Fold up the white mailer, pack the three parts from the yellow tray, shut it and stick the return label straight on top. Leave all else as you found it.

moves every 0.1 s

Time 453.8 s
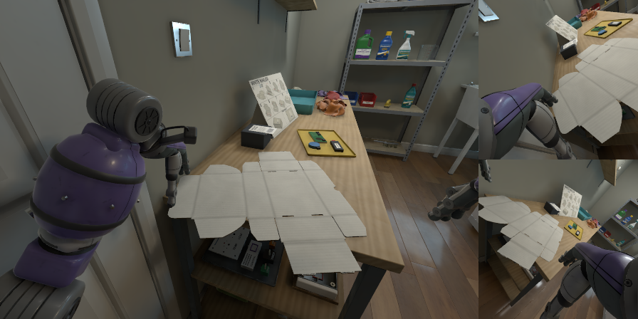C528 R578557297500600500500500600096t515488623i521606624m504606625r487607622e609488207 L466567346500600500500500400096t515512623i521394624m504394625r487393622e432575285 E500529

hold
E492502
E471506
E440513
E408520
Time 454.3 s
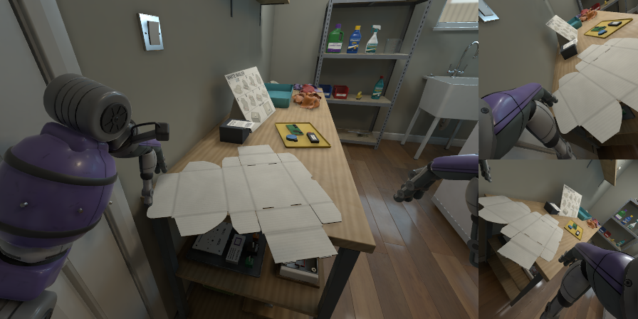C530 R567556308500600500485500599096t515488623i521606624m504606625r487607622e611487224 L449567340500600500515500401096t515512623i521394624m504394625r487393622e425574275 E492531

E379526
E358531
E347533
E347533
E358531
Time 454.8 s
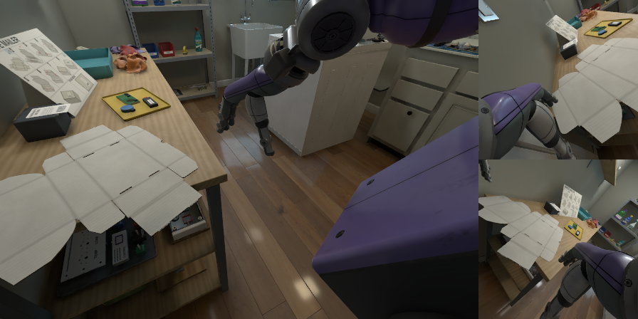C540 R494553333500600500421500561096t515488623i521606624m504606625r487607622e584484303 L386563275500600500579500439096t515512623i521394624m504394625r487393622e413571211 E448540

E380526
E410520
E446512
hold
hold
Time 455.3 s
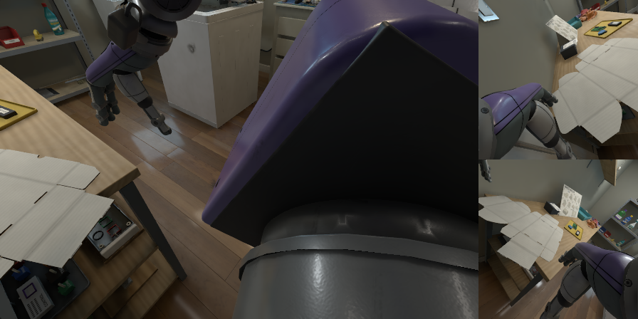C545 R455551324500600500404500526096t515488623i521606624m504606625r487607622e550482330 L378562229500600500596500474096t515512623i521394624m504394625r487393622e427569180 E425545

hold
hold
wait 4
B500498501
B500496503
B500495504
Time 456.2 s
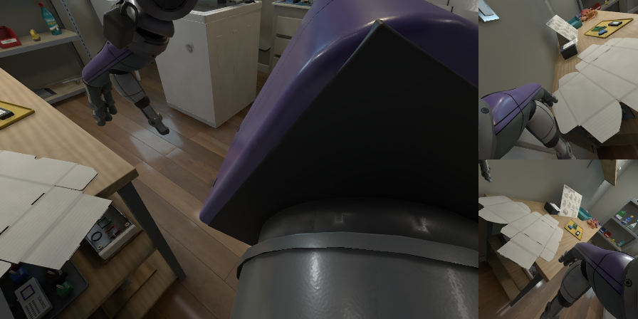C545 R454551324500600500403500526096t515488623i521606624m504606625r487607622e549482330 L378562228500600500597500474096t515512623i521394624m504394625r487393622e427569180 E425545

B500493505
B499492506
B499490507
B500489508
B500487509
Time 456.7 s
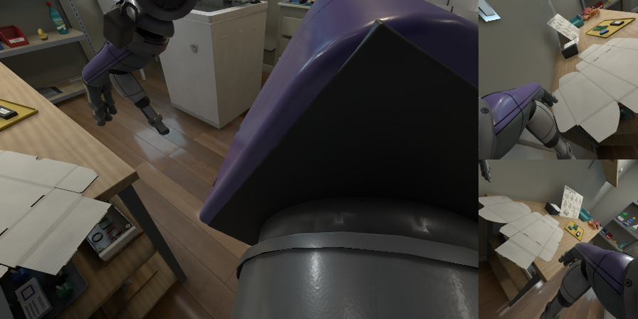C545 R454551324500600500403500526096t515488623i521606624m504606625r487607622e549482330 L378561228500600500597500474096t515512623i521394624m504394625r487393622e427569180 E425545

B499486510
B499484511
B499483512
B500481513
B500480514
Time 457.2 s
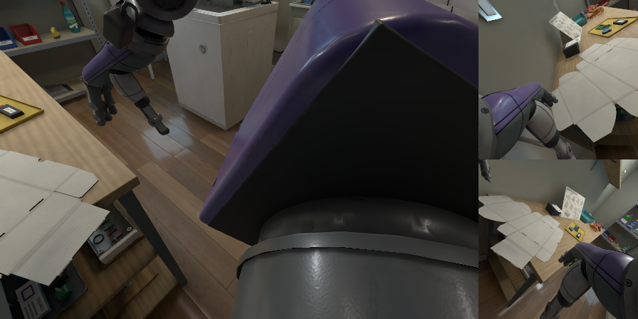C545 R454551324500600500403500526096t515488623i521606624m504606625r487607622e549482329 L378562228500600500597500474096t515512623i521394624m504394625r487393622e427569179 E425545

B499479515
B499478516
B499476517
B499475517
B499473519
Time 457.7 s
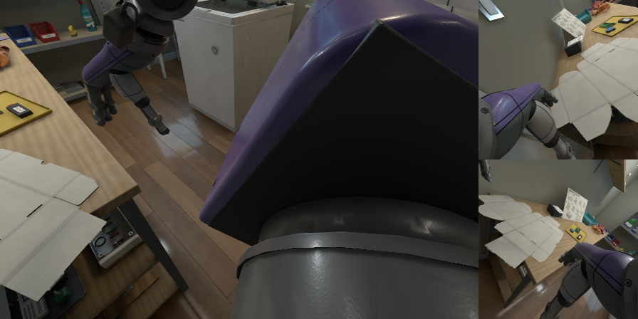C545 R454551324500600500403500526096t515488623i521606624m504606625r487607622e550482329 L378562228500600500597500474096t515512623i521394624m504394625r487393622e427569179 E425545

B499472520
B499472520
B500470521
B500469522
B499468523
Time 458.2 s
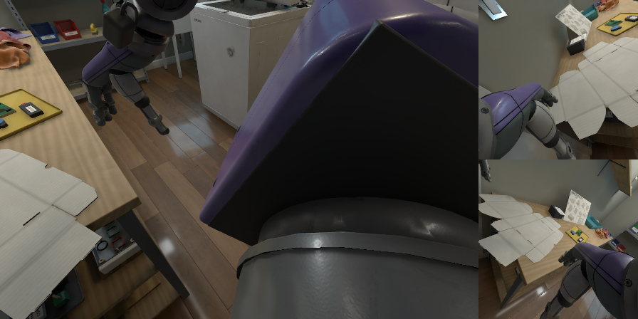C545 R454551324500600500403500526096t515488623i521606624m504606625r487607622e550482329 L378562228500600500597500474096t515512623i521394624m504394625r487393622e427569179 E425545

B499467523
B499466524
B499465525
B499464526
B499464525
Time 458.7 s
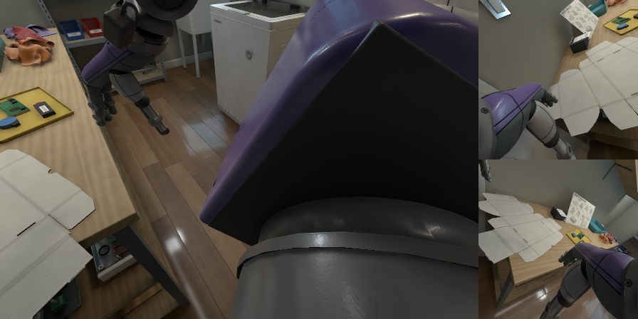C545 R454551324500600500403500526096t515488623i521606624m504606625r487607622e549482328 L378561228500600500597500474096t515512623i521394624m504394625r487393622e426569179 E425545

B499463526
B499461527
B499461528
B499461528
B500461528
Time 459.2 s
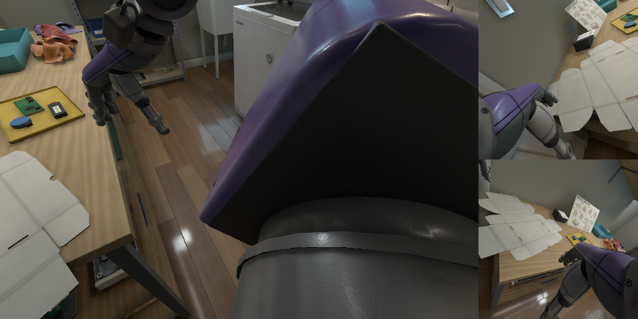C545 R454551324500600500403500526096t515488623i521606624m504606625r487607622e550482328 L378562228500600500597500474096t515512623i521394624m504394625r487393622e426569179 E425545

B500459529
B499459529
B499459529
B499460528
B499459529
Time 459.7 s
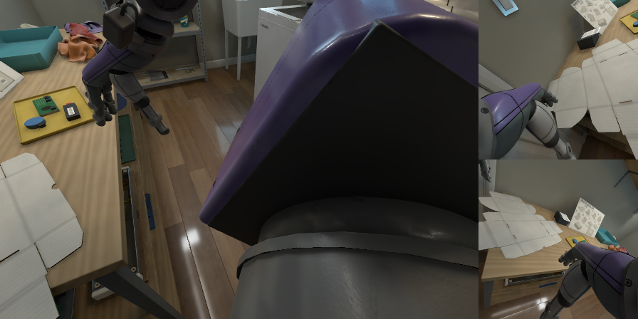C545 R454551324500600500403500526096t515488623i521606624m504606625r487607622e550482328 L378562228500600500597500474096t515512623i521394624m504394625r487393622e426569179 E425545

B499459529
B499459529
B499458530
B499458530
B499458530
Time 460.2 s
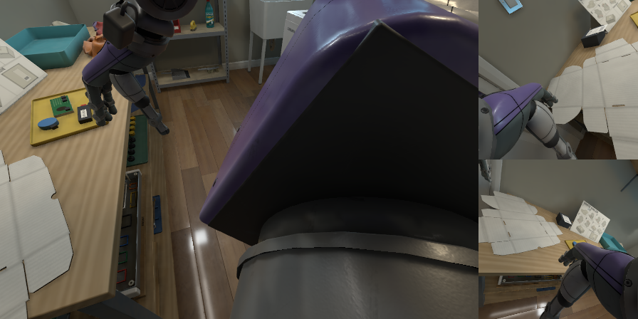C545 R454551324500600500403500526096t515488623i521606624m504606625r487607622e550482328 L378562228500600500597500474096t515512623i521394624m504394625r487393622e426569179 E425545

B499459529
B499459529
B500459529
B500459529
B499459528
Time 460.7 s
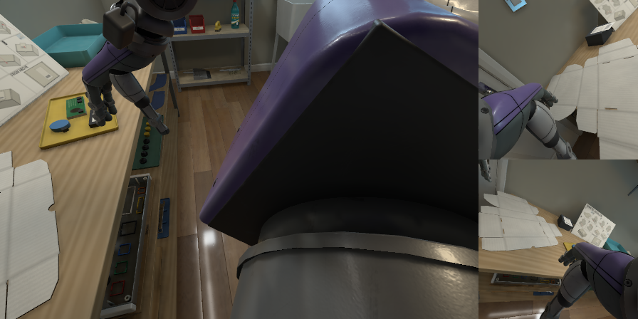C545 R454551324500600500403500526096t515488623i521606624m504606625r487607622e550482328 L378562228500600500597500474096t515512623i521394624m504394625r487393622e426569179 E425545

B499460528
B499460528
B499461528
B499461528
B499462527
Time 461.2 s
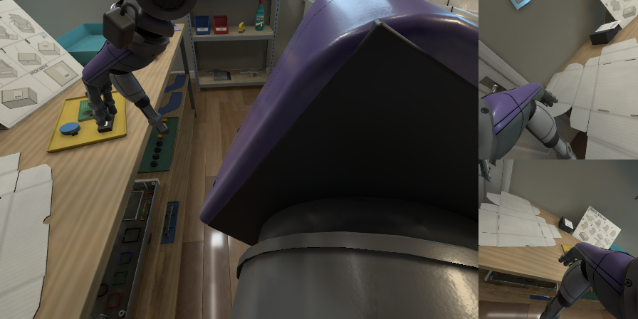C545 R454551324500600500403500526096t515488623i521606624m504606625r487607622e549482328 L378562228500600500597500474096t515512623i521394624m504394625r487393622e426569179 E425545

B499463527
B499463526
B499464525
B499464525
B499465525
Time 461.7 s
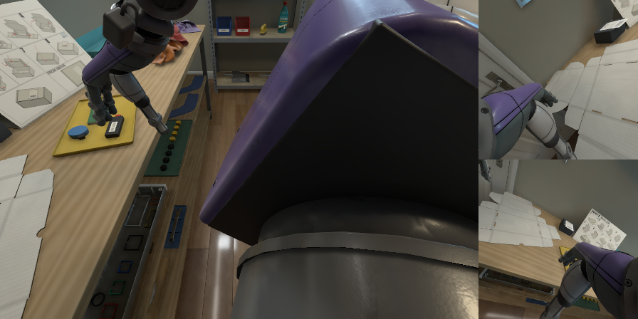C545 R454551324500600500403500526096t515488623i521606624m504606625r487607622e549482329 L378562228500600500597500474096t515512623i521394624m504394625r487393622e426569179 E425545

B500466524
B500468522
B499469522
B499470522
B499471521
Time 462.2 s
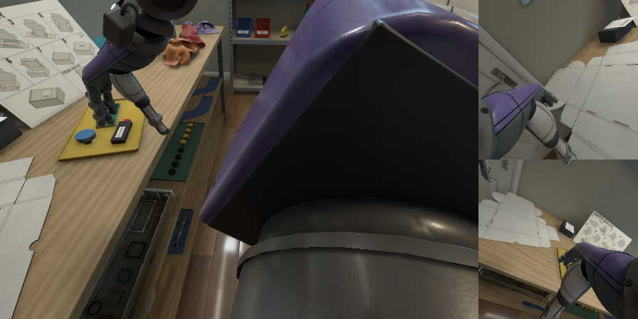C545 R454551324500600500403500526096t515488623i521606624m504606625r487607622e549482329 L378561228500600500597500474096t515512623i521394624m504394625r487393622e427569179 E425545

B499472520
B499474518
B499475518
B499476517
B499477517
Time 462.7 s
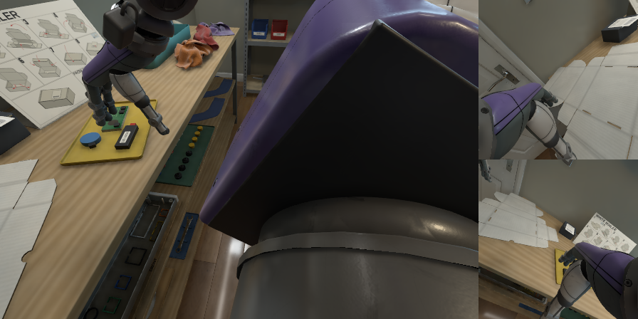C545 R454551324500600500403500526096t515488623i521606624m504606625r487607622e549482329 L378562228500600500597500474096t515512623i521394624m504394625r487393622e427569179 E425545

B500478515
B500479514
B499481513
B499482513
B499484512
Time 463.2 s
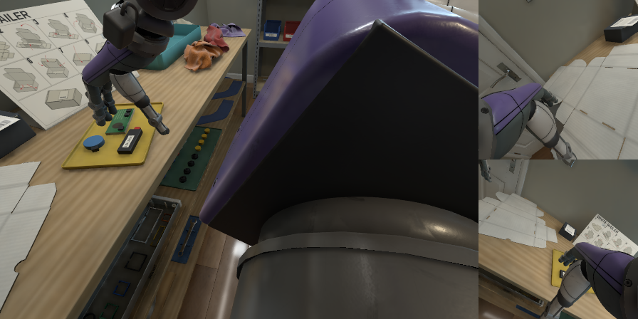C545 R454551324500600500403500526096t515488623i521606624m504606625r487607622e549482330 L378561228500600500597500474096t515512623i521394624m504394625r487393622e427569180 E425545

B500485511
B500487509
B500488508
B499490507
B499491507
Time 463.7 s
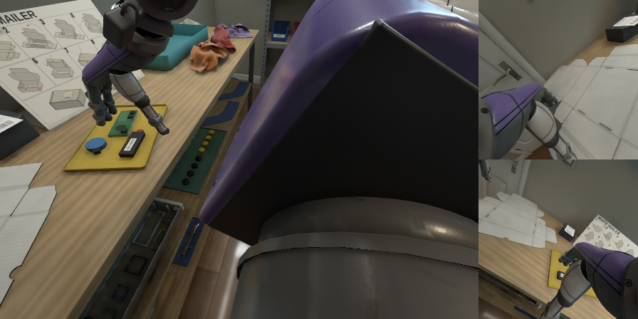C545 R454551324500600500403500526096t515488623i521606624m504606625r487607622e549482330 L378562228500600500597500474096t515512623i521394624m504394625r487393622e427569180 E425545

B500493505
B500494504
B500496503
B500497502
hold
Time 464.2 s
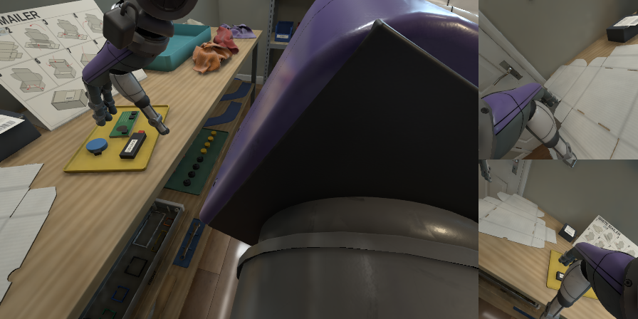C545 R454551324500600500403500526096t515488623i521606624m504606625r487607622e549482330 L378562228500600500597500474096t515512623i521394624m504394625r487393622e427569180 E425545

hold
hold
hold
R500498500 L500498500
R500493500e502502506 L500492500e501494503
R500485500e503500510 L500484500e503487504
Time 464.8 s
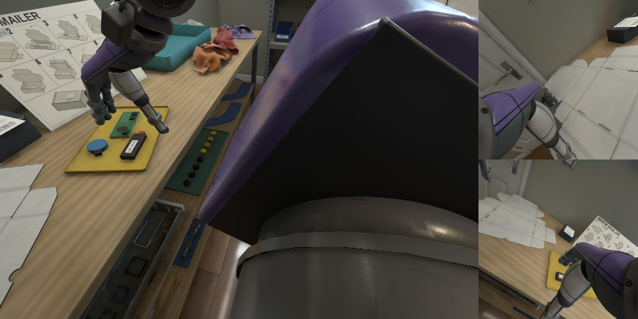C545 R454550324500600500403500526096t515488623i521606624m504606625r487607622e549484332 L378561228500600500597500474096t515512623i521394624m504394625r487393622e427570181 E425545

R500477500500500501500e504496510 L500476501500500501500e502480505
R500474500e504493508 L500474500e501478505
R501477500e502491507 L500477499e502479504
R500477500e500489507 L500477500e502478503
R500479500e499488506 L500480500e503480502
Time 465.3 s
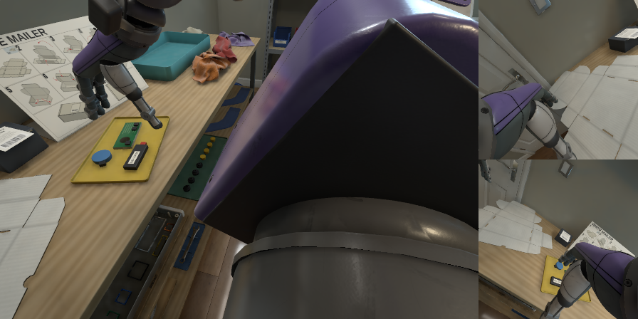C545 R452548324499600500403499526096t515488623i521606624m504606625r487607622e548491336 L375558229499600500597501474096t515512623i521394624m504394625r487393622e426569184 E425545

R500480500e499488506 L500479500e503480502
R500481500e499488506 L500480500e504480502
R500482500e498489507 L500483500e505481502
R500487500500500499500e497490509 L500489500e508485501
R499495500e496497508 L500496500500500499500e506493502
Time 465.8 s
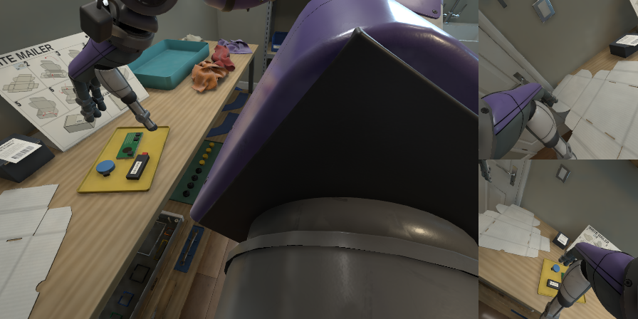C545 R449551325500600500403500526096t515488623i521606624m504606625r487607622e545497341 L372561230499600500597501474096t515512623i521394624m504394625r487393622e425570185 E425545

Re498502504 L500501500
hold
hold
L500498500
hold
E513501
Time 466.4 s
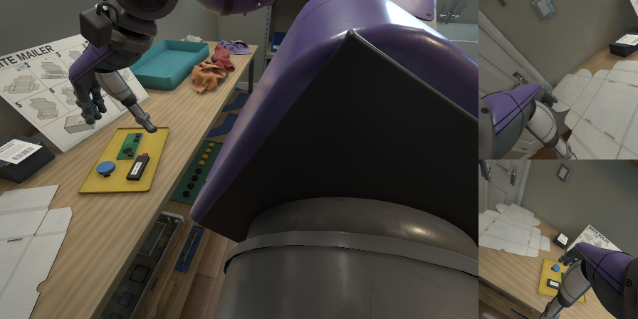C545 R449551325500600500403500526096t515488623i521606624m504606625r487607622e544497342 L372562230500600500597500474096t515512623i521394624m504394625r487393622e426570186 E425545

E537503
E570506
E602510
E628512
E645514
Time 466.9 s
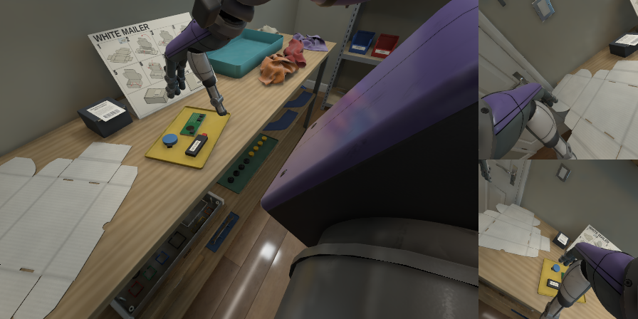C547 R487550338500600500420500560096t515488623i521606624m504606625r487607622e582496318 L381561278500600500580500440096t515512623i521394624m504394625r487393622e415569217 E447547

E654514
E652514
E637513
E613510
E580507
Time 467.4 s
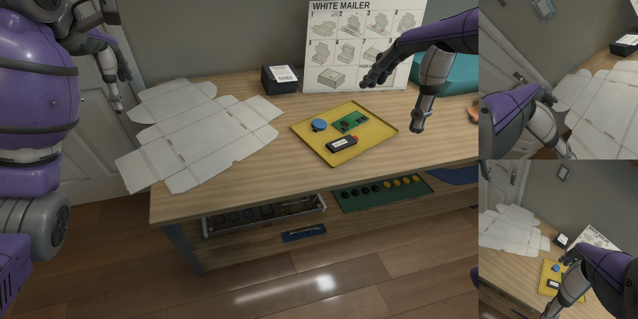C551 R565549318500600500484500599096t515488623i521606624m504606625r487607622e620495237 L447560348500600500516500401096t515512623i521394624m504394625r487393622e429568282 E491551

hold
hold
hold
hold
hold
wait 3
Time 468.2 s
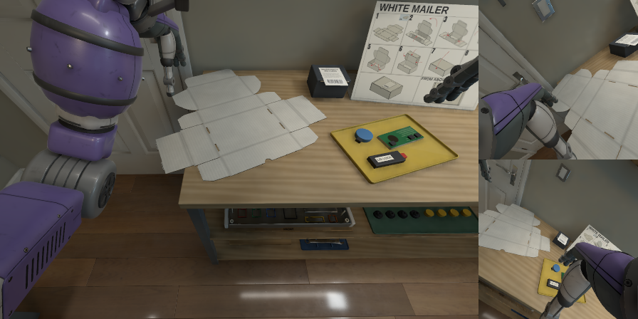C552 R578549307500600500500500600096t515488623i521606624m504606625r487607622e619495219 L466559355500600500500500400096t515512623i521394624m504394625r487393622e437568292 E500552

R502500502
R505500505501500501500e504508502
R509501510502501503500e507516503
R512502515503501504500e509522505
R515504519503501505500e510527509
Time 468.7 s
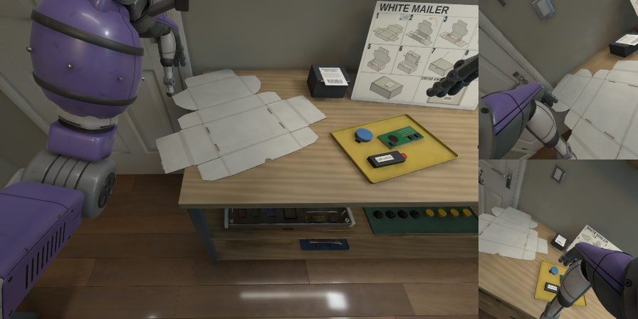C552 R582549312496600503500497600096t515488623i521606624m504606625r487607622e621501220 L466559355500600500500500400096t515512623i521394624m504394625r487393622e437568292 E500552

R518507523503501505500e511534514
R518513526502501505500e511539517
R516519529501500506500e509543521
R513524532501499506500e506545528
R507529535500498504500
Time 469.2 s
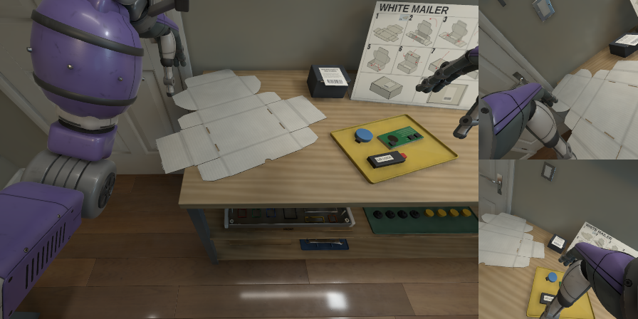C552 R590559328484599505501495600096t515488623i521606624m504606625r487607622e626522231 L466559356500600500500500400096t515512623i521394624m504394625r487393622e437568292 E500552

R499534538498496503500
R491538539497495502500e490542544
R482540540497493501500e485536546
R474537538497491498500e480530546
R466537536496489497500e474527550
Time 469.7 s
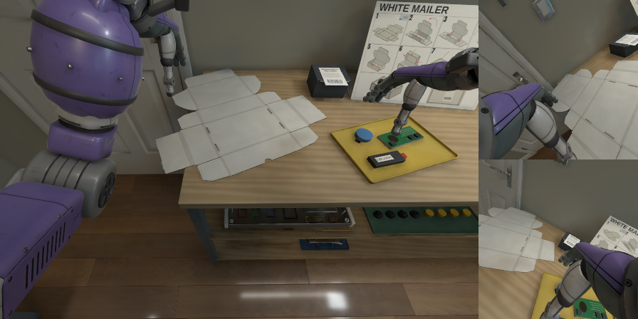C552 R581579348483598496487502599096t515488623i521606624m504606625r487607622e620544255 L466559356500600500500500400096t515512623i521394624m504394625r487393622e437568292 E500552

R462531533496488495500e472520546
R459528530496488493500e469516545
R460522526497488492500e469510539
R460518522498488492500e469505535
R464513519499490493500e471502530
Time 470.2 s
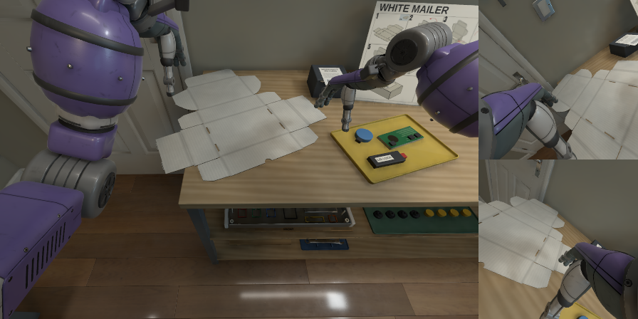C552 R560592362497599487466512593096t515488623i521606624m504606625r487607622e603551278 L466559356500600500500500400096t515512623i521394624m504394625r487393622e437568292 E500552

R470510515499491493500e475500524
R477506510500493494500
R483503507500495495500
R490502504500497497500
R495501502
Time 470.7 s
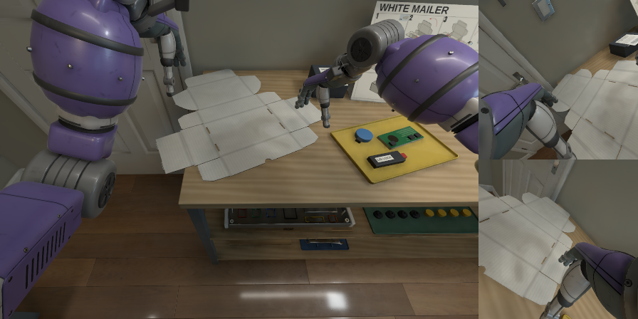C552 R551594366507599486458516590096t515488623i521606624m504606625r487607622e593551287 L466559355500600500500500400096t515512623i521394624m504394625r487393622e437568292 E500552

hold
hold
R500504501 L512516495498501500500e495506495
R499509502 L524533489496502500500e498514490
R499511502 L529540487496503500500e500517489
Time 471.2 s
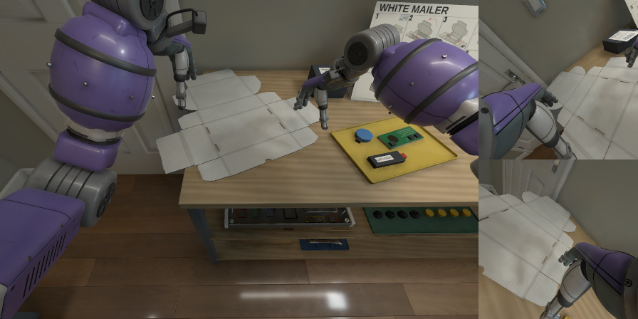C552 R550597367507599486458516590096t515488623i521606624m504606625r487607622e593552287 L472568352500600496498496400096t515512623i521394624m504394625r487393622e437570290 E500552

R499511503 L530540487496503500500e501515490
R499511503 L529540487495503500500e505516489
R498510503 L529540487495503500500e505513490
R499511502 L530540487496503500500e504511492
R499511502 L529540488496502500500e502509494
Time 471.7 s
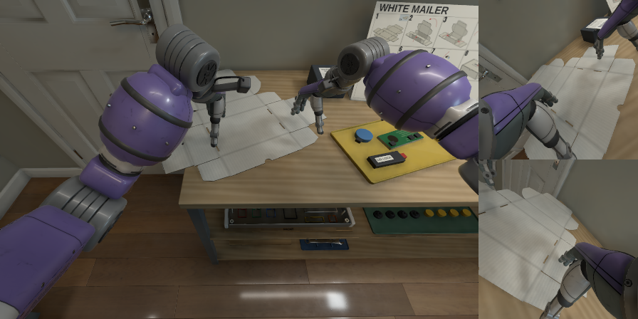C552 R550603368507599486458516590096t515488623i521606624m504606625r487607622e591554287 L488590345499599488493488401096t515512623i521394624m504394625r487393622e438578285 E500552

R499510503 L522537491496502500500e500506495
R498510503 L515535495e500507493
R498511503 L507534500499501499500
R499511502 L501530503
L498519503500500500500
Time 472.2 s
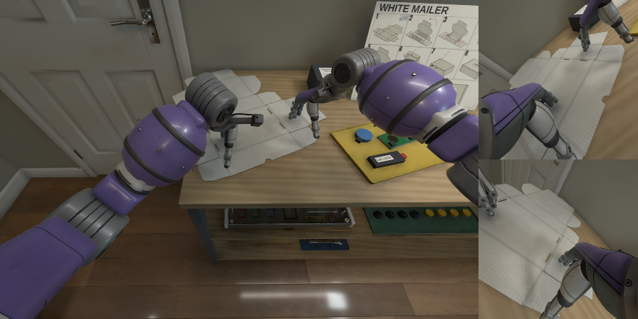C552 R549608370507599486458516590096t515488623i521606624m504606625r487607622e588556288 L493608344499599485491485402096t515512623i521394624m504394625r487393622e439582281 E500552

hold
hold
L500500500
R500501500
R501503500 L500502500
R501505500 L501504500
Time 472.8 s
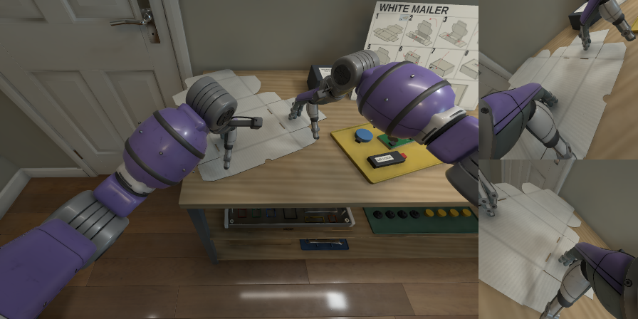C552 R549609370507599486458516590096t515488623i521606624m504606625r487607622e588556288 L493609344498599485492485402096t515512623i521394624m504394625r487393622e438583281 E500552

R501505499 L501506500
R500505499 L501506500
R500506500 L500506499
R500506500 L500505500
R500506500 L500506500
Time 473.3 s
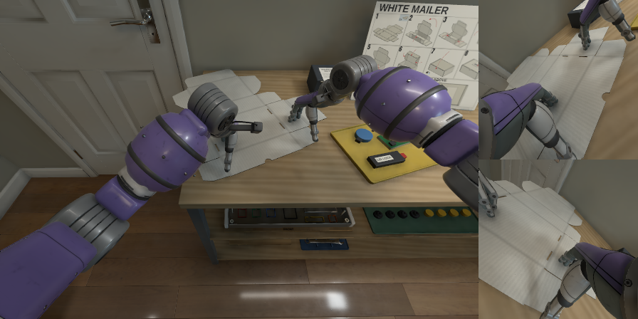C551 R549611370506599486458515590096t515488623i521606624m504606625r487607622e588558288 L494611344498599485492485401096t515512623i521394624m504395625r487393622e439584280 E500552

R500500500 L500499500
hold
hold
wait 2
L500500500
R500501499 L500501500
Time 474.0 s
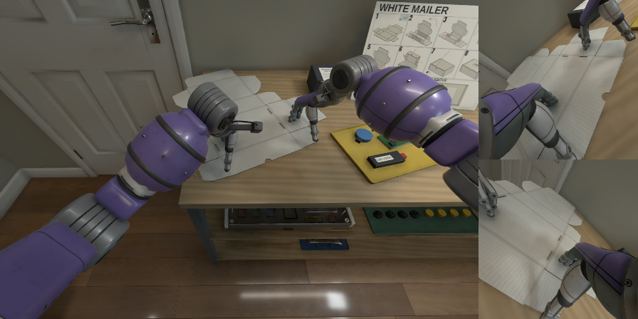C552 R549611370507599486458515590096t515488623i521606624m504606625r487607622e588557288 L494611344498599485492485402096t515512623i521394624m504394625r487393622e439584280 E500552

R501503499 L500504500
R498503495500501501500 L495504498499502500500
R490503486499504500500 L486503493499505500500
R484502478499506500500 L478503490499506500500
R481502473499507500500 L475502488499507500500
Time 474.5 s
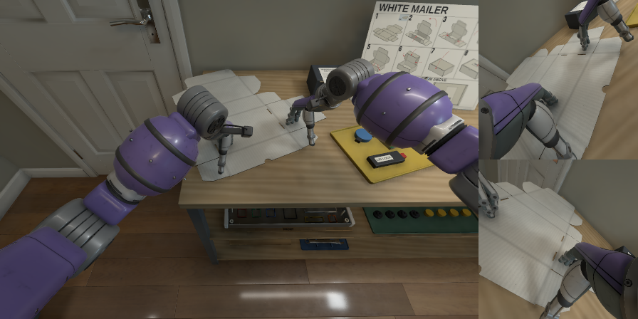C552 R546611365505599487463514592096t515488623i521606624m503608625r487607622e590559285 L489611342498599486486486402096t515512623i521394624m505392625r487393622e433585277 E500552

R484502468498508500500m501498501 L477502485498508500500m499503501
R488502462498508500500m501497501 L482502480498508500500
R491502457499509500500 L484502476499509500500m499504501
R491502454499509500500 L485502474499510501500m499504501
R493502455498509500500m501496501e514502484 L488502474498509501500m499504501
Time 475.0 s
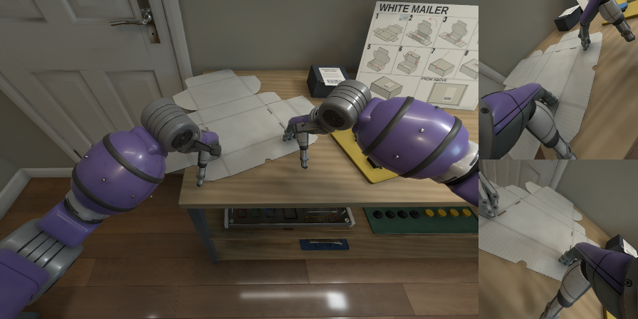C551 R539611345503599487478514597096t515488623i521606624m504607625r487607622e599563276 L479611332495599487470486406096t515512623i521394624m504392625r487393622e420586269 E500552

R496501456498508500500 L492502473498508500500m499504501
R498502456498507500500 L495502471498507500500
R499502455498507500500m500497501 L496502470498507501500
R499500456498507499500m499500500 L497502470498507501500m501504501
R500499459498506499500m499501500 L499502470498506500500
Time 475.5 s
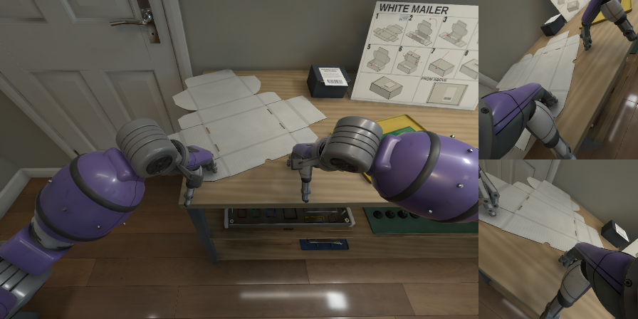C552 R538611321501599485492515599096t515488623i521606624m505604626r487607622e606564266 L476611317493599487458486410096t515512623i521394624m502394625r487393622e412586260 E500552

R502500463499504500500m499502499 L501502471498505500500m502504501
R503500466499504500500e511496486 L503502472498504500500
R503500471499503500500 L503503475498503501500
R502500478 L502502481499502501500m501500500
R502501486 L501500487m500497500
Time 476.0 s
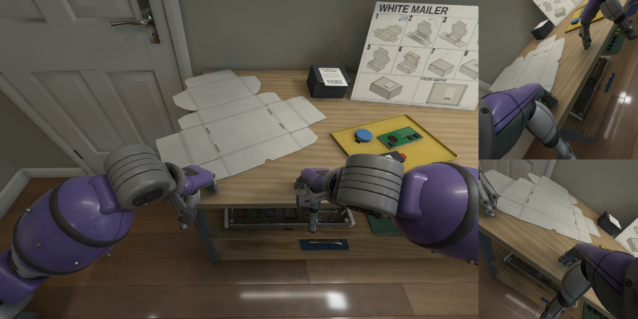C552 R539612304500599485498515599096t515488623i521606624m504606625r487607622e611563259 L477612304492599487452485413096t515512623i521394624m504396626r487393622e409587254 E500552

R501500494 L501500493499501500500
R500497498500501500500 L501497498m499498499
R500489500 L500490500m500499499
R503484502501498500500 L498483500501502499500
R508482505503494500500 L495481497503505498500
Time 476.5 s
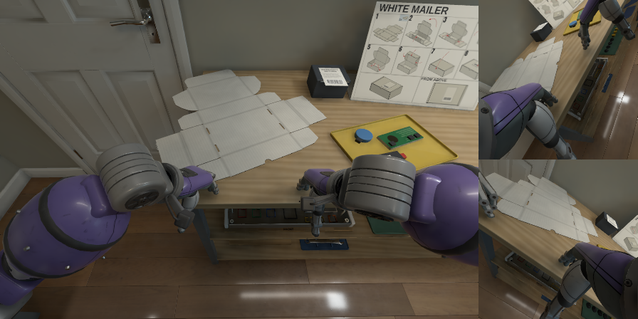C552 R540608303500599485498515599096t515488623i521606624m504606625r487607622e612561259 L477608302493599487451485414096t515512623i521394624m504394625r487393622e408586254 E500552

R511481508505492500500 L493481495504508497500
R513482509506491501500 L492482495505510497500
R510486507505492501500 L493486496504508498500
R505493503 L496493497
R501498501 L499498499
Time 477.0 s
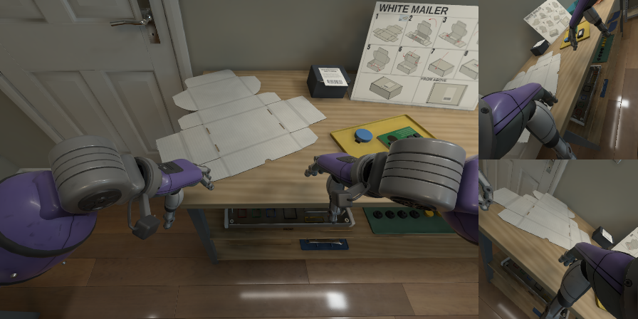C551 R545600306501600493484507599096t515488623i521606624m504606625r487607622e618553254 L474600300495600495440493421096t515512623i521394624m504394625r487393622e401582252 E500552

hold
hold
B504500500
B515499501
B531499502
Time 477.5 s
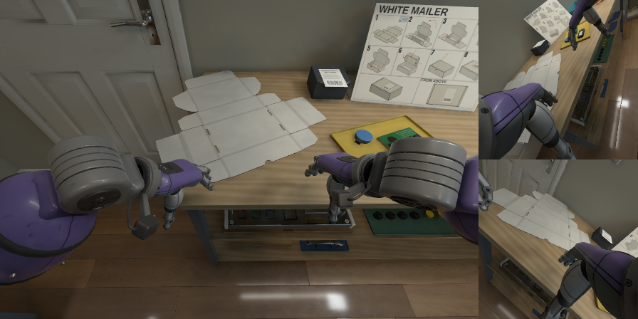C551 R545600307501600494485506599096t515488623i521606624m504606625r487607622e618553255 L474600301495600495440493420096t515512623i521394624m504394625r487393622e401582254 E500552

R501502504 B542499503
B544499504
R500500501 B536499503
B519499501
hold
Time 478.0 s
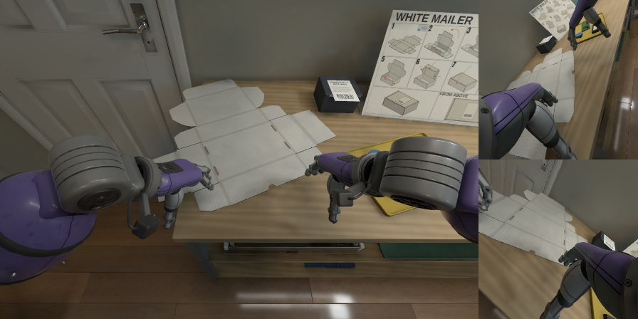C552 R545600306501600493485508599096t515488623i521606624m504606625r487607622e618553253 L474600300495600494440492421096t515512623i521394624m504394625r487393622e401581251 E500552

hold
hold
hold
L500501502
hold
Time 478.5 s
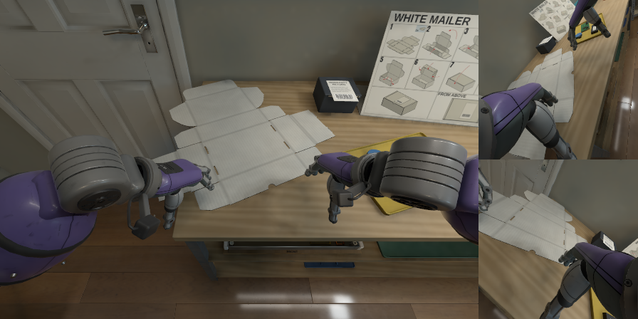C552 R545600306501600493485507599096t515488623i521606624m504606625r487607622e618553254 L474600300495600494440493421096t515512623i521394624m504394625r487393622e401582252 E500552

hold
R501500521500499500500 L493500510499493500500
R502501543499498501500 L486500521498486500500
R502502552498498501500 L483501527498483501500
R503501551 L483501526498484501500
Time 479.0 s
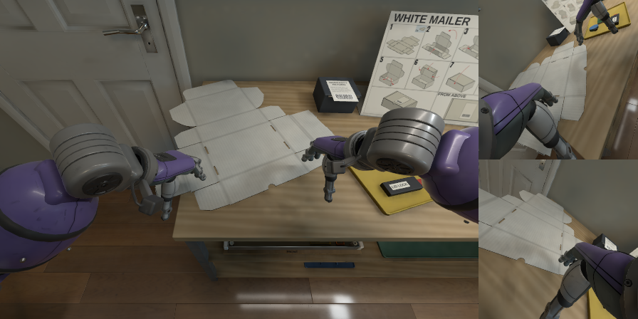C552 R545600321500600491483509598096t515488623i521606624m504606625r487607622e614555260 L469600307496600491454490412096t515512623i521394624m504394625r487393622e402581254 E500552

R503500551500498501500 L483500525498484501500
R503500551500498501500 L483500525498483501500
R503501552499498501500e480501527 L483500525498483500500
R503501551e479499527 L484500525498484500500
R503501551500498500500e476499528 L483500525498484501500
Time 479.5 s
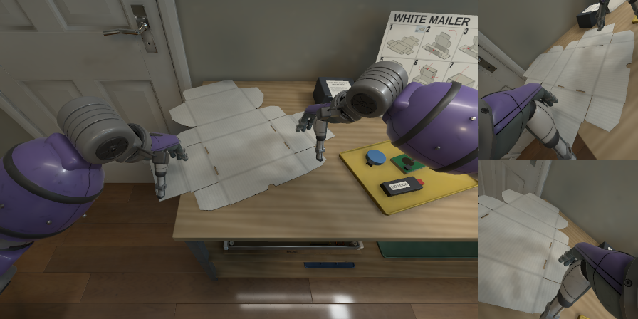C552 R547601348499599488479511597096t515488623i521606624m504606625r487607622e603557274 L460601321499599486483486403096t515512623i521394624m504394625r487393622e405581259 E500552

R503502550500498500500 L483500524498483501500
R503501551500498501500 L483500525498483501500
R502502550 L484501525498484501500
R501506544500499500500 L485504522498486501500
R500511537 L487509520499489501500
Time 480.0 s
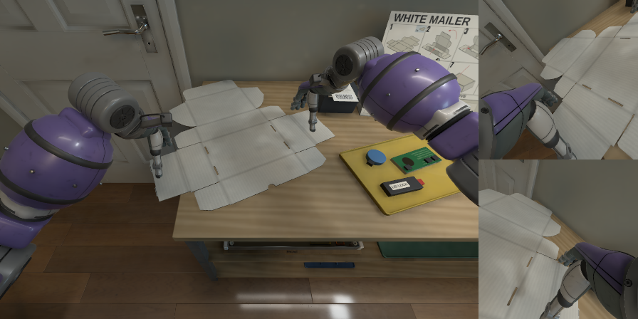C552 R548602374498599486476513596096t515488623i521606624m504606625r487607622e586555290 L452601333503598481512481403096t515512623i521394624m504394625r487393622e409580266 E500552

R499518529 L491517516500494500500
R498522521 L494522512
R498516511 L496516506
hold
L500500500
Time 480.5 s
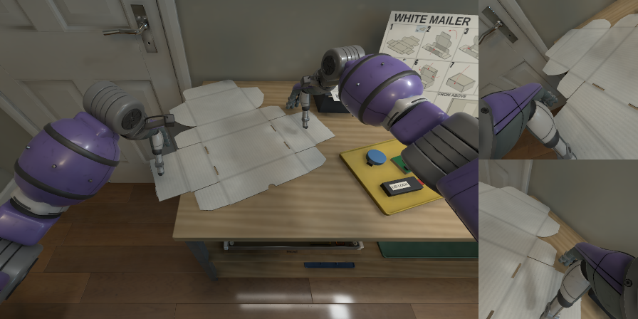C552 R547610383498599486476513596096t515488623i521606624m504606625r487607622e574555295 L449609339504598481517481403096t515512623i521394624m504394625r487393622e410581266 E500552

hold
R500501500500499499500 L500501500
R499502499501499497500 L500503500
R498503498502499494500 L500505499
R498505497502499492500 L500506499
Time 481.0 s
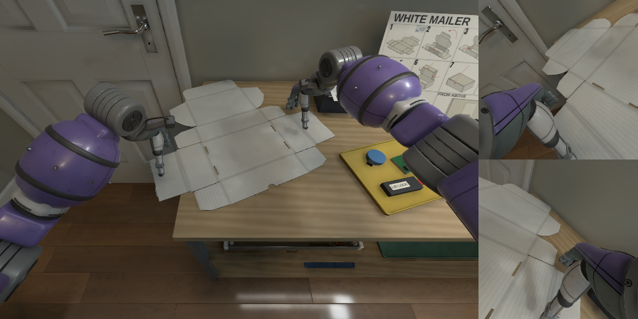C552 R547610383503599488475512596096t515488623i521606624m504606625r487607622e575556295 L449610339504598481517481403096t515512623i521394624m504394625r487393622e410582265 E500552

R498505497502499493500 L500506499
R499505498 L500505499
R500505499 L500505499
R500505499 L500506500
R499505500 L500506500
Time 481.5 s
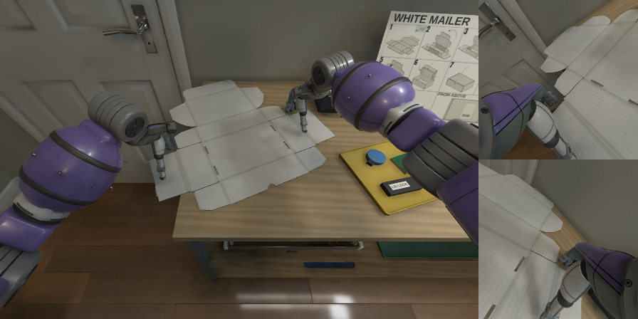C552 R547613382509599490475512596096t515488623i521606624m503606625r487607622e575557294 L449613338504598481517481403096t515512623i521394624m504394625r487393622e410583264 E500552

R500500500 L500500500
Rm501501501 L500497500
hold
hold
hold
hold
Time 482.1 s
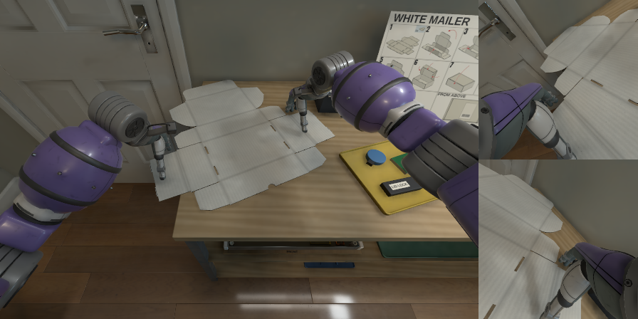C552 R547613382509599490475512596096t515488623i521606624m504606626r487607622e575557294 L449612338504598482517481403096t515512623i521394624m504394625r487393622e410583264 E500552

R497502494499500500500 L502502497500499501500
R495502488 L502504494
R494502482499502500500 L496503496499502500500
R492502478498504500500 L488500500500505500500
R491502478498505500500m501498500 L483499502500506500500
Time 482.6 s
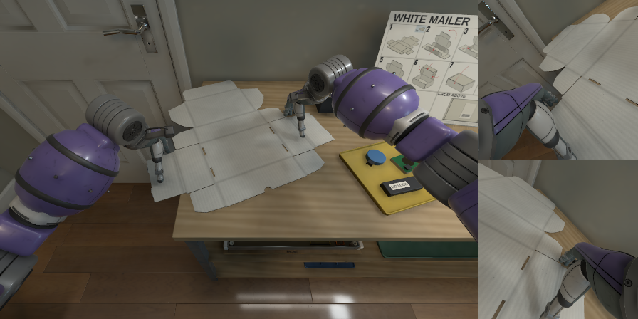C552 R544613376508599490478512597096t515488623i521607624m504608625r487607622e580560291 L447613337502598481515481403096t515512623i521394624m504394625r487393622e408582262 E500552

R492502479499505500500 L483500501500506500500
R496502474499505500500 L487500498500507500500
R499502468499506500500m500498500 L491500494500507500500
R501501462498507499500i501498501 L493500492500508500500
R502501460498507499500e521503482 L494500491500508500500
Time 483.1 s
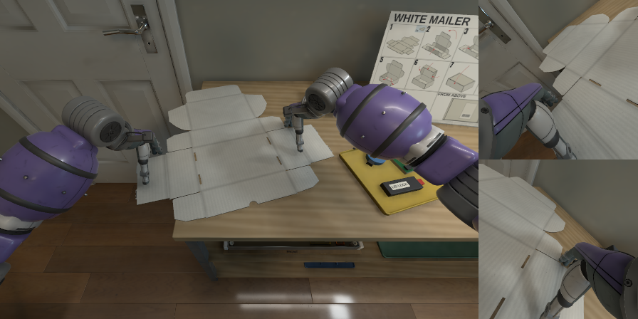C552 R542613361508599489488512599096t515488623i521607624m505606625r487607622e589563284 L440613335500598481502481402096t515512623i521394624m504394625r487393622e402580258 E500552

R503501459499506500500e522502481 L495500489500508500500
R503501460499506500500m500501500e520502481 L497500488500508500500
R504501459498506500500 L500500485500507500500
R506501459498505500500m499501500 L501500484499506500500
R506501457499505500500i499498501 L503501483499507500500
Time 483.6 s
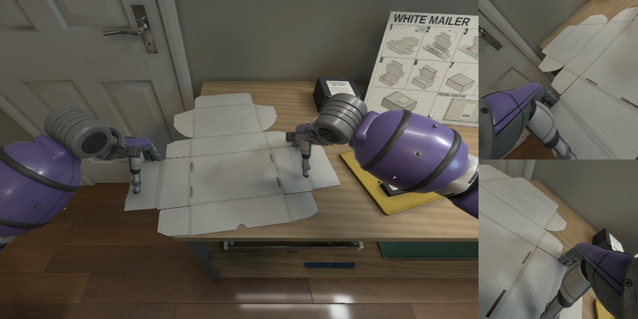C552 R544613340506599488499512599096t515488623i522606624m504607625r487607622e600565273 L439614328497598481489481403096t515512623i521394624m504394625r487393622e397578252 E500552

R506501458499505500500 L504500482500507500500
R507501461498504500500 L505500481500505500500
R508501463498503500500m500498501 L505500480500504500500
R507502467i500501500e515494483 L506500480499503500500
R507502470498502500500i500502499m500497501e513493486 L506500480499503500500
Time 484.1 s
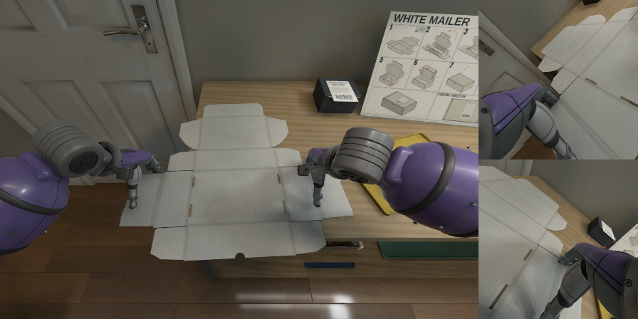C552 R547612319505599488506511599096t515488623i521604625m504608625r487607622e609563262 L441613318495598482479481404096t515512623i521394624m504394625r487393622e393576245 E500552

R506501476498501500500 L505500484
R504501482m501496501 L503500488
R502502490i500501500m501496501 L501500493
R501501498 L500499499
R503495503 L498492504
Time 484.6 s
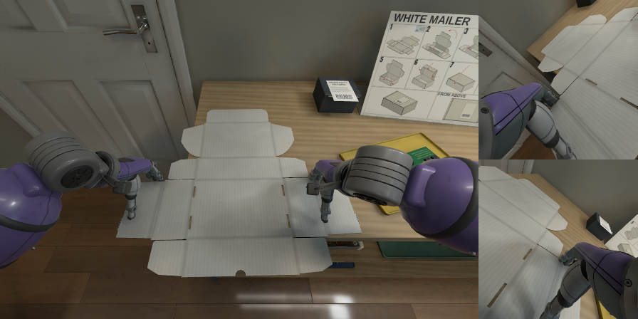C552 R549612311505599488506512599096t515488623i521606624m504607625r487607622e612561258 L443613312495598481478481404096t515512623i521394624m504394625r487393622e392575242 E500552

R505486506499499500500 L497482506
R507471504500496500500 L499468499
R507464500500493500500m499501499 L501461490
R504474498m499502499 L501472490
hold
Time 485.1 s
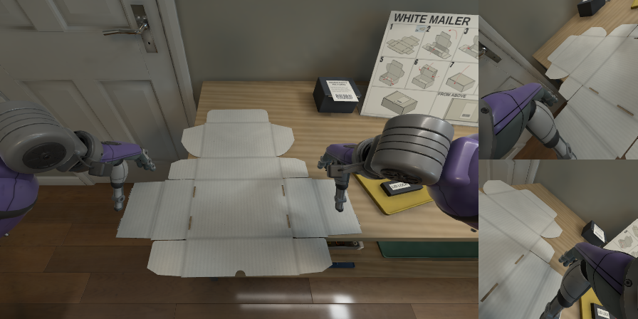C551 R552599312506599488500512599096t515488623i521606624m504605625r487607622e615554258 L443598311495598482478481404096t515512623i521394624m504393625r487393622e389571246 E500552

Rm500501500
hold
R501502501499500500500 L500502501
R502513506496499503500 L498514506
R503525511494499506500 L497527511
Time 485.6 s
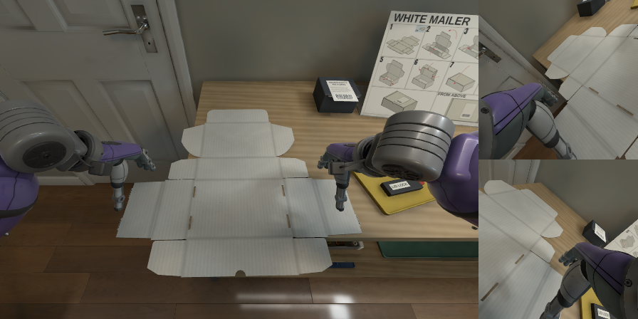C551 R552601313505599485499515599096t515488623i521606624m504606625r487607622e615555258 L442601312495598481478480404096t515512623i521394624m504393625r487393622e390572246 E500552

R503524508495500505500 L497527509500499500500
R502516502 L499522504
R500513499 L499518500
R500511498 L500515498
R500506493 L500509495
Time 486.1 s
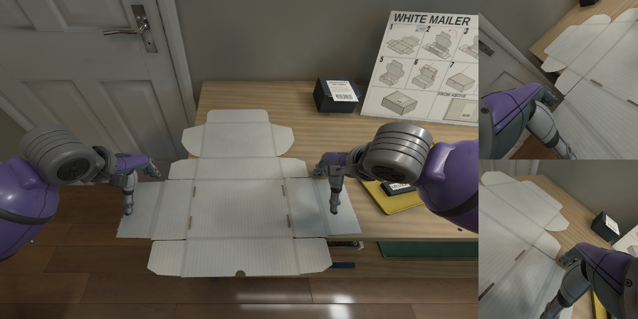C552 R553611315500598480498520598096t515488623i521606624m504606625r487607622e615557256 L441612314495598481479480404096t515512623i521394624m504393625r487393622e392575243 E500552

R500501489 L501504492
R500500488e503494496 L500500492
R500500491500501500500 L500500494500501500500
R500500494 L500500497
R500500496 L500500498
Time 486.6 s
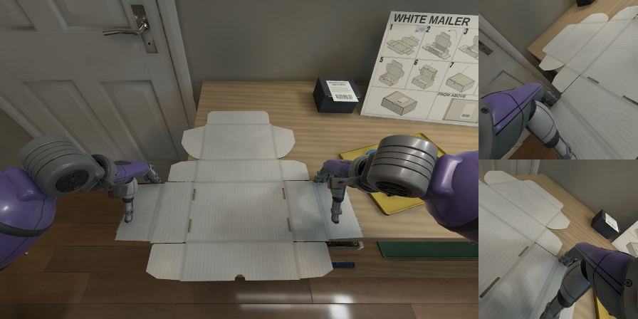C552 R553611310500598481499519598096t515488623i521606624m504607625r487607622e617556254 L442614311495598481478480404096t515512623i521394624m504393625r487393622e390574240 E500552

R501500498
L500498500
R502494503 L498492504
R503484506 L497482506
R501471507 L499467499
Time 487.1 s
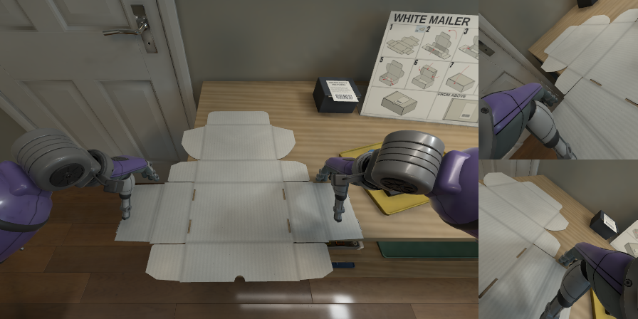C552 R553608311500598481499519598096t515488623i521606624m504606625r487607622e617554254 L441610312495598481478480404096t515512623i521394624m504393625r487393622e390573242 E500552

R497463505 L501458491
R497473502 L501470491
L501489496
R500499500
hold
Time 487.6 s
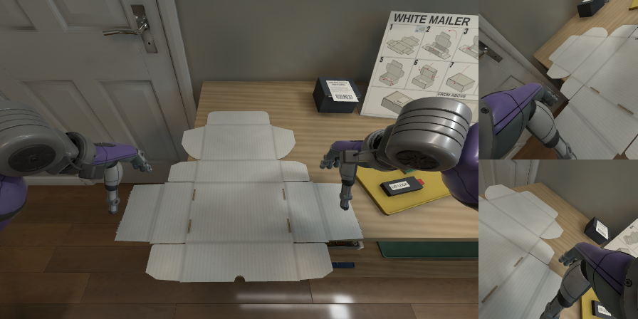C552 R553598312500598481499519598096t515488623i521606624m504606625r487607622e617552256 L441598309495598481478481404096t515512623i521394624m504393625r487393622e388569244 E500552

B499500500
B490500500
B475500501
R500499497500500500500 B461500502
B454499502
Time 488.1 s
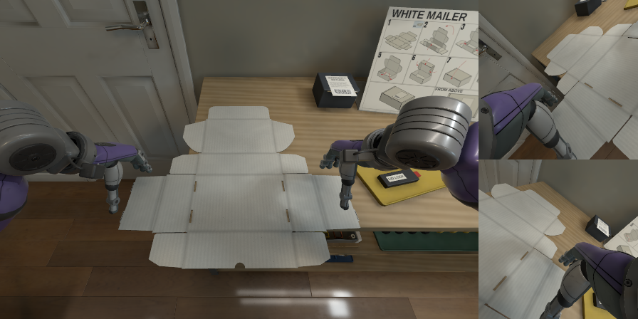C552 R553598311500598480499520598096t515488623i521606624m504606625r487607622e617552256 L441598309495598481478480405096t515512623i521394624m504393625r487393622e388569243 E500552

R500499498 B456499501
B467500501
B484500500
hold
hold
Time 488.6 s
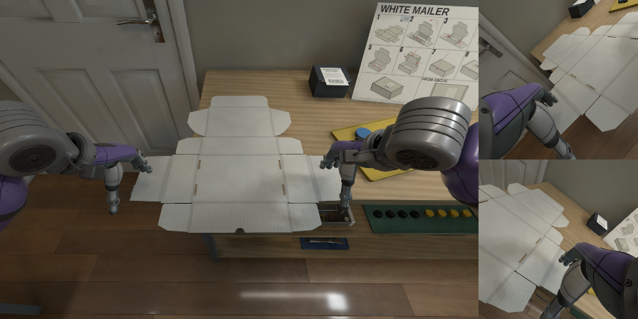C551 R553597312500598481499519598096t515488623i521606624m504606625r487607622e617552257 L441598309495598481478481404096t515512623i521394624m504393625r487393622e388569245 E500552

hold
hold
hold
hold
hold
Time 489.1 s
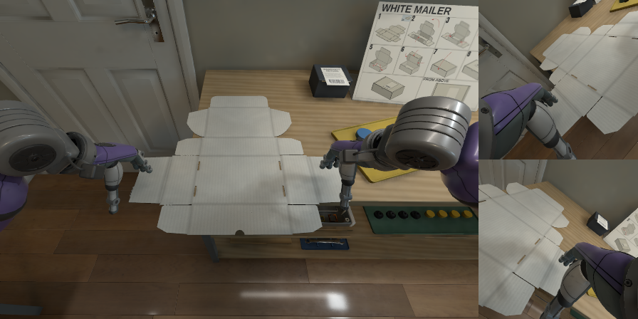C552 R553598312500598480499520598096t515488623i521606624m504606625r487607622e617552257 L441598309495598481478480404096t515512623i521394624m504393625r487393622e388569244 E500552

Lt504498501i500498499
Lt530479502i501494497m500493499r500498499
Lt555449491i503477487m500481496r499488496
Lt555422471i505468480m500466487r497480491
Lt522411454i505469477m500467484r496468480
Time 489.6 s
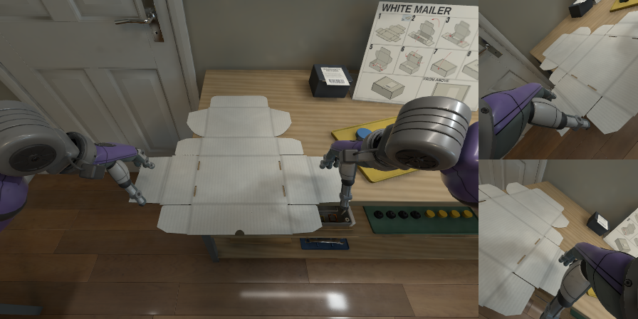C552 R553598312500598480499520598096t515488623i521606624m504606625r487607622e617552256 L441598309495598481478480404077t569468616i523377616m504374621r486382618e388569244 E500552

Lt488429459i503483485m500477486r496476482
Lt477459475i501492492m500486488
Lt484485493i500495495r499494493
Lt492496499i501494493
Rt504502501i500502499
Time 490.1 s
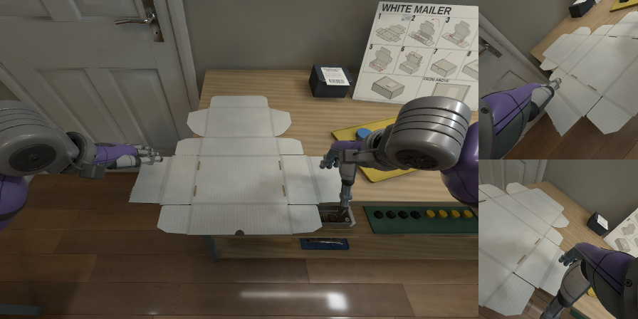C552 R553598312500598480499520598096t515488623i521606624m504606625r487607622e617552257 L441598309495598481478480404029t558397575i526359600m504347603r483356598e388569244 E500552

Rt530521502i501510496m500507499r500502499 Lt498499499
Rt555551491i503526485m500518496r499512496 Li500500499
Rt555578471i505533477m500532489r497520491
Rt522589454i505528477m500537480r496532480 Li500500499
Rt487571459i503518482m501524485r496525482 Li500496495
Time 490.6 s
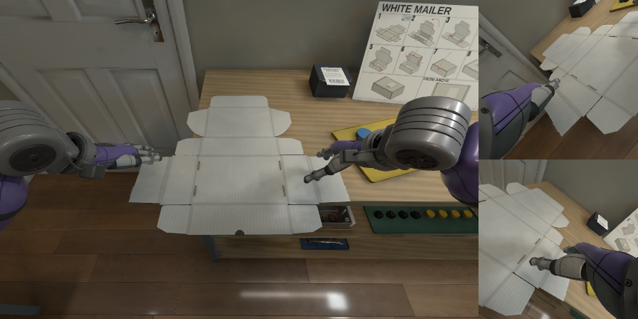C552 R553598312500598480499520598059t580563599i525635607m504638615r485628612e617552257 L441598309495598481478480404027t555396574i526361602m504347602r483356597e388569244 E500552

Rt477541476i502508491m501511491
Rt484515492m500506494r499506493
Rt492504499i501503496
R503502506502497501500t497502499i500503496 L503501497501503499500
R509506519505491502500m500501499 L510504492503509498500
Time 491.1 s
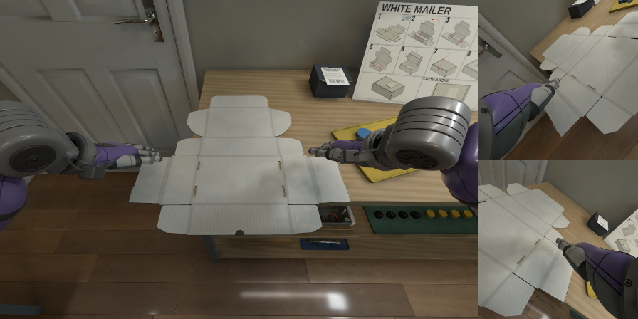C552 R553598313500598481497519598029t556603575i527641601m504653602r483644597e617552256 L442598308495598482476481405028t555396574i526359600m504347602r483356597e388569243 E500552

R513509529507487503500 L515507488505514496500
R515511533508486504500 L517508487506517495500
R516511533509485504500t501500500 L517508487506517496500
R516511533509485504500 L517508486505516496500
R515511533509485504500 L516509486505516495500
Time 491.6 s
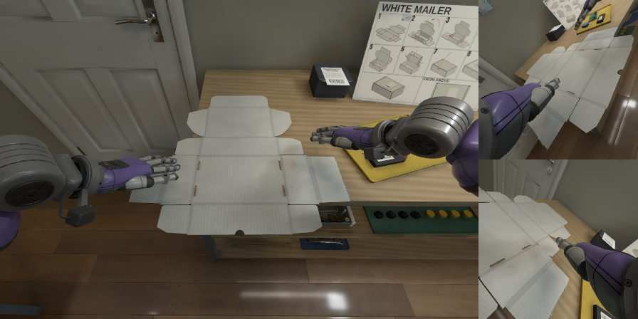C552 R561603330497600495471504595029t557604574i526641601m504653602r483645597e619551253 L451602302498600493449493414028t555396574i526359600m504347602r483356597e385568235 E500552

R514511533509485504500t499500500 L516509487505516495500
R515511534509485504500 L516508487506516496500
R516511534509486503500 L516508487506516496500
R516510533509486503500 L516508487505516495500
R516510533509486503500t497501500 L516509487505516495500
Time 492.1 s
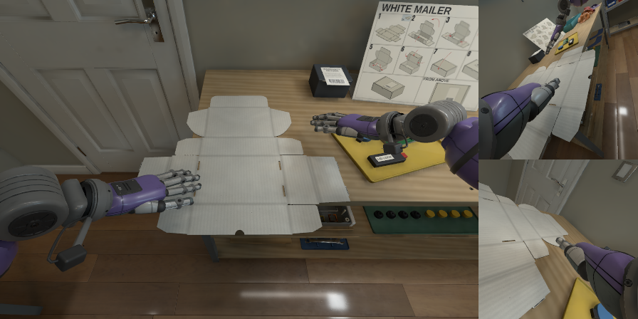C552 R568609348490599508446488583029t556603574i526641601m504653602r483645597e615555258 L459607295506600503426506433028t555396574i526359600m504347602r483356597e384566229 E500552

R517511534509485503500t500500501 L517510487505517496500
R516512533509485503500t501500500 L518513489504517497500i501500500
R510514529508488503500t501500500 L520517490502517497500
R497519519505493501500 L523521491501517498500
R486523511t501500500 L521524493500515499500i500500499
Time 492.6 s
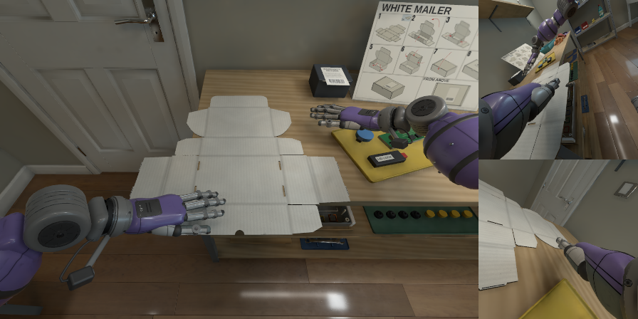C552 R573616364481597517430474567028t556604574i526641601m504653602r483645597e603564269 L470615290513599506409514460028t555396574i527360601m504347602r483356597e386571230 E500552

R483525508 L513524496500510500500
R487520505 L505520499
R493510503t499500500 L502516501500501500500i500496496
R498503501 L501512501i500494493
Rt498501500 L500511501
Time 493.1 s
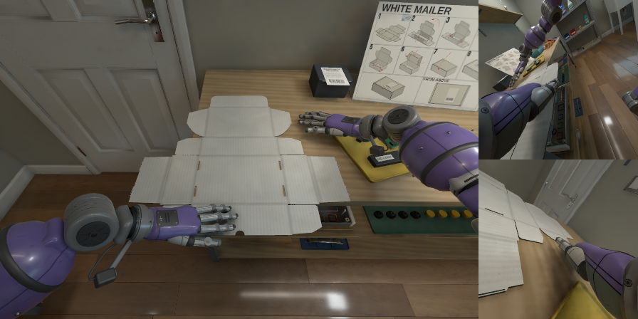C552 R567624367482597518430474566029t558603574i526641601m504653602r483645597e598568273 L474624289513599505406514469029t555396574i527359600m504346601r483356597e391576231 E500552

L499511501i500497495
Rt498501500 L499511501i500500499m500501502r500499500
R492500500e502497500 L500510500r499500500
R473500500t501500500 Li500500499m500502503r499501502
R458499500t500499500 Li501496495m500501501r499503504
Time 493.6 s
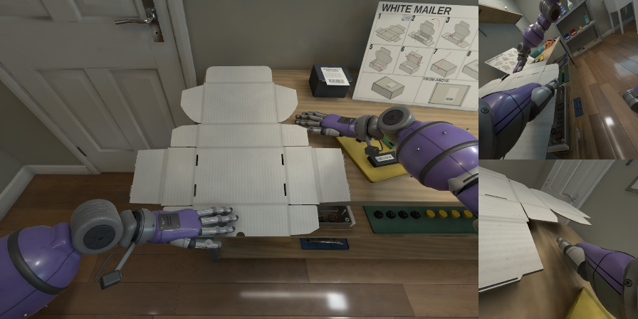C552 R562624366482597518430474567028t556604574i526641601m504653602r483645597e598568273 L474628289514599505406515469028t555396574i526361603m504346601r483352594e391578230 E500552

R452500500 Lr499503504
R451500500t497501500 Lr499504504
R453500500t493503500 Lm500501501r499504504
R461500500t498501500 L500498500499498502500i500497496m500502502r499505506
R480499500t499500500 L501490499499496501500m500501501
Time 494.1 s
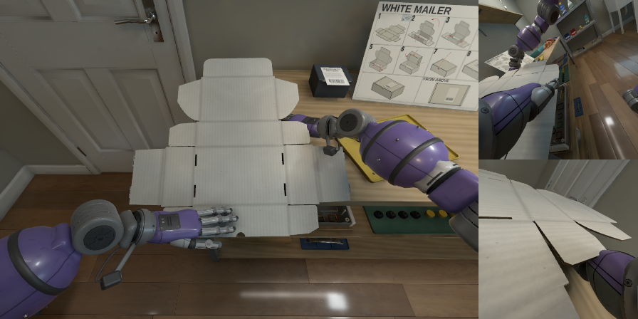C552 R538624366482597518430474567027t552605574i526641600m504653602r483645597e592570276 L474628289514599506406515469028t555396574i527359601m504347602r483354596e391578230 E500552

R495499500t503499500 L502482498499494500500r498504505
L503480498500493499500
L505482503501491498500
L510487514502488497500
L516492522502485496500r500498498
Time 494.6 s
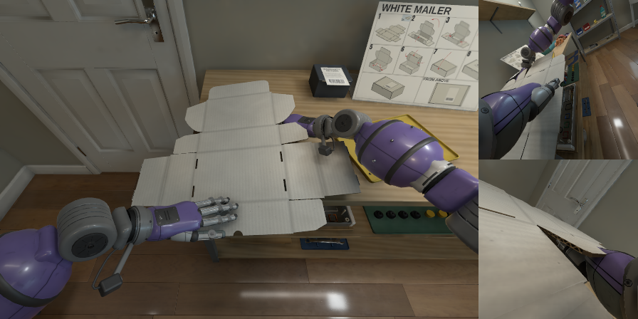C552 R537624366482597518430474566028t555604574i526641600m504653602r483645597e592570277 L477619291516598509413518455028t555396574i526359601m504347602r481358601e393579228 E500552

L518497526503484495500r501497497
L518502526504484495500e535531494
R500500500 L518506526504484495500
L518509525504484496500r500500499
L517512523504486497500i500497496r500500499
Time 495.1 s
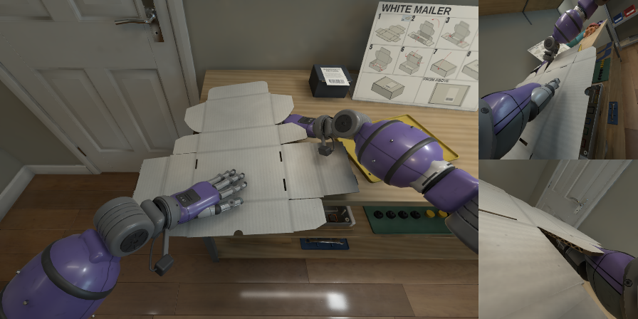C552 R537624366482597518430474566028t555604574i526641600m504653602r483645597e592570277 L487620306521596520432529433028t556396574i526359600m504347602r482355598e411595226 E500552

L513514517504489497500i500497495r500500499
L506516509
L501519503i500497496
L500521501i501500500r500501502
L500519500i501499498r500501502
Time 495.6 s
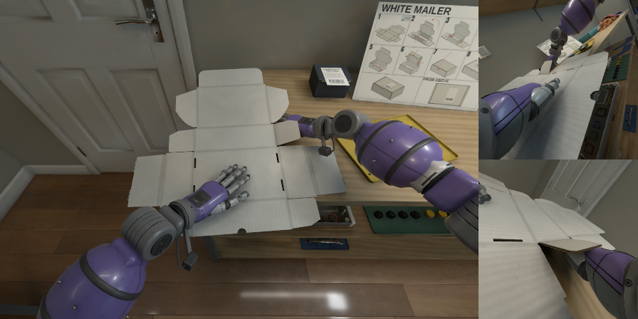C551 R537625366482597518430475567028t555604575i526641600m504653602r483645597e592570277 L490628311522593528440536428031t556396574i526356597m504344598r482353594e419599223 E500552

Li501499499
R500498500500500501500 L499511499r501504505
Rt502500499 Lm500505506r501505507
Li501501501m500506507r501506508
R500498501t502500498 Li501502501r501508509
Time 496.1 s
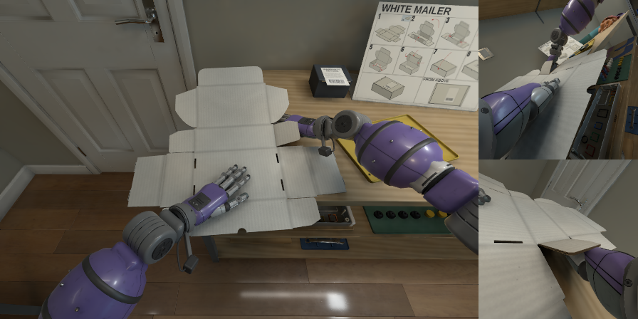C551 R537625366481597518430474567028t555604575i526641600m504653602r483645597e592570277 L490629311523593530441538429033t556396574i527354594m504342596r482351592e419599222 E500552

R497493503500496500500t503500498 Li501502501m500507508r501508509
R492483507500489500500t502500498 Li501502501m500507508r501508509
R488475507500483500500 Li501503501m500507509
R488472501500481501500e492486517 Li501501500
R490471492500481501500t503500497 Li502501500m501508510
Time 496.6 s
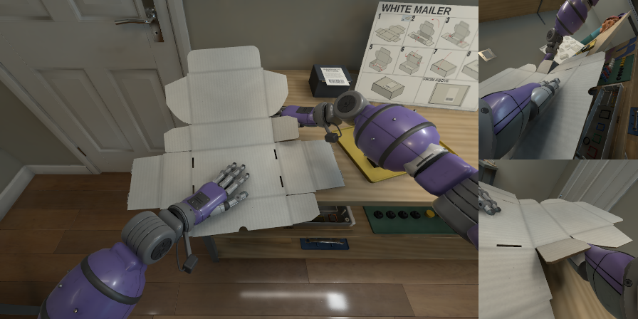C552 R534617368478597514418475551028t553604575i526641600m504653602r483645597e588567282 L490628312524592531442539429033t556396574i527355594m502341595r481350591e419599221 E500552

R493473482500481500500t505500497 Li501502500m502510512
R493481474499481501500 Li501501499m503513514r503510512
R493492469496482501500 Li500501500m501512514r501511512
R489502469493484502500 Li499503503m501513514r501512513
R485511470490486503500 L499505501495500503500i499502504m499510511r500509508
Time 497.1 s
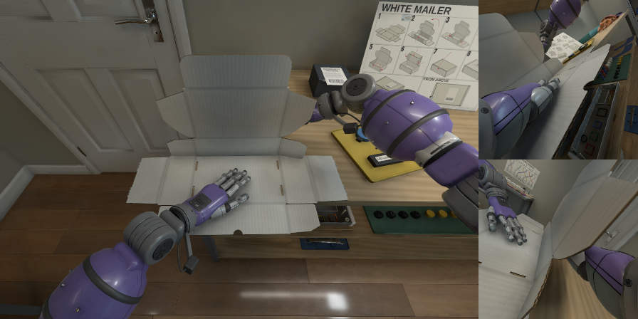C551 R529609355473596502406474523027t555605573i526641600m504653602r483645597e589564283 L490629311523593529440537429029t556396574i528356594m507348603r484357600e419599222 E500552

R479516473488487504500 L499506500m498509509r500507507
R474516477488489504500t504498501 Li499500502
R470517479488491504500t506497501 Li499501502m497509508r499506506
R468518479488492502500t506497502 Li500500501r499505505
R468517480489492501500t506497502 Li500499499m497508507
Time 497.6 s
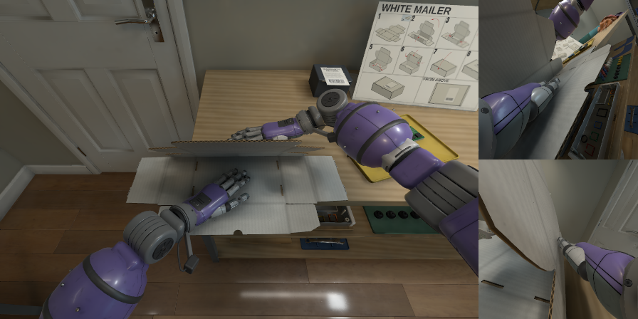C551 R515617341468591475405470512028t556605573i526641600m504653602r483645597e578569286 L490629311523593529440537429028t556396574i526358598m506349604r483358601e419599222 E500552

R468516481490493500500t504497502 Lm497507507r499504503
R475517484493496499500t502498502e483505504 Li500499499m497507507r499503503
R484519486t504497502 Lm497507507r499503503
R493521489t503497503i502501498 Lm496506506r499502503
R496524491501498497500t501497504i503500500
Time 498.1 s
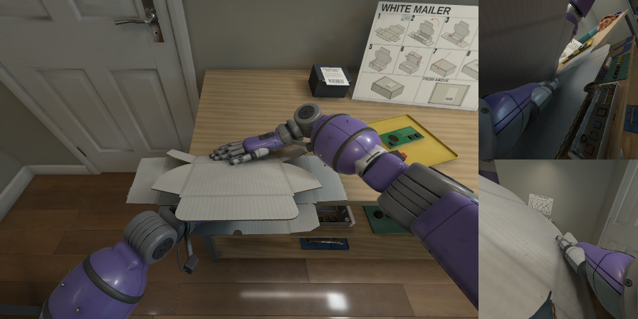C551 R505623334466586463406468510031t560604571i524645595m504654601r483645597e570573287 L490629311522593529440537429029t556396574i527356596m505348603r482357600e419599222 E500552

R498515496t499498504i503496503 Lr499502502
R500502499t497498505i503496504 Lm497506506
R508493505504499494500t497498506i503496504 Lm497506506
R518488512507501495500t498497506i504495504 Lr500502502
R528486517510503496500t498497506i504499499
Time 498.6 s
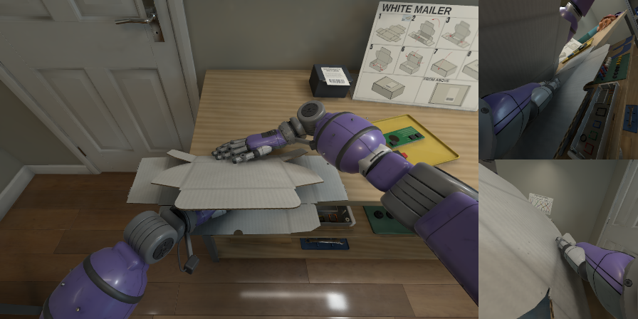C551 R508620336467588466406469510030t557603574i527641600m504653602r483645597e573571287 L491629311522593529440536429030t556396574i527356596m505347602r482356599e419599222 E500552

R532486520511505497500t498498504i502501497 Lr500502502
R532486521512506497500t498500503i499503495 Lm497506507
R530487521512507496500t498501501i498503496e525488493 Lr500501501
R528487522512509495500t499500501
R525486523512510495500t501500499 Lm497506506
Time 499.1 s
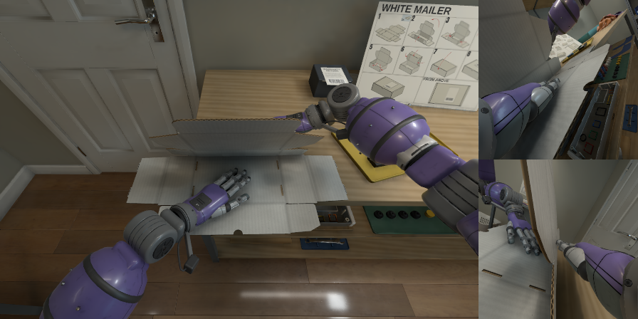C551 R524613348470595489405472516030t554602578i527641601m504653602r483645597e586566284 L490629311522593528440536429030t556396574i527356596m504346602r482356598e419599222 E500552

R521487525511512496500 Li500501501m497505506
R515490527509513497500 Lm497506506
R510495527507514498500t501501499 Lm497506506
R505501526504514499500t501501498 Lm498508508
R503507522501513499500t500502497 Li500501502m498507507
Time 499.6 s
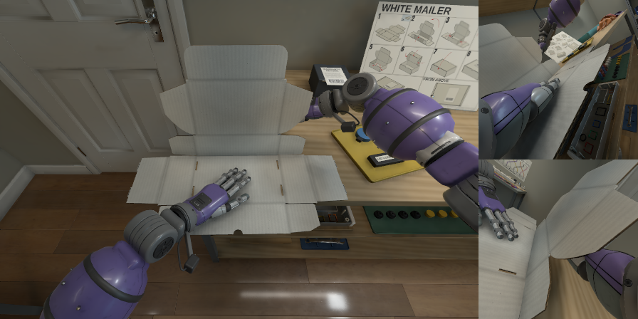C551 R532609362476597509410474535030t556603577i526641601m504653602r483645597e589564283 L490630311522593528440536428030t556396574i527356596m504346601r482355597e419599223 E500552

R503509516500510500500t499501498
R505509512500507500500t501500499
R506509511500507500500t501500499 Li500502502
R504507510500505500500t501500500 Li500503503e494497508
Lm498507508e482491518
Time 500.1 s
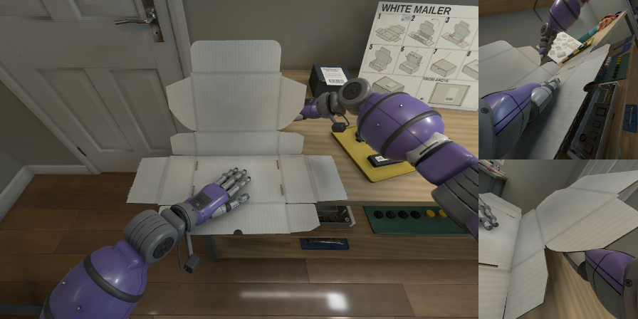C551 R534613369477597512416474547029t556604574i526641601m504653602r483645597e586565285 L490630311522593528440536428030t556396574i527356597m504346601r482355598e418599223 E500552

R500501502 Li500501501r499501502e474486525
Le473483528
Rt501500500 Lm498507507e476482529
R500501500 Lr500501500e479482529
Lr500501501e481481530
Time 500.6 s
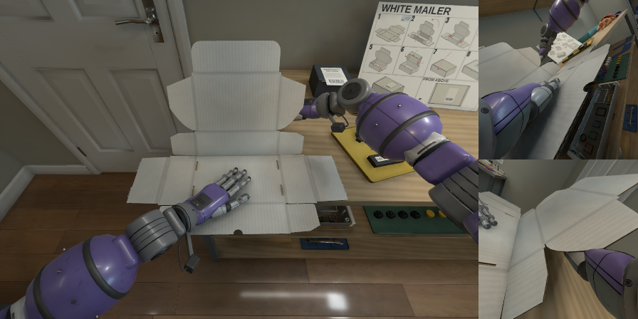C551 R534613369477597512416474547029t557603575i526641601m504653602r483645597e586565285 L491630311522593528440536428030t556396574i527356596m504346602r482355598e406590235 E500552

Li500502502m499507507r500500499e483480530
R512502502500501500500t498501500 L498499499496498502500r500501501e488484523
R534504506500503500500 L497486497496495502500
R550505507500504500500 L499480491499492501500
R555502505500503500500t501500500 L504483482503490498500i500499499m500501502r501500500
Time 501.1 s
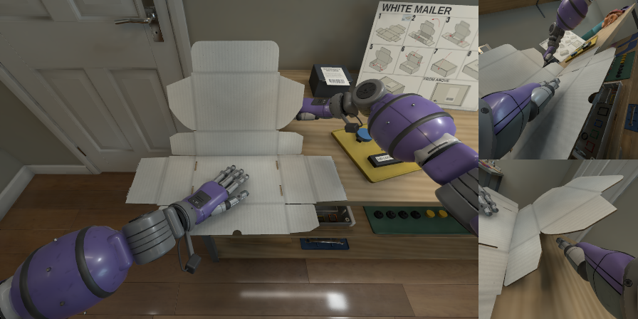C552 R546614371478597513418474550028t556604575i526641601m504653602r483645597e588564283 L490625309520594528444534424026t556396574i527358598m503353608r482356598e401585241 E500552

R555500503500503500500e509490500 L508490474506489497500m501495495
R555499502500503499500e507488502 L509494469508488496500m501494494r500499499e518519454
R541499501500502499500t499500500e502491503 L510496469509488496500m501496495
R521499501t498501500e500495502 L511496468510488496500
Re500498501 L511496467510487496500
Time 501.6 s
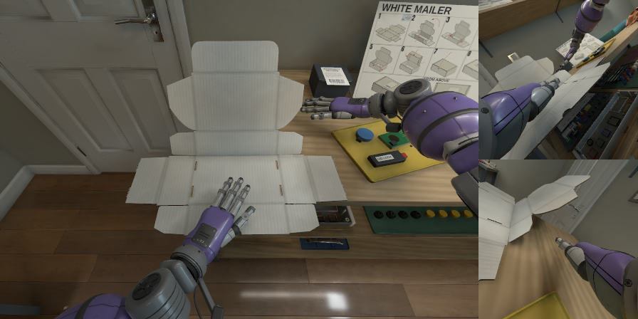C552 R569614372478597514419474553029t557603574i526641601m504653602r483645597e591560284 L495620295519587545465549420029t556396574i527357597m504347602r482355597e411594216 E500552

Rt499500500 L510497467510487496500e526502449
L508498474508490497500e516498469
L505499488e506499488
Rt500501500 L501500498
hold
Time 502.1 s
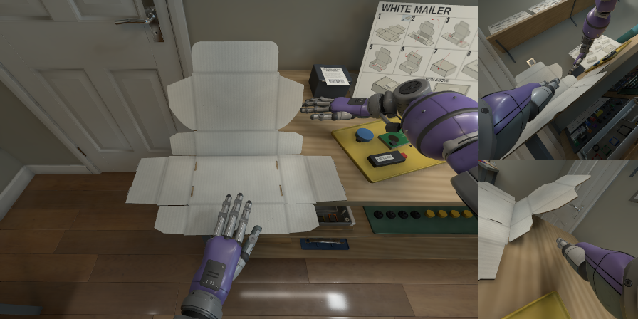C552 R569614372479597514419474553029t556603574i526641601m504653602r483645597e590560285 L498619285515581557478559422029t556396574i527357597m504347602r482355597e418594202 E500552

L500500500
Rt499500501i500500499m500499501
Rt500495506i501497503m500479516r500492508
Rt497489513i502485513m500422521r503447524
Rt489482516i503477516m501392484r506402502
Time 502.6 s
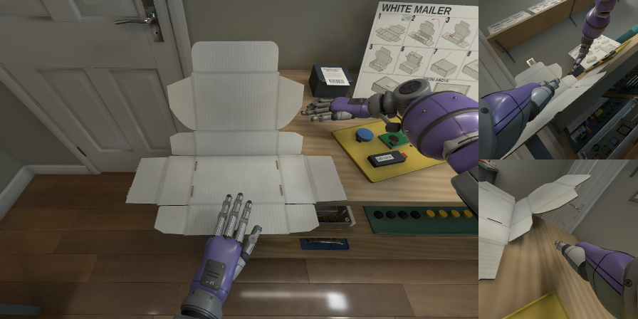C552 R569614372479597514419475553005t554597584i528630611m504603626r484613617e591560285 L498619285515581557478559422029t556396574i527357597m504347602r482355597e418594202 E500552

Rt480482513i502482512m501414446r507406459
Rt481485508i501489506m501462445r507446442
Rt488493503
Rt496496500i500498500m500500493
Rt500497501i500499500m500501495r500501494
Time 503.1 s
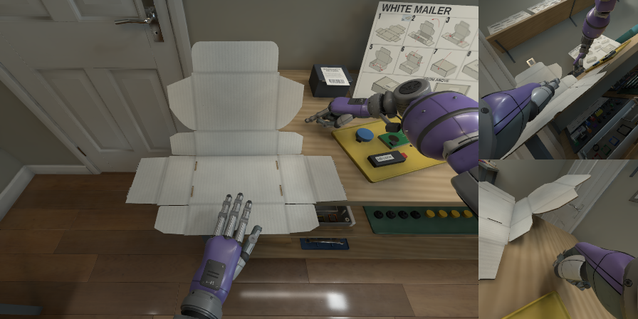C552 R569614372479597514419474553000t533580594i528608623m505540567r490537563e591560285 L498619285515581557478559422029t556396574i527357597m504347602r482355597e418594202 E500552

Rt500497500i500502499r500501496 Lt503502501i500501501
Ri501503498m500500498 Lt519518511i498509510m500506506r501502502
Ri501504498 Lt521547530i496518517m500517515r502511510
Lt501576544i495527521m500533520r503517515
Lt457591540i496527517m500538516r504532520
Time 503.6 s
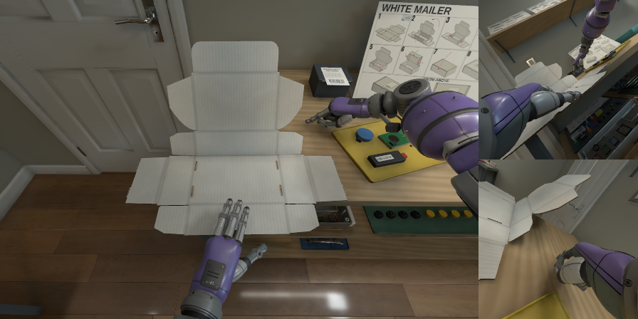C552 R569614372479597514419474553000t533578594i528606624m505540564r490538559e590560285 L498619285515581557478559422062t572453611i522379617m504372620r484368609e418594202 E500552

Lt446572522m500527509
Lt454542505i499511505m500515503r502520509
Lt476519497r501508503
Lt491508498
Lt496504499
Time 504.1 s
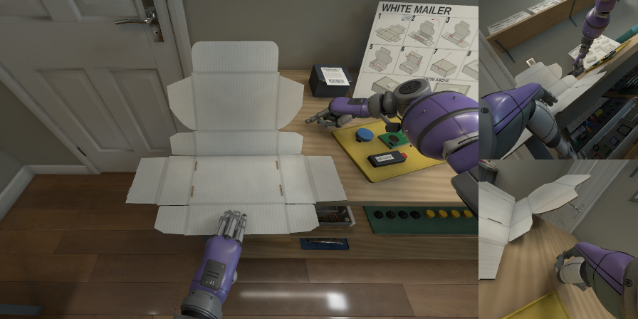C552 R569614372479597514419474553000t533578594i528606624m505540564r490538559e590560285 L498619285515581557478559422096t517512623i521394624m504393625r487393622e418594202 E500552

R501495492499499498500 L499500500501500499500t498491501i500505501m500506500r500506500
R501485477497497495500 L498500500503499499500t498488501i500511501m500511500r500511500
R501478464495496492500 L498500500504499499500t499487501i500512501m500512500r500511500
R500474456494495490500 L498500500505498499500t500491500i500512500m500512500r500511500
R499475454493494490500 L497501500505498499500i500512500m500512500r500512500
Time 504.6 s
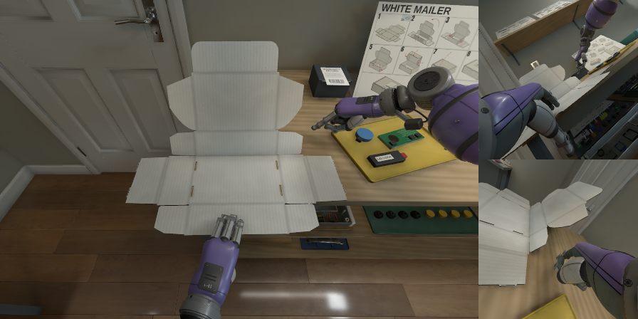C552 R570605356491599506414489549000t533578594i528606624m505540564r490538559e604557273 L497619285515577562481564426073t515497627i521410625m505408625r487408622e418594200 E500552

R499478454494492491500 L497501500505498499500i500511500m499512500r500512500
R498484455495490493500 L497500500504499499500t500498498i500505500m499510500r500510500
R495495458497486496500 L497500501504499499500t500492500i500505500m500505500r500505500
R487505465498484499500 L497500501505498499500t500498500i500501500m501500500r500503500
R469510479499485500500e497503503 L498501501505498499500t500487499i500509499m500503499
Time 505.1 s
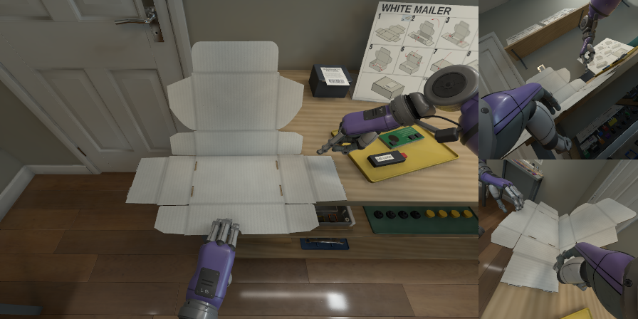C552 R566601335500600500404500529000t533578594i528606624m505540564r490538559e614551262 L495619286515571569484571431058t515491624i521419625m504419625r487419622e418593199 E500552

R454510494499488500500 L498501501505499499500t500498500i500502500m500501500
R446510500499489500500 L497500501505499498500t500495500
R445511500499490500500 L497501501505498498500
R447510500500492500500 L498500504505498499500t500499500
R447511501500494501500 L499499507505499499500
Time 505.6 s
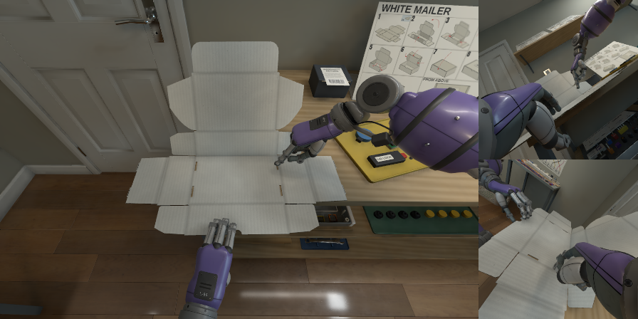C552 R537607334501600500401501511000t533578594i528606624m505540564r490538559e604558273 L494619288515564576488577438050t515486624i521421625m504420625r487420622e418594200 E500552

R447511502500496501500e474511522 L500499511505499499500
R452512501500497500500 L501500513505498499500
R470513501501498500500 L501499514505498499500
R486515500 L501499514505499499500
R497516500 L501499514505499500500
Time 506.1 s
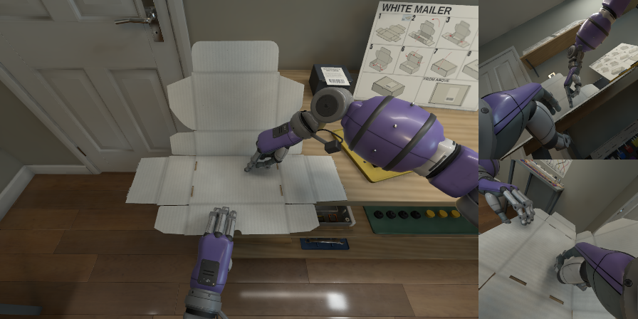C552 R520614334500600500400500507000t533578594i529606624m505540564r490538559e593563281 L494618295514556582491583445050t515486624i521421625m504420625r487420622e420596205 E500552

R499515500 L501498512504499500500r500502500
R500510500i500503498 L501493506501498500500t500494500i500503500m500502500
Ri499503498 L501489500497498500500t500497500m500503500r500503500
Ri499504497 L501486499495498500500t500492499i500505499
Ri499504497 L501486500494498501500t501484497i500510498m500506499r500503500
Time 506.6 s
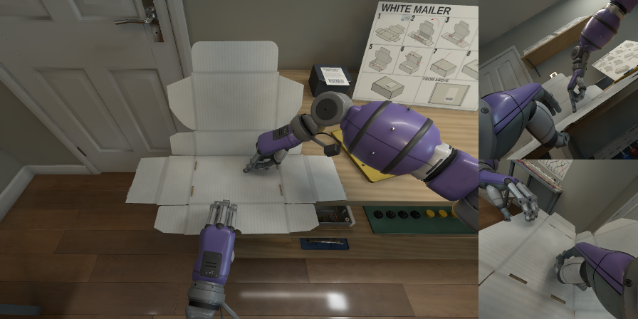C551 R520615335497600500400497507000t533578594i529607624m505540564r490538559e592565280 L495613297511558581492582443041t515481624i521425625m504423625r487423622e423597204 E500552

R500508499i499504496 L500486503492497501500t500499500i500501500m500501500r500504500
Ri499504496 L501485506490497501500t500494499i500503500m500502499r500506500
Ri500504495 L501485508488497501500t500504501i500497501m500501500r500501500
Ri500503496 L501486509487498501500t501502500i500500501m500503500r500501500
Ri500497499 L501488511488498501500t501496500i500501500m500500501r500503500
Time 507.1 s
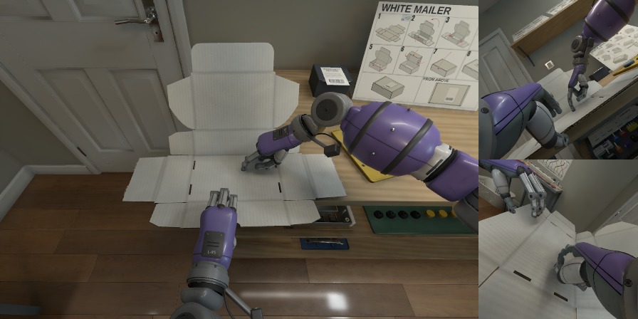C551 R520615335497600500400497507000t533578594i528614617m505540564r490538559e592565280 L495607299506573568493568427043t513485624i521428626m504427625r487427622e430599202 E500552

Ri500499500 L501489513487497501500t502484498i500506499m500502500
Ri501498502 L500490515484497501500t504470494i500513497m500505499
Ri502497503 L499491517482498501500t504470493i500512497m500506498e524512534
Ri503495504 L498492519481498501500t504474492i500510497m500505498e520511550
Ri503493504 L498493520480497501500t501509502i500490502m500498501r500498500e515509561
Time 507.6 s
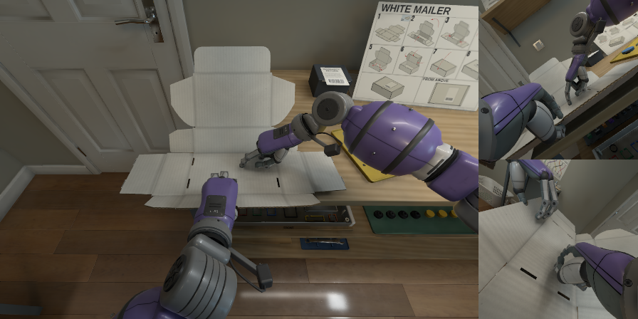C551 R520615336496600501400496509000t533578594i524618616m505540564r490538559e593565280 L494603306502591542496542409014t514466621i521442622m504433623r487430622e441605216 E500552

Ri504491505 L498495521480497501500t501514503e513504565
L498498522480497501500t501514503i500489503e518499558
Ri505488506 L497499524480497501500t500505502
Ri506488505 L497500526480497501500t500500501
Ri506489505 L498504526479497501500t500496500
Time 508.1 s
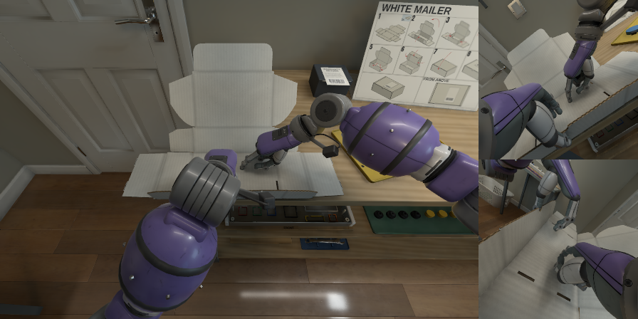C551 R520616335497600501400497509000t533578594i526616618m505540564r490538559e592565280 L494603316500600507499507400043t516488626i521429625m504429625r487428622e452604244 E500552

Ri507489505 L498508524481497500500t499492499
Ri507488505 L498509520488498500500t499489499e506492524
Ri507489504 L498510514t500486499e493495514
Ri505489504 L498513509t501484498e485498506
Ri504490503 L498514506t501483498e482499504
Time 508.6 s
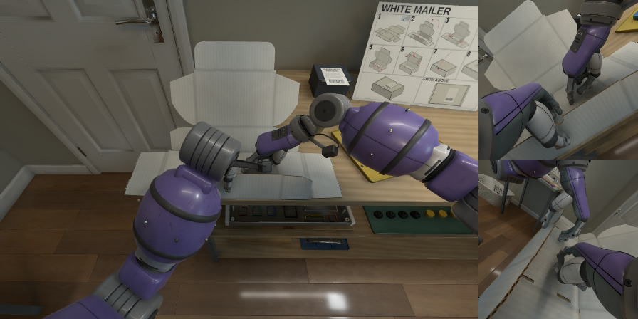C551 R520616335498600501400498509000t533578594i531612621m505540564r490538559e592565280 L494608322500600493500493400039t514483625i521429625m504429625r487428622e454601255 E500552

Ri503490503 L498504503t501484498e483497508
Ri502489503 L498494499t501496499i500503500m500503500r500504500e484495512
L495490492500499500500t500494499m500501500r500506500e482495510
Ri501489503 L489491486499499500500t501493499i500504499m500501500e478496506
Ri500489503 L482495480499500498500t500490499i500504499m500502500r500504500e468497498
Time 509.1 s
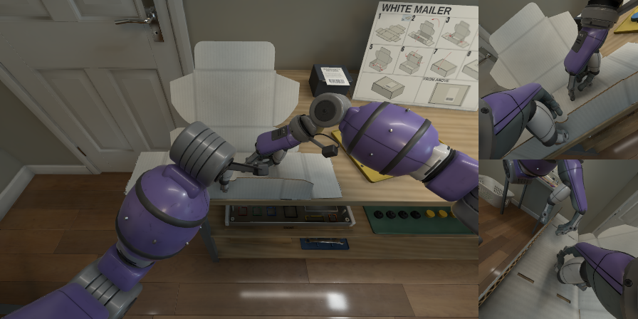C552 R519616335497600501400497508000t533578594i531611621m505540564r490538559e592565280 L491605317501600492500492400029t516476624i521433625m504431625r487434622e445599259 E500552

L478497477500501496500t500491498i500504499r500503500e464499487
Ri500488504 L484500482502502492500t500492498i500504499m500503499e471503477
Ri499489504 L491500489503504488500t500492498i500505499m500504499r500503500
Ri499489504 L494501493503505486500t500493498
Ri499488504 L494500494504505486500t500493499i500504500m500503500
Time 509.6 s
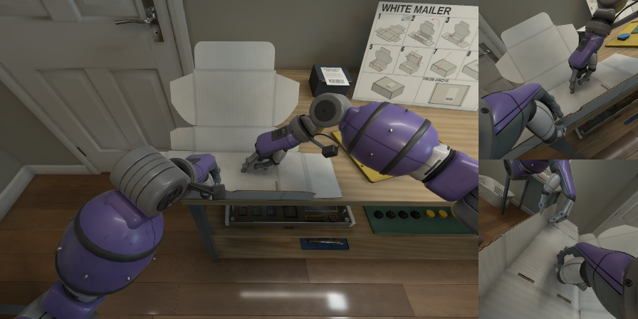C551 R519616335497600500400497508000t533578594i530611621m505540564r490538559e592565280 L485604310519598496492498400013t517466622i521440624m504436624r487438622e430600247 E500552

L495501493504505485500t500493499i500504500m500503500r500502500
L496500493504505486500t500493498i500504499m500503499r500502500
Ri499488503 Lt500492498i500505499m500504499r500503500
Lt500492498i500505499m500504500r500503500
Ri499488503 L500500501500500499500t500493498i500505499m500503500
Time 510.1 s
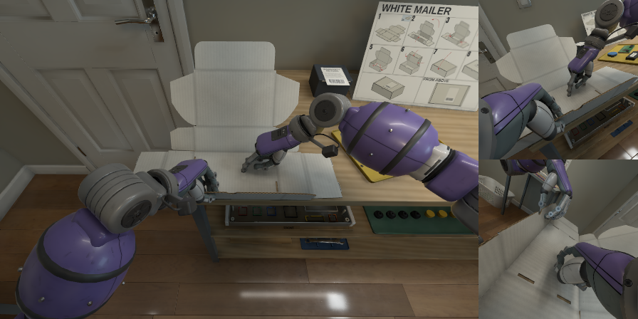C551 R519616335497600500400497508000t533578594i530610621m505540564r490538559e592565280 L485604308534594499487504401002t516459621i521444624m504441624r487442622e423600236 E500552

Lt501491497i499507498m500504500r500503500
Ri498487504 Lt501489496i499508497m500504499r500503500
Lt501488495i499509497m500504499
Lt501486495i500511497m500504499r500502500
L500501501t501485494i500511496r501504498
Lt502483493i500512496m500504499r501505498
Lt502481491i499514494m500505498
Lt502480491m500505498r500503499
Lt502478490i499515494m500506498
Lt502477489
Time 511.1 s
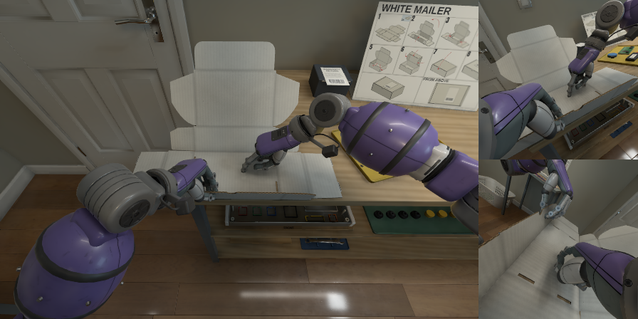C551 R519616335497600500400497508000t533578594i529610621m505540564r490538559e592565280 L485604308535594499486504401000t517459622i521445624m504445624r488446622e423600236 E500552

R509495498i498486504 Lt502476488i499516493
R518478497500501497500 Lt503474487i498517492m501507497
R529469495500503498500i499491503 L501502505t503473486i499518492
R539471492500506499500i501507498 L500502511
R545477490499507499500i501510497 L499502516t504471485i503518492
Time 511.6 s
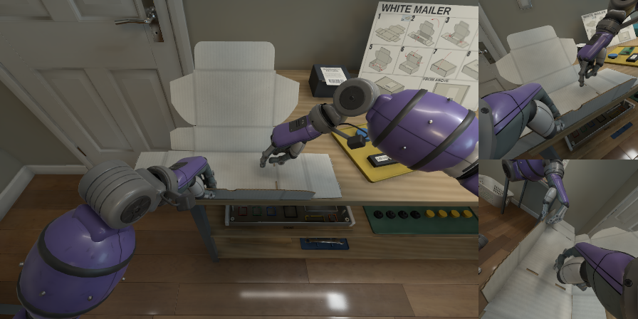C551 R531605332500600501401500512000t533578594i527598625m505540564r490538559e601559276 L485603310535594499486504401000t516459622i516446624m504446624r488447621e423600238 E500552

R546480490499508499500i501510497e531480474 L499503518499500501500t504470484i503519491m500507497
R547484497500510500500i501506498e527480475 L499503515i502521489
R547489507500513500500 L500503510i499523488m501508496r500503499
R548491513499515500500 L500503508t502471484i498524488
R548492514499515500500i500501500 L500502507t501470483r501504498
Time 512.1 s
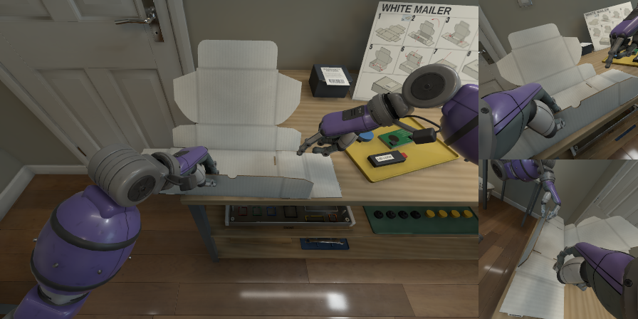C551 R556597333500600500405500533000t533578594i529609621m505540564r490538559e614550263 L484604316534594499486504401000t518456622i521445625m505446624r488448621e424599243 E500552

R537495511500512500500 L500503506t501469482i498525487
R516498505 L500505503t501469481i498526486m500509495
L500507502
L500509501
L500510500
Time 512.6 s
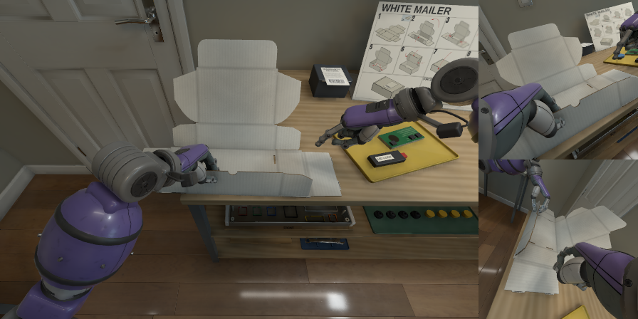C551 R566596335500600500409500542000t533578594i529610622m505540564r490538559e616548260 L484604318534594500486505401000t519455621i521444625m505446624r488448620e424599244 E500552

Lt500471483i498527485r500502499
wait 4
R500500501
Lt499472484i498528485m500510495
hold
R500500501
hold
hold
R501501506495501500500 L500508497
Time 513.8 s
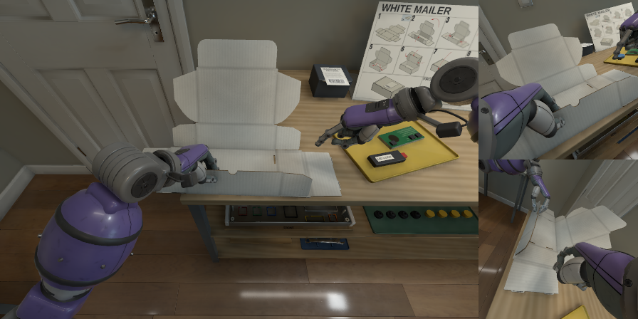C551 R566596336500600500409500542000t533578594i529610622m505540564r490538559e616549260 L484604319535594500486505401000t519454621i521443625m505446624r488448620e424599243 E500552

R502501514488503501500 L500507493
R503501519484504503500 L500507491t498473484i498529484
R503501520482505503500 L500508490
R503501520482504502500 L500508490
R503501520483504502500 L500508489t502470482i498524488
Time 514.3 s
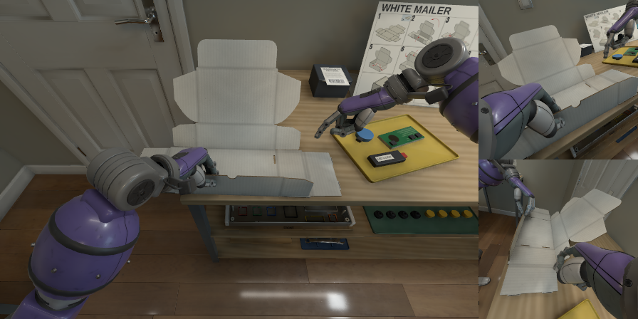C551 R567596343495596473412509547000t533578594i529610622m505540564r490538559e605551276 L484604315535594500486506401000t518456621i521444625m505446624r488447621e424600241 E500552

R500511524488506500500 L500508492
R496526530495508497500
R488531528499508496500
R479527520501506496500
R477518508
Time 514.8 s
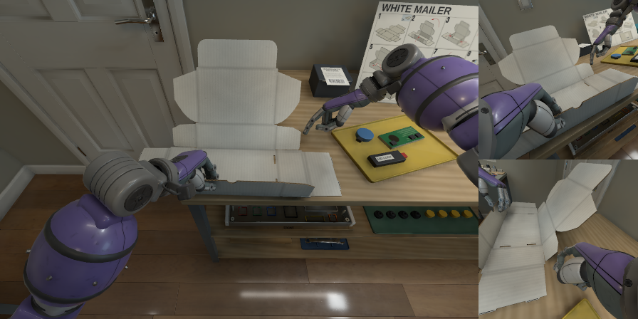C551 R562606355492592462419516556000t533578594i529610622m505540564r490538559e588552290 L484604314534594500486505401000t519457622i522445625m505446624r488447621e423600240 E500552

R479509497501500499500e503505496
R486498485501498501500
R492490475500497502500
R490487471500499501500
R483488472500501500500
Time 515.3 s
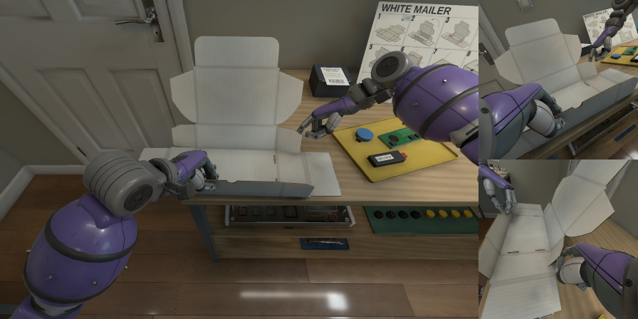C551 R554605347493593463418516555000t533578594i528610622m505540564r490538559e597554283 L484604314534594500486505401000t519457622i522445625m505446624r488447621e423600240 E500552

R474490475499504499500
R468494480499507497500
R465499487499511496500i501501499
R463503493500514494500e497499503
R466505500500515493500i502501499e491499509
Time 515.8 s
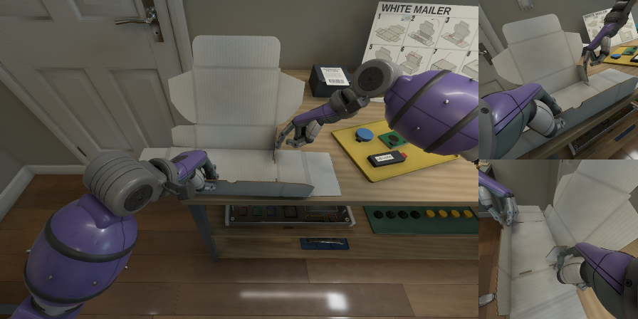C551 R538603337494593464429521567000t533578594i528609622m505540564r490538559e601555279 L484604314534594500486505401000t519457622i522445625m505446624r488447621e423600240 E500552

R469507505500516494500i501502499e486501513
R474509509499516494500
R479510512500515494500
R486508510500511495500
hold
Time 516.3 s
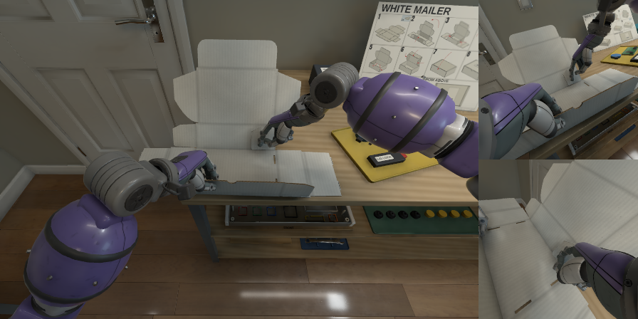C551 R525607341495594465452529583000t533578594i529608621m505540564r490538559e593556285 L484604314534594500486505401000t519457622i522445625m505446624r488447621e423600240 E500552

R506494500500496501500i500502500
R518483498500488505500
R527474502500484507500i500501500 Lt502468480r500504498
R531471509500483508500
R529474507503484507500
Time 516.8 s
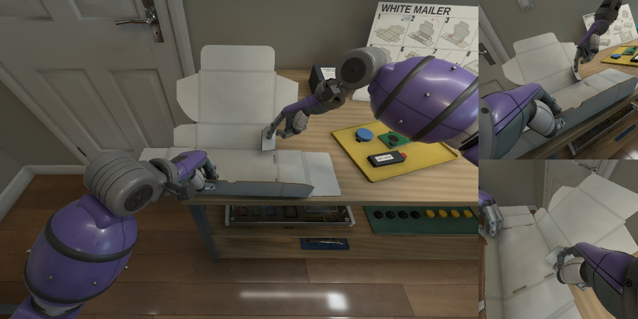C551 R535597342494593464434523572000t533578594i529610621m505540564r490538559e597552283 L484604314534594500486505401000t519457622i522445625m505446624r488447621e423600240 E500552

R526480499507486505500
R521488487510489503500i499499500
R517494476514491502500
R514497468517492501500
R513497467517493501500
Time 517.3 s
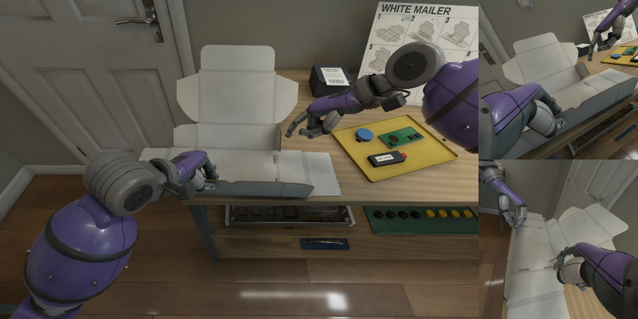C551 R546591335495599485420505560000t533578594i528609621m505540564r490538559e611550269 L484604314534594500486505401000t519457622i522445625m505446624r487447620e423600240 E500552

R517499468515492501500
R522501470512491501500
R532505474508488501500
R542508477503485501500
R535515474500483501500
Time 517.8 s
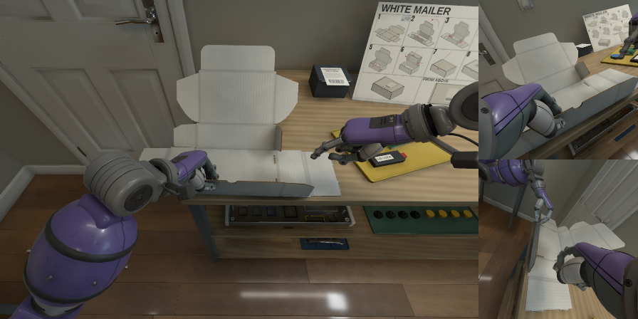C551 R560592320494600504410493542000t533578594i528609621m505540564r490538559e623541247 L484604314535594500486505401000t519457622i522445625m505446624r487447620e423600240 E500552

R516524465499482500500
R502521470499486500500
R499510486
hold
hold
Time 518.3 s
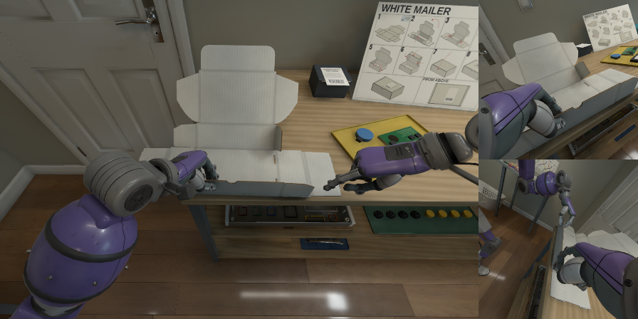C551 R564599308493600502403493524000t533578594i528609621m505540564r490538559e625538241 L484604314534594500486505401000t519457622i522445625m505446624r487447620e423600240 E500552

R498502501
R487510499500498501500
R477517499500497501500e496511512
R480515510500497501500e493516518
R490507524
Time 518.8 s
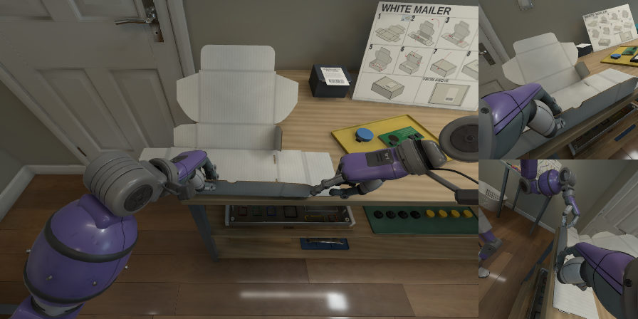C551 R558604310492600502403492521000t533578594i528609621m505540564r490538559e623543246 L484604314534594500486505401000t519457622i522445625m505446624r487447620e423600240 E500552

R492502532500498501500
R488500535500497500500
R480500531500496500500i500501500
R473499526500495500500
R467498516501496499500i500502500
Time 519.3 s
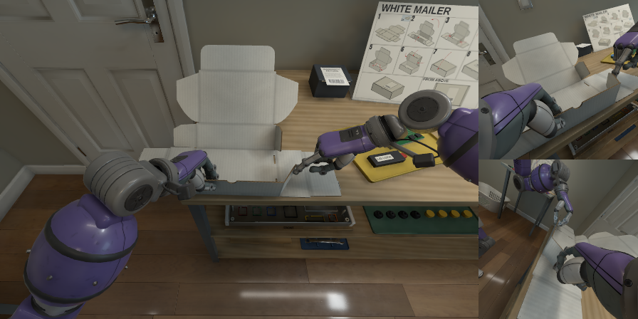C551 R549605325491600501401491514000t533578594i529608622m505540564r490538559e614554261 L484604314534594500486505401000t519457622i522445625m505446624r487447620e423600240 E500552

R464498507501497499500
R465498496i500503499
R469498488e496501506
R477499483
R484499483i501503498 Lt501467479m500509495r501504499
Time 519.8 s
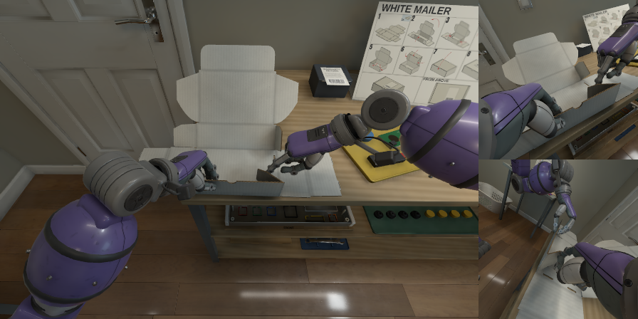C551 R533604323492600501401492512000t533578594i528610622m505540564r490538559e609556268 L484604314534594500486505401000t519457622i522445625m505446624r487447620e423600240 E500552

R492500489
R499499499i501502499
R509492512499501501500
R517483522
R515471521500500498500i501500500
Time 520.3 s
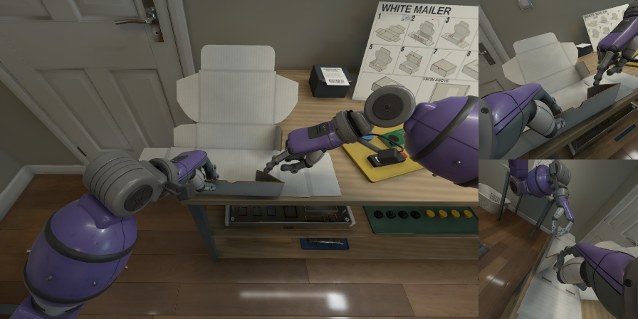C551 R534600324491600501401491513000t533578594i529612621m505540564r490538559e610555268 L484604314534594500486505401000t519457622i522445625m505446624r488447621e423600240 E500552

R506463517500499494500i500499500
R493467522500497489500i500498501
R483476531500495486500
R478481535501494485500
R479483533501494486500e461481539
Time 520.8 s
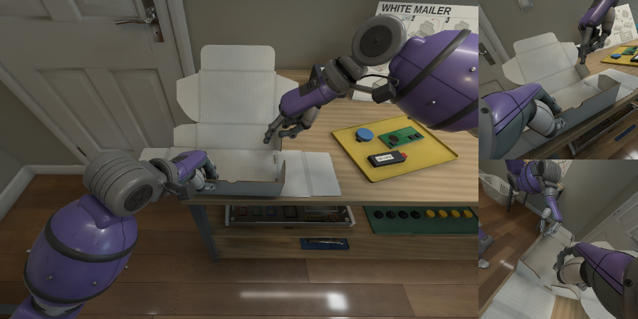C551 R531585337510600501401510506000t533578594i529610621m505540564r490538559e598548284 L484604314534594500486505401000t519456622i522445625m505446624r488447621e423600240 E500552

R487489521501496491500
R495496508
hold
hold
R500501501
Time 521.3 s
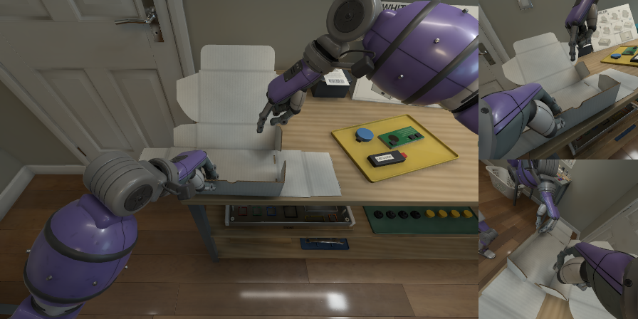C551 R528582343518598503402517503000t533578594i529610621m505540564r490538559e591544291 L484604314534594500486505401000t519456622i522445625m505446624r488447621e423600240 E500552

Rt500494508i499499500m500499504
Rt497470526i496498502m500501524r500497514
Rt491441532i494497503m499526553r499509545
Rt485424521i493496502m499559555r497546561
Rt485438505m499558535r498564548 Lm499509496r501505498
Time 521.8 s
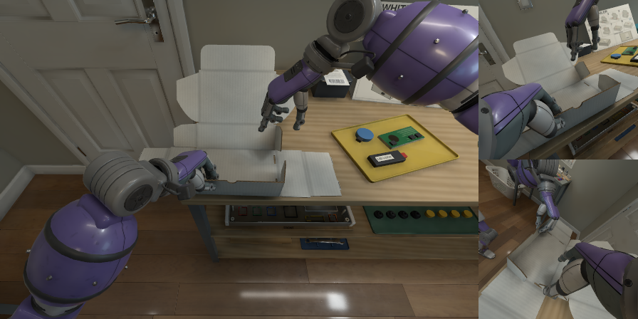C551 R528582343518598503402517503062t522513627i522604625m504576623r489559616e591544291 L484604314534594500486505401000t519456622i522445625m505446624r488447621e423600240 E500552

Rt490462496m500538509r499554519
Ri500503499m500519499r500526501
Rm500510500r500515497
hold
hold
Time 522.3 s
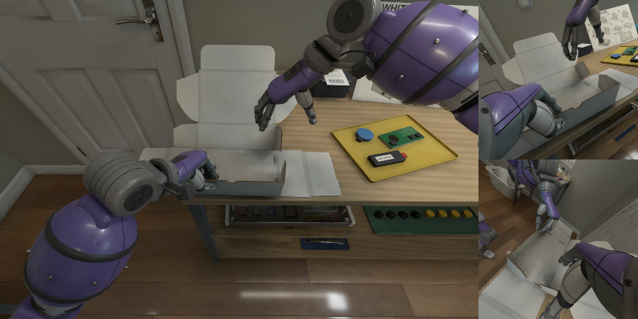C551 R528582343517598503402517503096t515488623i521604625m504606626r488606622e591544291 L484604314534594500486505401000t518456622i522445625m504446624r488447621e423600240 E500552

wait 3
R500502502t500503501i500499500r500499500
R501513507t500511502i500494501m500494500r500493500 L500508501
R502523511501500500500t500516501i500489500m500489499r500488500 L500508503
R502523511m500489499r500488500 L500508503
R501516508t500510500i500495499m500489500r500488500
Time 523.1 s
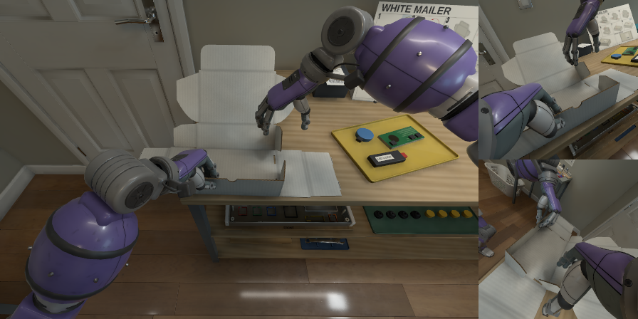C551 R528589346517598503402517503077t515502625i521592626m504596625r488596621e589547291 L484604314534594500486505401000t519456621i522445625m504446624r488447621e423600241 E500552

R500513507t500510500i500494499m500487500r500487500
R500512507t500514500i500488500m500488500r500488500
R500512506t500512500m500488500r500488500
R500512506t500510500i500488500m500488500r500488500
R500512507t500509500i500488500m500488500r500488500
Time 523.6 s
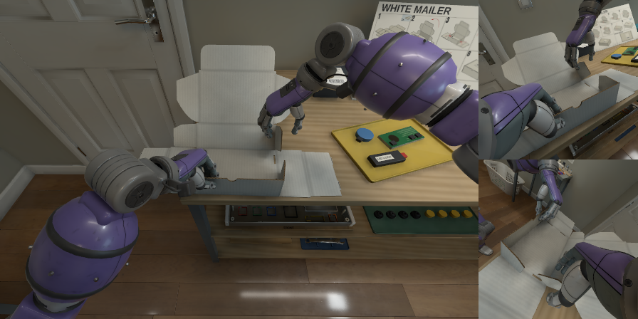C551 R528595349517598504402517503046t515518625i521580625m504578625r488577621e587550292 L484604315534594500486505401000t519456621i522445625m504446624r488447621e423600241 E500552

R500512506t500509500i500488500m500488500r500489500
R500508504t500501500i500498500m500499500r500496500
Rt501516496i500491498m500495499r500496500
Rt500503500i500496500m500497500 Li498524488
Rt500508498i500494499m500497499r500496500
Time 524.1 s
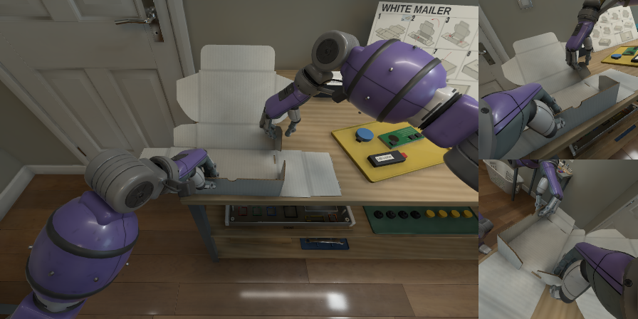C551 R528598351517598504402517503019t516532623i521565625m504567625r488567621e585551292 L484604315535594500486505401000t519456621i521445625m504446624r488447621e423600241 E500552

Rt501516495i500490498m500494499r500496500
Rt499500501i500498501m500497501r500496500 Li500523489
Rt499497502i500499501m500497501
Rt499495502i500501500m500501500
Rt502517494i500489496m500494498
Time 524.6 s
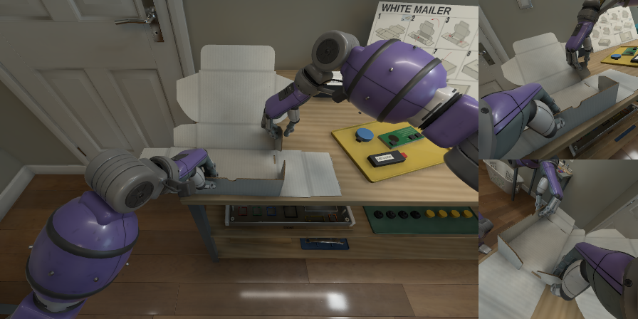C551 R528598351517598504402517503014t515534624i521561625m504563625r488562621e585551292 L484604315535594500486505401000t518456621i520444625m504446624r488447621e423600241 E500552

Rt501503500i500498500m500499500r500497500
Rt501511496i500494498m500496499r500495500
Rt503521490i499486495m500494498
Rt505531482i499481491m500490496
Rt504529483r500493497
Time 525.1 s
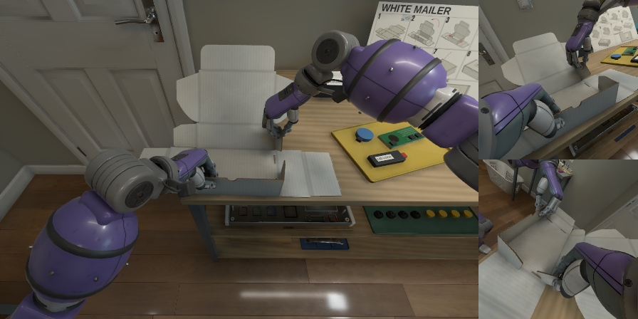C551 R528598351517598504402517503000t516543621i522556624m504558624r488559622e585551292 L484604315535594500486505401000t518456621i520444625m504446624r488447621e423600241 E500552

Rt504530482i497480490m500491496
Rm500491496
R500500497504499499500i494480491r501494498
R499501494508499499500t504531482
R499501492510498500500
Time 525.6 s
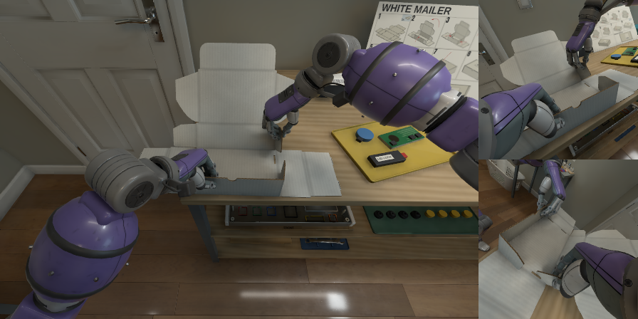C551 R528598350518598510402517503000t516543622i522555624m504557623r488557621e588552290 L484604315535594500486505401000t518456621i520444625m504446624r488447621e423600241 E500552

R499501492510498500500
R499502493510499499500i498479489
R499502493510499499500e514499490
R499502493510498500500
R499502493510498500500
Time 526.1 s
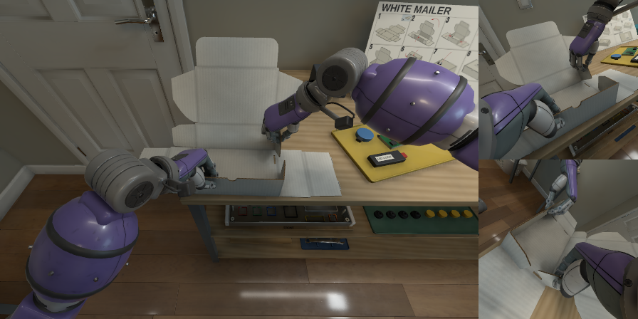C551 R527599346517594528402517503000t515544621i519556624m503557623r488556621e596552284 L484603315535594500486505401000t518456621i520444625m504446624r488447621e423600241 E500552

R499503493510498499500
R498503493510498499500
R499504493510498500500
R499504493510498500500
R499504494510499499500
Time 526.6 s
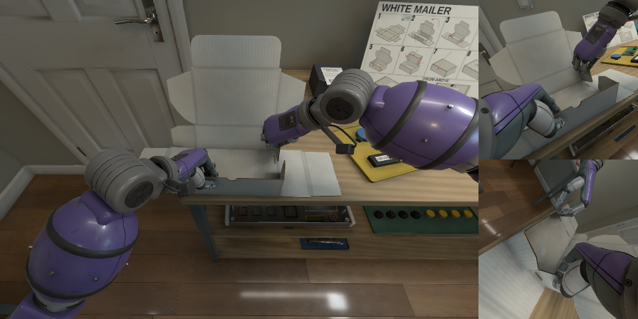C551 R527600343516587546402517503000t515544621i519556624m504556623r488555621e601555279 L484603315535594500486505401000t518456621i520444625m504446624r488447621e423600241 E500552

R498504494510499499500t505530482i501477489m501493497r500498499
R498504494510498500500
R499505494510498500500
R499506493510498499500t505532482i500475488m501492497r500499500
R498506494510498499500
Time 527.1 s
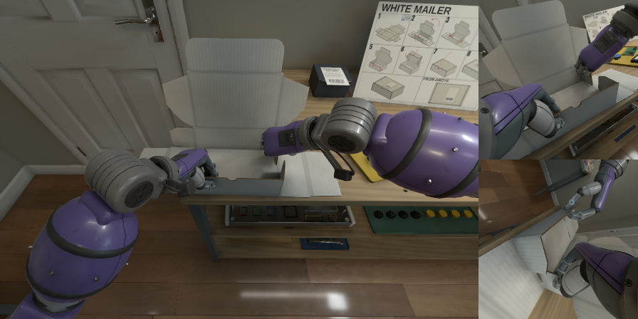C551 R526602340516577562402517503000t515544621i520557625m504555624r488554620e604558273 L484603315535594500486505401000t518456621i520444625m504446624r488447621e423600241 E500552

R498506494510498500500
R499506495510498499500t503531481i498474486r500497499 Lt500468480r500505498
R499507496511498499500
R499508498511498499500
R500508499513498499500
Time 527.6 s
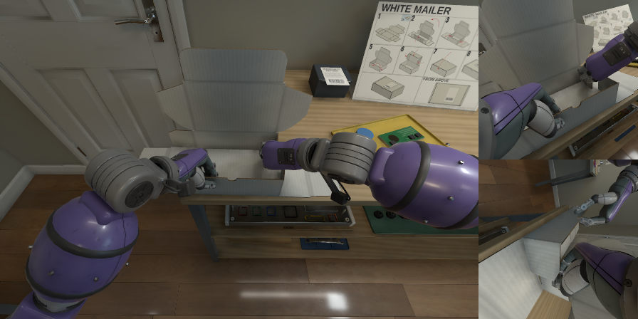C551 R525605338513563576402517503000t517544622i521557625m505555624r488552620e606563267 L484603315535594500486505401000t518456621i520444625m504445624r488447621e423600241 E500552

R501508500515498499500
R501509500515497499500
R501510500513497499500
R501509501511498499500
R501509501508499499500
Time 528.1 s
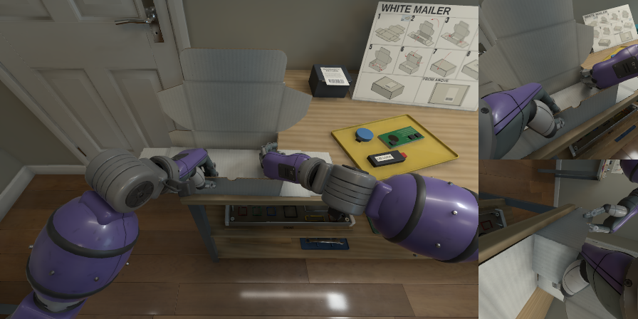C551 R525605338509543590401516502000t515544622i521556625m505554624r488551619e607569259 L484604315535594500486505401000t517456621i520444625m504445624r488447621e423600241 E500552

Rt505533480i498478489m500492495r500499500
hold
hold
hold
Rr500499500 L500501501500500500500
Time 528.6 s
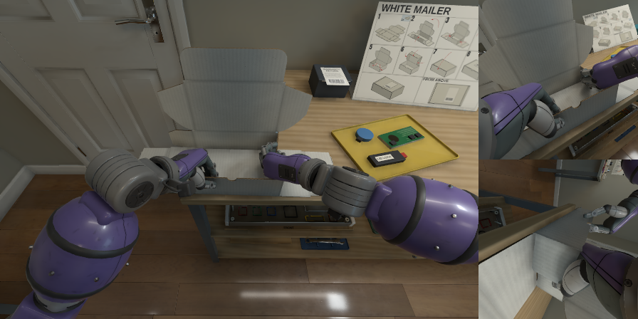C551 R525604338509541591401516502000t516544622i523556625m505554623r488550619e607569258 L484603315535594500486505401000t517456621i520444625m504445624r488447621e423600241 E500552

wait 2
Rr500498500
L500500501500500500500
hold
Rr500501501
hold
Rr500502501 Lt500471483i500521490m501509496
Lt500486493i500510496m501504498r500502499
Lt500501500i499500500m500499500r500499500
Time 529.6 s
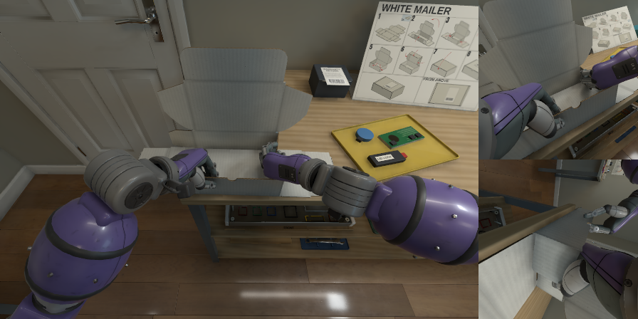C551 R525604338509541591401516502000t516544622i523556625m505554623r488550621e608569258 L484603315535594501485506401000t517457621i520444625m504445625r487447621e423600241 E500552

Li499499500
Lt500501500i500498500m499498500r500498500
Lt500501500i500498500m500498500r500498500
Lt500503500i500496500m500496500r500496500
Lt498509501i501495500m500494500r500492500
Lt498509502r500492500
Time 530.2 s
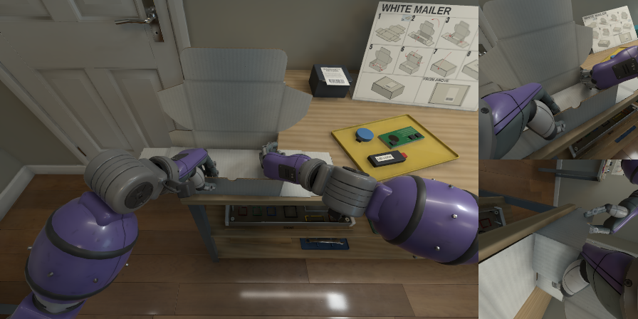C551 R525604338509541591401516502000t516544622i523556625m505554623r488550621e608569258 L484603315535594501485506401007t517462622i519439625m504440625r487442621e423600241 E500552

Lt498507502
hold
Lt499502501i501500500
hold
L500488501498499501500
L500470500
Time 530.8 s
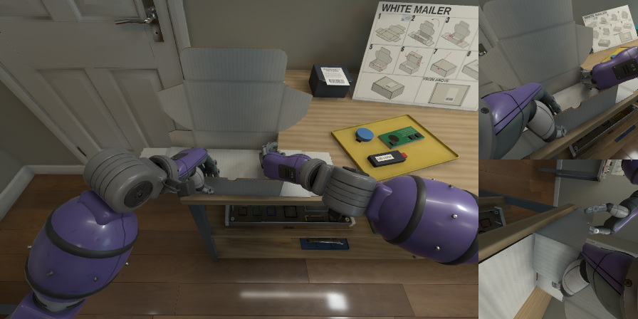C551 R525604338509541591401516502000t516544622i523556625m505554623r488550621e608569258 L484601315534594500486505401018t515470624i521437625m503437625r487436621e424599243 E500552

L493468503499503504500
L484478508501509509500
L478487511502512512500
L476490512502512513500
L475490512502513514500
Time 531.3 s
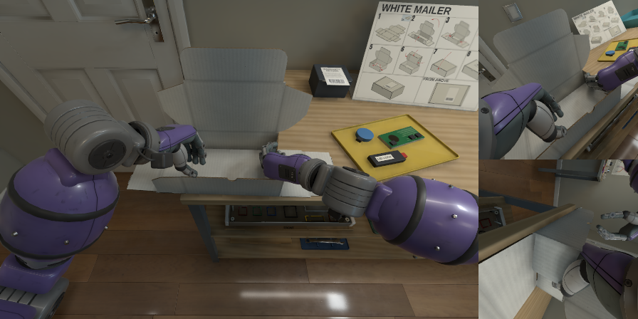C551 R525604338509541591401516502000t516544622i523556625m505554623r488550621e608569258 L475590318518598498471504404018t515470624i521437625m503437625r487436621e418592256 E500552

L476491512503513513500
L475493512503513511500
L472496513503515508500
L471500514503516503500
L468503515503518500500
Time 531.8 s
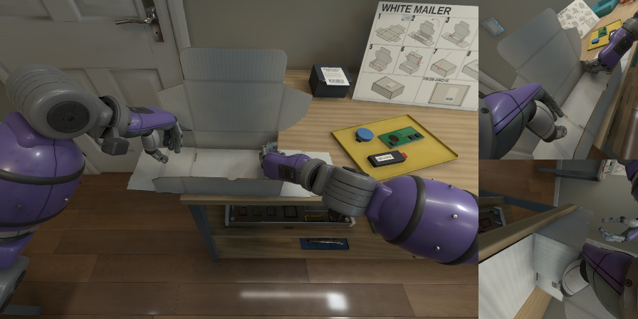C551 R525604338509541591401516502000t516544622i523556625m505554623r488550621e608569258 L460587325501600501446502416018t515470624i521437625m503437625r487436621e406583259 E500552

L468505515503518498500
L469505515503517497500
L478503511502512498500
L490501505
hold
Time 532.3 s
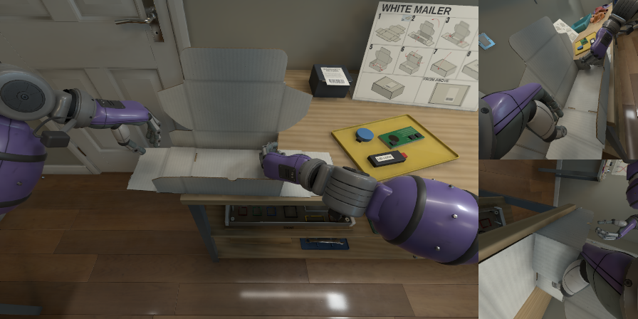C551 R525604338509541591401516502000t516544622i523556625m505554623r488550621e608569258 L448588330505600505427507432018t515470624i521437625m503437625r487436621e400578256 E500552

hold
hold
L500501501t508497500i500493501m501497501
L500501501500501500500t533483495i502469500m500485505r499491503
Lt548465481i504442489m500456504r498472503
Lt542449465i505432473m500428488r496443494
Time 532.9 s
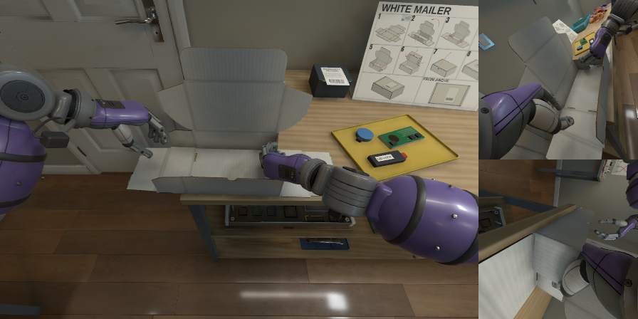C551 R525604338509541591401516502000t516544622i523556625m505554623r488550621e608569258 L448589330505600505427507433027t546455620i523406626m503420630r487426624e400579256 E500552

Lt515444456i504451472m501434479r496434478
Lt492457465r498453478
Lt491478481i500494493r500481487
Lt492493496i500501501m500500499r500495495
Lt496504507i501507507m500530515r500514509
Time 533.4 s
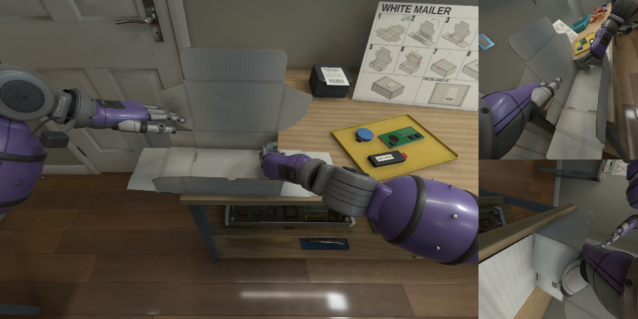C551 R525604338509541591401516502000t516544622i523556625m505554623r488550621e608569258 L447588330505600505427507432026t560398574i527359599m504354610r483362604e400578256 E500552

Lt491512515i502519516m500584507r503563515
Lt483519517i502524518m501600465r506597484
Lt476519513i502519513m501571440r506581449
Lt483513508r503539442
Lt492506501i500509504m500501479
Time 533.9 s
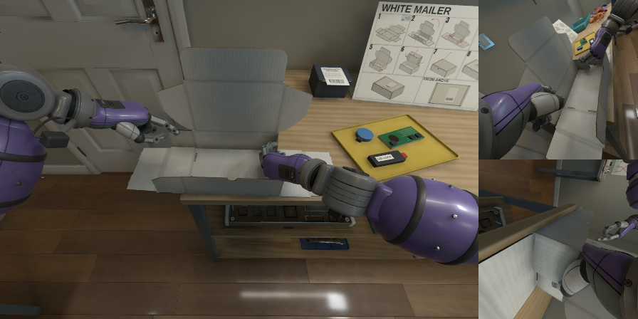C551 R525604338509541591401516502000t516544622i523556625m505554623r488550621e608569258 L447588330505600505427507432000t534419595i530384619m505461570r490463571e400579256 E500552

Lt498502499i499506503m500499494
L500501501t500502500r500499496
L489507508500505500500t500502500
L472516519500512500500
L462521525500516500500e500493513
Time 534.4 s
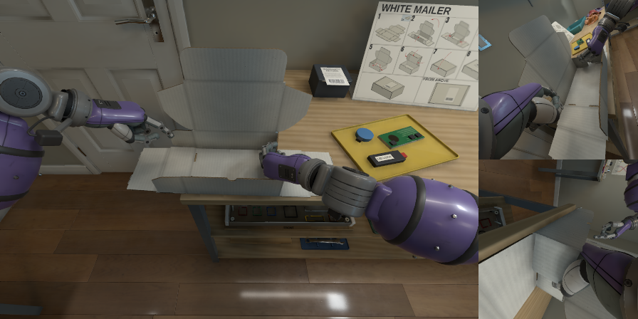C551 R525604338509541591401516502000t516544622i523556625m505554623r488550621e608569258 L442592334506600504421507439000t533422594i529390622m505460564r490462559e399577257 E500552

L460522526500516500500e504491519
L471520531500510501500
L485517538500503501500
L502515537500497501500
L516511530501494501500
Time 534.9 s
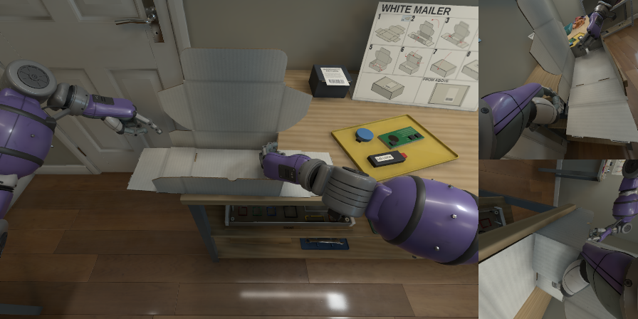C551 R525605338509541591401516502000t516544622i523556625m505554623r488550621e608569258 L430602351507600503414507450000t533422594i529390622m505460564r490462559e405573270 E500552

L524510517501495501500
L527508503
L519507486500501500500
L508507472500504500500
L506507466
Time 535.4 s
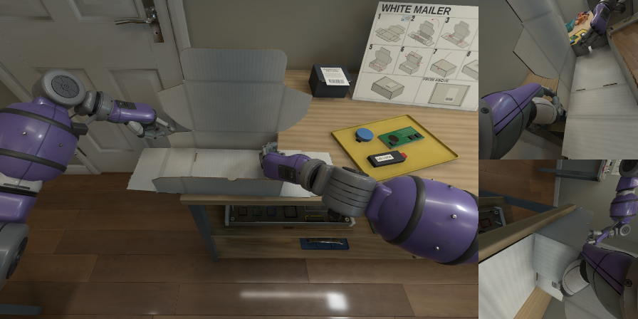C551 R525605338509541591401516502000t516544622i523556625m505554623r488550621e608569258 L440606349506600504414507449000t533422594i528390622m505460564r490462559e407578267 E500552

L513508467500500500500
L522509472500496500500i501500500
L528508478500493500500
L534508484499489500500i502500499
L537507490499485500500
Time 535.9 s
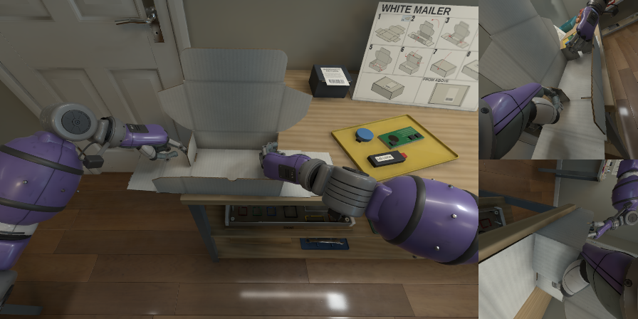C551 R525605338509541591401516502000t516544622i523556625m505554623r488550621e608569258 L452610335505600504420507440000t533422594i528390622m505460564r490462559e406585255 E500552

L535504498500483500500
L533502504500483499500
L528502508500483499500i501500500
L524502511500482500500i501499500
L515501509500487500500i500498500
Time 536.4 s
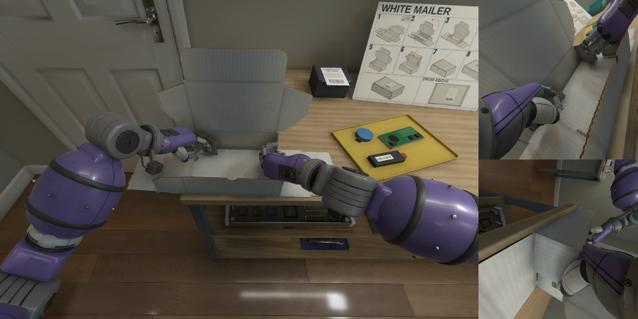C551 R525605338509541591401516502000t516544622i523556625m505554623r488550621e608569258 L468611337504600506444507418000t533422594i530392621m505460564r490462559e418592255 E500552

Li500499500
L493498497500505500500i499498499
L481495490500514501500
L473487489500518500500
L469479491500519500500e472483499
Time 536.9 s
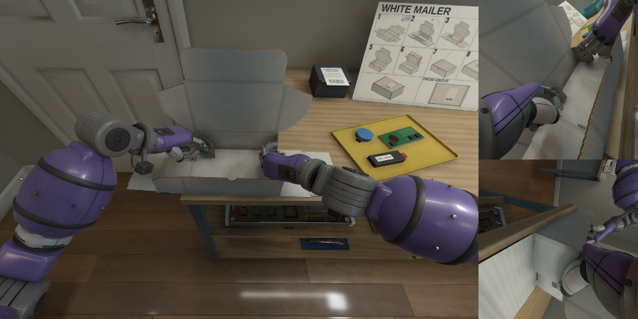C551 R525605338509541591401516502000t516544622i523556625m505554623r488550621e608569258 L463608334504600505435507425000t533422594i529390621m505460564r490462559e412589254 E500552

L466473492500520500500
L464471491499520500500i500500501
L461474489499519500500i500501501
L458479486499519500500
L455487483499519499500
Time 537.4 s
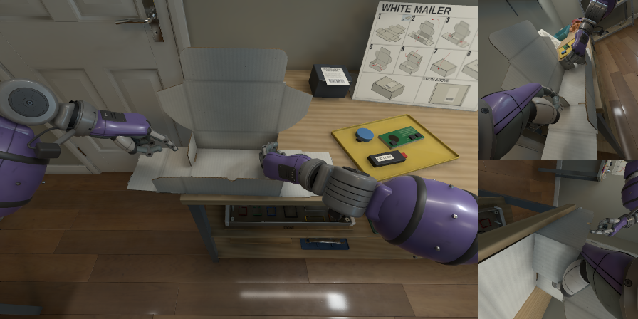C551 R525604338509541591401516502000t516544622i523556625m505554623r488550621e608569258 L443594328505600504412507452000t533422594i529390622m505460564r490462559e398578254 E500552

L451495482499518500500
L463508475500518500500
L482520465500519500500e492501475
L496519470499514500500
L500509487
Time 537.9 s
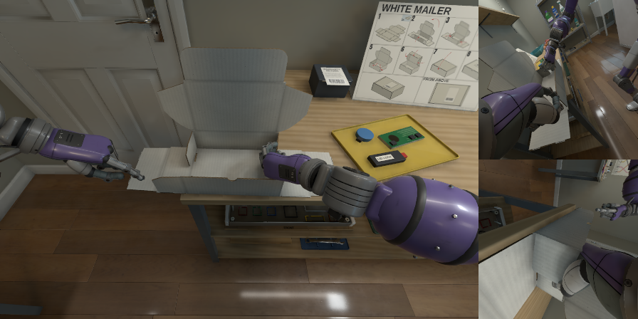C551 R525604338509541591401516502000t516544622i523556625m505554623r488550621e608569258 L429599314507600502402507481000t533422594i529390622m505460564r490462559e391574243 E500552

hold
hold
L513510498500502499500
L524518498500504499500
L521515510500503499500
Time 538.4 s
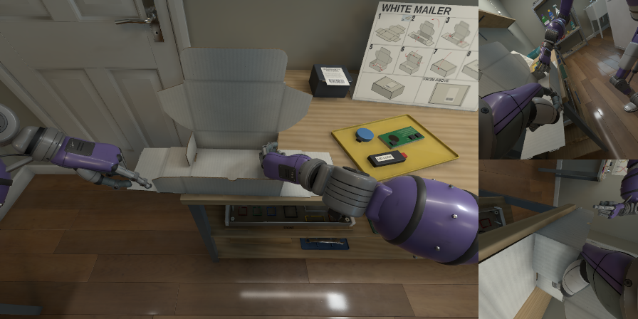C551 R525604338509541591401516502000t516544622i523556625m505554623r488550621e608569258 L434603312508600501401508485000t533422594i529390622m505460564r490462559e393577243 E500552

L512508525
L510504533500502500500
L515502534500503500500
L522500530500504500500
L529500524500504500500
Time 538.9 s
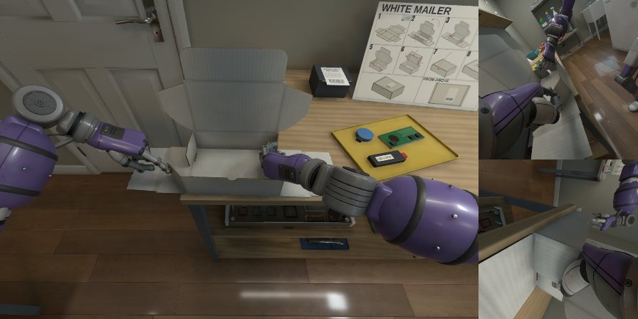C551 R525604338509541591401516502000t516544622i523556625m505554623r488550621e608569258 L442605327509600500401508490000t533422594i530392622m505460564r490462559e402578259 E500552

L533499514501504500500i499498499
L536498505501503500500
L534498494i499497499
L529498486
L522499481i500497499
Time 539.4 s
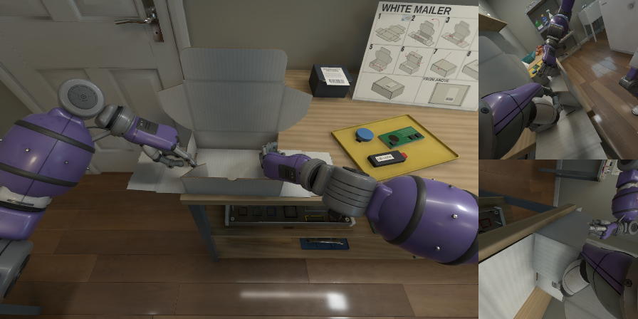C551 R525604338509541591401516502000t516544622i523556625m505554623r488550621e608569258 L459604328508600501400508495000t533422594i528391622m505460564r490462559e409581264 E500552

L515499482
L507500489
L500499499i501498499
L488492514500498497500
L475484525500496495500i501499499
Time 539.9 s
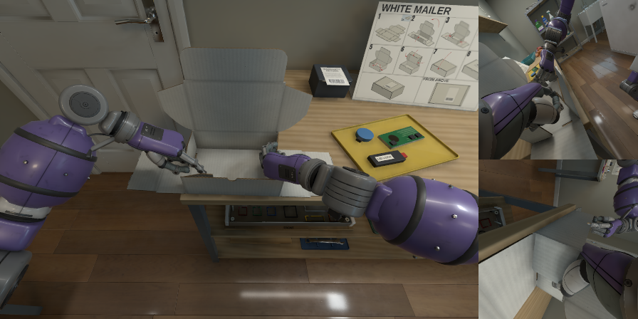C551 R525604338509541591401516502000t516544622i523556625m505554623r488550621e608569258 L461602325510600501401510493000t533422594i528388621m505460564r490462559e408582263 E500552

L468479522500493494500
L463478513501491492500i500501500
L458488500502490492500i500502501
L453501492502490492500
L450508488502490492500e484504465
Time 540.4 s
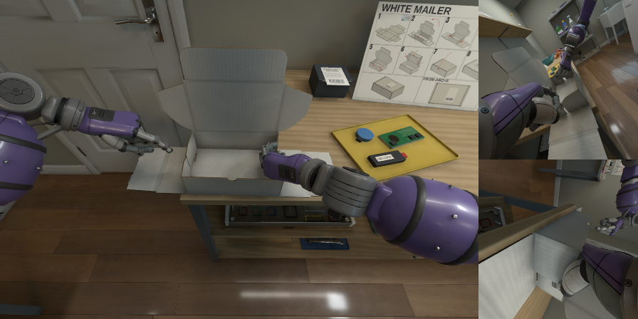C551 R525604338509541591401516502000t516544622i523556625m505554623r488550621e608569258 L441595329523597506405524478000t533422594i529390621m505460564r490462559e400578256 E500552

L451510487502490492500
L454515487502490492500
L454520487503489492500
L456523487503489492500
L459522488503489493500
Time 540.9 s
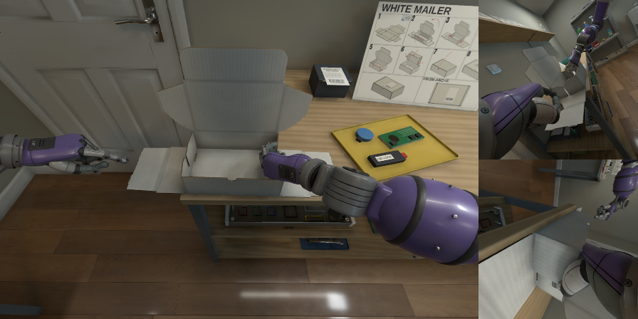C551 R525604338509541591401516502000t516544622i523556625m505554623r488550621e608569258 L416603322536592517417540462000t533422594i529390621m505460564r490462559e396581239 E500552

L474515493502493496500
L491505498500498499500
hold
hold
L499523501501499499500
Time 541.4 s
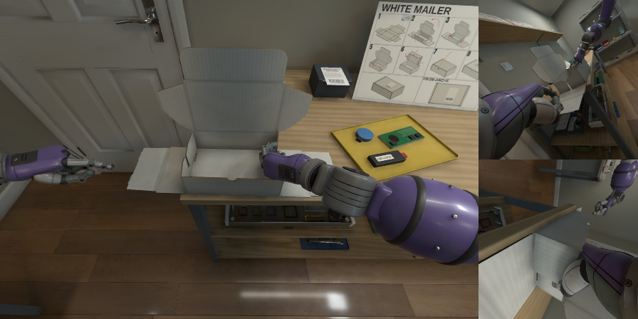C551 R525604338509541591401516502000t516544622i523556625m505554623r488550621e608569258 L409606320539590521421544458000t533422594i529390621m505460564r490462559e396582236 E500552

L497545501502499497500
L499556501502500496500
L504552504502501496500
L515542504501502497500
L524529504501503499500
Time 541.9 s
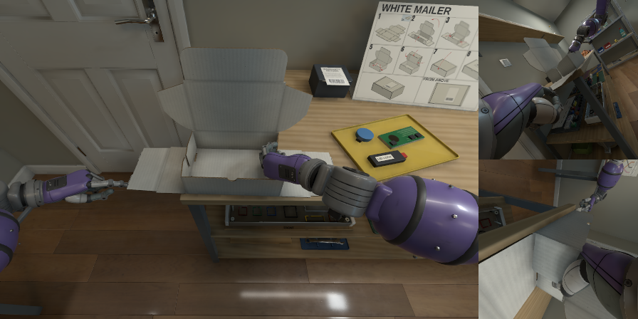C551 R525604338509541591401516502000t516544622i523556625m505554623r488550621e608569258 L411631321545586524424551460000t533422594i529390621m505460564r490462559e404588242 E500552

L521510505500502500500
R502510500503501498500 L512493506500502500500
R502511500503501497500 L506477506
R501511501503500497500 L504464506
R501511501503500497500 L505458507499501501500
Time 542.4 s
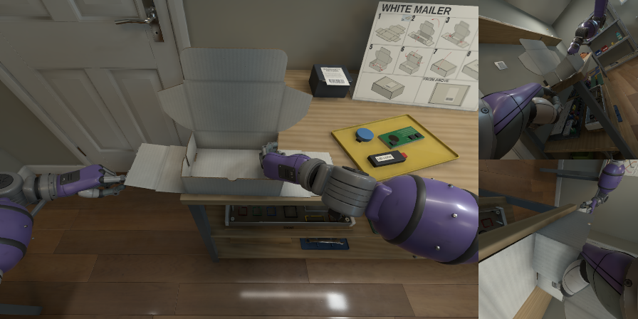C551 R525604338509541591402518502000t516544622i523556625m505554623r488550621e608569259 L418625324546586523423551463000t533422594i529391621m505460564r490462559e405589242 E500552

R500511501503501496500 L509455510499502501500
R500511501503501495500 L516459513499505501500i500499500
R499511501503501495500 L523461515500507500500
R500511500503501496500 L529466515500508499500
L532469513500507499500i500497499
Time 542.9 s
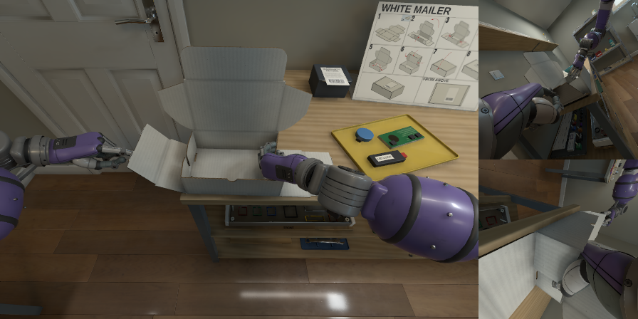C551 R524604338511539591403523502000t516543622i523557625m505553623r488550621e607569260 L428603330547587517419550470000t533422594i529392622m505460564r490462559e403585248 E500552

R501512500501501498500 L536474511500507500500
L540479508500506500500
L544486505500505499500i500497498
L540491503500504499500
L509498500500501500500
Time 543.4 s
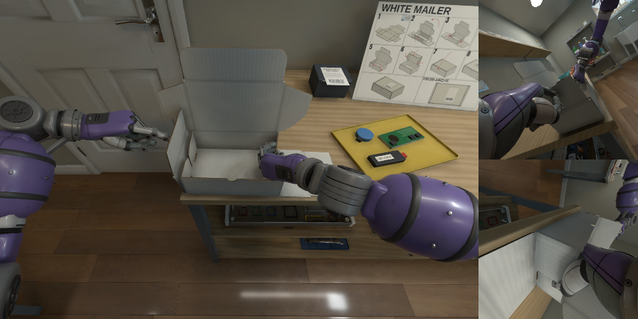C551 R524604338511540591403523502000t516543622i523557625m505553623r488550621e606569260 L449593333548587512416550479000t533422594i529390621m505460564r490462559e408585256 E500552

R502511500 L476502498500498500500
R502511500502501501500 L459506496500497500500
R503511500502501503500 L457507496500497500500
L459509494499498501500i501500500
R503511500502501500500 L460510493499498502500
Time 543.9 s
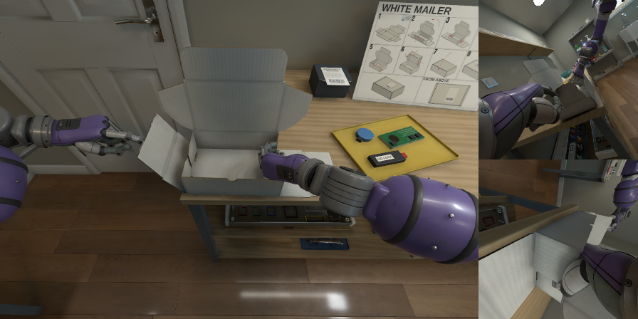C551 R525604338510540591402520502000t516543622i523557625m505553623r488550621e607569259 L431596330547587514417549475000t533422594i529389620m505460564r490462559e402582252 E500552

L461511493499498502500i500501501
R503511500 L463510494499498502500
L477506496
L492502499500500501500
hold
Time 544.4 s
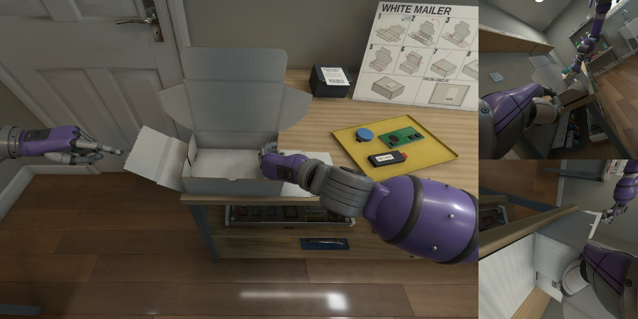C551 R525604338510540591402520502000t516543622i523557625m505553623r488550621e607569259 L416599327545588515416547473000t533422594i529390621m505460564r490462559e398579250 E500552

hold
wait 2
Lt499506508i499501501m500501504r500501501
Lt497528524i496502502m500500524r500504514
Lt490564532i494503503m499474553r499491545
Lt487575522i494504502m499441555r498453561
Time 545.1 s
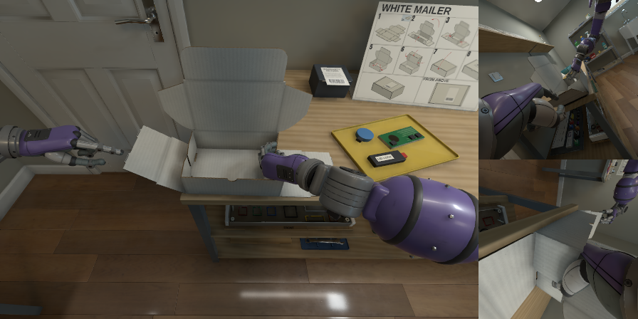C551 R525604338510540591402520502000t516543622i523557625m505553623r488550621e607569259 L416599327545588515416547473007t530448618i525391623m505460591r490467576e398579250 E500552

Lt485564505m499442535r498435548
Lt490536496m500462509r499445519
Lm500481500
Lr500486497
hold
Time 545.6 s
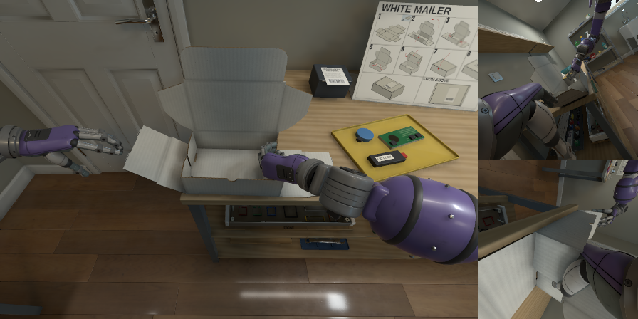C551 R525604338510540591402520502000t516543622i523557625m505553623r488550621e607569259 L416599327545588515416547473096t515512623i521396625m504396626r488399623e398579250 E500552

hold
L503512501501502494500t500497501i500503501m500503500r500503500
L508521501503505489500t500496501i500505500m500504499r500505500
L521517501503505491500r500505500
L534503502501504496500t500495501m500504500r500505500
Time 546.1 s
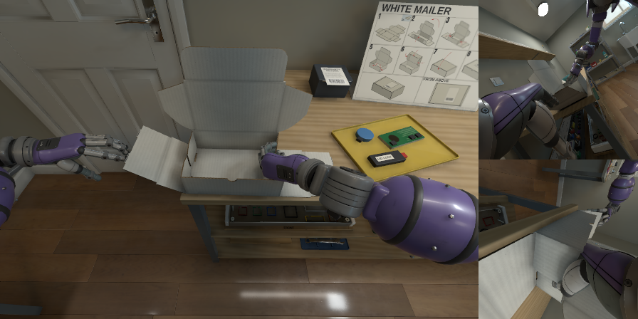C551 R525604338510540591402520502000t516543622i523557625m505553623r488550621e607569259 L420605327555582515420557479093t516508624i521403627m504398625r488399622e402582252 E500552

L539490502500505498500t499494500m500506500r500504500
L536481502500506498500i500499498m500506500r500505500
L530482503502505496500t500496500i500491498m500505500
L526489503503504495500t500495501i500497499m500502500r500503500
L524492504503503494500t501479501i500508501m500506500r500503500
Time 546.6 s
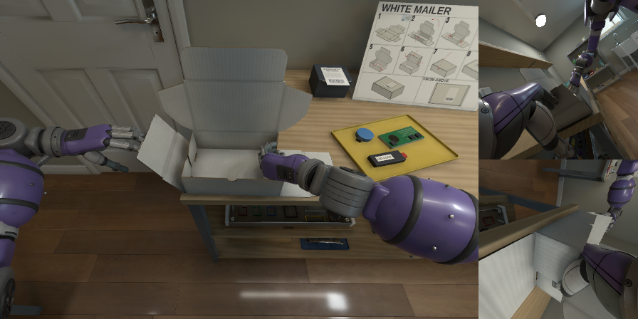C551 R525604338510540591402520502000t516543622i523557625m505553623r488550621e607569259 L438598328560579512422562487084t515501625i521398626m504405625r488405621e407586254 E500552

L524492504503503493500t501473500i499516502m500508500
L525493504502502492500t502465496i499518501m500511500
L525494505502502493500t502470492i500516497m500512499r500505500
L524497506503502493500t499518499i501492496m500499500
L524500507503502492500t498513502i501504496m500512500r499516500
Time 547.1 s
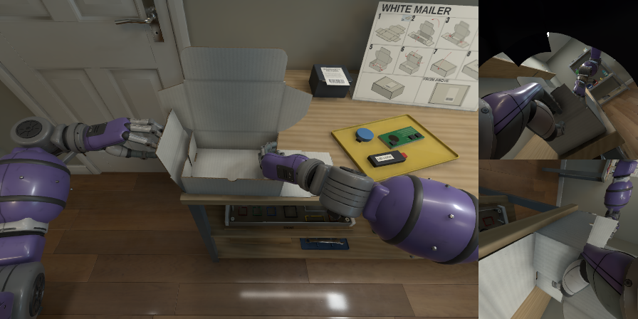C551 R525604338510540591402520502000t516543622i523557625m505553623r488550621e607569259 L451594330571570513430572494027t517464621i520425627m504419625r488410621e414590257 E500552

L524501507503502492500t498519503i501498498m500505501r500512500
L524501508502502493500t499507500i500500499m500503500r500505500
L524503507502502496500t500510500i500490500m500492500r500495500
L525504507502501500500t500502500i500495500m500497500r500499500
L526505506502500502500t500504500i500490500m500495500r500497500
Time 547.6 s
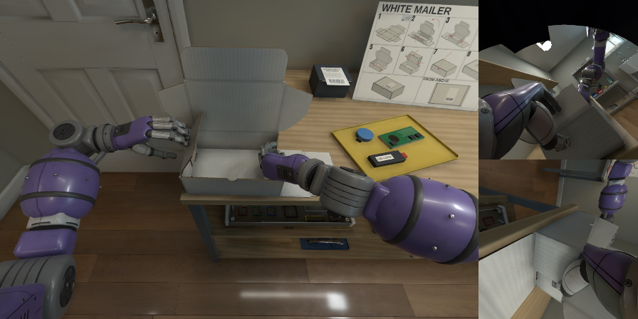C551 R525604338510540591402520502000t516543622i523557625m505553623r488550621e607569259 L464594334577562513438578499053t515488624i521421625m504419625r487417622e422592260 E500552

L525505505502500504500t500501500m500498500r500499500
L518504504503500509500t500502500i500493500
L510503504503499513500
L508504503503498515500
L508505502503498516500i500502500
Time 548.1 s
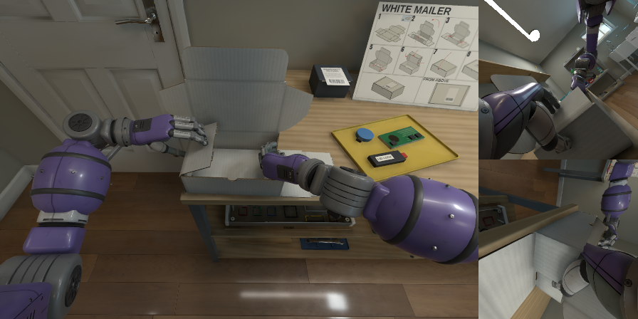C551 R525604338510540591402520502000t516543622i523557625m505553623r488550621e607569259 L472596336565574518425566502061t515491624i521413625m504417625r487417622e423592261 E500552

L507505502504498516500t500495500m500501500r500504500
L507505503504498516500t500490500i500505500m500502500
L506505503505498515500
L506506502506498515500
L505507502506498515500
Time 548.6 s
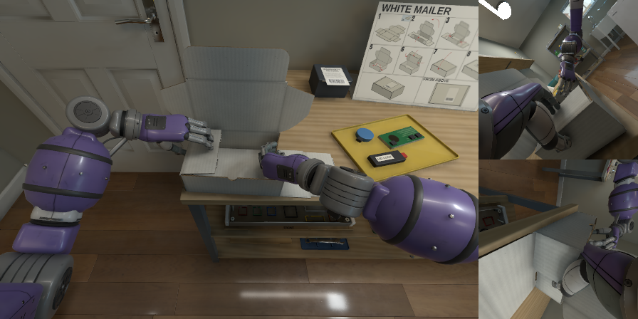C551 R525604338510540591402520502000t516544622i523557625m505553623r488550621e607569259 L473598337541587527409541504056t516489624i521416625m504419625r488420622e420591261 E500552

L505507502506498515500
L505507503507498516500
L505507503507498515500
L503508503508498513500t500492500i500502501
L501509502510499512500t500489499i500505500m500503500r500502500
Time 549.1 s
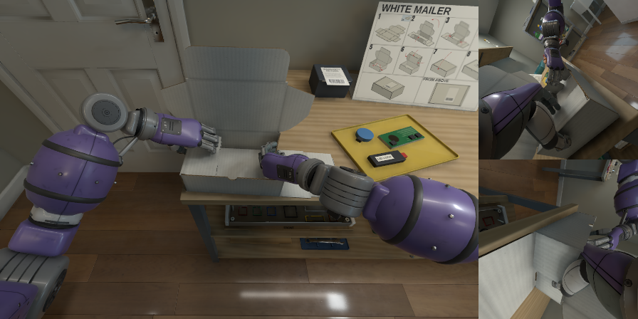C551 R525604338510540591402520502000t516544622i523557625m505553623r488550621e607569259 L474601338515591539401515503054t516487624i521417625m504419625r488420622e418590262 E500552

L500510502511499512500t500488499
L500510502511499511500t500488498i500507499m500504499r500503500
L499509502512500508500t500486498i500508499m500504499r500503500
L498509502512501506500t500486498i500508499m500504499r500503500
L497509502513501505500t501486498i500508500m500504500r500503500
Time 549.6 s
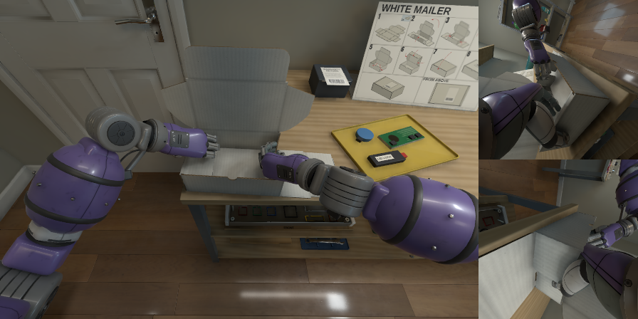C551 R525604338510540591402520502000t516544622i523557625m505553623r488550621e607569259 L473604339500582558400497504041t515480624i521422625m504425624r488424622e417591256 E500552

L497508502513501504500t501485498i499509500m500504500r500503500
L497506502512501504500t501485497i499509499m500504500r500503500
L496506503510500505500t502484497i499509499m500504500r500503500
L497505503509501505500t502484496i500510498m500505499r500504500
L497505502509501504500t501485496i500511498m500505499
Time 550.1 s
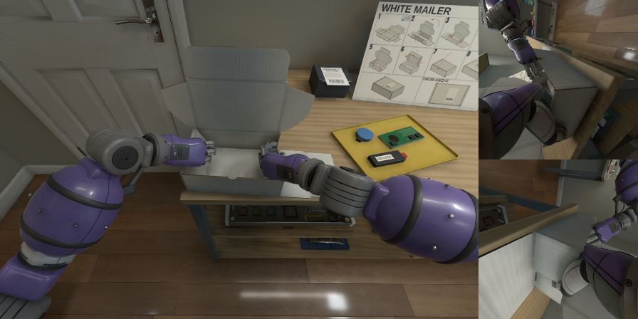C551 R525604338510540591402520502000t516544622i523557625m505553623r488550621e607569259 L470606340495568573401488504026t516471623i520429625m504431624r488429622e414593249 E500552

L497502501506501503500t501485496i500511498m500505499r500504500
L497500501t501485496i500510498m500504500
L497499502500500500500t502485496i500510498m500503500r500503500
L497499502t502484495i500513497m500503500r500503500
L497500501t501483495i499516496m500505499r500503500
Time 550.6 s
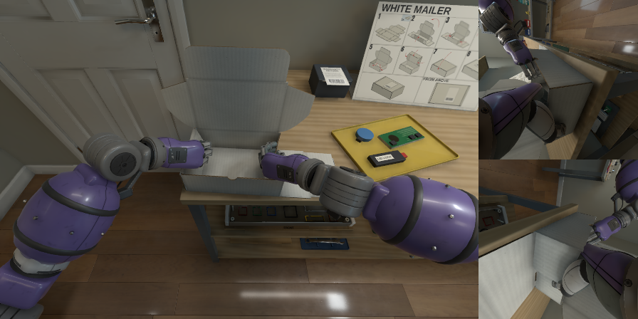C551 R525604338510540591402520503000t516544622i523557625m505553623r488550621e607569259 L469606340494564577401486504017t517465622i521431625m504436624r488434622e413593247 E500552

Lt501483494i499518495m500507498r500503500
Lt501482493i499519494m500508497
L498501502t501480492i499520494m500509497r500502500
Lt501479492
Lt502478491i500520494
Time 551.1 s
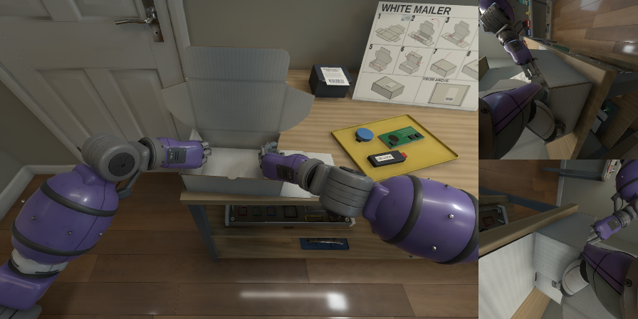C551 R525604338510540591402520503000t516544622i523557625m505553623r488550621e607569259 L469606340494564577401486504015t516464623i520432625m504436624r488438622e412593247 E500552

Lt502477490i500521493m501509496r500501500
Lt502476489i500523492m501511496r500502500
R500501501500500500500 Lt502475489
Lt502474488m500512495r500501500
Lt502472487i499523491
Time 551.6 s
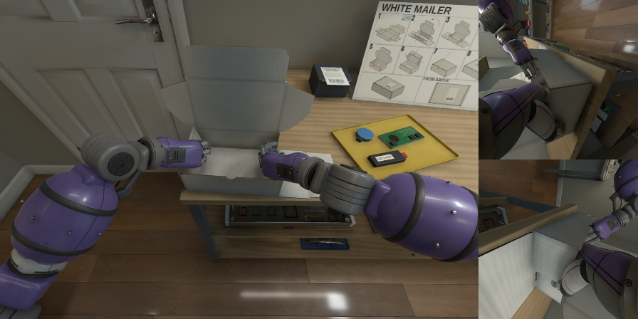C552 R524604338510542590402519502000t517544622i523557625m505553623r488550621e607569259 L468606340494564577401486504013t516464623i522433625m504438624r488440622e412592247 E500552

Lt503470486i499524491m501512495r500501500
hold
R500500500500500500500 Lt503471485m501511496
Lt503471485i498517493m500511495r500502500
Lt503470484i497518493
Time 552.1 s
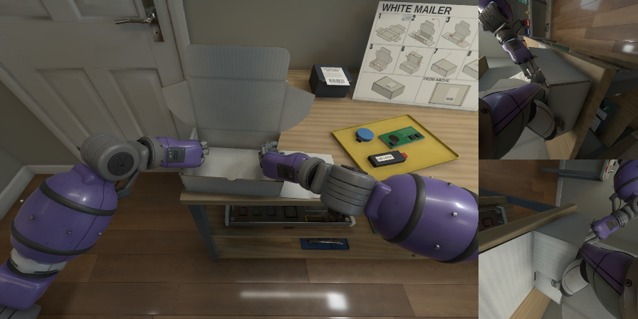C552 R525604338510541591402519502000t518544622i523557625m505553623r488550621e607569259 L468606340494564577401486504004t517460622i523441623m504442623r488441622e412592247 E500552

Lt503469484m500512495
Rt501525486i497482492m500495497 L501500500500500501500t503471485i498518493r500502500
Rt500509496i499494498m500498499 L502499500500500508500t503474488i500516494m501511495
Rt500499500i500501500m500501500 L503499500501500515500t502481492i501511496m501508496r500501500
Rt500499500m500502500r500502500 L503499500501500518500t500493498i500504499m500502499r500499500
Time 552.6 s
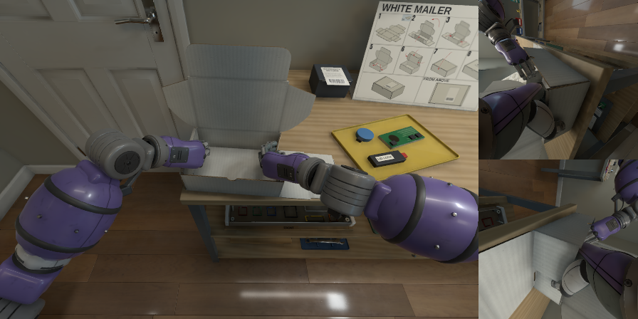C552 R525604338510541591402519502000t518542622i523558625m504554623r488550621e607569259 L468606340487562577403475504004t516461623i520441624m504443623r488443622e413592249 E500552

Rt500499500i500502500m500502500r500503500 L502498500501500519500t499499499i500500499m500499500
Rt500499500i500502500m500503500r500504500 L502500500501499518500t499499499i499500499m500498500r500498500
R500500500t500493500i500506500m500506501r500508500 L502502500501499517500t499498499m500499500r500499500
R501494499502501499500t499487501i499509500m500509501r500512501 L501504500500500516500t499498499i500501500m500499500r500499500
R502485497503501499500t498485501i498506500m500508501 L500504500500500516500t499501499i500498500m500496500r500496500
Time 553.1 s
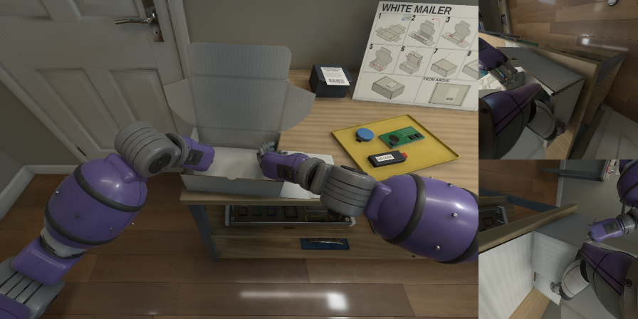C552 R525603337511540591402520503013t517535623i523564625m504561624r488559621e607569259 L469606340468554578416446503009t517464623i519438624m504442623r488441622e417591257 E500552

R503477496501500500500t498491501i498502500m500505501r500508501 L500502500500500510500t498511500i501490501m500489501r500490500
R504475496498500502500t499497501 L500500500t497514500i501487501r500490500
R512481495494502506500m500501501 L500499500500500501500t497514501i502487501m500493502r500492500
R519491493490503509500 L500500500t499506501i502496501m500497501
R524495492488504511500 L500501500t500500501i501503501
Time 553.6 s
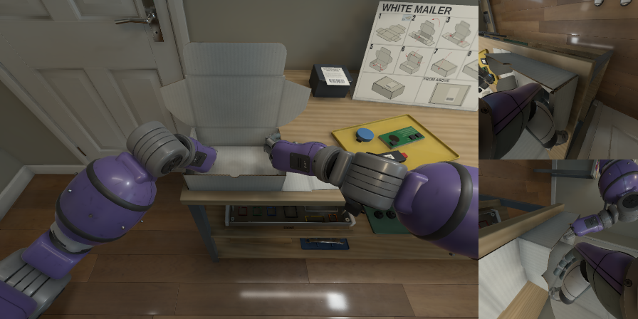C552 R530593334510547588401513504025t515527624i521566625m504566625r488566622e613561256 L468606340463550578421438503037t514479624i521423625m504431625r488430622e419590260 E500552

R524495492487504512500 L500504500i500506500
R524495493487504512500 L500507500
R524496493487504512500 L500508500
R525496493487504512500 L500508500
R525496492487504512500 L500510499
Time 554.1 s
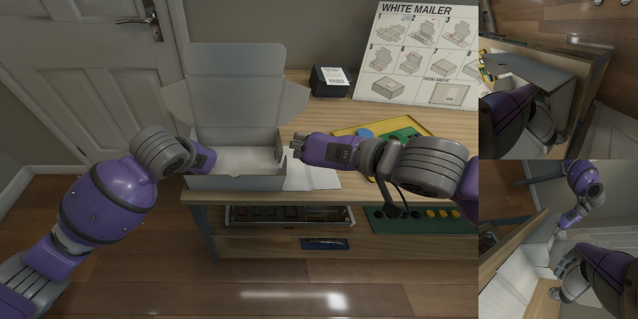C551 R542592330503568573401492511025t516527624i521566625m504566625r488566622e622546248 L468608341463550578421438503033t514478624i521429625m504430625r488429622e418591259 E500552

R524496493487504512500 L500512500
R524498494487504512500 L500514500t502497500
R524503494488504511500 L499515500t503496500
R525508494489504510500 L498516500t504495500
R525510494490504509500 L498516501t504495500i500501500r500504500
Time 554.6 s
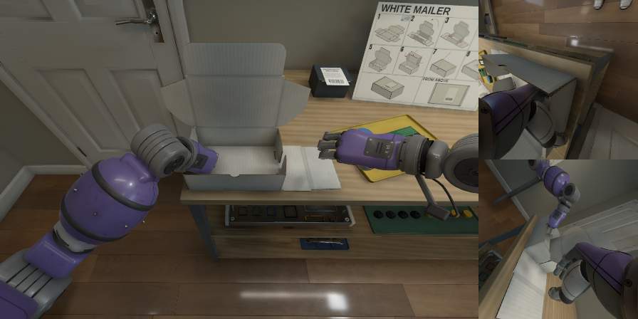C551 R555592325492582557405476522025t516527624i521566625m504566625r488566622e625535239 L469609341464553577421439505036t512481624i521429625m504430625r488429622e419591260 E500552

R525511494490503509500 L497516501503499503500t504491499i500504499m500502500r500505500
R523510495490503509500 L496517501504499504500r500505500
R515506497493502507500 L497516501
hold
hold
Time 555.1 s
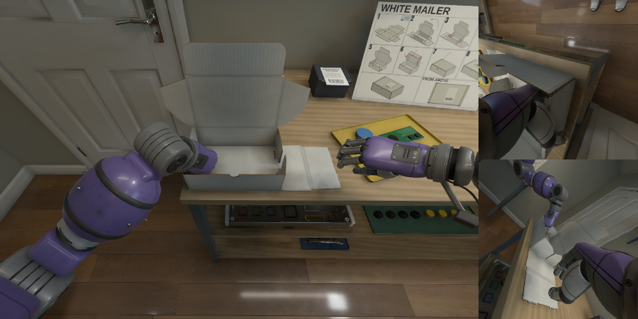C551 R564596322483587547410467529025t516527624i521566625m504566625r488566622e626533235 L468609341462552576423436506031t512478623i521432624m504432625r488435622e419591261 E500552

hold
hold
hold
Re500501500
Re500500500
Re500500500
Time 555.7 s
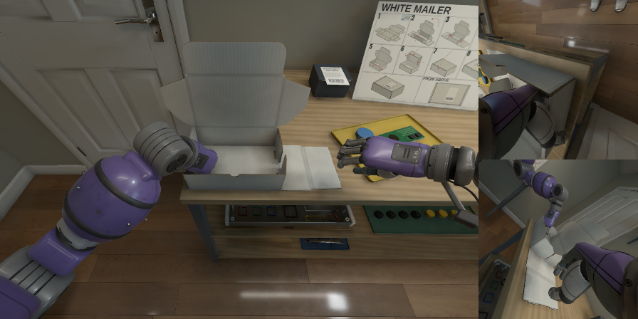C551 R564596322484587546410467529025t516527624i521566625m504566625r488566622e626532235 L468609340462553576423436506030t512478623i521432624m504432625r488435622e419591261 E500552

R500500502e499500500
Re499501500
Re499500500
Re499515493
Re499521490
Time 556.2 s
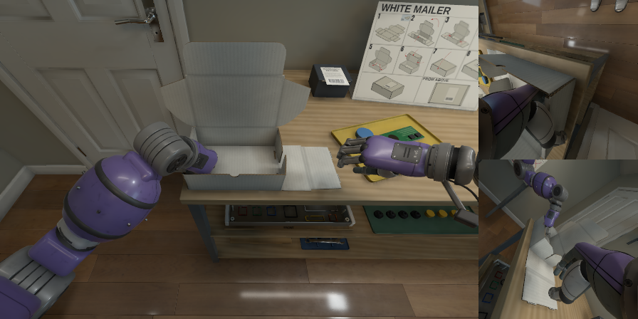C551 R564596322483587547410467529025t516527624i521566625m504566625r488566622e626533235 L468609341462552576423436506030t512478623i521432624m504432625r488435622e419591261 E500552

Re498527487
Re497532483
Re496534480
Re493537482
Re492534486
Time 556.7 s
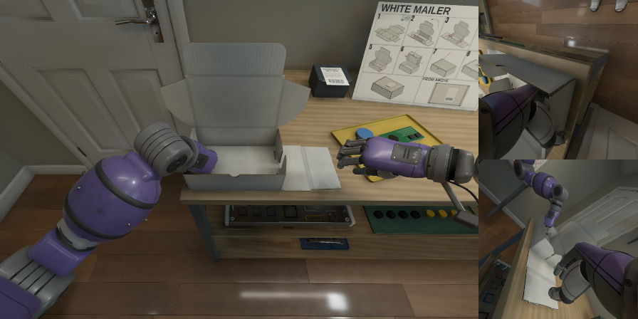C551 R564596321484587546410468529025t516527624i521566625m504566625r488566622e624547229 L468609341462552576423436506030t512478623i521432624m504432625r488435622e419591261 E500552

R500500503e490533492
R510505499496501504500e491526489 L496516501505500503500
R523510495491503509500e493517488 L495516501505500506500
R530513492487504511500e494512489 L494516501505499508500
R531513492487504512500e495510493 L493516501505499508500
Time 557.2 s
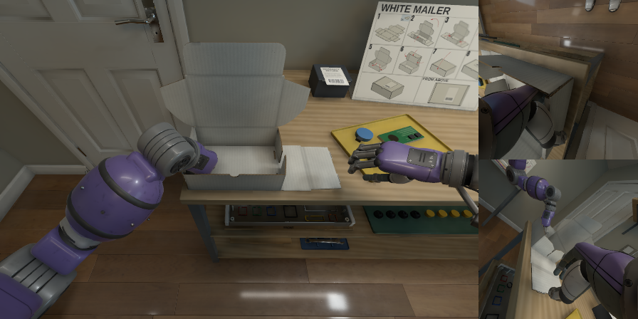C551 R572600319476590537415462536025t516527624i521566625m504566625r488566622e620560224 L468609341459550577427432506031t512478623i520431625m504432625r488435622e420590262 E500552

R530513492487504512500 L493515502505499506500
R530514492487504511500 L493515502505499505500
R520509495491503507500
R508504499496501503500
hold
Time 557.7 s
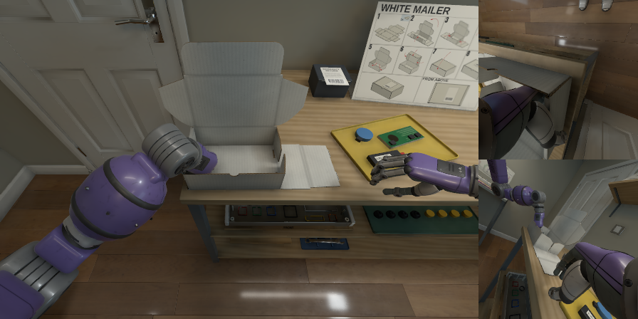C551 R584604314463590524424456548025t516527624i521566625m504566625r488566622e618563222 L467609341458547577431428506032t512478623i520429625m504432625r488435622e420590263 E500552

hold
hold
hold
R499501503
hold
R499501503
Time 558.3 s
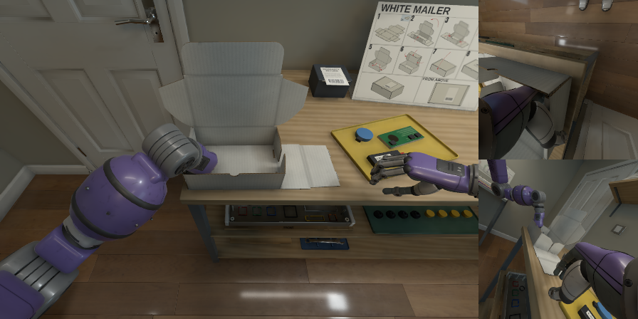C551 R584605315463590523424456548025t516527624i521566625m504566625r488566622e618563223 L467609341458547577431428506032t512478623i520429625m504432625r488435622e420590263 E500552

hold
hold
L498510501504495495500
L502505501504493487500e502509485
L502501501505495484500
L501499501505498484500t502495500
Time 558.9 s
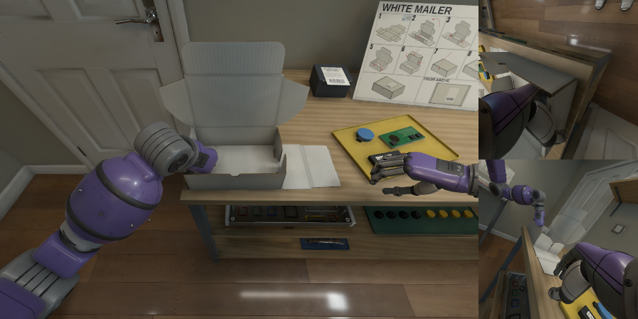C552 R584604314463590523424456548025t516527624i521566625m504566625r488567622e619563222 L468608340461554575420440502028t514475623i521433624m504432625r488435622e421592259 E500552

L498499501504499484500
L497499500503499484500
L497501500502499484500t501497500i500502500m500502500
L498502500502500489500r500502500
Lt500497500i500502500r500503500
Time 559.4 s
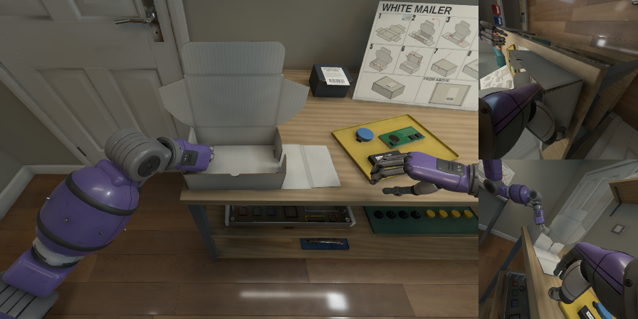C552 R584604314463590523424456548025t516527624i521566625m504566625r488567622e619563222 L468608340476560576407464499021t515470623i521434624m504433625r488435622e416593252 E500552

Lt500497500i500503500m500502500r500503500
R500500500 L500500500500500500500t500495499i500504500m500503499r500503500
Lt501494498i500504499m500504499
Lt501494498i500505499m500504499r500502500
L500501500500500499500t500496499i500505499r500502500
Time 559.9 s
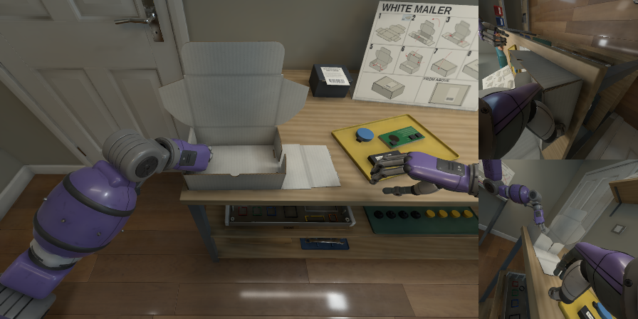C552 R584604314463590523424456548025t516527624i521566625m504566625r488567622e619563222 L468608340476560576407464499012t516464622i521438624m504438624r488439622e415592251 E500552

L501500500500500497500t500498500
L500501500500500493500t500497500i500505499
L499503500501500489500m500501500r500501500
L498504500501500488500t500496499r500502500
L498506500500500489500t500494498i500505499m500502500
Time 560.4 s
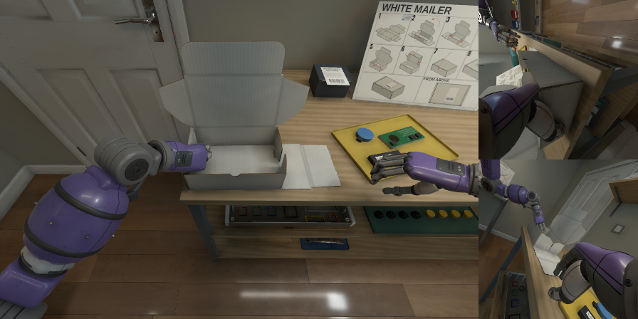C552 R584604314463590523424456548025t516527624i521566625m504566625r488566622e619563222 L468609340485562577402478499009t515464622i521441624m504440624r488442622e413593247 E500552

L499508500500499493500t501491498i500505499m501502500
L499510500t502489496i500506498m501503499
L500510500t502487495i500507497
Lt503486495i500508497m500502499
Lt504483494i500510497m500504499r500501500
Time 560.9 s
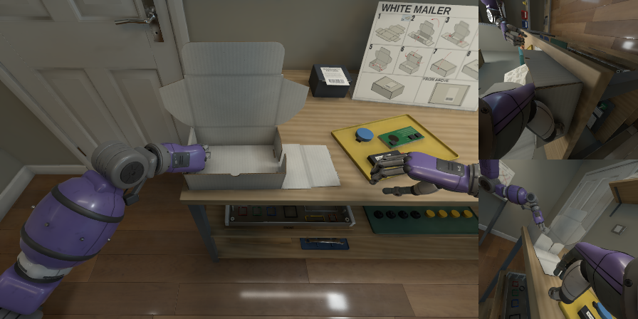C551 R584604315463590523424456548025t516527624i521566625m504566625r488567622e618563223 L468610341488563576401485498006t514463622i521442624m505442623r488443622e413593246 E500552

Lt504482493
L499509500500501500500t504481493i499511496r500502500
Rt507504500i500507501m500502501 Li499511496m500504499r500502500
Rt532519495i501529499m499512503r499509502 L499509500500501501500
Rt548537482i503555489m499545502r498527502 Lt504480492
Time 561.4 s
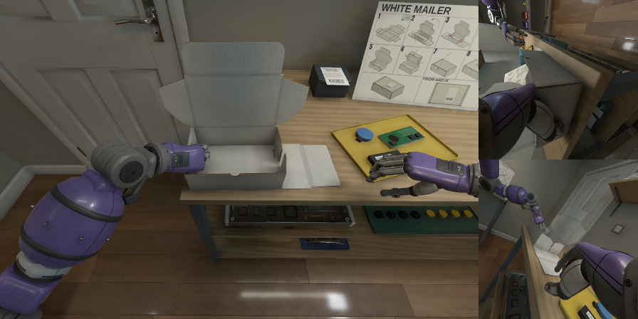C551 R584604315463590523424456548028t535536623i522584626m504573628r487571623e618563223 L468610341489564576401485498004t514463622i520443624m504444624r488445622e413593246 E500552

Rt543553466i505564475m500573486r496555493
Rt514558456i504544477m501570475r496564478
Rt491545464
Rt495519482i501505495m500515487r499519486
Rt496505496i501500500m500500499r500505495
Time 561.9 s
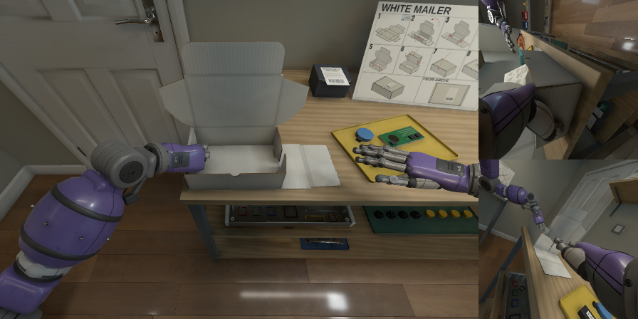C551 R584604314463590523424456548030t562601575i526639602m504651605r483639603e618563223 L468610341489564576401485498005t514463622i520443624m504444624r488445622e413593246 E500552

Rt497494508i501493507m500467519r501486510
Rt489488515i502480515m500412512r504436516
Rt480482517i502476516m501395469r506402485
Rt476484510m501427441r506418446
Rt482490504i500488506m501475448r503462441
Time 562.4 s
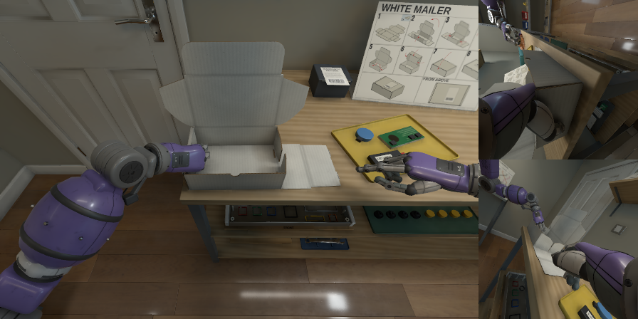C551 R584604315463590523424456548000t538582594i529614619m505540576r490537578e618563223 L468610341489564576401485498004t514463622i520443624m504444624r488445622e413593246 E500552

hold
Rt498497502m500500494
R500501501t500498501r500500497
R502510507 L499509500500501498500
R505522516500499501500 L498509500500501495500
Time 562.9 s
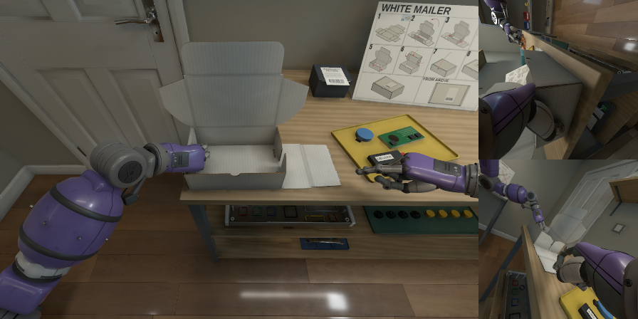C551 R585607316463590523424456548000t533578595i528610621m505540564r490538559e618564224 L468610341490564576401487498004t514463623i520443624m504444624r488445622e412593246 E500552

R505527519501498501500 L497509501501500494500
R503527517501498501500 L497509501501501493500
R501523511 L497509500501501494500t504480492r500504498
R498519506 L497507501501501496500
R488511504500500500500 L498506500501501498500
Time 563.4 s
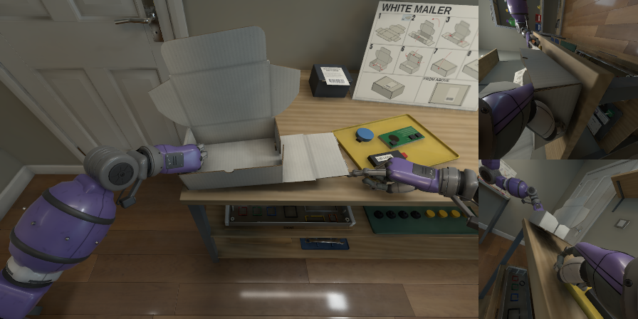C551 R585619322461589523424454545000t533578595i528610621m505540564r490538558e613573233 L467611340497566575400498498004t516463623i521442624m504444624r487446621e411592243 E500552

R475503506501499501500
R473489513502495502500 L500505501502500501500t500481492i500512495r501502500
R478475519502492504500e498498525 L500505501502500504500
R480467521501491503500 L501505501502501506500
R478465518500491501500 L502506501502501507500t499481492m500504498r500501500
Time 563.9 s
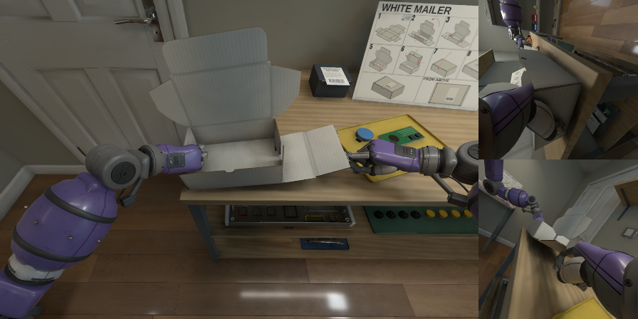C551 R572609330454587520421450535000t533578595i528609622m505540564r490538558e610573242 L467611340494565575400493499004t517463623i521443624m504444624r488447621e411592244 E500552

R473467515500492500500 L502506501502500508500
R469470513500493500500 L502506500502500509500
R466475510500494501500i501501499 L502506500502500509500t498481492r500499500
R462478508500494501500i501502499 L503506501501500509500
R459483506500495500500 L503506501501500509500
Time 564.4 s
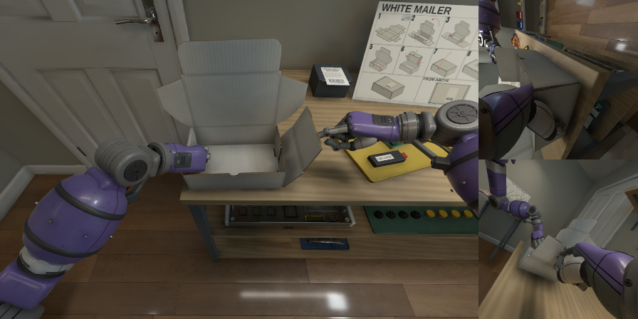C551 R554595335452587514417450525000t533578595i529608622m505540564r490538558e607572253 L468611340485564575402479499004t516463623i521443624m504444623r488446622e413593247 E500552

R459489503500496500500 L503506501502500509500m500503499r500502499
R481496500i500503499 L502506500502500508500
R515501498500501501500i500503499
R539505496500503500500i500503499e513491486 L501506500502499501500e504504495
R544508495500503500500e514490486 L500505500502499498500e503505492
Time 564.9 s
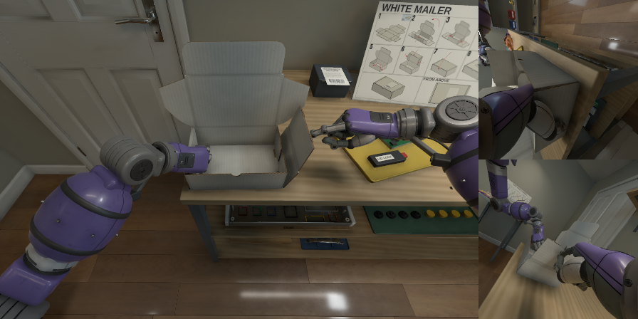C551 R556594334452587514417450525000t533578595i529611621m505540564r490538558e607572254 L469611340483563575403475500004t516462623i521442624m504444624r488447621e414593249 E500552

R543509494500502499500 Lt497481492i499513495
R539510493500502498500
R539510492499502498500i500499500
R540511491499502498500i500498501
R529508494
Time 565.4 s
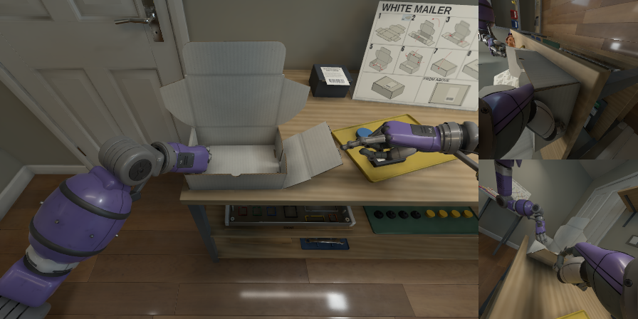C551 R578599330455588516417452528000t533578595i529610621m505540564r490538558e612568247 L469611340483564575403476499004t516462623i521442624m504444624r488447621e414593248 E500552

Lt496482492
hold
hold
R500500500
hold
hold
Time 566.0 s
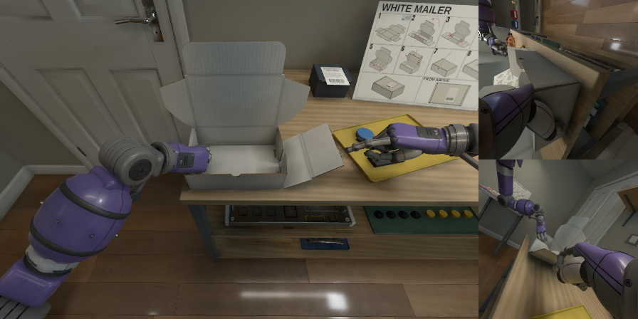C551 R579599330455588515417453528000t533578595i529610622m505540564r490538558e613568247 L469611340483564575403476499004t516462623i521442624m504444624r488447621e414593248 E500552

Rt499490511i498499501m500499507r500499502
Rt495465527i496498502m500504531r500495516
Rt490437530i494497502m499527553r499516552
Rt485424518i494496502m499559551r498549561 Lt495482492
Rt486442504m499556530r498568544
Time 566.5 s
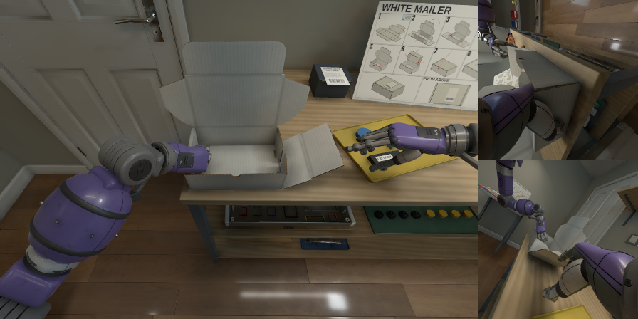C551 R579599330455588515417453528067t522510627i522607624m504577623r489563618e613568247 L469611340483564575403476499004t516462623i521442624m504444624r488447621e414593248 E500552

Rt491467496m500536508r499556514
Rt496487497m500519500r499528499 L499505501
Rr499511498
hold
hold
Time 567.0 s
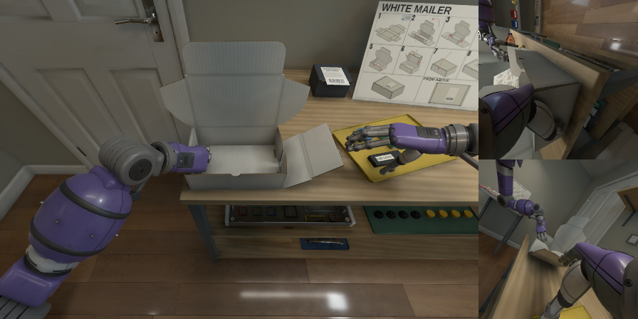C551 R579599330455588515417453528096t515488623i521606624m504606625r487606622e613568247 L469611340483564575403476499004t515462623i521442624m504444624r488447621e414593248 E500552

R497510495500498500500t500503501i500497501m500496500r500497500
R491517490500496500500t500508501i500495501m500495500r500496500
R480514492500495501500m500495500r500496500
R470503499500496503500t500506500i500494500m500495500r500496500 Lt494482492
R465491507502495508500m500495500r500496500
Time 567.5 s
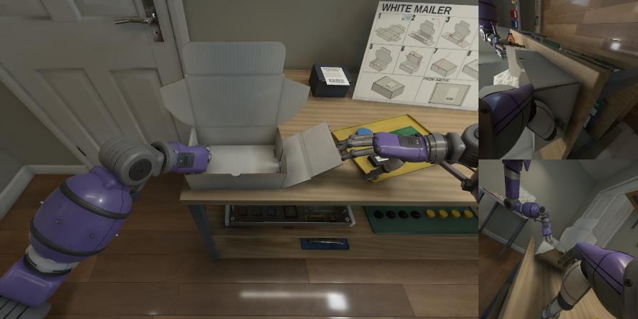C551 R569603327451586513416450522087t515497624i521598625m504599625r487601622e611571246 L469611340483564575403476499004t515462623i521442624m504444624r488447621e414593248 E500552

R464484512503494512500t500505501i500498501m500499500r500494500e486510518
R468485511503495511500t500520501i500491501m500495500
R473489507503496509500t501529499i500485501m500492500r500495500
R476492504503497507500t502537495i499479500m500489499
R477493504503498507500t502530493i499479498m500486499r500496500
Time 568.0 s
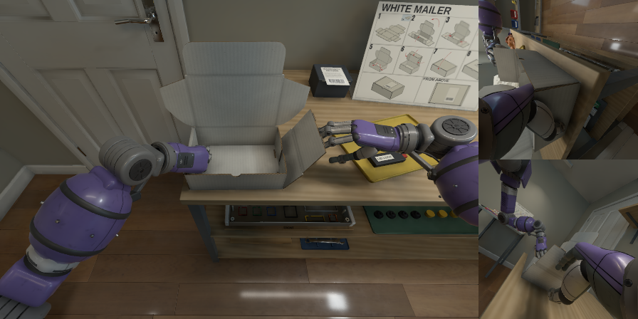C551 R553596331436576513425435512038t516531623i520579627m504588625r487594622e604577253 L469611340483564575403476499004t515462623i521442624m504444624r488447621e414593248 E500552

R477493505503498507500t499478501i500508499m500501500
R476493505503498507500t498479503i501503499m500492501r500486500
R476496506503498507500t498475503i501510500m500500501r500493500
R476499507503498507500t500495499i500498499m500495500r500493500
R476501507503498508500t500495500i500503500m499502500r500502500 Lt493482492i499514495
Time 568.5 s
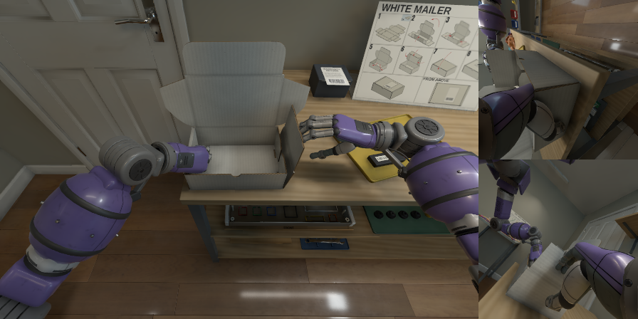C551 R540594334426566514434425506055t515512624i521581625m504581626r487583622e597582257 L469611340483564575403476499004t515462623i521442624m504444624r488447621e414593248 E500552

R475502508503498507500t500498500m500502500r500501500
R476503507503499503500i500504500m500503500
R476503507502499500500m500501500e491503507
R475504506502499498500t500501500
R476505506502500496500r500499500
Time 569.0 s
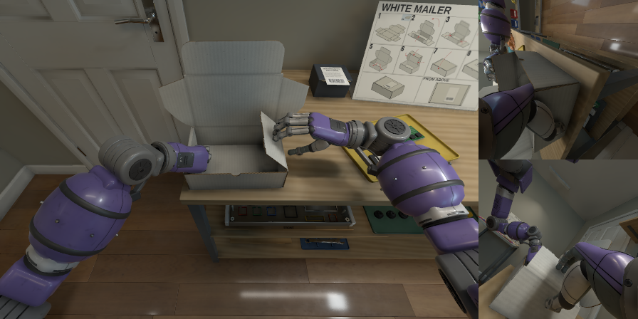C551 R527595337424563515437423500059t515510625i521583625m504584626r487584622e589585262 L468611340483564575403475499004t515463623i520442624m504444624r488447621e414593249 E500552

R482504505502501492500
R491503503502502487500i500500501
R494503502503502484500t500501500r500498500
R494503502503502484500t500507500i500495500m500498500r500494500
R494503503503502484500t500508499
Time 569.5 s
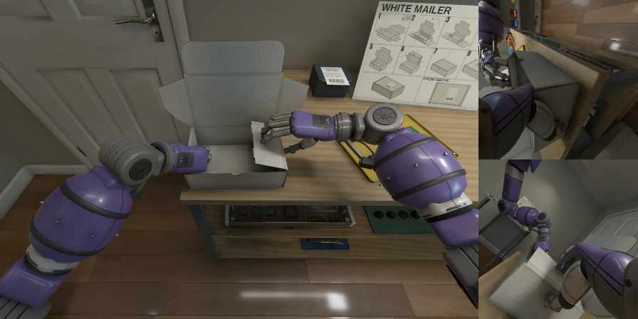C551 R523597339442579520419441499057t515511625i521583626m504583626r487580622e591582263 L468611340483564575403475499004t515463623i520442624m504444624r488447621e415593249 E500552

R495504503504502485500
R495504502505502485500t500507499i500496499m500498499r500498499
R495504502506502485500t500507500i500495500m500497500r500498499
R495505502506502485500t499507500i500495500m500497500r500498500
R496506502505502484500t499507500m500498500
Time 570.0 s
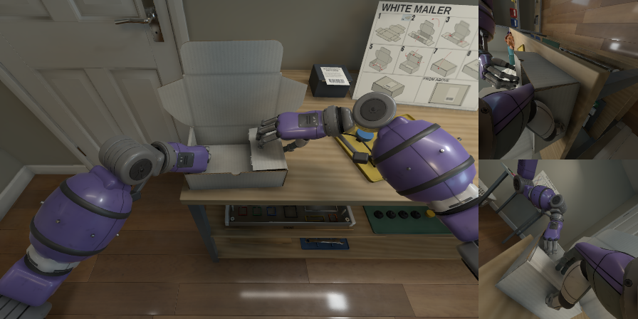C551 R522599340467589531406466498050t516515624i521580625m504579625r487576622e595578266 L468611340482564574403475498005t515463623i520443624m504445624r488448621e415593249 E500552

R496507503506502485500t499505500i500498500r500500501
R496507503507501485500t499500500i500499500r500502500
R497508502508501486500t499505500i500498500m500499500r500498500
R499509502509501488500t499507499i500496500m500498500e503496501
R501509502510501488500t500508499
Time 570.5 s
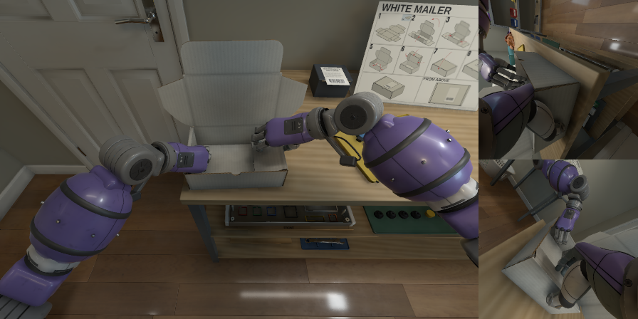C551 R522602341491589544400491498046t515517624i521578625m504577625r487575622e596575268 L468611340482564574403475498005t515463623i520443624m504445624r488448621e415593249 E500552

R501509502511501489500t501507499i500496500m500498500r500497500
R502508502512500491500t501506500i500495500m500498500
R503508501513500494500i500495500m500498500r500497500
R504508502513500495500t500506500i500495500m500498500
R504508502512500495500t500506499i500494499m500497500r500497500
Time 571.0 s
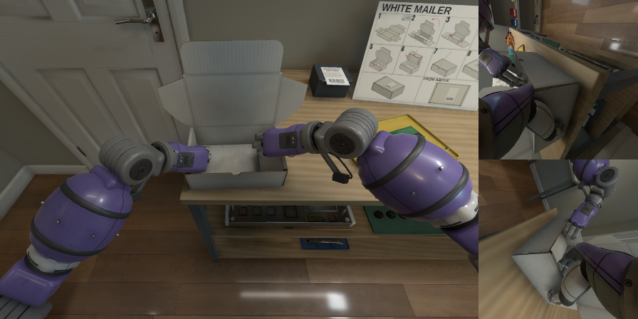C551 R524605342503577564400505498037t516523624i521575626m504574625r487571622e598576264 L468611340482564574403475498005t515463623i520443624m504445624r488448621e415593249 E500552

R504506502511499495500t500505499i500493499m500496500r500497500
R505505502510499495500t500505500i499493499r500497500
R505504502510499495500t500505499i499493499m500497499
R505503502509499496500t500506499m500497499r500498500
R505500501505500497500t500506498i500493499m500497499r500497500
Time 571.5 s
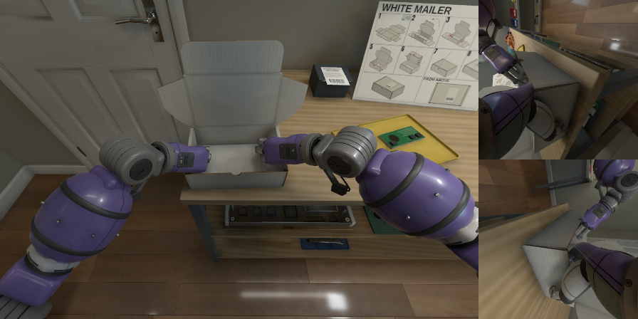C551 R526606343507564576401513498025t516530623i521570625m504569624r487567622e599578260 L468611340482564575403475498004t515463623i520443624m504445624r488448621e415593249 E500552

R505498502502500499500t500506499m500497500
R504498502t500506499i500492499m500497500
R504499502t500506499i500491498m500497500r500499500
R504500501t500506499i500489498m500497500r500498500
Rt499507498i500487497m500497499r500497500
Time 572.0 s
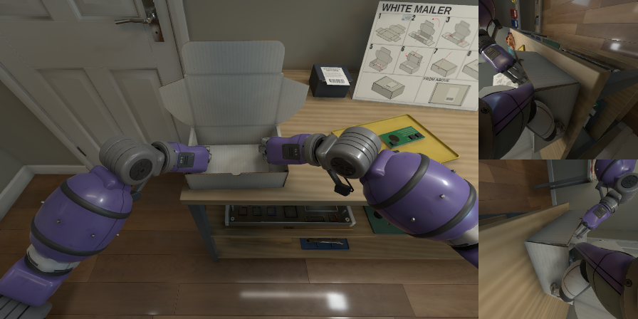C551 R527605343507564577401513498018t517535622i521570625m504565624r487564622e600577259 L469611340483564575403476499005t514463623i520442625m504444624r488447621e415593249 E500552

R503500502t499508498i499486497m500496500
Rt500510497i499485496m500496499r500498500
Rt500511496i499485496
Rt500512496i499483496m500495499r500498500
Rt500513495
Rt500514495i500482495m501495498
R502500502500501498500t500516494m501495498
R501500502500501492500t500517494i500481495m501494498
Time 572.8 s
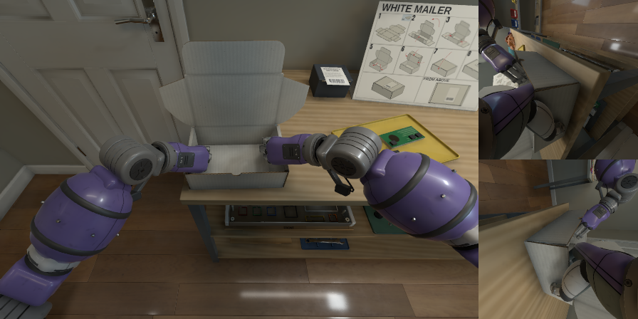C551 R527605343507564577401514498016t517536623i522569626m504563625r487560622e600577259 L469611340483564575403476499005t514463623i520442625m504444624r488447621e415593249 E500552

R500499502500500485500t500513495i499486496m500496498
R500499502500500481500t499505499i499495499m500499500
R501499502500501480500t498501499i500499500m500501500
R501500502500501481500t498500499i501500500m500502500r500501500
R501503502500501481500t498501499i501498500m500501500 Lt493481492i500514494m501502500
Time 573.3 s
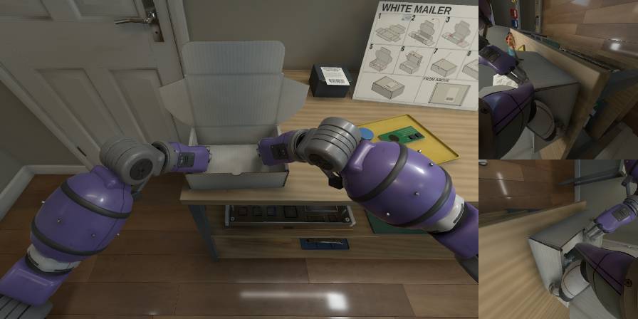C551 R527604343525558577409542498020t518533623i521572626m504564625r487560622e594578267 L469611340483564575403476499005t514463623i520442625m504444624r488447621e415593249 E500552

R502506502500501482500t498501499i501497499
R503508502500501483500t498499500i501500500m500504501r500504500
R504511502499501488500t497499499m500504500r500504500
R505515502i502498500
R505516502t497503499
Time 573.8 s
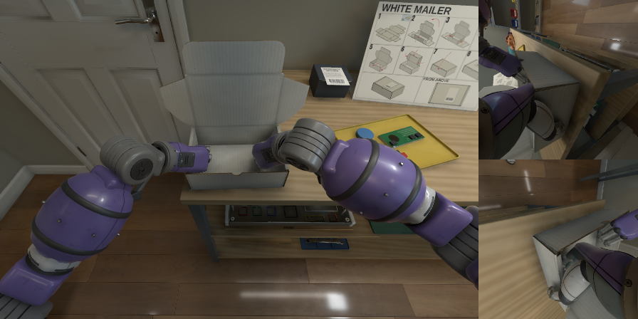C551 R526606343536551578420559499032t517526623i518577626m504568625r487565622e589578272 L469611341483564575403476499005t514463623i521442625m505444624r488447621e415593249 E500552

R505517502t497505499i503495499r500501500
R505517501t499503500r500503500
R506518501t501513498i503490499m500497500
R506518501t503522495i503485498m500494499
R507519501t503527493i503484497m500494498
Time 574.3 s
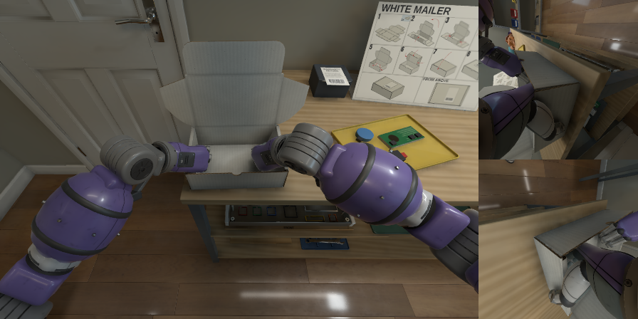C551 R526608344535551579419559498034t514523623i517577625m504568625r487568622e589579272 L469611341483564575403476499005t514463623i521442625m505444624r488447621e415593249 E500552

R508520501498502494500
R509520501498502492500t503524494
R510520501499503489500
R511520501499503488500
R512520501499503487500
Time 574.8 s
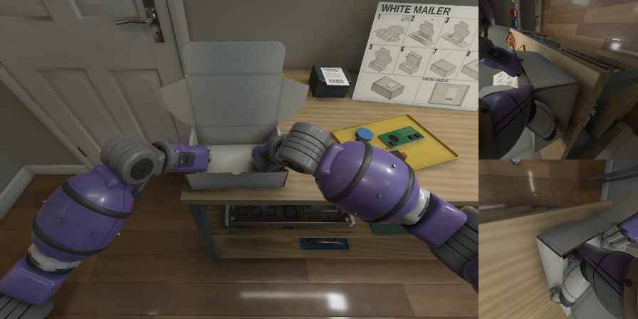C551 R526608344536549579422563497031t515527622i516577624m503568624r487568622e588578273 L469611341483564575403476499005t514463623i521442625m505444624r488447621e415593250 E500552

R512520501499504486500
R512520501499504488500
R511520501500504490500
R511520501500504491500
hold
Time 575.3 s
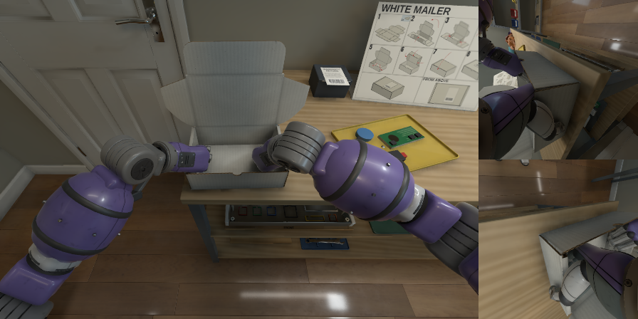C551 R527608344539547579427568496029t517529622i516577624m503567624r487568622e587578274 L469611341483564575403476499005t514462623i521442625m505444625r488447621e415593250 E500552

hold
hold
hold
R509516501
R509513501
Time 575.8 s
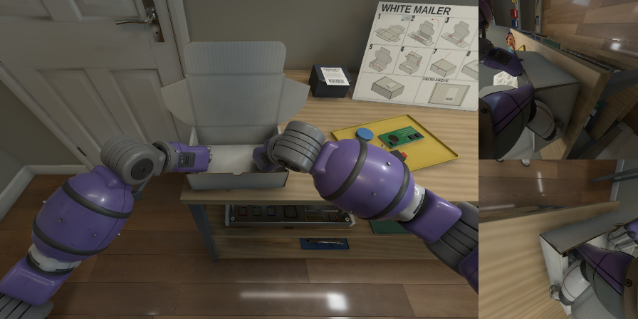C551 R527607343541547578428569496027t517531622i517577624m503567624r487568622e587578274 L469611341483564575403476499005t514462623i521442625m505444625r488447621e415593249 E500552

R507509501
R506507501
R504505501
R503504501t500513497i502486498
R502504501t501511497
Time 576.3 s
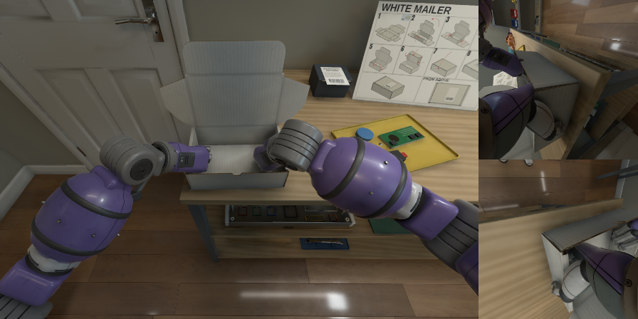C551 R528607343544546578430571498017t517538621i520574625m504565623r487568622e586578275 L469611340483564575403476499005t514463623i521442625m505444625r488447621e415593249 E500552

hold
R502507501 Lt493482492m500503498
R502510501
R503513501
R503515501
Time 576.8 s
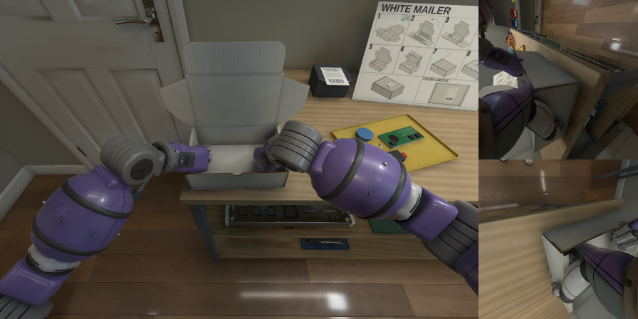C551 R528607344543545578430571498018t516536621i520573625m504564623r487568622e586578275 L469611341483564575403476499005t514462623i521442625m505444624r488447621e415593249 E500552

R504517501
R504518501
R505518501
hold
hold
hold
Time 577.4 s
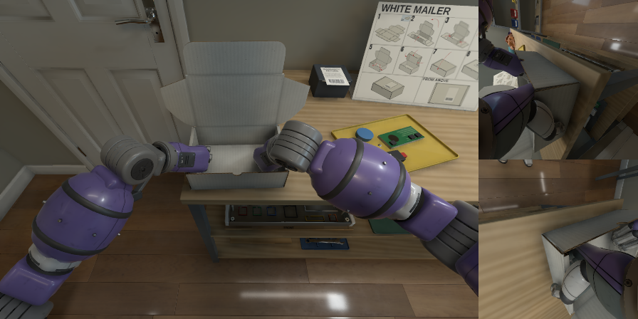C551 R528608344543546577429571497019t516534621i519572624m504563623r487568622e586578275 L469611341483564575403476499005t514462623i521442625m505444624r488447621e415593249 E500552

R500512501501501503500t501507498i501495499 L498504501503500499500t496491496i500508497m500502499r501500500
R496507501501501510500t500501500i501500500 L499502501503500496500t500499500i500501500m500501500r500501500
R496500501502501512500t500499500i499502500m500501500r500501500 L499499501503501494500t500501500i500499500m500499500r500499500
R498492501502501511500t500499500i499505500m500503500r500502500 L499494501503501494500t500501500i500498500m500498500r499498500
R500484501502501513500t500499500i499504500m500504500r500503500 L498488501503501492500t499501499i500497500m500497500r500497500
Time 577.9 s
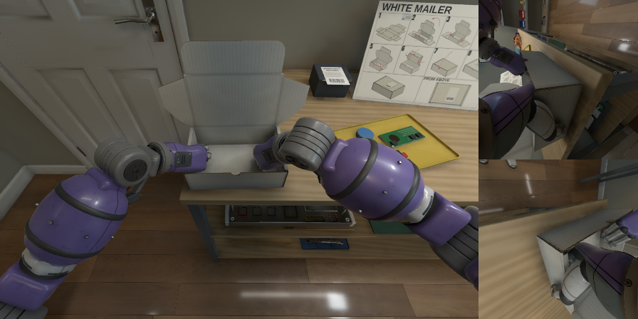C552 R527606343536553576419558498021t516532621i519572624m504564623r487569622e589578271 L469610340487565575401483498009t515466624i521441625m505443624r488446621e414593247 E500552

R501478500501500515500t500498500i500502500 L499482500502501491500t499501499i500496500m500496500r500497500
R502474500501500516500i500499500 L500476499501501492500t499507500i500492501m500491501r500490500
R502470500500500516500i500497500r500501500 L500470500501500493500t499508501r500489500
R502469500500500517500t500498501m500502501r500502500 L500464500500500494500t500507501m500494501r500489500
R503469500499501518500t500492502i501501501m500506502r500505500 L497462500500499495500t501503501m499497500e497494511
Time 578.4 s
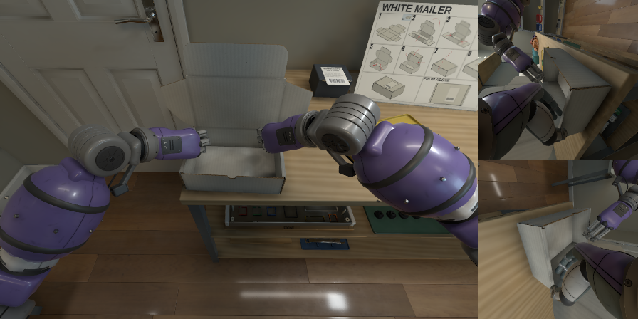C552 R527592343519561577405532498024t516530621i519572624m504567623r487571622e597574268 L469596340497564576400497498026t514474624i521433626m505433625r487434621e410590248 E500552

R507480497495505515500t500485503i501508501m500513502r500510500 L488474495497494494500
R510493494490508510500t500481502i501513501m500516501r500513500 L478491490493489493500
R512498492487510507500i501511500 L471498488492486493500
R513498492487511507500m500507500 L471499489492485494500
R513498492486512507500t500496500 L471499489492485494500
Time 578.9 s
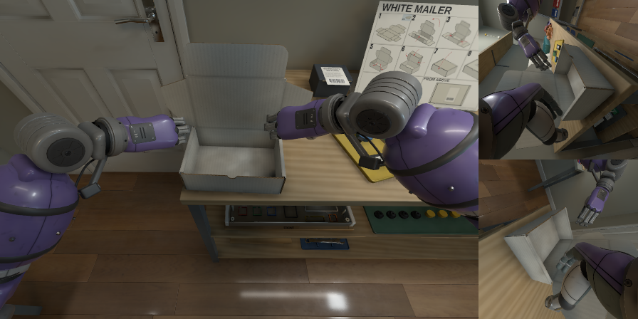C552 R532587339516576563401513510060t515510624i521585625m504584625r487585622e601571266 L457588335491573568403508478028t515475624i521432626m504432625r487431621e407589244 E500552

R513499492486511507500 L472498489492486493500e496501484
R513498492487511507500 L471499489492486493500
R513498491487511508500 L470499489492485494500
R513498492487511508500 L471499488492485494500
R513498493487511507500 L471498489492485494500
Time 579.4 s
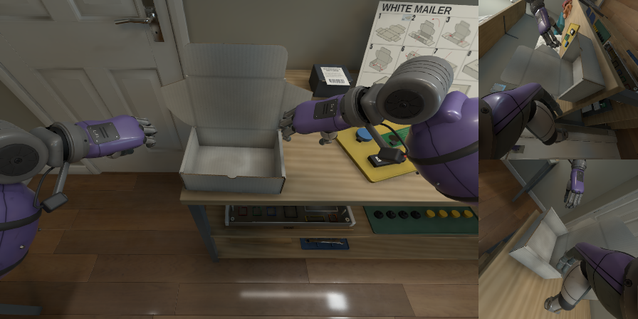C552 R539586334514591538404503528062t515508624i521585625m504585625r487586622e604569264 L441588328485583553414515452028t515475624i521432626m504432625r487431621e403589236 E500552

R514499493486511507500 L471498489492486493500
R513499492486511507500 L471499489492486493500e498499491
R514498492487511508500 L470499489492485494500e498499492
R514499492487511508500 L471498489492486494500e497498493
R514499492487511507500 L470498489492486494500
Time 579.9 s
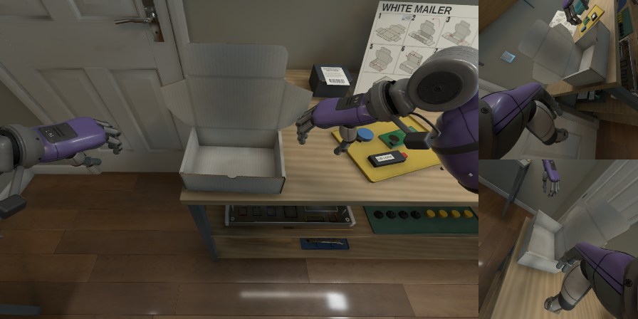C552 R546585329506599512412499547062t515508624i521585625m504585625r487586622e607567261 L425587322484592536432516429028t515475624i521432626m504432625r487431621e402588230 E500552

R513499493488510507500 L469499489492485493500
R508499495492507504500 L469499489492485493500
L470499489492486494500
L470498489491486494500
R500501501 L469499489491485493500
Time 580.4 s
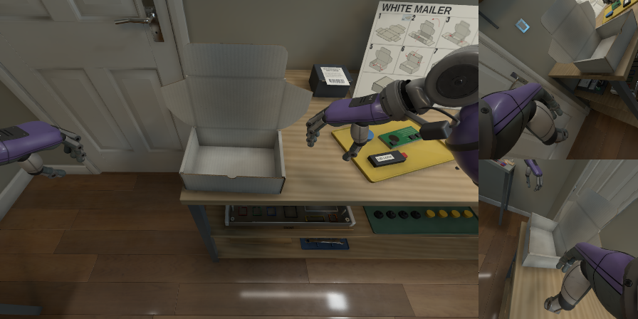C552 R549585326500600500417500556062t515508624i521585625m504585625r487586622e609566259 L409587315489598518455511411028t515475624i521432626m504432625r487431621e399585227 E500552

L469499489492485494500e496496499
L469499488492485494500e496496500
L470498489492486494500
L472499490493487494500
L481499493495491496500
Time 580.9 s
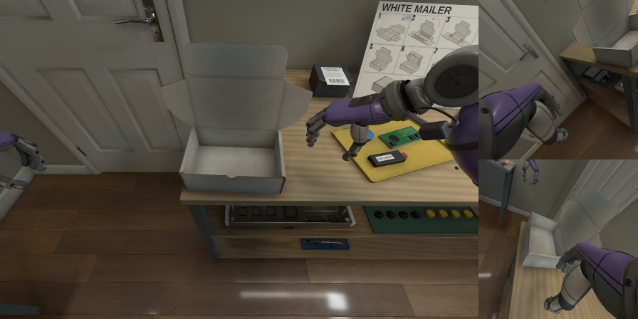C552 R550585326500600500417500556062t515508624i521585625m504585625r487586622e609566259 L393586308499600502481502402028t515475624i521432626m504432625r487431621e396583227 E500552

hold
hold
R500500500
hold
hold
R500500499
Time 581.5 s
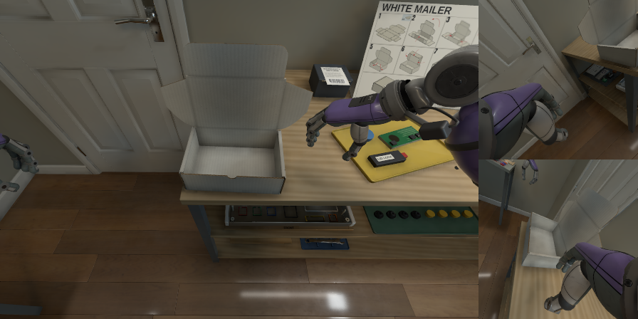C552 R550585326500600500417500556062t515508624i521585625m504585625r487586622e609566259 L392586307500600500484500401028t515475624i521432626m504432625r487431621e395582227 E500552

R501500498
hold
hold
R500499500
hold
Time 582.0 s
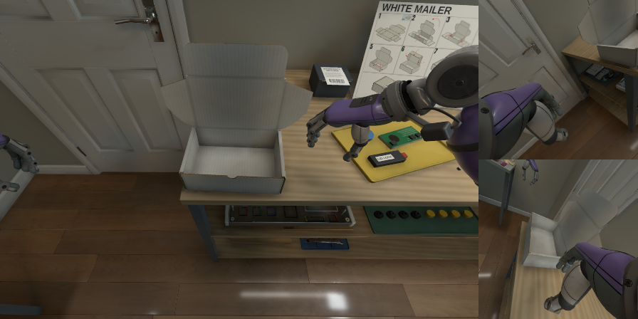C552 R550585326500600500417500556062t515508624i521585625m504585625r487586622e609566259 L392586307500600500484500401028t515475624i521432626m504432625r487431621e395582227 E500552

R500500500 B500499500
B502496500
B504491500
B507485500
B509479500
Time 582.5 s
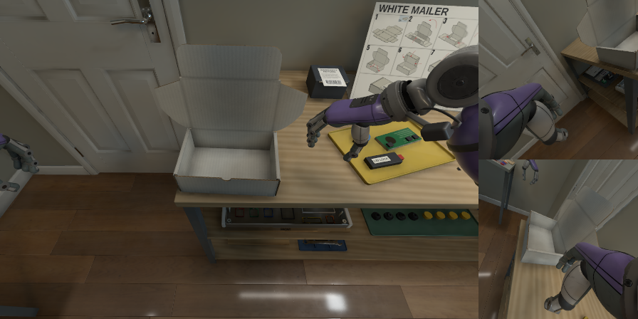C551 R550585326500600500417500556062t515508624i521585625m504585625r487586622e608566258 L392586308500600500484500401028t515475624i521432626m504432625r487431621e395582226 E500552

B511474500
B512471500
B514468500
B515465501
L501500501 B516464501
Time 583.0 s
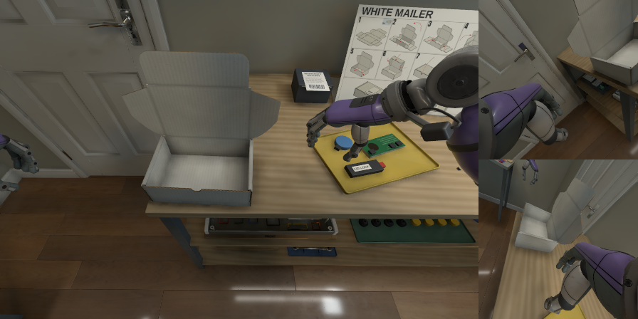C552 R550585326500600500417500556062t515508624i521585625m504585625r487586622e607566258 L392586307500600500484500401028t515475624i521432626m504432625r487431621e393582226 E500552

B516463500
B515464500
B515466500
B514468500
B513470500
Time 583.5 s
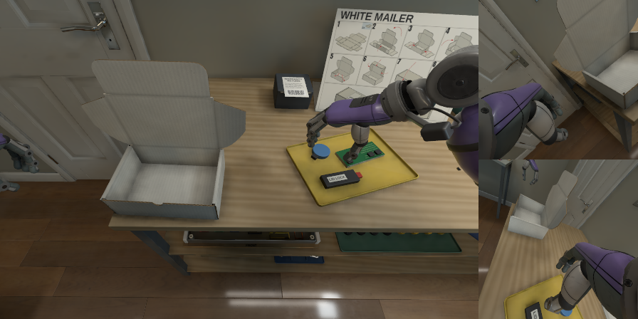C552 R550585326500600500417500556062t515508624i521585625m504585625r487586622e607566258 L392586307500600500484500401028t515475624i521432626m504432625r487431621e394582226 E500552

B511475500
B509480500
B507484500
B504489500
hold
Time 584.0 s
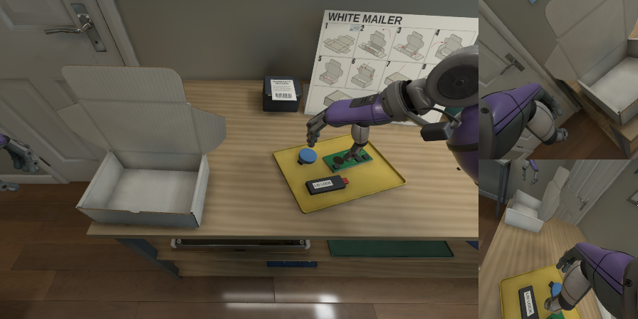C552 R550585325500600500417500556062t515508624i521585625m504585625r487586622e608566258 L392586307500600500484500401028t515475624i521432626m504432625r487431621e395582226 E500552

hold
R498499499
hold
hold
hold
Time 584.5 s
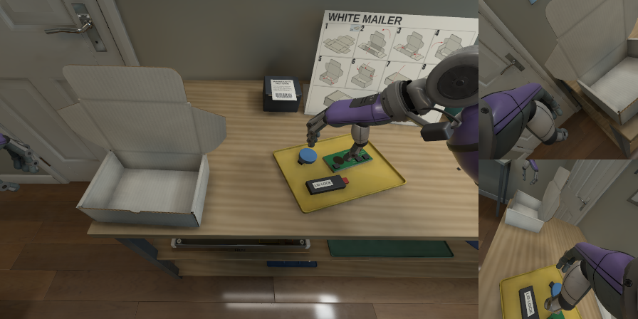C552 R550585325500600500417500556062t515508624i521585625m504585625r487586622e609566259 L392586307500600500484500401028t515475624i521432626m504432625r487431621e395582227 E500552

hold
hold
E488502
E466505
E446508
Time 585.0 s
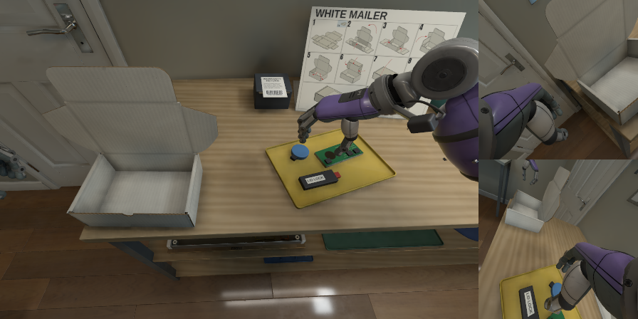C552 R543585329500600500413500549062t515508624i521585625m504585625r487586622e607566267 L386586299500600500492500400028t515475624i521432626m504432625r487431621e396582219 E496553

E445508
E462506
hold
hold
hold
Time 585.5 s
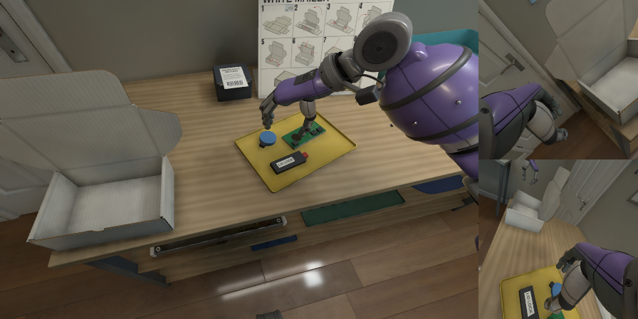C554 R526584335500600500406500534062t515508624i521585625m504585625r487586622e600566284 L377585280500600500508500400028t515475624i521432626m504432625r487431621e400581203 E486554

hold
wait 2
R495502516500503500500t500497500i500503500m500503500r500503500
R491504531500505500500t500494500i500506500m500506500r500506500
R489508535500506500500
R490512532500505500500
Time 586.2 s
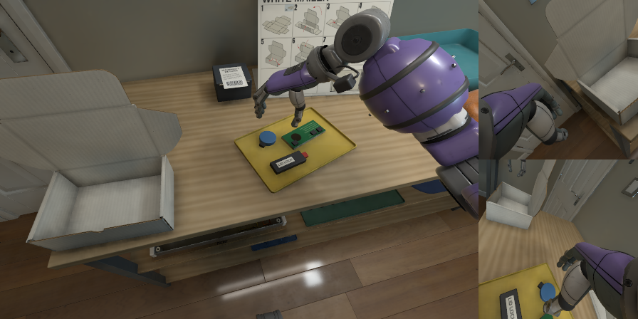C554 R523587347500600500409500541073t515503624i521591625m504591625r487591622e593567290 L377585280500600500508500400028t515475624i521432626m504432625r487431621e400581202 E486554

R493522522501504500500
R496530512
R499523505
hold
R500501500
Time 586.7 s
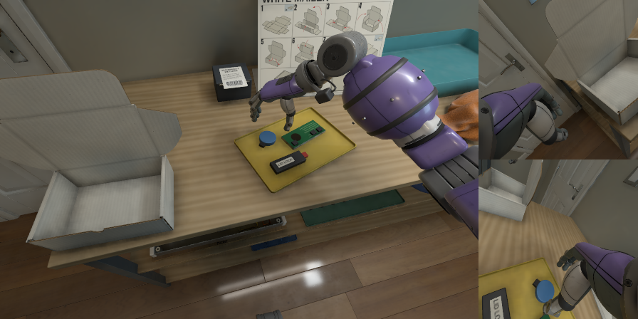C554 R521596352500600500410500543074t515502624i521591625m504591625r487591622e589570290 L377585280500600500508500400028t515475624i521432626m504432625r487431621e400581202 E486554

hold
R500503500t500502500i500499500r500498500
R500517502t500506500i500496500m500498500
R499531503t500502500i500498500r500499500
R499530503r500499500
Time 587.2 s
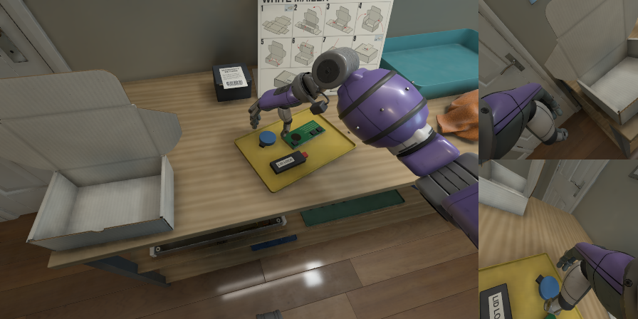C554 R521605353500600500410500543068t515506624i521588625m504589625r487590622e588573289 L377585280500600500508500400028t515475624i521432626m504432625r487431621e400581202 E486554

R499521502
R499517500
R500514500
R500508500
R500503500m500501501
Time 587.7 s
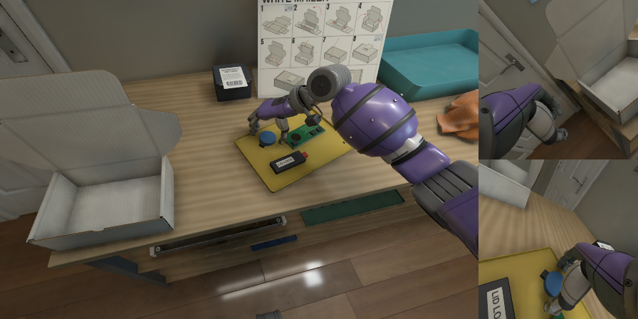C554 R521611353500600501410500543068t515505624i521589625m504587624r487589622e587575287 L377585280500600500508500400028t515475624i521432626m504432625r487431621e400581203 E486554

hold
Rt500503500i500496500m500498501r500498500
Rt500505500i500494500m500495501r500496500
Rt500505500i500494500r500496500
Rt500505500i500494500m500495500r500495500
Rt500505500i500495500m500495500r500500499
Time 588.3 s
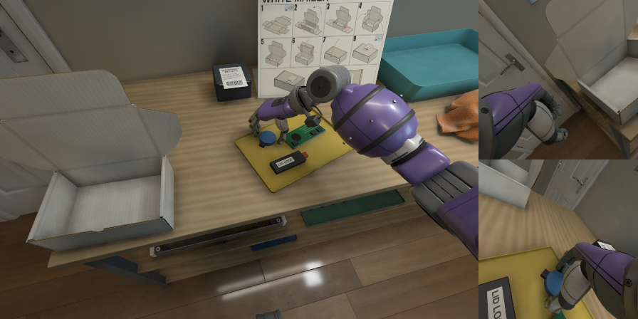C554 R521612353500600501410500543057t515510624i521582625m504582626r487586622e587576287 L377585280500600500508500400028t515475624i521432626m504432625r487431621e400581202 E486554

Ri500495500m500495500
Rt500504500i500495500m500495500r500501500
Rt499504500i500495500m500495500
Rt499504500i500496500m500495500
Rt500504500i500495500m500495500
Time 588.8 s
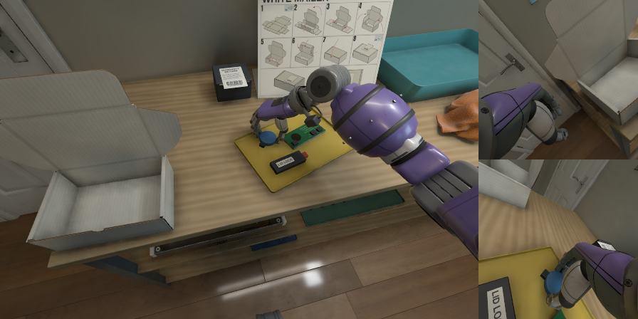C554 R521612353500600500410500543045t515515624i521575625m504574626r487587622e587576287 L377585280500600500508500400028t515475624i521432626m504432625r487431621e400581202 E486554

Rt500499500i500501500m500499500
Rt501507499i500497500m500498499r500499500
Rt501515498i500494499m500497499r500498500
Rt501520496i500490498m500495498r500497500
R500499500t501518497m500494498
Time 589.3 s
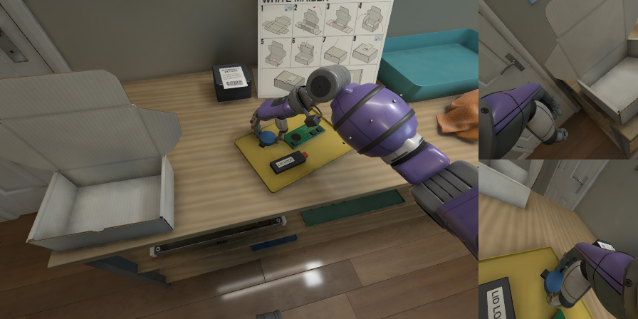C554 R521611353500600501410500543042t515518624i521574625m504574625r487586622e587576287 L377585280500600500508500400028t515475624i521432626m504432625r487431621e400581202 E486554

R500494500t501518497i500488498m500492498
R500487500r501497500
R500474500r501497500
R500467499i499489498
R500476500
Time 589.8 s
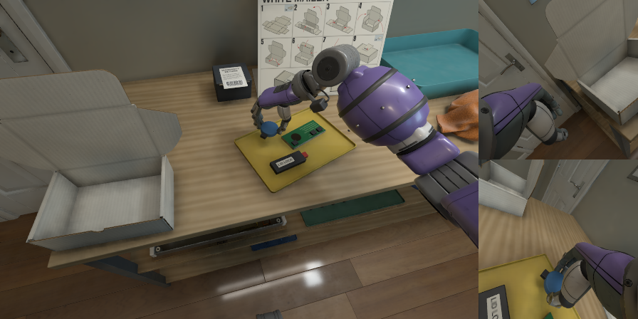C554 R521600353500600501410500543041t515517624i521573625m504573625r488582622e588572289 L377585280500600500508500400028t515475624i521432626m504432625r487431621e400581203 E486554

R500491500r500497500
hold
hold
R490482490499503500500r500497499
R480466479499505500500
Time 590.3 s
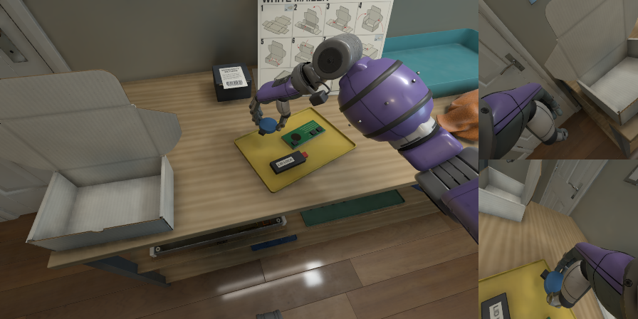C554 R518594350500600500411500545041t515517624i521573625m504573625r488578621e588571290 L377585280500600500508500400028t515475624i521432626m504432625r487431621e400581202 E486554

R472469471500506500500
R467483465500506500500t500519496r500498500
R463492462500506500500
R462497461500506500500
R461498460500506500500
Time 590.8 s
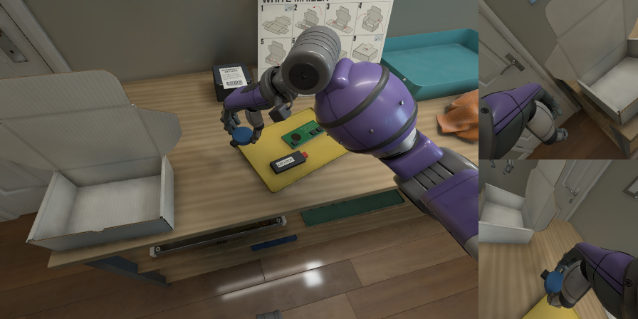C554 R499587331500600501417500555041t515517624i521573625m504573626r488576621e581574293 L377585280500600500508500400028t515475624i521432626m504432625r487431621e400581202 E486554

R461498460499506501500r500498500
R462498461499506501500
R461498459500506500500
R461498460500506500500
R461498461500506500500t501518497r500498500
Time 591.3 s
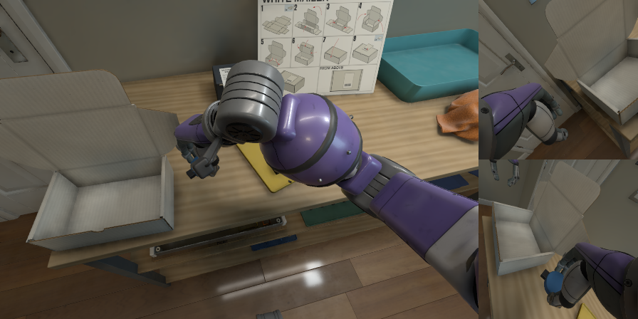C554 R479586309500600500424500565041t515517624i521573625m504573626r488574621e562581295 L377585280500600500508500400028t515475624i521432626m504432625r487431621e400581203 E486554

R461499464500506500500
R459500469500505500500e452499503
R453503483500505500500e457484513
R450507498500504500500e464474519
R455515506499503500500r500499500e474478513
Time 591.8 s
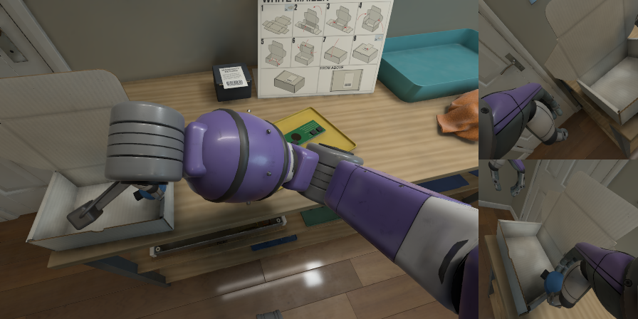C554 R455588300500600501430500572041t515517624i521573625m504573626r488572621e538576299 L377585280500600500508500400028t515475624i521432626m504432625r487431621e400581202 E486554

R466525507499502500500e483493501
R481539505500501501500e498509492
R494548503e511518488
R501539502500500501500e513515490
R501525501e509509493
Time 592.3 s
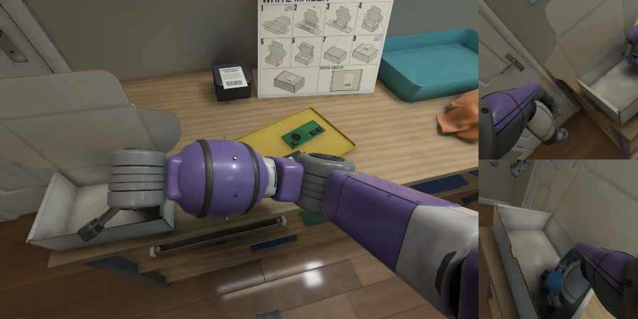C554 R448607302500600500432500573041t515517624i521573625m504573626r488571621e536579296 L377585280500600500508500400028t515475624i521432626m504432625r487431621e400581202 E486554

R501516500e505506496
R501513500t501514498i500492499m500495499r500499500
R501508500t500505500i500497500m500498500
Rt500499500i500501500m500501500r500501500
Rt500499500i500501500m500501500r500502500
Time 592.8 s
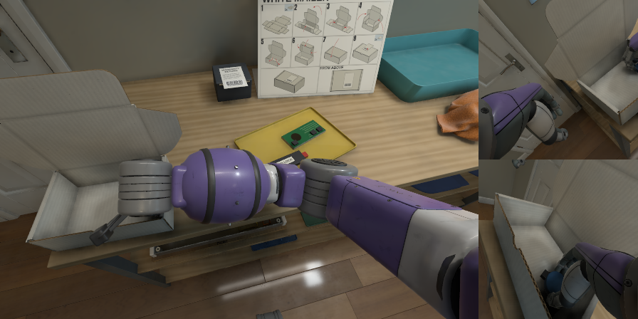C554 R448611301500600500432500573045t514515625i521575626m504575626r488571621e538581295 L377585280500600500508500400028t515475624i521432626m504432625r487431621e400581202 E486554

Rt500498500i500502500m500502500r500503500
Rt500498500i500502500m500502500r500504500
Rt500495500i500506500m500506500r500508500
Rt500497500r500508500
Rt500499500
hold
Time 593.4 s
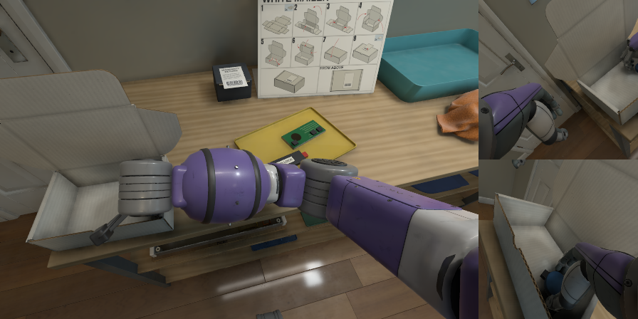C554 R448611302500600500432500573054t514512625i521581626m504581626r488581621e538581295 L377585280500600500508500400028t515475624i521432626m504432625r487431621e400581202 E486554

Rt501501500
hold
Rr499500501
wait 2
R500491500
R500480500
R499465499
R501456498
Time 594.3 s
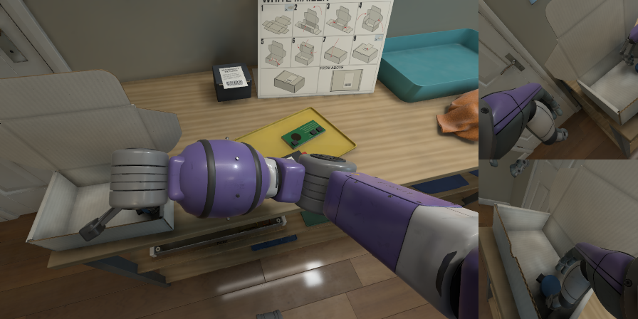C554 R448603301500600500432500573054t515512625i521581626m504581626r487581622e536579297 L377585280500600500508500400028t515475624i521432626m504432625r487431621e400581202 E486554

R511454495e496481514
R524460493500501500500t500498500i500502500m500502500r500503500e509474521
R538474494500504500500e525473523
R547488497499507499500e535484515
R549496504499508499500e540496505
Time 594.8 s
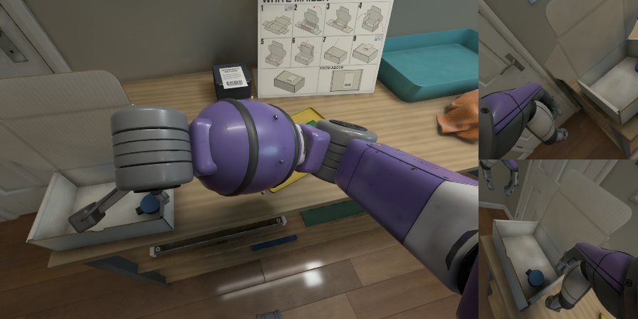C554 R462586299499600501435499576057t515511625i521583626m504583626r487584622e543568306 L377585280500600500508500400028t515475624i521432626m504432625r487431621e400581202 E486554

R549499512499507499500e546499500
R548502519500506499500e551498497
R546503522500505499500e553495493
R546502523500504500500e555493489
R546501523499504500500e555490486
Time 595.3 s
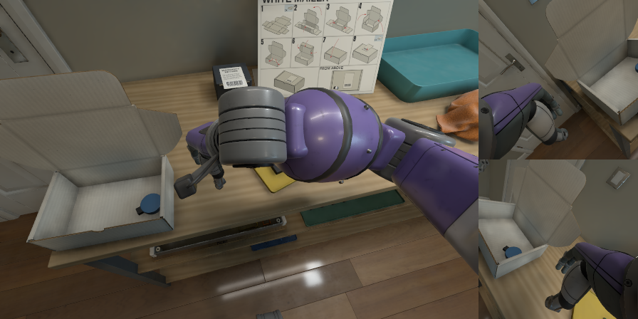C554 R488587309499600501444499583057t515511624i521583626m504583626r487584622e571567303 L377585280500600500508500400028t515475624i521432626m504432625r487431621e400582202 E486554

R545502523499505499500e552487484
R546502524500505499500e552484480
R545502523500504500500e547486476
R546502523500504500500e545485473
R545503523500505500500e541481472
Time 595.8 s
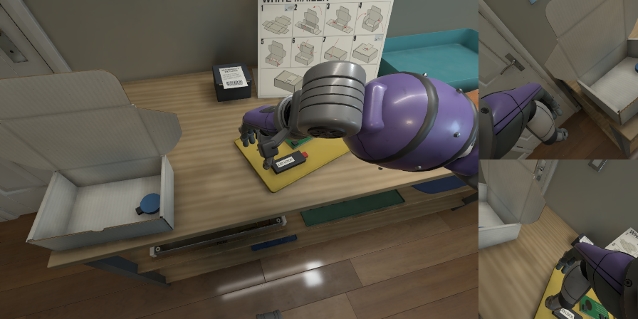C554 R512587321500600500450500587057t515511624i521583626m504583626r487584622e597559291 L377585280500600500508500400028t515475624i521432626m504432625r487431621e400581202 E486554

R544507522500505500500e537478472
R538520519500504500500
R532530516500503500500
R518521509
R506507503
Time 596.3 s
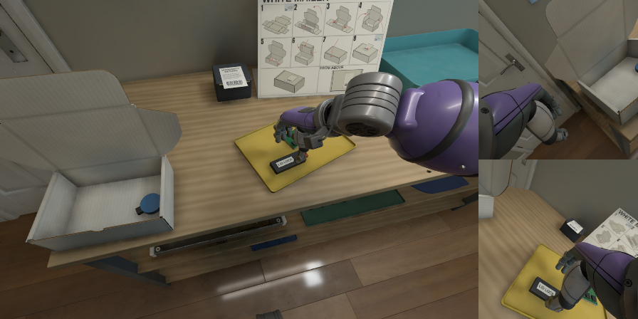C554 R530596330500600500456500590057t515511624i521583626m504583626r487584622e611551279 L377585280500600500508500400028t515475624i521432626m504432625r487431621e400581202 E486554

hold
hold
R499518500500501500500
R499533501500502500500
R499532501
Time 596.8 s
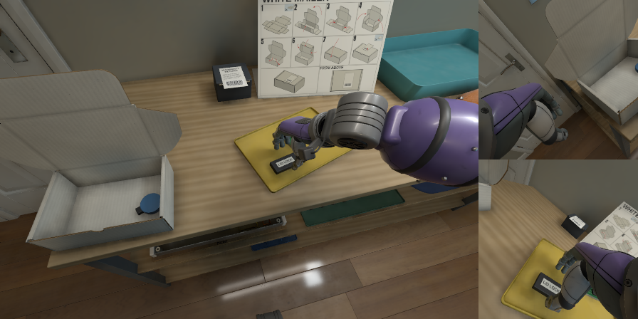C554 R530605330500600500457500590057t515511624i521583626m504583626r487584622e610554278 L377585280500600500508500400028t515475624i521432626m504432625r487431621e400581202 E486554

R500521500
R500517499
R500513500
R500508500
hold
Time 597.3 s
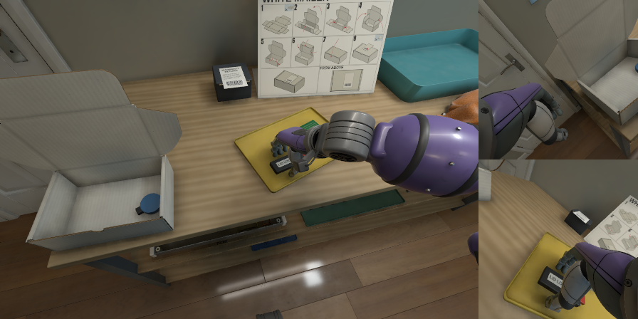C554 R530612330500600500457500590057t515511624i521583626m504583626r487584622e610558277 L377585280500600500508500400028t515475624i521432626m504432625r487431621e400581202 E486554

Rm500501500
Rt500503500i500498500m500497500r500497500
Rt500505500i500496500m500495500r500495500
Ri500496500
Rt500504500i500495500m500494500r500495500
Rt500504500i500495500m500494500r500495500
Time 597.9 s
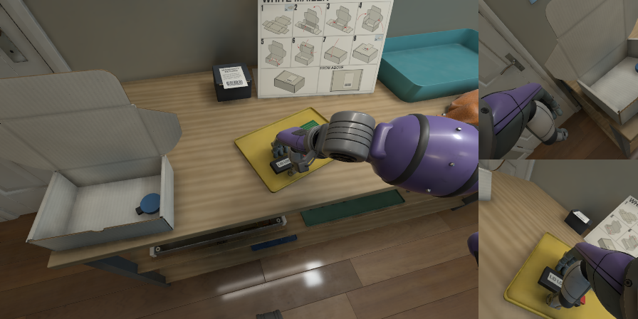C554 R530612330500600500457500590048t515515625i521578626m504578626r487579622e610558277 L377585280500600500508500400028t515475624i521432626m504432625r487431621e400581202 E486554

Rt500504500i500494500m500494500r500494500
Rt500504500i500494500m500494500r500494500
Rt500504500i500494500m500494500r500494500
Rt500504500i500493500m500494500r500494500
Rt500505500i500493500m500494500r500494500
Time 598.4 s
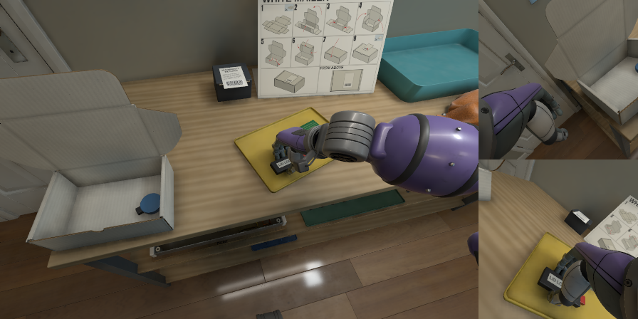C554 R530612330500600500457500590035t515520625i521570626m504570626r487570622e610558277 L377585280500600500508500400028t515475624i521432626m504432625r487431621e400581202 E486554

Rt499500500i500493500m500499500r500494500
Rt500505499i500496499m500498499r500498499
Rt500514497i500494498m500497498r501498499
Rt501522495i499491497m501495498r501497499
R500500500t501522495i499490497r501498499
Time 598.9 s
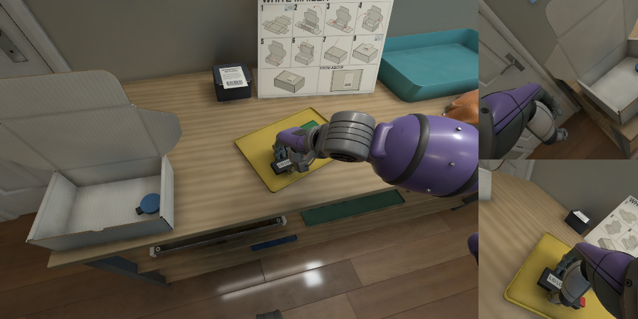C554 R530612330500600500457500591032t516521624i521567626m504567625r488567622e610558277 L377585280500600500508500400028t515475624i521432626m504432625r487431621e400581202 E486554

R500495500i499489497m500494498
R500487500i500488497r500497499
R500474501r500498499
R500466500
R500475500
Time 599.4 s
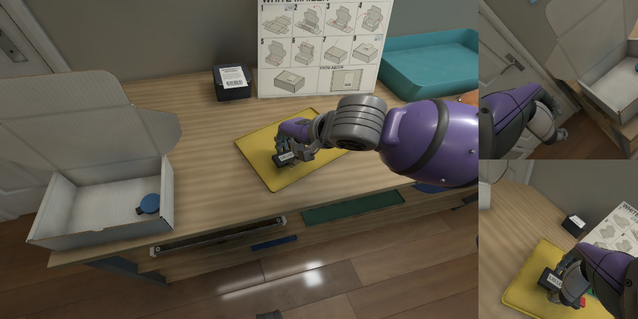C554 R530602330500600500458500591031t516521625i521567626m503567625r488567621e611554278 L377585280500600500508500400028t515475624i521432626m504432625r487431621e400581202 E486554

hold
hold
R500500500
R498497499500499500500
R489484495500492500500
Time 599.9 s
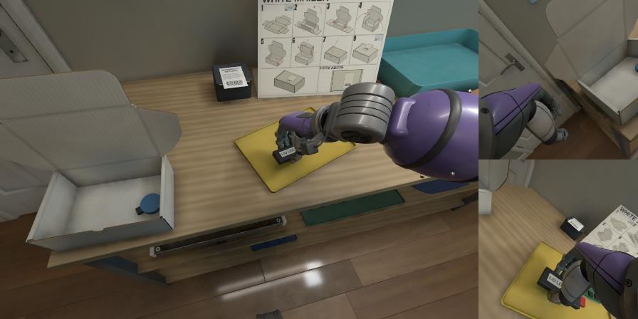C554 R529599330500600500456500590031t516521625i521567626m503567625r488567621e611553279 L377585280500600500508500400028t515475624i521432626m504432625r487431621e400581202 E486554

R480471489500485500500e494492512
R473471485501482500500
R469479483500481500500
R464489480500480500500
R462495479500481500500
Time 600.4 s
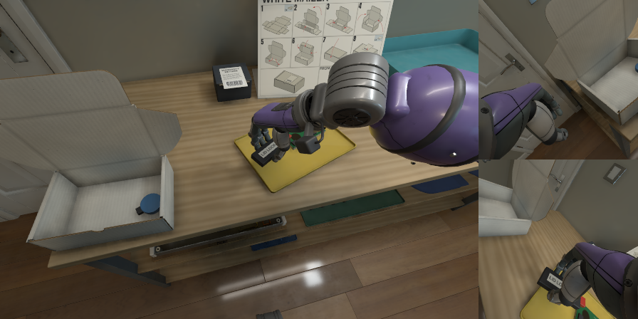C554 R513588321500600501428500569031t516521625i521567626m503567625r488567621e604554287 L377585280500600500508500400028t515475624i521432626m504432625r487431621e400581202 E486554

R462498479500482500500
R462499479500481500500
R462499479500481500500
R462499479499481500500t500521495r500499500
R462498480499482500500
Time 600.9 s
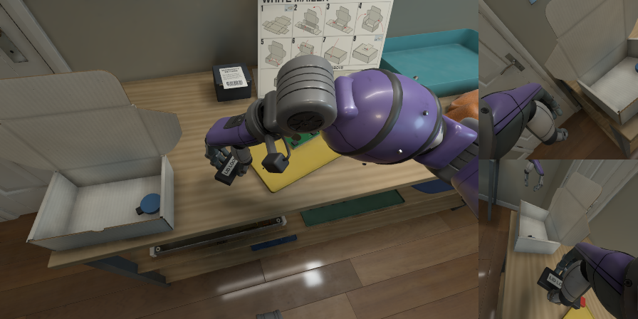C554 R493588310500600500409500541031t516521625i521567626m503567625r487568621e588562297 L377585280500600500508500400028t515475624i521432626m504432625r487431621e400581202 E486554

R462498479500481501500e465505517
R461498478500481501500e464503516
R462498479500481500500
R462498479500481500500
R461499481500483500500
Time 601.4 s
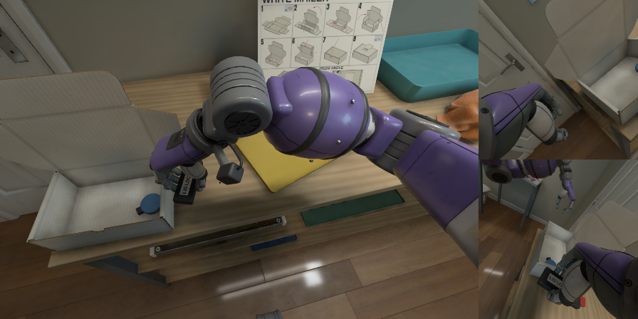C554 R472587298501600500400500507031t515521624i521567626m503567625r487568622e568564305 L377585280500600500508500400028t515475624i521432626m504432625r487431621e400581202 E486554

R455500486500487501500
R448502492500492501500
R446503496500494500500
R447502497500495500500
R446502496500495501500
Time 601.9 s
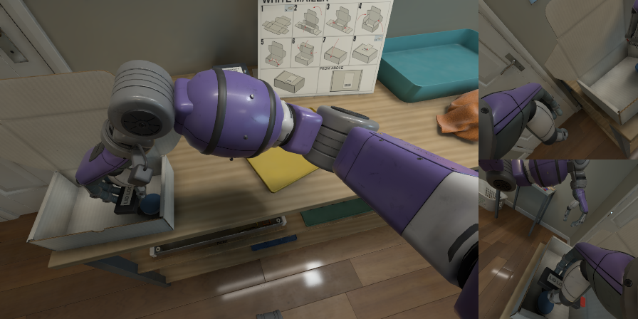C554 R444588294501600500400501491031t515521624i521567626m503567625r487568622e540564308 L377585280500600500508500400028t515475624i521432626m504432625r487431621e400581202 E486554

R446502496501495501500
R445503496501494501500e452483495
R448504497500495501500e458473498
R457512500500496501500e466474497
R469523502500497501500e476484495
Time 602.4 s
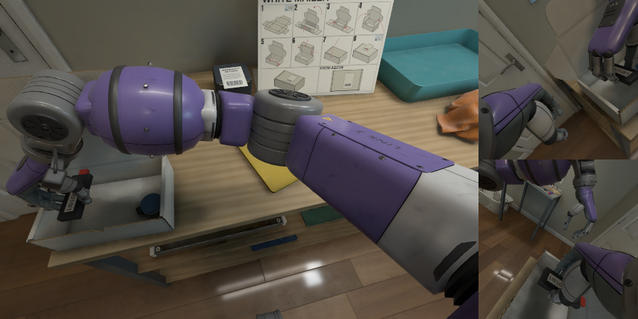C554 R418592293501600500402501481031t515521624i521567626m503567625r487568622e516554305 L377585280500600500508500400028t515475624i521432626m504432625r487431621e400581203 E486554

R483538502e488494496
R495546502e498508496
R500536502
R501523501
R500515501
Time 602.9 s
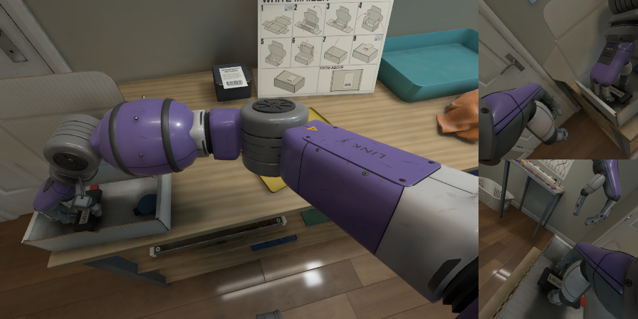C554 R415610293500600500402500481031t515521624i521567626m503567625r487568622e512556302 L377585280500600500508500400028t515475624i521432626m504432625r487431621e400581202 E486554

R500513501t500516497i499491498m501495499
R500507500t500505499i500497499m500498499r500499500
Rt500499500i500501500m500501500r500501500
Rt500499500i500501500r500502500
Rt500499500i500502500m500502500r500503500
Rt500498500i500502500m500503500r500503500
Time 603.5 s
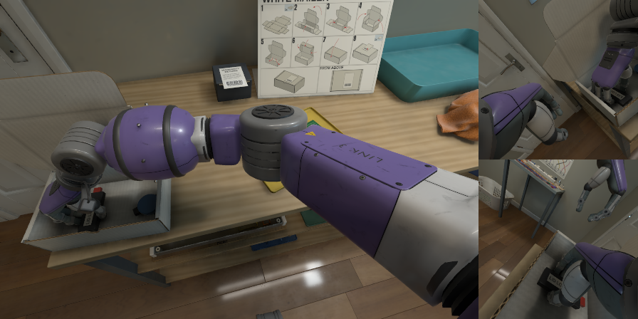C554 R415612293500600500402500481035t515519625i521569626m504569625r487570622e512558301 L377585280500600500508500400028t515475624i521432626m504432625r487431621e400581202 E486554

Rt500495500i500507500m500507500r500507500
R500500500t500496500i500507500m500508500
Rt500499500m500508500
Rt500502500
Rm501503500
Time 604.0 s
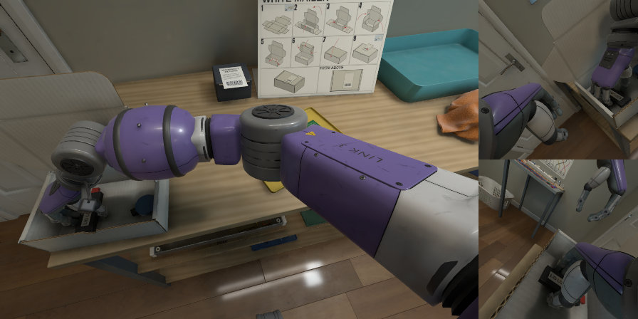C554 R415612293500600500402500481046t515516625i521576626m503578625r487577622e512558301 L377585280500600500508500400028t515475624i521432626m504432625r487431621e400581202 E486554

hold
hold
R500491500i500499500m500500499
R500480500m500499500
R500466499m500498500
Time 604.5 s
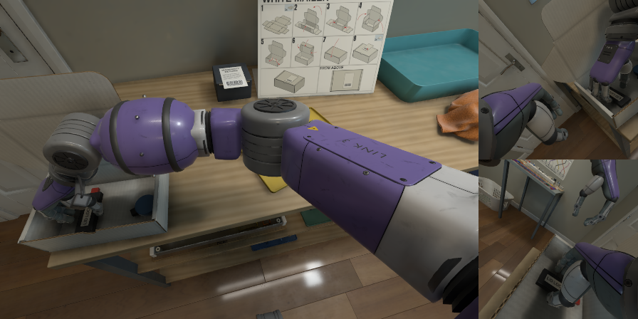C554 R415606293500600500402500481045t515517625i521576626m504578625r487577622e512556302 L377585280500600500508500400028t515475624i521432626m504432625r487431621e400581202 E486554

R502456498e502470512
R512455495m500498500e511464517
R524460494500501500500t500498499i500503499m500501500r500502500e522471519
R539476497500505500500t500492499i500508499m500507500r500508500e536486519
R549491503500509500500t500487500i500514500m500513500r500513500e546496517
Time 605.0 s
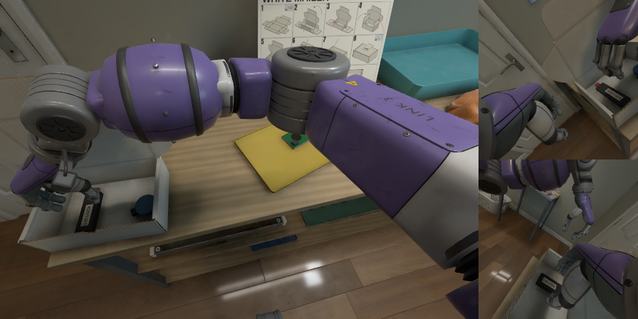C554 R428588291499600501401499486053t515513624i521581625m504581625r487581622e522543311 L377585280500600500508500400028t515475624i521432626m504432625r487431621e400581203 E486554

R554498506499511499500t500486500i500514500m500514500r500514500e551500514
R555500506499511499500e552501510
R554500506499511499500t500495500e553501506
R554499506500512499500e553500502
R554499507500512499500e552501498
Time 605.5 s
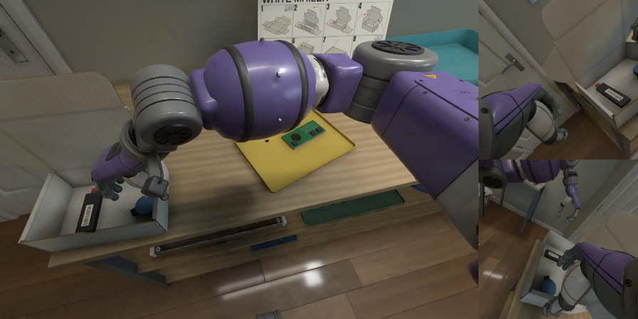C554 R456587295499600501400499507077t515501624i521592625m504592625r487593622e549543316 L377585280500600500508500400028t515475624i521432626m504432625r487431621e400582203 E486554

R553500508499512499500e553500495
R550501516499512500500e553498491
R546501525500512500500
R544501530500513499500
R542501531499513499500
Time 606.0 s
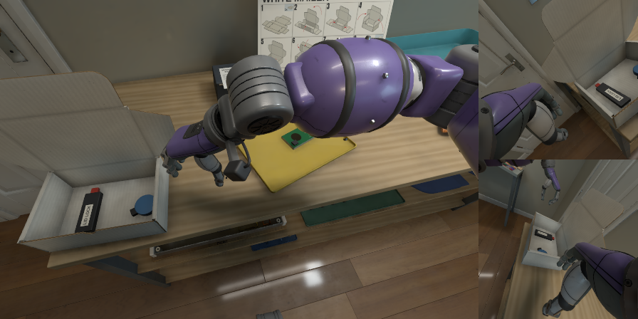C554 R482587306499600500405499530077t515501624i521592625m504592625r487593622e577542310 L377585280500600500508500400028t515475624i521432626m504432625r487431621e400581202 E486554

R543502533500513499500
R543502533500513499500
R542501532500513500500e535491478
R541501532500513500500e532490478
R543501533500514499500e530492477
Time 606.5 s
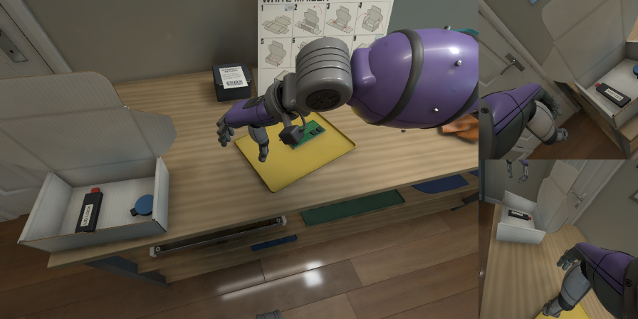C554 R504587324500600500415500552077t515501624i521592625m504592625r487593622e598538299 L377585280500600500508500400028t515475624i521432626m504432625r487431621e400581203 E486554

R543501532500513499500e523493479
R542501533500513500500
R542501533500513500500
R542501532500513500500
R542501532500513500500
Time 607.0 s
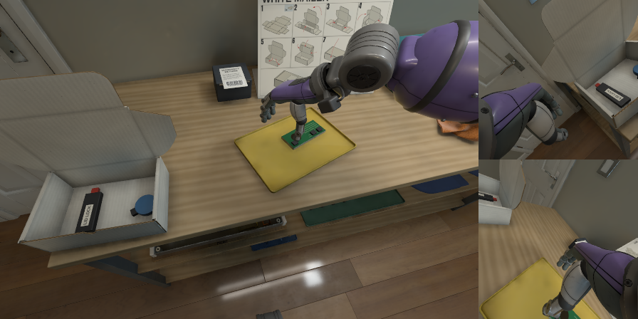C554 R527588341499600500430500571077t515501624i521592625m504592625r487593622e609535288 L377585280500600500508500400028t515475624i521432626m504432625r487431621e400581203 E486554

R542504532501513500500
R541509531501512499500
R537518529500511499500
R533524526500509500500
R520518515500505500500
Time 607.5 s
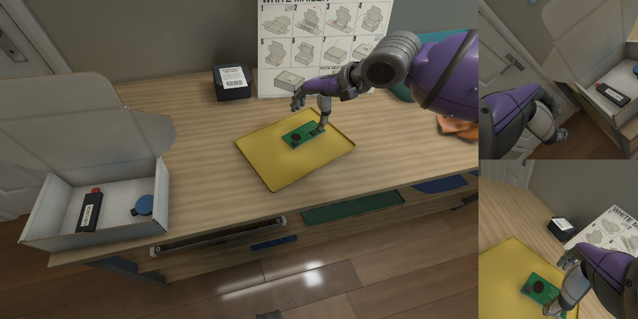C554 R547596356500600499445500583077t515501624i521592625m504592625r487593622e612536283 L377585280500600500508500400028t515475624i521432626m504432625r487431621e400581202 E486554

R508507506
hold
hold
hold
hold
L509515512500494500500t500505500i500494500m500495501r500495500
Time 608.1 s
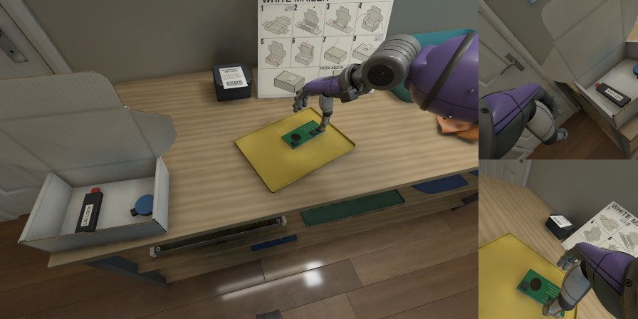C554 R548597357500600500445500584077t515501624i521592625m504593625r487593622e612537283 L377585280500600500508500400028t515475624i521432626m504432625r487431621e400581202 E486554

L519529524500488500500t500510500i500489500m500489501r500490500
L524534528500487500500t500513500i500487500m500487500r500487500
L525533524501489500500i500491500
L525531515501494500500
L525528507
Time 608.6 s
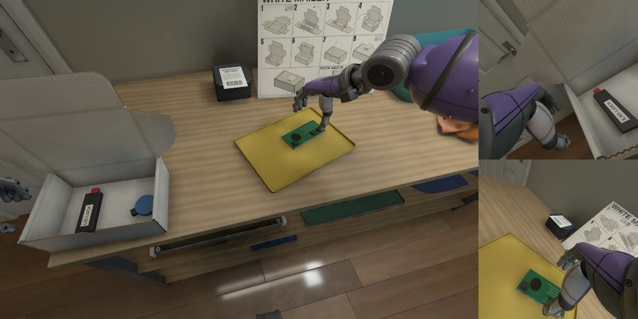C554 R548597357500600500445500584077t515501624i521592625m504593625r487593622e612537283 L388602291500600500526500404054t515488624i521418626m504418625r487417621e408590205 E486554

L521518504
L516507503
L514501502500499500500
R500503500 L515499502
R500518499500502500500e499501502 L516499501500498500500e509506504
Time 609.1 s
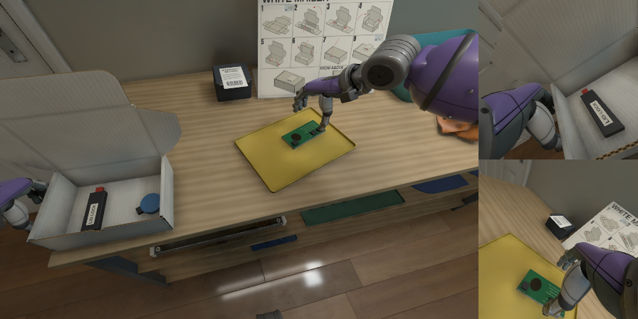C554 R548597357500600500445500584077t515501624i521592625m504593625r487593622e612537284 L398606293500600500527500404055t515488624i521418626m504418625r487417621e413593205 E486554

R500532499500504500500 L518500501500497500500
R501530500 L519500501500497500500
R501521500 L517500501500497500500
R500515500 L514500501
R500513500 L510500501500498500500
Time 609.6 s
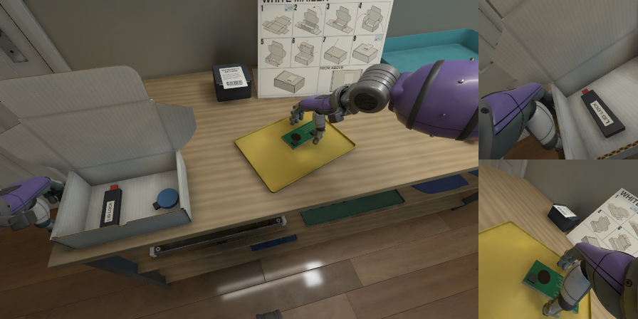C554 R548610357500600500448500586077t515501624i521592625m504593625r487593622e610540285 L407606294500600500532500405055t515488624i521418626m504418625r487417621e418596207 E486554

R500509500 L505500500
hold
hold
Rt500503500i500496500m500497500r500498500
Rt500505500i500494500m500495500r500496500
Rt500505500i500494500m500495500r500496500
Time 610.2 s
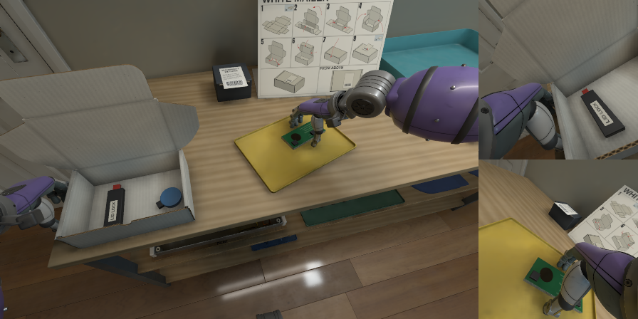C554 R548612357500600500448500586072t515503624i521589625m504590625r487591622e610541285 L408606293500600500533500406055t515488624i521418626m504418625r487417621e419596207 E486554

Rt500505500i500494500m500495500r500495500
Rt500505500i500494500m500495500r500495500
Rt500505500i500494500m500495500r500495500 Lt501501500
Rt500505500i500495500m500495500r500495500
Rt500504500i500495500m500495500r500495500
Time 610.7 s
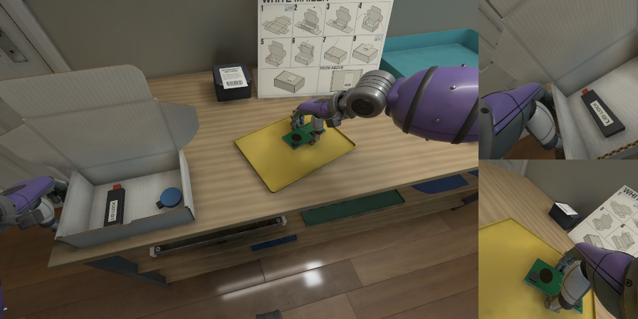C554 R548612357500600500448500586056t515510624i521580625m504582625r487584622e610541285 L408606293500600500533500406056t515489624i521418626m504418625r487417621e419596207 E486554

Rt500504500i500495500m500495500r500495500
Rt500499500i500501500m500495500r500495500
Rt500501500i500499500m499500500r500494500
Rt500509500i500496500m500499500r500495500
Rt500517498i500491499m500498499r500498500
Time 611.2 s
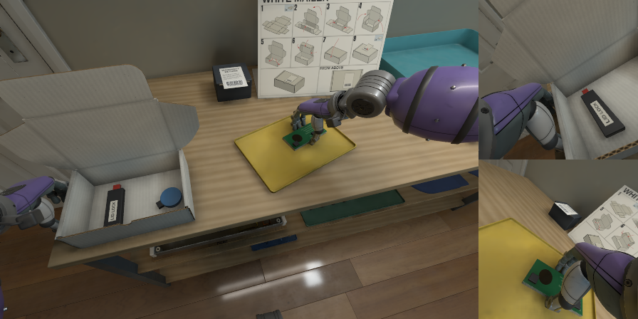C554 R548612357500600500448500586053t515511624i521578625m504579625r487577622e610541285 L408606293500600500533500406056t515489624i521418626m504418625r487417621e419596207 E486554

Rt501521498i500490499m500495499r500497499
R500499500r500496499 L499500500t499500500
R500494500t501520497i499488498m500493499 L492497498
R500487500 L483492496
R500474500t500519497i499487498 L476479494
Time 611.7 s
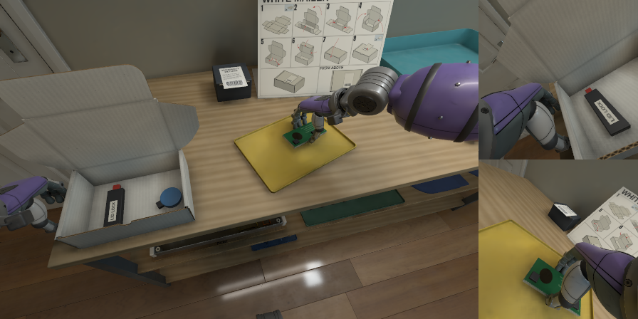C554 R547609357500600500448500586050t516514625i521578625m504578625r487575621e610540285 L405604293500600500533500406056t515489624i521418626m504418625r487417621e417595206 E486554

R500466500i500487498 L473467493500501500500
R500477500t500514497i500490499m500493499r500498500 L473468490500504501500
R500493500t501509498i500493499m500493499 L476477487500508500500
Rt499494503i500502502m500498501r500496500 L481484488500508500500
Rt499494503i501501502m500498501r500496500 L491492494
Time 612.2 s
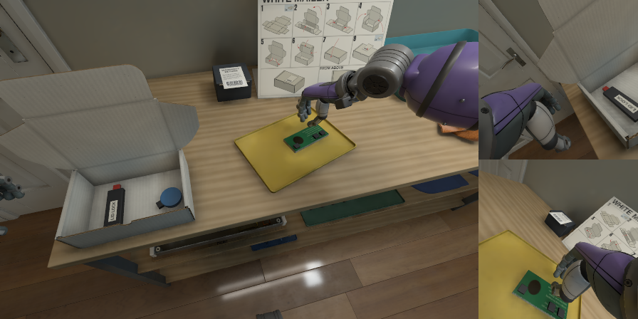C554 R548600357500600500448500586014t516536621i520561624m504567624r487572621e612537284 L392591287500600501525501403056t515489624i521418626m504418625r487417621e407588206 E486554

Rt499495503i501500502m500498501r500496500
Rt500502501i500496501m500496501r500496500 Lt501500500
Rt500504500i500495500m500496500r500496500 L500500500
Rt500505500i500494500m500495500r500496500
Rt500504500i500493500m500495500r500496500
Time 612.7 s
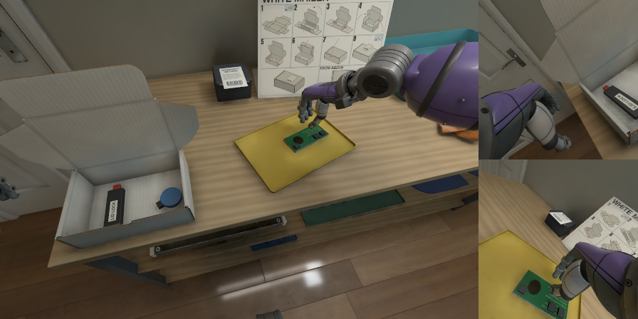C554 R548600357500600500448500586013t515533624i521559626m504563625r487565621e612537284 L391590287500600500524500403056t515489624i521418626m504418625r487417621e406588206 E486554

Rt500504500i500494500m500495500r500496500
Rt500504500i500493499m500495500r500496500
Rt500504500m500495500r500496500
R501503498t500496500i500508500m500503500r500500501
R504514494502499501500t500489500i500518501m500510500r500507500
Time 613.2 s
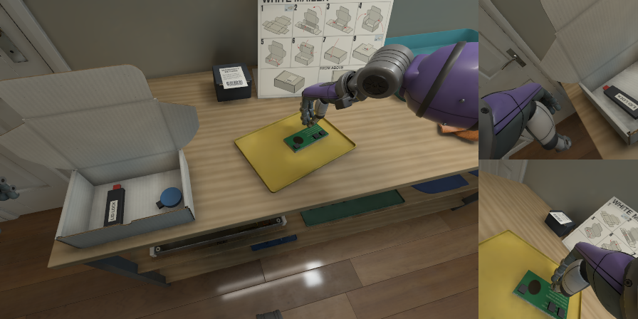C554 R548600357500600500448500586002t515538625i521552625m504557625r487560621e612537284 L391590287500600500524500403056t515489624i521418626m504418625r487417621e406588206 E486554

R506522491t500484500i500516500m500515500r500511500
R504515493501499501500t500482500i500519500m500516500r500515500
R501507498t500482500i500518499m500517500r500518500
R500509500t500481500i500520500m500518500r500518500
R500514500t500485500i500514500m500514500r500515500
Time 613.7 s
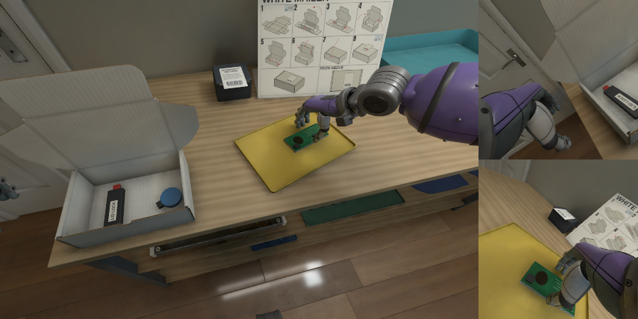C554 R549608354499600502447498585055t515512625i521582626m504582625r487582622e613539282 L391590287500600500524500403056t515489624i521418626m504418625r487417621e406588206 E486554

R500510500
hold
Rt500499500
Rm500501500
hold
R500503500
R500505500
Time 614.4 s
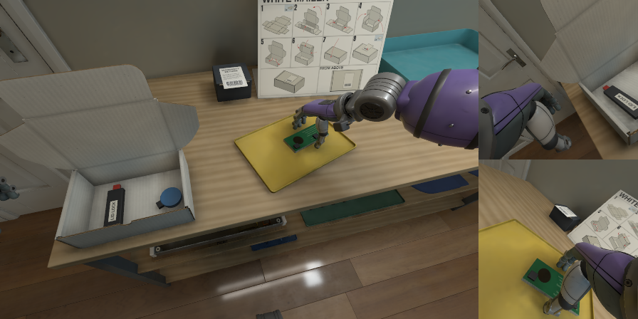C554 R549611354499600502447498585072t515503625i521590626m504590625r487591622e613540282 L391590287500600500524500403056t515489624i521418626m504418625r487417621e406588206 E486554

R500506500
R500506500
R500506500
R500500500
Rt500502500
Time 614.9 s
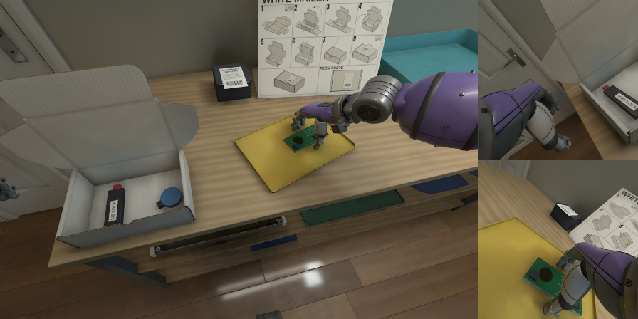C554 R549612354499600501447498585073t515503625i521590626m504590625r487591622e612541283 L391590287500600500524500403056t515489624i521418626m504418625r487417621e406588206 E486554

R501500500
hold
hold
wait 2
Rt500502500i500499500m500497500r500497500
Rt500505500i500497500m500495500r500495500
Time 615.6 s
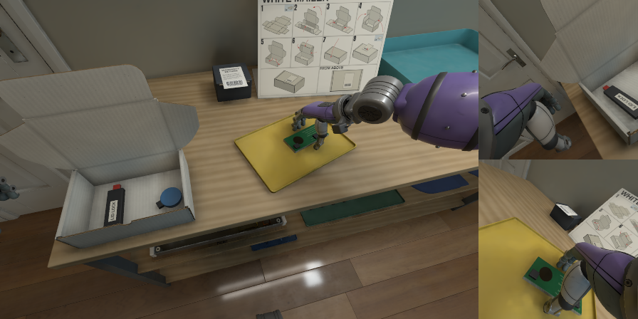C554 R549612354499600502447498585070t515504624i521589626m504589625r487589622e612540282 L391590287500600500524500403056t515489624i521418626m504418625r487417621e406588206 E486554

Rm500495500
Rt500505500i500497500m500495500r500495500
Rt500505500i500497500m500495500r500495500
Ri500497500m500495500r500495500
Rt500505500i500496500m500495500r500495500
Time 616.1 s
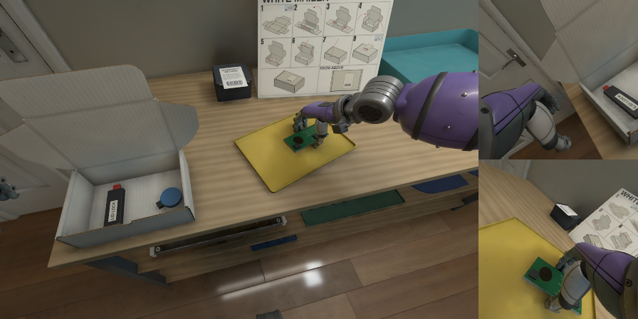C554 R549612354499600502447498585059t515509624i521585626m504581625r487582622e612540282 L391590287500600500524500403056t515489624i521418626m504418625r487417621e406588206 E486554

Rt500505500i500496500m500495500r500495500
Ri500496500m500495500r500495500
Rt499500500i500496500m500499500r500495500
Ri500495500r500495500
R500501500i500495500r500499500
Ri500494500
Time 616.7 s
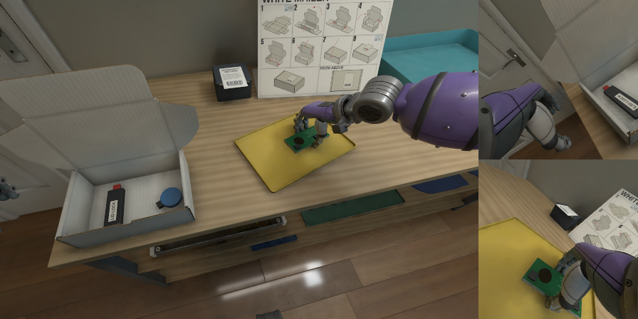C554 R549612354499600502447498585053t515510624i521578626m504578626r487576622e612540282 L391590287500600500524500403056t515489624i521418626m504418625r487417621e406588206 E486554

Rt500505500i500498500m500498500r500499500
Rt501513499i500495499m500496499r500498499
Rt502521498i499491498m500494499r501497499
Rt502521497i499490498
Rt501522497i499489498m500494499
Rr500498500
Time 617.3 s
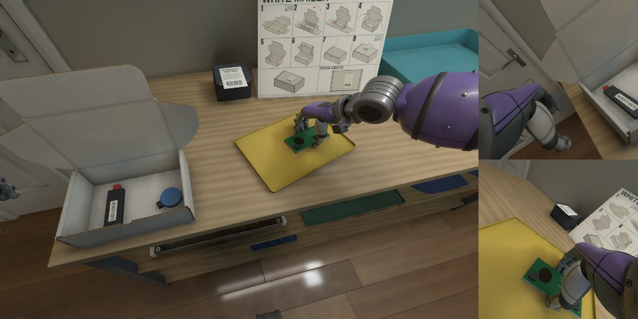C554 R549612354499600502447498585050t515512624i521577625m504577625r488575621e612540282 L391590287500600500524500403056t515489624i521418626m504418625r487417621e406588206 E486554

Ri500488498m500493498
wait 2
R500498501
R500494500
R500487500
R500481500
R499474500
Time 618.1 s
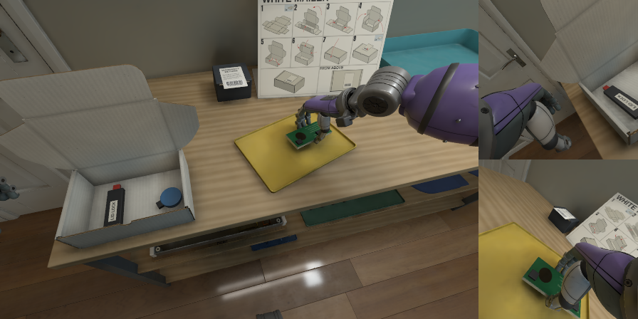C554 R549606354499600502447498585050t515512624i521577625m504577625r488574621e613539281 L391590287500600500524500403056t515489624i521418626m504418625r487417621e406588206 E486554

R500470500
R500480500
hold
hold
hold
hold
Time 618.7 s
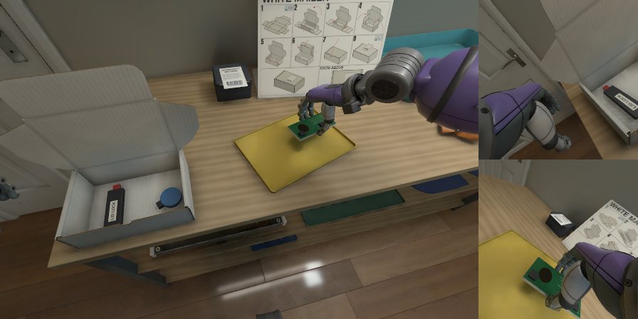C554 R549599354499600502447498585050t515512624i521577625m504577625r488574621e614537280 L391590287500600500524500403056t515489624i521418626m504418625r487417621e406588206 E486554

R489485493500492500500
R477473485500485500500
R468473479500482499500
R464482476500482499500
R460489474500481500500
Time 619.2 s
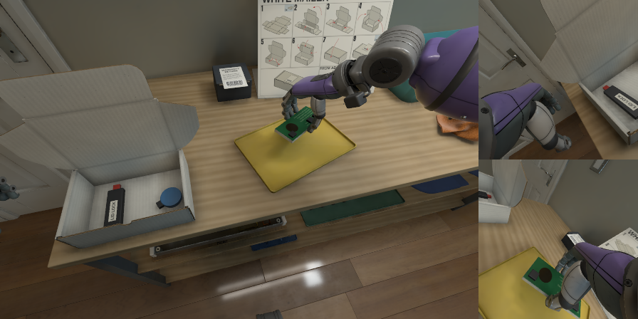C554 R535589345499600502426498567050t515512624i521577625m504577625r488574621e613535282 L391590287500600500524500403056t515489624i521418626m504418625r487417621e406588206 E486554

R458496471500481500500e489501515
R457499471499482500500
R456498471499482500500
R457498472500482500500
R456499471500482500500t500521497m501494499r500498500
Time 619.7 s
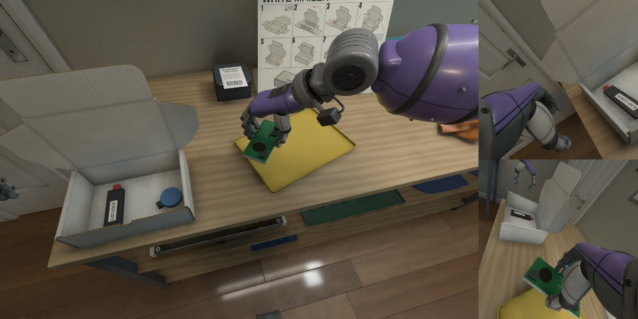C554 R511588329499600502407499538050t515512624i521577625m504576625r488573621e605538292 L391590287500600500524500403056t515489624i521418626m504418625r487417621e406588206 E486554

R457499471500482500500
R457499471500482500500e471504524
R457498471499482500500
R457498471499482499500
R456499471500482500500
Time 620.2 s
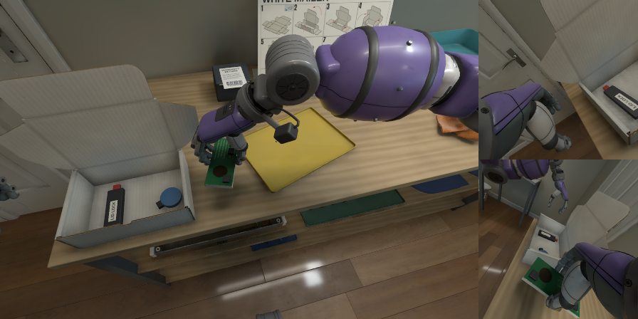C554 R488587313500600501400500505050t514512624i521577625m504577625r488573621e589541305 L391590287500600500524500403056t515489624i521418626m504418625r487417621e406588206 E486554

R455499472500482500500
R453501480500485500500e452503520
R450502488500489500500e449502517
R449503493500491500500e448503513
R448503495500492500500e446503509
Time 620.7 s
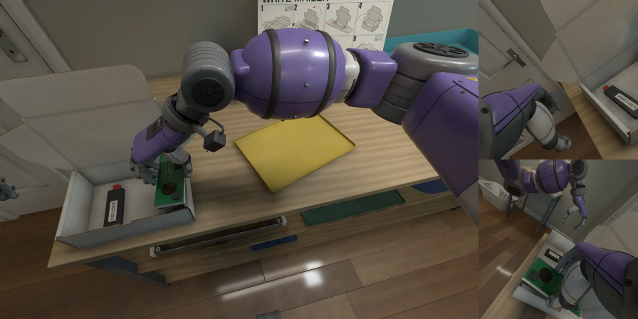C554 R462588305501600500402501481050t514512624i521577625m504577625r488573621e562543314 L391590287500600500524500403056t515489624i521418626m504418625r487417621e406588206 E486554

R449503496500492500500t502521497r500497500e447503504
R450505496500492501500e449504500
R461516498500495501500
R474529501501497501500
R487540502
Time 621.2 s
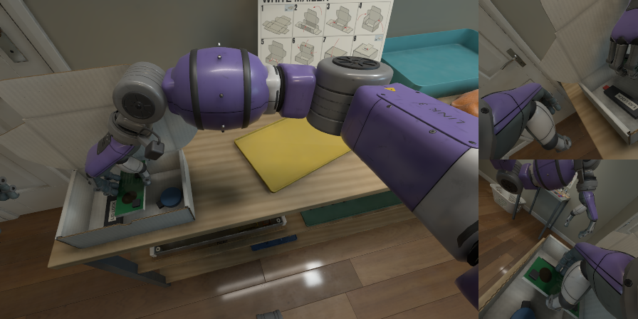C554 R441598304500600500404501471050t515512624i521577625m504577625r488572622e538547314 L391590287500600500524500403056t515489624i521418626m504418625r487417621e406588206 E486554

R497545501
R501535500
R501520500
R501512501
R501511501t501516498i500491499m500495499
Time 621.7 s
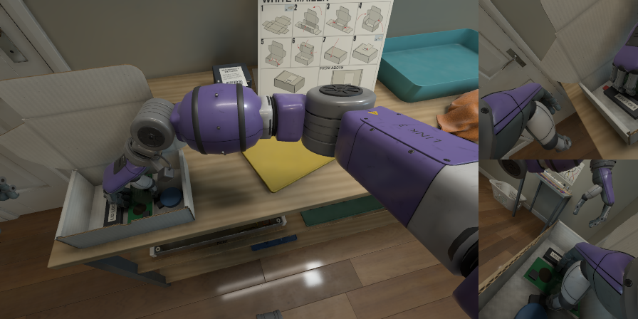C554 R441611304500600501404500471049t515512624i521576625m504576625r488572622e537556311 L391590287500600500524500403056t515489624i521418626m504418625r487417621e406588206 E486554

R502507501t500505500i500497500m500499500r500499500
Rt500499500i500502500m500502500r500501500
R503506501t500498500i500503500m500502500
Rt500498500i500503500m500503500r500502500
R503505501t500497500i500503500m500504501r500504500
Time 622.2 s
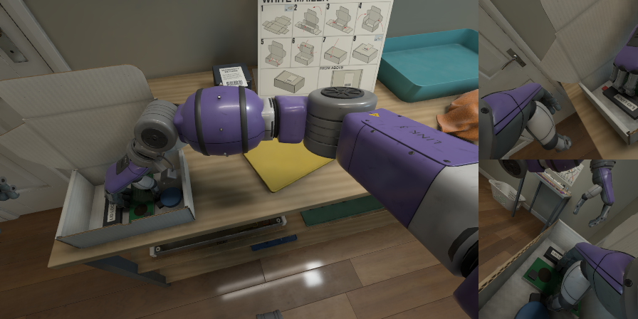C554 R441612304498600501404499471054t516510624i521579625m504578625r488573621e538557311 L391590287500600500524500403056t515489624i521418626m504418625r487417621e406588206 E486554

Rt500496500i500506500m500507501r500508500
Rt500498500i500506500m500507500r500512501
Rt499500500i500504500m500507500r500514501
Ri500501500r500513500
Rt500501500i500499500r500503499
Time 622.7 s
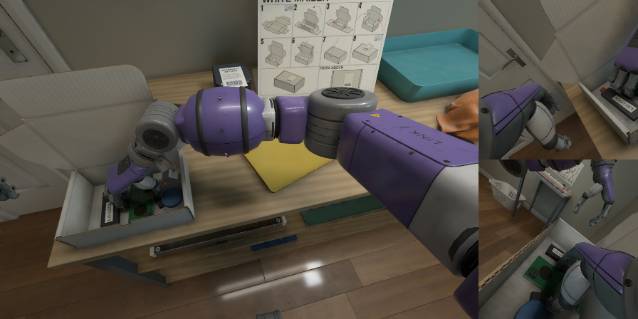C554 R442612304499600501404499471063t515508624i521585625m504586625r488589622e538557311 L391590287500600500524500403056t515489624i521418626m504418625r487417621e406588206 E486554

Rt500501500r500498500
Rt500502500m499501500r500496500
R500500499r500497500
R500492499m499500500e499491503
R500481500
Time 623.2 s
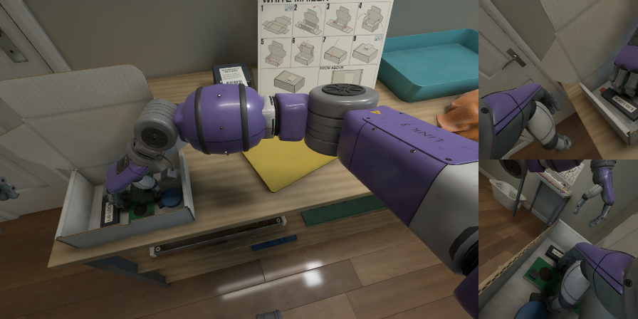C554 R442610304500600501404500471061t515510624i521584625m503587625r488585621e538556311 L391590287500600501524501403056t515489624i521418626m504418625r487417621e406588206 E486554

R500466499m500498500
R503457498m501498500
R512454496
R522461495499501499500t500502500i500497500m500498500r500497500
R526475498499507500500t500504500i500495500m500495500r500495500e526485505
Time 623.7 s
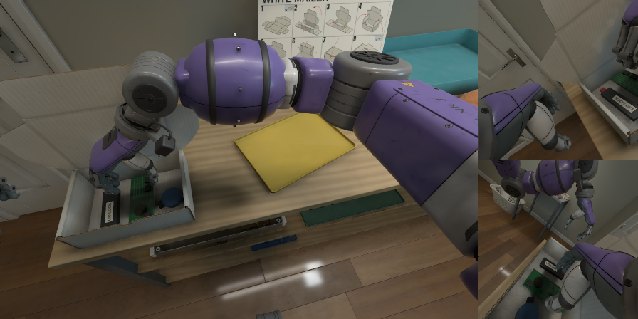C554 R448590303500600501404500473058t515511624i521583625m504584625r488584621e543546315 L391590287500600501524500403056t515489624i521418626m504418625r487417621e406588206 E486554

R525488501499514500500t500504500e529489503
R524495504500518500500t500503500i500498500m500499500
R523496504500519500500t500510500i500495500m500498500
R524496504500519500500t500502500i500498500m500499500
R523496504499518500500t500508499i500495499m500496499
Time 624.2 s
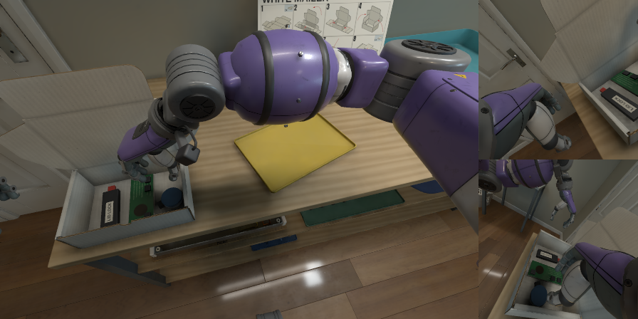C554 R461586305499600501400499506046t515518624i521577625m504580625r488580621e558542315 L391590287500600501524500403056t515489624i521418626m504418625r487417621e406588206 E486554

R523496505499518500500t500496500i500502500m500499500
R523496504500518499500
R524495504500518499500
R523495505500518500500
R523496505500518500500e518496496
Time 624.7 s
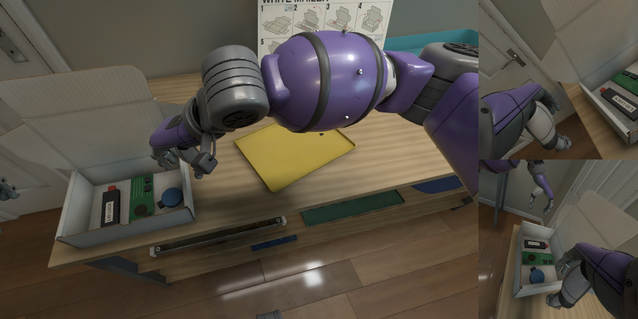C554 R474584307499600501408499540049t515515624i521579625m504579625r488580621e570542313 L391590287500600501524500403056t515489624i521418626m504418625r487417621e406588206 E486554

R524497505500518499500
R528499508500518499500
R532501512500518500500
R534501514500518500500
R534501514500518499500
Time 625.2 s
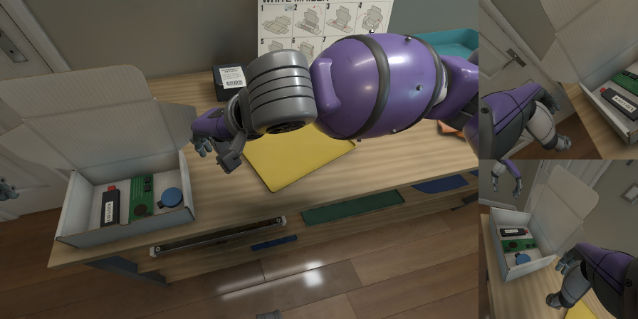C554 R490583313499600501427499568049t515515624i521579625m504579625r488580621e582542308 L391590287500600501524501403056t515489624i521418626m504418625r487417621e406588206 E486554

R534501514500518499500
R534501514500518500500e525495486
R535501515500519500500e524494485
R535501514500519500500e521494485
R534502514500518500500
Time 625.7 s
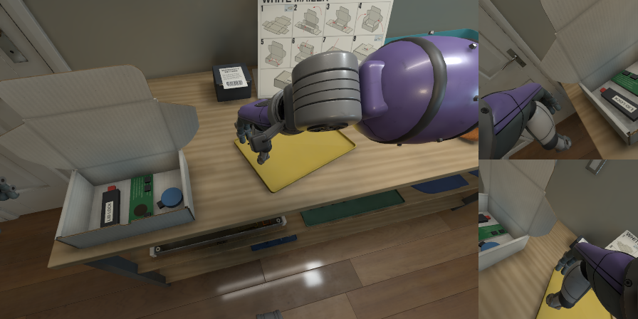C554 R509584320499600501454499589049t515515624i521579625m504579625r488580621e596539300 L391590287500600500524500403056t515489624i521418626m504418625r487417621e406588206 E486554

R531502513500516499500
R520500509500511499500
R507500503
hold
hold
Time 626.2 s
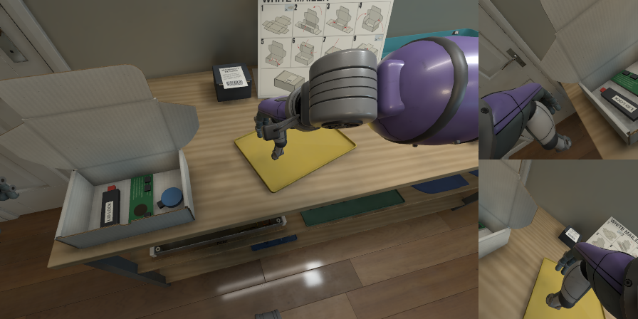C554 R516584323500600501466499594049t515515624i521579625m504579625r488580621e601539296 L391590287500600500524500403056t515489624i521418626m504418625r487417621e406588206 E486554

hold
B498503500
B495509500
B491516501
B487522501
B483527501
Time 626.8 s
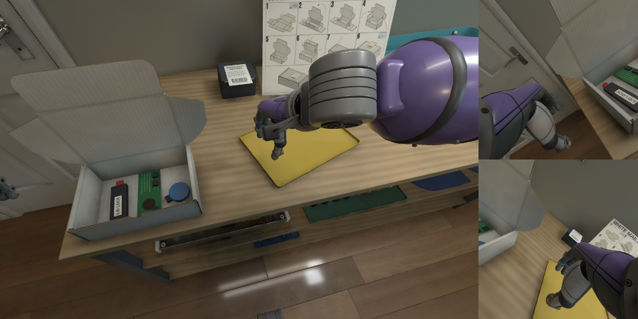C554 R516584323500600501466499594049t515515624i521579625m504579625r488580621e600539296 L391590287500600500524500403056t515489624i521418626m504418625r487417621e406588206 E486554

B481531501
B480533501
B479535501
B480534501
B480533501
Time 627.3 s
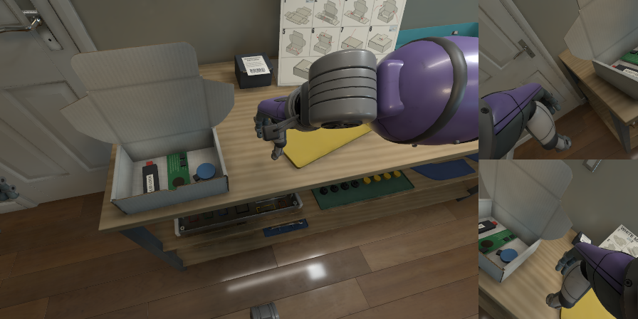C554 R516584323500600501466499594049t515515624i521579625m504579625r488580621e600539297 L391590287500600501524500403056t515489624i521418626m504418625r487417621e406588207 E486554

B481531501
B483528501
B486523501
B490517500
B494511500
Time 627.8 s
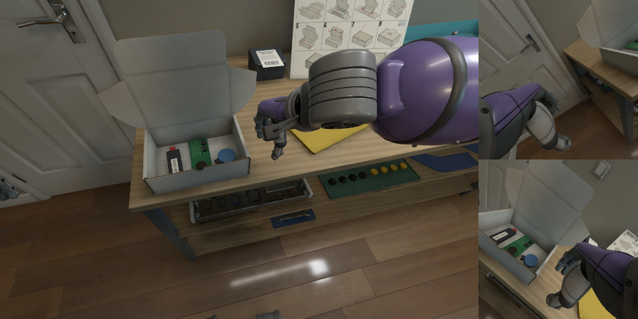C554 R516584323500600501466499594049t515515624i521579625m504579625r488580621e601539297 L391590287500600501524501403056t515489624i521418626m504418625r487417621e407588207 E486554

hold
hold
hold
hold
hold
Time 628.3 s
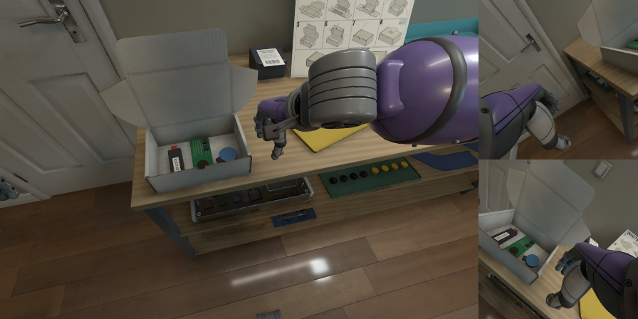C554 R516584323500600501466499594049t515515624i521579625m504579625r488580621e600539296 L391590287500600500524500403056t515489624i521418626m504418625r487417621e406588206 E486554

hold
R500495500e499505498 L500495500e495491495
R500485501501500500500e498508495 L500485501501500500500e491478491
R500476501e497504492 L500477501e489468489
R500472500501500500500e496499492 L500472500501500500500e489463490
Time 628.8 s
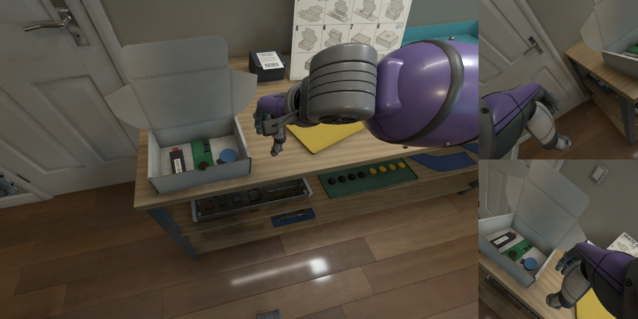C554 R516583325500600502466498594049t515515624i521579625m504579625r488580621e599545296 L391589289500600501524501403056t515489624i521418626m504418625r487417621e402585205 E486554

R499472500e495496492 L500472500e490464491
R500477500e495494491 L500476500e493467492
R500480500e495494490 L500479500e494467491
R500485500e495496487 L500485499e496469490
R500494499499500500500e495502486 L500493499499500500500e498474490
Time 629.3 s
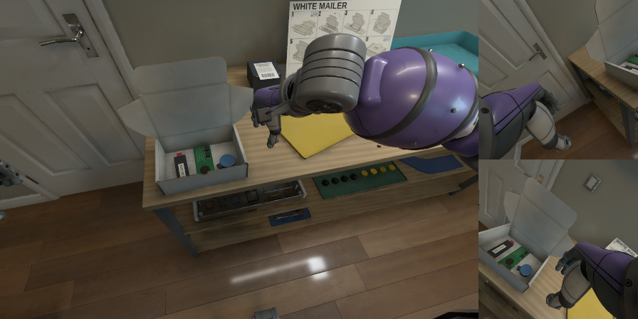C554 R514584331500600502466498594049t515515624i521579625m504579625r488580621e595556297 L389590295500600502524502403056t515489624i521418626m504418625r487417621e397580206 E486554

R500502499e495508490 L500501499e498486493
hold
hold
R500497500500500500500 L500497500500500500500
L500499500
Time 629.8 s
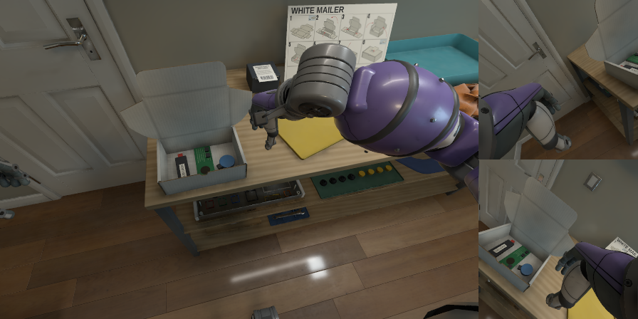C554 R514587332500600501466499594049t515515624i521579625m504579625r488580621e593561296 L389593296500600500524500403056t515489624i521418626m504418625r487417621e396579206 E486554

E508495
E528484
E549471
E557467
E544475
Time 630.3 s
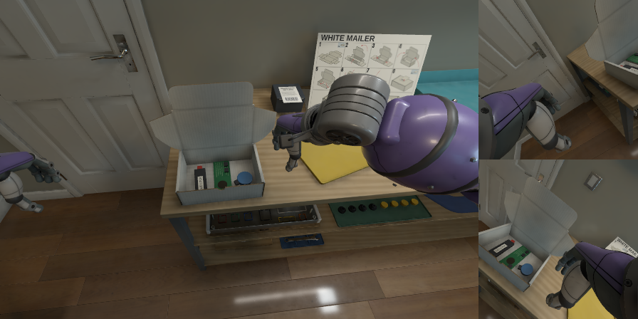C548 R529589328500600500481500598049t515515624i521579625m504579625r488580621e602563279 L400595311500600500509500400056t515489624i521418626m504418625r487417621e393581221 E495549

hold
hold
hold
hold
hold
hold
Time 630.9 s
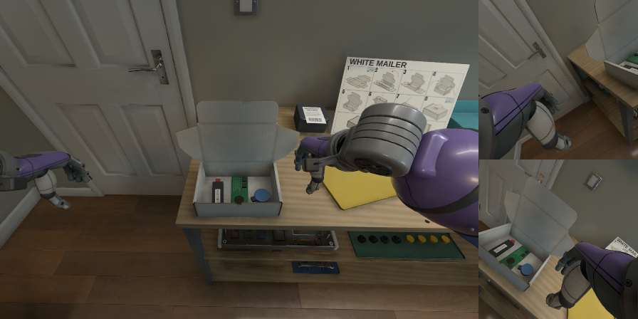C546 R537589324500600500490500599049t515515624i521579625m504579625r488580621e606563270 L407595319500600500500500400056t515489624i521418626m504418625r487417621e393582230 E500546

R504502508 L518492509500501500500t500498500i500502500m500502500r500502500
R507505515501499500500 L535484518t500492500i500508500m500508500r500508500
R510506518 L542480523500501500500t500488500i500512500m500512500r500512500
R510506518501499500500 L541481522500502500500t500488500i500512500m500512500r500512500
R509505517502499501500 L541480521t500490500i500506500m500505500r500505500
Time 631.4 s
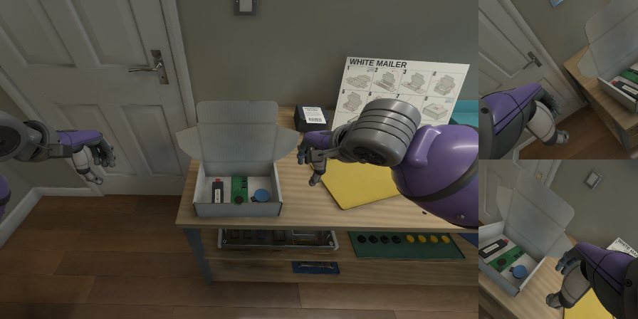C546 R541592332500600502488498599049t515515624i521579625m504579625r488580621e607563269 L426587328499600500498500400032t515477625i521431626m504430625r487430621e394579247 E500546

R508505517 L541480521500502499500t500497500i500505500m500505500r500505500
R509505517502499500500 L541481522500502499500t500497500
R509505517 L541481522t500494498i500506498
R509505517501499500500 L542480521500502500500t500498500i500501500
R508505517501499501500 L542480521i500499500e524485539
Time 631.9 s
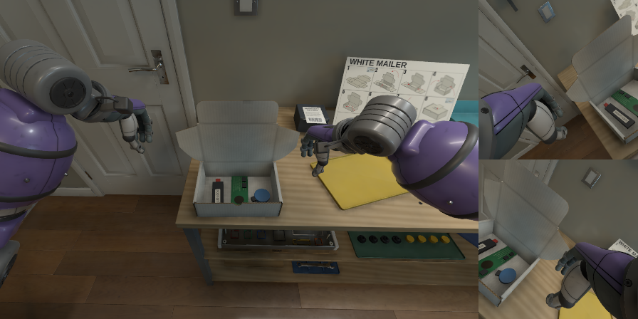C546 R546595342500600504486496599049t515515624i521579625m504579625r488580621e607563269 L448577340500600499495499400022t515471624i521435625m504434625r487433621e406576271 E500546

R508505517502499501500 L542481521500502500500e519477537
R508505517 L540481521500502499500e519476534
R509506517501499500500 L540482521500502499500e527481532
R509505517 L541480522e533483530
R509506517502499500500 L542480522500502500500
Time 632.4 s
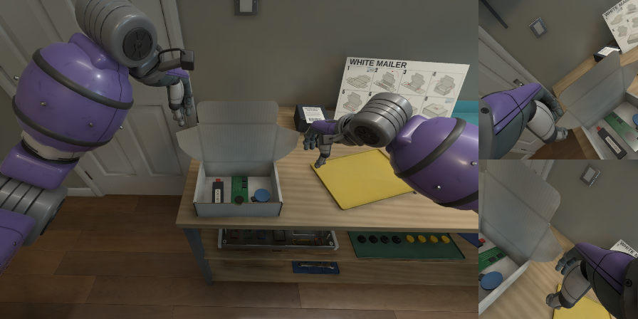C546 R550598351499600505485495599049t515515624i521579625m504579625r488580621e606563270 L470566352500600498492498400024t515473625i521434625m504434625r487433621e420565290 E500546

R509506517502499500500 L541481521
R509505517 L541482521501501499500
R508505517501499500500 L541485522501501499500
R508505517 L542494524e531479514
R508505517502499501500 L540505524501501500500t500497500i500503500m500503500r500502500e522477511
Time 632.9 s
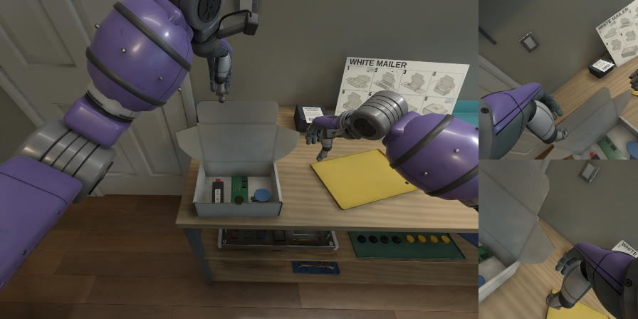C546 R555601360499600507483493598049t515515624i521579625m504579625r488580621e604564272 L493560364500600498490498401024t515473625i521434625m504434625r487433621e439554302 E500546

R501503511 L524517515t500495499m500501500r500504500e504486504
R492502504 L507525505t501484496i500509498m500504499r500506500e492501498
R486501501 L499526500t500496500i500504500m500504500r500503500e490511496
R486501500 L498523499500500499500t499499501i500504500m500504500r500505500
R487501500 L500513499t499502502i500502501m500504501r500504500
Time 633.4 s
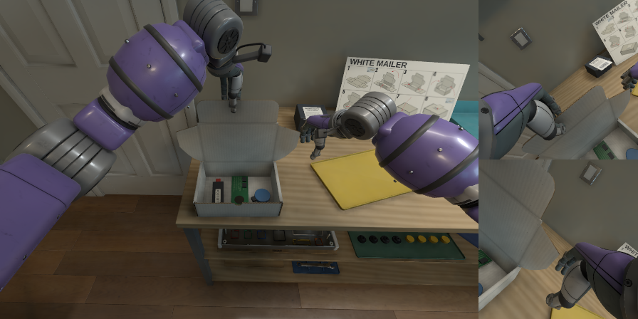C546 R550602362498600509483491598049t515515624i521579625m504579625r488580621e601566274 L497571366500600498489498401010t515465624i521441625m504439625r487440621e439553302 E500546

R487500501 Lt500498500i500504500m500505500r500505500
R486501500 L500500500t500496500i500504500m500505500r500505500
R487501500 Lt500496500i500505500m500506500r500505500
R487502500 Lt500496500i500505500m500505500r500505500
R488501500 Lt500496500i500502500m500505500r500504500
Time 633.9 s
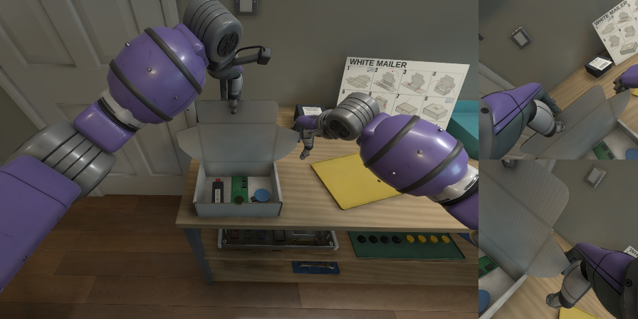C546 R543603363498600508483491598049t515515624i521579625m504579625r488580621e597568277 L497571366500600499489499401000t515462625i521446626m504447626r487447622e439554301 E500546

R492501500 L500502499t501486495i500508497m501503498r500504500
L500504499t504470485i499516492m501507495
L500505499501500500500t506460475i498523487m501510493
R501500499 L500507499t505462477r501507497
R501500492 Li497525487m501512494
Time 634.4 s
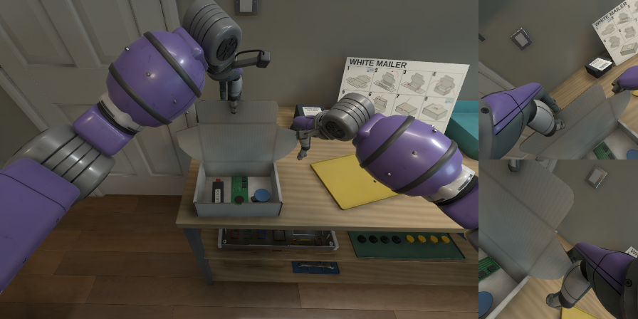C546 R542603362498600509483491598049t515515624i521579625m504579625r488580621e596568278 L497572366501600501489501401000t516458623i521446625m504448624r487449622e438555301 E500546

R500500484e510498492 L500506499r502508496
R500500480
R500500479
R497501479
R493501478
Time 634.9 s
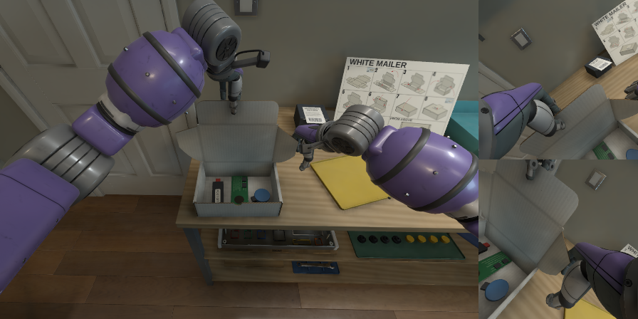C546 R541603351498600509483491598050t515515624i521580625m504579625r488580621e601568273 L497572366501600500489500401000t516459624i521447625m506448624r488450621e438555301 E500546

R487500478
R482500479
R475500483i500498500
R470500488
R466500493
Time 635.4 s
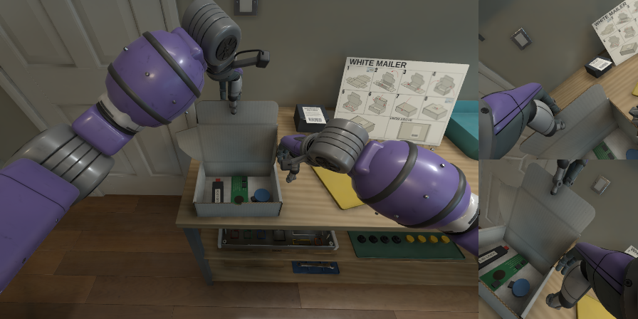C546 R529603342498600509483491598049t515515624i520579625m504579625r488580621e598572273 L496572366501600500489500401000t516459624i521447625m506448624r488450622e438555301 E500546

R465500499500499499500
R465500506e472505520
R469500512i501500500
R479499515i501501500
R488500514
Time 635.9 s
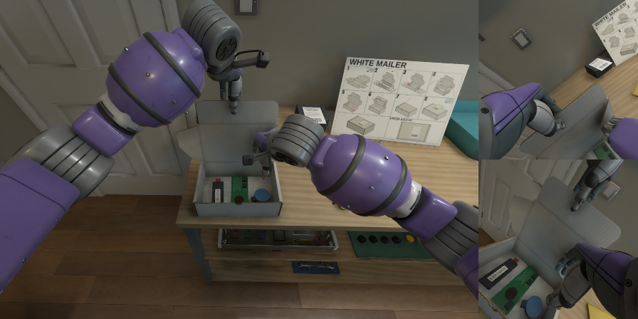C546 R514603346499600508482491598049t515515624i521578625m504578625r488580621e585575282 L497572366501600500489501401000t516459624i521447625m506448625r488450622e438555301 E500546

R495500511i500501500m501501500
R499500508m501502500
hold
Rm500502500
hold
hold
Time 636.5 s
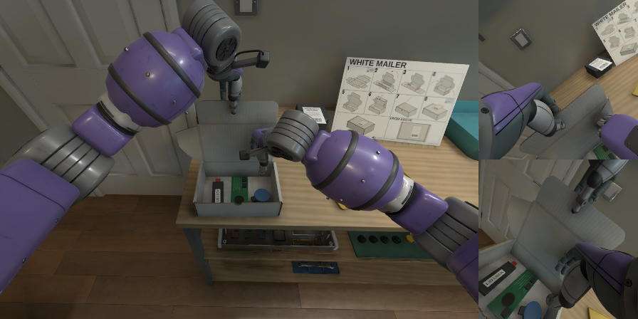C546 R514603349499600509482491598050t515515624i521579625m505579625r488580621e582575283 L497572366501600501489501401000t516459624i521447625m506448625r488450622e438555301 E500546

R498499487t500506500i500494500m499495500r500495500 L501504500t502479491i499512495m499506497r501504498
R497495474t500511500i500489500m499489500r500489500 L501502500t499500500i500501500m500501500r500501500
R498482473t500512500i500488500m500488500r500488500 L501501499t500501500i500499500m500499500r500499500
R501469480t500510498i500495499m500498499r500494500 L501499499t500499500
R501461492498501500500t502524493i499487497m501494498r500496500e499482513 Lt500499499
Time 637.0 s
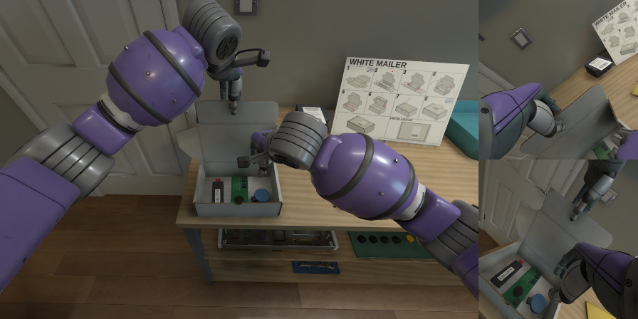C546 R513595339498600509482491598027t515526624i521568625m504568625r488569621e584574282 L497572366500600500489500401001t516462624i521445626m506447625r488449622e438555301 E500546

R499458502t504536485i499480493m500490496e493478520 L498499500t500498499
R496457513497502499500t504533485i499480493m500488497e485476524 L485500500t500504500i500494500m501494500r500493500
R493459521496502499500t498484506i500508503m500504502 L471501500t500512500i500487500m500488500r500489499
R491458525496503499500t498477508i500509503m500506503 L464500500t499520500i499480499m499481500r500484500
R490462526496503499500 L464501500t499520500i500481499m498481500r500484500
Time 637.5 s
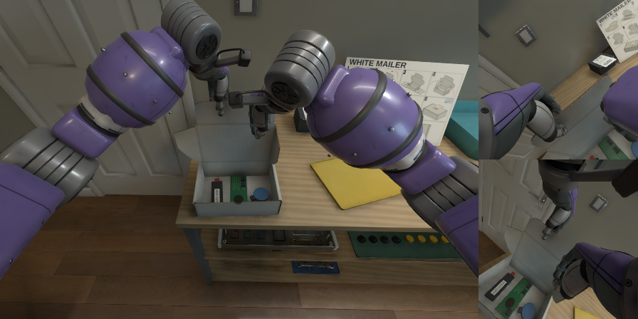C546 R511573346499600503486497599012t516537622i521563625m504565624r488567621e576562294 L487572366500600500489500401023t516472624i521433625m507435625r488438621e431556299 E500546

R489466530497502499500m500501501 L464500500i500487500m498485500r500482501
R487474533498501500500 L464501500t500507500
R484484538499501500500 L465503500500500500500
R483495539t500504500i500498500m500497500r500498500 L467506499501501500500
R488511526t501505499m500499499r500496500 L470513497503502500500
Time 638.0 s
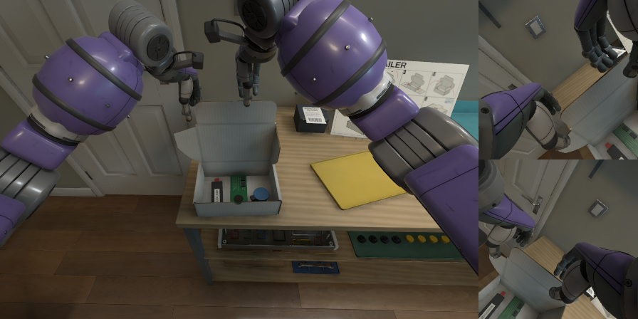C546 R503561364500600499488501599023t515528624i521566625m504566625r488567621e561549303 L468573366500600501489501401050t515486624i521420625m505420625r488421622e418558293 E500546

R496524509t502516496i500492498m500496499r500494500 L474521495504503499500e472512478
R501526500t500503500i500496500m500496500r500496500 L477525494505504499500
R501521499t499500501i500497500r500495500 L480525494505503500500
R500512500t499497502i500499501m500496501r500495500 L487527496503502500500
Rt500501501i500497500m500495500r500495500 L495529499
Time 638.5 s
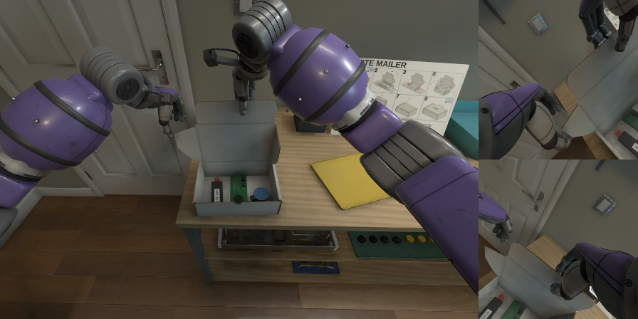C546 R502571366500600500488500599011t515534624i521560625m504560625r488559622e561554302 L457585363501600509483509402051t515486624i521420625m505420625r488420622e406564281 E500546

Rt500504500i500496500m500495500r500495500 L500530500
Rt500504500i500496500m500494500r500495500 L501530499
Rt500505500i500496500m500495500r500495500 L500530499
R500501500t500504500i500496500m500495500 L500528499
R500502500t500499500i500495500m500499499 L500517499
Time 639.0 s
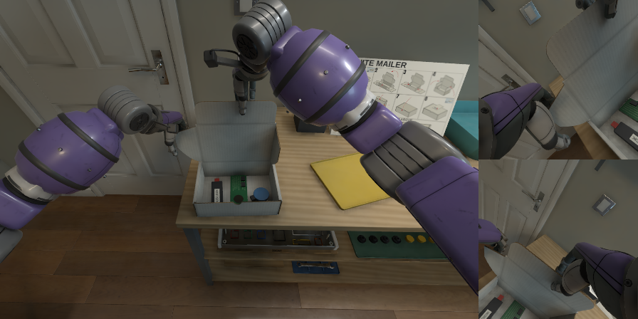C546 R502572366500600500488500599001t515539625i521555625m504553626r488552622e561554302 L457601363502600508483508402051t515486624i521420625m505420625r488420622e406571277 E500546

R500504500t500508498i500497499m500497499r500497500 L500507500
R500506500t503525490i499489495m501493497r500497500
R500507500t505539479i499482490m501490495 L500500498
Rt506541475i499478488m501488493r501493496 L500500490
Rm500487493r501491496 L500500482
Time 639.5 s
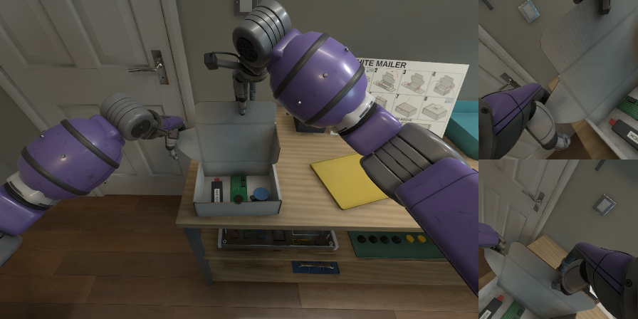C546 R502572366500600500488500599000t515541624i519553625m505552625r487551622e561555302 L457602361502600509483509402051t515486624i521420625m505420625r488420622e405572275 E500546

L500500479
Rr502492496 L501500479
Rr502491496 L504500480i500501500
L507501478i500502500e492500491
Re503499500 L513501478
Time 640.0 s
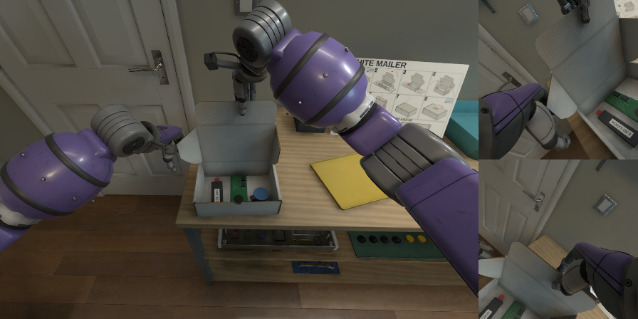C546 R502572366500600500487500599000t515541624i520553624m501551625r486550622e561555302 L458602350502600509483509402051t515486624i521419625m505420625r488420622e401572270 E500546

L519501479i500503500
L526500483
L531500487
L535500493
L537500499
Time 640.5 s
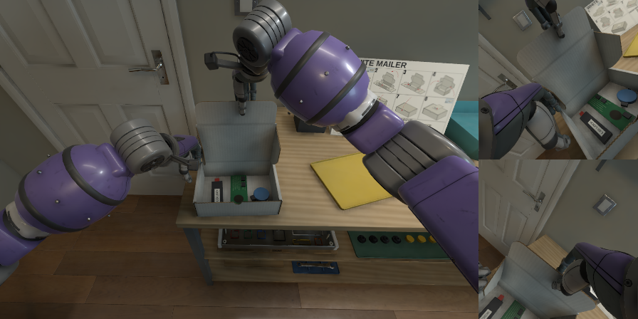C546 R502572366500600500487500599000t515541624i520553624m501551625r486550622e562554302 L471603342502600508484509402050t515486624i521422625m505420625r488420622e406577272 E500546

L536499507
L532500512
L522499515i500499500
L512500514
Rt505540476r503491496 L504500511i500499500
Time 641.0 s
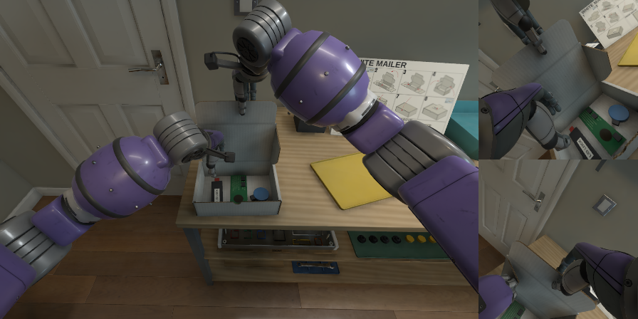C546 R502572366500600500487500599000t515541624i520553625m501551625r486550622e561554302 L485602347501600508483508402050t515486624i521422625m504421625r488420622e419579280 E500546

L501500507i500499500
Lm499500501
hold
hold
L500499486m500499500e494500496
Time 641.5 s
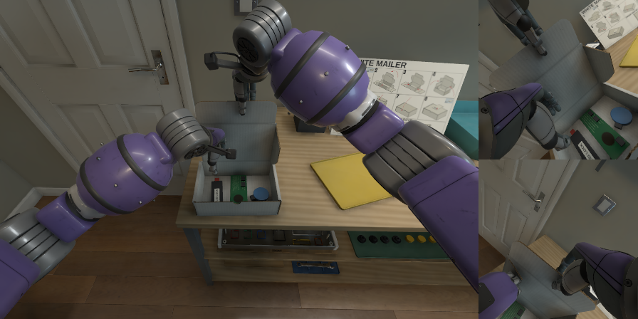C546 R502572366500600500487500599000t515541624i520553625m501551625r487549622e562554302 L485602348501600509483509402050t515486624i521421625m504421626r488420622e420579281 E500546

Rr502490495 L497498471500499500500e488502490
L482499466
L467502471499499499500
Rr503492496 L468504485497498494500
L477504498496496488500
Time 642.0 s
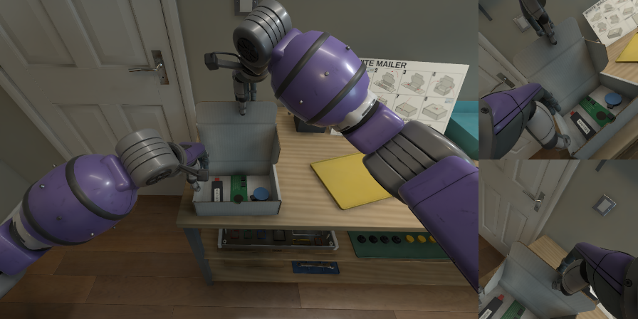C546 R502572366500600500487500599000t514541624i520553624m501551625r486549622e562554302 L474602335508599507486508401050t515486624i521421625m504420626r488420622e407579270 E500546

L483504506495494485500
Rt504540476r503490495 L485505508494494484500
L485504509495494484500
L485504508495493483500
L485505508495493483500
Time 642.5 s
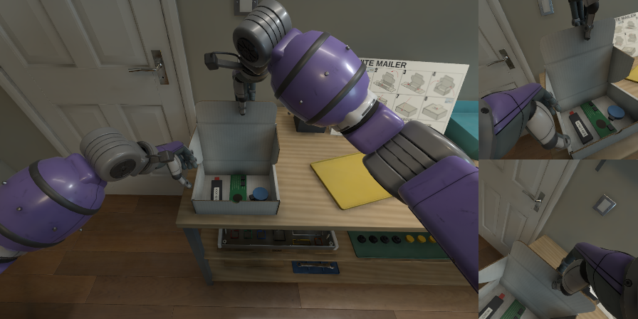C546 R502572366500600500488500599000t515541624i520553625m502551625r488549622e562554302 L467604338537593501500501400050t515486624i521421625m504420626r488420622e399578261 E500546

L486505508496494484500
L486505509495494484500
L489508508495494485500i500499500e494499490
L502522505497496490500
L515535503
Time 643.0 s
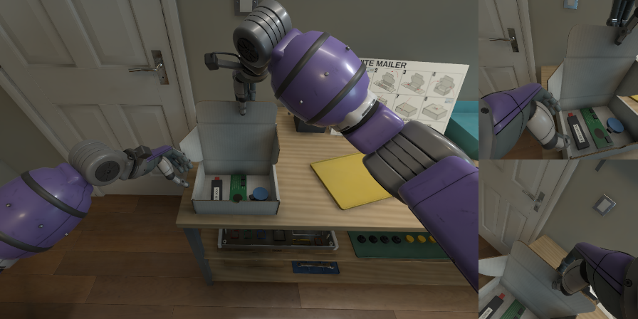C546 R502572366500600500488500599000t515541624i520553625m502551625r488549622e562554302 L465611342558581499508493401050t515486624i521421625m504420626r488420622e397579255 E500546

L515531501
L506518500
R498503502 L500512500
R497501503501500500500 L500512500
R497500499508500500500 L501510499
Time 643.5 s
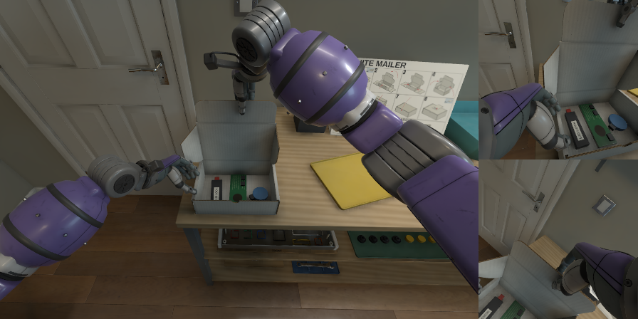C546 R501572367500600502488498599000t515541624i520553625m502551625r488549622e561554302 L467618343558581501508495400049t515486624i521421625m505423623r488420622e401584255 E500546

R498501493515500500500
R499502489518500500500
R498503488519500501500 Lm498496503
R498505488520500501500 Lm499497502
R498506488520500501500t504539477m504487493r501490494 Lm500499500
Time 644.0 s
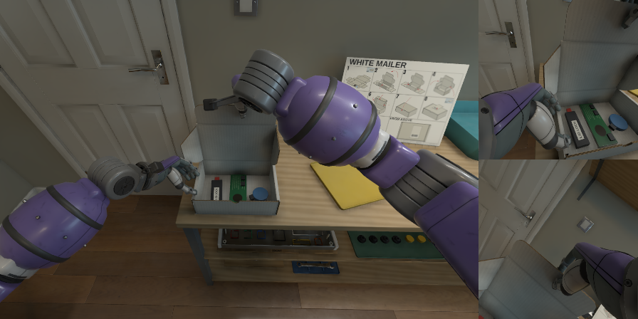C546 R502573362500593536488464593000t514541624i520553625m501551625r488549622e570563297 L467618342558581501509495401051t516486624i521420625m503419626r488420622e401584254 E500546

R497508488520500500500 Lt498500500m500501499
R497510489519500500500 L502506499
R498512490519500501500 Li499501501
R498514492519500501500e509519484 Lm501501500
R498517493519500500500e507518484
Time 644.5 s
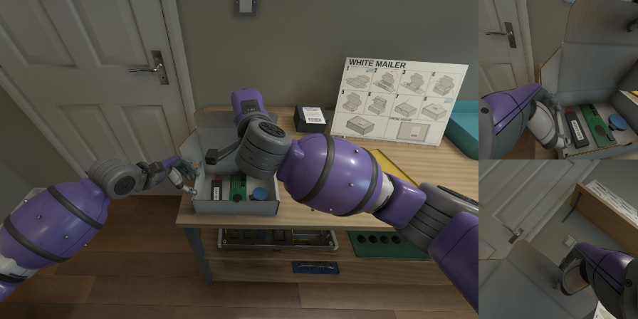C546 R501574358499574568488433573000t514542623i520554625m501552626r485551622e576572289 L467618343558581501509495400051t515486624i521421626m504420625r488420622e401584254 E500546

R498519494519500500500t507539477m504488493r503493497e505520483 Lm501501500
R498521496517500501500e503520483
R498522497517500501500e501519484
R498523498517500501500i500475487m501485492r503490496e499517485 Lm501502500
R497521499516500501500
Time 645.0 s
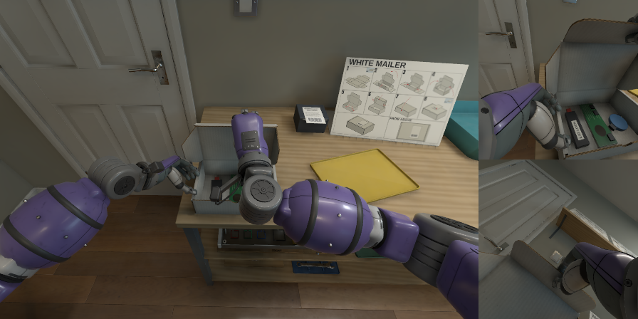C546 R502579356499546589488412546000t515543623i520555625m504554626r486551623e578581281 L467618343558581501509495401050t516486624i522421626m504420625r488420622e401584254 E500546

R497520500516500500500 Lt498499501
R497518500516499501500t504530484i500482492m501489495r502494497 Li498500500
R498517497511499502500t501511496i500494498m501496499r501498499 Lt497499500
R498517495505500503500t500500499i500501500m500501500r500501500
R497519496501501505500t500500499i499502500m500502500r499502500
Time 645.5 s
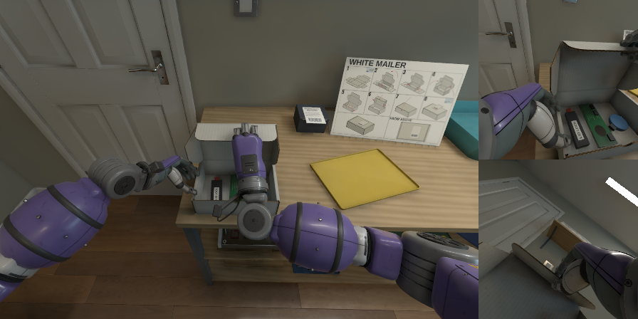C546 R502585354499526597491404526002t515540624i520557626m504556626r486553623e576586276 L467618343558581501509495401050t516486625i522421626m504421625r488420622e401584254 E500546

R498521498500501507500t500500499i499502500m500502500r500502500
R498522499500501507500t500500499i500501499m500500499r500501499 Lm501501499
R498523501499501505500t500496499i500503499m500501498r500505500e490506498 Lt497499499
R498525504t500490500i501508499m500505498r500509497 Li497500499
R498525507t500484499i501515498m501506495r503510497 Lm501502500
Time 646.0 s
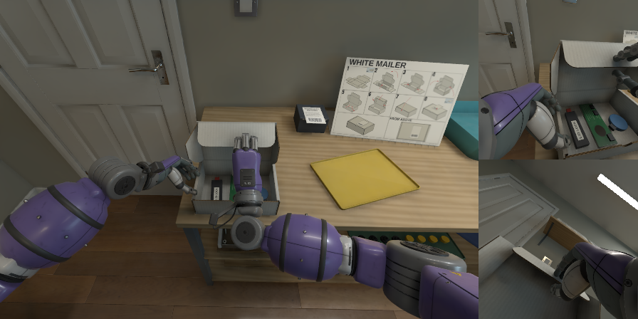C546 R501595354499525597499403525022t515531624i520567625m504569627r485565623e571590274 L468618343558581501509495401050t515486624i521421625m504421624r488420622e401584254 E500546

R499523509t500479500i501521499m501512496r504516495
R499519511t500485500m501512496r502513499
R500517512t500493501i500506501m500508498 Lt497498500i498500501
R500515512i500497501 Lm501501501
R500510508m500498500
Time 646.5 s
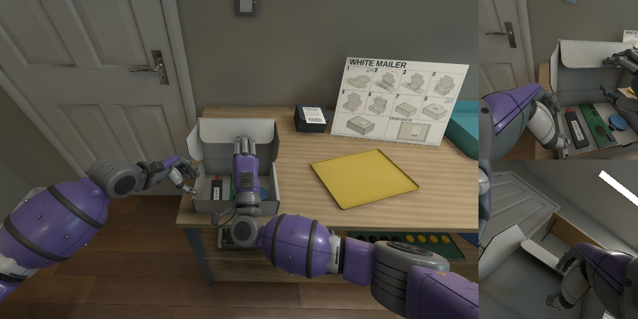C546 R501603359499525597499403525057t515514625i521585625m504586623r488581621e566591275 L468618343558581501509495401050t515486624i521421625m504421625r488420622e401584254 E500546

R500505501i500493500m500497500 Li498499500
R500493488497500500500i500492500m500495501
R500481478495500500500m499496502 Lm501501501
R501469479490500500500i500494500m499497502e521495496
R501465487487500500500e518491502
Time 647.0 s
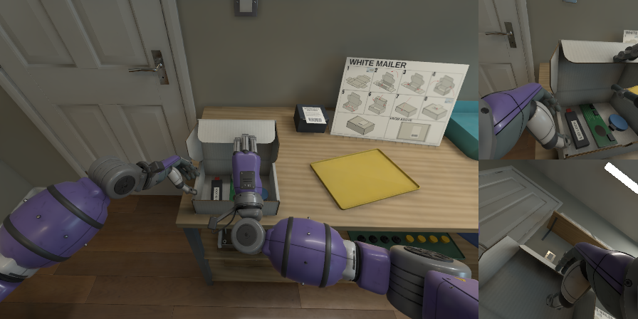C546 R501595351499535593499407535050t515514625i521577625m504580625r488580621e572591273 L467618343558581501509495401050t515486624i521421625m504421625r488420622e401584254 E500546

R500476495491500500500
Lt496498500
R500500501i500501500
hold
Ri501502500 Lm502500501
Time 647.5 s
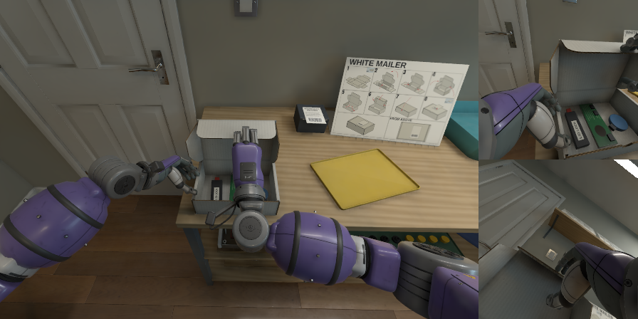C546 R501591350499541591499409541050t515514625i521577625m504580625r488580621e574589273 L467618343558581501509495401050t515486625i521421625m504421625r488420622e401584254 E500546

Li498498501
R500502502i500501500 Lt496498499
R501502502i500501500
hold
Lm502500500
Li498498500
Rm501499500
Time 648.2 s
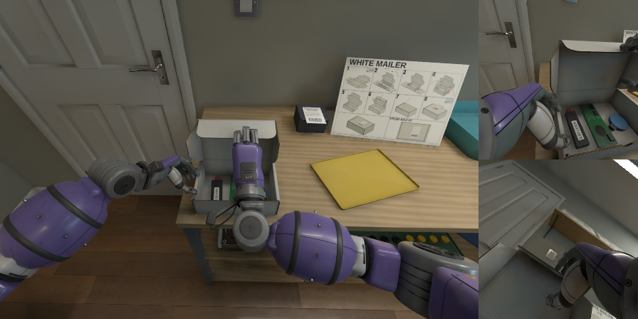C546 R501591350499540591499409540051t515514625i521580625m504580625r488580621e575589273 L467618343558581501509495401049t515485624i521421626m504421626r488420622e401584254 E500546

R497492500495500500500t500503500i500498500r500495500
R491475496488500500500t501508499i499496500m500498500r500494500
R489466495483500500500t501509499i499495500m500498500r500499500e491492514 Lt496499500i498498500
R492468498482500500500t500499500i500499500e489489518 Lm501500499
R496475502482500500500r500502500e488488519 Li498498499
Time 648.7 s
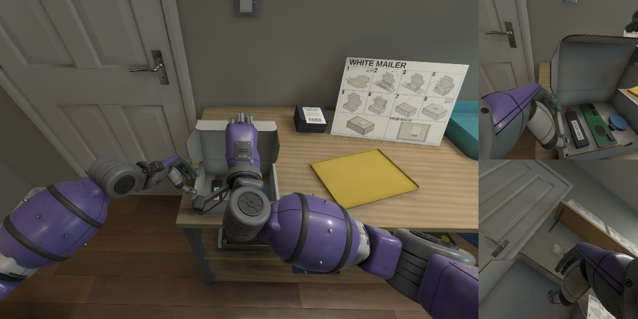C546 R498580348499559581500419559041t516521624i521575625m504578625r488577621e572586278 L467618343558581501509495401049t515485624i521421626m504421625r488420622e401584254 E500546

R498478504481500500500e488487519
R499480506481500500500t500498500 Lt496500500
R500482507481500499500
R500484508482500499500
R500486510482500500500 Lm501500501
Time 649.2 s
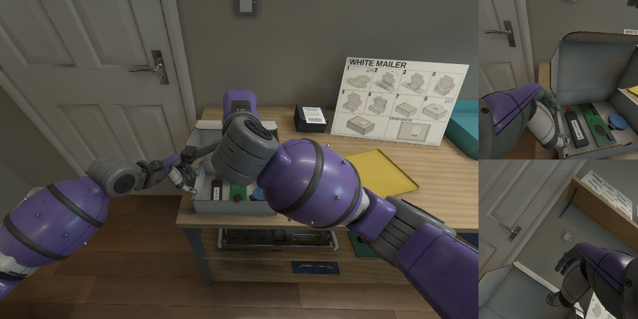C546 R497570350500583556499444583046t515516624i521577625m504577625r488578621e564579288 L467618342558581500508494401050t515485624i521420625m504420625r488420622e401584255 E500546

R500488511481500500500 Li498499501
R500488512481500500500e487476519
R500491513482500500500e491470520
R500495515482500500500e494469518 Lt497501500m501500501
R500499518482500500500e494470516
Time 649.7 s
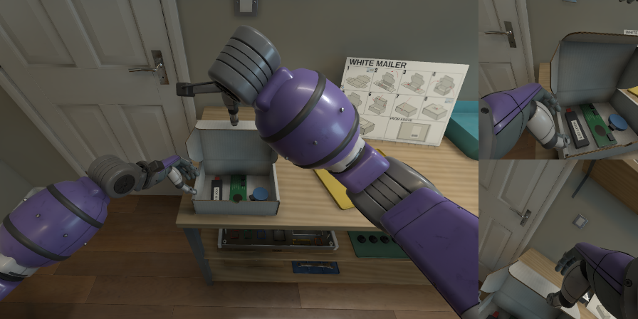C546 R497566355500597524499476597046t515516624i521577625m504577625r488578621e558565298 L467618343558581500509494401049t515485624i521421625m504421625r488420622e401584254 E500546

R500501519482500500500e493470514
R500502520482500500500e491470512 Li499498500
R500501520482500500500e489468511
R500501515486500500500e491475508
R500500508493500500500
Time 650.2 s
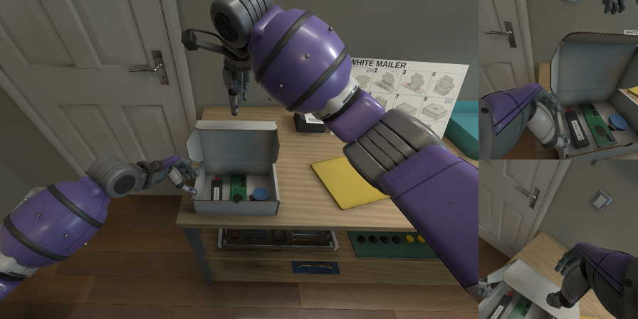C546 R497566363500600492499508600046t515516624i521577625m504577625r488578621e553550304 L467618343558581500508494401049t515486624i521421625m504421625r488420622e401584254 E500546

hold
Li499497500
hold
L501504497t496507500i499491500m501493500r500494500
L498498497t496514500i498484500m501486500r500489500
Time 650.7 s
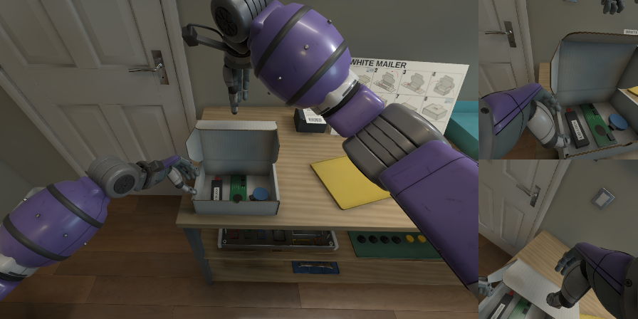C546 R497566364500600491499509600046t515516624i521577625m504577625r488578621e553549304 L467618342558581500508494401051t515486624i521420625m504420625r488419622e401584254 E500546

L494493497t497519499i498481499m501483499r500488499
L490490499t500512499i499484498m500486499
L491492501502498500500t503503500i501499500m499497500
R500501500 L495495503506494500500t503497501i502505501m499503501r500499500
L499497504509491500500
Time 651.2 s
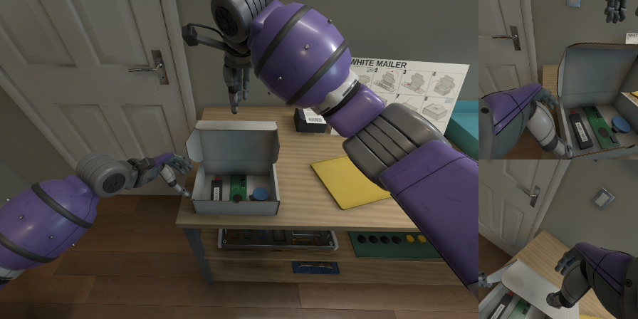C546 R497566364500600491499509600046t515516624i521577625m504577625r488578621e553549304 L464614342558582505512497401081t514501624i520404625m504405625r488407621e398582252 E500546

L501497504511490500500t501498500i501504500m500503500
L501498504511490500500
L501498504511489500500
L500498504510489500500
L501498504510490500500
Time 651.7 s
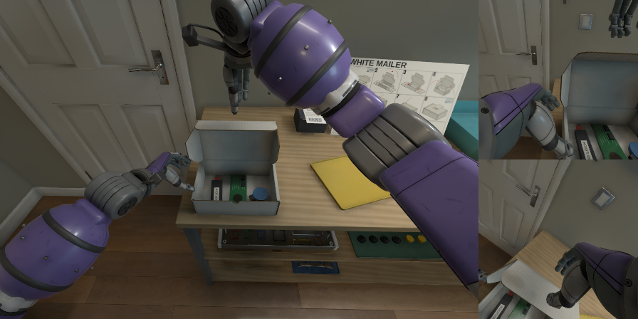C546 R497566364500600491499509600046t515516624i521577625m504577625r488578621e553549304 L464613346554578531531516406076t515499624i521408625m504408625r488407621e405591244 E500546

L501501503510492500500
L501505501510497500500
L501508499509502501500
L502510499508505502500
R500509503499501500500e501499500 L503509500506508502500
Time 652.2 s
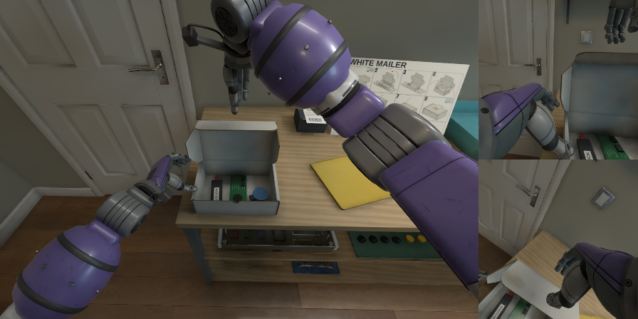C546 R497566364500600491499509600046t515516624i521577625m504577625r488578621e553549304 L464614347552572546533532411076t516499624i521408625m504408625r488407621e411597237 E500546

R500523509497503500500e501499500 L505507501504513503500
R501532511497503500500e500504499 L505505502503516504500t497500500
R500531506 L505504503501516504500t496501500
R500527501 L505503503500514504500t493502500
R500526498 L503502502500512503500
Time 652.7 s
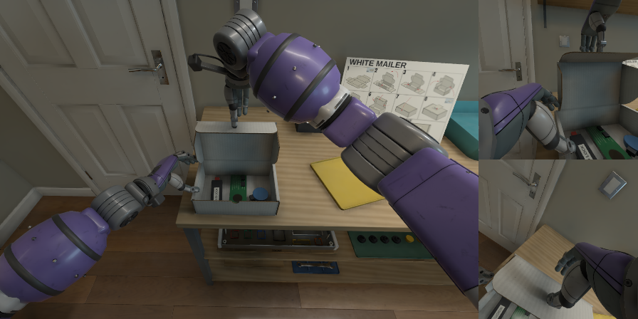C546 R497580367500599488502512599047t515516624i521577625m504577625r488578621e553553303 L468616347559573535508538408074t519497625i521408625m504408625r488407621e399585246 E500546

R501520498 L501503501500508502500t492502499
R500512499 Lt492503499
Lt491503499i500499501
Rt499501500 Lt490503499
R500501500 Lt489504499
Rt499502500 Lt488504499
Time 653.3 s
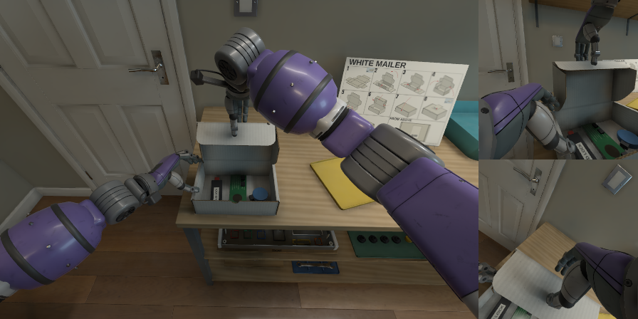C546 R497585366500599488502512599047t515516624i521577625m504577625r488578621e554556302 L468616347560574531501538407074t519497625i521408626m504408625r488407621e396581250 E500546

Lt488504498
R499502496501500500500t500503500i500498500m500499500r500499500 Lt487504498i500500499
R499503487504500500500t500507499i500496499m500498499 Lt491502499i500497499
R500505478507500500500t501512498i500493499m500496499 L497502500499500501500t496495500i500501500m500502500
R500507473511500500500t500499500i500501500m500499500r500499500 Lt497492501i500503501m500503500
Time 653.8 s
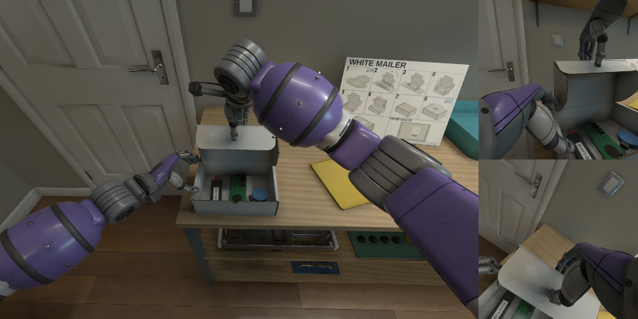C546 R497586360499600496502504600035t516524623i521572625m504575624r488577621e557559300 L468616347560574530502536407072t518495625i521407626m504409625r488407621e396581250 E500546

R499509470512500499500t499496501i500502501m500499501r500498500 L498502501500499501500t497495500i500503500m500502500
R499512470512500499500t499493502e518518488 L498501501501498500500t497499500
R499515472513500500500t499496501r500499500e517518488 L498501500501497499500t497502500m500499500
R499517477513500500500t499497500 L498501500500495499500t497503500
R499518479514500499500 L497501500499492499500m500498500
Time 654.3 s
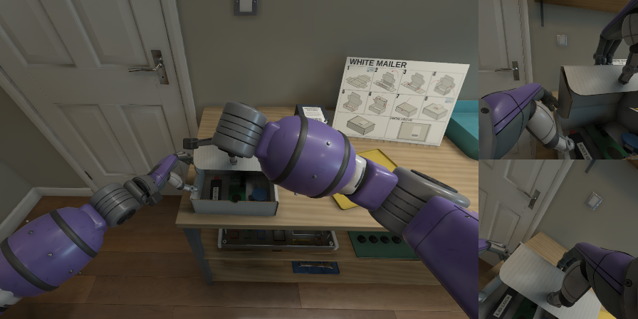C546 R497592346500598521502479598044t515517625i521576626m504575625r488575621e566569294 L467616347559574534508536407069t518494625i521410625m504409625r488407621e398584247 E500546

R499518481514500499500 L496502499497489498500t497503499i500499500
R500515486510500500500i499499500 L496503499496490498500t496506499i500498500e512513490
R500509493505500500500t500501500 L498502500498494499500t495507499e506505496
Ri500498499 Lt495508499
Rt500502500 Lt495507499
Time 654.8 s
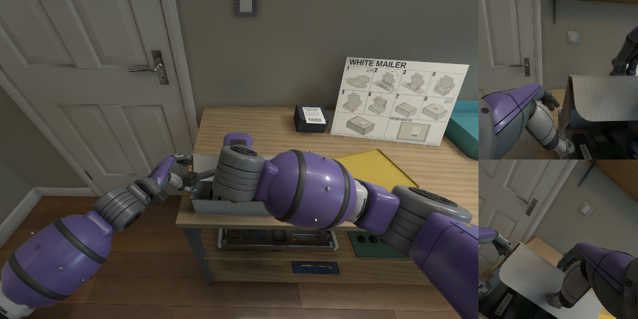C546 R497597342501595533502467594044t515516624i521575625m504575625r488575621e569575290 L466616347556573538520533408074t518497625i521408625m504408625r488407621e403590243 E500546

Lt494506499
Rt500503500r500498500
Rt501508499i500496500m500497499r500495500 Lt493506499
L500502500497502501500
Rr500499500 L500502501493503501500t492506499
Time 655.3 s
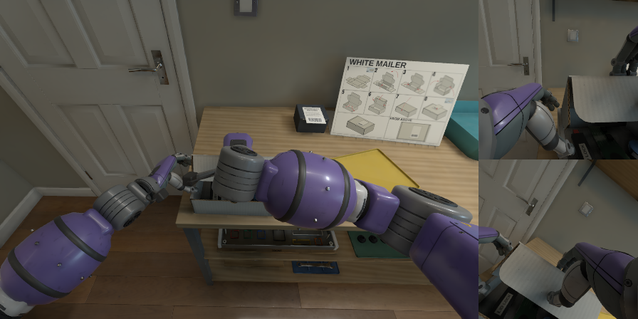C546 R497597342501595532502468595040t515519624i521574625m504574625r488572622e569575290 L466616347556575535519530406076t517499625i521408625m504408625r488407621e402589244 E500546

Rt500506499i500495499m500497499r500499500 L500502503490504501500
Rt500506499m500497500 L500502503489504501500
Rt500505500i500497500m500498500 L499501503489504501500t493504498
Rt500503500i500498500 L499501503487504501500t494503498
Rt500502500i500499500m500499500 L499501503486505501500t494502499
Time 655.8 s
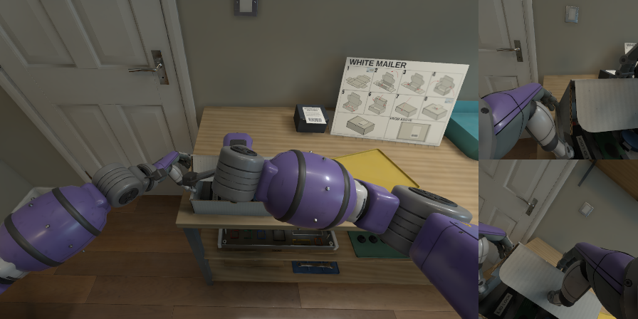C546 R497597342501595533502467595038t515520624i521573625m504573625r488572622e569575290 L467617348557581515513509401079t513502624i521408625m504408625r488407621e398581254 E500546

Rt500501500 L500501503486505500500t495500499
Rt499500500 L500501502488504500500
Ri499500500 L500500501489504501500t498498500
L500501501490504501500t500498500
Rm499500500 L501501502490503500500t503498501
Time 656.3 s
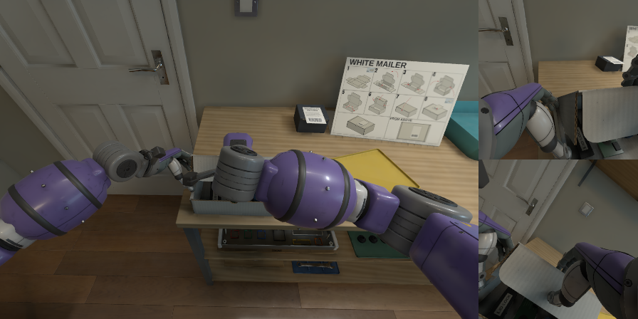C546 R497597342501595533502467595040t515519624i521574625m504574625r488572622e569575290 L466618349557582494506489401077t511500623i521408625m504408625r488407621e398575264 E500546

L501503501493503500500t504498501
L501505500t504499501
R501504498503500500500m500499500 L501507499503501500500i500499500
R500510494508500500500 L502509498508501500500t501499500
R500516491512500500500 L502509497508500500500
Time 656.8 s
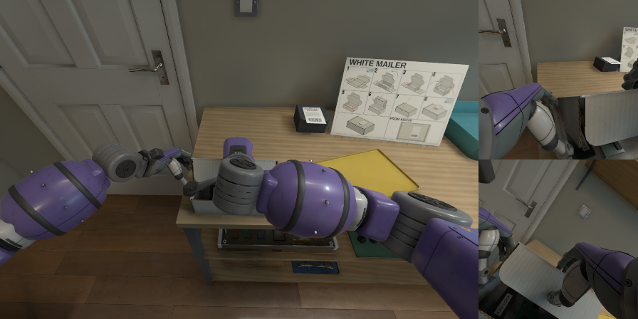C546 R497599341501592539502461592040t515519624i520574625m504574625r488572622e570576288 L466618349557582497504494400075t515499624i522409625m504408625r488407621e398575264 E500546

R500518491514500500500t499500500 L502507498505500500500i499497500
R500518492515500500500e504512489 L502506499
R500517494515500500500
R501515496514500499500i501500500 L502505499500500500500
R501515497514500499500
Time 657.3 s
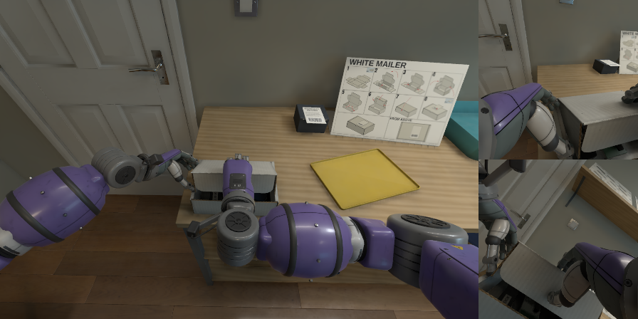C546 R497607337502578562501438578040t514519624i521574625m504573625r488572622e571583282 L466618349558582500504497400076t516499624i521407626m504408625r488407621e398576262 E500546

R500515497511500500500 Lt498499501
R500515494506500500500i499500500 Lt497499501
R500512493498500500500t500499500i499501500m500501500r500501500
R500509494489500501500t500498500i499502500m500502500r500502500e501499501 Lt497499500
R500505494484500501500t500501500i499500500m500500499r500501500e502495504 L502506499
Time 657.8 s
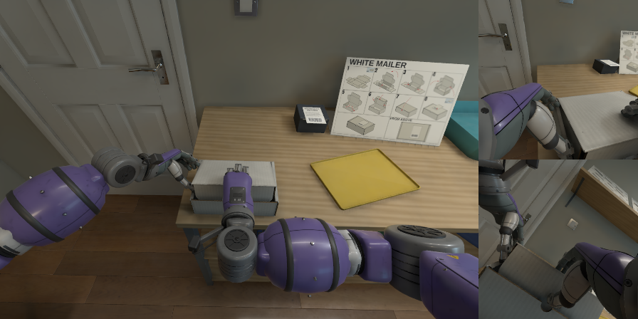C546 R497613334501580560502440580046t514516625i520577625m504577626r488574622e571586279 L466618349558582499504497400076t516499625i521407626m504408625r488407621e398576262 E500546

R500503494483500500500t500501500i500500499m500500499 Lt496499499
R500503495482500500500t500496500i500505500m500505500r500508500 L501503499t496498499
R500504495481500500500i501506500m500505500r500509500 L500497499
R500504496481500501500t501496500m500504500r500507500 L492489500t496498500
R500504498481500501500t501498500m501502500r500502500e498494507 L479479501i500501500
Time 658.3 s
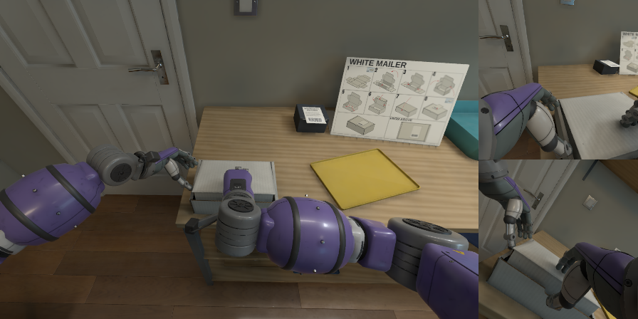C546 R496615330500595530502470595056t515513625i521583625m504584625r488583622e571584281 L464615348557582500504497400075t513498624i521406625m504408625r488407621e396575261 E500546

R500505499483500500500i500499500 L478480501t501501500
R499505499486500500500m500499500r500499500 L489490500t502501500
R499506499487500501500m500498500 L498498500
R500507499488500501500i500499500m500496500 Lt502501500
R501506500491500500500
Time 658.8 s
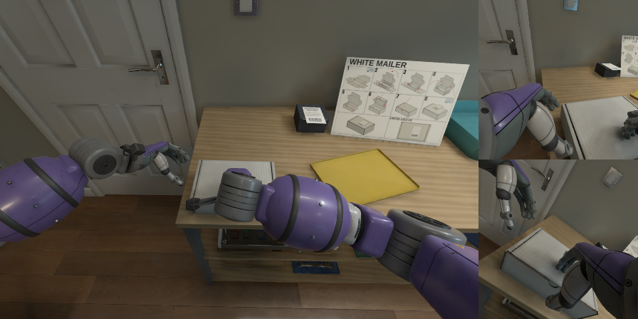C546 R496618329500600505502495600056t515512625i521582625m504584625r488582622e569582283 L459611348558582500504497400076t515499624i521407625m504408625r488407621e393571260 E500546

R500503500m500496500
R500496500499500500500m500497500
R500485500m500497500
R500482500m500499500
R500490500m500501500
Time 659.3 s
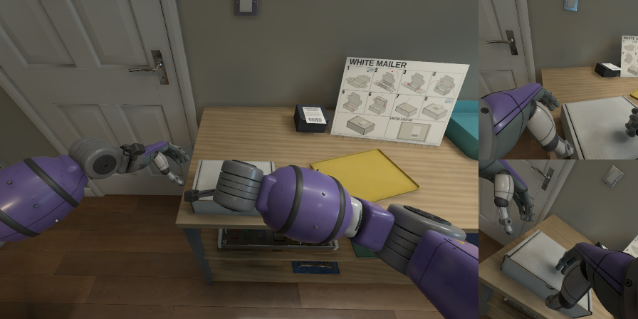C546 R496613328500600504502496600054t515512625i521581625m504580625r488582622e569581285 L459611349558582500504497400076t515499624i521407625m504408625r488407621e393571260 E500546

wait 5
R500500499
hold
hold
R500500500
hold
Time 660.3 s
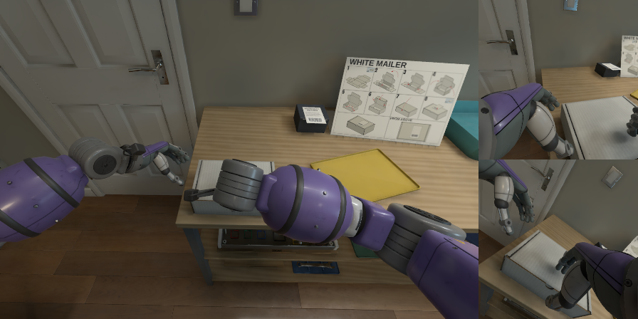C546 R496613328500600504502496600054t515512625i521581625m504581625r488582622e569581285 L459611349558582500504497400076t515499624i521407625m504408625r488407621e393571260 E500546

R502497501t500503500i500497500m500497500r500497500 L500498500t500496500i500503500m500503500r500503500
R515484504505500500500t500508500i500492500m500492500r500492500e515491502 L499486500501502501500t500490500i500508500m500508500r500509500
R531472507510500499500t500512500i500488500m500488500r500488500e530486499 L498474500502505502500t500487500i500512500m500512500r500512500
R543476508514501499500t500511500i500489500m500489500r500489500e541487490 L496479499503510504500t500488500i500512500m500512500r500512500
R549487510516501500500t501509498i500495499m500498499r500494500e548489479 L495490499504514505500t500489500i500512500m500512500r500512500
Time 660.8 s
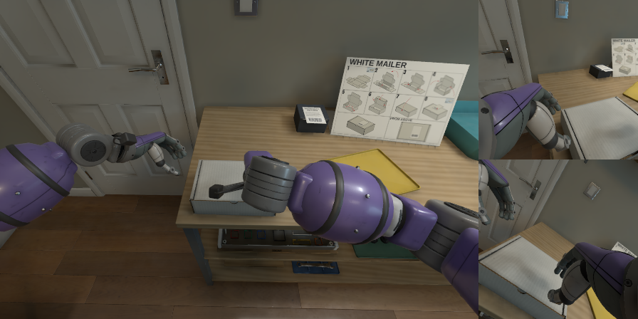C546 R510604332501598520503480598030t515524625i521569625m504569625r488569622e580576284 L458604348554584497493500400050t515485624i521420625m504421625r488421621e391567261 E500546

R550498510516500500500t500500499i500499500m500499500e550491472 L494498498505516506500t500490500i500512500m500511500r500511500
R553501512517501499500t500501500i500499500m500499500r500499500e549489466 L494498499505516506500t500492500i500505500m500505500r500505500
R553504511518501499500t501515496i500490498m500494499e545488463 L495500498505516506500t500498500i500505500m500504500r500504500
R552503511518501499500t500499501i500499500m500499500e540485462 L494498499505516505500t500498500
R553505511518501499500t500504500i500497500m500498500e535485462 L494500498505516506500t500494499i500506499m500503499
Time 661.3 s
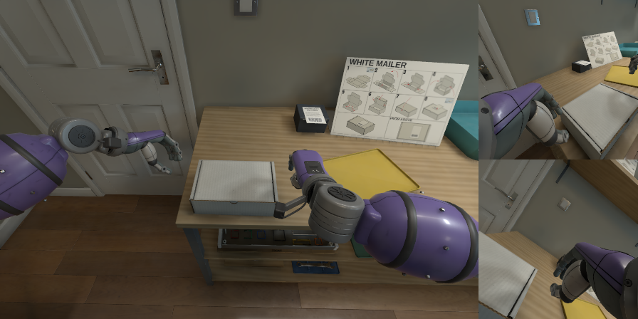C546 R539604339502587550503450587020t516531623i521564624m504567625r488568622e605570266 L454603347543590491464507407032t515477624i521431625m504430625r488430621e390564263 E500546

R553503512518501500500t499493502i500504501m500501501e529484465 L494498499505516506500t500499500i500501500m500501500
R554504512518501500500e524485469 L494499498505516506500t500494499i500503499m500502499
R550503511517501499500 L495498498505516506500t500502500i500498500m500499500
R531502507510500499500 L494498498505516506500
R511501503504500500500 L494498498505517506500
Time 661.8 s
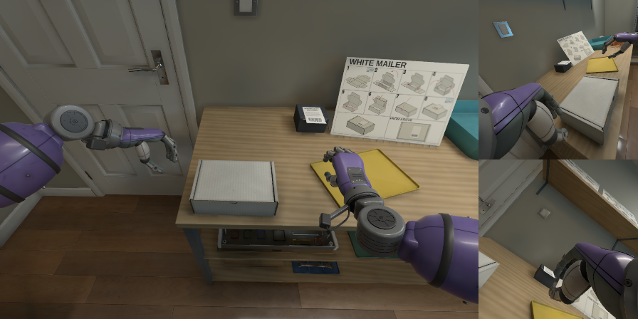C546 R561604345503571570503430571025t515527624i521567625m504567625r488568622e616563251 L450602346529595489437510423029t515475624i521431625m504431625r488430621e391563266 E500546

L494499498505516506500t500501501
L494499498505516506500
L495499498505516506500
L494499498505516506500
L494499498505516506500
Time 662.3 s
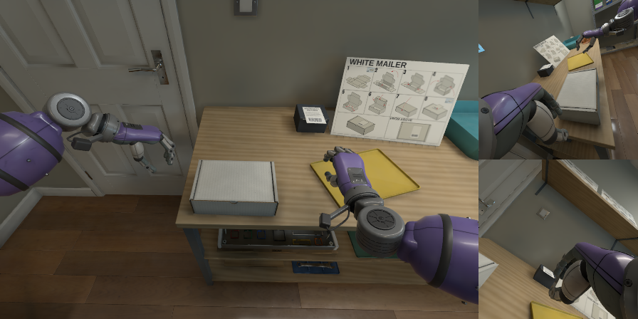C546 R561604345504571571504429571025t515527624i521567625m504567625r488568622e616563251 L447602345515598492416509446030t515476625i521431625m504430625r488430621e393562269 E500546

L494499497505516507500
L495499497505516507500
L494498498504516506500
L494499497504516506500
L495499497505515506500
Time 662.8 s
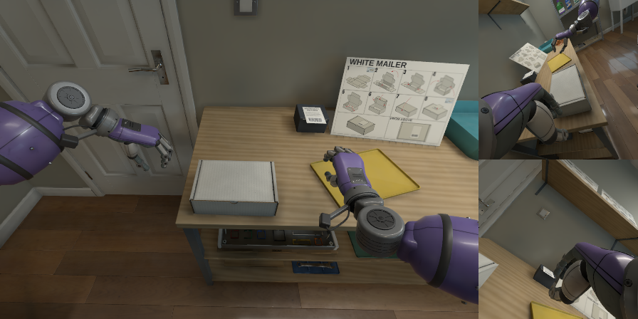C546 R561604345504571571504429571025t515527624i521567625m504567625r488568622e616563251 L443601343502600498403502474030t515476625i521431625m504430625r488430621e395560272 E500546

L497500498503509504500
hold
hold
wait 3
L500499500
hold
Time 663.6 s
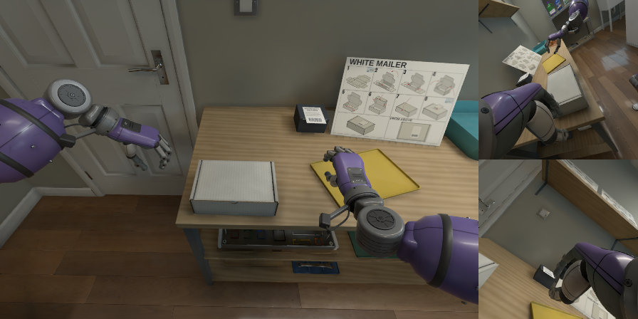C546 R561604345504571571504429571025t515527624i521567625m504567625r488568622e616563251 L443601343500600500402500479030t515476625i521431625m504430625r488430621e395560273 E500546

hold
hold
B504497500
B514491499
B527482498
B536476497
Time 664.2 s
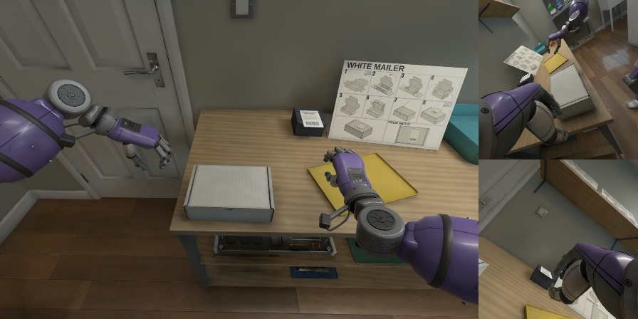C545 R561604345504571571504429571025t515527624i521567625m504567625r488568622e615563250 L443601344500600500402500479030t515476625i521431625m504430625r488430621e394560272 E500546

B537476497
B530481497
B517489498
hold
R498498496
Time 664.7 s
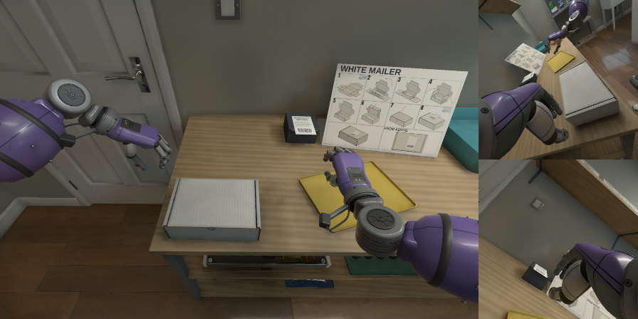C546 R561604345503571570504430571025t515527624i521567625m504567625r488568622e616563251 L443601343500600500402500479030t515476625i521431625m504430625r488430621e395560273 E500546

hold
hold
hold
hold
L500500499
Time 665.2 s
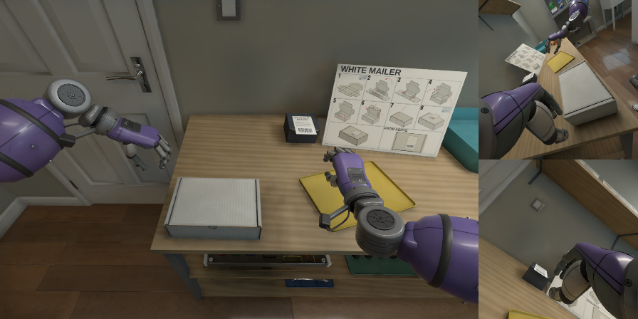C546 R561604345504571570504429571025t515527624i521567625m504567625r488568622e616563251 L443601343500600500402500479030t515476625i521431625m504430625r488430621e395560273 E500546

hold
hold
R500501504
R500507522
R500514542
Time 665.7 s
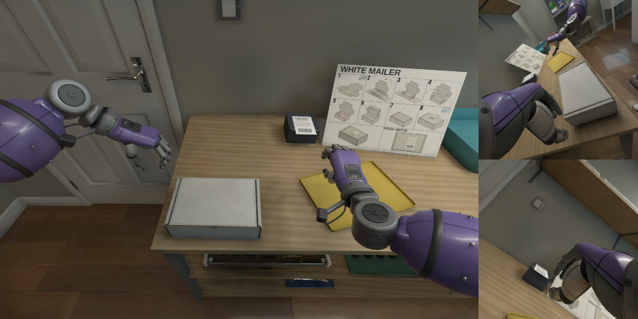C546 R561606351504571571504429571025t515527624i521567625m504567625r488568622e614565253 L443601343500600500402500479030t515476625i521431625m504430625r488430621e395560273 E500546

R500518553
R501518555500499500500e475515530
R501517553e473512531
R501516552e470512531
R501519553e464513532
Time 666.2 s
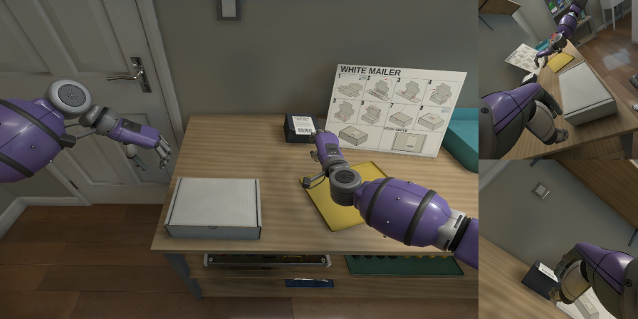C546 R561616380503571571503429571025t515527624i521567625m504567625r488568622e600573269 L443601343500600500402500479030t515476625i521431625m504430625r488430621e395560273 E500546

R501520548e462511530
R500513530
R500505510
hold
hold
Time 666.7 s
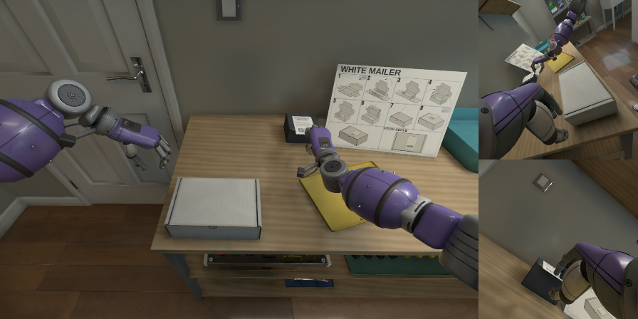C546 R561621390503571571503429571025t515527624i521567625m504567625r488568622e590576277 L443601343500600500402500479030t515476625i521431625m504430625r488430621e395560273 E500546

hold
hold
R501500511t500501500i500499500m500499500r500499500
R502499521t500503500m500497500r500497500
R501498525t500504500i500496500m500496500r500496500
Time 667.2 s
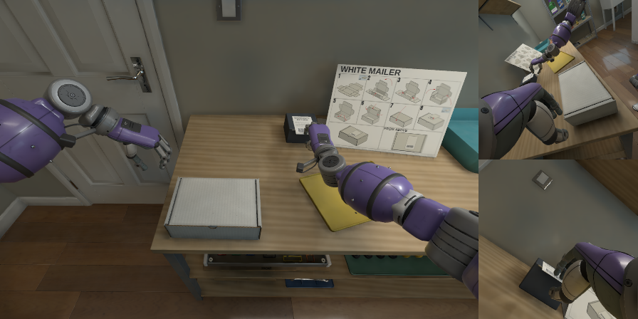C546 R562621396503571571503429571023t515528624i521566625m504565625r488566622e586576280 L443601343500600500402500479030t515476625i521431625m504430625r488430621e395560273 E500546

R501498523t500502500i501500500m500499500r500495500
R501499519t500506499i500497500m500499500r500495500
R500499513t500503500i500497500m500495500r500495500
R500500506t500503500m500495500r500494500
Rt500502501i500496500m500495500r500494500
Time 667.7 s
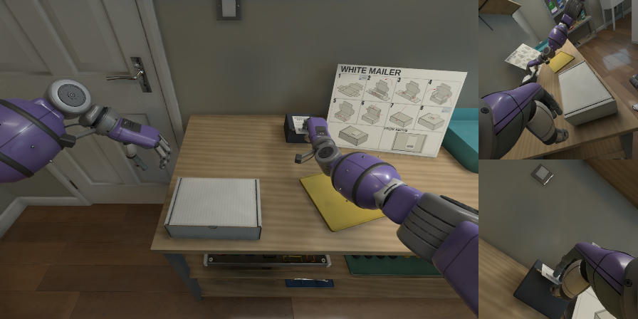C546 R562620403503571571503429571013t515533624i521562625m504560625r488558622e578575286 L443601343500600500402500479030t515476625i521431625m504430625r488430621e395560273 E500546

Rt500503500i500496500m500495500r500494500
Rt500504500i500496500m500495500r500494500
Rt500505500i500496500m500495500
Ri500496500m500499499
Rt500501499i500496500m500500499
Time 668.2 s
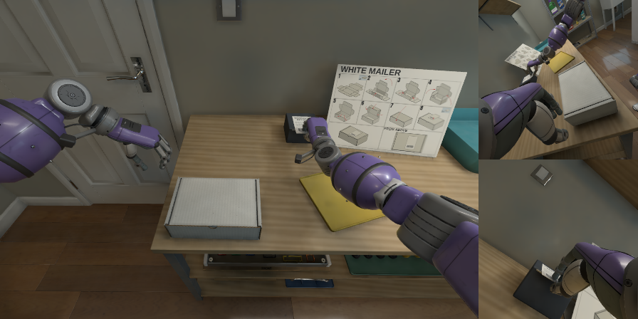C546 R562620403503571571503429571007t515535625i521556625m504557626r487553623e578575286 L443601343500600500402500479030t515476625i521431625m504430625r488430621e395560273 E500546

Rt500501499i500495500
R500497501t500505499i500499500m500498500r500498499
R500492500t500511497i500498498m500497499r500498499
R500486500t501513497i500498498r500498499
R500483500i499496498m500498499r500497499
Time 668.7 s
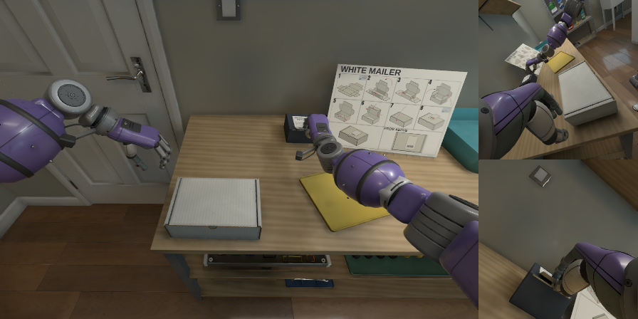C546 R562616403503571571503429571000t515541624i521555625m504555625r487551622e580574285 L443601343500600500402500479030t515476625i521431625m504430625r488430621e395560273 E500546

R500479498i499494498m500498499r500498499
R500474496t501506498i499493498m500497499e520486498
R500468493t501507497m500496498r500499500e524481497
R500463489501500500500t501508497i500493497e527481494
R499463484505500500500e525487489
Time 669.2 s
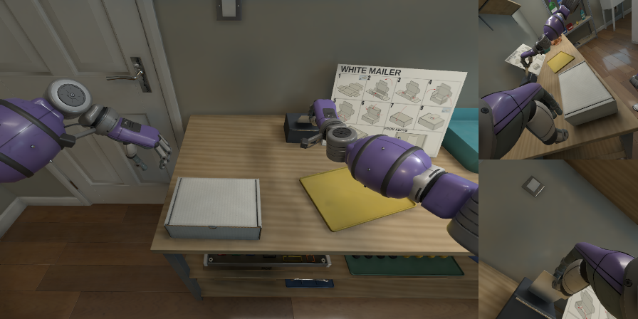C546 R562600399503570572503428570000t515542623i521553625m504554624r487549621e591566283 L443601343500600500402500479030t515476625i521431625m504430625r488430621e395560273 E500546

R499466479508500499500
R499476466509500499500
R498490453507499500500
R498495446506499500500e527502466
R498495445506500500500e525498467
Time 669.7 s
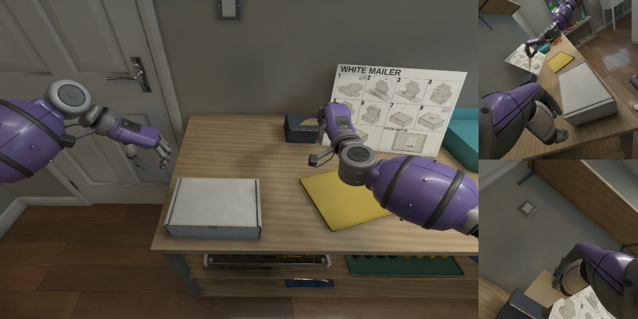C546 R561590377504559580502420559000t515542623i521553624m504554624r487548621e605565270 L443601343500600500402500479030t515476625i521431625m504430625r488430621e395560273 E500546

R497496444507500500500e522497468
R497496445507500500500e519496469
R497496445506500500500e517494470
R498496449505500500500e514494474
R498498468504500500500
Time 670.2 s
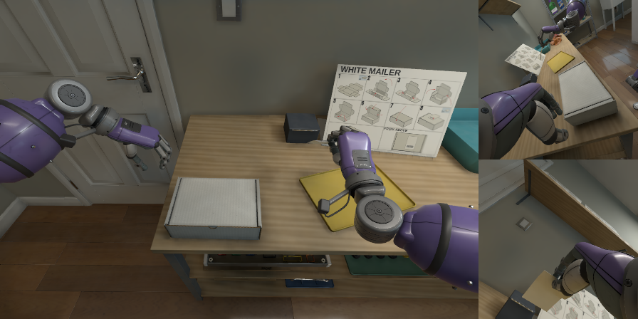C546 R560587349504551586502414551000t515542623i521553624m504554624r487548621e615562254 L443601343500600500402500479030t515476625i521431625m504430625r488430621e395560273 E500546

R499500488
hold
Rt501508498m501496498
B499500500
B491497499
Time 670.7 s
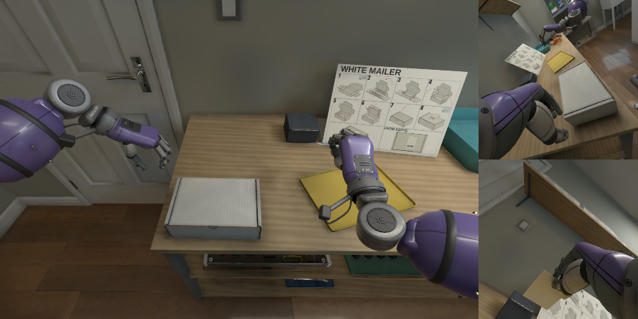C546 R560587348504550587502413550000t515542624i521553624m504554624r487548621e616562252 L443601343500600500402500479030t515476625i521431625m504430625r488430621e395560273 E500546

B477492496
B463487494
R502498495 B454485493
B452484493
B459486493
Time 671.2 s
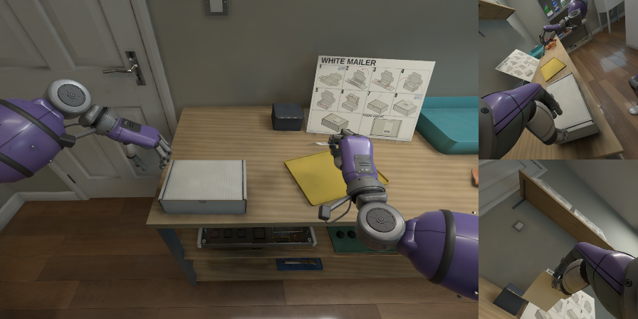C545 R560587348504550587502413549000t515542624i521553624m505554624r487548621e615563256 L443600344500600500402500479030t515476625i521431625m504430625r488430621e394560276 E500546

B473491495
B488496498
hold
hold
hold
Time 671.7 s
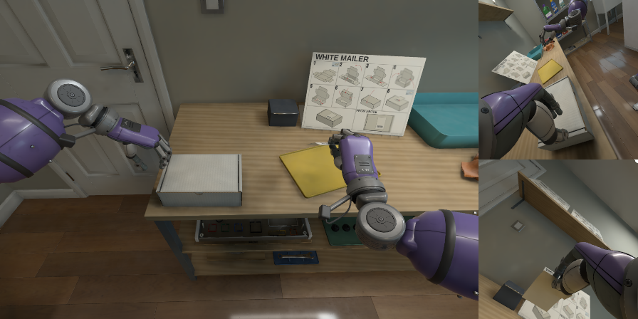C546 R560587348504550587502413550000t515542624i521553624m505554624r487548621e616562251 L443601343500600500402500479030t515476625i521431625m504430625r488430621e395560272 E500546

hold
hold
Rt500507497m500495497
hold
hold
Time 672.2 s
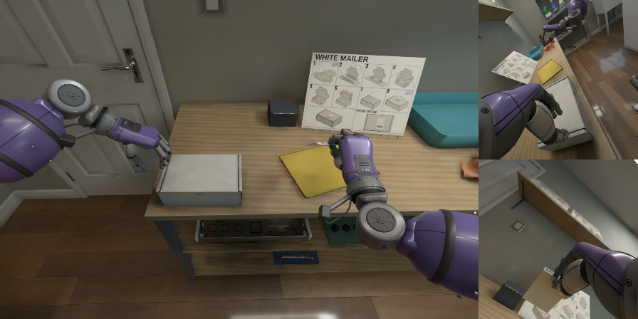C546 R560587348504550587502413550000t515542624i521553624m504553624r487548621e616562252 L443601343500600500402500479030t515476625i521431625m504430625r488430621e395560273 E500546

hold
R477501501 L502501503
R453502503500499500500 L504502507
R444502504e469530526 L504502508
R444501504500499500500e466528527 L504502508500499500500
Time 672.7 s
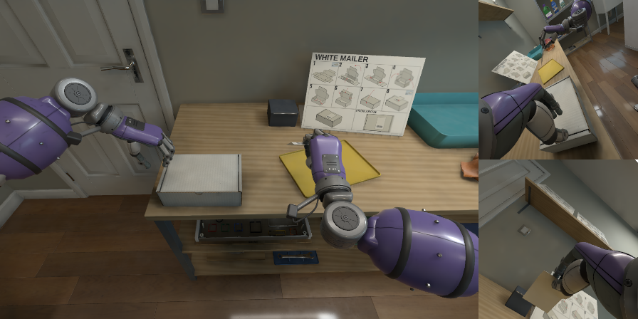C546 R541588349503550587502413550000t515542623i521553624m504553624r487548621e607572259 L444601346500600500402500479030t515476625i521431625m504430625r488430621e397560275 E500546

R445501503500498500500e463527525 L504502508
R444503502e460526523 L505502508
R444501503500499500500e456522523 L505500508
R444502503500499500500e454519521 L505502508
R444502503500498500500e453516518 L504502508500499500500
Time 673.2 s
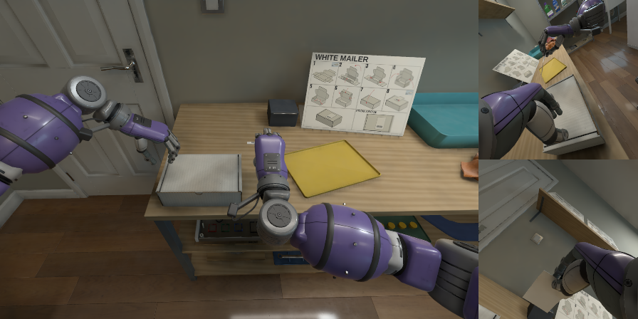C546 R511589351501550587501413550000t515542623i521553624m504553624r487548621e585584272 L447602350500600500402500478030t515476625i521431625m504430625r488430621e400561278 E500546

R444502503e452513516 L504502508
R445502503500498500500e451510514 L504501508
R445503502e450508512 L505502508
R448510502e451506507 L505502507
R454519501e455505502 L504502507500499500500
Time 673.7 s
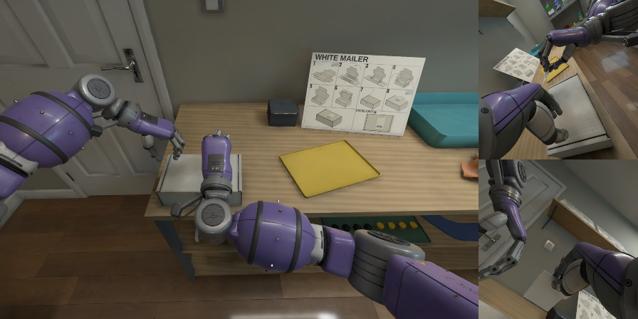C546 R482593353500550587500413550000t515542623i521553624m504553624r487548621e558590278 L449603354500600499403500477030t515476625i521431625m504430625r488430621e404561282 E500546

R471524499e472505498 L505501508
R491524499 L504502508
R500519497 L505501508
R501512494 L505501508501499500500
R500512490 L504502508
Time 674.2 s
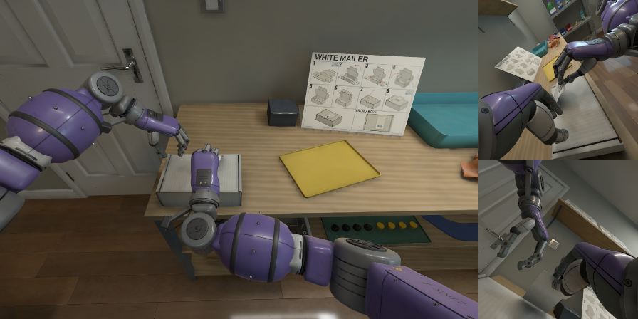C546 R477602350500550587500413550000t515542623i521553624m504553624r487548621e550592276 L452604359500600500403500476030t515476625i521431625m504430625r488430621e408561285 E500546

R500515487 L504502508
R501518487 L505502508
R501519488 L508502507
R500517491 L521503504
R499515493 L535505502
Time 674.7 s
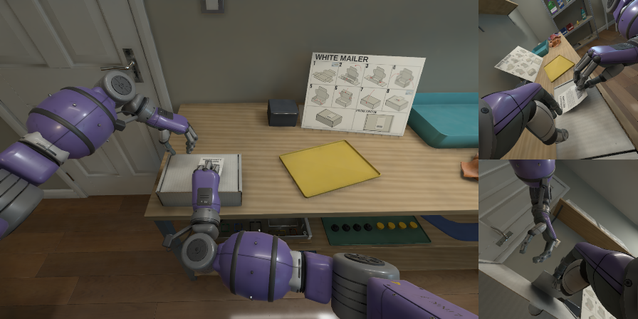C546 R477611344500550587500413550000t515542623i521553624m504553624r487548621e550596271 L459605362500600500403500476030t515476625i521431625m504430625r488430621e413561289 E500546

R500508497 L542508500
R501503499 L542509499
L533512499
L524515499
L514515498
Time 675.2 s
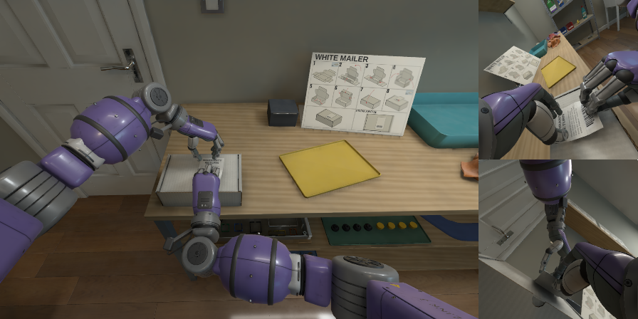C546 R477613344500550587500413550000t515542623i521553624m504553624r487548621e550596271 L476612362500600500403500476030t515476625i521431625m504430625r488430621e422565292 E500546

L507514498
L502513499
L501512500
L500511501
L500510500
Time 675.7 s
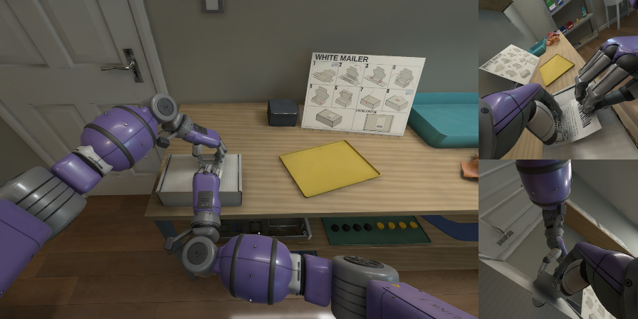C546 R477613344500550587500413550000t515542623i521553624m504553624r487548621e550596271 L477618362500600500403500475029t515475625i521431625m504430625r488430621e425567291 E500546

L500511499
L499512499
hold
Lm499500501
Lt502501500i500499501
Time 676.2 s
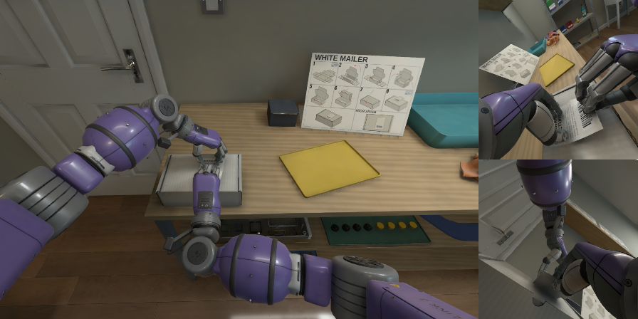C546 R477613344500550587500413550000t515542624i521553624m504553624r487548621e550596271 L478618362500600501403500476029t514476624i521431625m504431625r488430621e425567292 E500546

hold
Rt501505498i499495498m500496498
Rt500502499i500498499m500499499
Rt500499500i500501500m500501500r500501500 Lt503499500
Rt500499500i500502500m500502500r500502500 Li501497501
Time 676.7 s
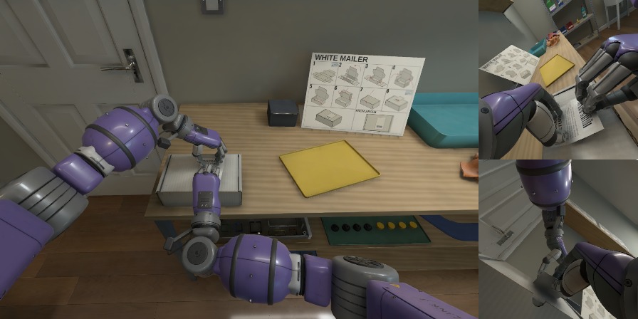C546 R477613344500550587500413550000t515540624i521554624m504554624r487549621e550596271 L478618362501600501403501476029t514476624i521432625m504432625r488430621e425568292 E500546

Rt500498500i500503500m500503500r500503500 Lt503499501
Rt500498500i500503500m500503500r500503500 Lm500498502
Rt500493500i500506500m500506500r500507500 L498512498t503499501i500497501
Rt500491500i500506501m500506501r500509500 Lm500498501
Rt500490500i500505501m500505501r500509500 Li500496500
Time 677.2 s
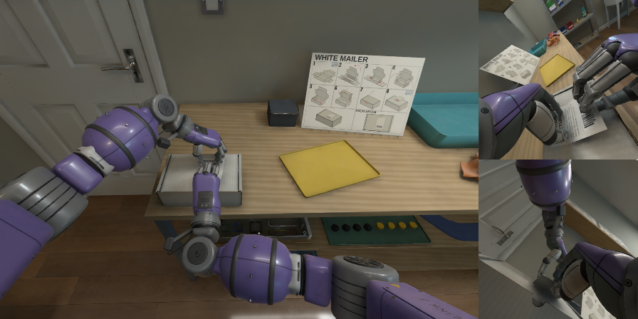C546 R477613344500550587500413550014t515532624i521561625m504561624r487558621e550596271 L478618362501600501403501476029t515476625i521432626m504431625r488430621e425568292 E500546

Rt500493500i500503501m500503501r500508500 Lm500497501
Rt500495500m500502501
Rt500498500i500501500
R500500500i500501500 Lt503500500
R500500495t500501501
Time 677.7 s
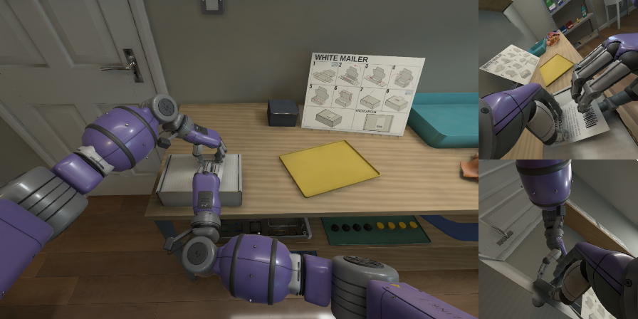C546 R478613344500550587500413550022t515526624i521563625m504563625r487564621e550596271 L478618362500600501403500476030t515475624i521430625m504431625r488430621e425568292 E500546

R500500488t500502501e503501498 Li499499501
R499500480t499503500
R498499473t499503499
R498498467t500503499 Lt498500500
R500498468
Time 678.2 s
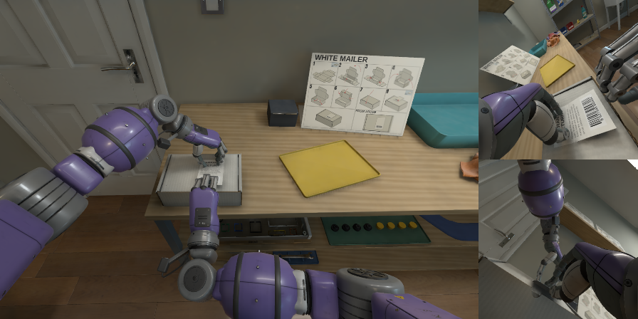C546 R477612331499550587500413550019t515530624i521563625m504563625r487564621e552599267 L478618362501600501403501476029t518475624i521430626m504431625r488430621e425568292 E500546

R500496467 Lt498501500
R503492466499499500500t500497500i500503500m500504500r500503501e508505489 L498511499t497501500
R518488472495497500500t500494500i500506500m500506500r500506501e526500494 L498505498
R534484480491495499500e544495495 L498498497t496501500
R543482482489494499500m500503500r500503500e553490494 L499490491i501499500m501498501e487495497
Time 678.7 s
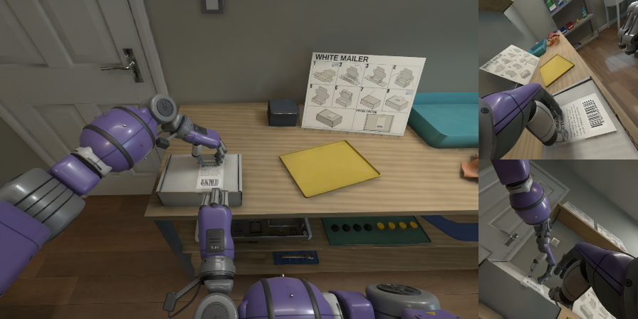C546 R487606315495558581496418558029t515525624i521569625m504569625r487569622e563600261 L478617360500600500403500475032t515476624i520429626m504429626r488430621e424568291 E500546

R543482482489494499500e552486494 L500483483t499500500i501501499m501500500
R542482482489494499500e550482493 L499486473t501500500i500502499m500502499
R539483483489495499500e547479492 L499496467t501500500
R525490489493497499500 L500504472i500501500
R509497496 L500510480
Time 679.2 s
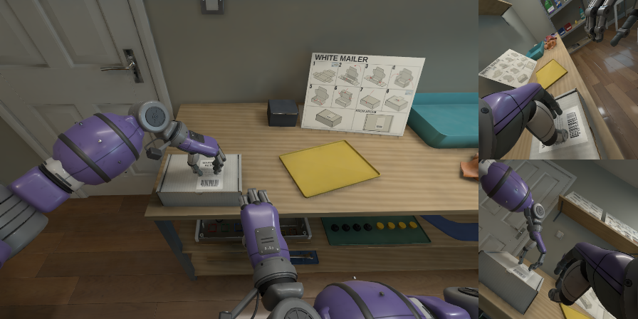C546 R505599307489571570489429570030t515524624i521569625m504569625r487570622e588591258 L477613347500600501403500475030t515476624i521431625m504430625r488430621e412568284 E500546

L499514490
L499514496
L500514499
L501513500
L500509500
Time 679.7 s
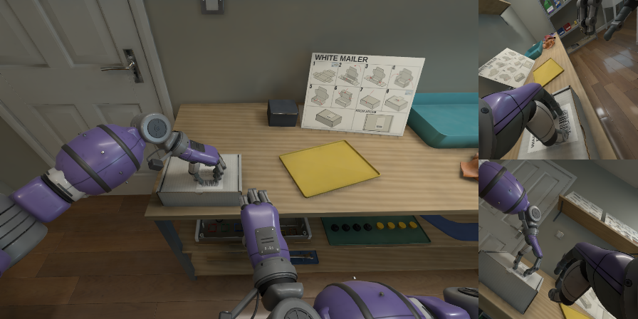C546 R505599308490570570490429570030t515524624i521569625m504569625r487570622e588591258 L478619346500600501403501475030t515477624i521432625m504432625r488430621e412571282 E500546

hold
L499502500
L499496500i500498501
L499494500m500499501
hold
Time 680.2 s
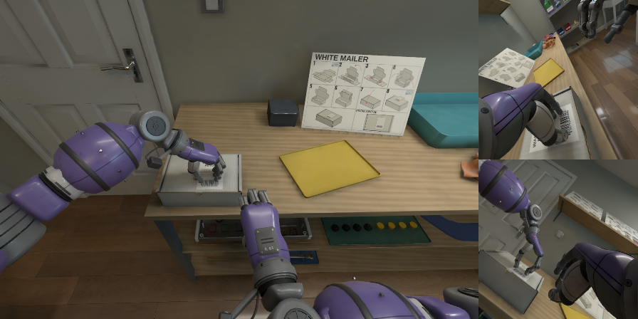C546 R505599307490571570490429570030t515524624i521569625m504569625r487570622e588591258 L477617345500600500403500476031t515476624i521430626m504430626r488430621e412571282 E500546

Li500501499
hold
hold
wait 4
L492483500
L482466499
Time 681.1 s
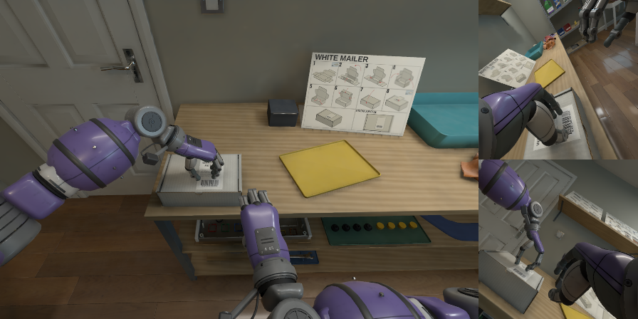C546 R505599307490571570490429570030t515524624i521569625m504569625r487570622e588591258 L475612346500600501403500475030t515476624i521431625m504430626r488430621e411569282 E500546

L469469498
L459481496
L454487495
L453487495
L454487495
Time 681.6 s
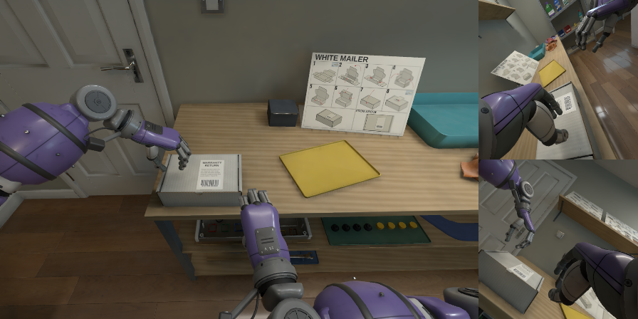C546 R505599307490571570490429570030t515524624i521569625m504569625r487570622e588591258 L453602343500600501403500475030t515476624i521431625m504430626r488430621e399563275 E500546

L454488494
L454488494
L457488496e484486488
L474493498
L491498499
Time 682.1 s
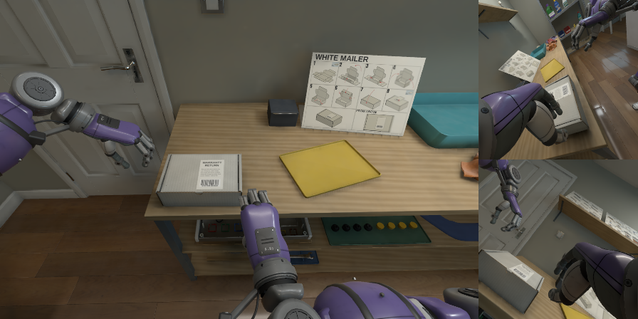C546 R505599307490571570489429570030t515524624i521569625m504569625r487570622e588591258 L434596341500600500403501476030t515476624i521431625m504430626r488430621e390557268 E500546

hold
L501500500
hold
hold
hold
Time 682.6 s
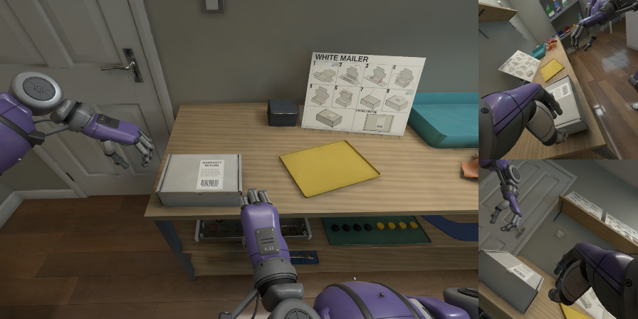C546 R505599307490571570490429570030t515524624i521569625m504569625r487570622e588591258 L434596341500600500403500475030t515476624i521431625m504430626r488430621e390556268 E500546

hold
hold
hold
hold
hold
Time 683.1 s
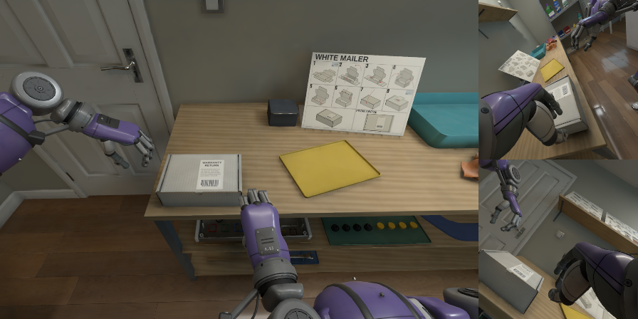C546 R505599307490571570490429570030t515524624i521569625m504569625r487570622e588591258 L434596341500600500403500476030t515476624i521431625m504430626r488430621e390556268 E500546

done
